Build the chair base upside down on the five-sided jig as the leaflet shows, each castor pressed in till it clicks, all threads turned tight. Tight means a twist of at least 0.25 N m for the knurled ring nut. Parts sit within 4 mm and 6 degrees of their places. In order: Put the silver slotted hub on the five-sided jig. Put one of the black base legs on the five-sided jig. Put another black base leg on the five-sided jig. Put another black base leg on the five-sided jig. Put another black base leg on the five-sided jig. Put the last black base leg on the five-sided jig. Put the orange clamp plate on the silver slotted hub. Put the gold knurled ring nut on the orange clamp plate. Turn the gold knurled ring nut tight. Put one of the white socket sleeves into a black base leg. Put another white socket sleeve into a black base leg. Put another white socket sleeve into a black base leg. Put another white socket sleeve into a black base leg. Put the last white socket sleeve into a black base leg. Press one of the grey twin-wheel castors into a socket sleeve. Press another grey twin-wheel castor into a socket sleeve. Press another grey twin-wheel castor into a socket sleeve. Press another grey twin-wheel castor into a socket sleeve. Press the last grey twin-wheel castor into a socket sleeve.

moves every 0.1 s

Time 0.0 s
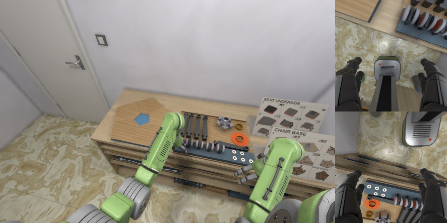C547 R600673310500600500400500494126t518426647i518574647m482574647r482426647e553626251 L507681348500600500600500506126t518574647i518426647m482426647r482574647e471635281

R499499499 L499499499
R502495503 L499495499
R507489509 L499490499
R511485513 L499488499
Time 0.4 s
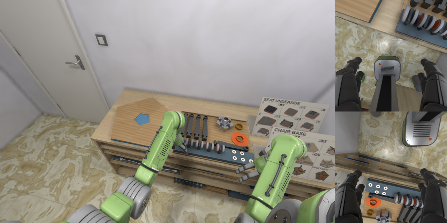C547 R602671313500600500400500494126t518426647i518574647m482574647r482426647e554625253 L507679348500600500600500506126t518574647i518426647m482426647r482574647e472635282

R513482516 L499489499
R511484515 L499493499
R508488510
R504493505
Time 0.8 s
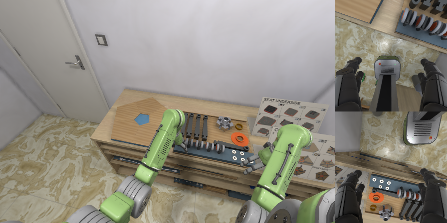C547 R607665318500600500400500494126t518426647i518574647m482574647r482426647e559621260 L507676348500600500600500506126t518574647i518426647m482426647r482574647e472634282

R500496501
hold
hold
hold
hold
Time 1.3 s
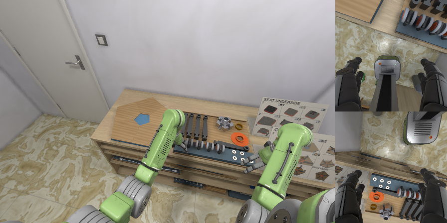C547 R607665319500600500400500494126t518426647i518574647m482574647r482426647e560621260 L507676348500600500600500506126t518574647i518426647m482426647r482574647e472634282

hold
R499499498 L499499498
hold
L498499498
hold
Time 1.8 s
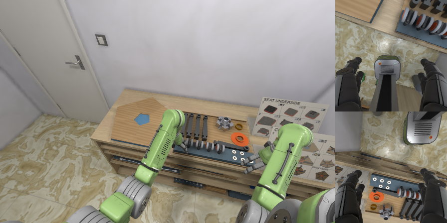C547 R607665318500600500400500494126t518426647i518574647m482574647r482426647e560621260 L506676347500600500600500506126t518574647i518426647m482426647r482574647e472634282

hold
R499499499
B504501502
B512503505
B520506508
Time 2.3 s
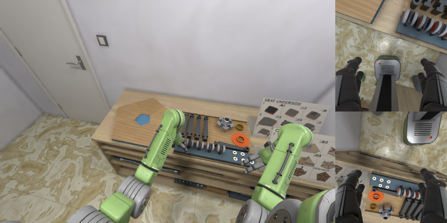C547 R607664319500600500400500494126t518426647i518574647m482574647r482426647e559621262 L506676348500600500600500506126t518574647i518426647m482426647r482574647e471634284

B527508511
B534510513
B540512516
B545514518
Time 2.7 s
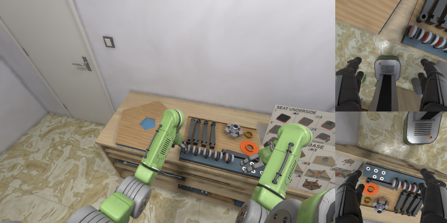C547 R606665319500600500400500494126t518426647i518574647m482574647r482426647e559621261 L506676348500600500600500506126t518574647i518426647m482426647r482574647e471634282

B549515520
B552516521
B553516522
B555517522
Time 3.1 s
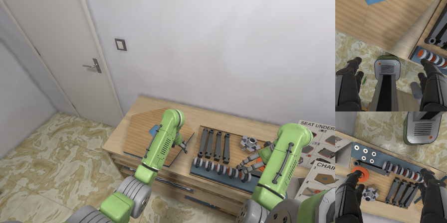C547 R607665319500600500400500494126t518426647i518574647m482574647r482426647e560621260 L506676348500600500600500506126t518574647i518426647m482426647r482574647e471634282

B555517522
L499499499 B554516522
B551515521
B548515520
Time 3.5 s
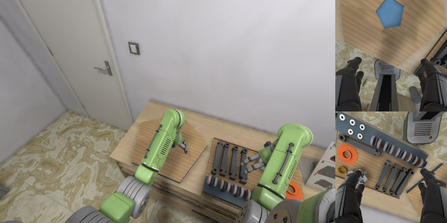C547 R607665318500600500400500494126t518426647i518574647m482574647r482426647e560621259 L506676347500600500600500506126t518574647i518426647m482426647r482574647e472634281

B544514518
B539512516
B532509513
B526507511
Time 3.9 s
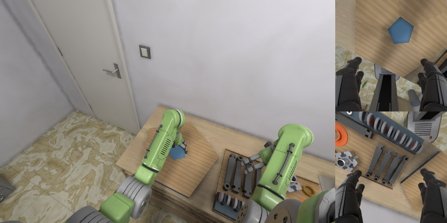C547 R607664318500600500400500494126t518426647i518574647m482574647r482426647e560621259 L507676347500600500600500506126t518574647i518426647m482426647r482574647e472634280

B519505508
B511503504
hold
hold
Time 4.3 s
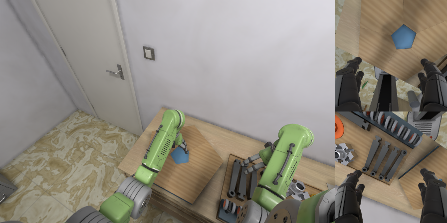C547 R607665317500600499400500494126t518426647i518574647m482574647r482426647e560621258 L507676346500600499600500506126t518574647i518426647m482426647r482574647e472634280

hold
hold
hold
hold
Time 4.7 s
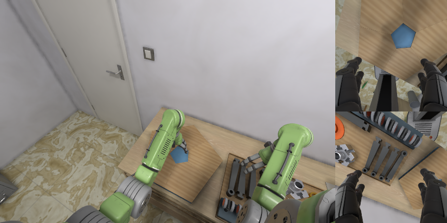C547 R607665319500600500400500494126t518426647i518574647m482574647r482426647e560621261 L506676348500600500600500506126t518574647i518426647m482426647r482574647e471634283

hold
hold
hold
hold
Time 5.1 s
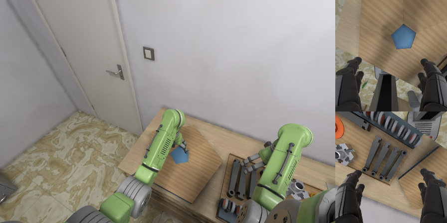C547 R607665318500600500400500494126t518426647i518574647m482574647r482426647e560621260 L506676347500600500600500506126t518574647i518426647m482426647r482574647e472634281

R499501498 L499501499
R499506500e501507501 L499507500e500506501
R499513500e501514501 L499513500e500514501
R499519500e500519501 L499519499e500520501
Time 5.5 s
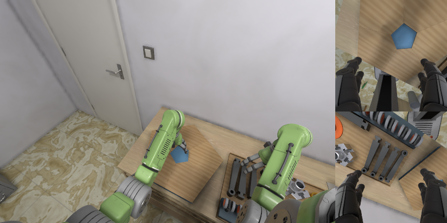C547 R607665319500600500400500494126t518426647i518574647m482574647r482426647e560621260 L506677348500600500600500506126t518574647i518426647m482426647r482574647e472634282

R499523499e500523500 L499523499e500522500
R499525499e500525500 L499526498e500523500
R499524498e500524500 L499524498e500523500
R499521498e500522501 L499521499e500522501
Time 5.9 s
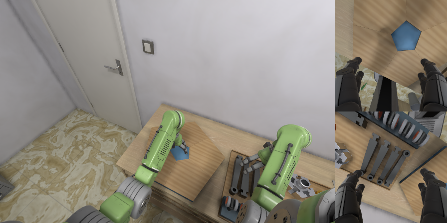C547 R607666319500600500400500494126t518426647i518574647m482574647r482426647e560622260 L506678347500600500600500506126t518574647i518426647m482426647r482574647e471634281

R499521499e500522501 L499521499e500522501
R499521499e501522501 L499521499e500522501
R499522499e500523501 L499522499e500522501
R499521499e500522501 L499521499e500521501
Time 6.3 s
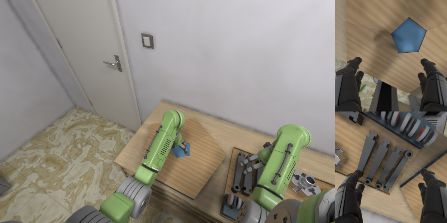C547 R607666319500600500400500494126t518426647i518574647m482574647r482426647e560623260 L506678347500600500600500506126t518574647i518426647m482426647r482574647e472636282

R499520499e500521501 L499520499e500521501
R499519499e501521501 L499519499e500521501
R499521499e500522501 L499521499e500521501
R499520499e500521501 L499520499e500520501
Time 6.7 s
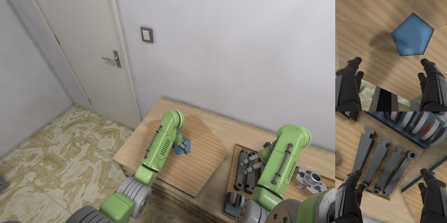C547 R607666319500600500400500494126t518426647i518574647m482574647r482426647e560622260 L506678348500600500600500506126t518574647i518426647m482426647r482574647e472634282

R499517499e501519501 L499518499e501520501
R499512499e501516501 L499512499e501518502
R499506499e501510501 L500506499e501510502
hold
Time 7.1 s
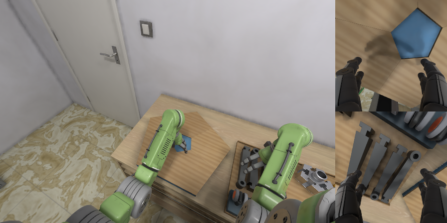C547 R607664319500600500400500494126t518426647i518574647m482574647r482426647e560621260 L506676347500600500600500506126t518574647i518426647m482426647r482574647e472634282

hold
hold
hold
R501499499 L497499499
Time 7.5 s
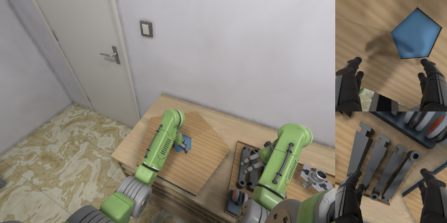C547 R607665319500600500400500494126t518426647i518574647m482574647r482426647e560621260 L506676348500600500600500506126t518574647i518426647m482426647r482574647e472634282

R511498499t500506500i500494500m500494500r500506500 L488495498500497500500
R524496498500499500500t500512500i500489500m500489500r500511500 L476490497501493500500
R539492498500498500500t500511500i500489500m500489500r500511500 L462483500501488500500
R551491496500498499500t500509499i500489499m500489499r500511499 L450478504501484501500
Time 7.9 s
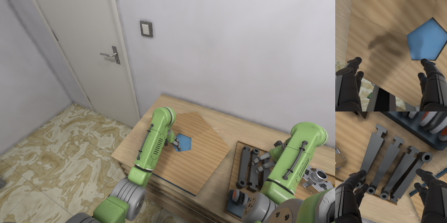C547 R620663318499600499400499492109t518438647i518562647m482562647r482438647e566620264 L494671348500600501598500519126t518574647i518426647m482426647r482574647e467635280

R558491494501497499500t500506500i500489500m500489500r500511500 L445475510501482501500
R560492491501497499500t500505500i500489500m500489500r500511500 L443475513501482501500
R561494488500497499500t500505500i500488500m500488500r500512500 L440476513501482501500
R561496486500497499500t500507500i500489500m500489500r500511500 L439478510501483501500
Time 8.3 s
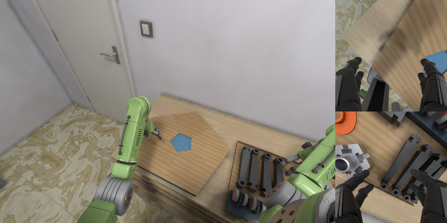C547 R646660314499600499401498488088t518445647i518549647m482549647r482451647e583616271 L469660353499600503590500544126t518574647i518426647m482426647r482574647e458629281

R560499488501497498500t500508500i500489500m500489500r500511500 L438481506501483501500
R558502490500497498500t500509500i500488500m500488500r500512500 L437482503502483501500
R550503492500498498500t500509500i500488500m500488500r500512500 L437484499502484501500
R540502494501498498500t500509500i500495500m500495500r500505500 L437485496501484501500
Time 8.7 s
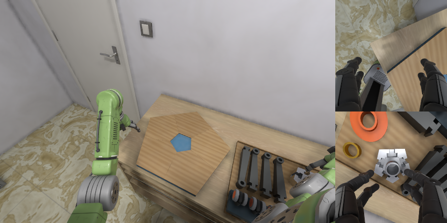C547 R669662310499600499401498484063t518456647i518535647m482535647r482465647e601610274 L442653354498600505576499565126t518574647i518426647m482426647r482574647e448623281

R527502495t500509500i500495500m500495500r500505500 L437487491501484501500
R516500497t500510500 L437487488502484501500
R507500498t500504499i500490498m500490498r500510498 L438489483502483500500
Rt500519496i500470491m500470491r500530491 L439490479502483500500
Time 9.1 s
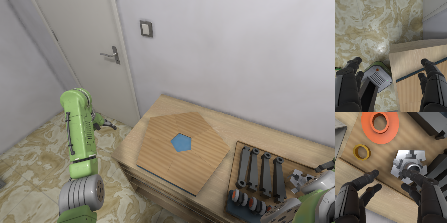C547 R676662309500600500401500483047t518466646i518528646m482528646r482472646e608606275 L415648349497600507557496582126t518574647i518426647m482426647r482574647e439619279

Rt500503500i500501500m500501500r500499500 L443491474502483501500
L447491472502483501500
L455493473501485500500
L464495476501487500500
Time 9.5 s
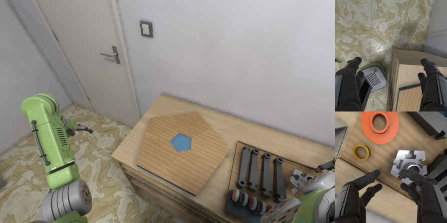C547 R676662310500600500401500483046t518469646i518530646m482530646r482469646e608607275 L394644338495600508536494593126t518574647i518426647m482426647r482574647e431617274

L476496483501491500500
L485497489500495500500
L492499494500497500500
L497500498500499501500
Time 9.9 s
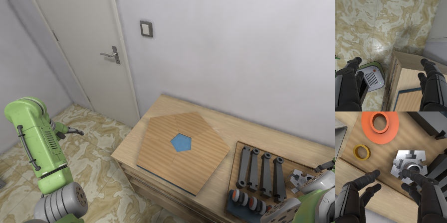C547 R676662310500600500401500483047t518469647i518532646m482532646r482468646e608607275 L388644334495599509529493596126t518574647i518426647m482426647r482574647e429616271

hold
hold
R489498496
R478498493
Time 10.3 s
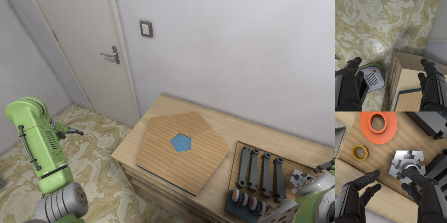C547 R673662309500600500401500483047t518469647i518532646m482532646r482468646e606608274 L388644334494599508529494595126t518574647i518426647m482426647r482574647e429617271

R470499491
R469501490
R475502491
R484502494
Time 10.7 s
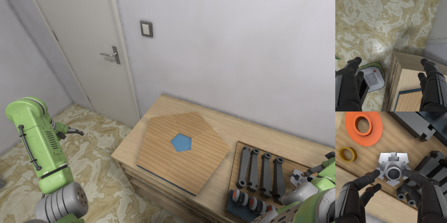C547 R663663305501600500401501483047t518468647i518532646m482532646r482468646e596614270 L389644334494599509529494595126t518574647i518426647m482426647r482574647e430617272

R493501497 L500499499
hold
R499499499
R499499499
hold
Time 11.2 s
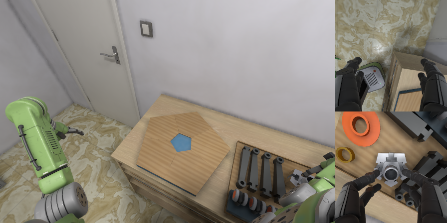C547 R661663305500600500401500483047t518468647i518532646m482532646r482468646e594615270 L388643334494599508529494595126t518574647i518426647m482426647r482574647e429616271

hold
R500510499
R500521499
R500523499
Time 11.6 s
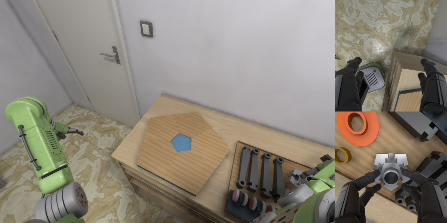C547 R661668305500600500401500483047t518468647i518532646m482532646r482468646e594617270 L389644334494599509529494595126t518574647i518426647m482426647r482574647e429616272

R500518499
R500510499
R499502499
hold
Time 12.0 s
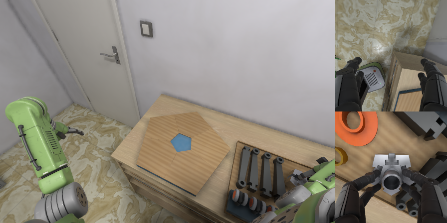C547 R661673305500600500401500483047t518468647i518532646m482532646r482468646e594619269 L388643334494599508529494595126t518574647i518426647m482426647r482574647e429616271

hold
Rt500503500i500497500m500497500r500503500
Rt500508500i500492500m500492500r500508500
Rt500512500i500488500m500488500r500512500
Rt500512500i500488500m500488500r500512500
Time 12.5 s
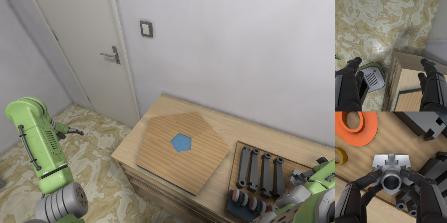C547 R661673305500600500401500483034t518476647i518525647m482525647r482475647e594619269 L388644334494599508529494595126t518574647i518426647m482426647r482574647e429616271

Rt500512500i500488500m500488500r500512500
Rt500501500i500499500m500498500
Rt500509496i500487495m500487495r500512495
Rt500516492i500476489m500476489r500522489
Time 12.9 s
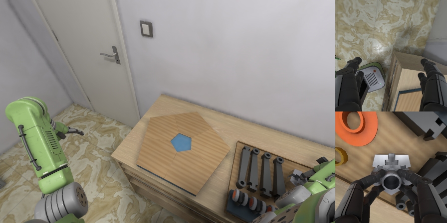C547 R662673305500600500401500483024t519481647i518521647m482521647r482481647e594619269 L389644334494599509529494595126t518574647i518426647m482426647r482574647e429616272

R499497500t500518492i500474488m500474488r500523488
R499485500t499516493m500476489r500522490
R495471501t499516493i500474488m500475488r500523489
R480462508t499519491i500471486m500472486r500527487
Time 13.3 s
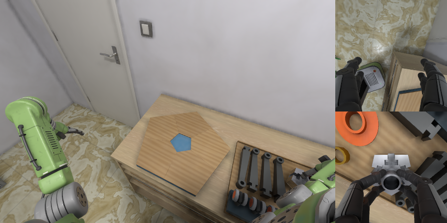C547 R660668305500600500401500483021t519483646i518519646m482519646r482482646e593617269 L388643334494599508529494595126t518574647i518426647m482426647r482574647e429616271

R463461516500499500500t499521490i500468484m500469484r500530484
R449473525t499522489i500467483m500468483r500531483
R443488533
R444497541
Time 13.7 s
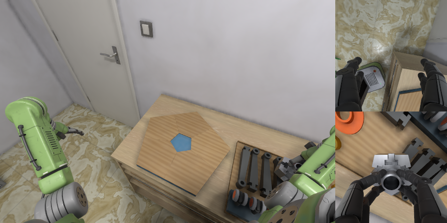C547 R642658316501600500402501482020t519483646i518519646m482518646r482483646e582615271 L388644334494599508529494595126t518574647i518426647m482426647r482574647e429616272

R449498547
R449498547
R447498544
R444498541
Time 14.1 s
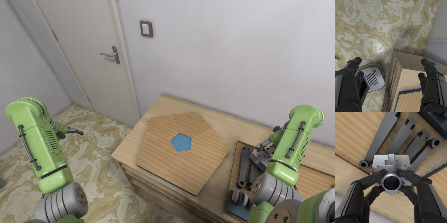C547 R619658336501600500402501482020t519483646i518519646m482518646r482483646e573613276 L388643334494599508529494595126t518574647i518426647m482426647r482574647e429616271

R441497537
R438497533501499501500e480499513
R437497529
R436500525
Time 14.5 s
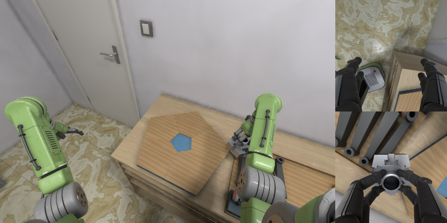C547 R594657351500600500402500482020t519483646i518519646m482518646r482483646e564612281 L389643334494599509529494595126t518574647i518426647m482426647r482574647e430616271

R435502521
R433504516
R432505512
R432506508500499500500
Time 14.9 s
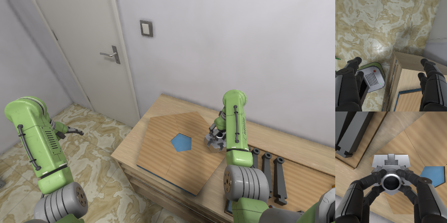C547 R565660359501600500402501482020t519483646i518519646m482518646r482483646e554612283 L389643334494599508529494595126t518574647i518426647m482426647r482574647e430616271

R432506506
R434505511
R438506516
R447505519
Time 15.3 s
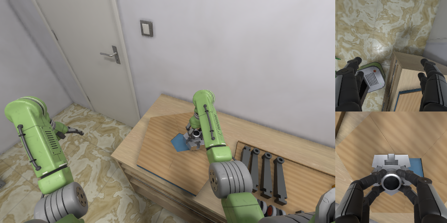C547 R536664364501600499402501481020t519483646i518519646m482518646r482483646e544611288 L389643334494599509529494595126t518574647i518426647m482426647r482574647e430616271

R457504518
R470501514
R483499508501499501500
R493498503i501467483m501468484r501531484
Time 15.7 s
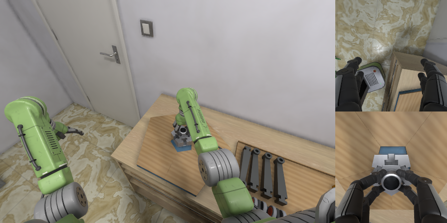C547 R522666370501600499402501480020t519483645i518519646m482518646r482483646e538609295 L389643334494599508529494595126t518574647i518426647m482426647r482574647e430616270

R499498500501500501500i501467483m501468484r501531484
Ri501467483m501468484r501531484
R502497499i501467483m501468484r501531484
Ri501467483m501468484r501531484
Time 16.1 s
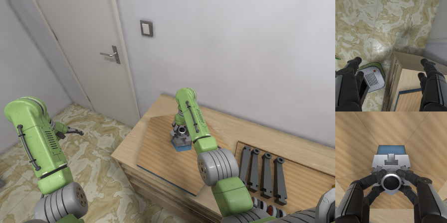C547 R521666371500600500402500480020t519483646i518519646m482518646r482483646e538609295 L389643334494599508529494595126t518574647i518426647m482426647r482574647e430616271

Ri501467483m501468484r501531484
Rt498521490i501467483m501468484r501531484
Ri501467483m501468484r501531484
Ri501467483m502468484r502531484
Ri502467483m502468484r502531484
R502497499i502467483m502468484r502531484
Ri502467483m502468484r502531484
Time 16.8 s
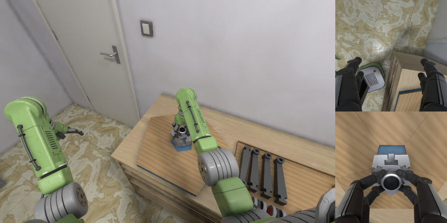C547 R522666371500600500402500480020t519483646i518519646m482518646r482483646e538609295 L389643334494599508529494595126t518574647i518426647m482426647r482574647e430616271

Ri502467483m502468484r502531484
Ri502467483m502468484r502531484
Ri502467483m502468484r502531484
Ri502467483m502468484r502531484
Ri502467483m502468484r502531484
Ri502467483m502468484r502531484
Ri502467482m502468483r502531483
Ri502467482m502468483r502531483
Ri502467483m502468484r502531484
Ri502467483m502468484r502531484
Ri502467483m502468484r502531484
Ri502467483m502468484r502531484
Ri502467482m502468483r502531483
Ri502467482m502468483r502531483
Ri502467483m502468484r502531484
Ri502467483m502468484r502531484
Ri502467482m502468483r502531483
Ri502467482m502468483r502531483
R502497495i502467482m502468483r502531483
R503497489501501501500i502467483m502468484r502531484e503509490 Le500499501
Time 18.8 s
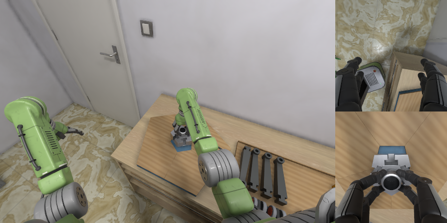C547 R522666370500600500402500480020t519483646i518519646m482518646r482483646e538609294 L389643334494599508529494595126t518574647i518426647m482426647r482574647e430616271

R503498486502501503500i502467483m502468484r502531484e505510486
R503499486502501503500i502467482m502468483r502531483
R503498489502501502500i502467482m502468483r502531483
R502498492502501502500i502467482m502468483r502531483
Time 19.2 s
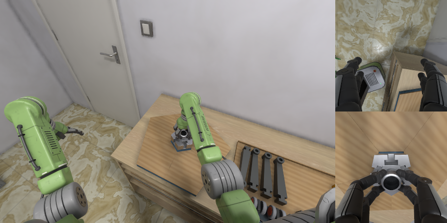C547 R523666365496600504402497482020t519483646i518519646m482518646r482483646e540613288 L389643334494599508529494595126t518574647i518426647m482426647r482574647e430616271

R501500495501500502500i502467482m502468483r502531483
R501504498i502467482m502468483r502531483
R502506498i502467482m502468483r502531483
R503501497i502467482m502468483r502531483
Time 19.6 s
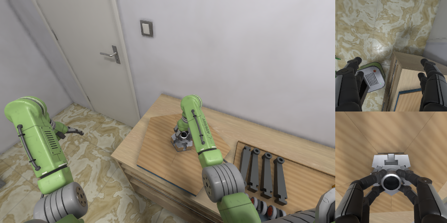C547 R523669364495600504402496482020t519483646i518519646m482518646r482483646e541615286 L389643334494599508529494595126t518574647i518426647m482426647r482574647e430616271

R502500498499500499500i502467482m502468483r502531483
R499501500497500497500i502467482m502468483r502531483
R497503502496501496500i502467482m502468483r502531483
R497503502497503497500i502467482m502468483r502531483
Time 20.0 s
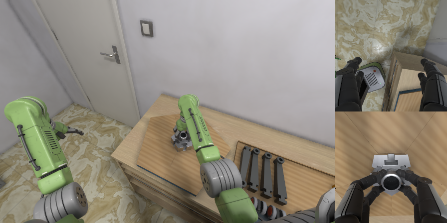C547 R523670365499600500402499483020t519483646i518519646m482518646r482483646e540613289 L389643334494599509529494595126t518574647i518426647m482426647r482574647e430616271

R498501500498503498500i502467482m502468483r502531483
R500498499500502499500i502467482m502468483r502531483
Ri502467482m503468484r503531484
Ri503467483m503468484r503530484
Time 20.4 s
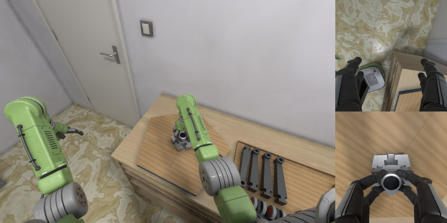C547 R522671365500600499401500485020t519483646i518519646m482518646r482483646e539613290 L389643334494599509529494595126t518574647i518426647m482426647r482574647e430616271

Ri503467483m503468484r503531484
Ri503467483m503468484r503531484
R501500499t499516493i502474488m502475489r502524489 L499499497
R501499499t500506498i501491497m501491497r501509497 L490498491500497500500
Rt500499500i500501500m500501500r500499500e500500502 L480498484500493500500e494493494
Rt500499500i500501500m500501500r500499500e500501502 L472499478500490500500e492491491
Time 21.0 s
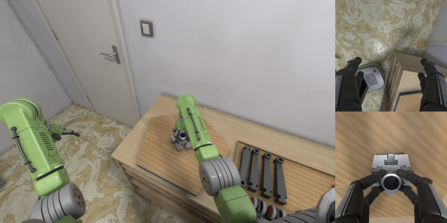C547 R522671365500600499401500485022t519482646i518520646m482520646r482482646e539614290 L384643331494599508524494597126t518574647i518426647m482426647r482574647e429615269

R500498499t500498500i500501500m500501500r500499500 L469502475500490500500
R500497499t500498500i500501500m500501500r500498500 L475503479500492500500
R501493499t499495500i500505500m500505500r500494500 L485502486500495500500
R502483498t499490500i500510500m500510500r500490500 L494500493500497501500
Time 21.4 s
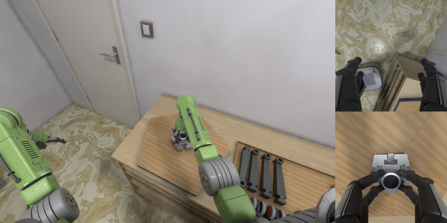C547 R522671365500600499401500486027t519479646i518522646m482522646r482479646e539614291 L374645323494600508513493599126t518574647i518426647m482426647r482574647e425615267

R507475496500503500500t499489500m500508500r500491500
R526478488500512501500t500494500i500505500
R547486482500522503500t500499500i500501500r500498500 L501498499
R562493487501528503500i500499500
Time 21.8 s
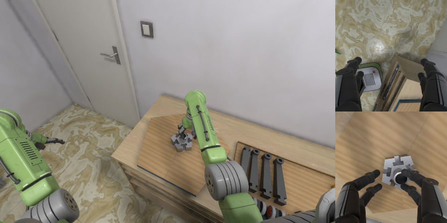C547 R533662361498600500400498503046t518469646i518531646m482530646r482470646e544611285 L373646322493599507512494599126t518574647i518426647m482426647r482574647e426615266

R568498496500531503500
R570501499500529503500
R569502496500526503500
R568501490500524503500
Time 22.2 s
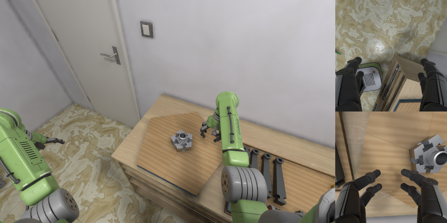C547 R558662360494600502409494540045t518470646i518530646m482530646r482470646e555610283 L373645322493599507512494599126t518574647i518426647m482426647r482574647e425615267

R568500486499523502500
R567500481499522502500
R566500477499520502500
R563501472499519502500
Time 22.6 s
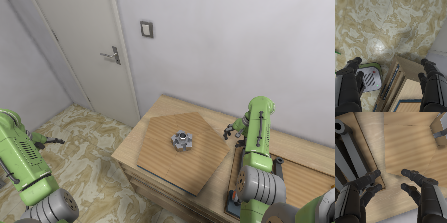C547 R587662354490599504428490569044t518470646i518530646m482530646r482470646e565609280 L373645322493599507512494599126t518574647i518426647m482426647r482574647e425615266

R560501468499518502500
R558500463499518501500
R555499459499518501500
R551500454499518502500e518501485
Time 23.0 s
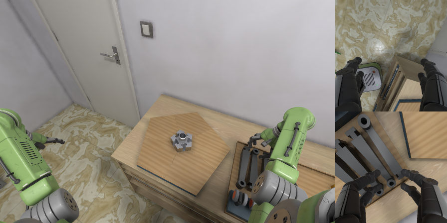C547 R616663337488599506453489588044t518470646i518530646m482530646r482470646e574608275 L373645322493599507512494599126t518574647i518426647m482426647r482574647e425615267

R548500451498518502500e518501485
R545500448498518503500
R542500446498519503500
R537501443497520503500
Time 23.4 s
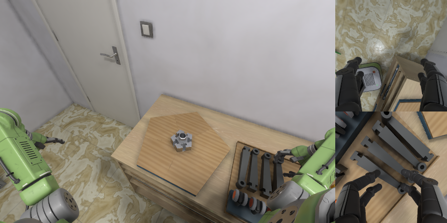C547 R636663315484598508480489597044t518470646i518530646m482530646r482470646e582607267 L373645322493599507512494599126t518574647i518426647m482426647r482574647e425615267

R534500440497520503500
R529500438497521503500
R525500436496523503500
R519501435496525504500e510499478
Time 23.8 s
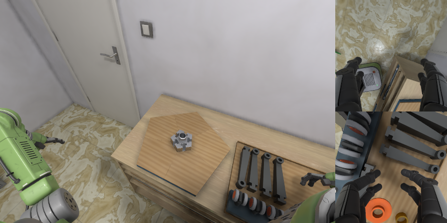C547 R649663288481598509513493599044t518470646i518530646m482530646r482470646e587605258 L373645322493599507512494599126t518574647i518426647m482426647r482574647e425615267

R514503437496525505500e509501479
R509512451496520504500
R505522467497514503500
R501524483498508501500
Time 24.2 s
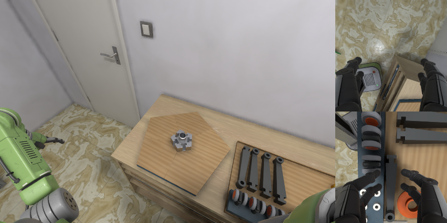C547 R653668267478597511542499591044t518470646i518530646m482530646r482470646e590607251 L373645323493599507512494599126t518574647i518426647m482426647r482574647e425615267

R500517495 L500500500
R498511499
Rt500493502
R498504499500499500500t500491503
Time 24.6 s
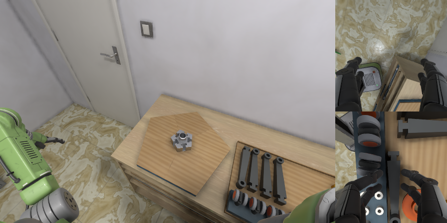C547 R653673265478597511545500589041t518473646i518530646m482530646r482470646e591609250 L373645323493599507512494599126t518574647i518426647m482426647r482574647e425615267

Rt500494502
hold
Rt500495501
Rt500495501
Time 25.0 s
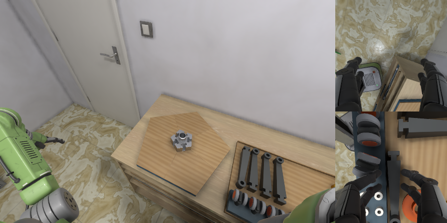C547 R653673266478597511545500589043t518471647i518530646m482530646r482470646e590609250 L373645323493599507512494599126t518574647i518426647m482426647r482574647e425615267

Rt500494501
hold
hold
hold
Rt500494501
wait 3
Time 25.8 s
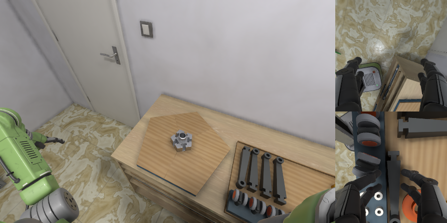C547 R653673266478597511545500589043t518471647i518530646m482530646r482470646e590609250 L373645323493599507512494599126t518574647i518426647m482426647r482574647e425615267

Rt500493500
hold
hold
hold
R505505501497500494500t501494501
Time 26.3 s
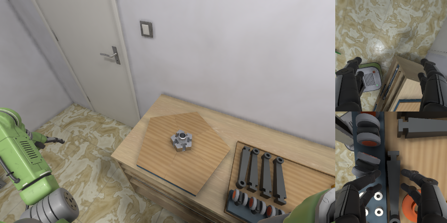C547 R653673266478597511545500589044t518470646i518530646m482530646r482470646e590609250 L373645322493599507512494599126t518574647i518426647m482426647r482574647e425615267

R511510503494500488500
R510513504495500489500
R507512504497500492500t500501500
R504511502498500495500t499504500
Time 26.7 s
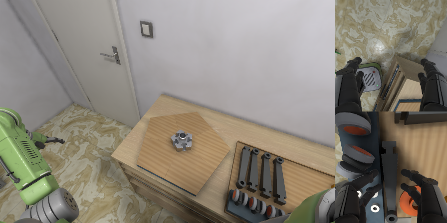C547 R658678267492600504545500589049t519465647i518530646m482530646r482470646e587615252 L373645323493599507512494599126t518574647i518426647m482426647r482574647e425615267

R502508501t499505499
R503504503500504499500
R505500507500508500500t500502500
R506499510500511500500t500502500i500497500m500498500r500502500
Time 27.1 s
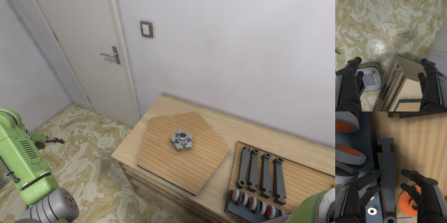C547 R660681269494600503550500586045t518469646i518530646m482530646r482470646e588616253 L373645323493599507512494599126t518574647i518426647m482426647r482574647e425615267

R506499510500511500500t500508498i500487497m500488497r500512497
R504497505t500501500i500501500m500500501r500500501
R500494500m500503501r500497501
R492492500
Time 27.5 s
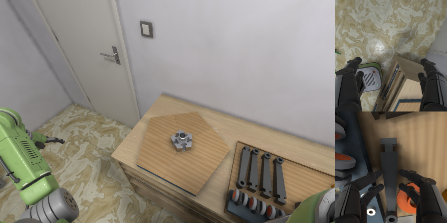C547 R661680272494600504559501581040t518471646i518527646m482527646r482473646e589614254 L373645323493599507512494599126t518574647i518426647m482426647r482574647e425615267

R486492502
R489495501i500501500
R495497500
hold
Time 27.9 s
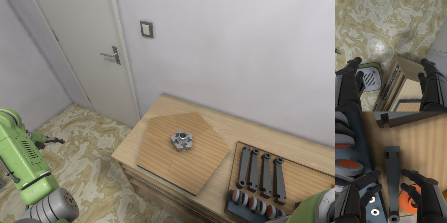C547 R657677272494600504559500581044t518470647i518530646m482530647r482470647e586614254 L373645323493599507512494599126t518574647i518426647m482426647r482574647e425615267

hold
R501500499
hold
hold
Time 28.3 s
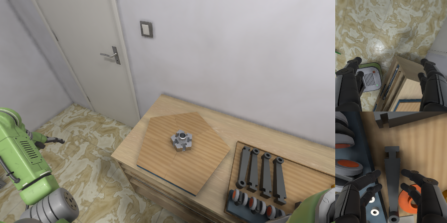C547 R657678272494600504559500581044t518470647i518530646m482530647r482470647e586614254 L373645323493599507512494599126t518574647i518426647m482426647r482574647e425615267

hold
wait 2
R499500499
hold
R499500500
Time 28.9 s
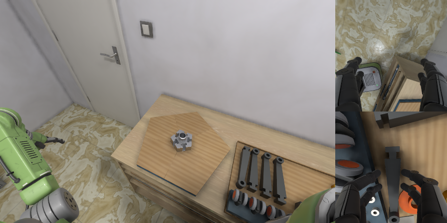C547 R657678272494600504559500581044t518470647i518530646m482530647r482470647e586614254 L373645323493599507512494599126t518574647i518426647m482426647r482574647e425615267

hold
hold
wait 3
R500504501
R501509502
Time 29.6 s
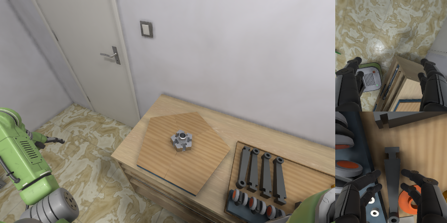C547 R657678273494600504559500581044t518470647i518530646m482530647r482470647e586614254 L373645323493599507512494599126t518574647i518426647m482426647r482574647e425615267

R501510502
R500507501
R499504499
hold
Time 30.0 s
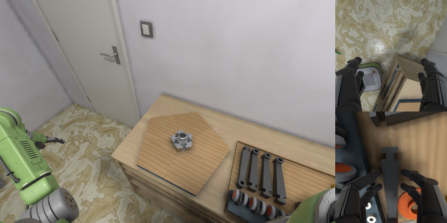C547 R657682274494600504558500581044t518470647i518530646m482530647r482470647e586616254 L373645323493599507512494599126t518574647i518426647m482426647r482574647e425615267

hold
hold
Rt500503500i500498500m500497500r500503500
Rt500508500i500492500m500491500r500509500
Rt500512500i500488500m500488500r500512500
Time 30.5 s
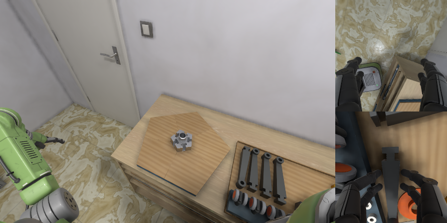C547 R657682274494600504559500581039t518473647i518528646m482527647r482473647e586616254 L373645323493599507512494599126t518574647i518426647m482426647r482574647e425615267

Rt500511500i500488500m500488500r500512500
Rt500507497i500490496m500489496r500510496
Rt500524488i500466483m500466482r500533483
Rt500538476i500449464m500449463r500549464
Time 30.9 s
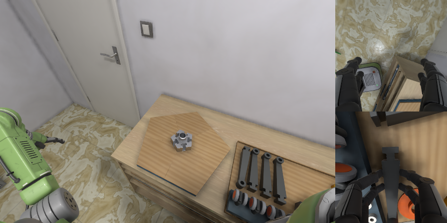C547 R657682274494600504559500581030t518477647i518523646m482522647r482479646e586616254 L373645323493599507512494599126t518574647i518426647m482426647r482574647e425615267

Rt500541474i500446460m500447459r500553459
R500496499r500552460
R500485500r500551461
R499473503500499499500
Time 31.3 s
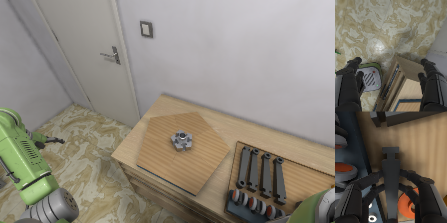C547 R657680274494600504559500581028t518479645i518523646m482522646r482480645e586615254 L373645323493599507512494599126t518574647i518426647m482426647r482574647e425615267

R493467520500497499500
R487468539500496500500
R481476554500494500500
R475485560500494500500e494495521
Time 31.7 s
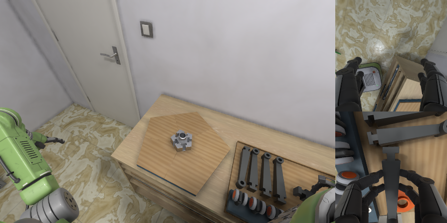C547 R654668286495600504555500584028t518479645i518523646m482522646r482480645e584609260 L373645323493599507512494599126t518574647i518426647m482426647r482574647e425615267

R470491560500494501500
R467493558501494501500
R462494556501494500500
R458494554501495500500
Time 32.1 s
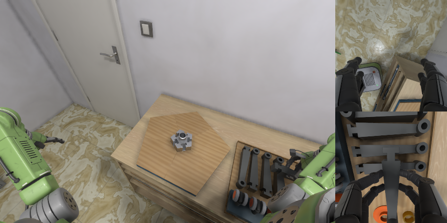C547 R638665314494600503546501589028t518479645i518523646m482522646r482480645e579607268 L373644322493599507512494599126t518574647i518426647m482426647r482574647e425615267

R455494550500495500500
R452495547500495500500
R449494545501495500500e484507515 Le503489496
R446494541501495501500e483506514 Le503490497
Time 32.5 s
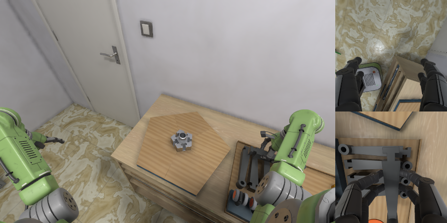C547 R618663336494600502539501592028t518479645i518523646m482522646r482480645e573607275 L373645322493599507512494599126t518574647i518426647m482426647r482574647e425613266

R444495536501495501500
R442495533500495500500e481501512
R439494530500495500500e481502512
R438494526501495501500e480500510
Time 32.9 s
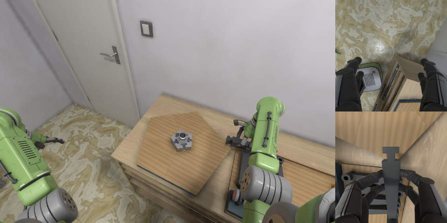C547 R593661351494600501532501595028t518479645i518523646m482522646r482480645e565607280 L373644322493599507512494599126t518574647i518426647m482426647r482574647e426612266

R436493522501494501500
R435494517500494501500
R435494512500494501500e479502506 Le500499501
R437495508501494501500e479504505
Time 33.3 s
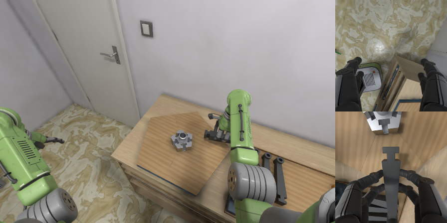C547 R565658359494600501524501597028t518479645i518523646m482522646r482480645e556606283 L373644322493599507512494599126t518574647i518426647m482426647r482574647e426612266

R448503505500494500500
R462511503500496500500
R481516500500498501500
R495514500
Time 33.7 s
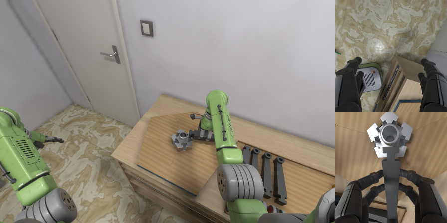C547 R548662361494600500517501598028t518479645i518523646m482522646r482480645e550608284 L373644322493599507512494599126t518574647i518426647m482426647r482574647e426611266

R501508499
hold
R501499499
hold
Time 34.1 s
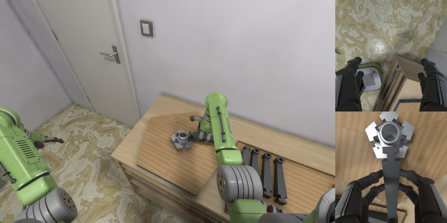C547 R547664361493600501517501598028t518479645i518523646m482522646r482480645e550609284 L373644322493599507512494599126t518574647i518426647m482426647r482574647e426611266

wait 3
Rt500539476i500446460m500447459r500551463
R501499498
hold
R501499499
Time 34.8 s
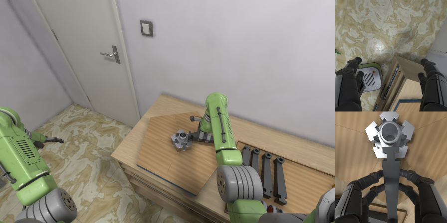C547 R548664361493600501517501598028t518479645i518523646m482521646r482480645e550610283 L373644322493599507512494599126t518574647i518426647m482426647r482574647e426611266

hold
hold
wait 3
R501504498501499499500
R501509498
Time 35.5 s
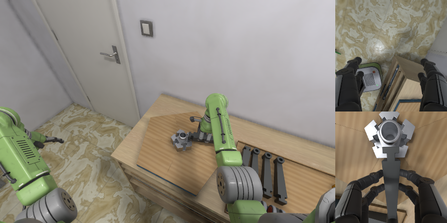C547 R548666361494600501517500599028t518479645i518523646m482521646r482480645e550610283 L373644322493599507512494599126t518574647i518426647m482426647r482574647e426611266

R501511498
R501510498
R501513498
R501516499
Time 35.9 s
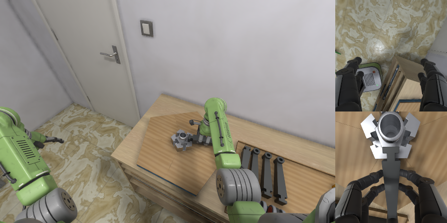C547 R548672361493600501516500599028t518479645i518523646m482522646r482480645e550613282 L373644322493599507512494599126t518574647i518426647m482426647r482574647e426611266

R501518500500499499500
R501517500
R500512499500499500500
R500506499
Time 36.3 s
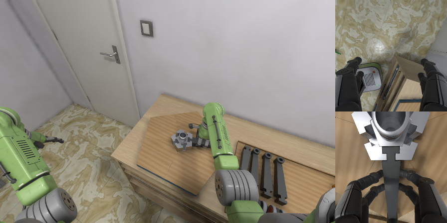C547 R548678361494600501515500599028t518479645i518523646m482521646r482480645e550616283 L373644322493599507512494599126t518574647i518426647m482426647r482574647e426611266

hold
R501500499
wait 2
Rt500531484i500455473m500456472r500542475
Rt500511496i500482494m500482494r500516494
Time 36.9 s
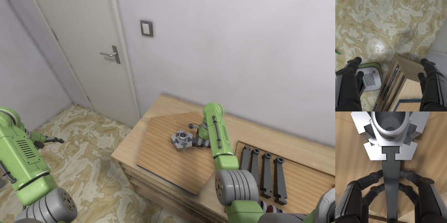C547 R548678361494600501515500599028t518479645i518523646m482521646r482480645e550616283 L373644322493599507512494599126t518574647i518426647m482426647r482574647e426611266

R500499499t500499500i500500501m500500501r500500501
Rt500499500i500501500m500501500r500499500
R501497499t500499500i500502500m500502500r500499500
R501494499t500499499m500502499r500499499
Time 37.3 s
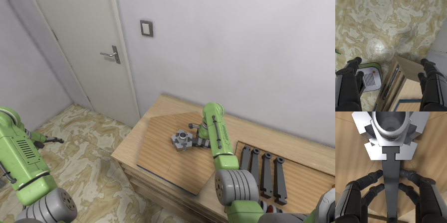C547 R548678361494600501515500599034t518476646i518526646m482524647r482477646e550616283 L373644322493599507512494599126t518574647i518426647m482426647r482574647e426611266

R501485499t500496500i500504500m500505500r500495500
R505477498500504500500t500494500i500504500m500505500r500493500
R519479495500517499500t500496501
R534485492499532499500r500497500
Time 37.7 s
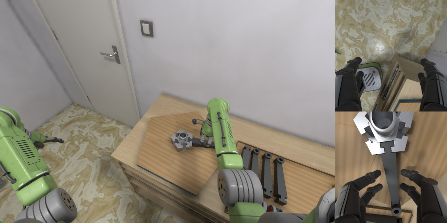C547 R553670360495600502532499595043t518470646i518530646m482529647r482471646e551612282 L373644322493599507512494599126t518574647i518426647m482426647r482574647e426611266

R543492489499540499500
R547498487499543499500m500501500
R547500485499544499500
R547500482500544499500
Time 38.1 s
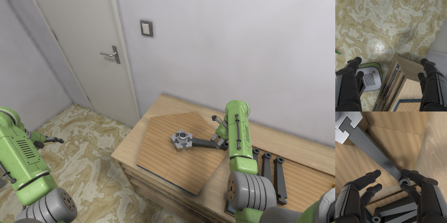C547 R570669355497600503578500563043t518470646i518530646m482530647r482470646e556610278 L373644322493599507512494599126t518574647i518426647m482426647r482574647e426611266

R547500479501544499500
R546501477501544499500
R544502475501543499500
R541503475501541500500
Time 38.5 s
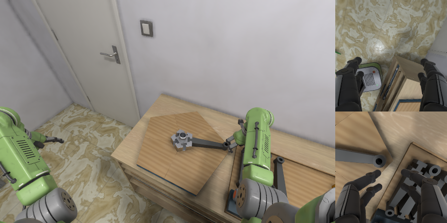C547 R593669344501600506600500493043t518470646i518530646m482530647r482470646e560608271 L373644322493599507512494599126t518574647i518426647m482426647r482574647e426611266

R534505477501535500500
R526507480501528499500
R518506486501520499500
R511504491500513500500
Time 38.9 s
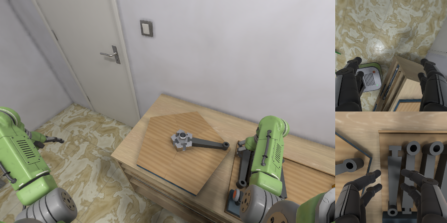C547 R603672337503600506590500456043t518470646i518530646m482530647r482470646e561609267 L373644322493599507512494599126t518574647i518426647m482426647r482574647e426611266

R505502495500506500500
hold
hold
hold
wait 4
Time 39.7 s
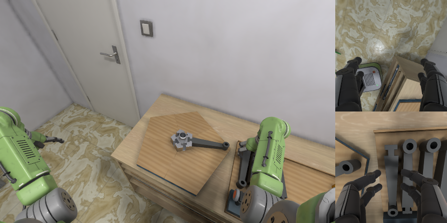C547 R604672336503600506589500454043t518470646i518530646m482530647r482470646e562609267 L373644322493599507512494599126t518574647i518426647m482426647r482574647e426611266

R501507503
R501515506
R501517504
R500514502
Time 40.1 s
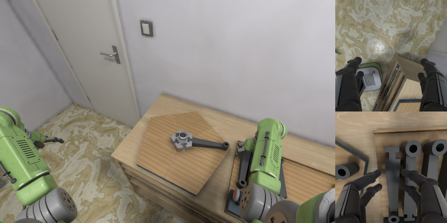C547 R604678338503600506589500454043t518470646i518530646m482530647r482470646e563611268 L373644322493599507512494599126t518574647i518426647m482426647r482574647e426611266

R497507501
R494502501
R492500503
R493499503
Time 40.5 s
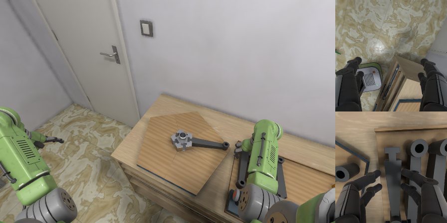C547 R602680339503600506589500454044t518470646i518531646m482530647r482470646e562612269 L373644322493599507512494599126t518574647i518426647m482426647r482574647e426612266

R496497502
R499495500
R502493498500497500500
R504493497500495500500
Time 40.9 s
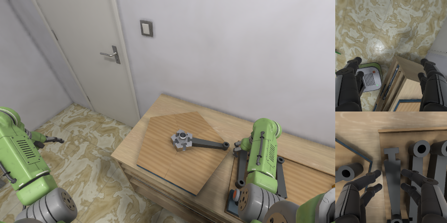C547 R601678340503600506589500455044t518470646i518530646m482530647r482470646e562611269 L373644322493599507512494599126t518574647i518426647m482426647r482574647e426611266

R503495497
hold
hold
hold
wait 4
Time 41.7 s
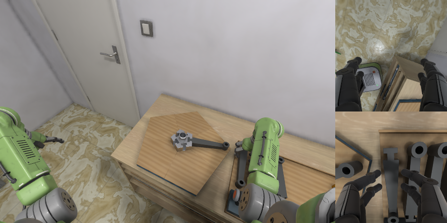C547 R602677339503600506591500458044t518470646i518530646m482530647r482470646e562611268 L373644322493599507512494599126t518574647i518426647m482426647r482574647e426611266

R500504499
R500509498500499500500e500508500
R501509498
R501507499
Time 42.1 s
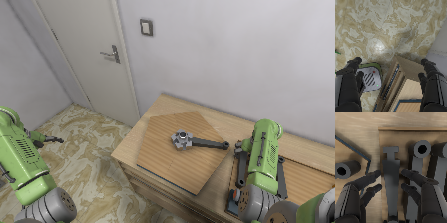C547 R602679339503600506591500459044t518470646i518530646m482530647r482470646e562612268 L373643322493599507512494599126t518574647i518426647m482426647r482574647e426611266

R500503500
R500501499
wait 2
R500500499t500502500i500498500m500497500r500502500
Rt500508500i500492500m500492500r500508500
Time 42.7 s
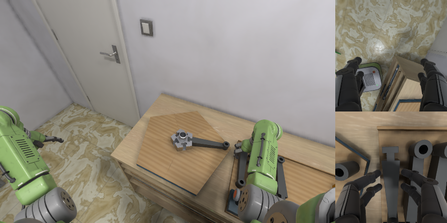C547 R602680339503600506591500458043t518471646i518530646m482530647r482471646e562613268 L373643322493599507512494599126t518574647i518426647m482426647r482574647e426611266

Rt500511500i500488500m500488500r500511500
Rt500511500i500488500m500488500r500511500
Rt500507498i500490497m500490497r500509497
Rt500524488i500466483m500467483r500531484
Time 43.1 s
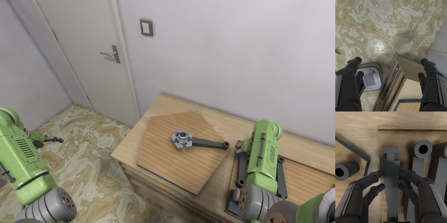C547 R602680339503600506591500459032t518477648i518524648m482523648r482478647e562613268 L373643322493599507512494599126t518574647i518426647m482426647r482574647e426611266

Rt500538477i500449464m500450464r500548466
Rt500541473i500446459m500447459r500552461
R500496499t500540474m500448460r500551462
R499485499m500448461
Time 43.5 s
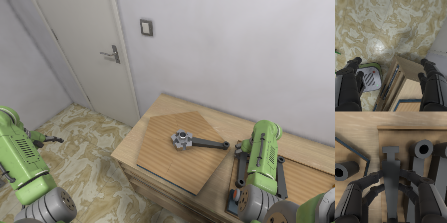C547 R602680339503600506591500459028t518479645i518523646m482521646r482480645e562613268 L373643322493599507512494599126t518574647i518426647m482426647r482574647e426611266

R496472501500499500500t500539476
R480461506500495500500
R462458511500491500500
R447467513499488500500
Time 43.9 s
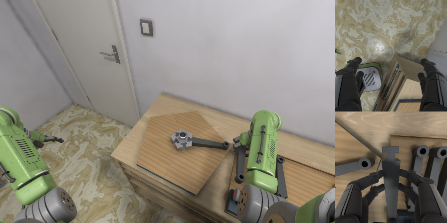C547 R593665342503600507594500465028t518479645i518523646m482521646r482480645e559609268 L373643322493599507512494599126t518574647i518426647m482426647r482574647e426611266

R437479512499486501500
R432487509499485501500
R431490505499485501500
R431490500500486501500
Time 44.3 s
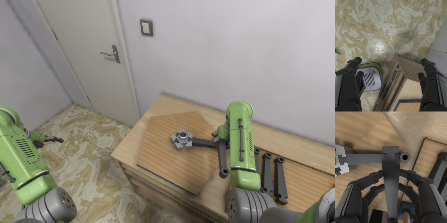C547 R565658346502600507599499485028t518479645i518523646m482521646r482480645e552611267 L373643322493599507512494599126t518574647i518426647m482426647r482574647e426611266

R431491495500486501500
R432491489499486501500
R436494485499486501500
R448505486500489501500
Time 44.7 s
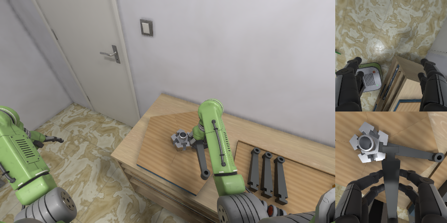C547 R536655343501600507600499506028t518479645i518523646m482521646r482480645e546612265 L373643322493599507512494599126t518574647i518426647m482426647r482574647e426611266

R463516488499492501500
R480519492499495502500
R494517496
R500510498
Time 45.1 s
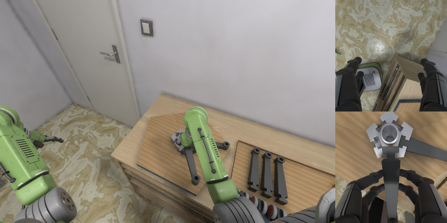C547 R526661340500600507599499514028t518479645i518523646m482521646r482480645e545615262 L373643322493599507512494599126t518574647i518426647m482426647r482574647e426611266

hold
hold
hold
hold
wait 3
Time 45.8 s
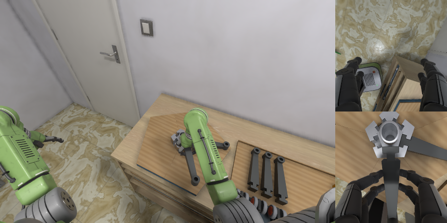C547 R526663340499600506599500514028t518479645i518523646m482521646r482480645e545616262 L373643322493599507512494599126t518574647i518426647m482426647r482574647e426611266

R501504498
R501510498500499499500
R501511498e500509500
R500510499
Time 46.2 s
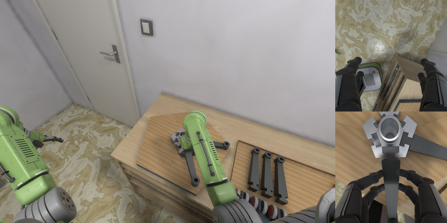C547 R526666339500600506599499515028t518479645i518523646m482521646r482480645e545617262 L373642322493599507512494599126t518574647i518426647m482426647r482574647e426610266

R500513499
R501516499
R502519499499499500500
R502518499
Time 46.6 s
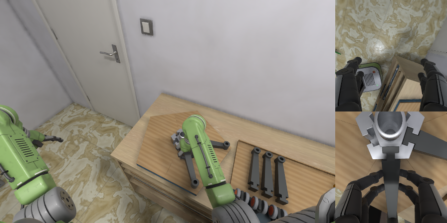C547 R526674340500600506599499516028t518479645i518523646m482521646r482480645e545620261 L373642322493599507512494599126t518574647i518426647m482426647r482574647e426610266

R501512499500499500500
R501506499
hold
R501500499t501539476r500550464
hold
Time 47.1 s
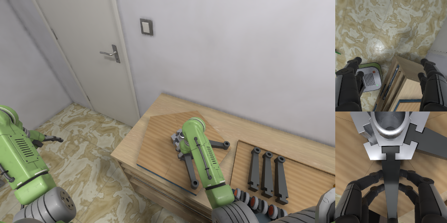C547 R526676340500600506599499516028t518479645i518523646m482521646r482480645e545622261 L373642322493599507512494599126t518574647i518426647m482426647r482574647e426610266

hold
Rt500522491i500467485m500469485r500530486
R501499499t499500500i500499500m500499500r500501500
Rt499499500i500501500m500501500r500499500
R501498499t500499500i500501500m500501500
R501497499t500499500i500501500m500501500r500499500
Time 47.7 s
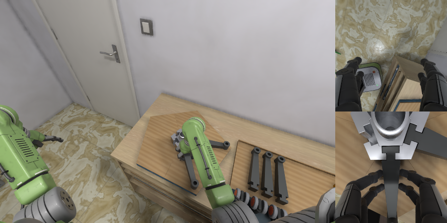C547 R526676340500600506599499516034t518476646i518526646m482524646r482477646e545621261 L373642322493599507512494599126t518574647i518426647m482426647r482574647e426610266

R501494499t500498500i500501500m500501500r500499500
R502483499500498501500t500495500i500504500m500506500r500494500
R507474500500494500500t500494500r500493500
R523479501499479499500t500497500
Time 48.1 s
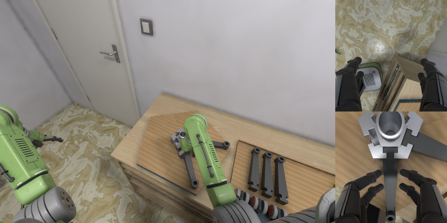C547 R527670340499600506598499520041t518471646i518528646m482528646r482473646e545619262 L373642322493599507512494599126t518574647i518426647m482426647r482574647e426610266

R540489502498463499500r500497501
R551496501498455499500t500500501
R556500499498452498500
R558502495499451498500
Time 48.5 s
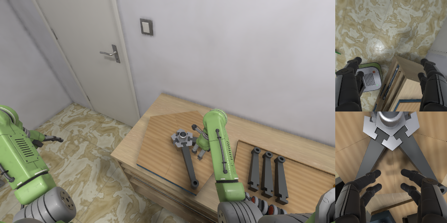C547 R547667340498600503568499574044t518470647i518530646m482530646r482469647e549620263 L373642322493599507512494599126t518574647i518426647m482426647r482574647e426610266

R559502491499451499500
R560502486498452500500
R560502482498452500500
R558502478499451500500
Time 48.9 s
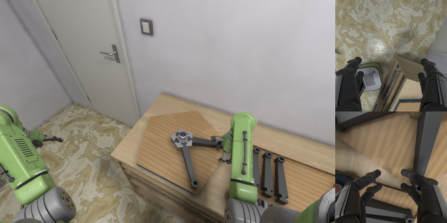C547 R573668335497600499502501600044t518470647i518530646m482530646r482470647e554624263 L373642322493599507512494599126t518574647i518426647m482426647r482574647e426610266

R556502474499451500500e511502497
R553503471499452501500e510497495
R548503469499454501500e509497495
R539504471499459501500e507499495
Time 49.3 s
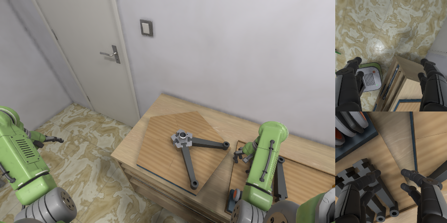C547 R596670323496600496436500576044t518470647i518530646m482530646r482470647e558625261 L373643322493599507512494599126t518574647i518426647m482426647r482574647e426611266

R530503475499466501500e505501496
R520503481499476500500e503501497
R512501488499485500500e501500498
R505500494499492500500e500499499
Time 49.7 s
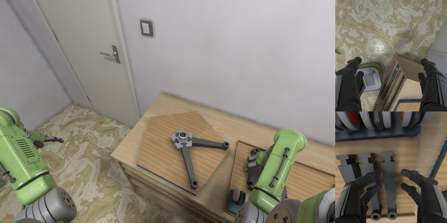C547 R605672314496600494412499547044t518470647i518530646m482530646r482470647e560625260 L373643322493599507512494599126t518574647i518426647m482426647r482574647e426611266

R502500498e500499500
R500500499500500499500e499500500
Re499500500
hold
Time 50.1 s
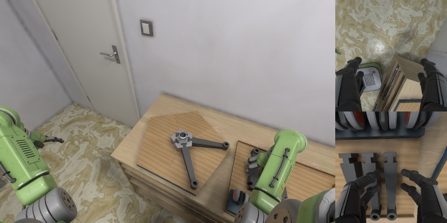C547 R606672314497600493410500545044t518470647i518530646m482530646r482470647e560625259 L373643322493599507512494599126t518574647i518426647m482426647r482574647e426611266

hold
hold
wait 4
R502506502
R502512505
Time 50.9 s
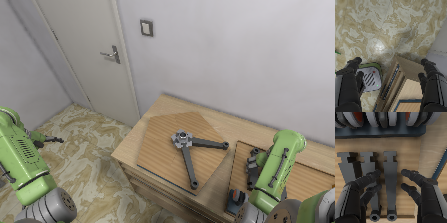C547 R606674315497600493411500545044t518470647i518530646m482530646r482470647e560626260 L373643323493599507512494599126t518574647i518426647m482426647r482574647e426611266

R502515504
R501515502
R501512501
R500508500
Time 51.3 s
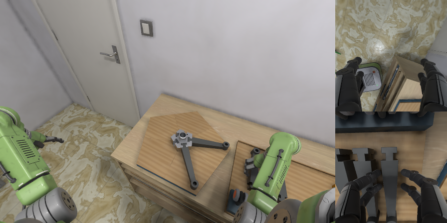C547 R606680316497600493411500545044t518470647i518530646m482530646r482470647e561629261 L373643322493599507512494599126t518574647i518426647m482426647r482574647e426611266

R500504499
hold
hold
Rt500506500i500495500m500495500r500506500
Rt500512500i500489500m500489500r500511500
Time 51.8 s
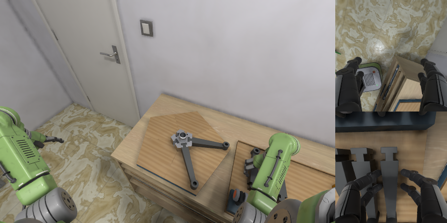C547 R607680316497600494411500545039t518473647i518528646m482528646r482472647e561629261 L373643322493599507512494599126t518574647i518426647m482426647r482574647e426611266

Rt500513500i500488500m500488500r500512500
Rt500502499i500495500m500495500r500505500
Rt500516493i500476490m500479491r500522491
Rt500532482i500455473m500458475r500542474
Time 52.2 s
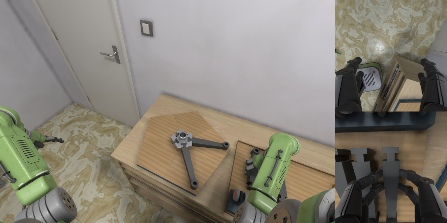C547 R606680316497600494411500545030t518477647i518523647m482522646r482478647e561629261 L373643322493599507512494599126t518574647i518426647m482426647r482574647e426611266

Rt500543472i500445457m500447459r500553457
Ri500446459m500448461r500552460
R500492500t500540474r500551461
R500480500t501539475r500550462
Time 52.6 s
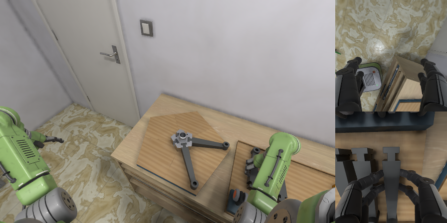C547 R606679316497600493411500545028t518479645i518523646m482522646r482480645e561629261 L373643322493599507512494599126t518574647i518426647m482426647r482574647e426611266

R494472510501497500500
R483469526501492500500
R473471540500488500500
R466476546500485500500
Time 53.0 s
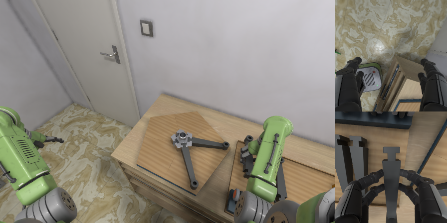C547 R598666329498600493405500532028t519479645i518523646m482521646r482480645e562622267 L373643323493599507512494599126t518574647i518426647m482426647r482574647e426611266

R461481547501484500500
R457485544501484500500
R453488542501484501500
R450490539501484501500
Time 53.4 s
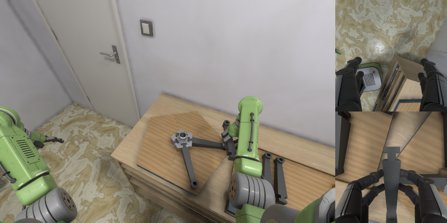C547 R581661346500600493401500512028t519479645i518523646m482521646r482480645e559616279 L373643322493599507512494599126t518574647i518426647m482426647r482574647e426611266

R448490535501484500500
R445490530502483500500
R441490520502482501500
R438489509501481501500
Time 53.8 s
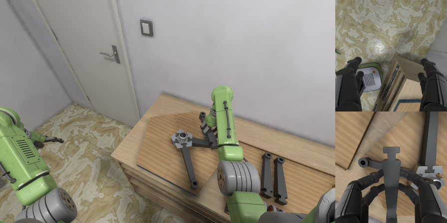C547 R558658359502600494401501486028t519479645i518523646m482521646r482480645e552612288 L373643322493599507512494599126t518574647i518426647m482426647r482574647e426611265

R438489507501480500500
R440490513500479500500e476487516 Le499501501
R443492522500480501500
R445496530500481501500
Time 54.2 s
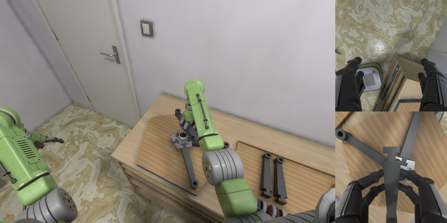C547 R528654368504600494412501453028t519479645i518523646m482521646r482480645e541607295 L373644322493599507512493599126t518574647i518426647m482426647r482574647e426612266

R447500534500481501500t499539476i500445458m500448461
R448501535501481501500
R456507529501484501500
R469516520501489500500
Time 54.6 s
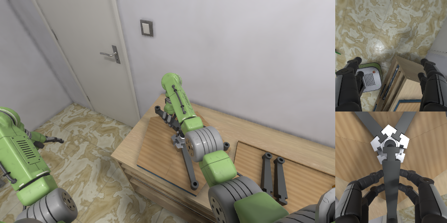C547 R509656380505600494425500434028t518479645i518523646m482521646r482480645e529600310 L373644322493599507512494599126t518574647i518426647m482426647r482574647e426612265

R484520511502494500500
R495518504502497501500
R501512501
R503505500
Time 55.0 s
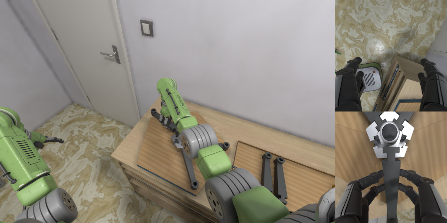C547 R504664383506600495429500429028t518479645i518523646m482521646r482480645e526601313 L373644322493599507512494599126t518574647i518426647m482426647r482574647e426612265

hold
hold
hold
hold
hold
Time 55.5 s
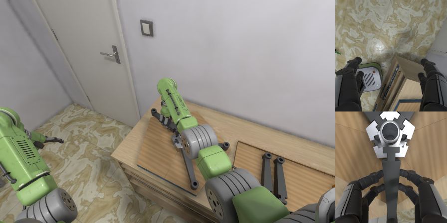C547 R504664383506600495429501430028t518479645i518523646m482521646r482480645e526602313 L373644322493599507512494599126t518574647i518426647m482426647r482574647e426612265

hold
hold
R502498498m500448460r500550463
hold
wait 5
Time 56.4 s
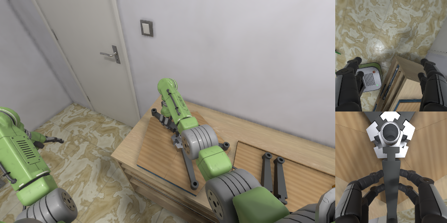C547 R505664383506600495429501430028t518479645i518523646m482521646r482480645e526602313 L373644322493599507512494599126t518574647i518426647m482426647r482574647e426612265

R501504499500499501500
R501509499500499502500
R501511499500499502500
R501510499
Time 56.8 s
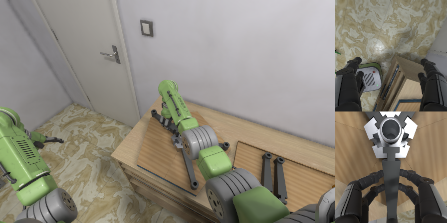C547 R504668383504600495430499429028t518479645i518523646m482521646r482480645e527603313 L373644322493599507512494599126t518574647i518426647m482426647r482574647e426612265

R501512499500500500500
R501515498
R501517498e499508501
R501517498501499501500
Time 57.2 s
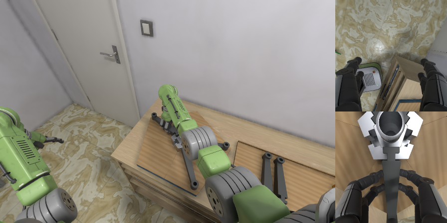C547 R504674383504600494430499429028t518479645i518523646m482521646r482480645e526605313 L373643322493599507512494599126t518574647i518426647m482426647r482574647e426611266

R501512498t501539477i500445457r500550464
R501505499501499500500
R501501498
hold
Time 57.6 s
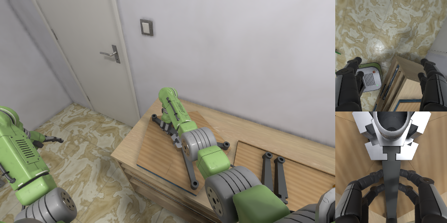C547 R504677383504600495431499428028t519479645i518523646m482521645r482480645e526606313 L373643322493599507512494599126t518574647i518426647m482426647r482574647e426611266

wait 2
Rt500521491i500466484m500469485r500530486
Rt500501500i500499500m500499500r500501500
R501499499t500499500i500501500m500501500r500499500
R501498499t500499500i500501500m500501500
R501497499t500499500i500501500m500501500r500499500
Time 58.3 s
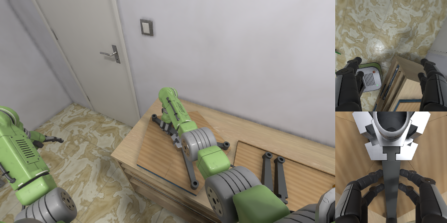C547 R504677383504600495431499428034t519476646i518526646m482524646r482477646e526606313 L373643322493599507512494599126t518574647i518426647m482426647r482574647e426611266

R501494498500500500500t500498500i500501500m500502500r500499500
R502484498t500495500i500504500m500506500r500494500
R506474495500501500500t500494500i500504500r500494500
R519467487500505500500t500496500
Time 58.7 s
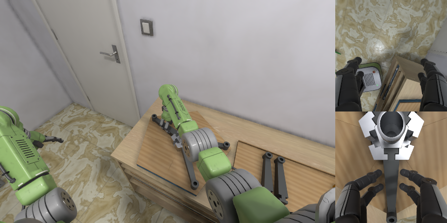C547 R505671383504600495431500428041t519472646i518529647m482528646r482472646e527605312 L373643322493599507512494599126t518574647i518426647m482426647r482574647e426611265

R534466478500510500500
R546473470500513500500
R553483466499515500500
R556492465499515500500
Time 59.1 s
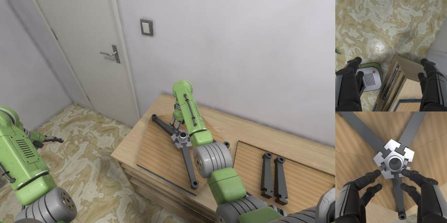C547 R523659371503600496419500441044t519470646i518530647m482530646r482470646e537610299 L373643322493599507512494599126t518574647i518426647m482426647r482574647e426611266

R557498467499516500500
R560503475499517500500
R563506485499518500500
R565507492499517500500e524506495
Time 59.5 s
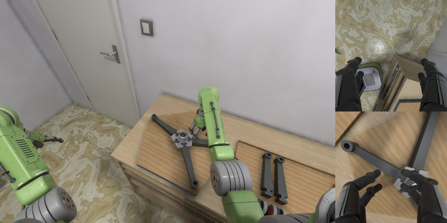C547 R548660361501600495407499463044t519470646i518530647m482530646r482470646e549613289 L373643322493599507512494599126t518574647i518426647m482426647r482574647e426611266

R566507494499516499500
R565507491499516499500
R564506487500515499500
R563506482500514499500
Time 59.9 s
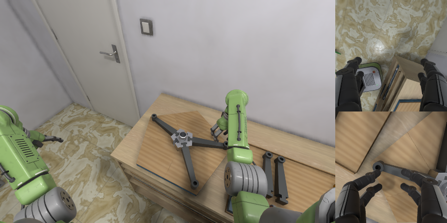C547 R576662357500600494401499486044t519470646i518530647m482530646r482470646e559614287 L373642322493599507512494599126t518574647i518426647m482426647r482574647e426611266

R562506479500513499500
R559506474500513500500
R556505469500513500500
R551505462500512499500
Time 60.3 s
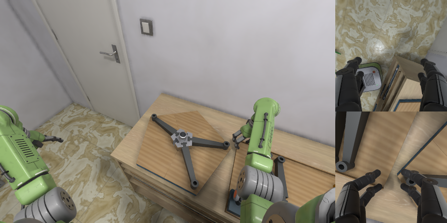C547 R601665346498600494400498506044t519470646i518530647m482530646r482470646e568616282 L373642322493599507512494599126t518574647i518426647m482426647r482574647e425611266

R547505456499512499500
R542505451499513499500
R539505448499513499500
R535506446499513499500
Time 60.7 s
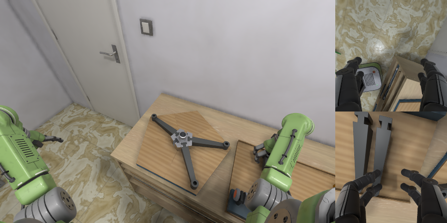C547 R618667329498600494403499523044t519470646i518530647m482530646r482470646e572618272 L373642322493599507512494599126t518574647i518426647m482426647r482574647e425611266

R530506447499513499500
R523505453499511499500
R516504460499509500500
R510503472499507500500
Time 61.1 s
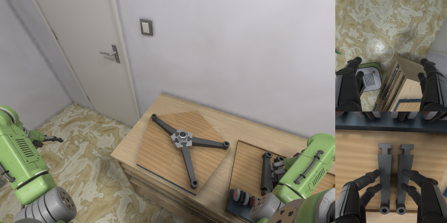C547 R630670308497600494408500540044t519470646i518530647m482530646r482470646e572620264 L373642322493599507512494599126t518574647i518426647m482426647r482574647e425611266

R506502483499505499500
R503501491
hold
R500499499500500500500
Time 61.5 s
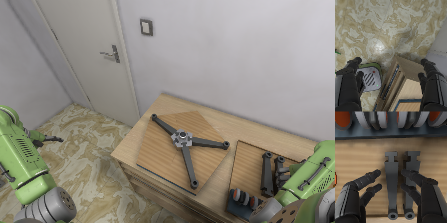C547 R632671301497600494411500545044t519470646i518530647m482530646r482470646e572621262 L373642322493599507512494599126t518574647i518426647m482426647r482574647e425611266

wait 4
R499500500
hold
hold
R499500499
hold
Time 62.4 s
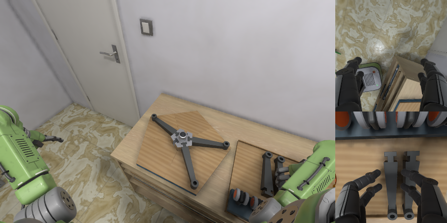C547 R632671301497600494411500545044t519470646i518530647m482530646r482470646e572621262 L373642322493599507512494599126t518574647i518426647m482426647r482574647e425611266

hold
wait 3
R502505501
R504511503
R504515503
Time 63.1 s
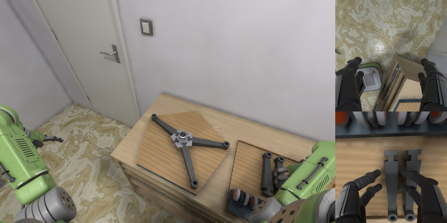C547 R633673302497600493411500545044t519470646i518530647m482530646r482470646e573622262 L373642323493599507512494599126t518574647i518426647m482426647r482574647e426611266

R503516502
R502513500
R500508499
R500503499
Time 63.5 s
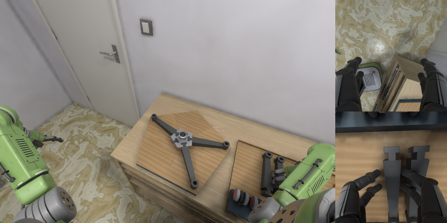C547 R634679302497600493411500545044t519470646i518530647m482530646r482470646e573624263 L373642322493599507512494599126t518574647i518426647m482426647r482574647e425611266

hold
R500500499
hold
Rt500502500i500497500m500498500r500502500
Rt500507500i500492500m500492500r500508500
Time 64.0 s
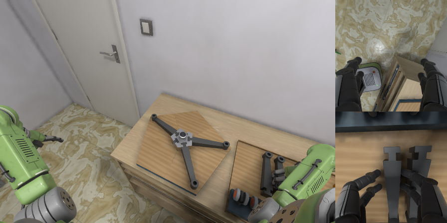C547 R634679302497600494411500545042t519471646i518529646m482529646r482471646e573625263 L373642322493599507512494599126t518574647i518426647m482426647r482574647e425611266

Rt500511500i500488500m500489500r500511500
Rt500511500i500499500m500489500r500511500
Rt500506498i500490497m500491497r500509497
Rt500522490i500465483m500467484r500531485
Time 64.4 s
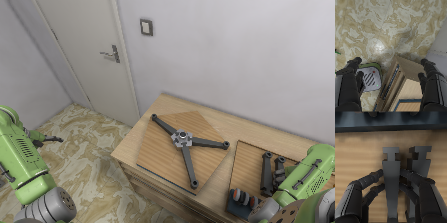C547 R634679302497600494411500545031t519477647i518525647m482523647r482479646e573625263 L373642322493599507512494599126t518574647i518426647m482426647r482574647e425611266

Rt500535479i500447464m500450465r500547467
Rt500540475i500445459m500447460r500551461
R500497500
R499486500
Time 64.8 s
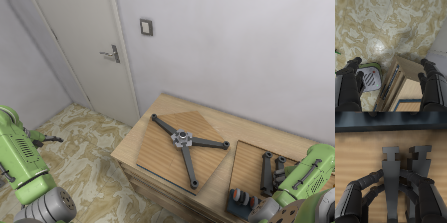C547 R634679302497600493411500545028t519479645i518523646m482522645r482480645e573625263 L373642322493599507512494599126t518574647i518426647m482426647r482574647e425611266

R498473502501498500500t499538476r500550463
R492463513501490500500
R483461527501482501500e500487512 Le500499500
R473471540501475501500e497489516
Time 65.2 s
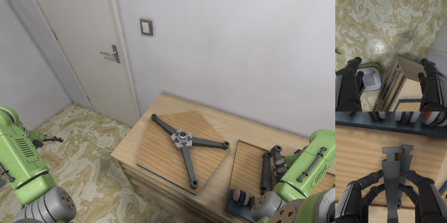C547 R629664311498600494404500528028t518479645i518523645m482522645r482480645e573619265 L373642323493599507512494599126t518574647i518426647m482426647r482574647e425610267

R465484548502470501500e493492517
R458491550502468501500e489492517
R454492547502470500500e487495516
R451491543502472500500e486497515
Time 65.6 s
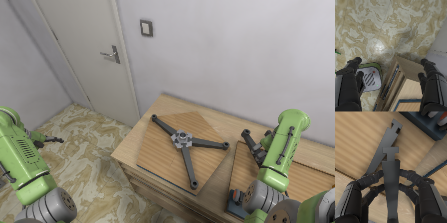C547 R613662330500600495401499488028t518479645i518523645m482522645r482480645e568617272 L373643322493599507512494599126t518574647i518426647m482426647r482574647e426611266

R449492539502473501500e486498516
R446492536502474501500e484498515
R443493532502475501500e483498514
R441492528502475500500e481493510 Le500501501
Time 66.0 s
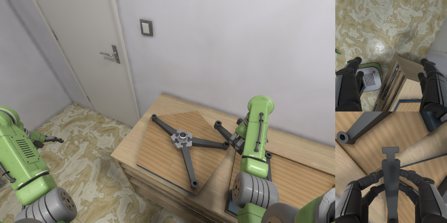C547 R587658348501600497416499446028t518479645i518523645m482522645r482480645e562616279 L373643322493599507512494599126t518574647i518426647m482426647r482574647e426611266

R440492524501475500500e481492509
R438492520501475500500e480496510
R437493516501475501500e480499510
R437493512501474501500e479498508
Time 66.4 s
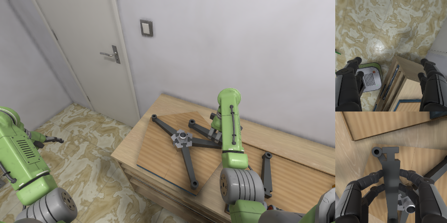C547 R560656356503600498442500418028t518479645i518523645m482522645r482480645e553614283 L373643322493599507512494599126t518574647i518426647m482426647r482574647e426612266

R436493509501473500500e478497507
R435494505501472500500
R435495500501471500500
R436496494500469500500
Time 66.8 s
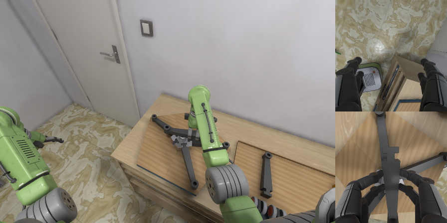C547 R531654358505600501482502402028t518479645i518523645m482522645r482480645e543613285 L373643322493599507512494599126t518574647i518426647m482426647r482574647e426612266

R436498489500467499500e477497498 Le500501501
R438500485500465499500
R442503484499464499500e478501497
R455513491499471500500e482505500
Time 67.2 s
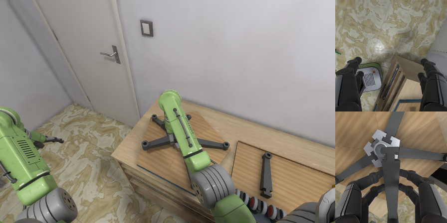C547 R507654353507600503528501404028t518479645i518523645m482522645r482480645e533613284 L373644322493599507512494599126t518574647i518426647m482426647r482574647e426612266

R470521499500481500500
R486521502500491500500
R497516501
R502508499
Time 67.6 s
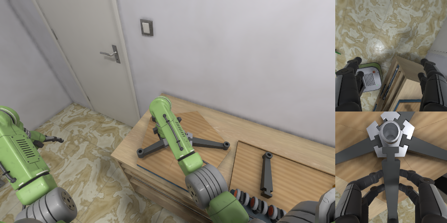C547 R499663353507600503545499411028t518479645i518523645m482522645r482480645e529616284 L373643322493599507512494599126t518574647i518426647m482426647r482574647e426611266

hold
R502499499
R502499499500500501500
hold
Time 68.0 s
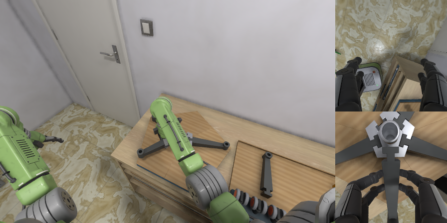C547 R499663353507600503545500411028t518479645i518523645m482522645r482480645e529617284 L373643322493599507512494599126t518574647i518426647m482426647r482574647e426611266

R501499500
hold
hold
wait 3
R502499498
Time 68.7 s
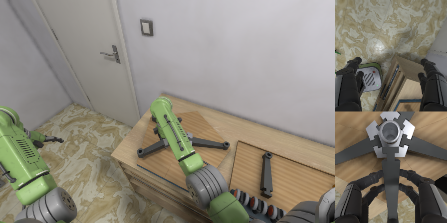C547 R499663354506600503545500411028t518479645i518523645m482522645r482480645e529617284 L373643322493599507512494599126t518574647i518426647m482426647r482574647e426611266

hold
hold
R501498499
hold
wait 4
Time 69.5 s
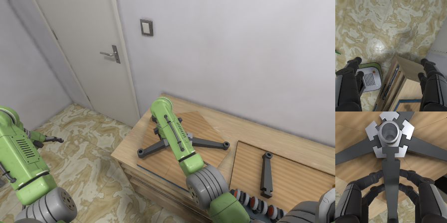C547 R499663353506600503545500411028t518479645i518523645m482522645r482480645e530617284 L373643322493599507512494599126t518574647i518426647m482426647r482574647e426611266

R501504500
R501510500499500500500
R501511499
R501510499
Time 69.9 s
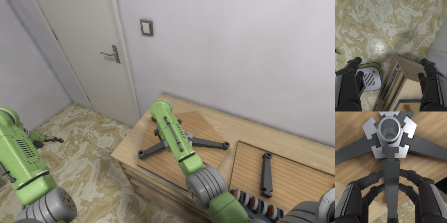C547 R499667353507600502545499411028t518479645i518523645m482522645r482480645e530618284 L373643322493599507512494599126t518574647i518426647m482426647r482574647e426611266

R500512499
R501516499
R501518498
R501517499500499501500
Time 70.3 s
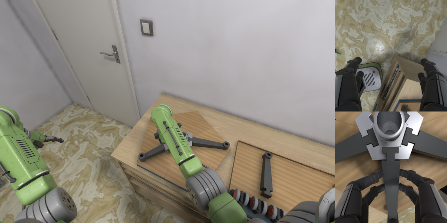C547 R499675353507600502545499411028t518479645i518523645m482522645r482480645e530621284 L373643322493599507512494599126t518574647i518426647m482426647r482574647e426611266

R501512499
R501506499
hold
hold
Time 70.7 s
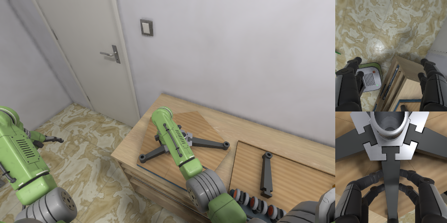C547 R499677354506600502546499411028t518479645i518523645m482522645r482480645e530623283 L373643322493599507512494599126t518574647i518426647m482426647r482574647e426611266

hold
R501500499t501530484i499455474m499456474r499541476
R501499499t500511496i500482494m500483494r500516494
Rt500499500i500500501m500500501r500500501
R501498499t499499500i500501500m500501500r500499500
R501497499t500499500i500501500m500501500r500499500
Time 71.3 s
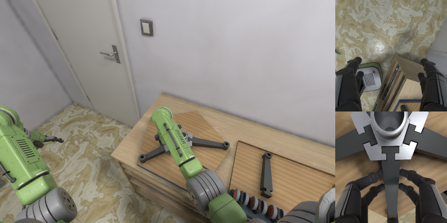C547 R499677353506600502546499411034t518476645i518525646m482524646r482477646e530623283 L373643322493599507512494599126t518574647i518426647m482426647r482574647e426611266

R501494499t500499499i500501499m500501499r500499499
R502484499t500497500i500503500m500503500r500498500
R506473499500503500500m500503500r500498500
R522466500500515501500m500504500r500495500
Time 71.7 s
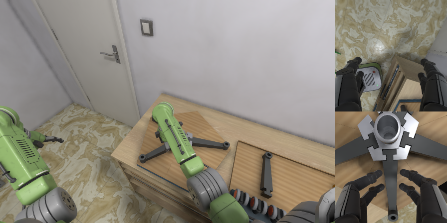C547 R501669353506600502542500409039t518473645i518528646m482527646r482476646e531620283 L373643322493599507512494599126t518574647i518426647m482426647r482574647e426611266

R540465501500527501500t500498501i500502500m500503500r500495501
R555473505500535502500t500498501
R563485508500539502500t500498501r500497501
R567495506500539501500
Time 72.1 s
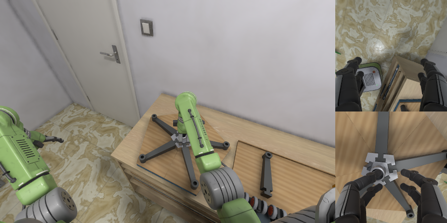C547 R525659356503600500490501401042t518471646i518529646m482529646r482471647e539614283 L373643322493599507512494599126t518574647i518426647m482426647r482574647e426611266

R567501501500537500500t500499500
R567504496500535500500t500499500
R567506492500534500500
R566507487500532500500
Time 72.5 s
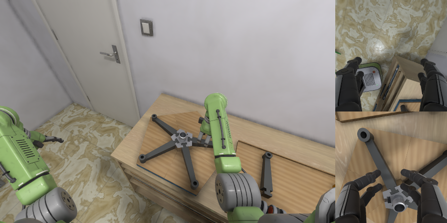C547 R554661354502600499441500419043t518470646i518529646m482529646r482470647e549614279 L373643322493599507512494599126t518574647i518426647m482426647r482574647e426611266

R565508483499531500500
R563507480499530500500
R562507477499530500500
R560507472499530499500
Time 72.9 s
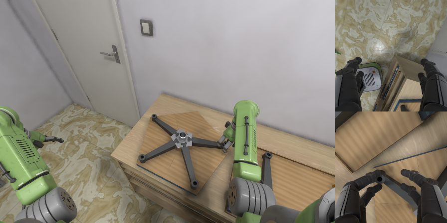C547 R581665345499600497411498454043t518470646i518529646m482529646r482470647e557614275 L373643322493599507512494599126t518574647i518426647m482426647r482574647e426611266

R558508467499529499500e514505487
R555507464499530499500e513505486
R552507461498531499500e512503487
R549507457498532499500
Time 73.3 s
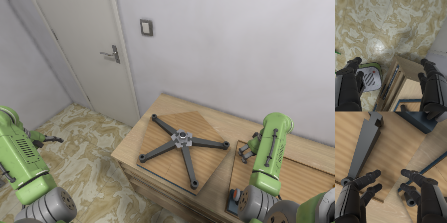C547 R604668329498600496400498498043t518470646i518529646m482529646r482470647e563615269 L373643322493599507512494599126t518574647i518426647m482426647r482574647e425611266

R545507455498532499500
R536507458498529499500
R527505464498524499500e504504489
R518504475498517499500
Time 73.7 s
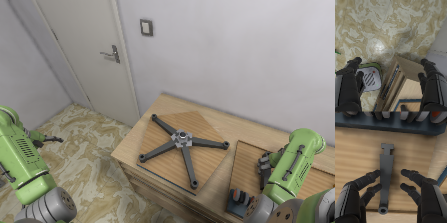C547 R618670312496600495408499538043t518470646i518529646m482529646r482470647e566616263 L373642322493599507512494599126t518574647i518426647m482426647r482574647e425611267

R511502484499511499500
R505501492499506499500
hold
hold
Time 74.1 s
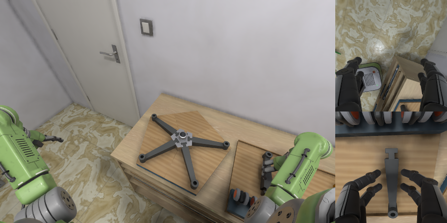C547 R620671309497600494411500545043t518470646i518529646m482529646r482470647e566616261 L373642323493599507512494599126t518574647i518426647m482426647r482574647e425611267

hold
hold
hold
hold
R499500499
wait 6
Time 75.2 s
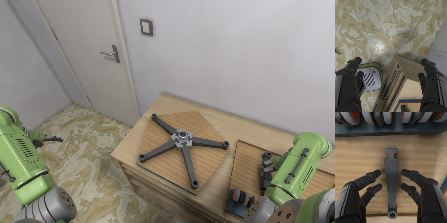C547 R620671309497600494411500545043t518470646i518529646m482529646r482470647e566616261 L373642322493599507512494599126t518574647i518426647m482426647r482574647e425611267

R500509500
R499518500
R499520499
R500516499
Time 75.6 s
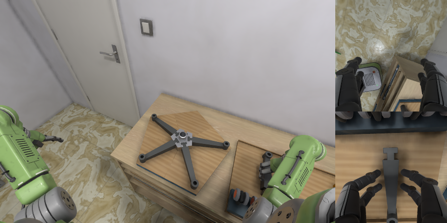C547 R620677309497600493411500545043t518470646i518529646m482529646r482470647e566619261 L373642322493599507512494599126t518574647i518426647m482426647r482574647e425611266

R500509499
hold
hold
Rt500502500i500498500m500498500r500503500
Rt500508500i500492500m500493500r500508500
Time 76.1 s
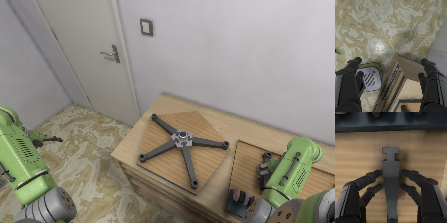C547 R620679309497600494411500545043t518470646i518529646m482529646r482471647e565620261 L373642322493599507512494599126t518574647i518426647m482426647r482574647e425611267

Rt500511500i500489500m500489500r500512500
Rt500511500i500489500m500489501r500512500
Rt500507498i500489497m500491498r500510497
Rt500523489i500466483m500468484r500533483
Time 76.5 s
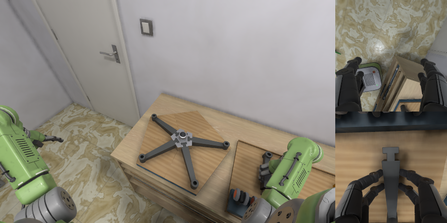C547 R620679309497600494411500545032t518477647i518524647m482523647r482478648e565620261 L373642322493599507512494599126t518574647i518426647m482426647r482574647e425611267

Rt500537477i500448464m500451465r500550464
Rt500541473i500446458m500448459r500553458
R500497500t500540474i500446459m500449460r500552459
R499486502t500539475m500448461r500552460e501499502 Le500499500
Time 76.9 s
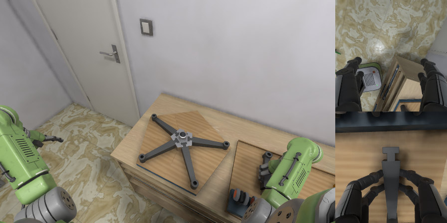C547 R620679309497600493411500545028t518479645i518523646m482521646r482480646e565620261 L373642322493599507512494599126t518574647i518426647m482426647r482574647e425611266

R497475508t500539476r500551461
R489473526
R479478543
R471482552
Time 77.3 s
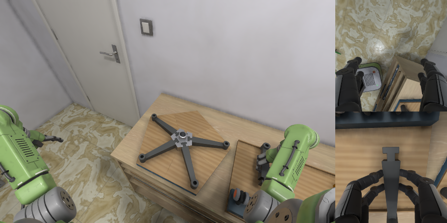C547 R616670318497600493411500545028t518479645i518523646m482521646r482480646e567615267 L373642323493599507512494599126t518574647i518426647m482426647r482574647e425611267

R466484555
R462485553
R458486549
R454486544
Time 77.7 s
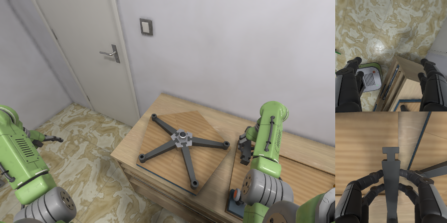C547 R601664340497600493411501545028t518479645i518523646m482521646r482480646e566608279 L373642322493599507512494599126t518574647i518426647m482426647r482574647e425610266

R450487539
R444488530
R439489522
R439489522
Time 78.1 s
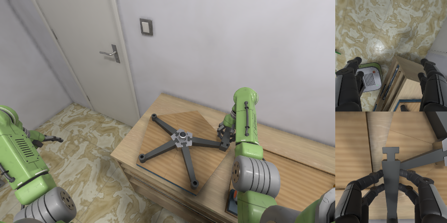C547 R575658357497600493411501545028t518479645i518523646m482521646r482480646e559603287 L373642322493599507512494599126t518574647i518426647m482426647r482574647e426610266

R442489527
R447490535
R450491541
R452492543
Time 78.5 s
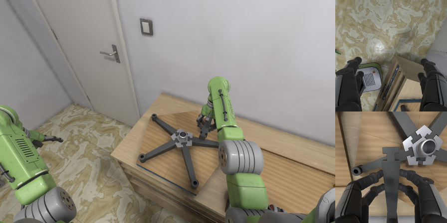C547 R551655373497600493411501545028t518479645i518523646m482521646r482480646e551597300 L373642322493599507512494599126t518574647i518426647m482426647r482574647e426610266

R455495541
R465506532
R476517522
R489520511
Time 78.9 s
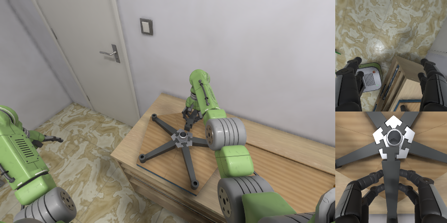C547 R535658386497600492411501545028t518479645i518523646m482521646r482480646e544591314 L373642322493599507512494599126t518574647i518426647m482426647r482574647e426610265

R498516503
R502509499
hold
hold
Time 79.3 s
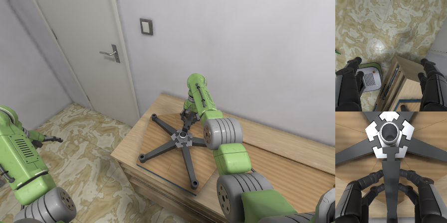C547 R534662388497600493411500545028t518479645i518523646m482521646r482480646e543594315 L373642322493599507512494599126t518574647i518426647m482426647r482574647e426610266

hold
hold
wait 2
R502498498
hold
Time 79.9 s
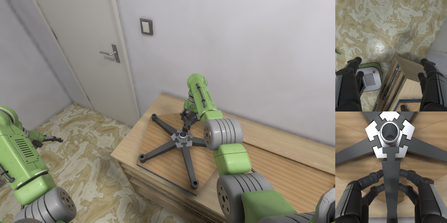C547 R534662388497600493411500545028t518479645i518523646m482521646r482480646e543594315 L373642322493599507512494599126t518574647i518426647m482426647r482574647e426610266

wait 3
Rt500538477i500446458m500448460r500551462
hold
hold
R501503499501500500500
R501508499501500501500e501511499 Le499499501
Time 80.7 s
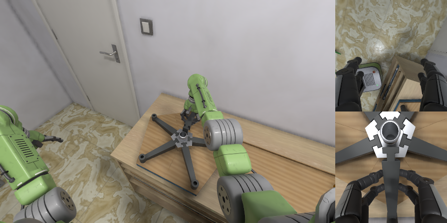C547 R534663388497600494411500545028t518479645i518523646m482521646r482480646e543594315 L373642322493599507512494599126t518574647i518426647m482426647r482574647e426610266

R501510498501500501500e501513500 Le500498501
R501511498
R501512499
R501516499
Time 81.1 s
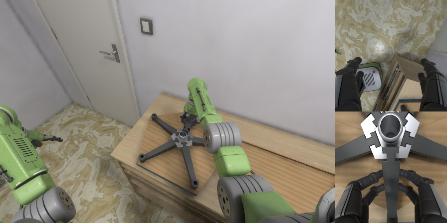C547 R534669388496600494411499545028t518479645i518523646m482521646r482480646e543598314 L373641322493599507512494599126t518574647i518426647m482426647r482574647e426609266

R500517499501499500500
R500517499
R500512499
R500506498
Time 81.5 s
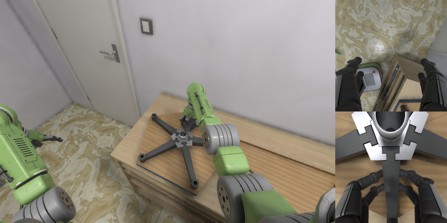C547 R534675388496600494410499544028t518479645i518523646m482521646r482480646e543601315 L373641322493599507512494599126t518574647i518426647m482426647r482574647e426609265

R500501498501499500500
hold
hold
hold
R501499499500500500500t500530485i500455473m500457473r500542475
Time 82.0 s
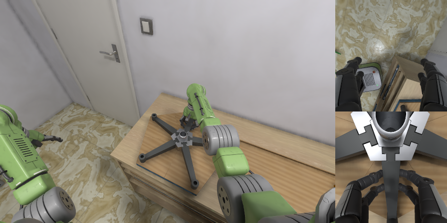C547 R534676388496600495410499544028t518479645i518523646m482521646r482480646e543602314 L373641322493599507512494599126t518574647i518426647m482426647r482574647e426609266

Rt500511496i500482494m500483494r500516494
Rt500499500i500500501m500500501r500500501
R501498499t500499500i500501500m500501500r500499500
R501497498t500499500i500501500m500501500r500499500
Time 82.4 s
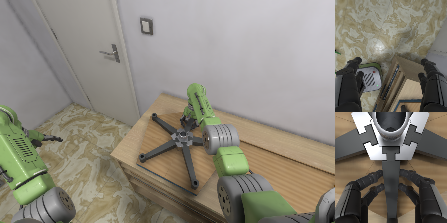C547 R534675388496600495410499544034t518476646i518525647m482524647r482477647e543601315 L373641322493599507512494599126t518574647i518426647m482426647r482574647e426609266

R501494498t500499499i500501499m500501499r500499499
R501482499t500498499i500502499m500502499r500499499
R501472499t500498500
R500473498t500499501i500502500m500503500r500496500e500490501
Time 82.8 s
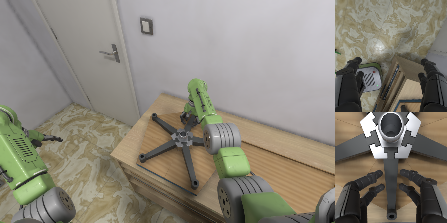C547 R534667388496600495410498544037t518474645i518527646m482525646r482476646e543599314 L373641322493599507512494599126t518574647i518426647m482426647r482574647e426609266

R500480498t500499502m500503501e500496502 Le499499501
R501489499t500499501r500497501e500498502
Rr500498501e499499504
R501499499t500499500
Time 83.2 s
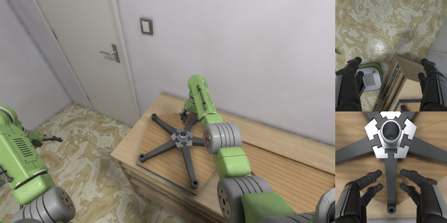C547 R534663388496600495410499544039t518473646i518528646m482528647r482472647e543598314 L373641322493599507512494599126t518574647i518426647m482426647r482574647e426609266

hold
Ri500501501 B499499500
B495492500
B487480499
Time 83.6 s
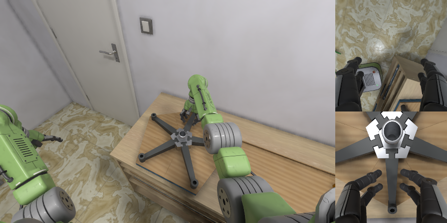C547 R535663387496600494410499544040t518472646i518529647m482528647r482472647e544598313 L374642322493600507512494599126t518574647i518426647m482426647r482574647e427609265

B479467499
B473459498
B471457498
B474461498
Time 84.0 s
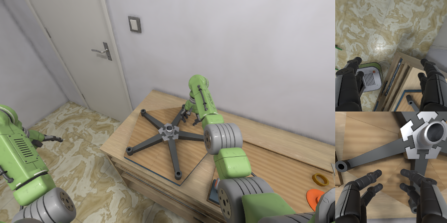C547 R534663388495600495410498544041t518472646i518529647m482528647r482472647e540598315 L373640322492599508512493599126t518574647i518426647m482426647r482574647e423609267

B481471499
B490485500
hold
hold
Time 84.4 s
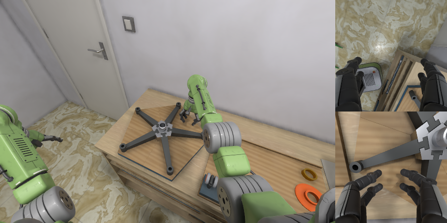C547 R533663388496600495410498543041t518472646i518529647m482528647r482472647e542598315 L372641323493599507512494599126t518574647i518426647m482426647r482574647e425609266

hold
hold
hold
hold
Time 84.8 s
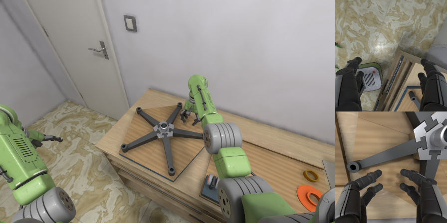C547 R534663388496600495410499544041t518472646i518529647m482528647r482472647e543598314 L373641322493599508512493599126t518574647i518426647m482426647r482574647e426609265

hold
hold
hold
R502499498t500499500m500501500
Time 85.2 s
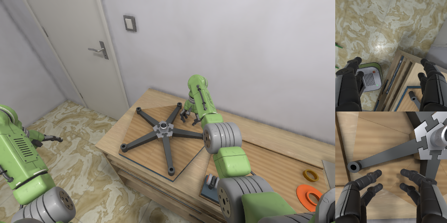C547 R534663388496600495410499543041t518472646i518529647m482528647r482472647e544598314 L373641322493599507512494599126t518574647i518426647m482426647r482574647e426609265

R512498490501502499500t500494500i500505500m500506500r500494500
R524496482501503498500t500488500i500511500m500512500r500488500
R538495471501505498500t500486500i500514500m500514500r500486500
R549494464502507497500
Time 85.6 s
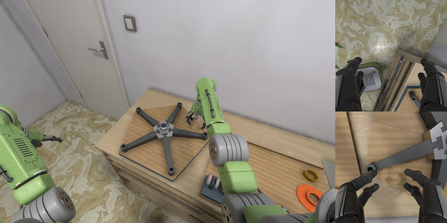C547 R543662381498600497412500547060t518462647i518537647m482537647r482462647e547602305 L373641322493599507512494599126t518574647i518426647m482426647r482574647e426609265

R554496460502508496500
R556496459501508496500t500499500
R556496460501508496500
R557497461501508495500
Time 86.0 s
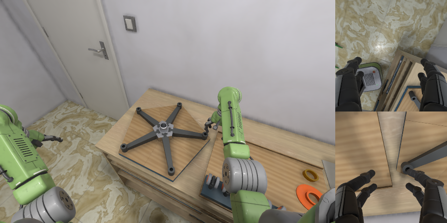C547 R570660362504600501419503559070t518457646i518543647m482543647r482457647e555608288 L373641322493599507512494599126t518574647i518426647m482426647r482574647e426609266

R560498467502509495500
R564500472502509496500e516512482 Le500499501
R565501473502508496500
R564503471502508496500
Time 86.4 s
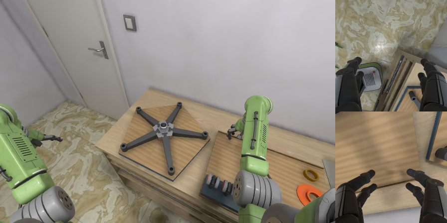C547 R593659351509600503426504568070t518457646i518543647m482543647r482457647e561612279 L373640322493599507512494599126t518574647i518426647m482426647r482574647e426608266

R562503469503508496500
R559505465503507496500
R556506460503507496500
R553507457503508496500
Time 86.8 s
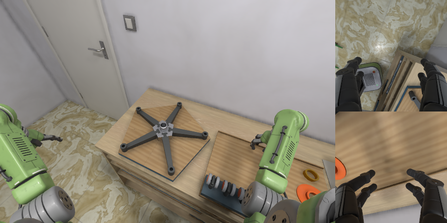C547 R619661337514599507435504576070t518457646i518543647m482543647r482457647e567616271 L373640322493599507512494599126t518574647i518426647m482426647r482574647e426608266

R550509454503508496500
R548510451503508496500
R545511448503508496500
R543512447503508496500
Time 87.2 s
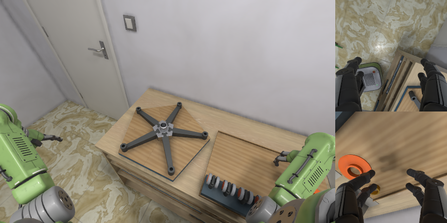C547 R642666313520597510446503584070t518457646i518543647m482543647r482457647e569621262 L373640322493599507512494599126t518574647i518426647m482426647r482574647e426608266

R544513451504508496500
R547514456504507496500
R544513464503506496500
R538510471502506497500
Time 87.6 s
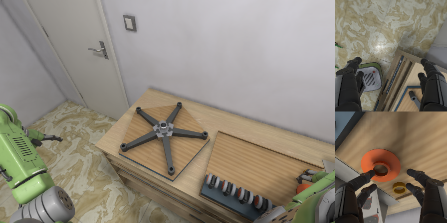C547 R661672296526596513454501589070t518457646i518543647m482543647r482457647e574624258 L373640323493599507512494599126t518574647i518426647m482426647r482574647e426608266

R527507480502504498500
R516504488501502498500
R507501494
R502500498500501499500
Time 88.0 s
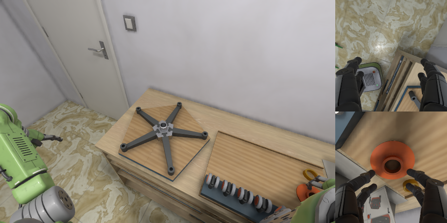C547 R667673291527595513457500590070t518457646i518543647m482543647r482457647e578624257 L373640323493599507512494599126t518574647i518426647m482426647r482574647e425608266

hold
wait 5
R499500499
hold
hold
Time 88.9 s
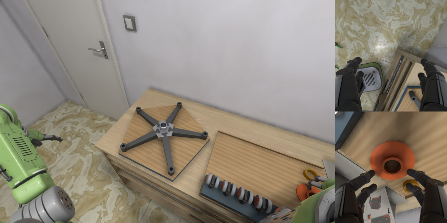C547 R667673291528595513457500590070t518457646i518543647m482543647r482457647e578624257 L373640323493599507512494599126t518574647i518426647m482426647r482574647e426608266

hold
R500507502
R500516503
R500518502
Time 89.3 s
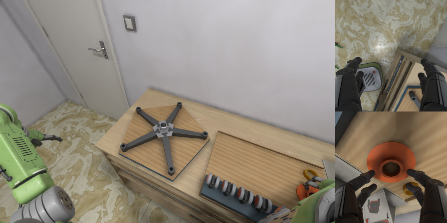C547 R667678292528595513457500590070t518457646i518543647m482543647r482457647e578625257 L373640323493599507512494599126t518574647i518426647m482426647r482574647e426608266

R500514501
R500507500
hold
R500501499
hold
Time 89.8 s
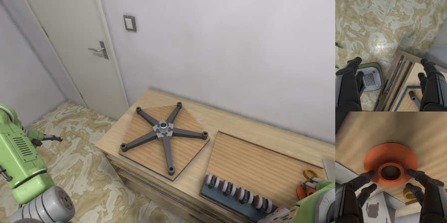C547 R668681293528595513457500590070t518457646i518543647m482543647r482457647e578626257 L373640323493599507512494599126t518574647i518426647m482426647r482574647e426608266

Rt500503500i500497500m500497500r500503500
Rt500509500i500492500m500492500r500508500
Rt500512500i500488500m500488500r500512500
Rt500512500i500488500m500488500r500512500
Rt500499500i500488500m500488500r500512500
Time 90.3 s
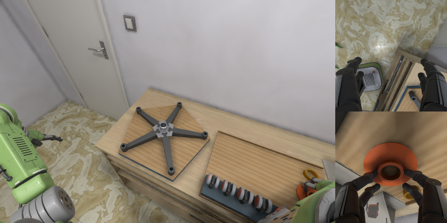C547 R668680293528595513457500590056t518465647i518537647m482534647r482466647e578626257 L373640323493599507512494599126t518574647i518426647m482426647r482574647e426608266

Ri500496500m500488500r500512500
Rt500509498i500488498m500490497r500510497
Rt500522495i500478494m500481493r500519493
R499499499t500529491i500468489m500475488r500525488
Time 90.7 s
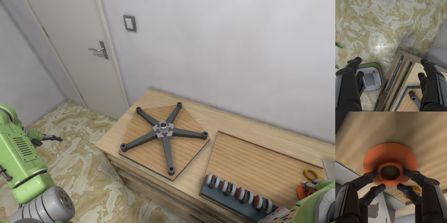C547 R668681293528595513457500590051t518466647i518533646m482518644r482482644e578626257 L373640323493599507512494599126t518574647i518426647m482426647r482574647e426608266

R498488500t500527492m500480491r500520491
R493477503500498500500t500529491i500464487m500487494r500513494
R475474512500494500500m500492497r500508497
R456479523499490501500
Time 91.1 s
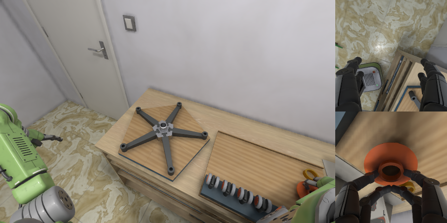C547 R665675294528595514455500589050t518467646i518533646m482506639r482494639e575625257 L373640323492599507512494599126t518574647i518426647m482426647r482574647e425608266

R450483533498488502500
R451486541498486502500
R455488548498485502500
R459489551499486502500
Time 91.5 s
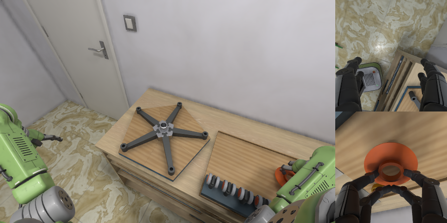C547 R642668312523596516437502578050t518468646i518533646m482506639r482494640e567624259 L373640323493599507512494599126t518574647i518426647m482426647r482574647e426608266

R458490550500487502500
R455490547500487502500
R451489545500487502500
R448489542500488502500
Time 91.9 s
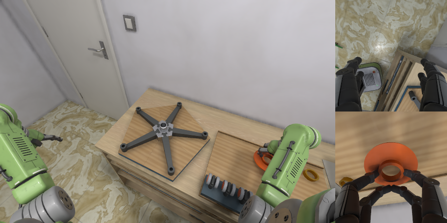C547 R622664333518597519424502565050t518468646i518533646m482506639r482494640e564621264 L373640322493599507512494599126t518574647i518426647m482426647r482574647e426608266

R445490538500488502500
R444491534500488501500
R442491531500488501500
R439491527500489501500
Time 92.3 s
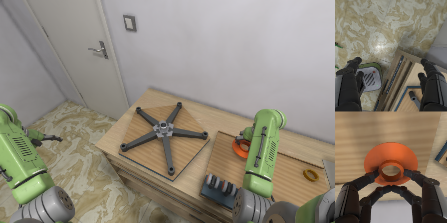C547 R598660349513597520414501550050t518468646i518533646m482506639r482494640e559619268 L373640322493599507512494599126t518574647i518426647m482426647r482574647e426608266

R438490523501489502500
R437491520501488502500
R435493515501487501500
R434494511501487501500
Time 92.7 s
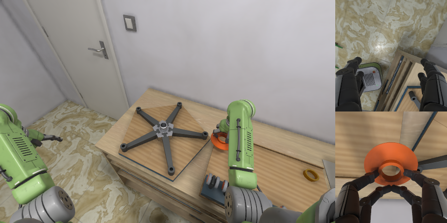C547 R571657358509597523406501534050t518468646i518533646m482506639r482494640e553617270 L373640322493599507512494599126t518574647i518426647m482426647r482574647e426608266

R434494506501487501500
R435495504501487501500
R434496504501486501500
R435496507501485501500
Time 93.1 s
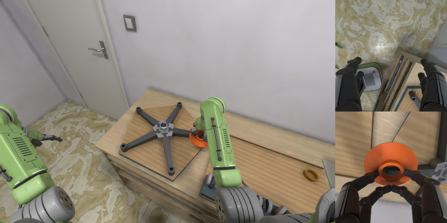C547 R546655361505597525402500518050t518468646i518533646m482506639r482494640e547616271 L373640322493599507512494599126t518574647i518426647m482426647r482574647e426608266

R438496515502485501500
R440496524502486501500
R441497529502486501500
R444498529502487501500
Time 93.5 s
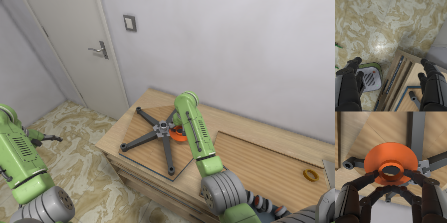C547 R515654370498596528400500494050t518468646i518533646m482506639r482494640e538613281 L373640322493599507512494599126t518574647i518426647m482426647r482574647e426608266

R451500525502489501500
R461501520503491501500
R473501513502493501500
R485501508502496500500
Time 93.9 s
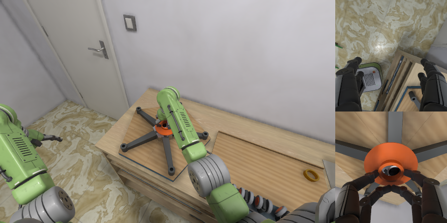C547 R497655379494595529402500480050t518468646i518533646m482506639r482494640e531610291 L373640322493599507512494599126t518574647i518426647m482426647r482574647e427608265

R494500504
R499499501501499501500
hold
hold
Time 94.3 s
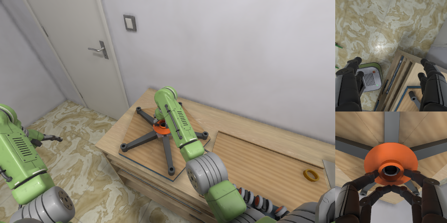C547 R495656381493595530402500478050t518468646i518533646m482506639r482494640e529610292 L373640322493599507512494599126t518574647i518426647m482426647r482574647e426608266

hold
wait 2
R502498498
hold
R502499499
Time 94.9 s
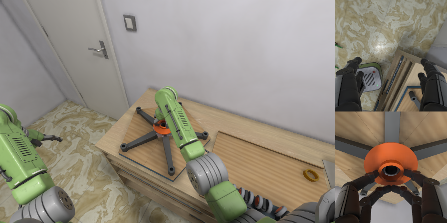C547 R496655380493595531402500478050t518468646i518533646m482506639r482494640e530610291 L373640322493599507512494599126t518574647i518426647m482426647r482574647e426608266

hold
hold
R501498499
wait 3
R500500503
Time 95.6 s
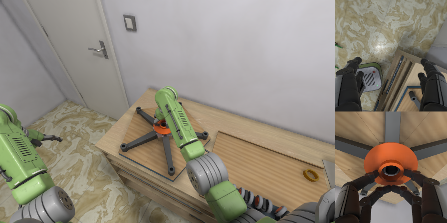C547 R496655381493595530402500478050t518468646i518533646m482506639r482494640e530610291 L373640322493599507512494599126t518574647i518426647m482426647r482574647e426608266

R499502507
R499503507
R499504505
R500506502
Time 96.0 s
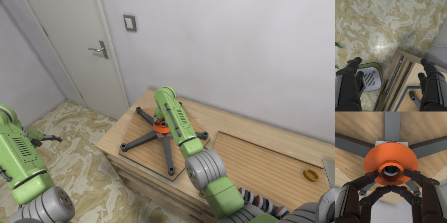C547 R495657383493595530402500478050t518468646i518533646m482506639r482494640e529609294 L373640322493599507512494599126t518574647i518426647m482426647r482574647e426608265

R500507500
R501511498
R501514498
R501515499
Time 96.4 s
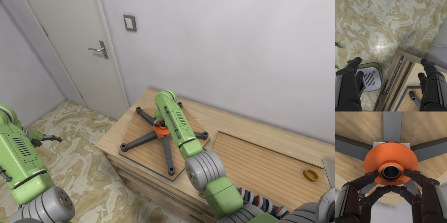C547 R495663384493595530402500478050t518468646i518533646m482506639r482494640e529611294 L373640322493599507512494599126t518574647i518426647m482426647r482574647e426608266

R501514499
R501510499
R501505499
R501500499
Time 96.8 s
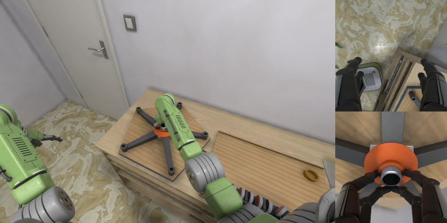C547 R495667384493595530402500478050t518468646i518533646m482506639r482494640e529613294 L373640322493599507512494599126t518574647i518426647m482426647r482574647e426608265

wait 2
Rt500514497i500480496m500496498r500504498
Rt500501500i500499500m500499500r500501500
R501498499t500499500i500501500m500501500r500499500
R501498499t500499500i500501500m500502500r500498500
R501496499t500498500i500501500m500502500r500498500
R501493499t500498500i500502500m500503500r500497500
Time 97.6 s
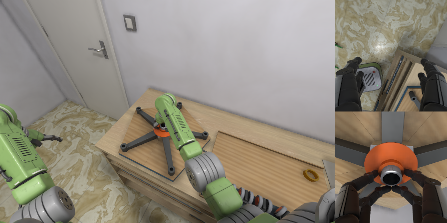C547 R495667384493595530402500478055t518465647i518536647m482508640r482492640e529613294 L373640322493599507512494599126t518574647i518426647m482426647r482574647e426608266

R501484499t500492500i500508500m500517504r500483504
R505475497m500526506r500474506
R523474491499501500500t500496500i500504500m500525505r500475505
R542480484497503500500t500501500i500499500m500517503r500483503
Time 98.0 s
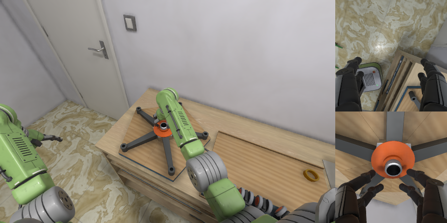C547 R499658382494595530402500479069t518458647i518543647m482530645r482470646e531611292 L373641322493599507512494599126t518574647i518426647m482426647r482574647e427608265

R556490480497503501500t500503500i500497500
R563499477497503500500i500497500m500504501r500496501
R565504476496503500500m500502500r500498500
R564504477496504500500
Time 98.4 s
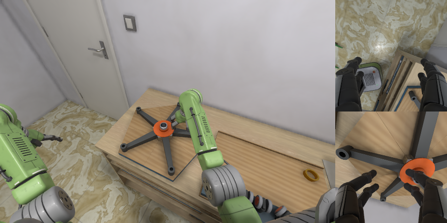C547 R520656375494596527401499483064t518461647i518540647m482538647r482462647e542614283 L373640322493599507512494599126t518574647i518426647m482426647r482574647e426608266

R564505477496504500500r500499500
R564505476496503500500
R564504477496503499500
R565504478496504499500
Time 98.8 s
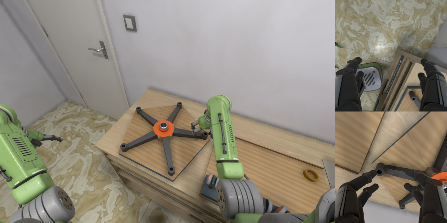C547 R550658364495597522401497488063t518461647i518540647m482539646r482461647e550615275 L373640322493599507512494599126t518574647i518426647m482426647r482574647e426608266

R566505482496504499500
R566505486496504499500
R566504485496503499500
R565504482497503500500
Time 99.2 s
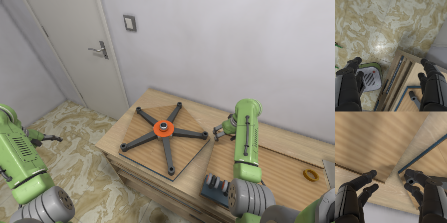C547 R579660357496599517400497494063t518461647i518540647m482539646r482461647e558615274 L373640322493599507512494599126t518574647i518426647m482426647r482574647e426608266

R564504477497504499500
R562504473497504499500
R560504470497503499500
R559505469497503499500
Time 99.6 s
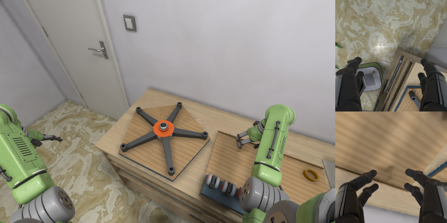C547 R602661347496599513400496498063t518461647i518540647m482539646r482461647e567614274 L373640322493599507512494599126t518574647i518426647m482426647r482574647e426608266

R559507470496504499500
R560508472497504498500
R561509475497504498500
R562510477497503499500
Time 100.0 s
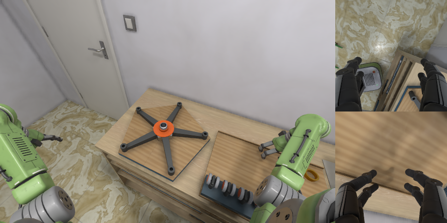C547 R628665335497600509400497503063t518461647i518540647m482539646r482461647e579614275 L373640322493599507512494599126t518574647i518426647m482426647r482574647e426608266

R562510477497503499500
R562511477497504498500
R561511478497504498500
R558511479497503498500
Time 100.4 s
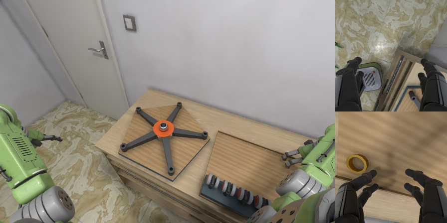C547 R658671323497600503400497509063t518461647i518540647m482539646r482461647e596610278 L373640322493599507512494599126t518574647i518426647m482426647r482574647e425608266

R551509481498503497500
R542507485498503497500
R529505489
R517502494
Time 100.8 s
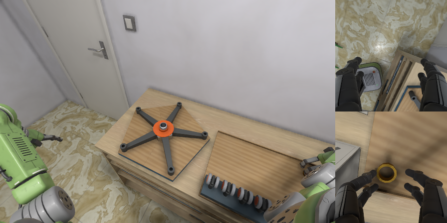C547 R675674317499600500401499513063t518461647i518540647m482539646r482461647e609603279 L373640322493599507512494599126t518574647i518426647m482426647r482574647e425608266

R508501497
hold
hold
hold
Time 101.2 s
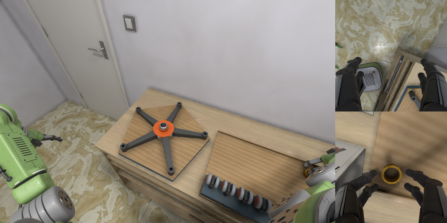C547 R679675316500600500401500513063t518461647i518540647m482539646r482461647e611602279 L373640322493599507512494599126t518574647i518426647m482426647r482574647e425608266

hold
hold
hold
R497498499
hold
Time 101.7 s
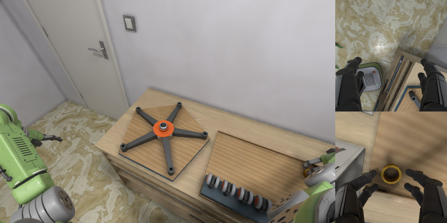C547 R678675316500600500401500513063t518461647i518540647m482539646r482461647e611603279 L373640322493599507512494599126t518574647i518426647m482426647r482574647e425608266

hold
hold
R499508500
R498517500
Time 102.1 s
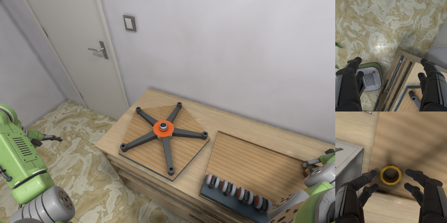C547 R678677316500600500401500513063t518461647i518540647m482539646r482461647e611603279 L373640322493599507512494599126t518574647i518426647m482426647r482574647e425608266

R498519499
R499515499
R499508499
hold
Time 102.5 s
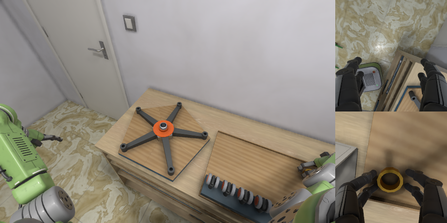C547 R678683316500600500401500513063t518461647i518540647m482539646r482461647e611605280 L373640322493599507512494599126t518574647i518426647m482426647r482574647e425608266

hold
R499499499
Rt500503500i500497500m500497500r500503500
Rt500509500i500492500m500492500r500508500
Rt500512500i500488500m500488500r500512500
Rt500512500i500488500m500488500r500512500
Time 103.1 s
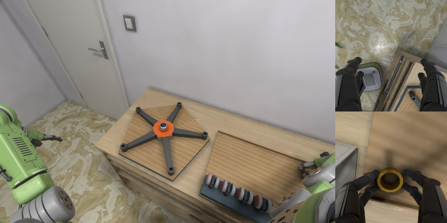C547 R678683316500600500401500513049t518468647i518534647m482532647r482467647e611605280 L373640322493599507512494599126t518574647i518426647m482426647r482574647e425608266

Rt500501500i500496500m500497500r500501500
Rt500504498i500493498m500493498r500507498
Rt500512495i500482494m500481494r500518494
Rt500521493i500473490m500472490r500529489
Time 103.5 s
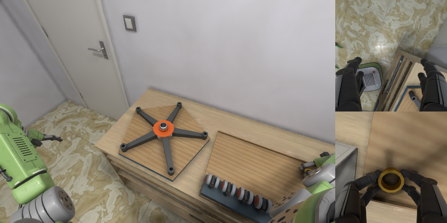C547 R678683316500600500401500513040t518472646i518528646m482528646r482472646e611605280 L373640322493599507512494599126t518574647i518426647m482426647r482574647e425608266

R499496499
R496485500500499500500
R490475503500497500500t500518494r500526491
R469475510500490500500e474518499
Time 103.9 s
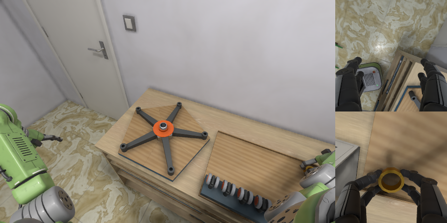C547 R674676318500600501400500509039t519473646i518528646m482528646r482473646e608605279 L372640322492599507512494599126t518574647i518426647m482426647r482574647e425608266

R448480516500483500500e461528499
R437486520499479500500
R435488522499478501500
R434490522499477501500
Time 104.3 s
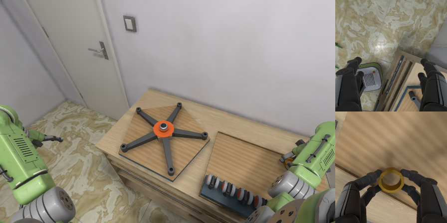C547 R648671327501600500402501478039t519473646i518528646m482528646r482473646e591617278 L373641322493599507512494599126t518574647i518426647m482426647r482574647e426609266

R434489522500477501500
R434489522500478502500
R435489523500478502500
R436489528500477501500
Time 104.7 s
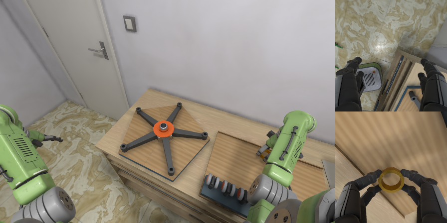C547 R620667337501600500415501448039t519473646i518528646m482528646r482473646e575619277 L373641322493599507512494599126t518574647i518426647m482426647r482574647e426609266

R438490532500477501500
R439490533499477501500
R438490531499477501500
R437490528500478502500
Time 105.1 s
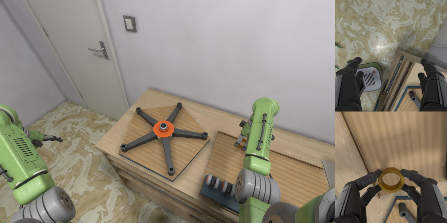C547 R594662351501600500437500422039t519473646i518528646m482528646r482473646e565618281 L373641322493599507512494599126t518574647i518426647m482426647r482574647e426609266

R435491523500479502500
R433491519500479501500
R433493515500478501500
R432494512501477501500e477500507
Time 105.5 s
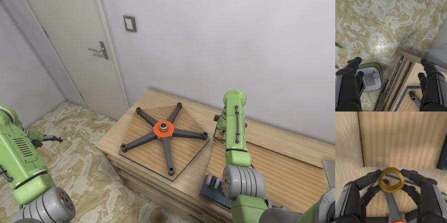C547 R565659359500600499466500406039t519473646i518528646m482528646r482473646e556615285 L373641322493599507512494599126t518574647i518426647m482426647r482574647e426609266

R432495511501477501500e477502509 Le499500501
R433496515500478501500
R435496520500478501500
R436497522500478501500
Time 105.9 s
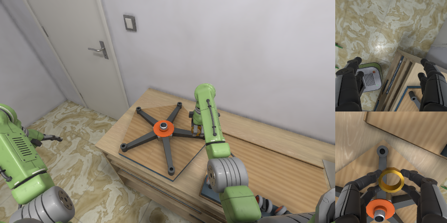C547 R536657367500600499499499400039t519473646i518528646m482528646r482473646e545614291 L373640322493599507512494599126t518574647i518426647m482426647r482574647e426608266

R435498522500478501500
R436497522501478501500
R438497521501478501500i501475491m501473490r501526491
R445499519501481501500
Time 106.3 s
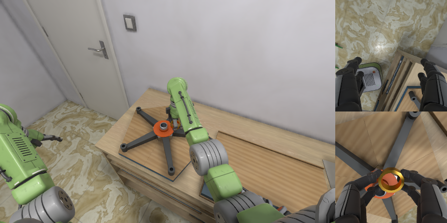C547 R509656376500600499531499405039t519473646i518528646m482528646r482473646e533608303 L373640322493599507512494599126t518574647i518426647m482426647r482574647e426608265

R455502516501484501500
R470502511501489501500
R483501506501493501500
R493501502
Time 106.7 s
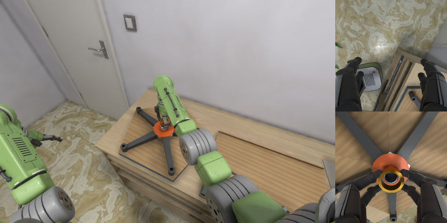C547 R497658381500600499545499411039t519473646i518528646m482528646r482473646e525603309 L373640322493599507512494599126t518574647i518426647m482426647r482574647e427608265

R499500500
hold
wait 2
Ri501475491m501473490r501526491
Ri501475491m501473490r501526491
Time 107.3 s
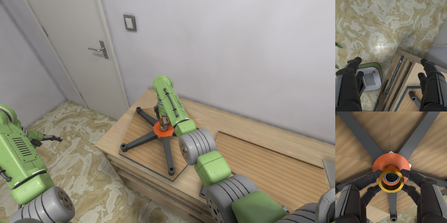C547 R496658381500600499545500411039t519473646i518528646m482528646r482473646e524603309 L373640322493599507512494599126t518574647i518426647m482426647r482574647e426608265

R503499499i501475491m501473490r501526491
Ri501475491m501473490r501526491
Ri501475491m501473490r501526491
Ri501475491m501473490r501526491
Ri501475491m501473490r501526491
Ri501475491m501473490r501526491
Ri502475491m502473490r502526491
Ri502475491m502473490r502526491
Ri502475491m502473490r502526491
Ri502475491m502473490r502526491
Ri502475491m502473490r502526491
Ri502475491m502473490r502526491
Ri502475491m502473490r502526491
Ri502475491m502473490r502526491
Ri502475491m502473490r502526491
Ri502475491m502473490r502526491
Ri502475491m502473490r502526491
Ri502475491m502473490r502526491
Ri502475491m502473490r502526491
R501499498i502475491m502473490r502526491
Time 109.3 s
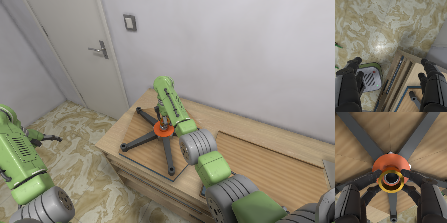C547 R497658381500600499545500411039t519473646i518528646m482528646r482473646e525603309 L373640322493599507512494599126t518574647i518426647m482426647r482574647e426608265

R499503497501500499500i502475491m502473490r502526491
R497506496i502475491m502473490r502526491
R497509496i502475491m502473490r502526491
R500509498501500500500i502475491m502473490r502526491
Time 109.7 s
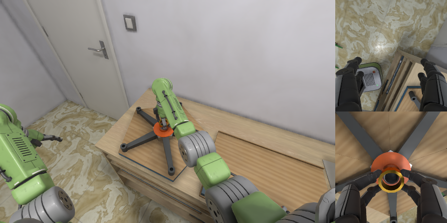C547 R496661380501600500545500411039t519473646i518528646m482528646r482473646e524605309 L373640322493599507512494599126t518574647i518426647m482426647r482574647e426608265

R501509499t499517494i502475491m502473490r502526491
R501507499i502475491m502473490r502526491
Ri502475491m502473490r502526491
R502500499i502475491m502473490r502526491
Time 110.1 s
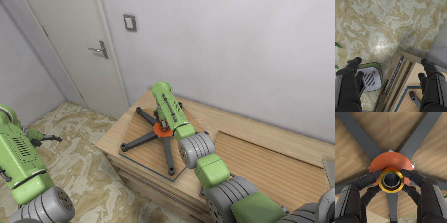C547 R495664380501600501545500411039t518473646i518528646m482528646r482473646e524607308 L373640322493599507512494599126t518574647i518426647m482426647r482574647e426608265

Ri502475491m502473490r502526491
Ri502475491m502473490r502526491
R501500499500501500500i502475491m502473490r502526491
R501500499500509500500i502475491m502473490r502526491
R501500499500520500500i502475491m502473490r502526491
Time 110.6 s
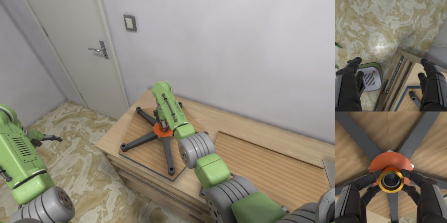C547 R495664380501600501540500408039t518473646i518528646m482528646r482473646e524607308 L373640322493599507512494599126t518574647i518426647m482426647r482574647e426608266

R501500499501535500500i502475491m502473490r502526491
R501500499501546500500i502475491m502473490r502526491
R501500499501550500500i502475491m502473490r502526491
R502500499500551501500i502475491m502473490r502526491
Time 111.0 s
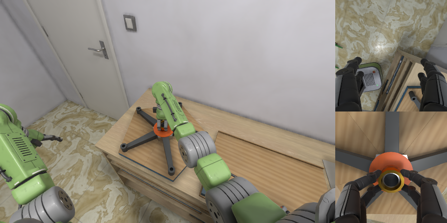C547 R495664380501600501489501401039t518473646i518528646m482528645r482473646e524604308 L373640322493599507512494599126t518574647i518426647m482426647r482574647e426608266

R502500499501552501500i502475491m502473490r502526491
R501500499501552500500i502475491m502473490r502526491
R501500499500551500500i502475491m502473490r502526491e499495502 Le499499501
R501500499500551500500i502475492m502473490r502526491
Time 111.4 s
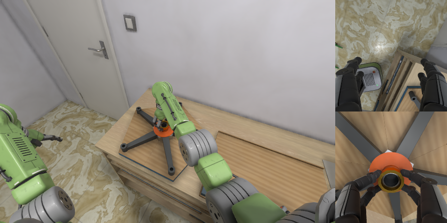C547 R495664380501600501417501444039t518473646i518527646m482527645r482473646e524602308 L373640322493599507512494599126t518574647i518426647m482426647r482574647e426608266

R501500499501552500500i502475492m502473490r502526491
R501500499501552500500i502475491m502473490r502526491
R502500499501551501500i503475492m502473490r503526491
R502500499501551501500i503475492m502473490r503526491
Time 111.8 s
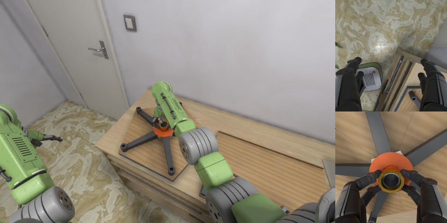C547 R495664380501600501402501518039t518473646i518527646m482528645r482473646e524598308 L373640322493599507512494599126t518574647i518426647m482426647r482574647e427607266

R501500499500551500500i503475491m502473490r503526491
R501500499500551500500i503475491m502473490r503526491
R502500499501552501500i503475491m503473490r503526491
R502500499501552501500i503475492m503473490r503526491
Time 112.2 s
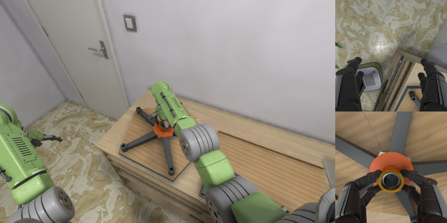C547 R495664380501600501434500576039t518473646i518527646m482527646r482473646e524594308 L373640322493599507512494599126t518574647i518426647m482426647r482574647e427607265

R502500499501552500500i503475492m503473490r503526491
R501500499501551500500i503475492m503473490r503526491
R501500499501551501500i503475491m503473490r503526491
R502500499501552501500i503475492m503473490r503526491
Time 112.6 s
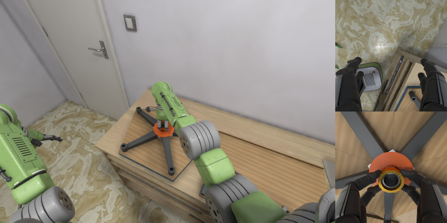C547 R496664380501600501516499599039t518473646i518527646m482527646r482473646e524591309 L373640322493599507512494599126t518574647i518426647m482426647r482574647e427607265

R502500499501552501500i503475492m503473490r503526491
R502500499501551500500i503475491m503473490r503526491
R501500499501551500500i503475491m503473490r503526491
R501500499501551500500i503475491m503473490r503526491
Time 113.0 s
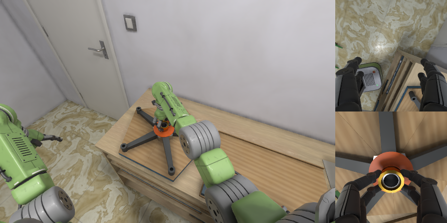C547 R496665380501600501580499560039t518473646i518527646m482527646r482473646e524591309 L373640322493599507512494599126t518574647i518426647m482426647r482574647e427607265

R502500499501552501500i503475491m503473490r503526491
R502500499501550501500i503475491m503473490r503526491
R501500499500542500500i503475491m503473490r503526491
R501500499500531500500i503475491m503473490r503526491
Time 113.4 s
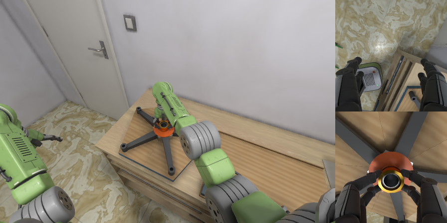C547 R496665380500600500600500493039t518473646i518527646m482527645r482473646e524591309 L373640322493599507512494599126t518574647i518426647m482426647r482574647e427607266

R501500499501517500500i503475491m503473490r503526491
Ri503475492m503473490r503526491
Ri503475492m503473490r503526491
Ri503475491m503473490r503526491
Rt499514496i502481494m502479493r502520494
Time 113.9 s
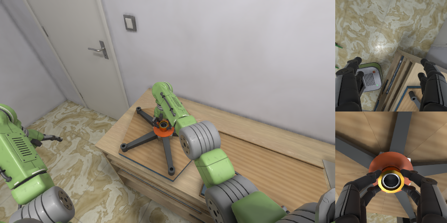C547 R495665380500600501598500478040t518472646i518528646m482528646r482472646e524592309 L373640322493599507512494599126t518574647i518426647m482426647r482574647e426608266

Rt500505499i501493499m501493499r501507499
Rt500499500i500501500m500501500r500499500
Rt500499500i500501500m500501500r500499500
Rt500498500i500501500m500501500r500499500
Rt500498500i500502500m500502500r500498500
Rt500495500i500505500m500505500r500495500
R501499499500500500500t500494500i500507500m500506500r500494500
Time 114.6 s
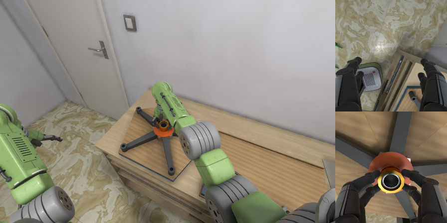C547 R495665380501600501598500478045t518469646i518530646m482531646r482469646e524592308 L373640322493599507512494599126t518574647i518426647m482426647r482574647e426607265

Rt500496500i500505500
Rt500498501m500502501
R501499499500498500500m500501501e500503501
R501499499500487500500
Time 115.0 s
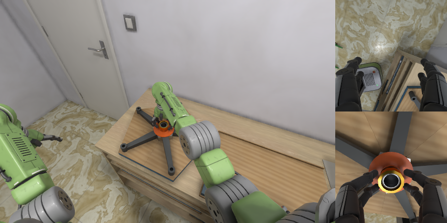C547 R495664380501600501598499479056t518464647i518536646m482536646r482464646e524592308 L373640322493599507512494599126t518574647i518426647m482426647r482574647e426607265

R501500499500473500500r500500501
R502499499500460500500
R502500498499451499500
R501499499500447499500
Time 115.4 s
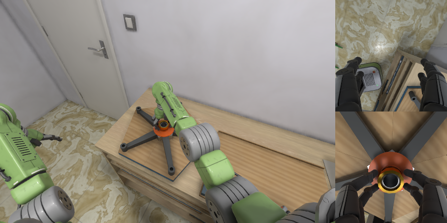C547 R496664380501600501594499534056t518464647i518536646m482536647r482464647e524594308 L373640322493599507512494599126t518574647i518426647m482426647r482574647e426607265

R500498499500446500500
R501499498499446500500
R502500499499446500500
R502500499500446500500
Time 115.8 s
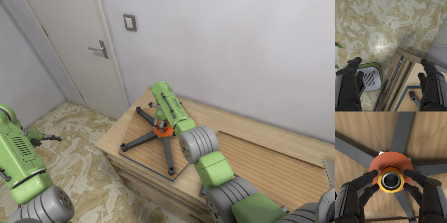C547 R496664380501600501540499591056t518464647i518536646m482536647r482464647e524597308 L373640322493599507512494599126t518574647i518426647m482426647r482574647e426607265

R501499499500446500500
R500499499500446499500
R501499499500446499500
R501499499499446500500
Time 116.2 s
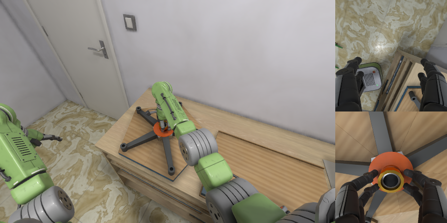C547 R495664380501600501461499592056t518464647i518536646m482536647r482464647e524601308 L373640322493599507512494599126t518574647i518426647m482426647r482574647e426607265

R501499499499446500500
R501499499500446500500
R502500498500446499500
R501500498500446499500
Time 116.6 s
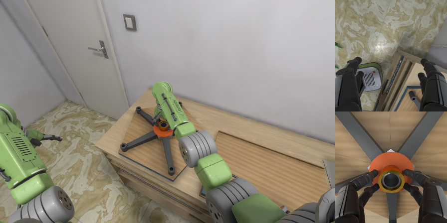C547 R496664380501600501410500544056t518464647i518536646m482536647r482464647e524604308 L373640322493599507512494599126t518574647i518426647m482426647r482574647e426607265

R500499499499446500500
R501499499499446500500
R501499499500446499500
R501499499500446499500
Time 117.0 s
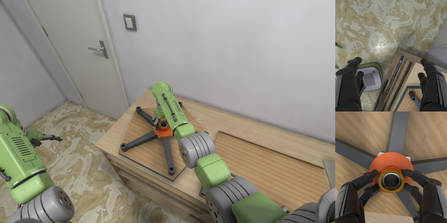C547 R496664380501600501410501456056t518464647i518536646m482536647r482464647e524606308 L373640322493599507512494599126t518574647i518426647m482426647r482574647e426607265

R501499499500446500500
R501499499500446500500
R502499499500446499500
R501499499500446499500
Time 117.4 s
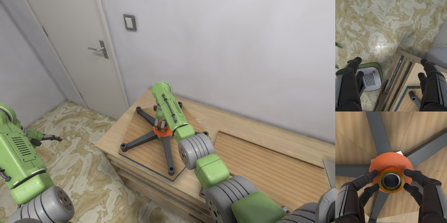C547 R496664380501600501470501405056t518464647i518536646m482536647r482464647e524608308 L373640322493599507512494599126t518574647i518426647m482426647r482574647e426607265

R501499498499447500500
R501500498499447500500
R501499499500448500500
R501499499500456500500
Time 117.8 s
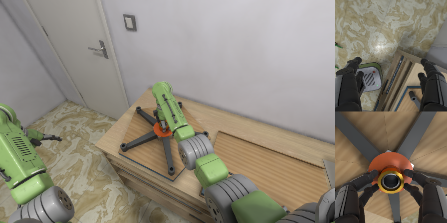C547 R496664380501600501539500408056t518464647i518536646m482536647r482464647e524610308 L373640322493599507512494599126t518574647i518426647m482426647r482574647e426607265

R501499499500468500500
R501499499500483500500
R501499499
hold
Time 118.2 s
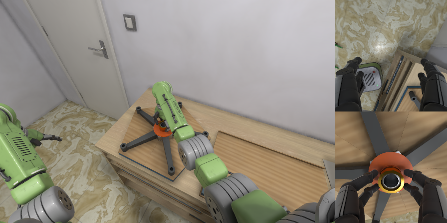C547 R495664380501600501571500430056t518464647i518536646m482536647r482464647e524610308 L373640322493599507512494599126t518574647i518426647m482426647r482574647e426607265

hold
R501499499500501500500t500506500i500495501m500494500r500506500
R501499499500503500500t500512500i500489501m500489500r500512500
R501499499500506500500t500512500i500488501m500488500r500512500
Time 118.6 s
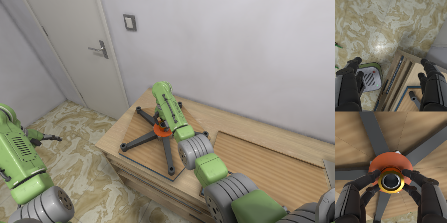C547 R496664380501600500570500428047t518469647i518532647m482532647r482469647e524610309 L373640322493599507512494599126t518574647i518426647m482426647r482574647e426607265

R501499499501511500500t500504499i500495499m500495499r500506499
R501500498501520500500t500510496i500487495m500485495r500515495
R501500498500530500500t500517493i500475490m500473490r500525490
R501499499500540501500t500521492i500472489m500470488r500530488
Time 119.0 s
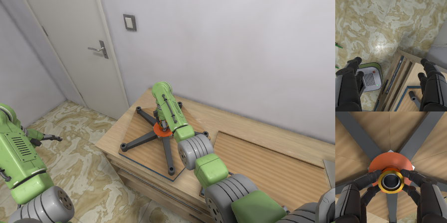C547 R495664380501600501539500408039t519473646i518528646m482528646r482472646e524610308 L373640322493599507512494599126t518574647i518426647m482426647r482574647e426607265

R501498499501548501500t500520493i500473490m500471489r500529489
R501498499501552500500m500471490
R501498499500553500500
R501498499501553501500
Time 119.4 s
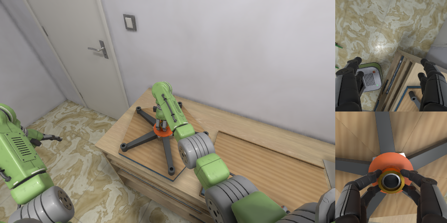C547 R496665380501600500464501407038t519473646i518527646m482528646r482473646e524607308 L373640322493599507512494599126t518574647i518426647m482426647r482574647e426607265

R501498499501552501500
R501498499501552501500
R501498499501553500500
R501498499501553500500e499495502
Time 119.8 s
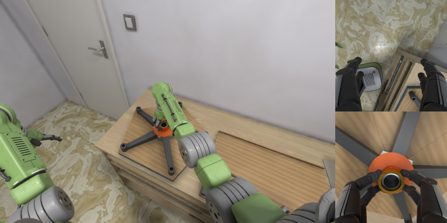C547 R495665380501600501408501460038t519473646i518527646m482528646r482473646e524604308 L373640322493599507512494599126t518574647i518426647m482426647r482574647e426607265

R501498499501552501500
R501498499501552501500
R501498499500552500500
R501498499500552500500
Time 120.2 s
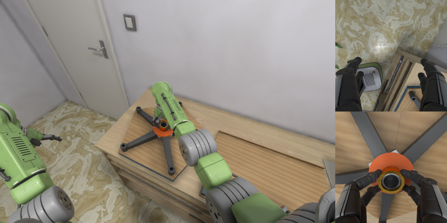C547 R495665380501600500407501536038t519473646i518527646m482528646r482473646e524602308 L373640322493599507512494599126t518574647i518426647m482426647r482574647e426607265

R501498499501553500500
R502498499501553500500
R502498499501553500500e500501501 Le499499501
R502498499501552500500
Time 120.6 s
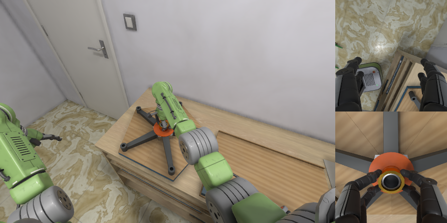C547 R496664380501600500452500588038t519473646i518527646m482528646r482473646e524599308 L373639322493599507512493599126t518574647i518426647m482426647r482574647e427606265

R502498499501552500500
R502498499501553500500
R502498499501553500500
R502498499501552500500
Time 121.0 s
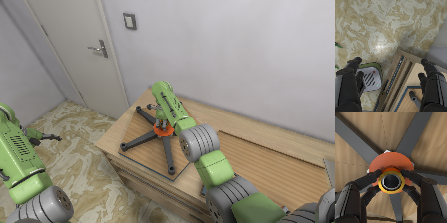C547 R496664380501600500537499593038t519473646i518527646m482528646r482473646e524595308 L373639322493599507512494599126t518574647i518426647m482426647r482574647e427606265

R502498499501552500500
R502498499501553500500
R502498499501553500500
R502498499501552500500
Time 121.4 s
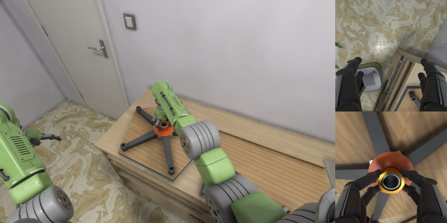C547 R496664380501600500592499539038t519473646i518527646m482528646r482473646e524591308 L373639322493599507512494599126t518574647i518426647m482426647r482574647e427606265

R502498499501550500500
R502498499501542500500
R502498499501532500500
R501498499500518500500
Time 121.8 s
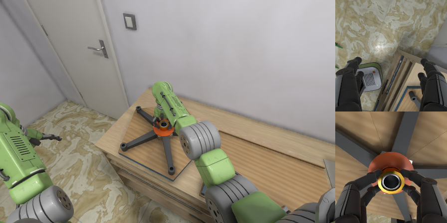C547 R496664380501600501599499484038t519473646i518527646m482528646r482473646e524591308 L373639322493599507512494599126t518574647i518426647m482426647r482574647e427606265

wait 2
Rt499515496i501480494m501478493r501522493
Rt500505499i500493499m500492499r500508499
Rt500499500i500501500m500501500r500499500
Rt500499500i500501500m500501500r500499500
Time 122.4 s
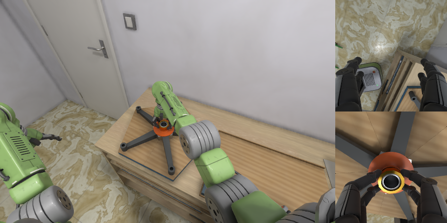C547 R495664380501600501598499482042t519471646i518529646m482530647r482471647e524591309 L373639322493599507512494599126t518574647i518426647m482426647r482574647e427606265

Rt500498500i500501500m500501500r500499500
Rt500498500i500502500m500502500r500499500
Rt500495500i500505500m500505500r500495500
Rt500494500i500506500m500506500r500493500
Rm500504500
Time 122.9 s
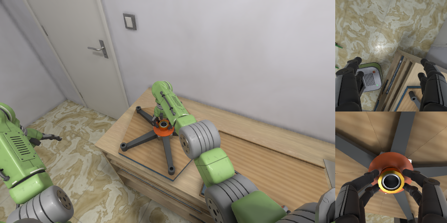C547 R495664380501600501598499482051t519466646i518533646m482534647r482466647e524591309 L373639322493599507512494599126t518574647i518426647m482426647r482574647e426606265

Rt499498500r500497500
R502500498500498500500
R501500498500486500500
R501499499500473500500
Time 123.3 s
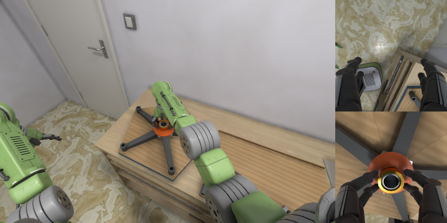C547 R495664380501600501600499496055t518465646i518536646m482536647r482464647e524592309 L373639322493599507512494599126t518574647i518426647m482426647r482574647e426606265

R501499499500460500500
R502499499500451500500
R501499499500447500500
R501499499500446500500
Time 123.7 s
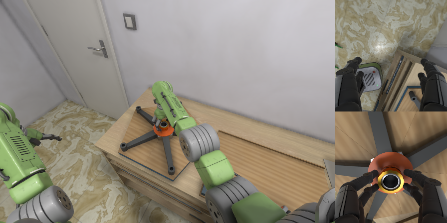C547 R495664380501600501577499564055t518465646i518536646m482536647r482464647e524595308 L373639322493599507512494599126t518574647i518426647m482426647r482574647e426606265

R501500498500447499500
R502500498499447499500
R501499499499446500500
R501499499500446500500
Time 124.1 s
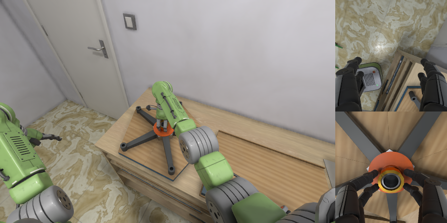C547 R496664380501600501507499600055t518465646i518536646m482536647r482464647e524598308 L373639322493599507512494599126t518574647i518426647m482426647r482574647e426606265

R501499499500446500500
R501499499499446499500
R501498499500447499500
R501500498500447500500
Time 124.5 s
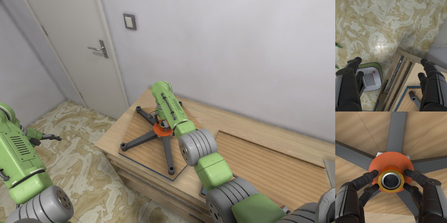C547 R496664380501600501433500574055t518465646i518536646m482536647r482464647e524601308 L373639322493599507512494599126t518574647i518426647m482426647r482574647e426606265

R501500499499446500500
R501499499499446499500
R501499499500447500500
R501499499500447500500
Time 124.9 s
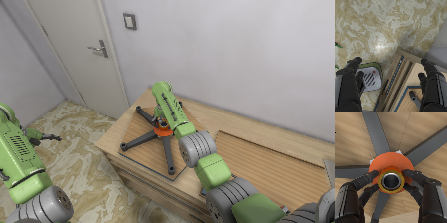C547 R496664380501600501400501503055t518465646i518536646m482536647r482464647e524604308 L373639322493599507512494599126t518574647i518426647m482426647r482574647e427606265

R501499499500446499500
R501499499500446499500
R501500498499447499500
R501499499499447500500
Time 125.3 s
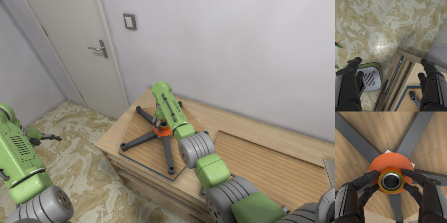C547 R495664380501600501428501430055t518465646i518536646m482536647r482464647e524606308 L373639322493599507512494599126t518574647i518426647m482426647r482574647e426606265

R501499499499446500500
R501499499500446500500
R501499499500446500500
R501499498500447500500
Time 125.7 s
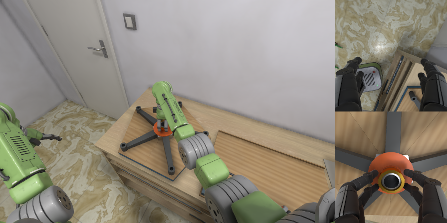C547 R496664380501600501501501400055t518465646i518536646m482536647r482464647e524608308 L373639322493599507512494599126t518574647i518426647m482426647r482574647e426606265

R501499499500447500500
R501499499500448499500
R502499499500457499500
R501499499500469500500
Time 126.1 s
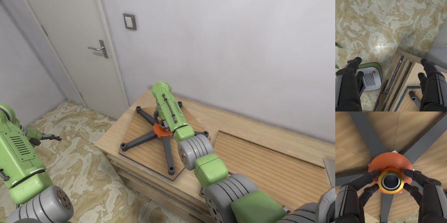C547 R496664380501600501561500420055t518465646i518536646m482536647r482464647e524610308 L373639322493599507512494599126t518574647i518426647m482426647r482574647e426606265

R501499499500483500500
hold
hold
Rt500502500i500497500m500497500r500503500
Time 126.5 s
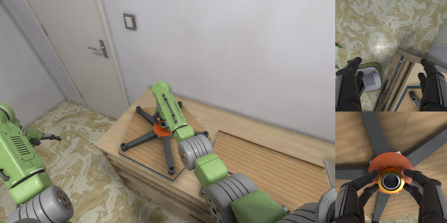C547 R496664380501600501572500431055t518465646i518536646m482536647r482464647e524610308 L373639322493599507512494599126t518574647i518426647m482426647r482574647e426606265

R501500499500503500500t500508500i500492500m500492500r500509500
R501500499500507500500t500512500i500488500m500488500r500512500
R501499499500511501500t500502500i500497500m500497500r500503500
R501499498500520501500t500507498i500489497m500488497r500511497
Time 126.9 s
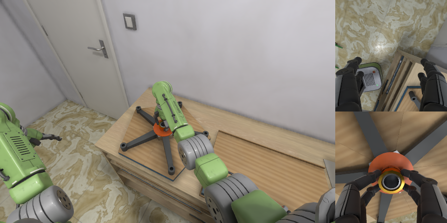C547 R496664380501600501562500422044t518470647i518530647m482531647r482470647e524610309 L373639322493599507512494599126t518574647i518426647m482426647r482574647e427606265

R501499498500530500500t500515495i500478493m500476492r500522492
R501499499501540500500t500521493i500472490m500470489r500530489
R501498499501548500500r500528490
R501498499501552501500t500519494
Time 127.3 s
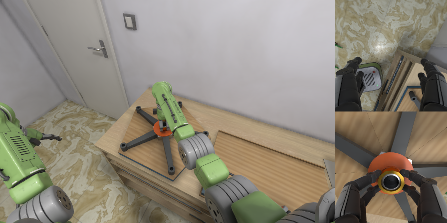C547 R496664380501600501504501400039t519472646i518527646m482528646r482472646e524608308 L373639322493599507512494599126t518574647i518426647m482426647r482574647e427606265

R501498499501553501500
R501498499501553501500
R501498499501552500500
R501498499501552500500
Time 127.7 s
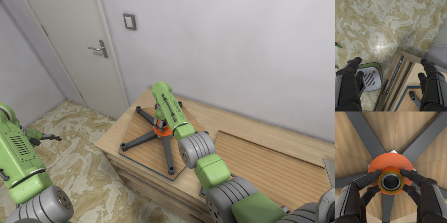C547 R496664380501600501432501427039t519472646i518527646m482528646r482472646e524606308 L373639322493599507512494599126t518574647i518426647m482426647r482574647e426606265

R501498499501553501500
R501498499501553501500e500495501
R501498499501553501500
R501498500501552500500
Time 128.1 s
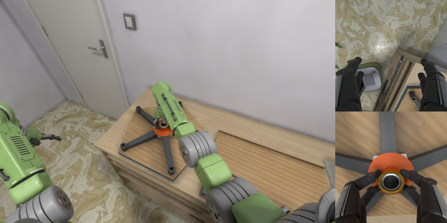C547 R495664380501600501400501497039t519472646i518527646m482528646r482472646e524603308 L373639322493599507512494599126t518574647i518426647m482426647r482574647e426606265

R501498500501552500500
R501498499501553500500
R502498499501553501500
R502498499501552501500
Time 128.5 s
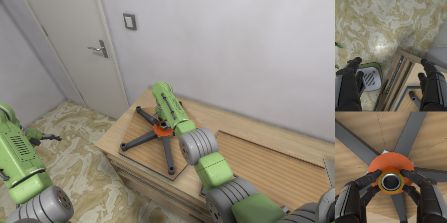C547 R495665380500600501428500569039t519472646i518527646m482528646r482472646e524599308 L373639322493599507512494599126t518574647i518426647m482426647r482574647e427606265

R502498499501552500500
R501498499501553500500
R501498499501553500500
R502498499501552500500
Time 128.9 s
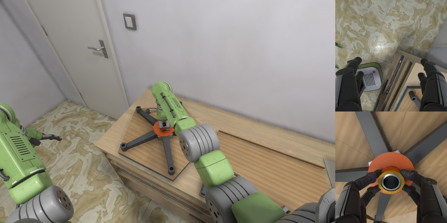C547 R495665380501600500498500600039t519472646i518527646m482528646r482472646e524595308 L373639322493599507512494599126t518574647i518426647m482426647r482574647e427606265

R502498499501553500500
R502498499501553500500
R502498499501553500500
R501498499501552500500
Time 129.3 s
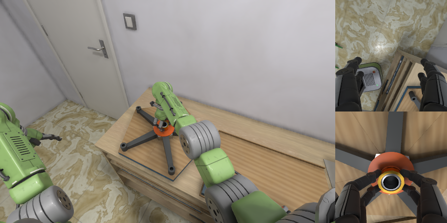C547 R496665380501600500570499572039t519472646i518527646m482528646r482472646e524591309 L373639322493599507512494599126t518574647i518426647m482426647r482574647e427606265

R501498499501552500500
R501498499501553500500
R501498499501551500500
R501498499501542500500
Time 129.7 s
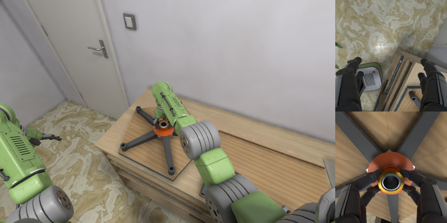C547 R495665380501600501600499504039t519472646i518527646m482528646r482472646e524592309 L373639322493599507512494599126t518574647i518426647m482426647r482574647e426606265

R501498499501531500500
R501498499500517500500
R501498499500506500500
hold
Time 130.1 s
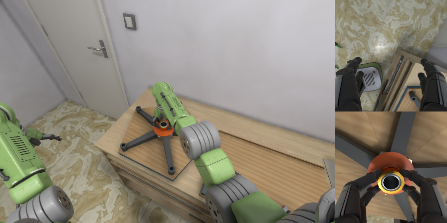C547 R495665380500600501598500482039t519472646i518527646m482528646r482472646e524592308 L373639322493599507512494599126t518574647i518426647m482426647r482574647e426606265

hold
Rt500510497i501486496m501485496r501514496
Rt500499500i500499500m500499500r500501500
Ri500501500m500501500r500499500
Rt500499500i500501500m500501500r500499500
Rt500498500i500501500m500501500r500499500
Rt500497500i500502500m500502500r500498500
Rt500495500i500506500m500505500r500494500
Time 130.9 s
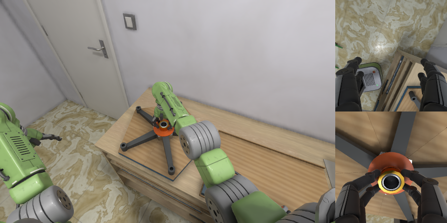C547 R495664380501600501598500483046t519469646i518530646m482531647r482469646e524592308 L373639322493599507512494599126t518574647i518426647m482426647r482574647e426606265

Ri500506500m500506500r500493500
Rt499497500m500504500r500496500
hold
R501500498500493500500
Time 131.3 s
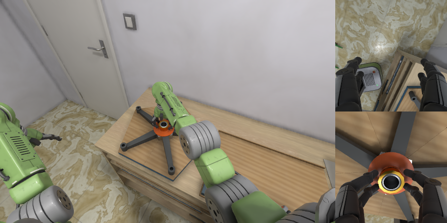C547 R495664380501600501598500483055t518465646i518536646m482536647r482464646e524592308 L373639322493599507512494599126t518574647i518426647m482426647r482574647e426606265

R501499498500480500500
R501499499500465500500
R502499499500453499500
R502499499499447499500
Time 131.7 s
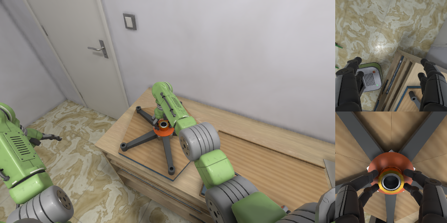C547 R496665380501600501595499530055t518465646i518536646m482536647r482464646e524594308 L373639322493599507512494599126t518574647i518426647m482426647r482574647e426606265

R501499499499446500500
R501499499500445500500
R501500499500445500500
R501499499500445500500
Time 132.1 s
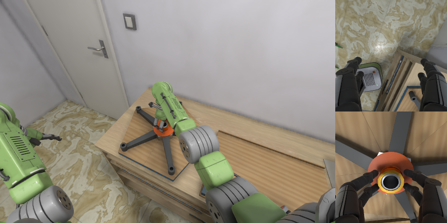C547 R495665380501600501543499590055t518465646i518536646m482536647r482464646e524597308 L373639322493599507512494599126t518574647i518426647m482426647r482574647e426606265

R501499499500445500500
R501499498499445499500
R501499498499445499500
R501499499500444500500
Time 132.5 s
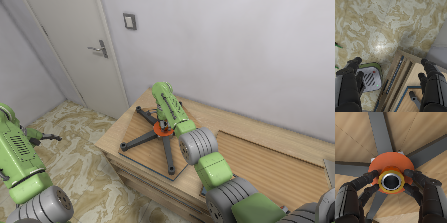C547 R495664380501600501462500593055t518465646i518536646m482536647r482464646e524600308 L373639322493599507512494599126t518574647i518426647m482426647r482574647e426606265

R501500499500444500500
R501499499500445499500
R501499499499445499500
R501499499499451500500
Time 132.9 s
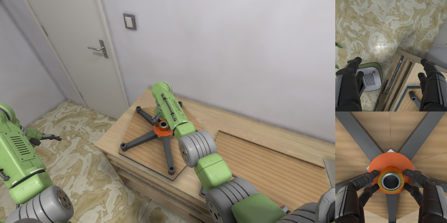C547 R495665380501600501406501534055t518465646i518536646m482536647r482464646e524603308 L373639322493599507512494599126t518574647i518426647m482426647r482574647e426606265

R501499499500462500500
R501500498500476500500
R501499498500489500500
hold
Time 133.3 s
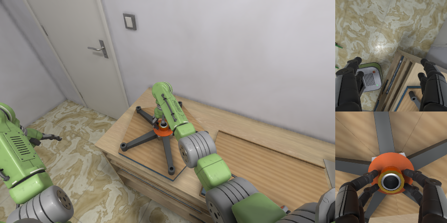C547 R495665380501600501400501495055t518465646i518536646m482536647r482464646e524604308 L373639322493599507512494599126t518574647i518426647m482426647r482574647e426606265

Re498519504
hold
R501499499500501500500t500505500i500495500m500494500r500505500
R501499499500502500500t500511500i500489500m500489500r500511500
R501499499500505500500t500511500i500488500m500488500r500512500
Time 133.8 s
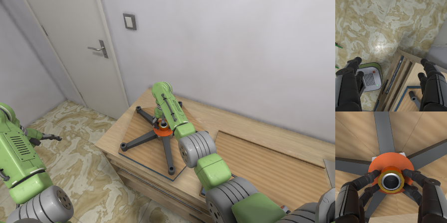C547 R495664380501600501400501497047t518469646i518532646m482532647r482468646e524604308 L373639322493599507512494599126t518574647i518426647m482426647r482574647e426606265

R501499499500508500500t500502500i500496500m500496500r500504500
R501500499500515500500t500508498i500488497m500487496r500512497
R501500499501525501500t500516494i500477492m500476491r500523492
R501499499501534501500t500520493i500472490m500471489r500528490
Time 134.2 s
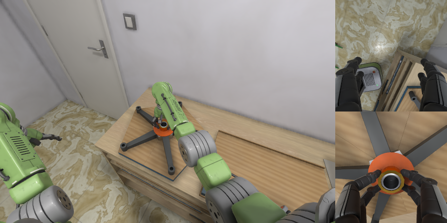C547 R495665380501600501401501514041t518471646i518528646m482528646r482471647e524603308 L373639322493599507512494599126t518574647i518426647m482426647r482574647e426606265

R501499499500540500500m500473490r500527490
R501499499500544500500
R501499499501546501500
R501499499501546501500
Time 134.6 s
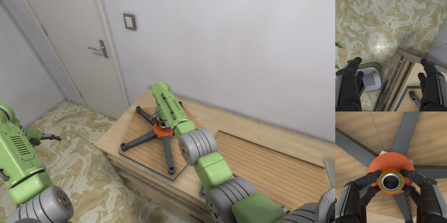C547 R495665380501600501433500575039t519473646i518528646m482528646r482473646e524600308 L373639322493599507512494599126t518574647i518426647m482426647r482574647e426606265

R501499499501545500500e500496501
R501499499501543500500
R501498499501540501500
R501498499501535501500
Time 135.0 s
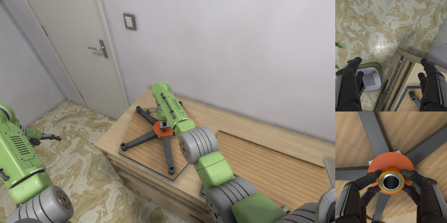C547 R496665380501600501491500600039t519473646i518528646m482528646r482473646e524598308 L373639322493599507512494599126t518574647i518426647m482426647r482574647e426606265

R501499499501529500500
R501499499501523500500
R501498499501517500500
R501498499500514500500
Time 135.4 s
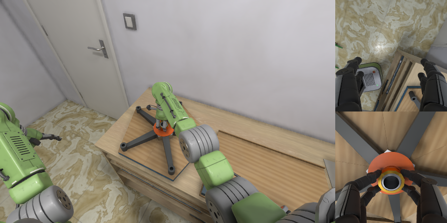C547 R495665380501600501525499597039t519473646i518528646m482528646r482473646e524596308 L373639322493599507512494599126t518574647i518426647m482426647r482574647e426606265

R501498499500514500500
R501498499501514500500
R501498499501514500500
R501498499501513500500
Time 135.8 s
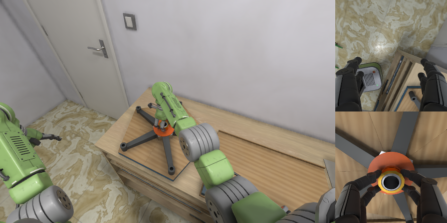C547 R495665380501600500547499588039t519473646i518528646m482528646r482473646e524594308 L373639322493599507512494599126t518574647i518426647m482426647r482574647e426606265

R502498499501513500500
R502498499501512500500
R501498499501508500500
R501498499501506500500
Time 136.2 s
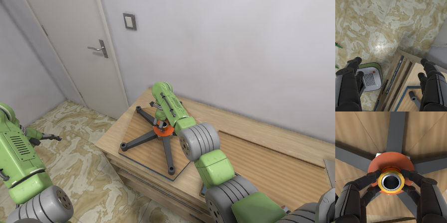C547 R496665380501600500560499580039t519473646i518528646m482528646r482473646e524593308 L373639322493599507512494599126t518574647i518426647m482426647r482574647e427606265

R501498499500505500500
R501498499500505500500
R501498499501505500500
R502498499501505500500
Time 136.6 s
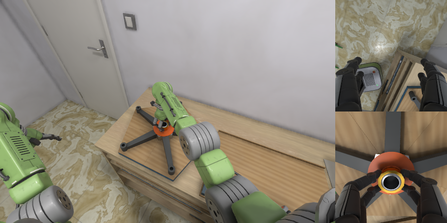C547 R495665380501600500566499575039t518473646i518528646m482528646r482473646e524593308 L373639322493599507512494599126t518574647i518426647m482426647r482574647e427606265

R502498499501505500500
R502498499500505500500
R502498499500506500500
R502498499501506499500
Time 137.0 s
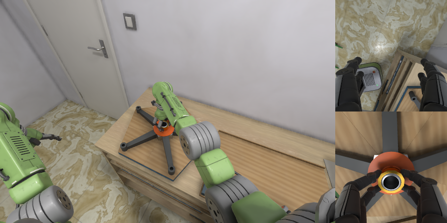C547 R496665380500600500571500570039t518473646i518528646m482528646r482473646e524592308 L373639322493599507512494599126t518574647i518426647m482426647r482574647e427606265

R501498499501505499500
R502498499500507500500
R502498499500511500500
R502498499501514500500
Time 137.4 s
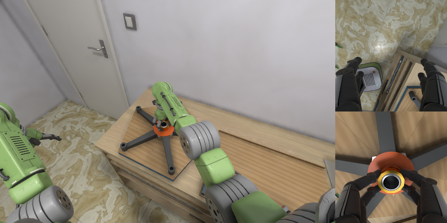C547 R496665380501600500578500562039t518473646i518528646m482528646r482473646e524592309 L373639322493599507512494599126t518574647i518426647m482426647r482574647e427606265

R502498499501515500500
R502498499501515500500
R502498499501515500500
R501499499500499500500
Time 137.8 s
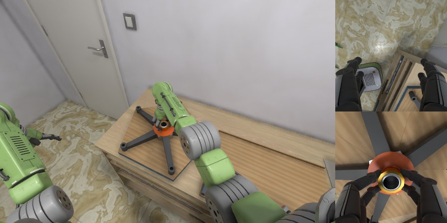C547 R496665380500600501589499546039t518472646i518527646m482528646r482473646e524592308 L373639322493599507512494599126t518574647i518426647m482426647r482574647e427606265

R501499499500494500500
hold
hold
hold
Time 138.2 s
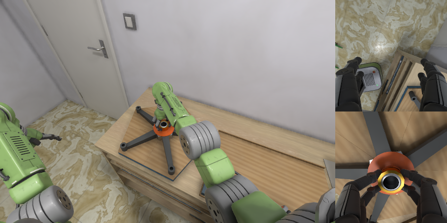C547 R495665380500600500587500550039t519473646i518528646m482527646r482472646e524592309 L373639322493599507512494599126t518574647i518426647m482426647r482574647e427606265

R501499499500506500500
R501499499500511500500
R502499499500508500500
Re501507499
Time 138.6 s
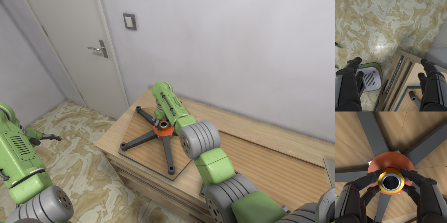C547 R495665380500600500591500542039t518472646i518527646m482528646r482473646e524592309 L373639322493599507512494599126t518574647i518426647m482426647r482574647e426606265

hold
hold
R501499498500501500500t500514496i501480493m501480494r501519494
R501499498500499500500t500505499i500493499m500493499r500507499
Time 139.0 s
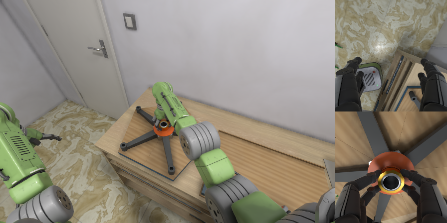C547 R495665380500600500590500544039t518472646i518527646m482528646r482473646e524593309 L373639322493599507512494599126t518574647i518426647m482426647r482574647e427606265

R501499499500499500500t500499500i500501500m500501500r500499500
R501499499501500500500t500499500i500501500m500501500r500499500
R501497498t500498500i500502500m500502500r500499500
R501495498500500500500t500498500i500502500m500502500r500499500
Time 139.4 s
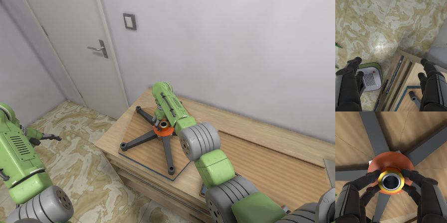C547 R495665380500600501589499545043t519470646i518530646m482530646r482470646e524593308 L373639322493599507512494599126t518574647i518426647m482426647r482574647e426606265

R501494499t500494500i500506500m500506500r500494500
R501494499t500493500i500507500m500506500r500493500
R501496499t500495500
Ri500503500m500503500
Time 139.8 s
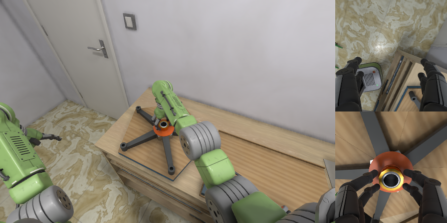C547 R495663380500600501589499546057t519463646i518536646m482535646r482464646e524592308 L373639322493599507512494599126t518574647i518426647m482426647r482574647e426606265

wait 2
Rt500498501i500502501m500502501r500498501
Rt500489504i500511503m500511503r500489503
Rt500478504i500524503m500524503r500476503
Rt500469500i500531500m500532500r500468500
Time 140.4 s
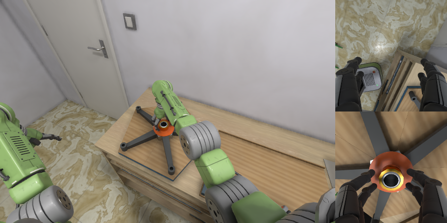C547 R495663380500600501589499546080t519452650i518548649m482547649r482453649e524592308 L373639322493599507512494599126t518574647i518426647m482426647r482574647e426606265

Rt500478498i500526497m500527497r500473497
Rt500484497
Rt500493498r500494498
hold
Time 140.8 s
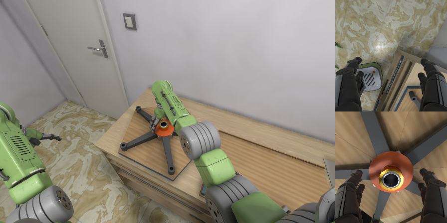C547 R495663380500600501589499546126t519427647i518573647m482573647r482427647e524592308 L373639322493599507512494599126t518574647i518426647m482426647r482574647e426606265

hold
R509491492501496500500t500509500i500494500m500494500r500506500e506508491
R518485484501490500500t500513500i500489500m500489500r500512500
R530489474501483501500i500488500m500488500r500512500
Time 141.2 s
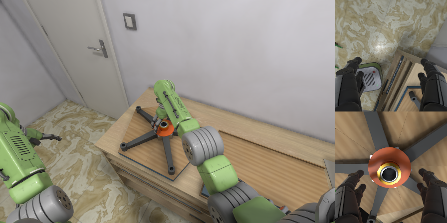C547 R499659377500600502586499552117t519434647i518567647m482568647r482433647e527594303 L373639322493599507512494599126t518574647i518426647m482426647r482574647e427606265

R540494466502476501500t500508500i500489500m500489500r500511500
R548497461503471500500t500506500i500489500m500489500r500512500
R553497460503468500500t500505500i500489500m500489500r500512500
R559497472503463499500t500505500i500489500m500489500r500512500
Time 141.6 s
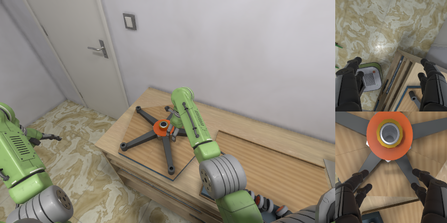C547 R518657362498600507558496581094t519443647i518553647m482554647r482448647e539603284 L373638322493599507512494599126t518574647i518426647m482426647r482574647e426606266

R565497489504457498500t500506500i500489498m500489498r500512496
R568498500505458498500t500507499i500489493m500488493r500512491
R569499503505462497500t500508500i500488488m500488489r500513486
R570499500505466497500t500509497i500488486m500488486r500511487
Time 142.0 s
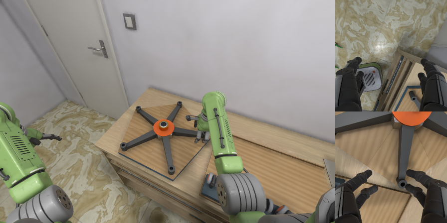C547 R546656361494599512502488599071t519451647i518538641m482538641r482464638e549608277 L373639322493599507512494599126t518574647i518426647m482426647r482574647e426606266

R569499495504469497500t500509494i500489490m500489490r500510492
R568499490504472496500t500509491i500491495m500491495r500503497
R568499487504475496500t500510487i500497498m500497498r500504499
R566499482504477497500t500511490i500497500m500497500r500503500
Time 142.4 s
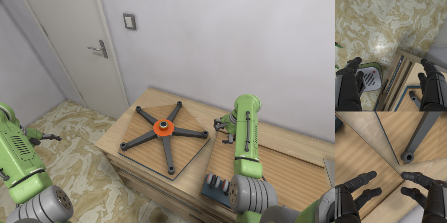C547 R575656357492599516460483590047t519464637i518527631m482527631r482472631e558611276 L373638322493599507512493599126t518574647i518426647m482426647r482574647e426606266

R564499478504478497500t500510494m500498500
R562499471504479496500t500505499i500498499m500498499
R558499464504480496500t500504501i500486494m500486494r500513494
R554499458504480496500t500495501i500499500m500499500r500501500
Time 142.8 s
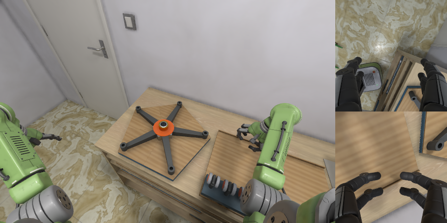C547 R602656345491598519433480571034t519473632i518523629m482523629r482477630e566614271 L373638322493599507512494599126t518574647i518426647m482426647r482574647e426606266

R551499454503481496500t500501499i500502501m500502501r500498501
R547500450503481497500t500502498
R543500448504481497500
R540499445504481496500
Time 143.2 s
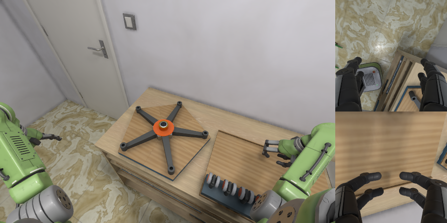C547 R621656327489597522417479551035t519474631i518524630m482524630r482476630e572616264 L373638322493599507512494599126t518574647i518426647m482426647r482574647e426606266

R536499442503480495500
R531499439503479495500
R527500437504479495500
R521500435505478495500
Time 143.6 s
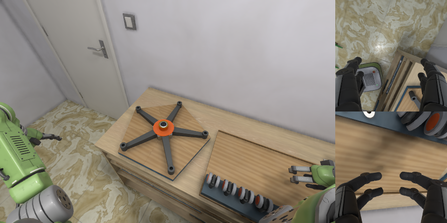C547 R635655302489596525404483522034t519475630i518525630m482525630r482475631e575617256 L373638322493599507512494599126t518574647i518426647m482426647r482574647e426606266

R516501434505476495500
R510506435505474494500e500498481
R504515437505474493500e496500482
R499523447505477494500e494505485
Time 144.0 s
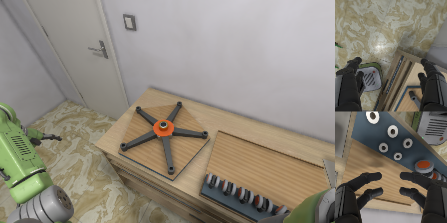C547 R641659271487595529402492480034t519475630i518525630m482525630r482475631e575617248 L373639323493599507512494599126t518574647i518426647m482426647r482574647e426606266

R496529459504481495500e495510489
R496525473502486496500
R497517483501490497500
R499509491
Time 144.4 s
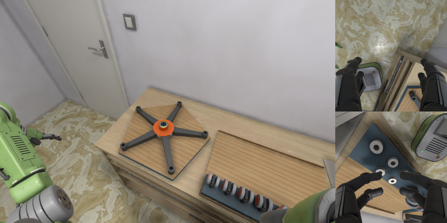C547 R640669258485594531409500459034t519475630i518525630m482525630r482475631e573621244 L373639323493599507512494599126t518574647i518426647m482426647r482574647e426606266

hold
R500500499500500500500
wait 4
R499500500
R498500500
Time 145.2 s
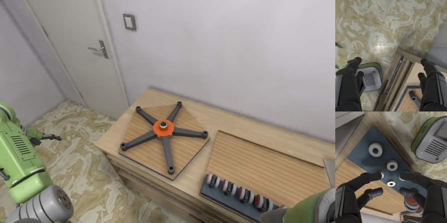C547 R640670257485594531409500458034t519475630i518525630m482525630r482475631e573622244 L373639323493599507512494599126t518574647i518426647m482426647r482574647e426606266

hold
hold
hold
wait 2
R500508498
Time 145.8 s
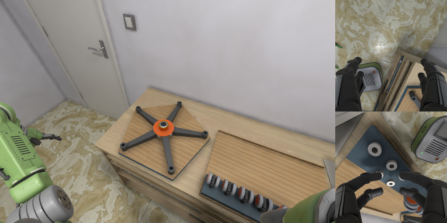C547 R639670257485594531409500458034t519475630i518525630m482525630r482475631e573622244 L373639323493599507512494599126t518574647i518426647m482426647r482574647e426606266

R499516497
R499516497
R500513498
R500508498
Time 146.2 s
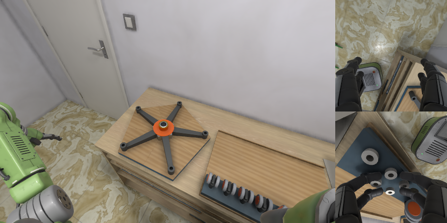C547 R639676256485594531409500458034t519475630i518525630m482525630r482475631e572626244 L373639323493599507512494599126t518574647i518426647m482426647r482574647e426606266

hold
Ri500501501
hold
Rt500503501i500498501m500497500r500503500
Rt500509501i500492501m500492500r500508500
Rt500512500i500489500m500488500r500512500
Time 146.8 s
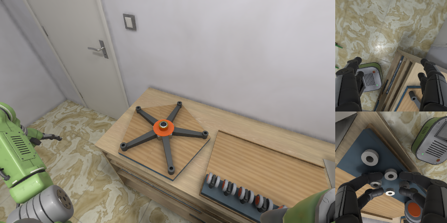C547 R639677256485594531409500458029t519478631i518523630m482522630r482478631e573626244 L373639323493599507512494599126t518574647i518426647m482426647r482574647e426606266

Rt500507500i500489500m500490500r500510500
Rt500497499i500499499m500499499r500501499
Rt500499498i500496497m500500498r500501498
R500500500t500502497i500494496m500498497r500502497
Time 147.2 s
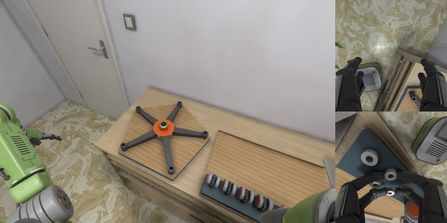C547 R639677256485594531409500458022t519481630i518518630m482515630r482485630e573626244 L373639323493599507512494599126t518574647i518426647m482426647r482574647e426606266

R500490500i500495497r500503497
R500479501t500505499i500495499m500496499r500504499
R502469506t500503500i500497500m500500501r500500501
R504465515
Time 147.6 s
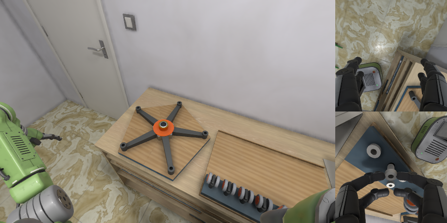C547 R640669257486594531409500458020t519482630i518518630m482512628r482488628e573621244 L373639323493599507512494599126t518574647i518426647m482426647r482574647e426606266

R506475535i500496499
R507488555
R503495565i500495498
R496497567t500503499i500494498m500499500r500501500
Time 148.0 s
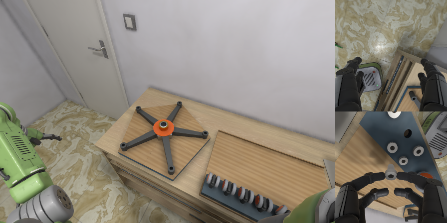C547 R642662278485594530409499457020t519482630i518518631m482513629r482487629e576617250 L373639323493599507512494599126t518574647i518426647m482426647r482574647e426606266

R488498565t500504498i500493497m500498499r500502499
R482497563i500493497m500497499r500503499
R475497561t500505497i500492496m500497498r500503498
R470497559t500506497m500497498r500503498
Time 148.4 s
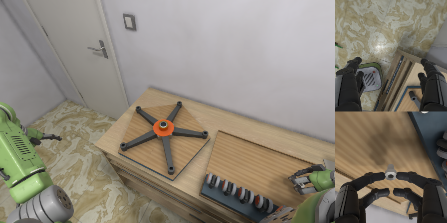C547 R636661303485594530410499457019t519482630i518517630m482511628r482489628e575618257 L373639323493599507512494599126t518574647i518426647m482426647r482574647e426606266

R466498557m500498499r500502499
R462498554t500507498i500490496m500497500r500503500
R457498551
R454498548
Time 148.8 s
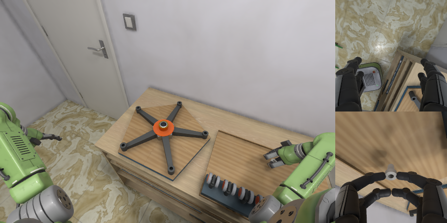C547 R621660327485594530409499458019t519483630i518518631m482508627r482492627e570618263 L373639322493599507512494599126t518574647i518426647m482426647r482574647e426606266

R451498544
R448498540
R444498536
R442498532
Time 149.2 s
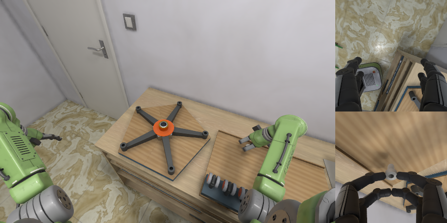C547 R596660348486594530409500458019t519483631i518518631m482507627r482493627e563619267 L373639322493599507512494599126t518574647i518426647m482426647r482574647e426606266

R439498527
R438498521
R436498514
R435498510
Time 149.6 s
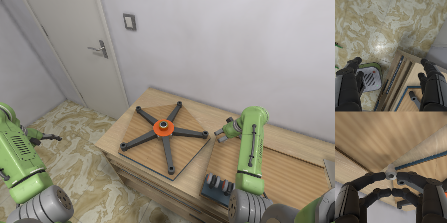C547 R569659358486594531409500458019t519483631i518518631m482507627r482493627e556619268 L373639322493599507512494599126t518574647i518426647m482426647r482574647e426606266

R434498505
R434498501
R434498497500501501500
R434497493
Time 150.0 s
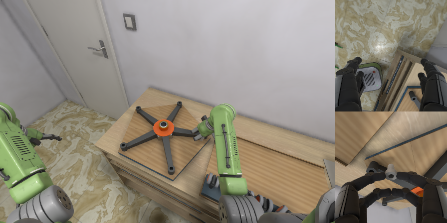C547 R540658360486594531409500459019t519483631i518518631m482507627r482493627e549620266 L373639322493599507512494599126t518574647i518426647m482426647r482574647e426606266

R435497489t500505498m500501500r500499500
R436498485i500489495m500500499r500500499
R437498480
R438498477t500506497m500499500r500501500
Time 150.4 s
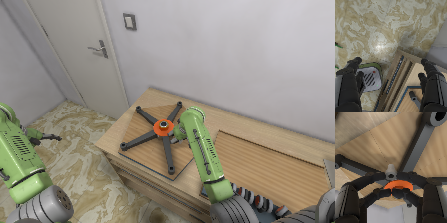C547 R511657354487594531409500459019t519483631i518518631m482508627r482492627e543619264 L373639322493599507512494599126t518574647i518426647m482426647r482574647e426606266

R440498473
R442500470
R442502470
R442503475
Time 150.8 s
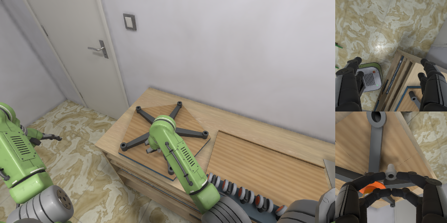C547 R485658342487594531409501459019t519483631i518518631m482507627r482493627e537618262 L373639322493599507512494599126t518574647i518426647m482426647r482574647e426606266

R441503495500500501500
R441504516
R441503528
R444502529
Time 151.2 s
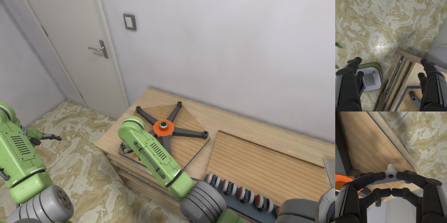C547 R459660346487594531409501459019t519483631i518518631m482507627r482493627e521614273 L373639323493599507512494599126t518574647i518426647m482426647r482574647e426606266

R452502525
R461503520
R474502514
R485501509
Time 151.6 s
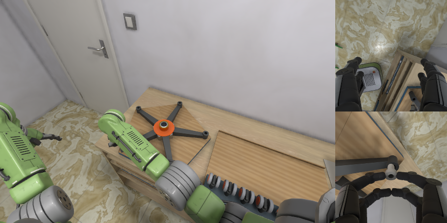C547 R441661354487594531409500459019t519483631i518518631m482507627r482493627e507607283 L373639322493599507512494599126t518574647i518426647m482426647r482574647e427606265

R494500505
Rt500505498i500490495m500501500r500499500
Rt500503499i500493497m500503502r500497502
R502499500m500504502r500496502
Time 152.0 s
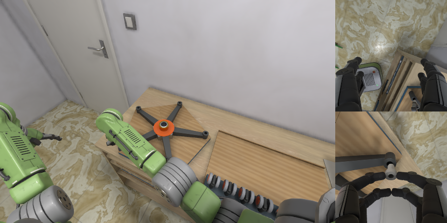C547 R439662356486594531409500459019t519483631i518518631m482508628r482492628e506606285 L373639322493599507512494599126t518574647i518426647m482426647r482574647e427606266

Ri500494497
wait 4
R502499499
hold
hold
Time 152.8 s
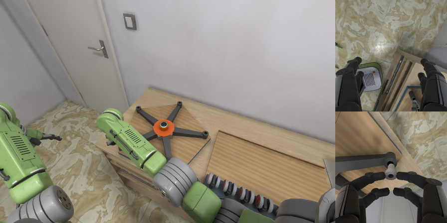C547 R439662356486594531409500459019t519482632i518518631m482511629r482489629e506606285 L373639322493599507512494599126t518574647i518426647m482426647r482574647e427606266

hold
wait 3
R501502499502501499500
R501506500503501497500
R502507500
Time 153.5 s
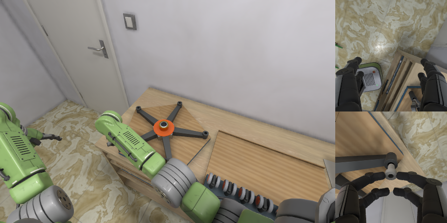C547 R439663356488594533408503460019t519482632i518518631m482511629r482489629e505607284 L373639322493599507512494599126t518574647i518426647m482426647r482574647e427606266

R502506500
R501505500
R501504499
R501502499
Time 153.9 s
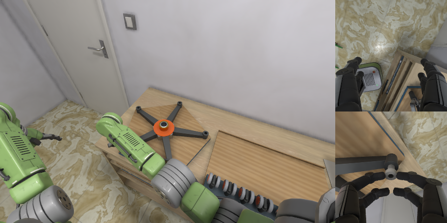C547 R440666356489593534408503460019t519482632i518518631m482511629r482489629e505608284 L373639322493599507512494599126t518574647i518426647m482426647r482574647e427606266

R501501499
hold
hold
R501504499
R502509499
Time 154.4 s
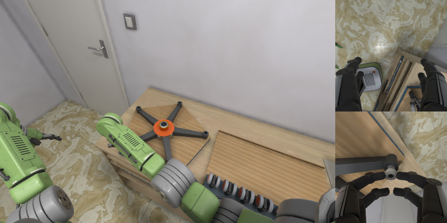C547 R439666356489593534408503460019t519482632i518518631m482511629r482489629e505608284 L373639322493599507512494599126t518574647i518426647m482426647r482574647e427606266

R501510499
R501506499
R501503499
hold
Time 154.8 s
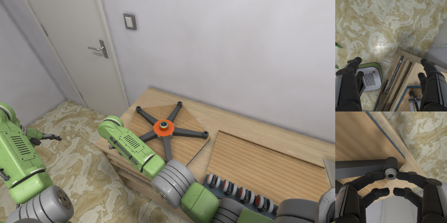C547 R440670356489594534408503460019t519482632i518518631m482511629r482489629e505609284 L373639322493599507512494599126t518574647i518426647m482426647r482574647e427606266

hold
R501499499i501496499
R501498499t500501500i500498500
Rt500499500i500501500
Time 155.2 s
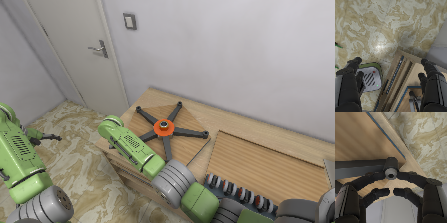C547 R440670356489593534408503460020t519482632i518518632m482511629r482489629e505609284 L373639322493599507512494599126t518574647i518426647m482426647r482574647e427606266

R501497499t500499500m500502500r500498500
R501496499t500498499i500502499m500503500r500497500
R501494499t500497499i500502499m500504500r500496500
R501489499t500495499i500506499m500508500r500492500
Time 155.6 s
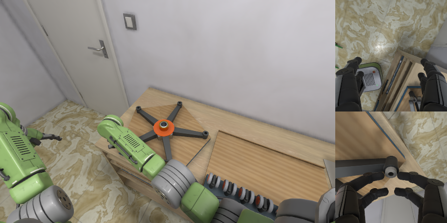C547 R440669356489593534408503460025t519479631i518520631m482514629r482486629e505609284 L373639322493599507512494599126t518574647i518426647m482426647r482574647e427606266

R501483499t500495500i500506500m500510501r500490501
R501478499t500497500i500503500
R502477499t500499500m500505501
R501481499
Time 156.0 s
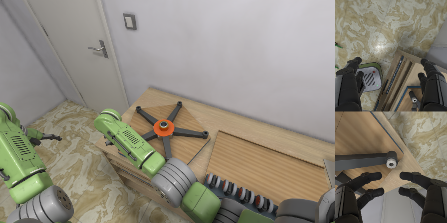C547 R440660356488593534408503460033t519475631i518524630m482523630r482477630e505606284 L373639322493599507512494599126t518574647i518426647m482426647r482574647e427606266

R501488499
R501494499
hold
hold
hold
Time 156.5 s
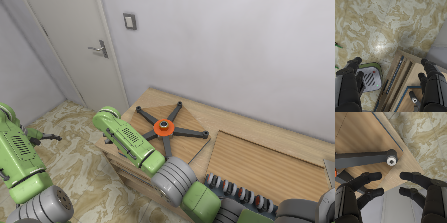C547 R440658356489593534408503460033t519475631i518524630m482524630r482477630e505604284 L373639322493599507512494599126t518574647i518426647m482426647r482574647e427606266

B500501497
B499502487
B499504472
B498507458
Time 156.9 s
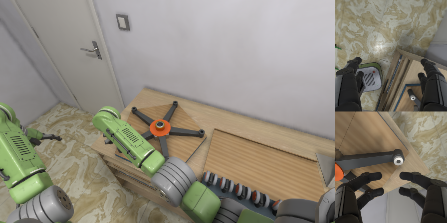C547 R440658356489593534408503460033t519475631i518524630m482524630r482477630e504604285 L373639322493599507512493599126t518574647i518426647m482426647r482574647e426606265

B498509447
B497511437
B497512431
B497512427
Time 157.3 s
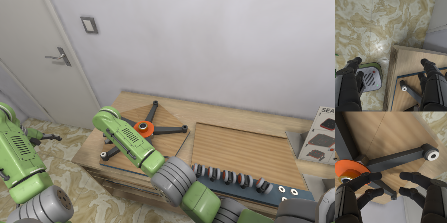C547 R440658356489593534408503460033t519475631i518524630m482524630r482477630e504604285 L373639322493599507512494599126t518574647i518426647m482426647r482574647e426606264

R501499499e500506500 B497512427
B497511430
B498510436
B498509445
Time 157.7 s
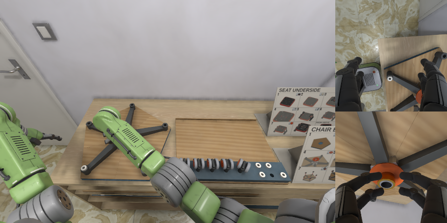C547 R440658356489593534408503460033t519475631i518524630m482524630r482477630e504605285 L373639322493599507512494599126t518574647i518426647m482426647r482574647e426606264

B498508456
B498505469
B499503483
hold
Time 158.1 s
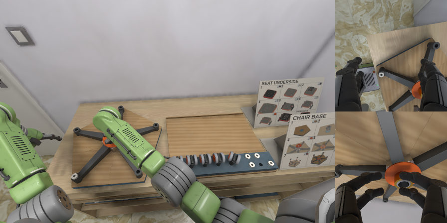C547 R440658356489593534408503460033t519475631i518524630m482524630r482477630e505605284 L373639322493599507512494599126t518574647i518426647m482426647r482574647e427606266

hold
hold
hold
R513498498500503500500i500501500m500502500r500498500
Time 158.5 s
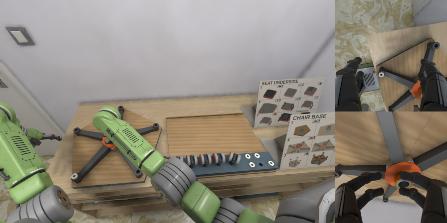C547 R440658356489593534408503460033t519475631i518524630m482524630r482477630e505605284 L373639322493599507512494599126t518574647i518426647m482426647r482574647e427606266

R528497497499506500500
R544496496498509501500
R556494495497511501500
R563494494497513500500
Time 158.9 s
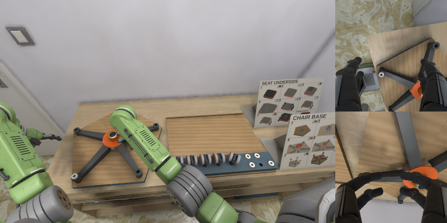C547 R460656355492594532404501474034t519475631i518525630m482526630r482475630e516609280 L373639322493599507512494599126t518574647i518426647m482426647r482574647e427606266

R565495494498514500500
R566496495498515500500
R566496495497515500500t500499500
R566497495497514499500
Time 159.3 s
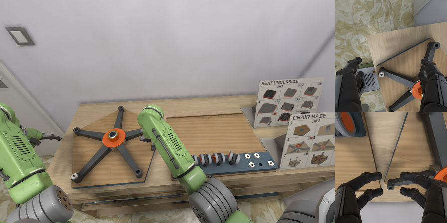C547 R488654352498595530400500495034t519475631i518525630m482526630r482475630e530612272 L373639322493599507512494599126t518574647i518426647m482426647r482574647e426606266

R566498497498514499500
R565499505499515499500
R564500513499516499500
R564502516499515499500
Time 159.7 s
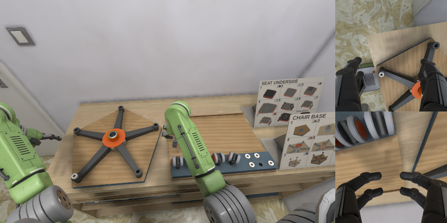C547 R516654356505596528401500517035t519474631i518525630m482526630r482475630e539613268 L373639322493599507512493599126t518574647i518426647m482426647r482574647e426606266

R565503515499514499500
R565504512499514499500
R565504508500514499500
R566505503501513499500
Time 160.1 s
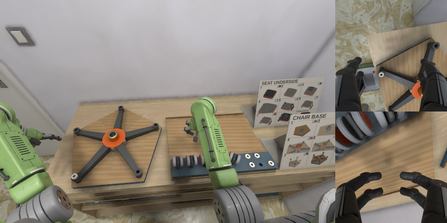C547 R544656360511596526407500536035t519474631i518525630m482526630r482475630e545613269 L373639322493599507512494599126t518574647i518426647m482426647r482574647e426606266

R566507499501513499500
R565508495501513499500
R565508492501513498500
R564509488501512498500
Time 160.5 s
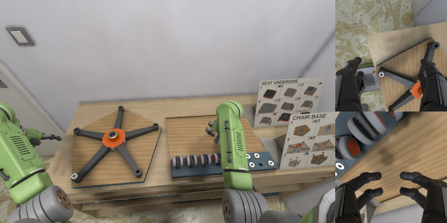C547 R572659358516596524415501553035t519474631i518525630m482526630r482475630e551615268 L373639322493599507512494599126t518574647i518426647m482426647r482574647e426606266

R563510484501513499500
R561511480501513499500
R560511477501513498500
R558513475502514498500
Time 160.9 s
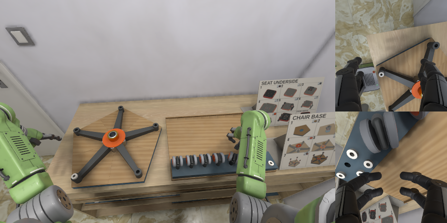C547 R595664351521595522425501567035t519474631i518525630m482526630r482475630e556617265 L373639322493599507512494599126t518574647i518426647m482426647r482574647e426606266

R555513475502514498500
R548512481502512498500
R541509488502510498500
R529507494501507498500
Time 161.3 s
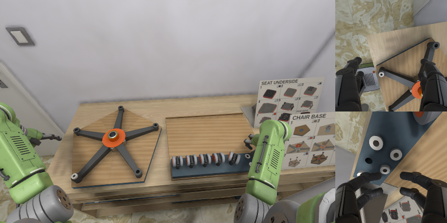C547 R618669342527594520440500580035t519474631i518525630m482526630r482475630e560620264 L373639322493599507512494599126t518574647i518426647m482426647r482574647e426606266

R519504498500504499500
R509501499
Re501520502
Re500520501
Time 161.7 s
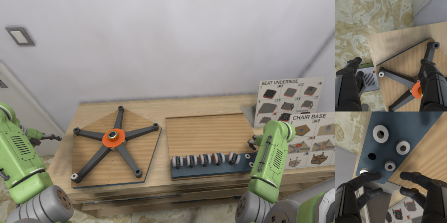C547 R621670342527594520442500581035t519474631i518525630m482526630r482475630e562621266 L373639322493599507512494599126t518574647i518426647m482426647r482574647e426606266

Re500517501
Re500515501
Re500515501
Re500515501
Re500515501
Re500515501
Re500515501
Re500515501
R499500499
hold
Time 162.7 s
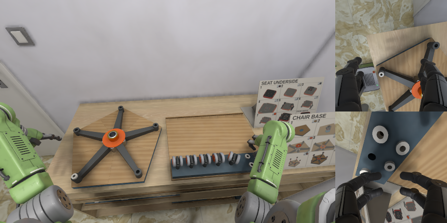C547 R621670342528594519442500581035t519474631i518525630m482526630r482475630e562621266 L373639322493599507512494599126t518574647i518426647m482426647r482574647e426606266

Re500515501
Re501516501
hold
hold
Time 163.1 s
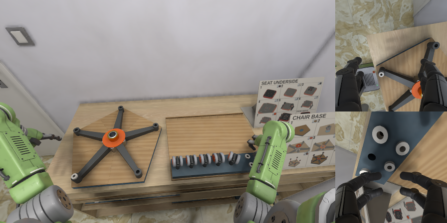C547 R621670342528594520442500581035t519474631i518525630m482526630r482475630e562624266 L373639322493599507512494599126t518574647i518426647m482426647r482574647e426606266

hold
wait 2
R501507498
R501515497
R501517497
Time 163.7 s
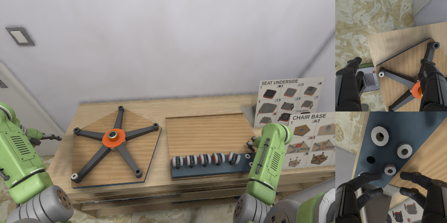C547 R621674341527594519442500581035t519474631i518525630m482526630r482475630e562625266 L373639322493599507512494599126t518574647i518426647m482426647r482574647e426606266

R501514498
R501507499
hold
hold
Rt500506500i500495500m500495500r500505500
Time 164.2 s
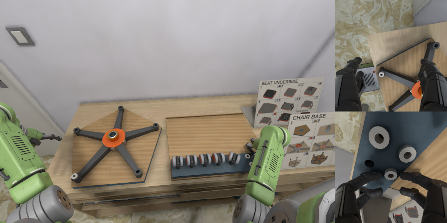C547 R622677341528594520442500581035t519474631i518525630m482526630r482475630e562626265 L373639322493599507512494599126t518574647i518426647m482426647r482574647e426606266

Rt500511500i500489500m500489500r500511500
Rt500511500i500488500m500488500r500511500
Rt500508500i500494500m500493500r500506500
Rt500496499i500499499m500501499r500499499
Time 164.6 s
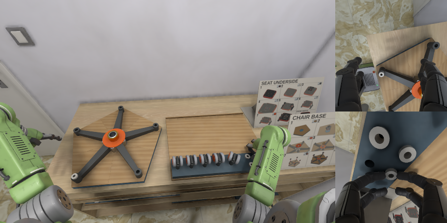C547 R621677341528594519442500581019t519483631i518518631m482515630r482485630e562626265 L373639322493599507512494599126t518574647i518426647m482426647r482574647e426606266

Rt500498498i500496497m500500498r500501498
R500501499t500500497i500493496m500497497r500503497
Ri500496498m500497498r500503498
R500494499t500504500i500496500m500497500r500503500
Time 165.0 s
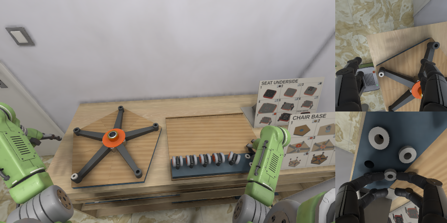C547 R621677341527594519442500581020t519481629i518517629m482514628r482486628e562626265 L373639322493599507512494599126t518574647i518426647m482426647r482574647e426606266

R500484499t500503500i500497500m500500501r500500501
R497473500r500500501
R491465503500498500500
R475469509499494500500
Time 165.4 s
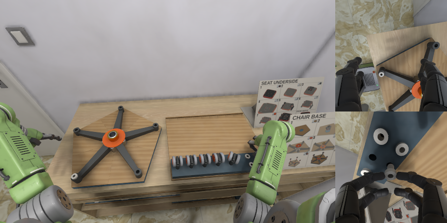C547 R620669341528594520441500581020t519482630i518517630m482513629r482487629e561623266 L373639322493599507512494599126t518574647i518426647m482426647r482574647e426606266

R454483516498489501500i500495498m500499500r500501500
R441494521498485502500t500503499i500494498r500502500
R437498522498484502500t500504498i500493497m500497499r500503499
R437498523498484502500
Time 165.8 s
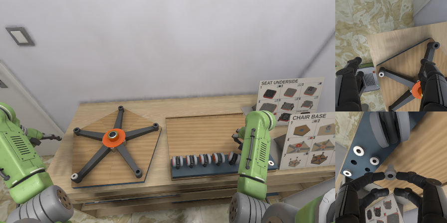C547 R600662349523595522428501570019t519482630i518517630m482513629r482488629e557621266 L373639322493599507512494599126t518574647i518426647m482426647r482574647e426606266

R437498522499484502500t499505497i500492496m500497498r500503498
R437498521499484502500
R436498521499484502500t500507498i500490496m500496499r500504499
R436498522500484502500
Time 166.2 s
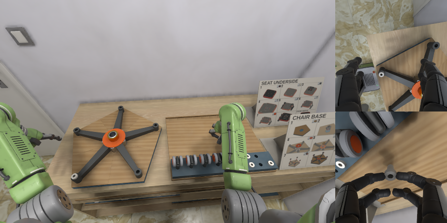C547 R569661360515596524412502548018t518482630i518516630m482509627r482491627e551619270 L373639322493599507512494599126t518574647i518426647m482426647r482574647e426606266

R436498522500484502500
R437498522500484502500
R437498522501484501500
R437498522501484501500
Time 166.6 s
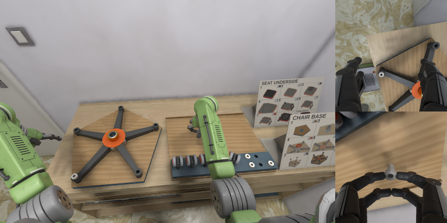C547 R541661370508596527404501526018t519482631i518517631m482507627r482493627e545617278 L373639322493599507512494599126t518574647i518426647m482426647r482574647e426606266

R437498522501484502500
R437498522502484502500
R438499522502484501500
R438499522503484501500
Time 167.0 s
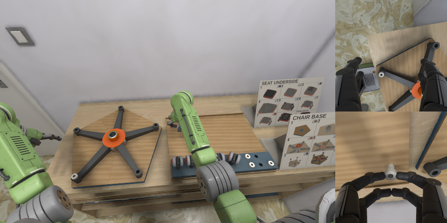C547 R517660379502596529400500506018t519482631i518517631m482507627r482493627e536613289 L373639322493599507512494599126t518574647i518426647m482426647r482574647e426606266

R438499522503484501500
R444500520503485501500
R452501517503487501500
R464502512502491501500
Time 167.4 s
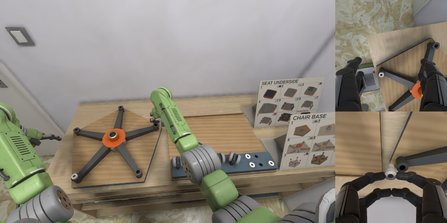C547 R489661389494595531402500482018t519482631i518517631m482507627r482493627e525608299 L373639322493599507512494599126t518574647i518426647m482426647r482574647e427606265

R477502508502494501500
R489501505502496500500
R496500501t500505497i500491496m500501500r500499500
Rt500504499i500493498m500503502r500497502
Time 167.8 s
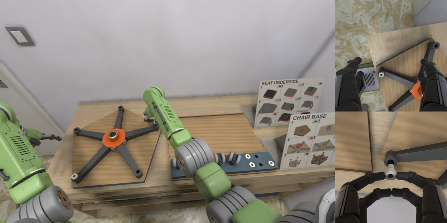C547 R482661391492594533403501475018t519482631i518517631m482507627r482493627e521606302 L373639322493599507512494599126t518574647i518426647m482426647r482574647e427606265

Rt500503498i500494498m500504502r500496502
hold
hold
hold
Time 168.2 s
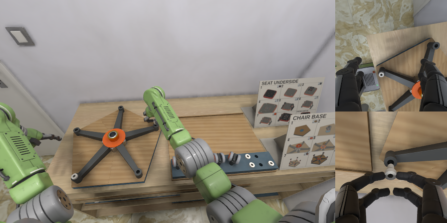C547 R482662391492594533403501475019t519482631i518517631m482511629r482489629e521606301 L373639322493599507512494599126t518574647i518426647m482426647r482574647e427606265

hold
R502499500
hold
R502499499
hold
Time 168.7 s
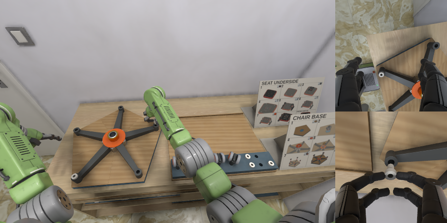C547 R482662391492594533403501475019t519482631i518517631m482511629r482489629e521606302 L373639322493599507512494599126t518574647i518426647m482426647r482574647e426606265

hold
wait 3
R500503498
R500507496500500499500
R501507497
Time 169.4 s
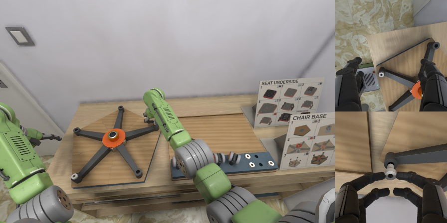C547 R482664391493594533403502475019t519482631i518517631m482511629r482489629e521607301 L373639322493599507512494599126t518574647i518426647m482426647r482574647e426606265

R501505499
R501505499
R501505499
R501503499
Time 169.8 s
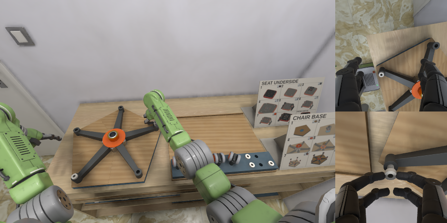C547 R482666391493594533403502475019t519482631i518517631m482511629r482489629e521607301 L373639322493599507512494599126t518574647i518426647m482426647r482574647e427606265

hold
hold
R501505499
R501510499
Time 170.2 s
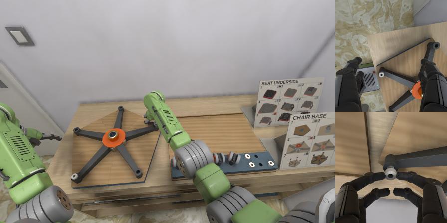C547 R482668391493594533403502475019t519482631i518517631m482511629r482489629e521608301 L373639322493599507512494599126t518574647i518426647m482426647r482574647e427606265

R501509499
R501506499
R501503498
hold
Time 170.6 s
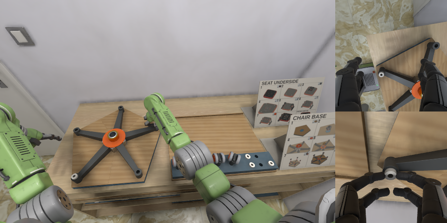C547 R482671391493594533403502475019t519482631i518517631m482511629r482489629e521609301 L373639322493599507512494599126t518574647i518426647m482426647r482574647e427606265

hold
hold
Rt500503499i500495498
Rt500501500i500498499
R501498499t500499500i500501500
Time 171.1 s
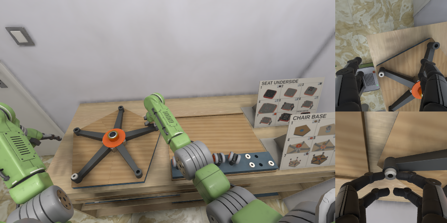C547 R482670391493594533403502475020t519481631i518517631m482511629r482489629e521609301 L373639322493599507512494599126t518574647i518426647m482426647r482574647e427606265

R501497499t500499500m500502500r500498500
R501496499t500498499i500502500m500503500r500497500
R502494499500501500500t500498499i500502500m500504500r500496500
R508486497500502500500t500495499i500506499m500508500r500492500
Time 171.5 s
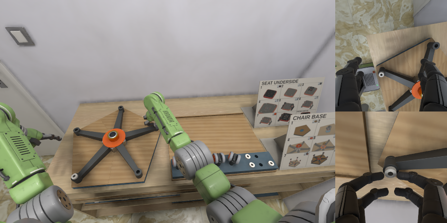C547 R482669391493594533403502476024t519479631i518519631m482514629r482487629e521608301 L373639322493599507512494599126t518574647i518426647m482426647r482574647e427606265

R517480493499504501500t500494500i500507499m500511501r500489501
R536484485498509501500t500496500
R554492478497514500500i500503500m500506501r500494501
R563497474497517500500m500503501r500497501
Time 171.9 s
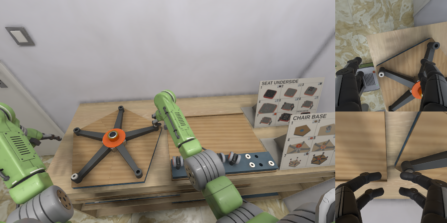C547 R500663384498595531400500491036t519474630i518525630m482524630r482476630e529611294 L373639322493599507512494599126t518574647i518426647m482426647r482574647e427606265

R566498473497518501500r500498501
R566498473497518500500
R566498474497518500500
R566498474497518499500
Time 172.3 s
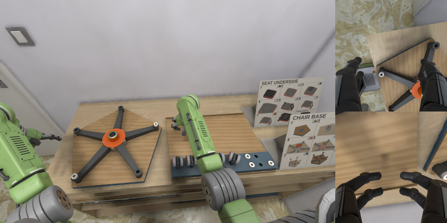C547 R527662373504596528402499518036t519474630i518526630m482525630r482475631e540615282 L373639322493599507512494599126t518574647i518426647m482426647r482574647e426606266

R566498474497518499500
R566498474498519499500
R567499474499519499500
R568500479499518499500
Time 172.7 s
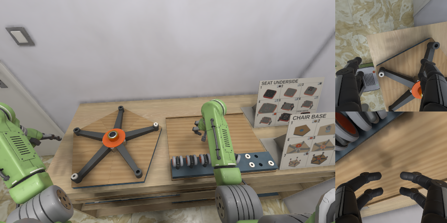C547 R556661362511596524410500543036t519474630i518526630m482525630r482475631e548617272 L373639322493599507512494599126t518574647i518426647m482426647r482574647e426606266

R569501483499518499500
R569502484499518498500
R568504483500518498500
R567505479501518498500
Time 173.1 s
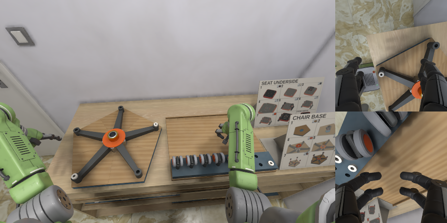C547 R585662355518596520424501565036t519474630i518526630m482525630r482475631e554617269 L373639322493599507512494599126t518574647i518426647m482426647r482574647e426606266

R566506475501518498500
R564506470501518497500
R562507466501517497500
R560507464502517497500
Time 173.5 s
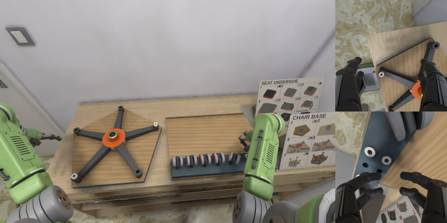C547 R612665342525596516443501582036t519474630i518526630m482525630r482475631e559619266 L373639322493599507512494599126t518574647i518426647m482426647r482574647e426606266

R557507464502517497500
R552507469502516497500
R545508477502513498500
R531508486501509498500
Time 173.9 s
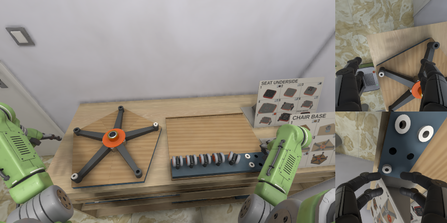C547 R632668330530594513462500592036t519474630i518526630m482525630r482475631e564620264 L373639322493599507512494599126t518574647i518426647m482426647r482574647e426606266

R519508492500505498500
R509505496
R503502497500501499500
R500499499
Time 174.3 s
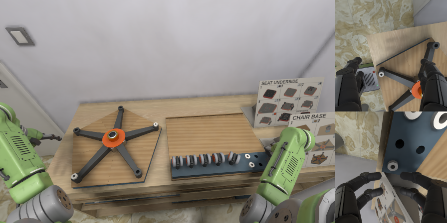C547 R636670329532594512465500594036t519474630i518526630m482525630r482475631e565621264 L373639322493599507512494599126t518574647i518426647m482426647r482574647e426606266

hold
hold
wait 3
R499500499
hold
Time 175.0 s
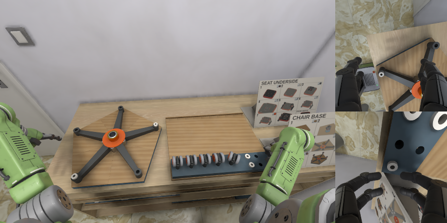C547 R636670329532594512465500594036t519474630i518526630m482525630r482475631e565621264 L373639322493599507512494599126t518574647i518426647m482426647r482574647e426606266

hold
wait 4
R499508501
R499515502
R500517501
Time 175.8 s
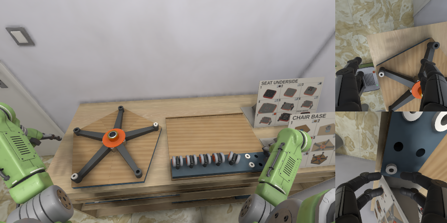C547 R635673330532594512465500594036t519474630i518526630m482525630r482475631e565622264 L373639322493599507512494599126t518574647i518426647m482426647r482574647e426606266

R500513500
R500507499
R500502499
hold
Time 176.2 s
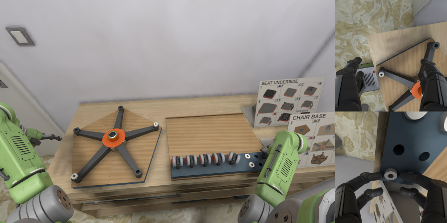C547 R635677330532594512465500594035t519474630i518525630m482525630r482475631e565623264 L373639322493599507512494599126t518574647i518426647m482426647r482574647e426606266

Rt499501500
Rt499504500i500498501m500497500r500503500
Rt500509500i500492500m500492500r500508500
Rt500511500i500489500m500488500r500512500
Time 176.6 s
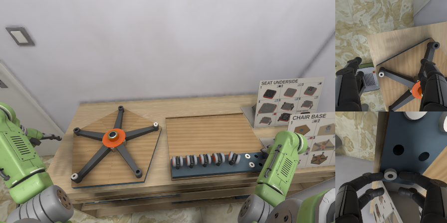C547 R635677330532594512465500594025t518480630i518521630m482521631r482479631e565623264 L373639322493599507512494599126t518574647i518426647m482426647r482574647e426606266

Rt500509500i500489500m500489500r500511500
Rt500498501i500499501m500495500r500505500
Rt500496499i500499499m500500499r500500499
Rt500498498i500495498m500498498r500502498
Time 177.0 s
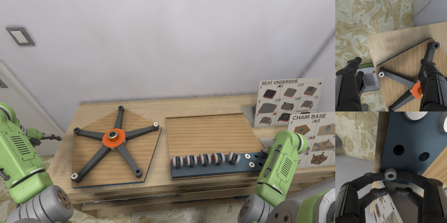C547 R635677330532594512465500594022t518480630i518518630m482514630r482486630e565623264 L373639323493599507512494599126t518574647i518426647m482426647r482574647e426606266

Rt500502498i500493497m500495497r500505497
R500498499t500504498i500493497m500494496r500506496
R500489498t500506498i500491497m500493497r500507497
R499478499i500493498m500496499r500504499
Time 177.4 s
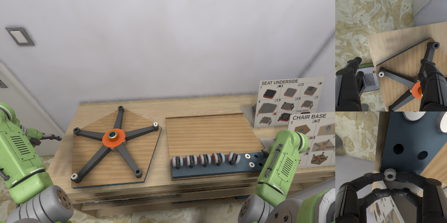C547 R635675330532594512465500594019t518481629i518516629m482508627r482492627e565623264 L373639322493599507512494599126t518574647i518426647m482426647r482574647e426606266

R494469499500498501500t500504500i500495500m500500502r500500502
R485466501499495501500t500503499i500496499m500502502r500498502
R467476512498488502500t500503499
R450488524497481503500i500494497m500500501r500500501
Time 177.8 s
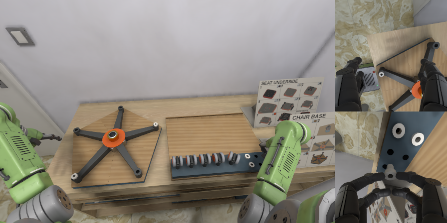C547 R625663334529595514453501588019t518482630i518517631m482508628r482491628e563619264 L373639323493599507512494599126t518574647i518426647m482426647r482574647e426606266

R444495532496478504500t500504498i500493496m500499499r500501499
R444497535497479504500i500492496m500498499r500502499
R443498534498480503500t500505498i500491496m500497498r500503498
R441498531498481503500t500506498
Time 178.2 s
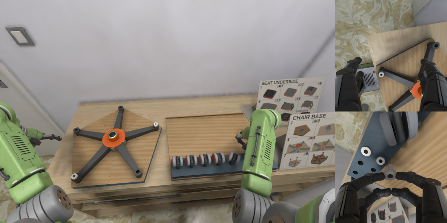C547 R600662348521596517429503570018t518482630i518516630m482507628r482493628e559617267 L373639322493599507512494599126t518574647i518426647m482426647r482574647e426606266

R439498526499483503500i500491496r500503499
R437497522500484502500m500498499r500502499
R435498518500485502500
R434498515500485502500
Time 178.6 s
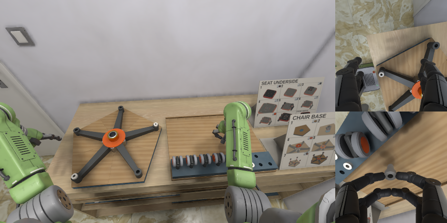C547 R572661358514597520414502552018t518482631i518516630m482507628r482493628e553616270 L373639322493599507512494599126t518574647i518426647m482426647r482574647e426606266

R434498510500486502500
R434498506500486502500
R434499501500486502500
R433499497501487502500
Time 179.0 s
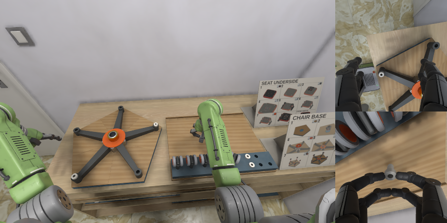C547 R544660360509597522406501533018t518482631i518516630m482507627r482493628e547615271 L373639322493599507512494599126t518574647i518426647m482426647r482574647e426606266

R434498492501487502500
R435498489501487502500
R436498485501486502500
R436499481501486502500
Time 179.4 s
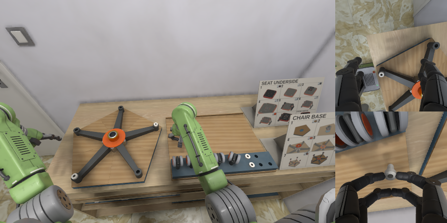C547 R515659355503597525401499513018t518482631i518516630m482507627r482493628e541614269 L373639322493599507512494599126t518574647i518426647m482426647r482574647e426606266

R438499476501485502500
R440500472502485501500
R442500468502484501500
R444501464502483501500
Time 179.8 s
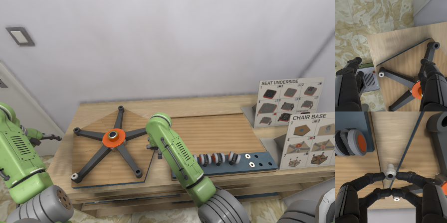C547 R488660343496596527400499490018t518482631i518516630m482507627r482493628e536615265 L373639322493599507512494599126t518574647i518426647m482426647r482574647e426606266

R448501460503482501500
R453501458503482501500
R461502460503483501500
R470503466503485501500
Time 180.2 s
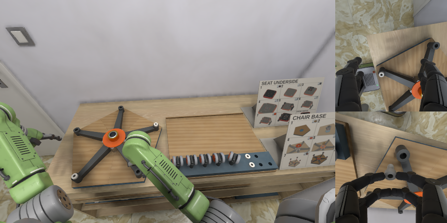C547 R469660326489595530406500465018t518482631i518516630m482507627r482493628e534616259 L373639322493599507512494599126t518574647i518426647m482426647r482574647e426606266

R481504476502488501500
R488503485501492501500t500504498i500492497m500499500r500501500
R495502492i500493497m500500501r500499500
Rt500502499i500495498m500502501r500497501
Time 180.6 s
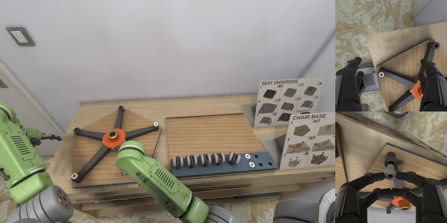C547 R464662321485594531410500456019t518482631i518516631m482507628r482493628e534618257 L373639323493599507512494599126t518574647i518426647m482426647r482574647e426606266

hold
hold
hold
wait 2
R502499499
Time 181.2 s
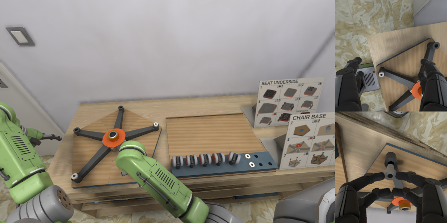C547 R464662321485594531410500456019t518481631i518516631m482509629r482491629e534618257 L373639323493599507512494599126t518574647i518426647m482426647r482574647e426606266

hold
hold
hold
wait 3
R499504500501500499500
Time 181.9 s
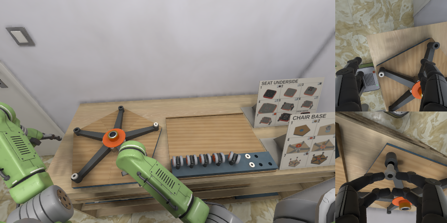C547 R464662321485594531410500457019t518481631i518516631m482509629r482491629e535618257 L373639323493599507512494599126t518574647i518426647m482426647r482574647e426606266

R497507501501500498500
R498508500
R500506499500500499500
R502506499
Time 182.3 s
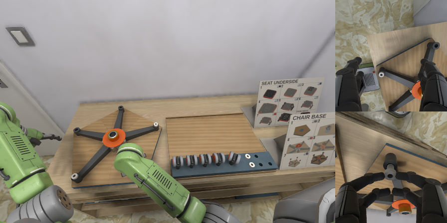C547 R463665321488594531410503457019t518481631i518516631m482509629r482491629e533618257 L373639322493599507512494599126t518574647i518426647m482426647r482574647e426606266

R502505499
R501503499
Ri499495498r500501500e500508500
Rt500504499i499495498m500499500e500509500
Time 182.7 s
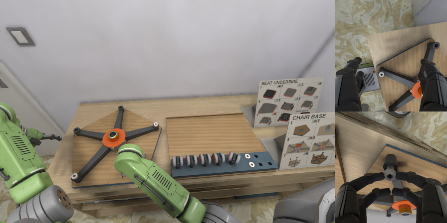C547 R463666321488594531410503456019t518481631i518516630m482509629r482491629e533619258 L373639323493599507512494599126t518574647i518426647m482426647r482574647e426606266

Rt500505498i499494497m500498499r500502499
Ri499493498r500503499
R501500499t500506497i499492497m500497498r500503498
R501494499r500503498
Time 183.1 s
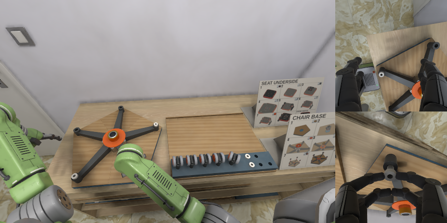C547 R463666321488594531410503456018t518481630i518516630m482507628r482493628e533620257 L373639323493599507512494599126t518574647i518426647m482426647r482574647e426606266

R501489500i499491496
R501490500t500504498i499494497m500500501r500500501
Rt500502499i499496498m500502501r500497501
Ri499496498r500498501
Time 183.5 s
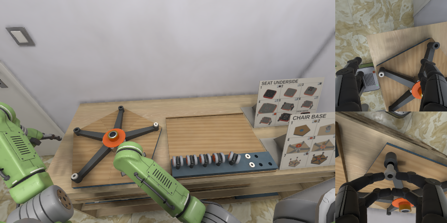C547 R463663321488594531410503457019t518481630i518516630m482508628r482492628e533619258 L373639322493599507512494599126t518574647i518426647m482426647r482574647e426606266

Ri499496498
Ri499495498
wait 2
R500501498
R500503498
R501504498
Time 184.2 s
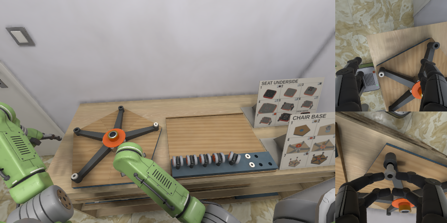C547 R463664321488594531410503457019t518481630i518516630m482509628r482491628e533619257 L373639322493599507512494599126t518574647i518426647m482426647r482574647e426606266

R501505499
R501506499
R501505499
R501503499
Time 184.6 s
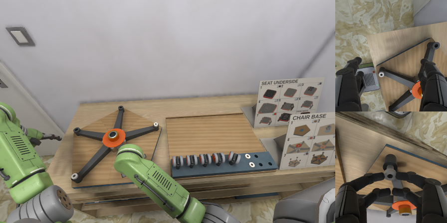C547 R463666321488594531410503456019t518481630i518516630m482509628r482491628e533620257 L373639322493599507512494599126t518574647i518426647m482426647r482574647e426606266

hold
hold
hold
R501505500499500501500
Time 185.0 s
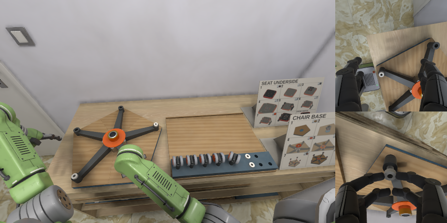C547 R463667321487594531410502456019t518481630i518516630m482509628r482491628e533620257 L373639322493599507512494599126t518574647i518426647m482426647r482574647e426606266

R502510500498500501500
R502510500
R501506499
R501503499
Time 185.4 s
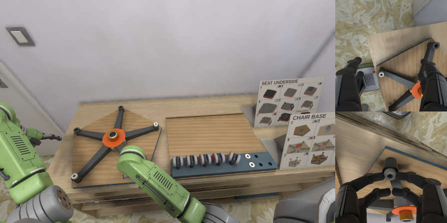C547 R463671321487595529410501456019t518481630i518516630m482509628r482491628e534622257 L373639322493599507512494599126t518574647i518426647m482426647r482574647e426606266

R501501499
Ri499495498
Ri499495498
Rt500502499i499496498
R501499499t500501500i500499500
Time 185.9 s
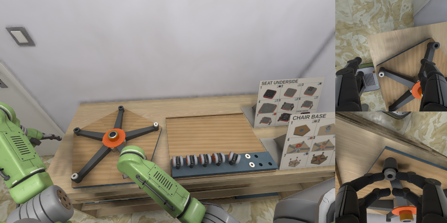C547 R463671321487595529410501456019t518481630i518516630m482509628r482491628e534622257 L373639323493599507512494599126t518574647i518426647m482426647r482574647e426606266

Rt500499500i500501500
R501498499t500499500m500502500r500498500
Rt500498500i500502500m500503500r500497500
R501497499t500497500i500503500m500504500r500496500
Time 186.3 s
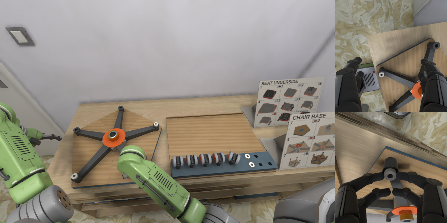C547 R463671321487595529410501456022t518479631i518517631m482509628r482491628e534622257 L373639322493599507512494599126t518574647i518426647m482426647r482574647e426606266

R501494499t500495500i500506500m500508501r500492501
R501486499t500495500i500506500m500512502r500488502
R501478500t500498500
R500472500m500507501r500493501
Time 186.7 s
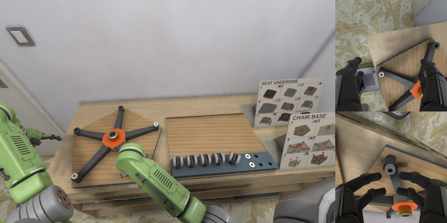C547 R463666321487595529410501456033t518474631i518523631m482519630r482481630e533620258 L373639322493599507512494599126t518574647i518426647m482426647r482574647e426606266

R500471499t500501500
R501476499m500502500
R501484499r500499500
Rt500501500
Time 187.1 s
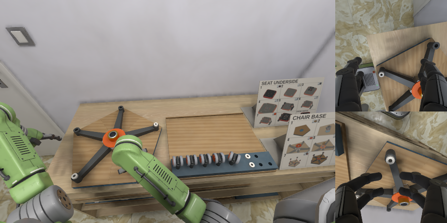C547 R463656321487595530410501456033t518475631i518524631m482524630r482477630e532616258 L373639323493599507512494599126t518574647i518426647m482426647r482574647e426606266

R501497499
hold
hold
B500500499
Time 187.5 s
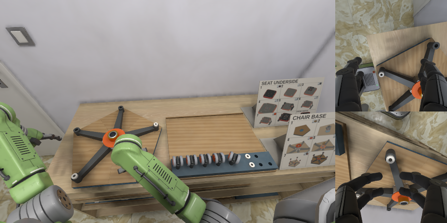C547 R463655321487595529410501456032t518476631i518524631m482524630r482476630e532616258 L373639322493599507512494599126t518574647i518426647m482426647r482574647e426606266

B501500492
B503501479
R501500500 B504501464
B506501451
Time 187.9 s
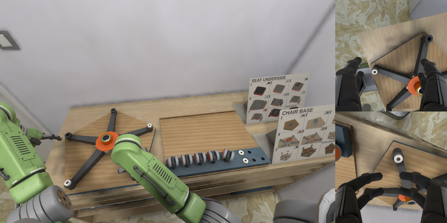C547 R464655321487595529410501456032t518476631i518524631m482524630r482476630e532616259 L373639323493599507512493599126t518574647i518426647m482426647r482574647e426606265

B507501440
B508502433
B508502429
B509501428
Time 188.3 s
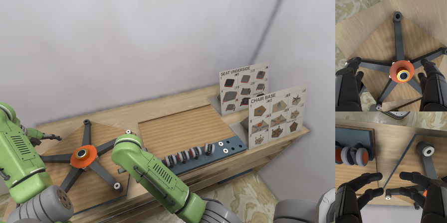C547 R463655321487595529410501456032t518476631i518524631m482524630r482476630e531616259 L373639323493599507512494599126t518574647i518426647m482426647r482574647e425606263

B509501430
B508501436
B506501445
B505501457
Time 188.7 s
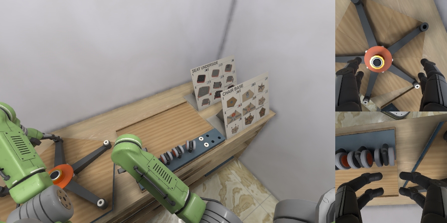C547 R463655321487595529410501456032t518476631i518524631m482524630r482476630e531616258 L373639322493599507512494599126t518574647i518426647m482426647r482574647e426606264

B503501471
B502500485
hold
hold
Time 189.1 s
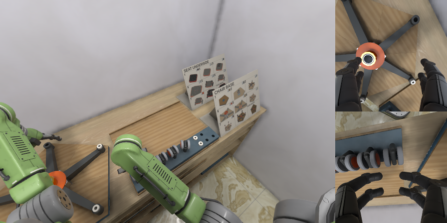C547 R463655321487595529410501456032t518476631i518524631m482524630r482476630e532616258 L373639322493599507512494599126t518574647i518426647m482426647r482574647e426606266

B500500500
hold
hold
hold
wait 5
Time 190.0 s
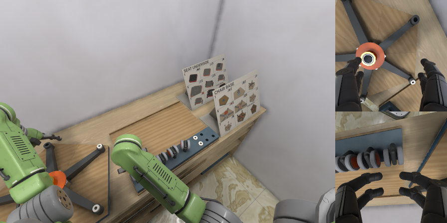C547 R463655321487595529410501456032t518476631i518524631m482524630r482476630e532616259 L373639322493599507512494599126t518574647i518426647m482426647r482574647e426606266

R508492507500504500500 L509499510501497499500t500499500i500501500m500501500r500499500
R518484516499509500500 L518499521502494499500t500493500i500507500m500507500r500493500
R529477527499515500500 L532500531502491498500t500488500i500512500m500512500r500488500
R539473534499518500500 L545501537503489497500t500489500i500511500m500511500r500489500
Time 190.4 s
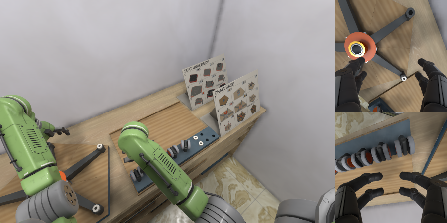C547 R473647330492595530404501472032t518476631i518524631m482524630r482476630e532613261 L383639333495599509501491600113t518565647i518435647m482435647r482565647e428607270

R546471536499519500500 L554500536503488497500t500491500i500511500m500511500r500489500
R550472535500519500500 L558500532503488496500t500494500i500511500m500511500r500489500
R553474533501517500500 L561502528503489496500t500495500i500511500m500511500r500489500
R555477530501516499500 L563502525504489496500t500495500i500511500m500511500r500489500
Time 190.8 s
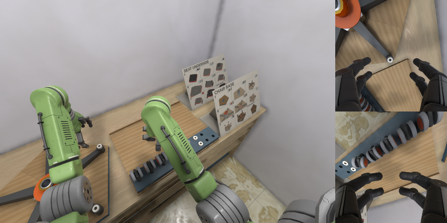C547 R494636345499595531400500498032t518476631i518524631m482524630r482476630e534608266 L408640347497599512483487598092t518556647i518448647m482448647r482552647e435611275

R557478527501516499500 L564503520503489496500t500493499i500511497m500511497r500489497
R559480524501515499500 L565504516503489495500t500492500i500511493m500511493r500489493
R562482520502514499500 L566504512503489495500t500492500i500512488m500512488r500488488
R564483517502514500500e511513518 L567505508502489496500t500491497i500512486m500512486r500488486e522498495
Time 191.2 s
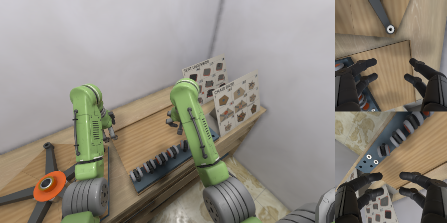C547 R521628355506595531402500520032t518476631i518524631m482524630r482476630e539607272 L436642354500599516466485593067t518547647i518464638m482464638r482536638e444616276

R565484512502513500500 L567506504502489495500t500491493i500511490m500511490r500489490
R565485509502513499500 L567507500503489495500t500491490i500509495m500509495r500491495
R565486504503513499500 L566508495503489495500t500490488i500503499m500503499r500497499
R565486499505513499500 L566510491502488494500t500489490i500503500m500503500r500497500
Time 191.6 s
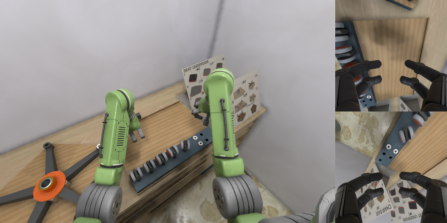C547 R549621358512594533408498539032t518476631i518524631m482524630r482476630e545608276 L465645353503598520450485585045t518534635i518473631m482473631r482527631e453619274

R565487495504513500500 L565510488502487494500t500491494
R565488492502513500500 L564510486502487494500t500496500
R565488487503513499500 L564511493502487493500t500498501i500512495m500512495r500488495
R564488483505514498500 L565511502502487493500t500498500i500501500m500501500r500499500
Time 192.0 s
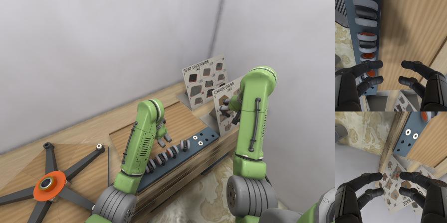C547 R578616354518592535417495556032t518476631i518524631m482524630r482476630e553607274 L494651350507597524433487573032t518527632i518479629m482479629r482521629e462626272

R562489479504514499500 L564510510502487493500i500498501m500498501r500502501
R560489476503515500500 L564510513501487493500
R559489471504516500500 L564509514501487493500
R557489467506516499500 L564509514502488493500i500499500m500499500r500501500
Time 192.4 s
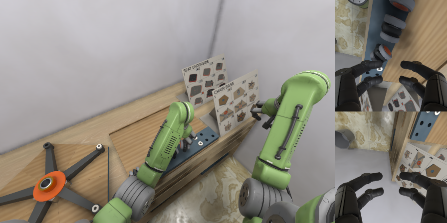C547 R604612343526590536432491573032t518476631i518524631m482524630r482476630e561607271 L522655355510596526419493559035t518525631i518475631m482475631r482525631e475627279

R553489463507517499500 L562511514502488493500
R549488461506519500500 L558515513502489493500
R541489464505518501500 L546521511502491494500
R532491470504515501500 L532526508501494495500
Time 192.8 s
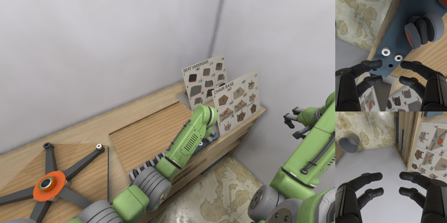C547 R625607328534587536453483586032t518476631i518524631m482524630r482476630e566608266 L545664360513595530411498546035t518525631i518475631m482475631r482525631e487622285

R521494478503511501500 L517523506501496497500
R513495485501508501500 L507517503501498498500
R505497492 L501508501
hold
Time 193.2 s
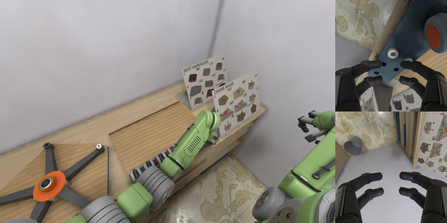C547 R630606323536587534461481590032t518476631i518524631m482524630r482476630e568607265 L549670361514594530410500543035t518525631i518475631m482475631r482525631e489622285

L498499500
hold
hold
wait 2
R497498498
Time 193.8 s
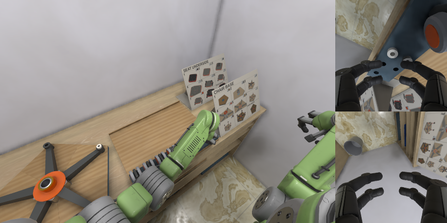C547 R630606323536587534461481590032t518476631i518524631m482524630r482476630e568607265 L549670362515594531410500544035t518525631i518475631m482475631r482525631e489622285

hold
hold
Re505508505
Re505508505
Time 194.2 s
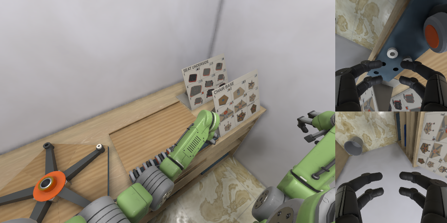C547 R630606323536587534461481590032t518476631i518524631m482524630r482476630e569608265 L549670362515594531410500544035t518525631i518475631m482475631r482525631e489622285

hold
hold
hold
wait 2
L497507498
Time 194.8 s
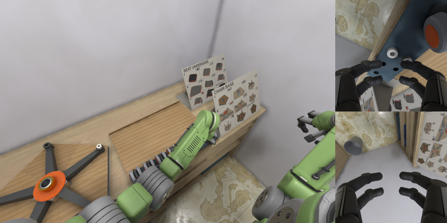C547 R630606323536587534461481590032t518476631i518524631m482524630r482476630e569609266 L549670362515594531410500544035t518525631i518475631m482475631r482525631e489622285

L496515496
L496517496
L498513498
L499507499
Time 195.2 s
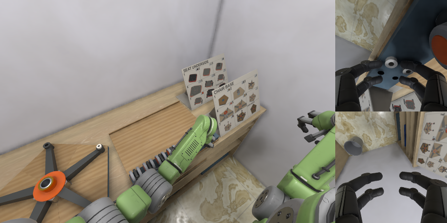C547 R630606323536587534461481590032t518476631i518524631m482524630r482476630e569608266 L548677361515594531410500543034t518525631i518475630m482475631r482525631e488625284

hold
hold
Lt500494500i500505500m500506500r500494500
Lt500488500i500511500m500511500r500489500
Li500512500m500512500r500488500
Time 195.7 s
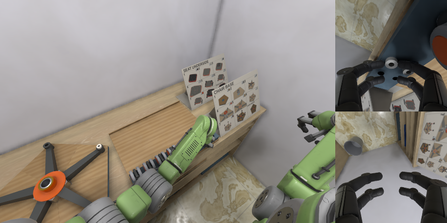C547 R630606323536587534461481590032t518476631i518524631m482524630r482476630e569608266 L548677361515594531410500543025t518520631i518479630m482479631r482521631e488625284

Lt500492500i500506501m500505500r500495500
Lt500505500i500501500m500502500r500498500
Lt500503498i500504497m500502498r500498498
Lt500500497i500507496m500505497r500495497
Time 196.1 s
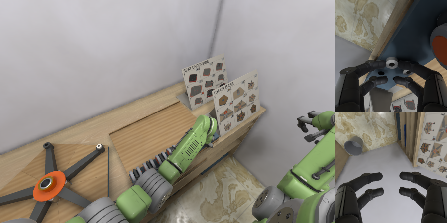C547 R630606323536587534461481590032t518476631i518524631m482524630r482476630e569608266 L548677361515594530410500543021t518520630i518483630m482486630r482514630e488625284

Lt500496497i500508496m500507496r500493496
L499494499
L499483499t500494498i500508497m500506498r500494498
L497471499t500494499i500507498m500503500r500497500
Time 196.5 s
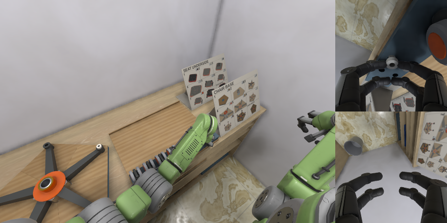C547 R630606323536587534461481590032t518476631i518524631m482524630r482476630e569608266 L548672361515594531410500544019t518519630i518484630m482493627r482507627e488624284

L494461498500499500500t500496500i500505500m500499502r500501502
L483456494500497500500
L466454489499495500500i500507498m500499501r500501501
L451463485498494500500t500496498i500508496m500501499r500499499
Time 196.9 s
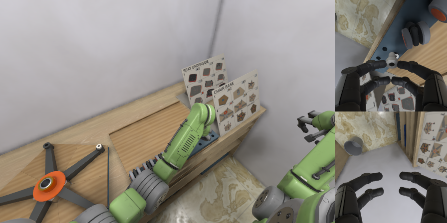C547 R630606323536587534461481590032t518476631i518524631m482524630r482476630e569608266 L538654358514594531408501539019t518518631i518484631m482492628r482508628e485624283

L440479482498493501500m500502499r500498499
R498499499 L435493481498492501500t500495497i500509495
L434499480498491501500t500494497i500510495m500503499r500497499
L434500482498491501500
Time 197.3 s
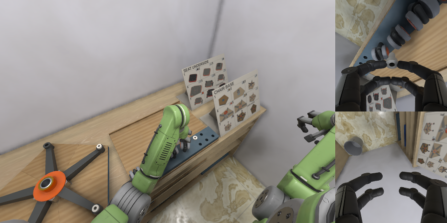C547 R630606323536587534461481590032t518476631i518524631m482524630r482476630e570608266 L511651350511595531404502528018t518518630i518484631m482493628r482507628e472630275

L433500486498490501500
L433500495498490501500
L433501507499490502500
L433501515499490502500
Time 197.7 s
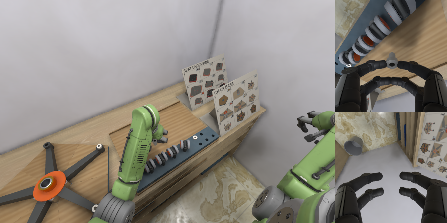C547 R630606323536587534461481590032t518476631i518524631m482524630r482476630e570609266 L483651350506595531401501514018t518518630i518484631m482493628r482507628e460633270

L432501515498491501500
L432500511499491501500
L431500506500492501500
L431500501500492501500
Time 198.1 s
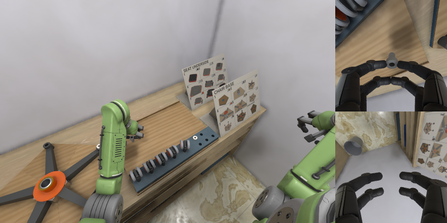C547 R630606323536587534461481590032t518476631i518524631m482524630r482476630e570609266 L457651354502596530400501503018t518518630i518484631m482493628r482507628e452632271

L431499498500492501500e480495498
L431499494500493501500
L432500489500493501500
L433501484500493502500
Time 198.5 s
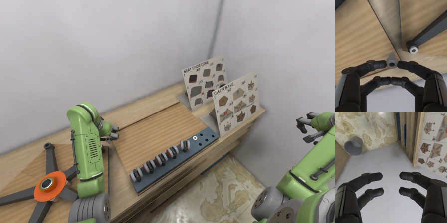C547 R630607323536587534461481590032t518476631i518524631m482524630r482476630e570610266 L424652352499596530400501491018t518518630i518484631m482493628r482507628e443632270

L435500481500493502500
L436500476500493501500
L437500472500493501500
L440500468500493501500
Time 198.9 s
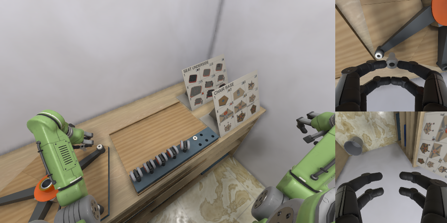C547 R630607323536587534461481590032t518476631i518524631m482524630r482476630e570609266 L397652341495595529402501482018t518518630i518484631m482493628r482507628e435632267

L442499465500493501500
L445499461500492501500
L447500458500492501500
L450500454499492501500
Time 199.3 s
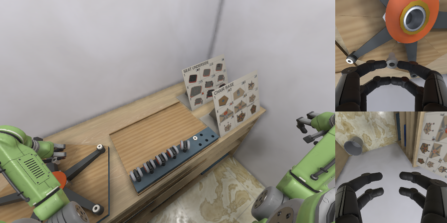C547 R630607323536587534461481590032t518476631i518524631m482524630r482476630e570609266 L373652325492595529404501471018t518518630i518484631m482493628r482507628e428631262

L453500451500491501500
L454503452500490501500
L452507455500490501500
L447510462500491501500
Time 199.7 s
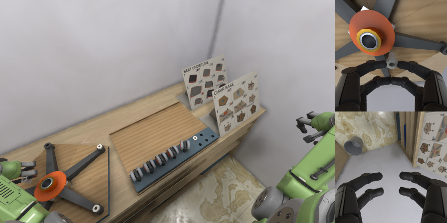C547 R630607323536587534461481590032t518476631i518524631m482524630r482476630e570609266 L354654307488595528409500459018t518518630i518484631m482493628r482507628e421631256

L441512472501491501500
L438512479501491502500
L438511481501491502500
L443510483501492502500
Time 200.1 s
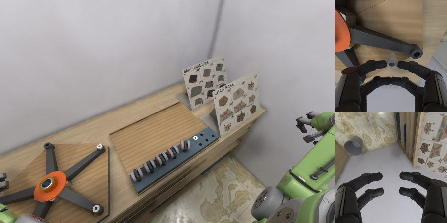C547 R630607323536587534461481590032t518476631i518524631m482524630r482476630e570609266 L328659296484595528415501448018t518518630i518484631m482493628r482507628e406628255

L451508485501493502500
L464505489501495501500
L476502493500497501500
L487501497500498502500
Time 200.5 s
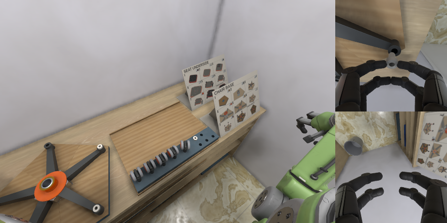C547 R630607323536587534461481590032t518476631i518524631m482524630r482476630e570609266 L311663291481594527419501441018t518518630i518484631m482493628r482507628e395622255

L496500499
Lt500497499i500508496m500499500r500501500
Lt500498499i500505497m500497501r500503501
hold
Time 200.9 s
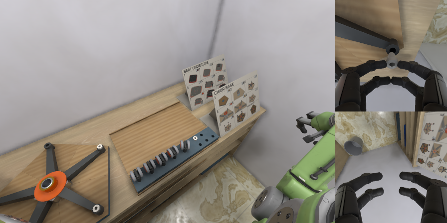C547 R630607323536587534461481590032t518476631i518524631m482524630r482476630e570609266 L310663291480594527419500441019t518519631i518484630m482492628r482508628e395622255

hold
Lt500497499
hold
hold
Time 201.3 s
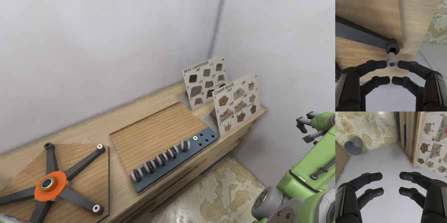C547 R630607323536587534461481590032t518476631i518524631m482524630r482476630e570610266 L310663291480594527419500441019t518520631i518484630m482491629r482509629e395622255

hold
hold
L502498499
hold
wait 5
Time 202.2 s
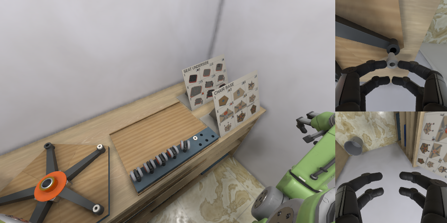C547 R630607323536587534461481590032t518476631i518524631m482524630r482476630e570610266 L310663291480594527419500441019t518520631i518484630m482491629r482509629e395622255

L501503497498499502500
L502507495496499504500
L502508496497499504500
L501506498
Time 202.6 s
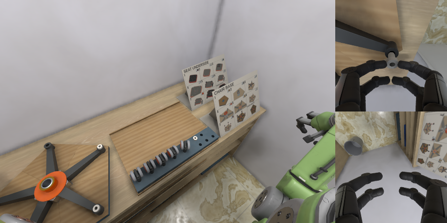C547 R630607323536587534461481590032t518476631i518524631m482524630r482476630e570610266 L310665290476594523420494440019t518520631i518484630m482491629r482509629e398624255

L501506499
L501505499
L500503499
Lt500496498i500505499
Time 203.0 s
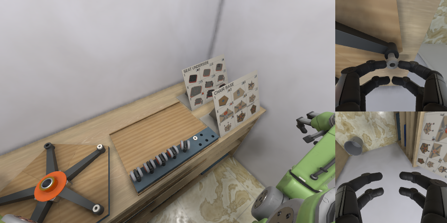C547 R630607323536587534461481590032t518476631i518524631m482524630r482476630e570610266 L310667290475594523420494440019t518520631i518484630m482491629r482509629e398625255

Lt500495498m500501500r500499500
Li500506498m500502499r500498499
L501500499t500494497i500508497m500503498r500497498
L501494499i500509496m500503498r500497498
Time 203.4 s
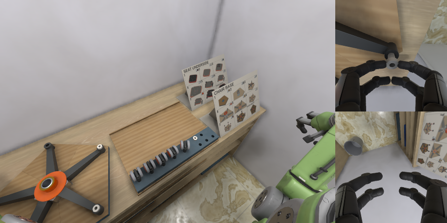C547 R630607323536587534461481590032t518476631i518524631m482524630r482476630e570610266 L310667290475594523420494440019t518519631i518484630m482492628r482508628e398625255

L501489499t500494497
L500490499t500495498i500508497m500501500r500499500
L501495499t500497499i500505498m500498501r500502501
Lm500498502r500502502
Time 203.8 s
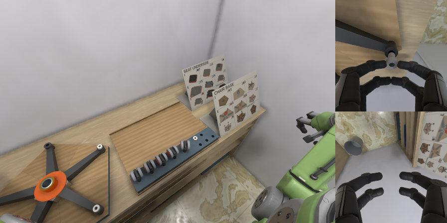C547 R630607323536587534461481590032t518476631i518524631m482524630r482476630e570610266 L310664290475594523420494440019t518519630i518484631m482493628r482507628e398624255

hold
Lt500497499
hold
hold
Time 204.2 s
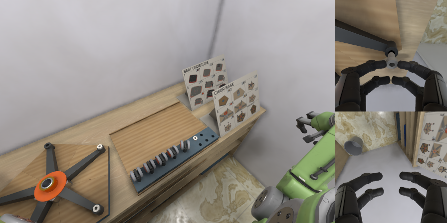C547 R630607323536587534461481590032t518476631i518524631m482524630r482476630e570609266 L310664290475594523420494440019t518519631i518484631m482491629r482509629e398624255

L500501499
L500503499
L500504499
L500505499
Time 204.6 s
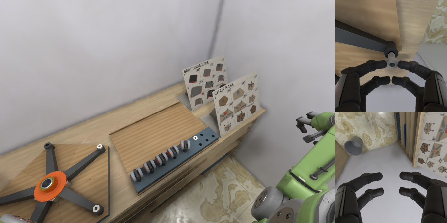C547 R630607323536587534461481590032t518476631i518524631m482524630r482476630e570609266 L310665290475594523420494440019t518519631i518484631m482491629r482509629e398625255

L501505499
L501504499
L501502499
hold
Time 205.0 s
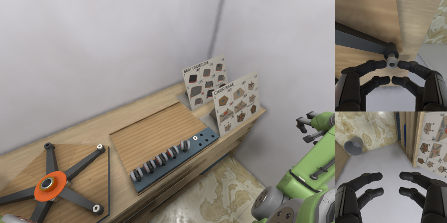C547 R630607323536587534461481590032t518476631i518524631m482524630r482476630e570609266 L310668290475594523420494440019t518519631i518484631m482491629r482509629e398625255

hold
hold
L501504499501500500500
L501509499502500499500
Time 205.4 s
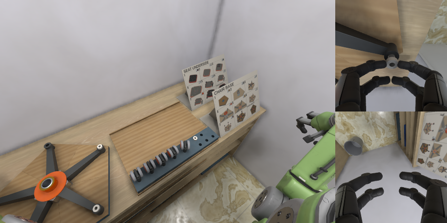C547 R630607323536587534461481590032t518476631i518524631m482524630r482476630e570609266 L310668290475594524420494440019t518519631i518484631m482491629r482509629e398625255

L501510499
L500507498
hold
hold
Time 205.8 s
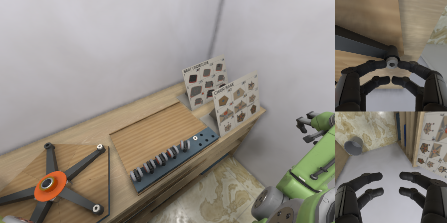C547 R630607323536587534461481590032t518476631i518524631m482524630r482476630e570609266 L310672290476594525420496440019t518519631i518484630m482491629r482509629e398626254

hold
Lt500498499i500502499
Lt500499500i500501500
L501498499t500501500i500499500m500499500r500501500
L501497500t500502500i500498500m500498500r500502500
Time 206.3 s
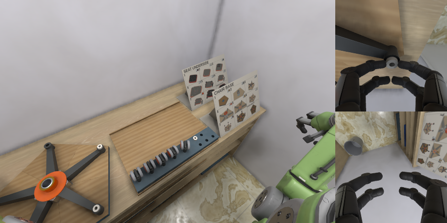C547 R630607323536587534461481590032t518476631i518524631m482524630r482476630e570610266 L310672290476594525420496440021t518520631i518483631m482491629r482509629e398626254

L501496500t500503500i500498500m500497500r500503500
L501493499t500503500i500497500m500496500r500504500
L505485500500501500500t500507500i500492500m500487501r500513501
L513478503500502500500t500505499m500487501r500513501
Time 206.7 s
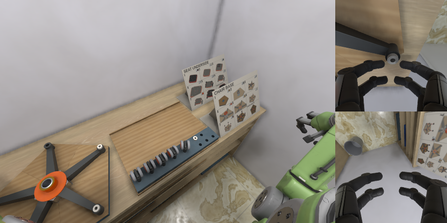C547 R630607323536587534461481590032t518476631i518524631m482524630r482476630e570610266 L312667290476594525420495441032t518526631i518478631m482483630r482517630e399626255

L531480510500504500500t500502499i500495500m500489501r500511501
L549485517499506499500
L560489520499507498500
L563490521499508498500t500499500
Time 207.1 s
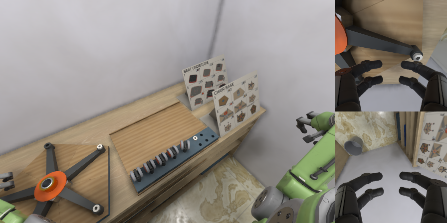C547 R630607323537587534461481590032t518476631i518524631m482524630r482476630e570610266 L329661297478594526416495446036t518526630i518475631m482475630r482525630e410630255

L563492522499508499500
L561492524499508499500
L556494531499509498500
L551496540499509497500
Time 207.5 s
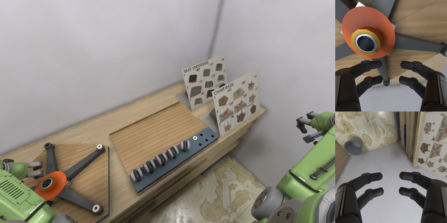C547 R630607323536587534461481590032t518476631i518524631m482524630r482476630e570610266 L357658310483595527409495459035t518526630i518475631m482475630r482525630e424634256

L548499545499509498500
L547500547500509498500
L549500545500508498500
L551499542500508499500
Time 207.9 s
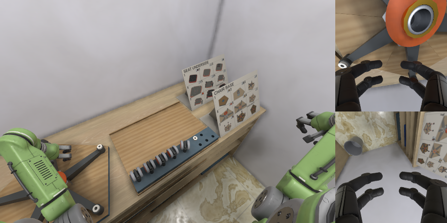C547 R630607323536587534461481590032t518476631i518524631m482524630r482476630e570610266 L379658330488596527405496470035t518525630i518475631m482475630r482525630e430635261

L553499538500507499500
L555500535501507499500
L558500532501507499500
L559499528500507498500
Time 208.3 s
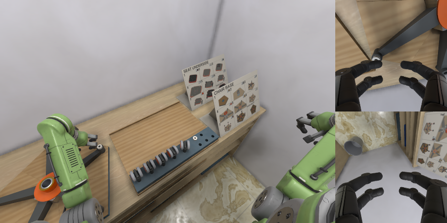C547 R630607323536587534461481590032t518476631i518524631m482524630r482476630e570610266 L403658345491596528402497480035t518525630i518475631m482475630r482525630e437635266

L560499523500507498500
L562499520501507499500
L564500516501506499500
L564500512501507499500
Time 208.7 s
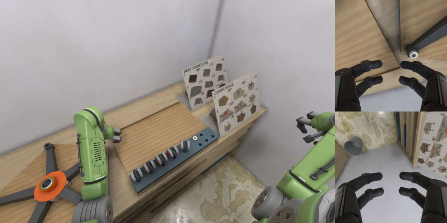C547 R630607323536587534461481590032t518476631i518524631m482524630r482476630e570610266 L431658353494596529401497489035t518525630i518475631m482475630r482525630e444635268

L564499508501507498500
L565499504500507498500
L565500499500507499500
L565500495501508499500
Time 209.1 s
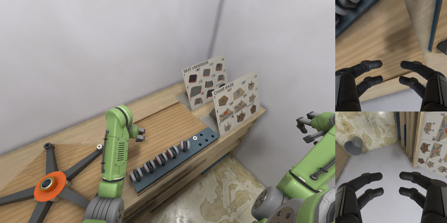C547 R630607323536587534461481590032t518476631i518524631m482524630r482476630e570610266 L456658354497596529400498498035t518525630i518475631m482475630r482525630e452636269

L564499492501509498500
L564499491501509498500
L563499497501508499500
L563500506501508499500
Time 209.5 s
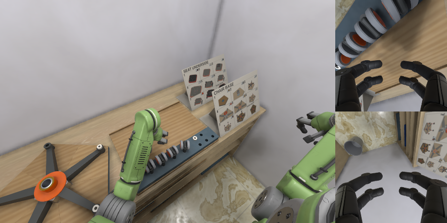C547 R630607323536587534461481590032t518476631i518524631m482524630r482476630e569610266 L484658352502595530401498510035t518525630i518475631m482475630r482525630e460636270

L562500515501509498500
L561499520501509498500
L561499522501508498500
L560501521502508498500
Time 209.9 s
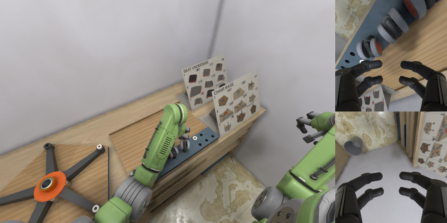C547 R630607323536587534461481590032t518476631i518524631m482524630r482476630e569610266 L511658360506595530403499522035t518525630i518475631m482475630r482525630e472631280

L557509520502508499500
L553518519502507499500
L544522516502505498500
L534522513502504498500
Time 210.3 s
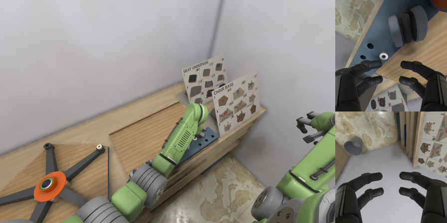C547 R630607323536587534461481590032t518476631i518524631m482524630r482476630e569609265 L535665367510595531405499532035t518525630i518475631m482475630r482525630e484624287

L522517509502503498500
L512510505501502499500
L505504502
L500501501501501499500
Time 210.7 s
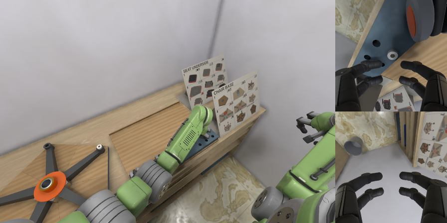C547 R629607323536587534461481590032t518476631i518524631m482524630r482476630e569609265 L542671370511594532406499535035t518525630i518475631m482475630r482525630e488621290

hold
hold
hold
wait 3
L498499499
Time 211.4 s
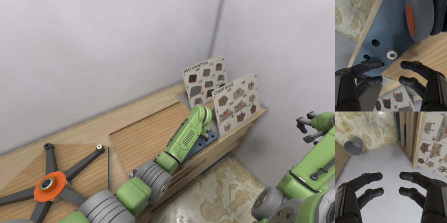C547 R630607323536587534461481590032t518476631i518524631m482524630r482476630e569609265 L542671370512594532407500535035t518525630i518475631m482475630r482525630e487621289

L497499499
hold
hold
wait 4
L499507499
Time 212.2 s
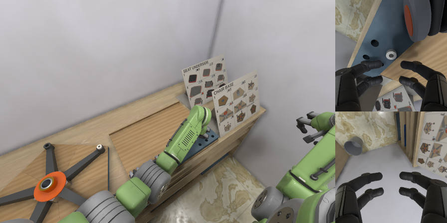C547 R630607323536587534461481590032t518476631i518524631m482524630r482476630e569609265 L542671370512594532406500535035t518525630i518475631m482475630r482525630e487621289

L499515499
L499516499
L499513499
L500507498
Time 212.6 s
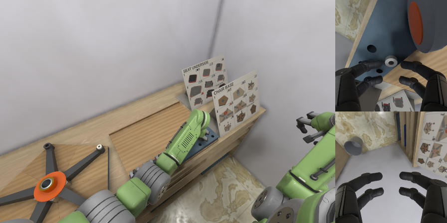C547 R630607323536587534461481590032t518476631i518524631m482524630r482476630e569609265 L542677370512594532407500536035t518525630i518475631m482475630r482525630e487622289

hold
hold
hold
Lt500494500i500505500m500505500r500495500
Lt500489500i500511500m500511500r500489500
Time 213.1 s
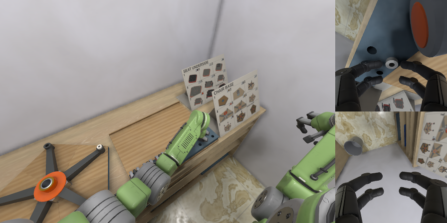C547 R630607323536587534461481590032t518476631i518524631m482524630r482476630e569609265 L542678370512594532406500535033t518524630i518476630m482476630r482524630e487623289

Lt500489500i500512500m500512500r500488500
Lt500497500i500504500m500504500r500496500
Lt500503499i500501499m500499499r500501499
Lt500501497i500504496m500500497r500500497
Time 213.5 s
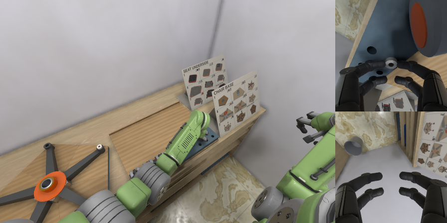C547 R630607323536587534461481590032t518476631i518524631m482524630r482476630e569609266 L542678370512594532407500535020t518518631i518482631m482485630r482515630e487623289

Lt500498497i500506496m500503496r500497496
Lt500499499i500502499m500501499r500499499
L499493500t500497500i500502500m500501501r500499501
L499483500i500502501
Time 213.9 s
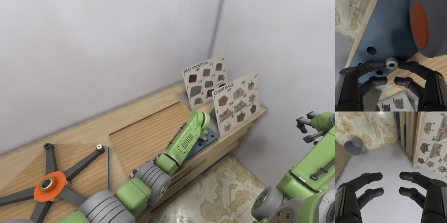C547 R630607323536587534461481590032t518476631i518524631m482524630r482476630e569609265 L542677370512594532407500536021t518519629i518483629m482485628r482515628e487623289

L495472499500499500500m500501501r500499501
L489464498500498500500t500497500i500504499m500502500r500498500
L473467497499496500500i500505498m500502500r500498500
L451477496498493500500t500496499i500506497m500503499r500497499
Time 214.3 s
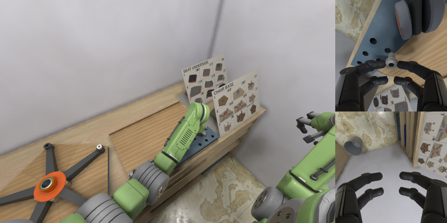C547 R629607323536587534461481590032t518476631i518524631m482524630r482476630e569609265 L536664370511594532405500533020t518518630i518482631m482487629r482513629e484623289

L436487495498490500500i500507497
L431493495498489500500t500495498i500508497m500503499r500497499
L430496494498489501500m500503499r500497499
L430498494498489501500t500494497i500509496m500503499r500497499
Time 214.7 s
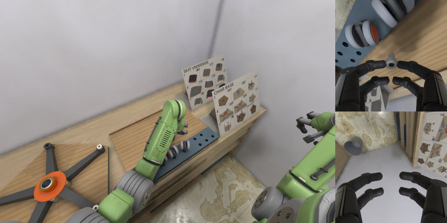C547 R630607323536587534461481590032t518476631i518524631m482524630r482476630e569609265 L512660368508595532402502520019t518518631i518483630m482489628r482511628e472629284

L431499495498489501500
L431499495498489501500
L431499494498489501500
L430499494499489501500
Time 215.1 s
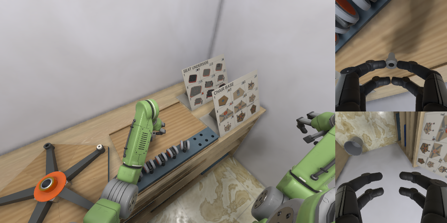C547 R630607323536587534461481590032t518476631i518524631m482524630r482476630e569609265 L483660366503595530400502504019t518517630i518483630m482492627r482508627e460633280

L430498495499489501500
L430498495499489501500
L430499495499489501500
L431499494499489501500
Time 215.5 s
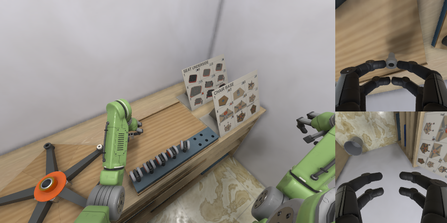C547 R630607323536587534461481590032t518476631i518524631m482524630r482476630e570609266 L449659364497596529401501486018t518517630i518483630m482492627r482508627e450634278

L431498494500488501500
L431499494500489501500
L432499494500489502500
L432498494500489502500
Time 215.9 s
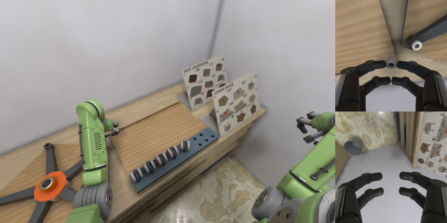C547 R630607323536587534461481590032t518476631i518524631m482524630r482476630e570609266 L419659362492596528405500470018t518517630i518483630m482492627r482508627e441634278

L432499495500489501500
L432500495501489501500
L432501494501489501500
L432501494501489502500
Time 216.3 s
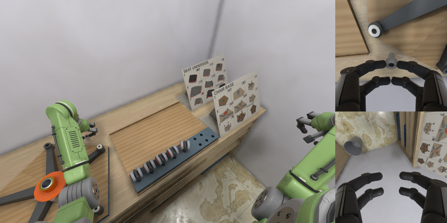C547 R630607323536587534461481590032t518476631i518524631m482524630r482476630e570609265 L390659360487596527411500455018t518517630i518483630m482492627r482508627e430631281

L433501494501489502500
L434502495501489501500
L433502495502489501500
L434502495502490502500
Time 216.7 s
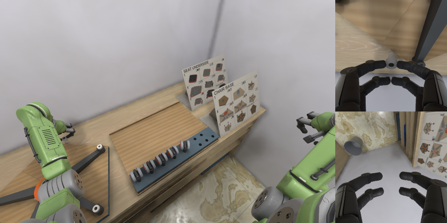C547 R630607323536587534461481590032t518476631i518524631m482524630r482476630e570609265 L361660358482595525419500441018t518517630i518483630m482492627r482508627e416625284

L439502495502490502500
L449503496502492502500
L462503497502494502500
L475502498501496501500
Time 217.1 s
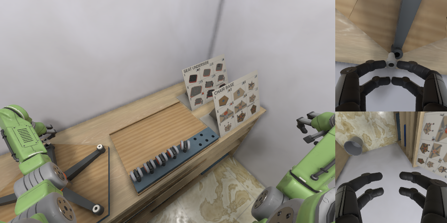C547 R630607323536587534461481590032t518476631i518524631m482524630r482476630e570609265 L340662357478594524426500433018t518517630i518483630m482492627r482508627e405617287

L487501499501497501500
L496499499t500496498i500508496m500499500r500501500
L501500499t500498499i500506497m500496501r500504501
L501499500t500499500i500505498m500496502r500504502
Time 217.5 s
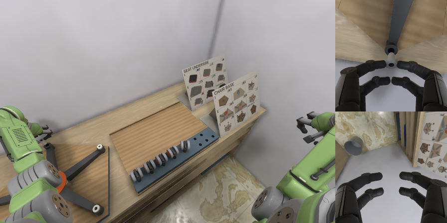C547 R630607323536587534461481590032t518476631i518524631m482524630r482476630e570609265 L334662357476594525428500430019t518518630i518483630m482491627r482509627e403615287

hold
Lt500497499
L501499499i500504498
hold
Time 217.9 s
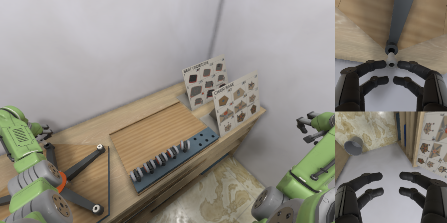C547 R630607323536587534461481590032t518476631i518524631m482524630r482476630e570609265 L334663357476594525428500430019t518519631i518483630m482488629r482512629e403615287

hold
hold
hold
L502499499
hold
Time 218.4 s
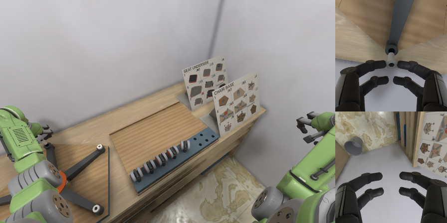C547 R630607323536587534461481590032t518476631i518524631m482524630r482476630e570609265 L334663357476594525428500430020t518518631i518483630m482488629r482512629e403615287

hold
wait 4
L502503499499500501500
L502507498499500503500
L502508498
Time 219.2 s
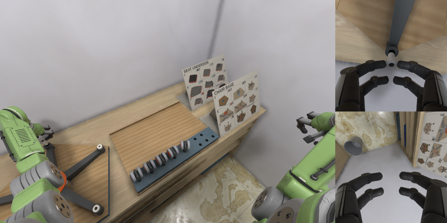C547 R630607323536587534461481590032t518476631i518524631m482524630r482476630e570609265 L335664357474594524428498430020t518518631i518483630m482488629r482512629e404617287

L501506498
L500506498
L500505499
L501502499
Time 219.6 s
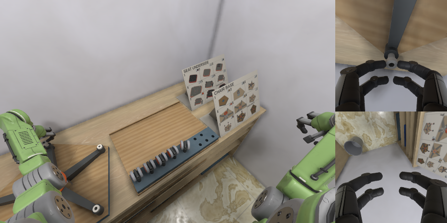C547 R630607323536587534461481590032t518476631i518524631m482524630r482476630e570609265 L335667356474594524428498430020t518518631i518483630m482488629r482512629e405618287

hold
hold
hold
L500504499
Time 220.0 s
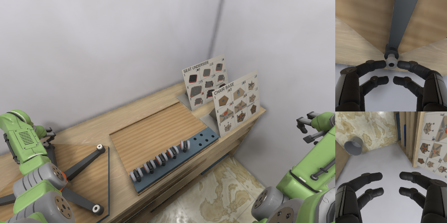C547 R630607323536587534461481590032t518476631i518524631m482524630r482476630e570609265 L335667356474594524428498430020t518518631i518483630m482488629r482512629e405618286

L500509499
L500510499
L500507499
hold
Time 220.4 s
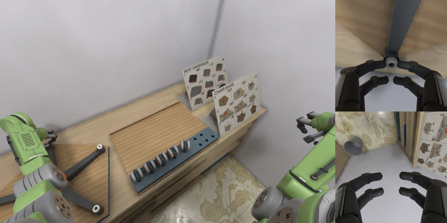C547 R630607323536587534461481590032t518476631i518524631m482524630r482476630e570609265 L335672356474594524428498430020t518518631i518483630m482488629r482512629e405619286

L501500499
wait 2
L501498499t500498499i500503499
Lt500499500i500501500
Lt500501500i500499500
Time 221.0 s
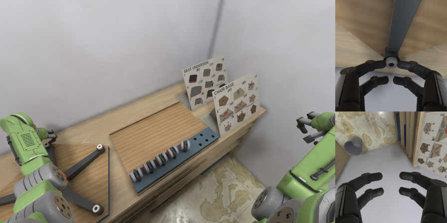C547 R630607323536587534461481590032t518476631i518524631m482524630r482476630e570609265 L335671356474594524428498430020t518519631i518482631m482488629r482512629e405619286

L501497499t500502500i500499500m500498500r500502500
L501496499i500498499m500497500r500503500
L500495499t500503500i500498500m500496500r500504500
L500494499t500505500i500494500m500492501r500508501
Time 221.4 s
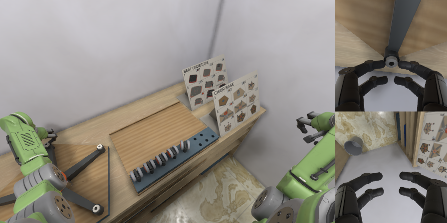C547 R630607323536587534461481590032t518476631i518524631m482524630r482476630e570609265 L335671356474594524428498430024t518521631i518480630m482485629r482515629e405619286

L500493499t500504499i500496500m500492501r500508501
Lt500502499m500493501r500507501
L501498499
Lt500499500
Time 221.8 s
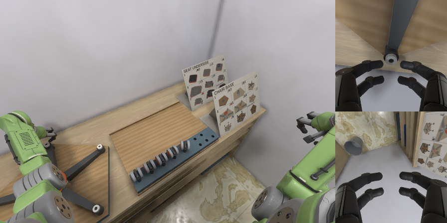C547 R630607323536587534461481590032t518476631i518524631m482524630r482476630e570609265 L335669356474594524428498430032t518525630i518477630m482477630r482523630e405618286

hold
Lm500499501r500501501
Lt500505506i500494506m500494506r500506506
Lt500519514i500478515m500478515r500522515
Lt500534516i500461516m500461516r500539516
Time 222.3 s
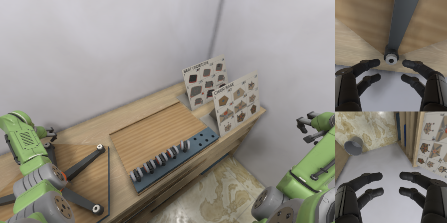C547 R630607323536587534461481590032t518476631i518524631m482524630r482476630e570609265 L335669356474594524428498430045t518530637i518469637m482469637r482531637e405618286

Lt500540510i500458509m500457509r500543509
Lt500529503i500470502
Lt500517499
hold
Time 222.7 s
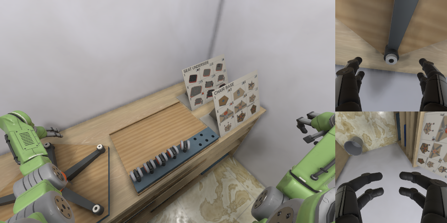C547 R630607323536587534461481590032t518476631i518524631m482524630r482476630e570609265 L335669356474594524428498430126t518572647i518426647m482427647r482573647e405618286

hold
L509490499499502501500t500496500i500503500m500503500r500497500
L521480498498505501500t500489500i500509500m500509500r500491500
L539478496497510501500t500488500i500511500m500512500r500488500
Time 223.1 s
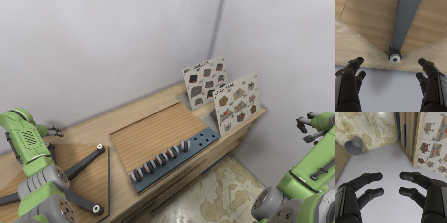C547 R630607323536587534461481590032t518476631i518524631m482524630r482476630e570609265 L341664356474594523425495434118t518566647i518432647m482433647r482567647e408620286

L554481495495515502500t500490500i500511500m500511500r500489500
L563486494494518502500t500494500i500510500m500511500r500489500
L567490494494519502500t500495500i500510500m500511500r500489500
L568493494494519502500t500496500i500510500m500511500r500489500
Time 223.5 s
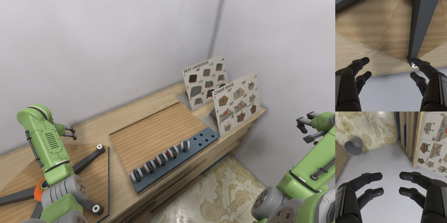C547 R630607323536587534461481590032t518476631i518524631m482524630r482476630e570609266 L368658353476594523411488457096t518557647i518445647m482447647r482553647e421628281

L567493494494519502500t500494500i500510500m500511500r500489500
L567493494494519501500t500493500i500511500m500511500r500489500
L567493494494519501500t500492500i500510500m500505500r500495500
L568492494494519501500t500492500i500504500m500505500r500495500
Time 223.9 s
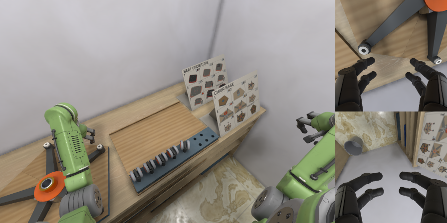C547 R630607323536587534461481590032t518476631i518524631m482524630r482476630e570609266 L393656351479595522403483480078t518549647i518456647m482457647r482543647e434632275

L567492496494519501500t500492500i500504500
L567493502494520501500t500499499i500508499m500509499r500491499
L567494508494520501500t500484497i500531493m500530493r500470493
L566495511495520501500t500499500i500500499m500499500r500501500
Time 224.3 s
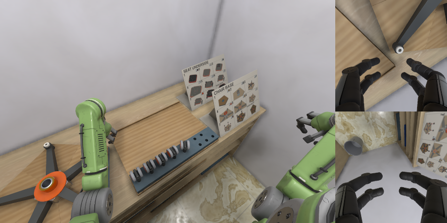C547 R630607323536587534461481590032t518476631i518524631m482524630r482476630e570610266 L422653352481596519403479510058t518541646i518467646m482468646r482532645e444630274

L566496510495519501500t500499500i500492501
L566497507496519501500t500505501
L567498503496519501500
L567499498496518500500
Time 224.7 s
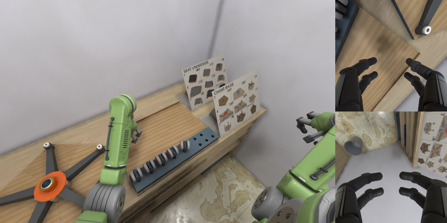C547 R630607323536587534461481590032t518476631i518524631m482524630r482476630e570609266 L454652355484597517412478542064t518540647i518460647m482460647r482540647e454627276

L566499494497518500500
L565500490497518500500
L564500486497518501500
L563501482497518500500
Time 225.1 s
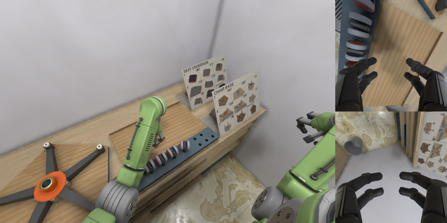C547 R630607323536587534461481590032t518476631i518524631m482524630r482476630e569610266 L479652351486598516424479562065t518541647i518460647m482460647r482540647e463624276

L560502479497518500500
L551504479497516500500
L540505482497513500500
L527504487498510499500
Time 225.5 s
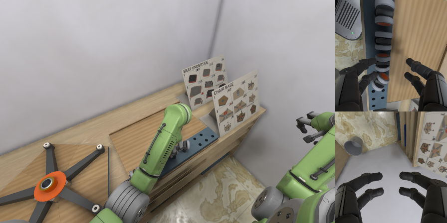C547 R630607323536587534461481590032t518476631i518524631m482524630r482476630e569609266 L504654342489598515443482580065t518541647i518460647m482460647r482540647e471623274

L517502492499507499500
L508501496
hold
hold
hold
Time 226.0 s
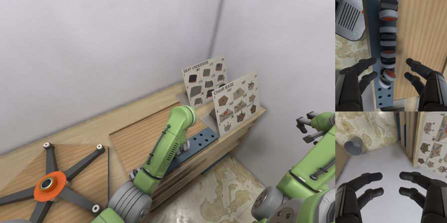C547 R630607323536587534461481590032t518476631i518524631m482524630r482476630e569609266 L507655341490598514446483583065t518541647i518460647m482460647r482540647e473623274

hold
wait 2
L497500499
hold
hold
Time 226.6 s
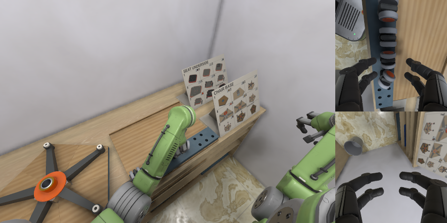C547 R630607323536587534461481590032t518476631i518524631m482524630r482476630e569609266 L507655341490598514446483583065t518541647i518460647m482460647r482540647e472623273

hold
hold
hold
L499499499
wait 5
L499508498
L500517497e498508496
L500522497e497509494
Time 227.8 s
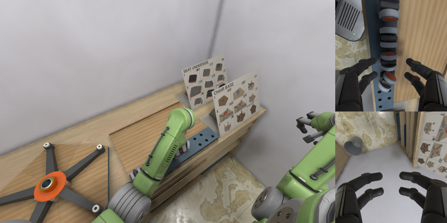C547 R630607323536587534461481590032t518476631i518524631m482524630r482476630e569609266 L507657341490598514446483583065t518541647i518460647m482460647r482540647e472625273

L499523498
L499519499500499500500
L500512499
L499506499
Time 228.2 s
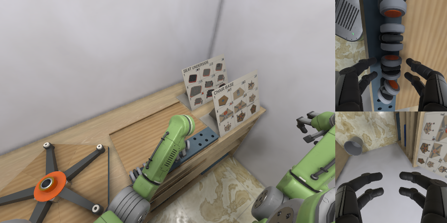C547 R630607323536587534461481590032t518476631i518524631m482524630r482476630e569609266 L507667340490598514446483582065t518541647i518460647m482460647r482540647e471629271

L499502499
hold
hold
Lt500497500i500503500m500503500r500497500
Lt500491500i500508500m500508500r500492500
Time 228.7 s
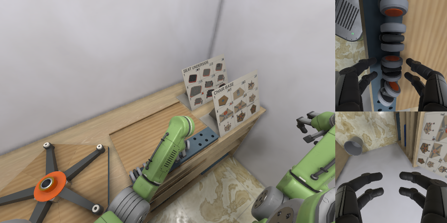C547 R630607323536587534461481590032t518476631i518524631m482524630r482476630e569609266 L507667340490598514446483582064t518540647i518460647m482460647r482540647e471629271

Lt500488500i500512500m500512500r500488500
Lt500488500i500512500m500512500r500488500
Lt500488500i500512500m500512500r500488500
Lt500492498i500512497m500511497r500489497
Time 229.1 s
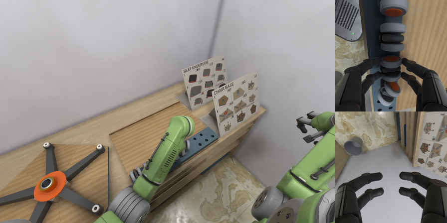C547 R630607323536587534461481590032t518476631i518524631m482524630r482476630e569609266 L507667340490598514446483582044t518529647i518469647m482470647r482530647e471629271

Lt500475490i500537484m500535485r500465485
Lt500461479i500555466m500553467r500447468
L499498499t500457475i500558460m500557461r500443462
L499489499t500458476
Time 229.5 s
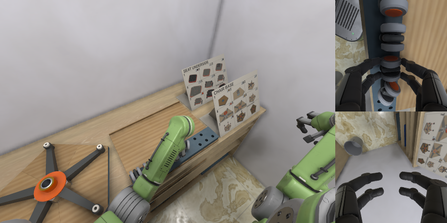C547 R630607323536587534461481590032t518476631i518524631m482524630r482476630e569609266 L507667340490599514446483582040t518526646i518471647m482471646r482527646e471629271

L499478500r500445464
L497467500t500460477r500446464
L492460503i500558460e500473504
L477458510
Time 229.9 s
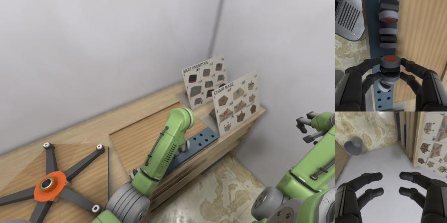C547 R630608323536587534461481590032t518476631i518524631m482524630r482476630e569610265 L505656341490598514446483582040t518526645i518470646m482471646r482527646e471623273

L460461517
L446476520
L438489521
L434498519
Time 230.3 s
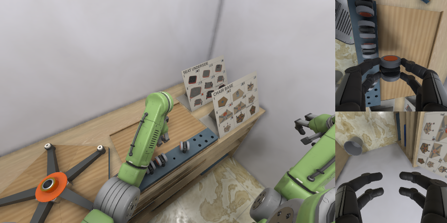C547 R630609323536587534461481590032t518476631i518524631m482524630r482476630e569611265 L488646348491599514446483582040t518526645i518470646m482471646r482527646e464617276

L434501515
L434502509
L433501505
L432501501
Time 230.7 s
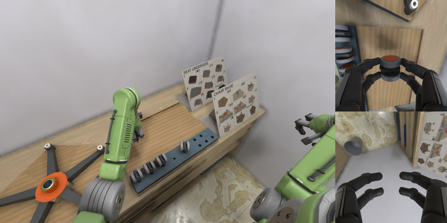C547 R630609323536587534461481590032t518476631i518524631m482524630r482476630e569611265 L459647354491599514446483582040t518526645i518470646m482471646r482527646e454618276

L432502497
L432502492
L433502489
L434502489
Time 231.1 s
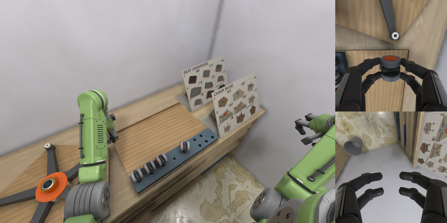C547 R630609323536587534461481590032t518476631i518524631m482524630r482476630e569611265 L426648352491599514446483582040t518526645i518470646m482471646r482527646e444619275

L434502492
L433502498
L433502503500501501500
L433502506
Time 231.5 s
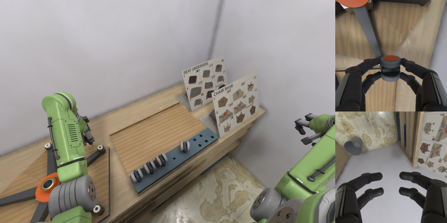C547 R630609323536587534461481590032t518476631i518524631m482524630r482476630e569611265 L401649351491599514446483582040t518526645i518470646m482471646r482527646e432617278

L433501507
L433500506
L433500506
L434501506
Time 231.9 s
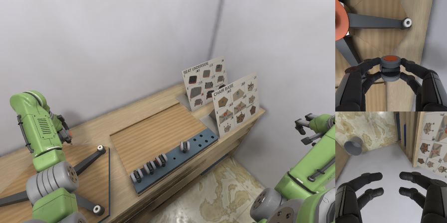C547 R630609323536587534461481590032t518476631i518524631m482524630r482476630e570611265 L368650354491599513446484583040t518526645i518470646m482471646r482527646e417611286

L436501506
L445500506
L455500505
L469500503
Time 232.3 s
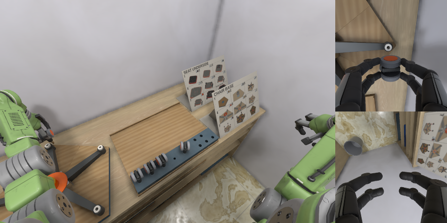C547 R630609323536587534461481590032t518476631i518524631m482524630r482476630e570611265 L344652357492599513446484583040t518526645i518470646m482471646r482527646e402600292

L482499502
L493498502
hold
Lt500460479r500446465
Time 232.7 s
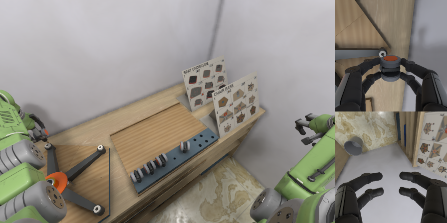C547 R630609322536587534461481590032t518476631i518524631m482524630r482476630e570611265 L338652358491599514446483583040t518526645i518470646m482471646r482527646e398596294

hold
hold
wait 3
L502498499
L503498499
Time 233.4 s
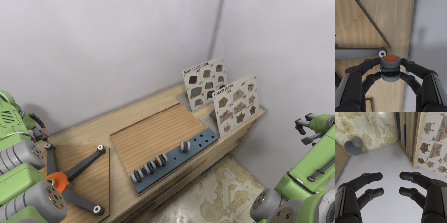C547 R630609323536587534461481590032t518476631i518524631m482524630r482476630e570611265 L339652358490599514446483583040t519526645i518470646m482471646r482527646e398596294

hold
hold
hold
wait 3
L497500496501501500500
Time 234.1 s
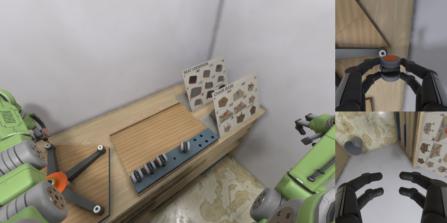C547 R630609323536587534461481590032t518476631i518524631m482524630r482476630e570611265 L339652358490599514446483583040t519526645i518470646m482471646r482527646e398597293

L493501494
L493502493501501500500
L496502495501502500500
L498504497
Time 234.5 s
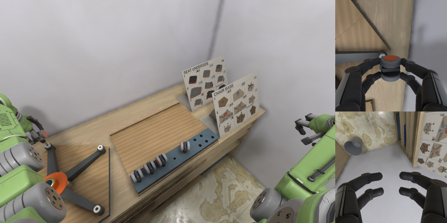C547 R630609323536587534461481590032t518476631i518524631m482524630r482476630e570611265 L336653356491598515448482583040t519526645i518470646m482471646r482527646e397597292

L500506499
L501507499
L501505499
L501502499501500500500
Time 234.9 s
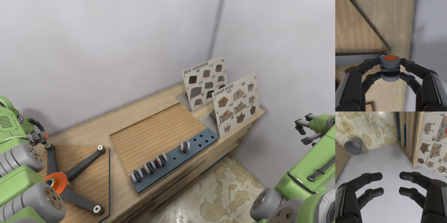C547 R630609323536587534461481590032t518476631i518524631m482524630r482476630e570611265 L336656356491598515449482584040t519526645i518470646m482471646r482527646e397598292

L501499499i500558459m500557461
hold
hold
hold
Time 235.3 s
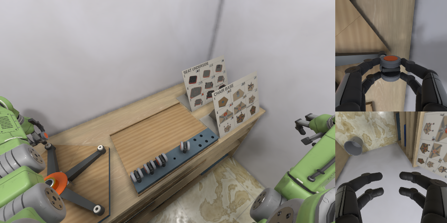C547 R630609323536587534461481590032t518476631i518524631m482524630r482476630e570611265 L336657356491598516449482584040t519526645i518470646m482472646r482527646e397598292

L501506499
L501513499
L501517499
L501516499
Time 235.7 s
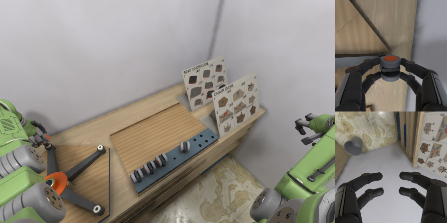C547 R630609323536587534461481590032t518476631i518524631m482524630r482476630e570611265 L336661356491598516449482584040t519526645i518470646m482472646r482527646e397600292

L501515498
L501518499
L501519499t500459477i500557462m500555463r500445463
L501518499
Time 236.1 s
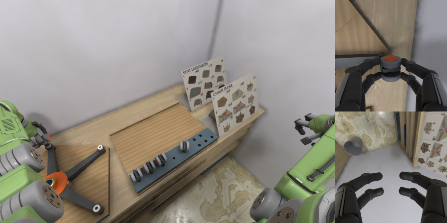C547 R630610323536587534461481590032t518476631i518524631m482524630r482476630e568612267 L334662357490598516449481584040t519527646i518471645m482472645r482528646e395599294

hold
hold
L501506499
L501497499
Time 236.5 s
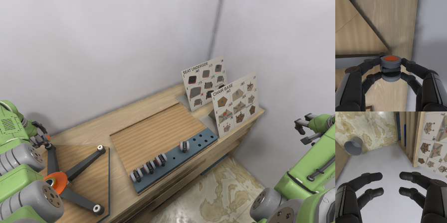C547 R630609323536587534461481590032t518476631i518524631m482524630r482476630e569612266 L335661357491598516449482584040t519527645i518472646m482473645r482528646e395599293

L501495499
hold
hold
hold
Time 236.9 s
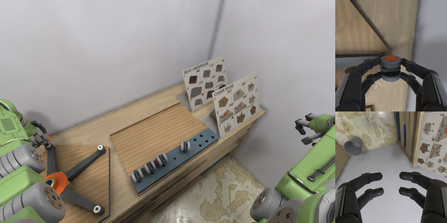C547 R630609322536587534461481590032t518476631i518524631m482524630r482476630e570611265 L336661356492598515449482584039t519527645i518472646m482473645r482528646e397600292

L501496499t500467485i500546476m500545476r500454476
L501495499t500488496i500518495m500517495r500482495
Lt500501500i500500501m500500501r500500501
L501494499t500501500i500499500m500499500r500501500
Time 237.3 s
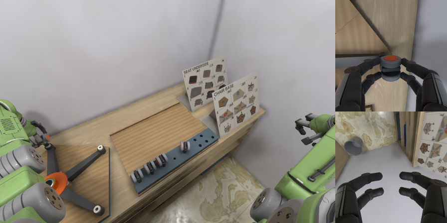C547 R630609322536587534461481590032t518476631i518524631m482524630r482476630e570611265 L336661355492598516449482584042t519528646i518470646m482471646r482529646e397600291

L501493499t500502500r500501500
L501492499t500502500i500499499m500499499r500502499
L501485499t500506500i500495500m500495500r500507500
L505476498t500510500i500490500m500490500r500510500
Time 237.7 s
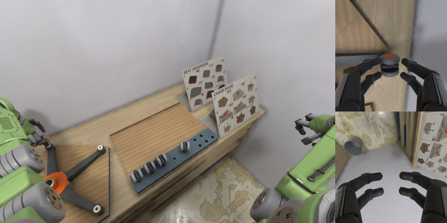C547 R630609323536587534461481590032t518476631i518524631m482524630r482476630e570611265 L336656356491598516449481584047t519531646i518468646m482469646r482531646e397599292

L523476495499500500500t500509501m500491501
L544481492498500499500m500493501r500506500
L559490491
L565498490498499498500
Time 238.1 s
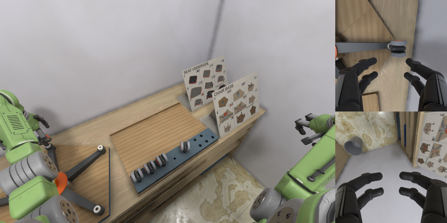C547 R630609323537587534461481590032t518476631i518524631m482524630r482476630e570611265 L348648354491598516449482584063t519540646i518460646m482461647r482539646e408606288

L567502489497499498500
L567502490497500498500
L567503490497500498500
L567503490497500497500
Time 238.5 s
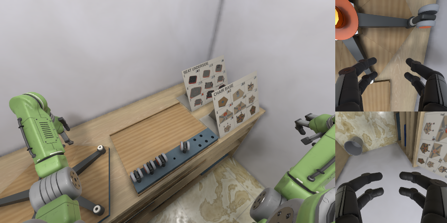C547 R630609323536587534461481590032t518476631i518524631m482524630r482476630e570611265 L380649349492599513447485584064t519540647i518460646m482460647r482540646e424615280

L567503492497500497500
L566503495497499498500
L565503505497499498500
Re500501500 L564503515497500497500e522494506
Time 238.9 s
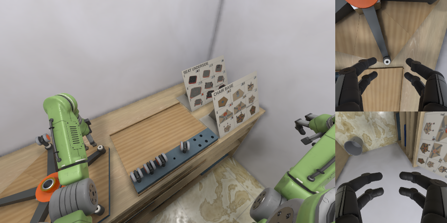C547 R630609323536587534461481590032t518476631i518524631m482524630r482476630e569611266 L408650348494599510446489584064t519540647i518460646m482460647r482540646e437618276

L565504518497500497500
L565503515498500498500
L565503510498500498500
L565503506498500498500
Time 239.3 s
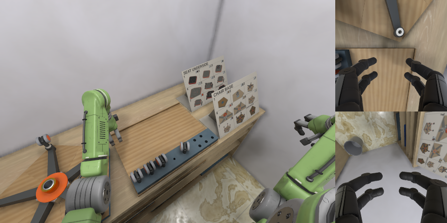C547 R630610323536587534461481590032t518476631i518524631m482524630r482476630e569612265 L436652354496600506446493584064t519540647i518460646m482460647r482540646e446617279

L565504500
L565505493499500498500
L561506483498499498500
L558507474
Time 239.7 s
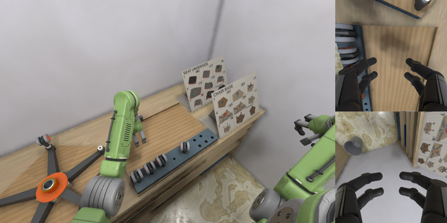C547 R630610323536587534461481590032t518476631i518524631m482524630r482476630e569612265 L464654352497600503445496583064t519540647i518460646m482460647r482540646e455619278

L555507468499500498500
L551507465498500498500
L542507466
L532506471498500498500
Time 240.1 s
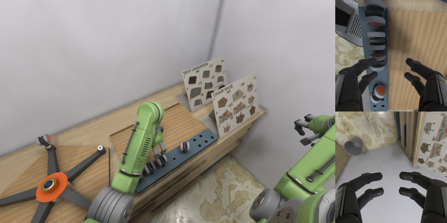C547 R630610323536587534461481590032t518476631i518524631m482524630r482476630e569612265 L484657339498600502445498583064t519540647i518460646m482460647r482540646e461622270

L521504479
L513502486
L505501492
L501500497
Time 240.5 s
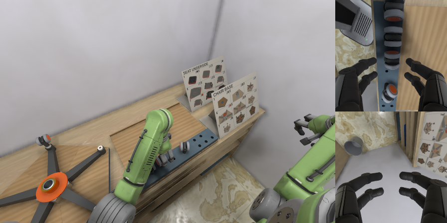C547 R630610323536587534461481590032t518476631i518524631m482524630r482476630e569612265 L493659331500600500445500583064t519540647i518460646m482460647r482540646e462624266

hold
hold
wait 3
L497500499
hold
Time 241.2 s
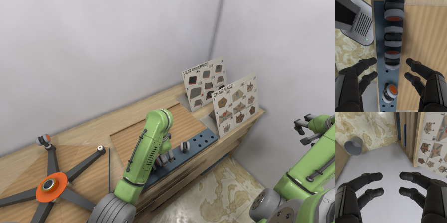C547 R630610323536587534461481590032t518476631i518524631m482524630r482476630e569612265 L493659331500600500445500583064t519540647i518460646m482460647r482540646e462624266

hold
hold
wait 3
L499507499
L499515499e499508498
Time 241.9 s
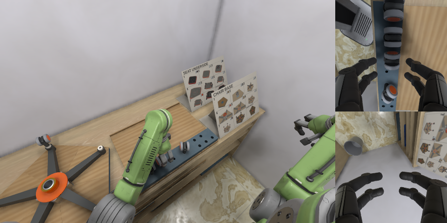C547 R630610323536587534461481590032t518476631i518524631m482524630r482476630e569612265 L493660331500600500445500583064t519540647i518460646m482460647r482540646e462625266

L499520499e498507495
L499521499e498507495
Re500499501 L499517499e499509497
L499511499
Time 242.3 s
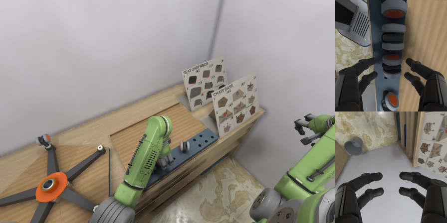C547 R630610323536587534461481590032t518476631i518524631m482524630r482476630e569612265 L493668331500600500445500583064t519540647i518460646m482460647r482540646e461627264

L499505499
hold
hold
hold
L499500499t500494500i500506500m500506500r500494500
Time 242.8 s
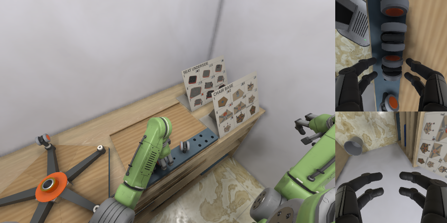C547 R630609323536587534461481590032t518476631i518524631m482524630r482476630e569611265 L493669331500600500445500583064t519540647i518460646m482460647r482540646e461628264

Lt500489500i500511500m500511500r500489500
Lt500488500i500512500m500512500r500488500
Lt500488500i500512500m500512500r500488500
Lt500496500i500511500m500511499r500489500
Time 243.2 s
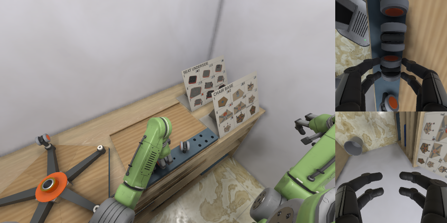C547 R630609323536587534461481590032t518476631i518524631m482524630r482476630e569611265 L493669331500600500445500583043t519529647i518470647m482470647r482530647e461628264

Lt500484495i500523493m500523492r500477493
Lt500468485i500544478m500545477r500456478
Lt500456474i500556460m500557460r500443460
L499494499t500457475i500556461m500556461r500444461
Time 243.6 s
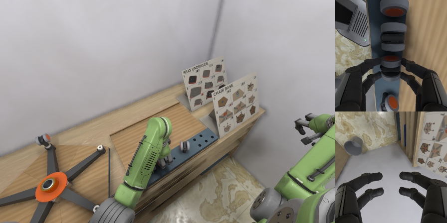C547 R630609323536587534461481590032t518476631i518524631m482524630r482476630e569611265 L493669331500600500445500583038t519526646i518472646m482472646r482527646e461628264

L499485499t500459477i500556462r500445463
Re500501500 L498474500e501480503
L497465502500499500500i500556461
L484467511500496500500
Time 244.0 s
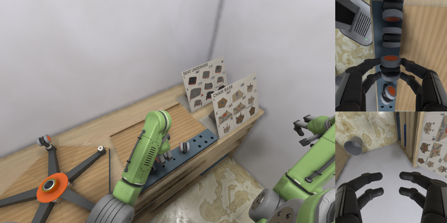C547 R630611323536587534461481590032t518476631i518524631m482524630r482476630e569613265 L492660332500600500444500583038t519526646i518472646m482472646r482527646e461623265

L465479524500491500500
L450487532500489500500
L443491532500489500500
L440493528500489500500
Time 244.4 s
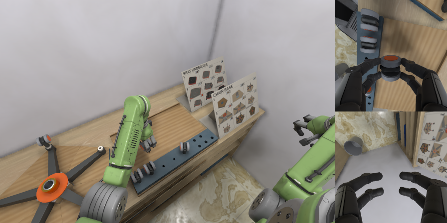C547 R630611323536587534461481590032t518476631i518524631m482524630r482476630e569613265 L470654345501600499431501573038t519526646i518472646m482472646r482527646e457617273

L438494522501489501500
L437495517501490501500
L436495512501491501500
L434495506500491501500
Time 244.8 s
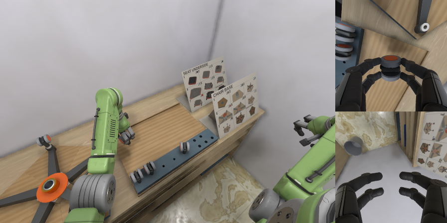C547 R630611323536587534461481590032t518476631i518524631m482524630r482476630e569613265 L443652353500600500421500562038t519526646i518472646m482472646r482527646e449614279

L434495500500491501500
L435495493501492500500
L436495486501492501500
L437495480500491501500
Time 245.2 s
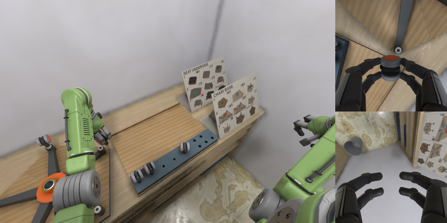C547 R630611323536587534461481590032t518476631i518524631m482524630r482476630e570613265 L415650349500600500414500551038t519526646i518472646m482472646r482527646e438612280

L438495476500491501500
L440495472500491501500
L442495469500491501500
L445495465500491501500
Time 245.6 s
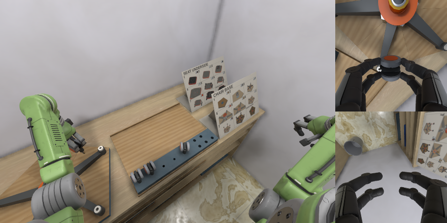C547 R630611323536587534461481590032t518476631i518524631m482524630r482476630e570613265 L389648337500600500408500539038t519526646i518472646m482472646r482527646e429610276

L447495462500491501500
L449495459499490500500
L451493456499489500500
L455494453500488501500
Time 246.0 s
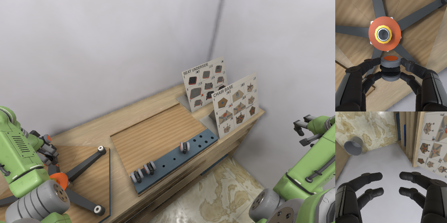C547 R630611323536587534461481590032t518476631i518524631m482524630r482476630e570613265 L370647322501600500403501526038t519526646i518472646m482472646r482527646e421608270

L458496450500487501500
L458499450499486501500
L456504453499485501500
L451508462500485500500
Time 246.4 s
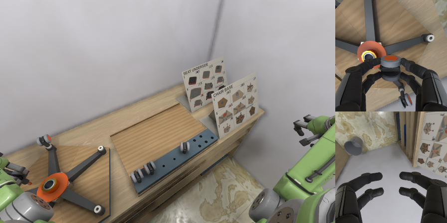C547 R630611323536587534461481590032t518476631i518524631m482524630r482476630e570613266 L348647299501600500400501503038t519526646i518472646m482472646r482527646e413608263

L444509474500487500500
L439509482500488501500
L438508486500488501500
L444506487500489502500
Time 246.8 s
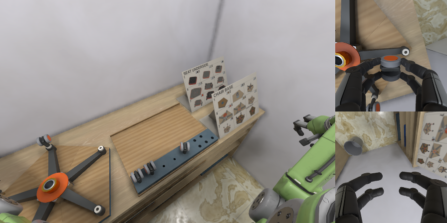C547 R630611323536587534461481590032t518476631i518524631m482524630r482476630e570613265 L322652291502600500401502484038t519526646i518472646m482472646r482527646e394606263

L453504489500490502500
L465503492500493502500
L477501495500495502500
L488500498
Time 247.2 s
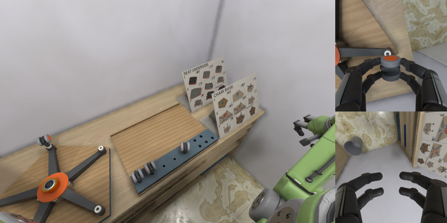C547 R630611323536587534461481590032t518476631i518524631m482524630r482476630e570613266 L308654288501600499403501475038t519526646i518472646m482472646r482527646e381598264

L496499500
hold
hold
hold
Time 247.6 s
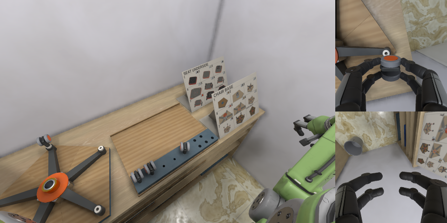C547 R630611323536587534461481590032t518476631i518524631m482524630r482476630e570613266 L308654288500600500403500475038t519526646i518472646m482472646r482527646e380598264

hold
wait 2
L502498500
L503498500
hold
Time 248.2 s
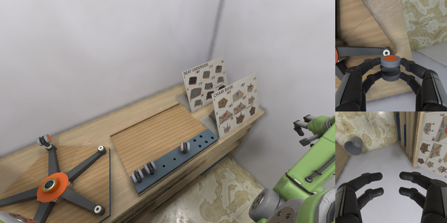C547 R630611323536587534461481590032t518476631i518524631m482524630r482476630e570613266 L308653288500600500403500475038t519526646i518472646m482472646r482527646e381598264

hold
Lt499460478i501556460r501446464
hold
hold
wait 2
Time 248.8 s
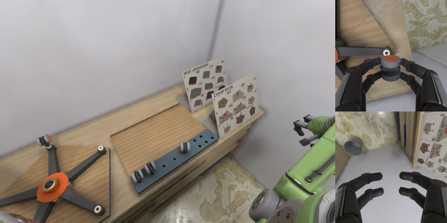C547 R630611323536587534461481590032t518476631i518524631m482524630r482476630e570613266 L308653288500600500403500475038t518526646i518472646m482472646r482527646e381598264

L502500494
L503501490
L503502491501501500500
L503502493
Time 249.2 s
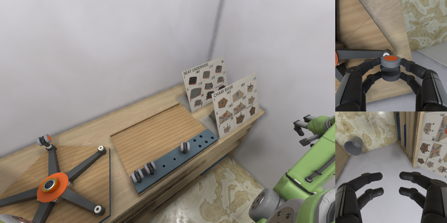C547 R630611323536587534461481590032t518476631i518524631m482524630r482476630e570613266 L309654286500600500403500475038t518526646i518472646m482472646r482527646e382600262

L502505496
L501507498
L501507499
L501505499
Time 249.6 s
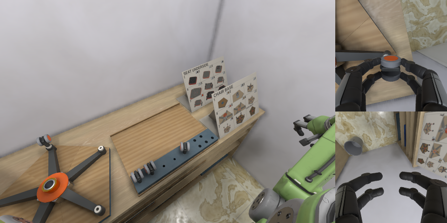C547 R630611323536587534461481590032t518476631i518524631m482524630r482476630e570613266 L309658285500600500403500476038t518526646i518472646m482472646r482527646e382602261

L501502499
hold
hold
L501506499
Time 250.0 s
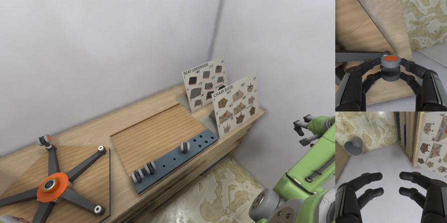C547 R630611323536587534461481590032t518476631i518524631m482524630r482476630e570613266 L309659285500600500403500476038t518526646i518472646m482472646r482527646e382602262

L501513499
L501516499
L501516499500500501500
L502515499
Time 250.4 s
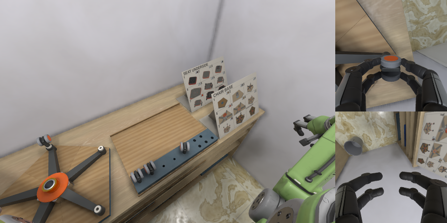C547 R630611323536587534461481590032t518476631i518524631m482524630r482476630e570613266 L308663285499600501403499476039t518527646i518472646m482472646r482527646e382604262

L502518499t500459477i500555463
L501519500
hold
hold
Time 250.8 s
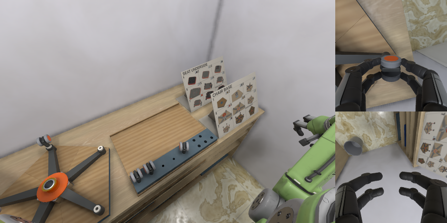C547 R629612323536587534461481590032t518476631i518524631m482524630r482476630e568613266 L307664286498600501403499476039t518527645i518472645m482473646r482527646e380604262

L502507498
L503497496
L502496496500500499500
L502496497
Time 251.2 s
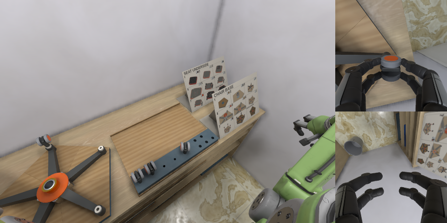C547 R630611323537587534461481590032t518476631i518524631m482524630r482476630e571613265 L310663284500600500403500476038t518527645i518472646m482473646r482527646e384605261

hold
L502496497
hold
Lt500467485i500545476m500545475r500455476
Lt500488497i500518495m500518495r500482495
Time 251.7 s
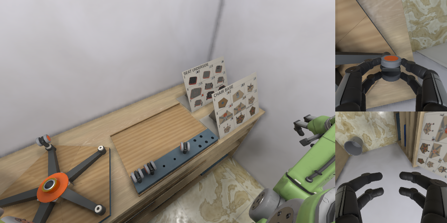C547 R630611323536587534461481590032t518476631i518524631m482524630r482476630e570613265 L309663284499600500403499475038t518527645i518472646m482473646r482528646e384605261

L501495499t500501500i500500501m500500501r500500501
Lt500501500i500499500m500499500r500501500
L501495498t500502500r500501500
L501495498t500502500i500499499m500499499r500501499
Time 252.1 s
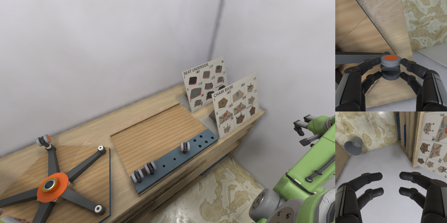C547 R630611323536587534461481590032t518476631i518524631m482524630r482476630e570613266 L309662284499600501403500476043t518529646i518470647m482471647r482530647e383605261

L501494499t500506500i500495500m500494500r500506500
L501489500i500494500m500493500
L501482500t500505500r500505500
L501477499t500503501r500503500
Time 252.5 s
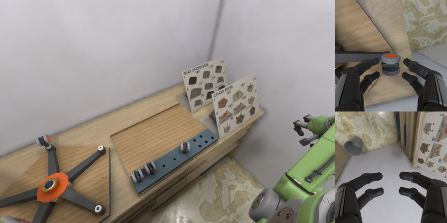C547 R630611323536587534461481590032t518476631i518524631m482524630r482476630e570613266 L309657284500600501403500476053t518535646i518465646m482465646r482535646e383603261

L502476499
L502481499
L501487499
hold
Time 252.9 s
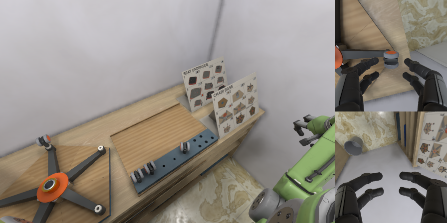C547 R630611323536587534461481590032t518476631i518524631m482524630r482476630e570613266 L309650284499600501403500476056t518537647i518464646m482464646r482536646e382599261

hold
hold
hold
hold
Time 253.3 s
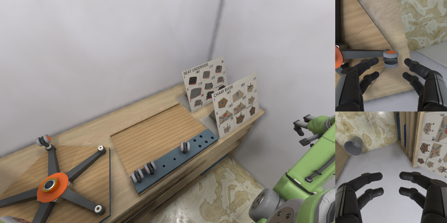C547 R630611323536587534461481590032t518476631i518524631m482524630r482476630e570613266 L309649284500600501403500476056t518537647i518464646m482464646r482536646e382599261

B500496506
B500489516
L502498499 B499481529
B499473540
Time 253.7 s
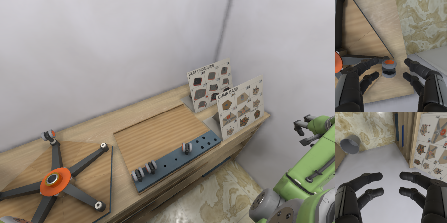C547 R631610323537587534461481590032t518476631i518524631m482524630r482476630e572613265 L310650284500600500403500476056t518537647i518464646m482464646r482536646e384599261

B500467549
B500461558
B500456565
B500452572
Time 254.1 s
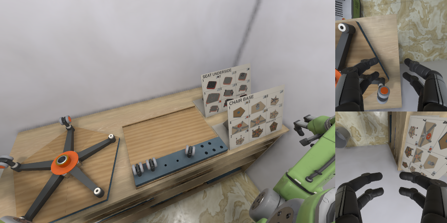C547 R630611323536587534461481590032t518476631i518524631m482524630r482476630e569613264 L309649284500600501403500476056t518537647i518464646m482464646r482536646e381599265

B501450575
B501449578
B501448578
B501449576
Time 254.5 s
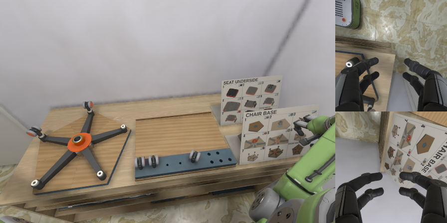C547 R630611323536587534461481590032t518476631i518524631m482524630r482476630e570613266 L309649284500600501403500476056t518537647i518464646m482464646r482536646e382599262

B501452572
B501455567
B500460561
B500466553
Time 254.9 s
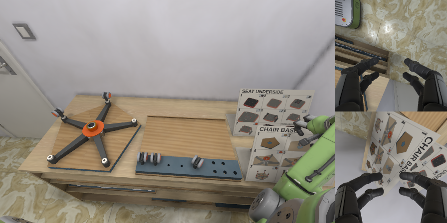C547 R630611323536587534461481590032t518476631i518524631m482524630r482476630e569613266 L309649284500600501403500476056t518537647i518464646m482464646r482536646e381599261

B500472543
B499479531
B499486520
B500494509
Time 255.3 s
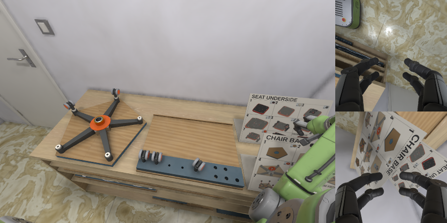C547 R630611323536587534461481590032t518476631i518524631m482524630r482476630e569613266 L309649284499600501403500476056t518537647i518464646m482464646r482536646e381599262

hold
hold
hold
hold
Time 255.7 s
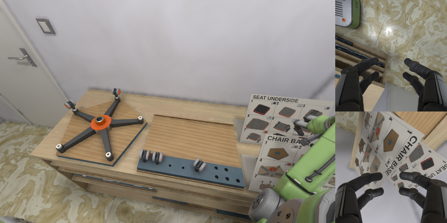C547 R630611323537587534461481590032t518476631i518524631m482524630r482476630e571613265 L309649284500600501403500476056t518537647i518464646m482464646r482536646e383599261

hold
hold
hold
hold
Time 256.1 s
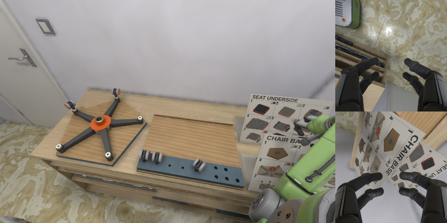C547 R630611323536587534461481590032t518476631i518524631m482524630r482476630e570613266 L309649284500600501403500476056t518537647i518464646m482464646r482536646e382599261

hold
L512498503500504500500t500504500i500495500m500496500r500504500
L527496508500509500500
L542495513500514500500m500496500
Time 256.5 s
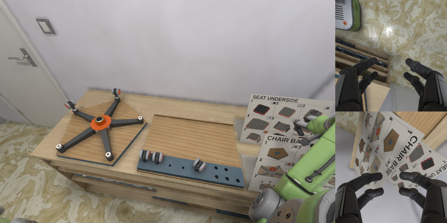C547 R630611323537587534461481590032t518476631i518524631m482524630r482476630e570613266 L317648286499600501401500485063t518540647i518461646m482461646r482539646e387602261

L554493518500518500500
L560494520500521500500
L562495522499522499500
L560495525499523499500
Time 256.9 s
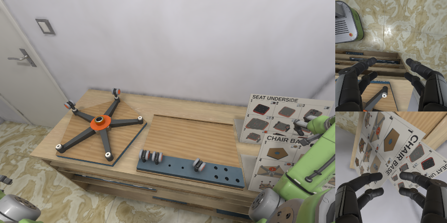C547 R630611323536587534461481590032t518476631i518524631m482524630r482476630e570613266 L341646295499600500401498516065t518540647i518460646m482460646r482540646e405608262

L557496531500524499500
L550497540500525499500
L543498548499525499500
L542500550499524498500
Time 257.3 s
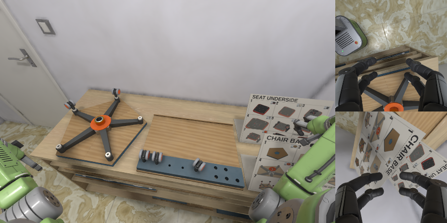C547 R630611323536587534461481590032t518476631i518524631m482524630r482476630e569613266 L362645314499600500413499550065t518540647i518460646m482460646r482540646e418608266

L544501548500523499500
L547502544501521499500
L549502541501519499500
L551503538501518499500
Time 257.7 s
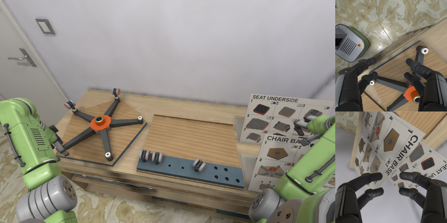C547 R630611323536587534461481590032t518476631i518524631m482524630r482476630e570613265 L383646333500600500433500574065t518540647i518460646m482460646r482540646e425607273

L553504536501518500500
L556505532500517500500
L558506528500517499500
L559506523501517499500
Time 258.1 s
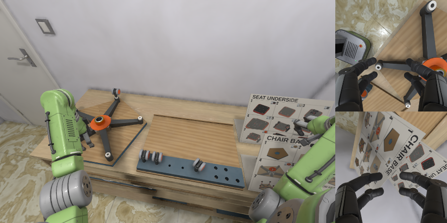C547 R630611323536587534461481590032t518476631i518524631m482524630r482476630e569613265 L404649345499600499452500588065t518540647i518460646m482460646r482540646e434609278

L561507518501516499500
L563507510500516499500
L563508502500517499500
L563509496501517499500
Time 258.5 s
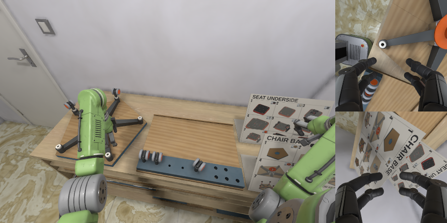C547 R630611323536587534461481590032t518476631i518524631m482524630r482476630e569613265 L435652350499600500478500598065t518540647i518460646m482460646r482540646e444612278

L562510491500517499500
L561510487500518499500
L558511484500518499500
L549510483500517499500
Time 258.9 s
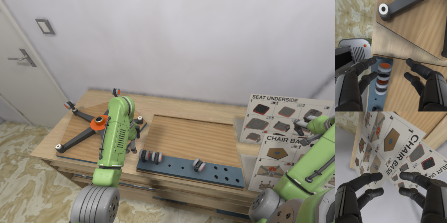C547 R630611323536587534461481590032t518476631i518524631m482524630r482476630e569613265 L458657345499600500502500600065t518540647i518460646m482460646r482540646e452616272

L538509484500514499500
L525506487500510499500
L515504491500506499500
L507502495500503499500
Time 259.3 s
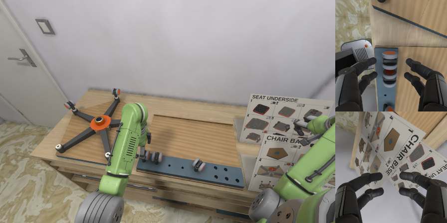C547 R630611323536587534461481590032t518476631i518524631m482524630r482476630e569613265 L470660340500600500518500598065t518540647i518460646m482460646r482540646e455618267

hold
hold
hold
L499499499500500500500
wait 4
L498500499
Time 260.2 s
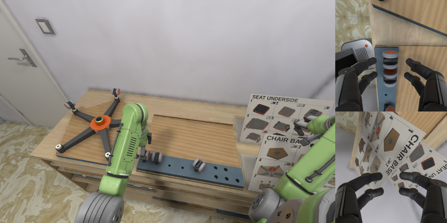C547 R630611323536587534461481590032t518476631i518524631m482524630r482476630e569613265 L471660340500600500519500598065t518540647i518460646m482460646r482540646e456618267

hold
L498500499
hold
hold
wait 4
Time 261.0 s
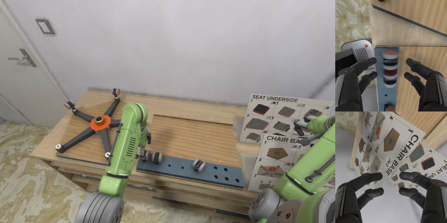C547 R630611323536587534461481590032t518476631i518524631m482524630r482476630e569613265 L471660340500600500519500598065t518540647i518460646m482460646r482540646e455619267

L499507497
L498516496500499500500
L498520496
L499520497500499500500
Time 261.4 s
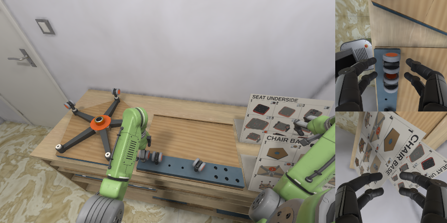C547 R630611323536587534461481590032t518476631i518524631m482524630r482476630e569613265 L470666339500600500518500598065t518540647i518460646m482460646r482540646e455622266

L499517498
L499512498
L499506498
hold
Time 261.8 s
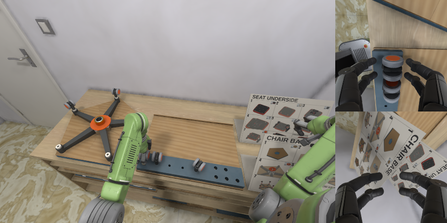C547 R630611323536587534461481590032t518476631i518524631m482524630r482476630e569613265 L470671338500600500517500598065t518540647i518460646m482460646r482540646e455625265

hold
Lt500497500i500503500m500503500r500497500
Lt500492500i500509500m500508500r500492500
Lt500488500i500512500m500512500r500488500
Lt500488500i500512500m500512500r500488500
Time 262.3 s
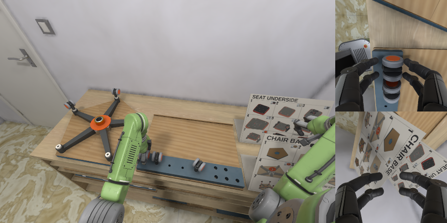C547 R630611323536587534461481590032t518476631i518524631m482524630r482476630e569613265 L470671338500600500517500598051t518533647i518466646m482466646r482534646e455625265

Lt500488500i500512500m500512500r500488500
Lt500493498i500510498m500510498r500490498
Lt500476490i500535486m500534486r500466486
Lt500461479i500553468m500553468r500448468
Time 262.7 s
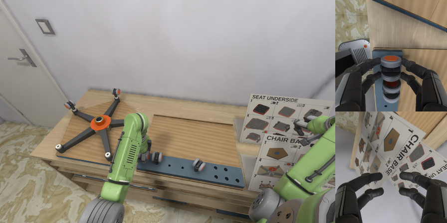C547 R630611323536587534461481590032t518476631i518524631m482524630r482476630e569613265 L470671338500600500517500598040t518528646i518471646m482472646r482528646e455625265

L500498499t500457475i500557461m500556461r500444461
L500489499t500459477i500556462m500556462r500445463
L499479499r500446464
L497469501500498500500t501460478
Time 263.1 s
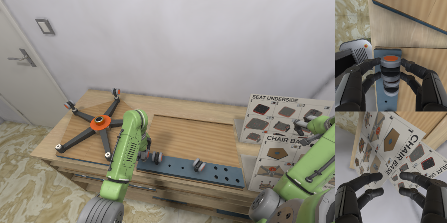C547 R630611323536587534461481590032t518476631i518524631m482524630r482476630e569613265 L470665338500600500517500599039t518526645i518471646m482472646r482526645e455623265

L490465504500495500500
L472472515500484500500e494480516
L453483525500473500500e488484523
L442490528500468500500e484490527
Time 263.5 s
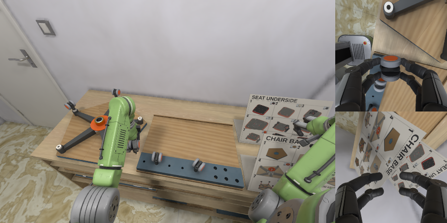C547 R630612323536587534461481590032t518476631i518524631m482524630r482476630e569614266 L456656347500600500488500599039t519526645i518471646m482472646r482527645e452616272

L438493524500467500500e481495525
L436493516501466500500e478493519
L435493507501466500500e477492513
L435494495501464501500e477496506
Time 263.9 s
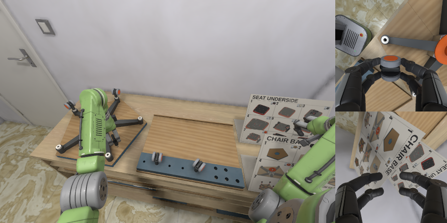C547 R630612322536587534461481590032t518476631i518524631m482524630r482476630e569614265 L428653352501600500441501581039t519526645i518471646m482472646r482527645e443612279

L435495487500462501500e477498500
L435497485500461501500e476497499
L435499487500460501500e474497502
L435500495500460501500
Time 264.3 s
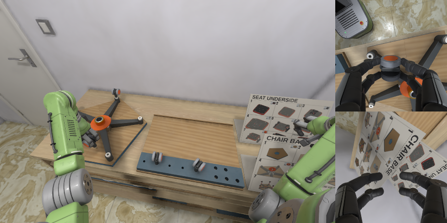C547 R630611323536587534461481590032t518476631i518524631m482524630r482476630e569613265 L400652347501600500406501533039t519526645i518471646m482472646r482527645e433611280

L434500503500462500500
L434499507500462500500
L434499508500462501500
L435498507501463502500
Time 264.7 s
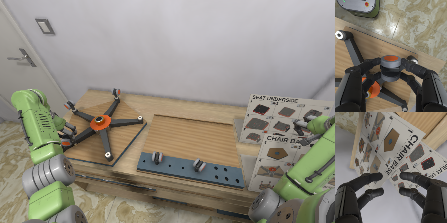C547 R630611323536587534461481590032t518476631i518524631m482524630r482476630e570613265 L372652350501600499403501477039t519526645i518471646m482472646r482527645e417608289

L438498507501464502500
L446498506501469501500
L457498505501475501500
L470499504501482501500
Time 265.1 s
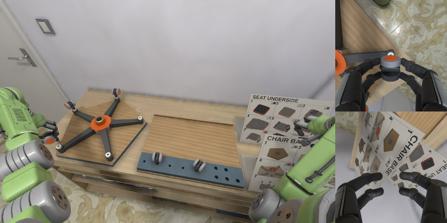C547 R630611322536587534461481590032t518476631i518524631m482524630r482476630e570613265 L350652353501600499422501437039t519526645i518471646m482472646r482527645e401599295

L482498503501489501500
L493498501501495501500
hold
L502499500
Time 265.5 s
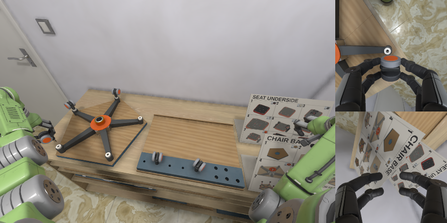C547 R630611322536587534461481590032t518476631i518524631m482524630r482476630e570613265 L346652353501600500427501432039t519526645i518471646m482472646r482527645e398595297

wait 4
Li501557461m501556461
hold
L502498499
hold
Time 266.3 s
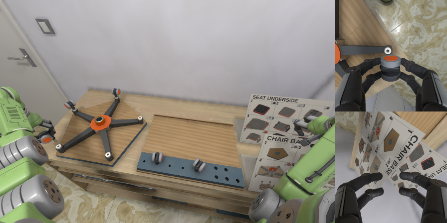C547 R630611322536587534461481590032t518476631i518524631m482524630r482476630e570613265 L346652354501600500426501432039t519526645i518471646m482472646r482527645e398596297

hold
hold
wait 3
L505501492
L508504487501500500500
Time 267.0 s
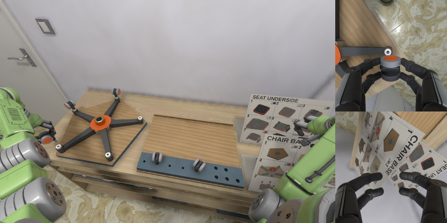C547 R630611322536587534461481590032t518476631i518524631m482524630r482476630e570613265 L347652353501600500426501432039t519526645i518471646m482472646r482527645e399597296

L507506486501501499500
L505505490
L503507495t499461479i501557461m501556462r501446465
L501509498
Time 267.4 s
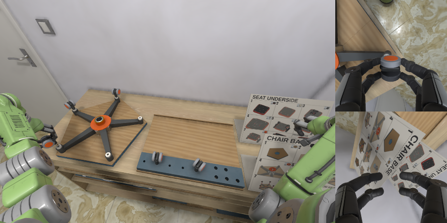C547 R630611323536587534461481590032t518476631i518524631m482524630r482476630e570613265 L349656349501600501426502433039t518526645i518471646m482472646r482527645e401603293

L501508499
L501505499
hold
hold
hold
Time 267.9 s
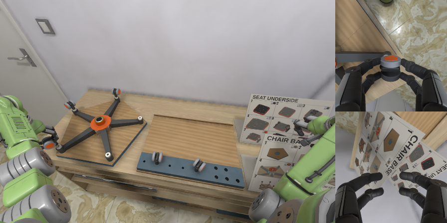C547 R630611323536587534461481590032t518476631i518524631m482524630r482476630e570613265 L349658349502600501426502433039t518526645i518472646m482472646r482527645e401604292

L501506499
L501514499
L501517499
L501516500
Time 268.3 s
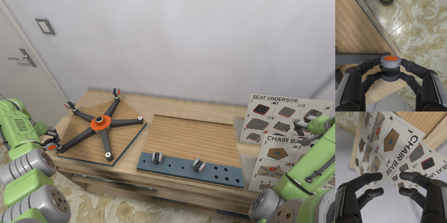C547 R630611323536587534461481590032t518476631i518524631m482524630r482476630e570613265 L349663349501600501426502433039t518526645i518472646m482472646r482527645e401606292

L501515499
L501518498t501459477i500556463m500556463r500446464
L501518499
L501518499
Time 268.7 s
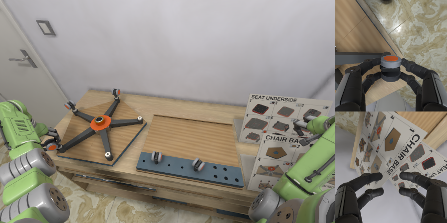C547 R630612323536587534461481590032t518476631i518524631m482524630r482476630e568614267 L347664351500600502426502433039t518527645i518472645m482472646r482527645e399606294

hold
hold
L500506499
L500496500
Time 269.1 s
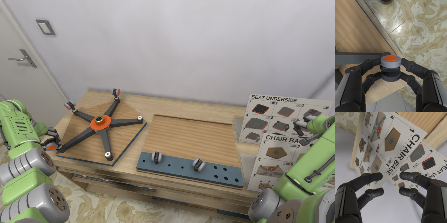C547 R630611323536587534461481590032t518476631i518524631m482524630r482476630e569613266 L348663350501600501426502433039t518526645i518472646m482472646r482527645e400605293

L499495501
L500495501501500500500
hold
hold
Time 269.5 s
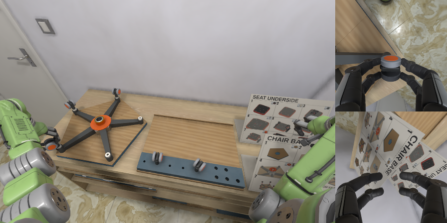C547 R630611322536587534461481590032t518476631i518524631m482524630r482476630e570613265 L349663349501600501425502434039t518527645i518472646m482472646r482527645e401605292

Lt500468485i500546476m500546476r500456476
L501495499t500488496i500518495m500518495r500483495
Lt500501500i500500501m500500501r500500501
L501495499t500501500i500499500m500499500r500501500
L501493498t500501500i500499500m500499500r500501500
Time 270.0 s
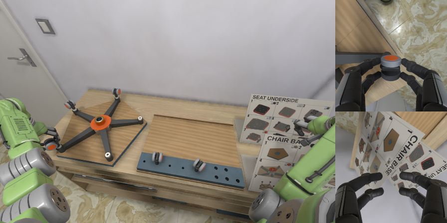C547 R630611322536587534461481590032t518476631i518524631m482524630r482476630e570613265 L349662350501600502425502433043t518529645i518470647m482470647r482529646e401605292

L501492498t500502500i500499499m500499499r500501499
L502485498t500506500i500495500m500494500r500506500
L507476498t500510501i500490500m500490500r500511500
L526477496499500500500t500509501r500510501
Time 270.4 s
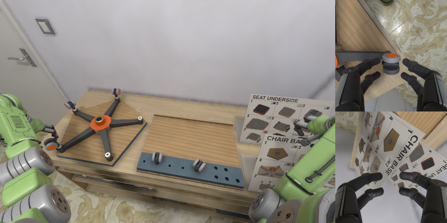C547 R630611323536587534461481590032t518476631i518524631m482524630r482476630e570613265 L350655349501600502426502433052t518534646i518466646m482465647r482533646e401604292

L548484493498499500500
L562491491498499500500
L567496491498499499500t500501500
L568499491497499499500r500501500
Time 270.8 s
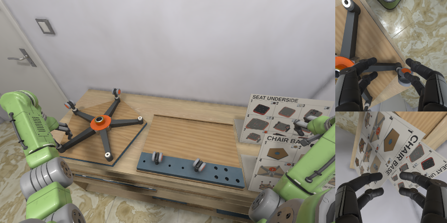C547 R630611323536587534461481590032t518476631i518524631m482524630r482476630e570613265 L373651346500600500427500432063t518540646i518460646m482460647r482540647e416612287

L568500492497499499500t500501500
L567500498497500499500
L566499506497500499500
L565500514497499499500
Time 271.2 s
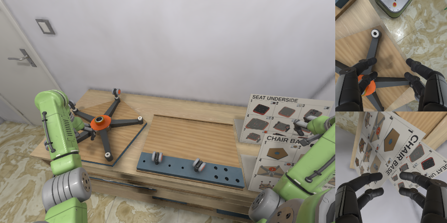C547 R630611323536587534461481590032t518476631i518524631m482524630r482476630e569613265 L398650345500600498427498432064t518540646i518460646m482460647r482540647e431614282

L564500519497499499500
L565500519497499499500
L565499515498499499500
L566499510
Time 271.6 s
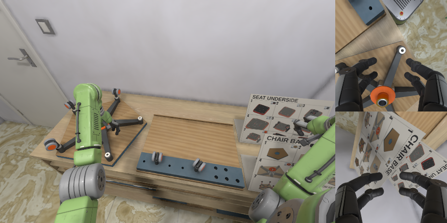C547 R630611323536587534461481590032t518476631i518524631m482524630r482476630e569613265 L426650353500600493428495431064t518540646i518460646m482460647r482540647e442611285

L566499506499499499500
L566499501498499499500
L566500498
L566501494499500499500
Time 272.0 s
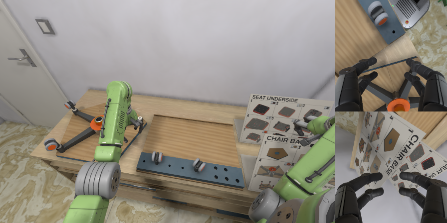C547 R630611323536587534461481590032t518476631i518524631m482524630r482476630e569613265 L458650355500600491429494430064t518540646i518460646m482460647r482540647e453609287

L565502490498500499500
L564502485498499499500
L563503481
L561504477499499500500
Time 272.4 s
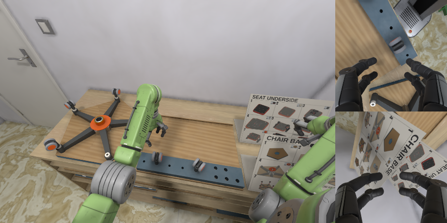C547 R630611323536587534461481590032t518476631i518524631m482524630r482476630e569613265 L483651350500599488430492429064t518540646i518460646m482460647r482540647e464609285

L560505473498499500500
L558506470
L556507467498500499500
L554508464498499499500
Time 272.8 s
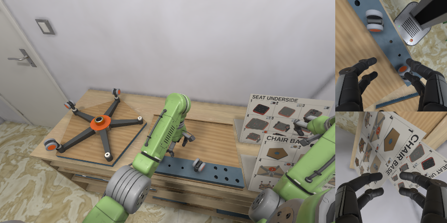C547 R630611323536587534461481590032t518476631i518524631m482524630r482476630e569613265 L513654336499599486430489429064t518540646i518460646m482460647r482540647e474611281

L551508464498499499500
L545508472
L539506483498499499500
L529504491
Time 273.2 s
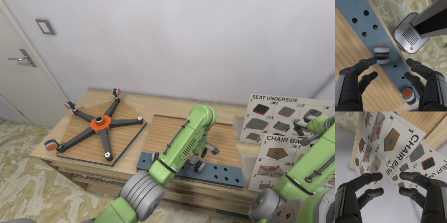C547 R630611323536587534461481590032t518476631i518524631m482524630r482476630e569613266 L533658325499599483431487428064t518540646i518460646m482460647r482540647e484615279

L518502496
L507500499
hold
hold
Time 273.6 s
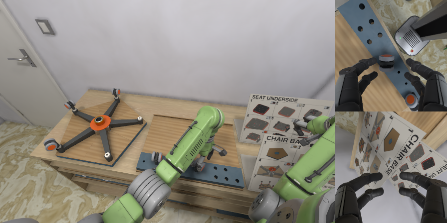C547 R629611323536587534461481590032t518476631i518524631m482524630r482476630e569613265 L538659323500598483432487428064t518540646i518460646m482460647r482540647e487615280

hold
hold
hold
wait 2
L497500499
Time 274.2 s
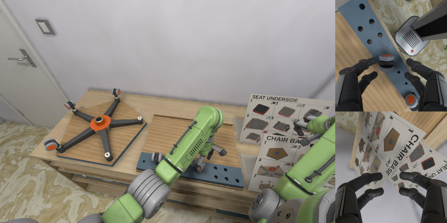C547 R630611323536587534461481590032t518476631i518524631m482524630r482476630e569613265 L538659324500598483432488428064t518540646i518460646m482460647r482540647e487616280

hold
hold
hold
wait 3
L500508501
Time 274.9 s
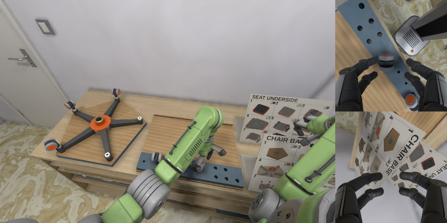C547 R630611323536587534461481590032t518476631i518524631m482524630r482476630e569613265 L538659324500598483432488428064t518540646i518460646m482460647r482540647e486616280

L500517502500499500500e501508502
L500522503e500507500
L500523501e499507500
L500519500
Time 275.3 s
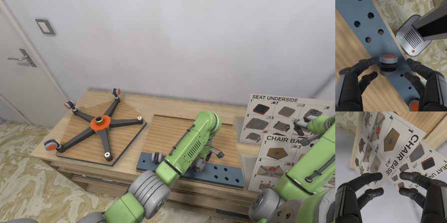C547 R630611323536587534461481590032t518476631i518524631m482524630r482476630e569613265 L538666325500598482432487428064t518540646i518460646m482460647r482540647e486619280

L499513499
L499505499
L499501499
hold
hold
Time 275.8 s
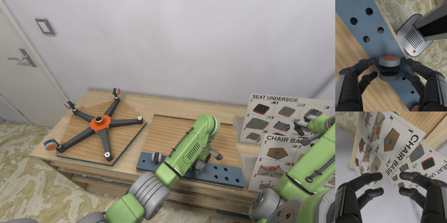C547 R630611323536587534461481590032t518476631i518524631m482524630r482476630e569613265 L538671325500598482432487428064t518540646i518460646m482460647r482540647e486621280

Lt500497500i500503500m500503500r500497500
Lt500492500i500508500m500508500r500492500
Lt500488500i500512500m500512500r500488500
Lt500488500i500512500m500512500r500488500
Lt500488500i500512500m500499500r500488500
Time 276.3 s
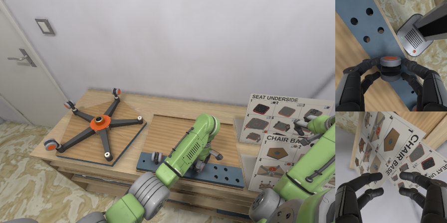C547 R630611323536587534461481590032t518476631i518524631m482524630r482476630e569613265 L538671325500598483432488428047t518531646i518468646m482467647r482532647e486620280

Lt500497500i500506499m500506499r500494499
Lt500482493i500531489m500532488r500471489
Lt500467483i500552471m500554471r500453473
L499498499t500459476i500558460m500559460r500444461
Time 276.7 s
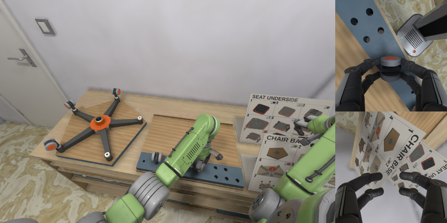C547 R630611323536587534461481590032t518476631i518524631m482524630r482476630e569613265 L538671325501598483432488428040t518527646i518470646m482469646r482528647e486621280

L499489499t500460477i500557461m500558461r500445462
L498478499t500461478i500557462r500446463
L495467499501501500500
L488463501501505500500
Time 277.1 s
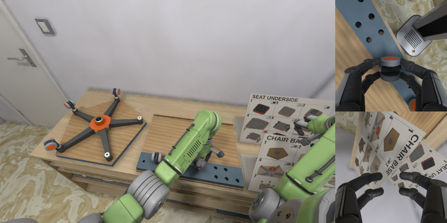C547 R629611323536587534461481590032t518476631i518524631m482524630r482476630e569613265 L538665325501599483432488428038t518525645i518471646m482470646r482527646e486617280

L469467507502517499500
L450475514503529499500
L442480523503535499500
L442482531503537499500
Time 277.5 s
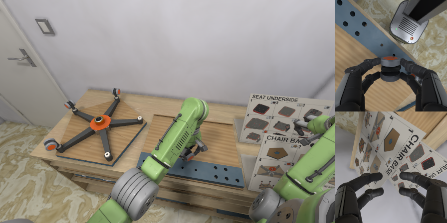C547 R630611323536587534461481590032t518476631i518524631m482524630r482476630e569613265 L520651331498599488410493457038t518525645i518471646m482469646r482527646e477607278

L441484531503536500500
L439486525502534501500
L435491518502533502500
Re500499500 L433498512502532502500e475500492
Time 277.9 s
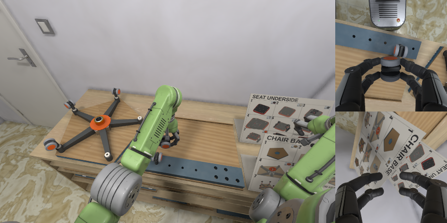C547 R630611323536587534461481590032t518476631i518524631m482524630r482476630e569613265 L494646343494600493400494506038t518525645i518471646m482469646r482527646e467600278

L431504507502531502500
L431506504501531502500
L431507500501531503500
L432509495500531504500
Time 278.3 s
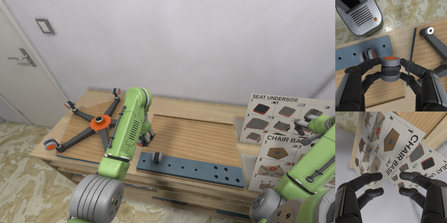C547 R630610323536587534461481590032t518476631i518524631m482524630r482476630e569612265 L469647346491600498411493545038t518525645i518471646m482469646r482527646e456603272

L433509490500531504500
L436508486500530504500
L444507484500527504500
L454506484499523504500
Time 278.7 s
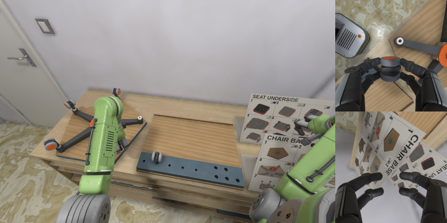C547 R630610323536587534461481590032t518476631i518524631m482524630r482476630e569612265 L439651341486599504443489581038t518525645i518471646m482469646r482527646e449610264

L468504488499517504500
L480503492500511503500
L490501495
hold
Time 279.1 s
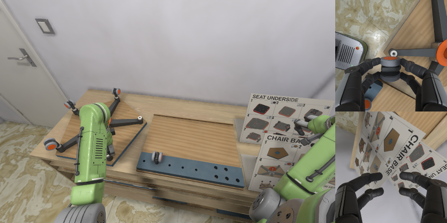C547 R630610323536587534461481590032t518476631i518524631m482524630r482476630e569613265 L429653337484598507459487590038t518525645i518471646m482469646r482527646e448612259

hold
L500500499
hold
hold
L500499499500501500500
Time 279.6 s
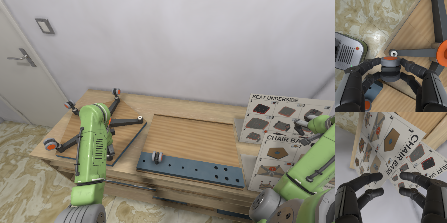C547 R630610323536587534461481590032t518476631i518524631m482524630r482476630e569613265 L429653337484598507459487590038t518525645i518471646m482469646r482527646e448612259

hold
L500499499500500500500
hold
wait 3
Re500499500 L492501498e498506502
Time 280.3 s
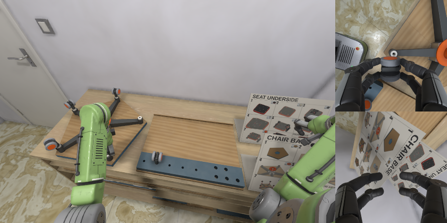C547 R630610323536587534461481590032t518476631i518524631m482524630r482476630e569613265 L429653337484598506459487590038t518525645i518471646m482469646r482527646e448612259

L486503497500500499500
L487504497
L491503497499501499500
L495505498
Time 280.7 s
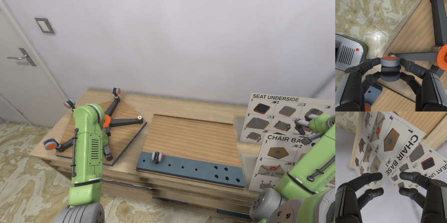C547 R630610323536587534461481590032t518476631i518524631m482524630r482476630e569612265 L424654336485599506460489591038t518525645i518471646m482469646r482527646e447613260

L498508499
L500508499
L500506499
hold
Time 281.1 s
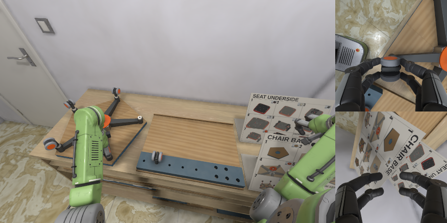C547 R630610323536587534461481590032t518476631i518524631m482524630r482476630e569612265 L424657336485599505460489591038t518525645i518471646m482470646r482526646e446615260

hold
Lt500462479i500557461r500446465
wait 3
L500500499
L501500498
hold
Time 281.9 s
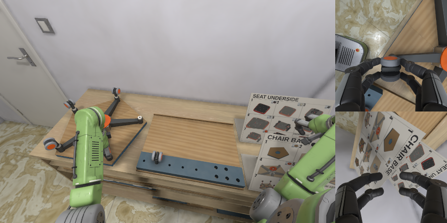C547 R630610323536587534461481590032t518476631i518524631m482524630r482476630e569612265 L424657336485599506460489591038t518525645i518471646m482470646r482527646e447615259

hold
hold
L500507499
L500514499
L500517499
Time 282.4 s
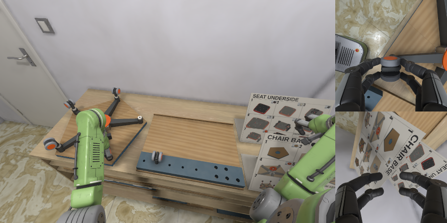C547 R630610323536587534461481590032t518476631i518524631m482524630r482476630e569612265 L424660336485599506460489591038t518525645i518471646m482470646r482527646e447617259

L500517499
L500517498500500499500
L499520499t500462478i500556463m500557463r500446463
L499520499
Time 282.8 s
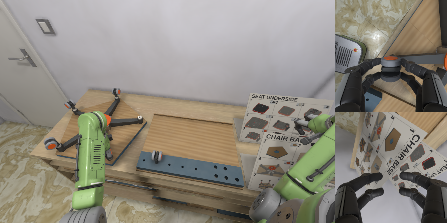C547 R630610323536587534461481590032t518476631i518524631m482524630r482476630e568612267 L424662338484598507460487591038t518525645i518471645m482470645r482527646e446619260

hold
hold
L499507499
L500497499
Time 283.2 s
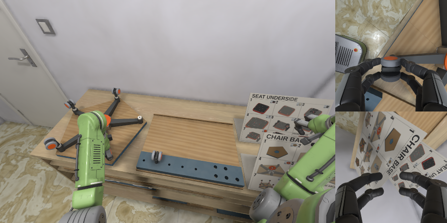C547 R630610323536587534461481590032t518476631i518524631m482524630r482476630e569612267 L424662337485599507460488591038t518526644i518472645m482471645r482527645e446618260

L500496500
L500496499
hold
hold
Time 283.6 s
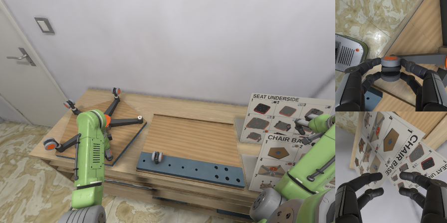C547 R630609323536587534461481590032t518476631i518524631m482524630r482476630e569611265 L424661336485599505459489591038t518526644i518472645m482471646r482527646e447617259

Lt501470486i500546476m500547476r500455476
L500496499t500489497i500518495m500518495r500483495
Lt500501500i500500501m500500501r500500501
L500495499i500499500m500499500r500501500
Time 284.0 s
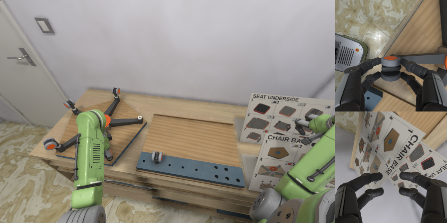C547 R630610323536587534461481590032t518476631i518524631m482524630r482476630e569611265 L424661336486599505460489591041t518528645i518470646m482469647r482529647e447617259

L500494499t500501500i500499500m500499500r500501500
L500493499t500502500i500499499m500498499r500501499
L500486499t500506501i500495500m500495500r500507500
L502478500500497500500t500511501i500491500m500492500r500511500
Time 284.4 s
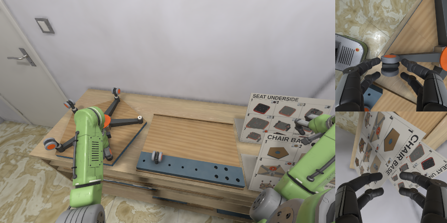C547 R630610323536587534461481590032t518476631i518524631m482524630r482476630e569612265 L424656336485599506459488591047t518531645i518468646m482466646r482532646e446615259

L511478502502485499500t500510501i500491500
L523482505504472499500t500507501i500494500m500495500
L532492507505463498500
L536500507506458498500
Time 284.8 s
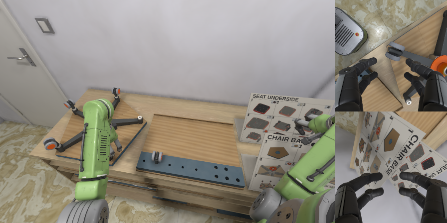C547 R630610323536587534461481590032t518476631i518524631m482524630r482476630e569612265 L433650339485599506430485570063t518540646i518461646m482461646r482540646e448614263

L538505506506456498500
L539506504506456498500t500501500
L540505502507456497500e510503505
L540505501507456497500e510498503
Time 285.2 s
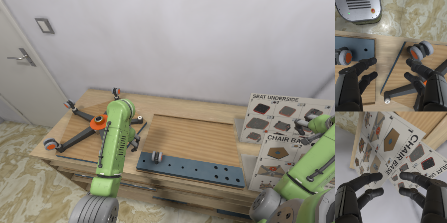C547 R630610323536587534461481590032t518476631i518524631m482524630r482476630e569612265 L452653341484599505401484502064t518540646i518460646m482460646r482540646e453618265

L539505499507456498500e511498503
L539506497507456498500e511499502
L539506495507456498500e511499502
L538505494507456498500e511499502
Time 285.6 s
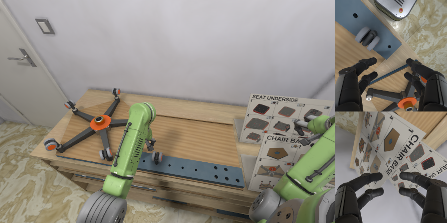C547 R630611323536587534461481590032t518476631i518524631m482524630r482476630e569612265 L470656339483598503421488439064t518541646i518460646m482460646r482540646e458617267

L536505493507457498500e511499502
L534504492507459498500e510499500
L528505491506464498500e508501500
L522503492505471498500e507501500
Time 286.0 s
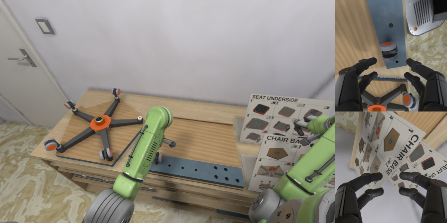C547 R630611323536587534461481590032t518476631i518524631m482524630r482476630e569613265 L482659337482598503462496408064t518541646i518460646m482460646r482540646e462617267

L514502494504480499500e505500500
L508501497502487499500e503499501
L504500498501494499500e501499500
Le500500500
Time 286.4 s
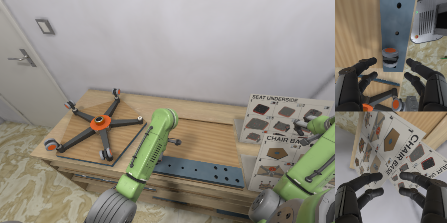C547 R630611323536587534461481590032t518476631i518524631m482524630r482476630e569613265 L487659335483598503483500402064t518541646i518460646m482460646r482540646e464617267

hold
hold
hold
hold
L499508499
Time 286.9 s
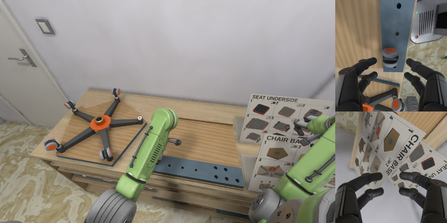C547 R630611323536587534461481590032t518476631i518524631m482524630r482476630e569613265 L487660335483598503482500402064t518541646i518460646m482460646r482540646e464617267

L499517499
L498522499
L499521500
L499518500
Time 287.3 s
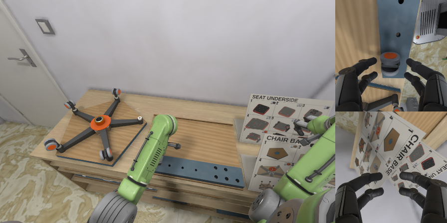C547 R630611323536587534461481590032t518476631i518524631m482524630r482476630e569613265 L487669335483598503482500402064t518541646i518460646m482460646r482540646e463622267

L499512499
L499506498
hold
hold
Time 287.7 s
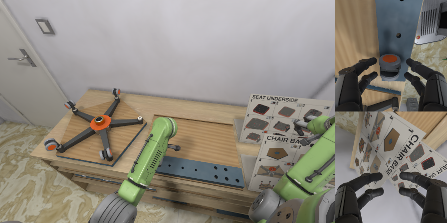C547 R630611323536587534461481590032t518476631i518524631m482524630r482476630e569613265 L487671335483598503482500402064t518541646i518460646m482460646r482540646e463625266

hold
Lt500494500i500505500m500506500r500494500
Lt500489500i500511500m500511500r500489500
Lt500488500i500512500m500512500r500488500
Lt500489500i500512500m500512500r500488500
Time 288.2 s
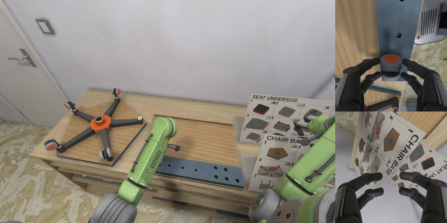C547 R630611323536587534461481590032t518476631i518524631m482524630r482476630e569613265 L487671335483598503482500402047t518531646i518468646m482468646r482531646e463625266

Lt500492500i500503500m500511500r500489500
Lt500484495i500523493m500522493r500479493
Lt500468486i500545478m500544478r500458478
Lt500457475i500558460m500557460r500446461
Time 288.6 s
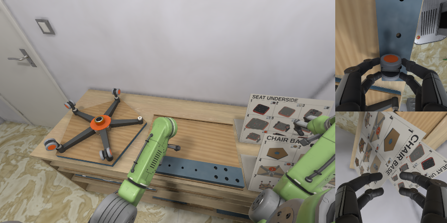C547 R630611323536587534461481590032t518476631i518524631m482524630r482476630e569613265 L487671335483598503482500402042t518528646i518470646m482471646r482526646e463625266

L499494500t500458477i500557462r500447463
L499484500m500556462r500448464
L499473501500501500500
L498465504500503500500
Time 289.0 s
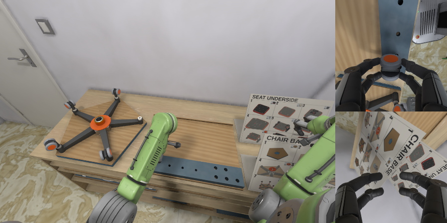C547 R630611323536587534461481590032t518476631i518524631m482524630r482476630e569613265 L487665336483598503482500402040t518527646i518471646m482472646r482525646e463621267

L492468519500511499500
L483480541499522499500
L477489557499530499500
L474493562499533498500
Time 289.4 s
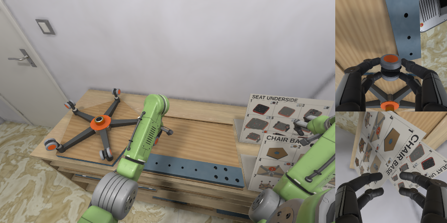C547 R630611323536587534461481590032t518476631i518524631m482524630r482476630e569613265 L481656352486599506454499411040t518527646i518471646m482472646r482525646e464614279

L474494562500534498500
L474494561502535499500
L475494561503535499500
L475494560503534500500
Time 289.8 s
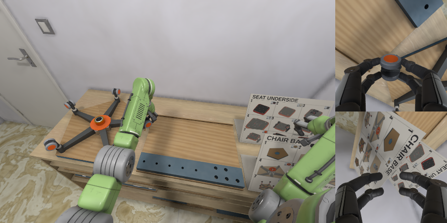C547 R630611322536587534461481590032t518476631i518524631m482524630r482476630e569613265 L471654378492599511416499445040t518527646i518471646m482472646r482525645e461606297

L477495556503530500500
Re500501501 L480498548503526500500e490467535
L485500536503520500500
L490501523503513500500
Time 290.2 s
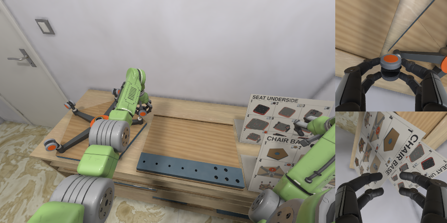C547 R630612322536587534461481590032t518476631i518524631m482524630r482476630e569613264 L462654401497599515401500483040t518527646i518471646m482472646r482525645e457593313

L494501512503508500500
hold
hold
hold
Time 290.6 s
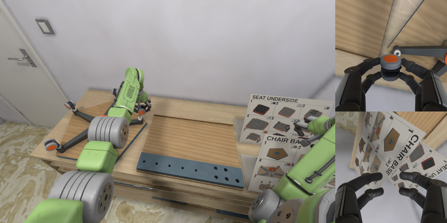C547 R630611322536587534461481590032t518476631i518524631m482524630r482476630e569613265 L462654403498598517401500488040t518527646i518471646m482472646r482525645e456591315

hold
hold
L499499499
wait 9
L499499498
hold
hold
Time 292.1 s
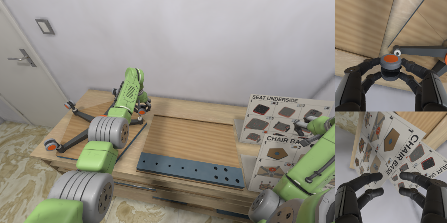C547 R630611322536587534461481590032t518476631i518524631m482524630r482476630e569613264 L462654403498598517401500488040t518527646i518471646m482472646r482525646e456591315

L496501497500500499500
L493504496500500498500t501460478r500448466
L495507497500500498500
L498507499
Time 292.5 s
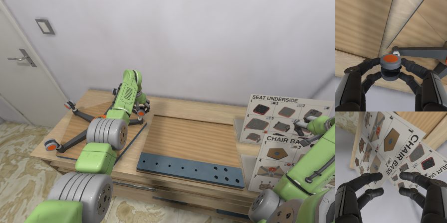C547 R630611322536587534461481590032t518476631i518524631m482524630r482476630e569613265 L460657403500599517401502488040t519527646i518471646m482472646r482525646e455593314

L499507499
L499505498
L500502498
hold
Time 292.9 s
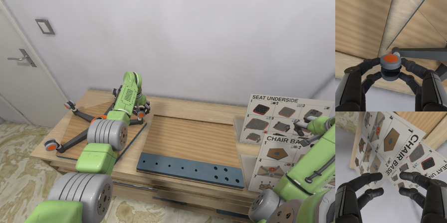C547 R630612322536587534461481590032t518476631i518524631m482524630r482476630e569613264 L460659403500599517401502488040t519527646i518471646m482472646r482525646e455594314

hold
hold
L499506499
L499513499
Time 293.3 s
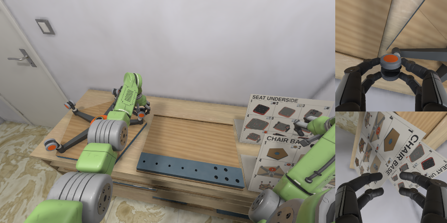C547 R630611322536587534461481590032t518476631i518524631m482524630r482476630e569613265 L460661403500599517401502488040t519527646i518471646m482472646r482525646e455595315

L499517498
L499516498
L499515497
L499518497
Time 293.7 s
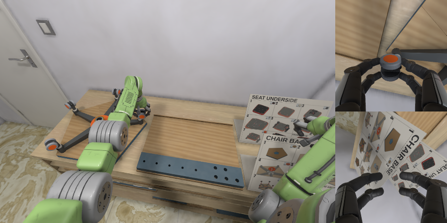C547 R630611323536587534461481590032t518476631i518524631m482524630r482476630e569613266 L460664404500598519401502488040t519527645i518470646m482472646r482525645e455596317

L499519497i500557463r500448464
L499518497
hold
hold
L499506496
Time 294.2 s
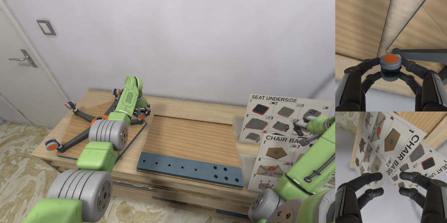C547 R630612323536587534461481590032t518476631i518524631m482524630r482476630e569613267 L460664405500598519401502488040t519527645i518470645m482472646r482525645e455596317

L500497495
L500495495
hold
hold
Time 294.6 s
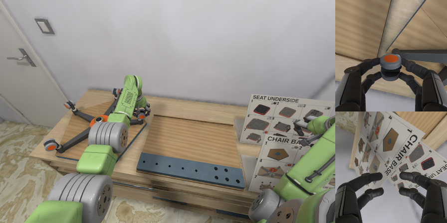C547 R630611322536587534461481590032t518476631i518524631m482524630r482476630e569613263 L460663402500599517401503488040t519527645i518471646m482472646r482525645e455597313

hold
hold
Lt500463481i500553469m500552468r500451469
L500495498t500482494i500528491m500527490r500474490
Lt500501500i500500501m500500501r500500501
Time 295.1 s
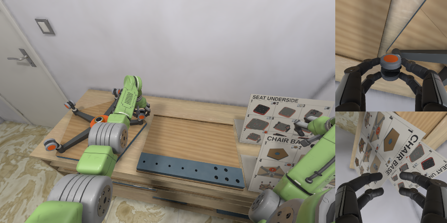C547 R630611322536587534461481590032t518476631i518524631m482524630r482476630e569613264 L460663402501599517401503488040t519527645i518471646m482472646r482525645e455597313

L500494498t500501500i500499500m500499500r500501500
L500493498t500501500i500499500m500499500r500501500
L500492498t500501500i500499499m500499499r500501499
L499485497t500504500i500496500m500496500r500503500
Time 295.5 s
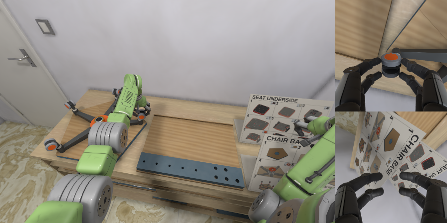C547 R630611322536587534461481590032t518476631i518524631m482524630r482476630e569613265 L460661402500598518401502488044t519529645i518469646m482470646r482527646e455596314

L499475494t500510500i500490500m500490500r500512500
L498468479t500516501i500485501m500485501r500517501
L497467460t500514501i500487500m500485500r500517500
L496469446t500509501i500491500
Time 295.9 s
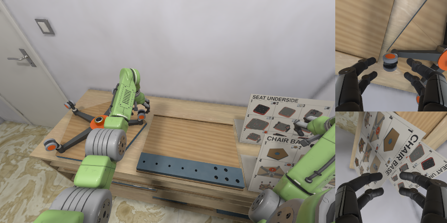C547 R630612322536587534461481590032t518476631i518524631m482524630r482476630e569613264 L460650396500598518401502488067t519542646i518458647m482459647r482539647e454598305

L496473441r500506500
L496479447
L496483458
L497489471
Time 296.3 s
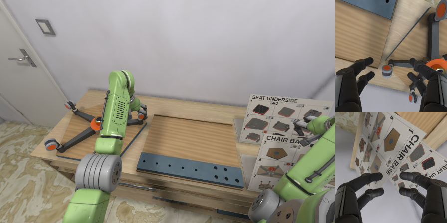C547 R630611323536587534461481590032t518476631i518524631m482524630r482476630e569613265 L458638372500598519401503488079t519547647i518452647m482452646r482548647e453603289

L498494481
L499498490
hold
hold
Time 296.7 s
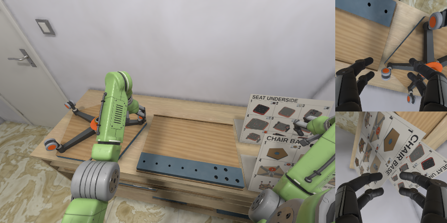C547 R630612323536587534461481590032t518476631i518524631m482524630r482476630e569613265 L458637367500598518401502488079t519547647i518452647m482452646r482548647e453603284

hold
hold
L500502509t500495500i500505500m500505500r500495500
L501505521
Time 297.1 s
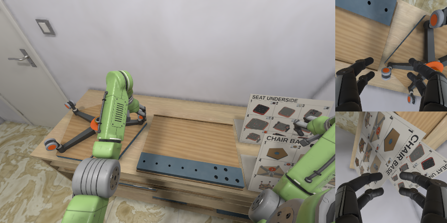C547 R630611323536587534461481590032t518476631i518524631m482524630r482476630e569613265 L458637370500599517401502488075t519545647i518454647m482454646r482546647e453603287

Re500501501 L502510535i500505500m500505500r500495500e502492529
L502515545500500501500t500496500i500505500m500505500r500495500e503489537
L503519549t500495500i500509500m500509500r500492500e504488539
L503520548502500501500t500479496i500530494m500530494r500470494
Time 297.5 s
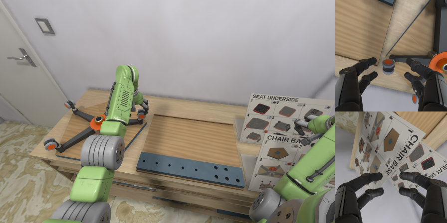C547 R630610323536587534461481590032t518476631i518524631m482524630r482476630e569612265 L460643389499599516401501488061t519539647i518462646m482462646r482538647e454596301

L502518540502500501500t500495499i500507499m500507499r500493499
L501515531t500504501i500493501m500493501r500506501
L500511521t500511502
L500507513i500490501r500510501
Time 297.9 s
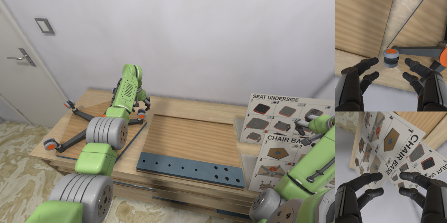C547 R630610322536587534461481590032t518476631i518524631m482524630r482476630e569612265 L460650402498599516401500488060t519538647i518462647m482463647r482537647e455591314

hold
L499500501
L499500499
hold
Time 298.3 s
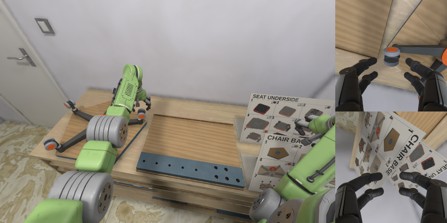C547 R630610322536587534461481590032t518476631i518524631m482524630r482476630e569612265 L461650403498599517401500488063t519539647i518460646m482461647r482540647e456590315

hold
hold
L499508498500501500500
L499516497
L499521497
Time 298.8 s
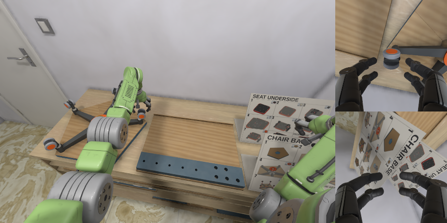C547 R630610322536587534461481590032t518476631i518524631m482524630r482476630e569612265 L460654403498599517401500489063t519539647i518460646m482461647r482540647e456592315

L499521498
L499518498
L499512498
L499505498
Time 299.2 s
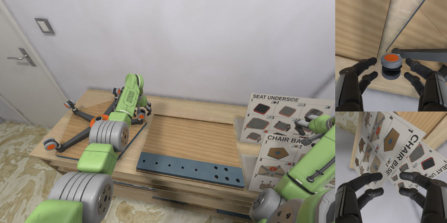C547 R630610322536587534461481590032t518476631i518524631m482524630r482476630e569612265 L460662402498599517401500489063t519539647i518460646m482461647r482540647e456596314

hold
hold
Lt500497500i500503500m500503500r500497500
Lt500491500i500508500m500508500r500492500
Lt500488500i500512500m500512500r500488500
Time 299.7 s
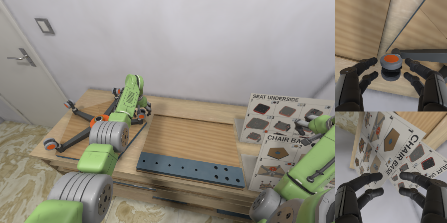C547 R630610322536587534461481590032t518476631i518524631m482524630r482476630e569612265 L460662402498599517401500489057t519536647i518463647m482463647r482537647e455596314

Lt500488500i500512500m500512500r500488500
Li500512500m500512500r500488500
Lt500491497i500512497m500511497r500490497
Lt500473489i500536485m500535485r500466485
Lt499459478i500554467m500553467r500449468
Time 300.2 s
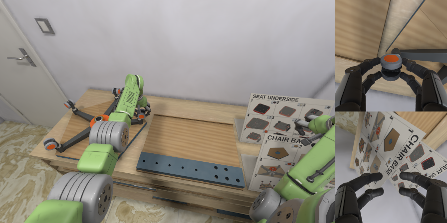C547 R630610322536587534461481590032t518476631i518524631m482524630r482476630e569612265 L460662402498599517401500489042t519529647i518471647m482472647r482527646e455596314

Lt499455475i500557461m500556461r500445462
Lm500555462r500446463
L500500499t500457476r500447464
L500500500
L499499502
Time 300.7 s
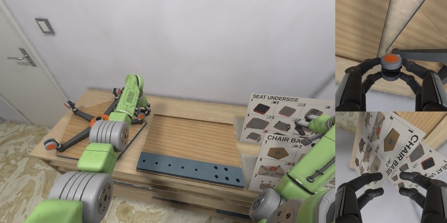C547 R630610322536587534461481590032t518476631i518524631m482524630r482476630e569612265 L460662403498599517401500489040t518528646i518471646m482473646r482526646e456596315

L499499503
L499500504
hold
hold
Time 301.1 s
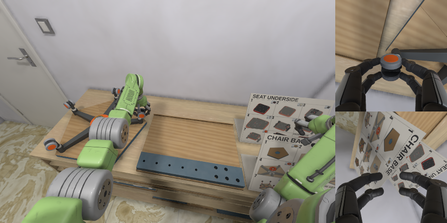C547 R630610323536587534461481590032t518476631i518524631m482524630r482476630e569612265 L460662404498599517401500488040t518527646i518471646m482473646r482526646e455594317

hold
L499499499t500476491i500534486m500533486r500469487
Lt501500500i500501500m500501500r500499500
Lt500501500i500499500m500499500r500501500
L499499498t500501500i500499500m500499500r500501500
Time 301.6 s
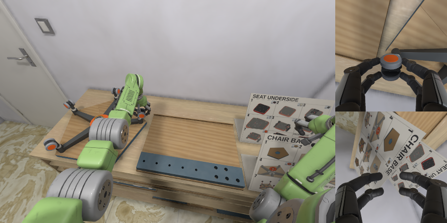C547 R630610322536587534461481590032t518476631i518524631m482524630r482476630e569612265 L460662404498599517401500488045t519530646i518469646m482471646r482528646e455594316

L499498498t499501500i500499500m500499500r500501500
L499494498t500502500i500499500m500499500r500501500
L500484498t500509500i500493500m500491500r500510500
L501474496t500514500i500487500m500486500r500515500
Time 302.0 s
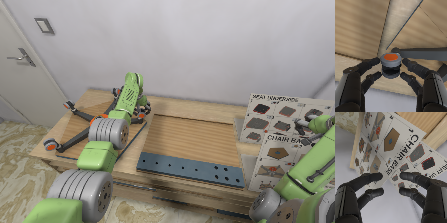C547 R630610322536587534461481590032t518476631i518524631m482524630r482476630e569612265 L460660403498599517401500489048t519531646i518467647m482470647r482529646e455594315

L507466486t500515500i500485500m500484500r500517500
L515462473i500490500
L522465461r500506500
L526471456
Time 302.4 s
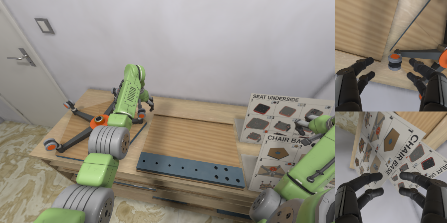C547 R630610322536587534461481590032t518476631i518524631m482524630r482476630e569612265 L466644394498598518401500489078t519547646i518453647m482453647r482547646e458596306

Re500501501 L524477459e510500472
L520482467
L513488477
L508494485
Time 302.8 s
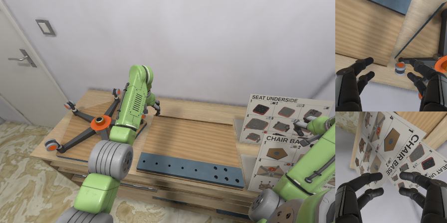C547 R630612323536587534461481590032t518476631i518524631m482524630r482476630e569614265 L475637380498598518401500489079t519548646i518453647m482453647r482547646e461598296

L504496493
hold
L499499498
hold
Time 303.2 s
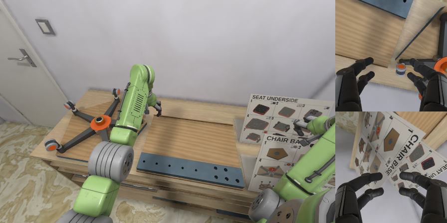C547 R630612323536587534461481590032t518476631i518524631m482524630r482476630e569614265 L476636378498598517401500489079t519548646i518453647m482453647r482547646e462598295

hold
hold
hold
L493505510t500494500i500505500m500505500r500494500
L485511522
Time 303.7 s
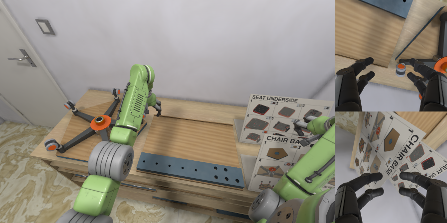C547 R630611323536587534461481590032t518476631i518524631m482524630r482476630e569614265 L475637380498599517401500489077t519547646i518453647m482453647r482547646e461597297

L477519534t500494500i500505500m500505500
L472526542t500496500i500505500m500505500r500496500
L473527541t500489499i500517498m500517498r500483498
L477523533t500499500i500502500m500502500r500498500
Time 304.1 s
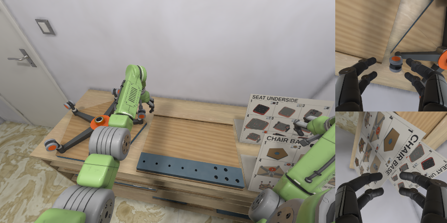C547 R630611322536587534461481590032t518476631i518524631m482524630r482476630e569614265 L465648396498599516401500489060t519538646i518462646m482462646r482538646e458595310

L484516522i500499500m500499500
L490510513t500504501
L495505505
hold
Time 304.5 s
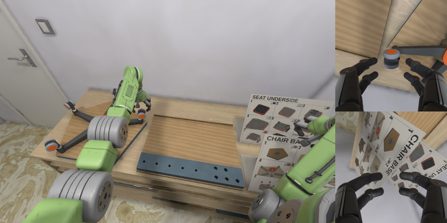C547 R630611322536587534461481590032t518476631i518524631m482524630r482476630e569614265 L460653403498599516401500489062t519539647i518461646m482461646r482539646e456592316

hold
L499499499
hold
L499499499
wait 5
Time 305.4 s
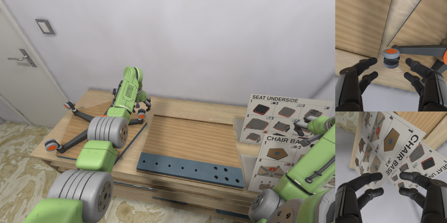C547 R630611322536587534461481590032t518476631i518524631m482524630r482476630e569613265 L460653404498599517401500489062t519539647i518461646m482461646r482539646e455592315

L499507498
L500514498500499500500
L500518499
L499518499
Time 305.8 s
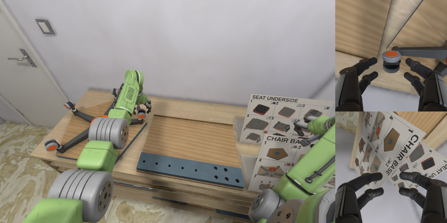C547 R630611322536587534461481590032t518476631i518524631m482524630r482476630e569613265 L461658404498599517401500488062t519539647i518461646m482461646r482539646e456594316

L499516498
L499511499
L499504499
hold
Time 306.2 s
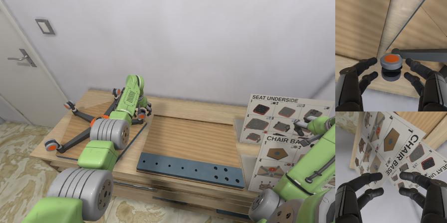C547 R630611322536587534461481590032t518476631i518524631m482524630r482476630e569613265 L460664404498599517401500488062t519539647i518461646m482461646r482539646e456595316

hold
Lt500494500i500506500m500506500r500494500
Lt500489500i500511500m500511500r500489500
Lt500488500i500512500m500512500r500488500
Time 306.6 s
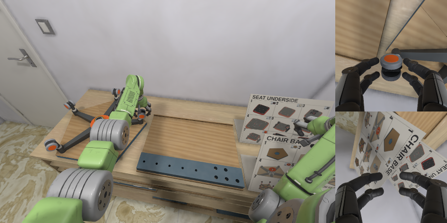C547 R630611322536587534461481590032t518476631i518524631m482524630r482476630e569613265 L460663404498599517401500488048t519532647i518468647m482468646r482533646e456595316

Lt500487500i500512500m500512500r500488500
Lt500498499i500501500m500501500r500499500
L500500498t500482493i500526491m500523492r500477492
Lt500466483i500547475m500545476r500456477
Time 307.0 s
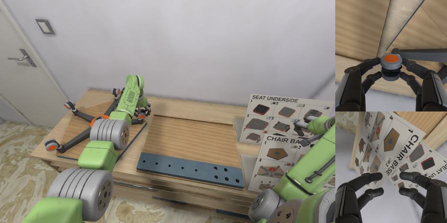C547 R630611322536587534461481590032t518476631i518524631m482524630r482476630e569614265 L460663404498599517401500488044t519530647i518470647m482472646r482528646e456595316

Lt500455475i500558460m500556462r500444462
Li500557462r500446464
Lt500457476m500554464
hold
L500499497t500458477
L500499496
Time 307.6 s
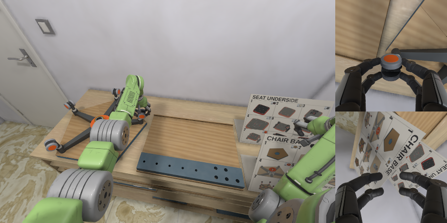C547 R630611322536587534461481590032t518476631i518524631m482524630r482476630e569613265 L460663403498599517401500488041t519528646i518471646m482473645r482526645e456596316

L500499496500499500500
L500499496
hold
hold
L500499496
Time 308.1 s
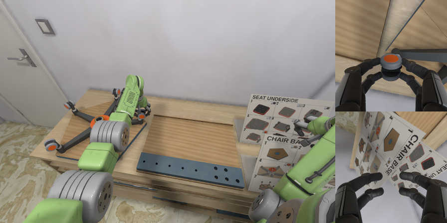C547 R630611322536587534461481590032t518476631i518524631m482524630r482476630e569613264 L460663403498598517401500488041t519528646i518471646m482473645r482526645e456596315

L501499495
hold
hold
hold
L500498498500500500500
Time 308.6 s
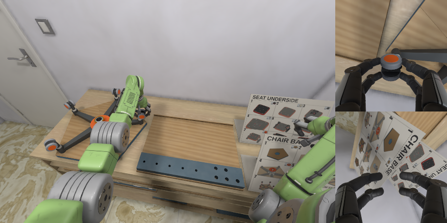C547 R630611322536587534461481590032t518476631i518524631m482524630r482476630e569613264 L461663403498598517401500488041t519528646i518471646m482473645r482526645e456597314

hold
hold
hold
L500499498500500500500
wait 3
Lt500468486i500545477m500542478r500459479
L500499497500499500500t500490498i500515497m500514497r500486497
L500499496500498500500t500501500i500500501m500500501r500500501
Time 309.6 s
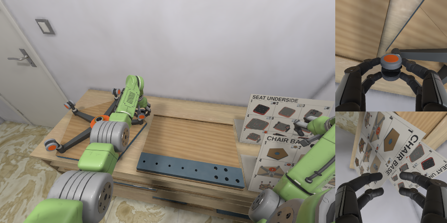C547 R630611322536587534461481590032t518476631i518524631m482524630r482476630e569613265 L461663403498598517401500489042t519528646i518471646m482473646r482527646e456597315

Lt500501500i500499500m500499500r500501500
L500500496t500501499i500498499m500499499r500501499
Lt500501499i500498499m500499499r500501499
Lt500505500i500494500m500493500r500506500
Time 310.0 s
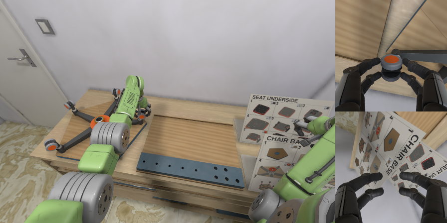C547 R630611322536587534461481590032t518476631i518524631m482524630r482476630e569613265 L461663402498598517401500487047t519532646i518468646m482470646r482530646e456597314

Lt500513500i500489500m500485500r500514500
Lt500517501i500485501m500482501r500518501
Lt500512500m500487500
Lt500505500m500494500r500507500
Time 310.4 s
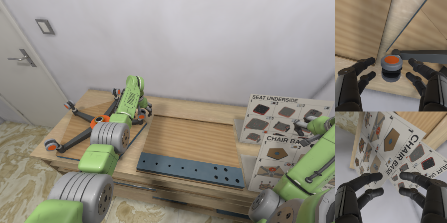C547 R630611322536587534461481590032t518476631i518524631m482524630r482476630e569613265 L461664402498599517401500487077t519547646i518455647m482454647r482546647e456597314

Lm500498500
hold
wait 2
L499497498
L499493498
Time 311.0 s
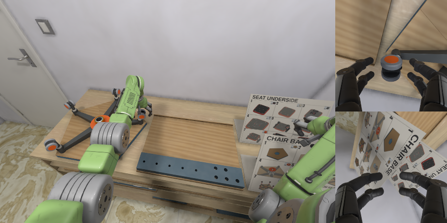C547 R630611322536587534461481590032t518476631i518524631m482524630r482476630e569613265 L461663402498599517401500487079t519548646i518453647m482452646r482548646e456597314

L500483498
L502473495
L511465485
L522462472
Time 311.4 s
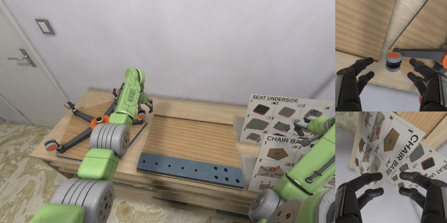C547 R630611322536587534461481590032t518476631i518524631m482524630r482476630e569613265 L464651398498598518401500487079t519548646i518453647m482452646r482548646e457596311

L531466462
L533472458
L530478462
L524482470
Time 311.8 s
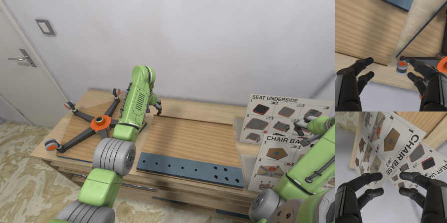C547 R630611323536587534461481590032t518476631i518524631m482524630r482476630e569614265 L477639383498598518401500487079t519548646i518453647m482452646r482548646e462600300

L517488479
L510493487
L504497493
hold
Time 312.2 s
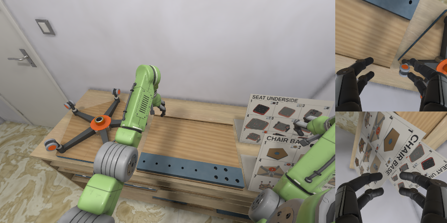C547 R630611323536587534461481590032t518476631i518524631m482524630r482476630e569614265 L481637378498598517401500487079t519548646i518453647m482452646r482548646e464600296

hold
hold
hold
hold
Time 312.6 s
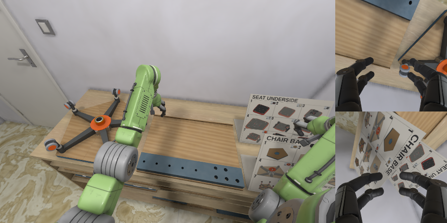C547 R630611323536587534461481590032t518476631i518524631m482524630r482476630e569614265 L481637378498599517401500487079t519548646i518453647m482452646r482548646e464600296

hold
hold
hold
hold
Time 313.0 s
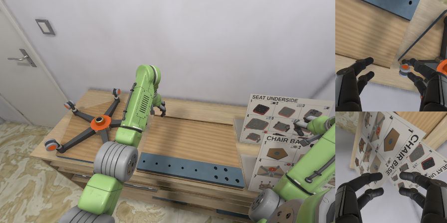C547 R630611323536587534461481590032t518476631i518524631m482524630r482476630e569614265 L481637378498599517401500487079t519548646i518453647m482452646r482548646e464600296

done
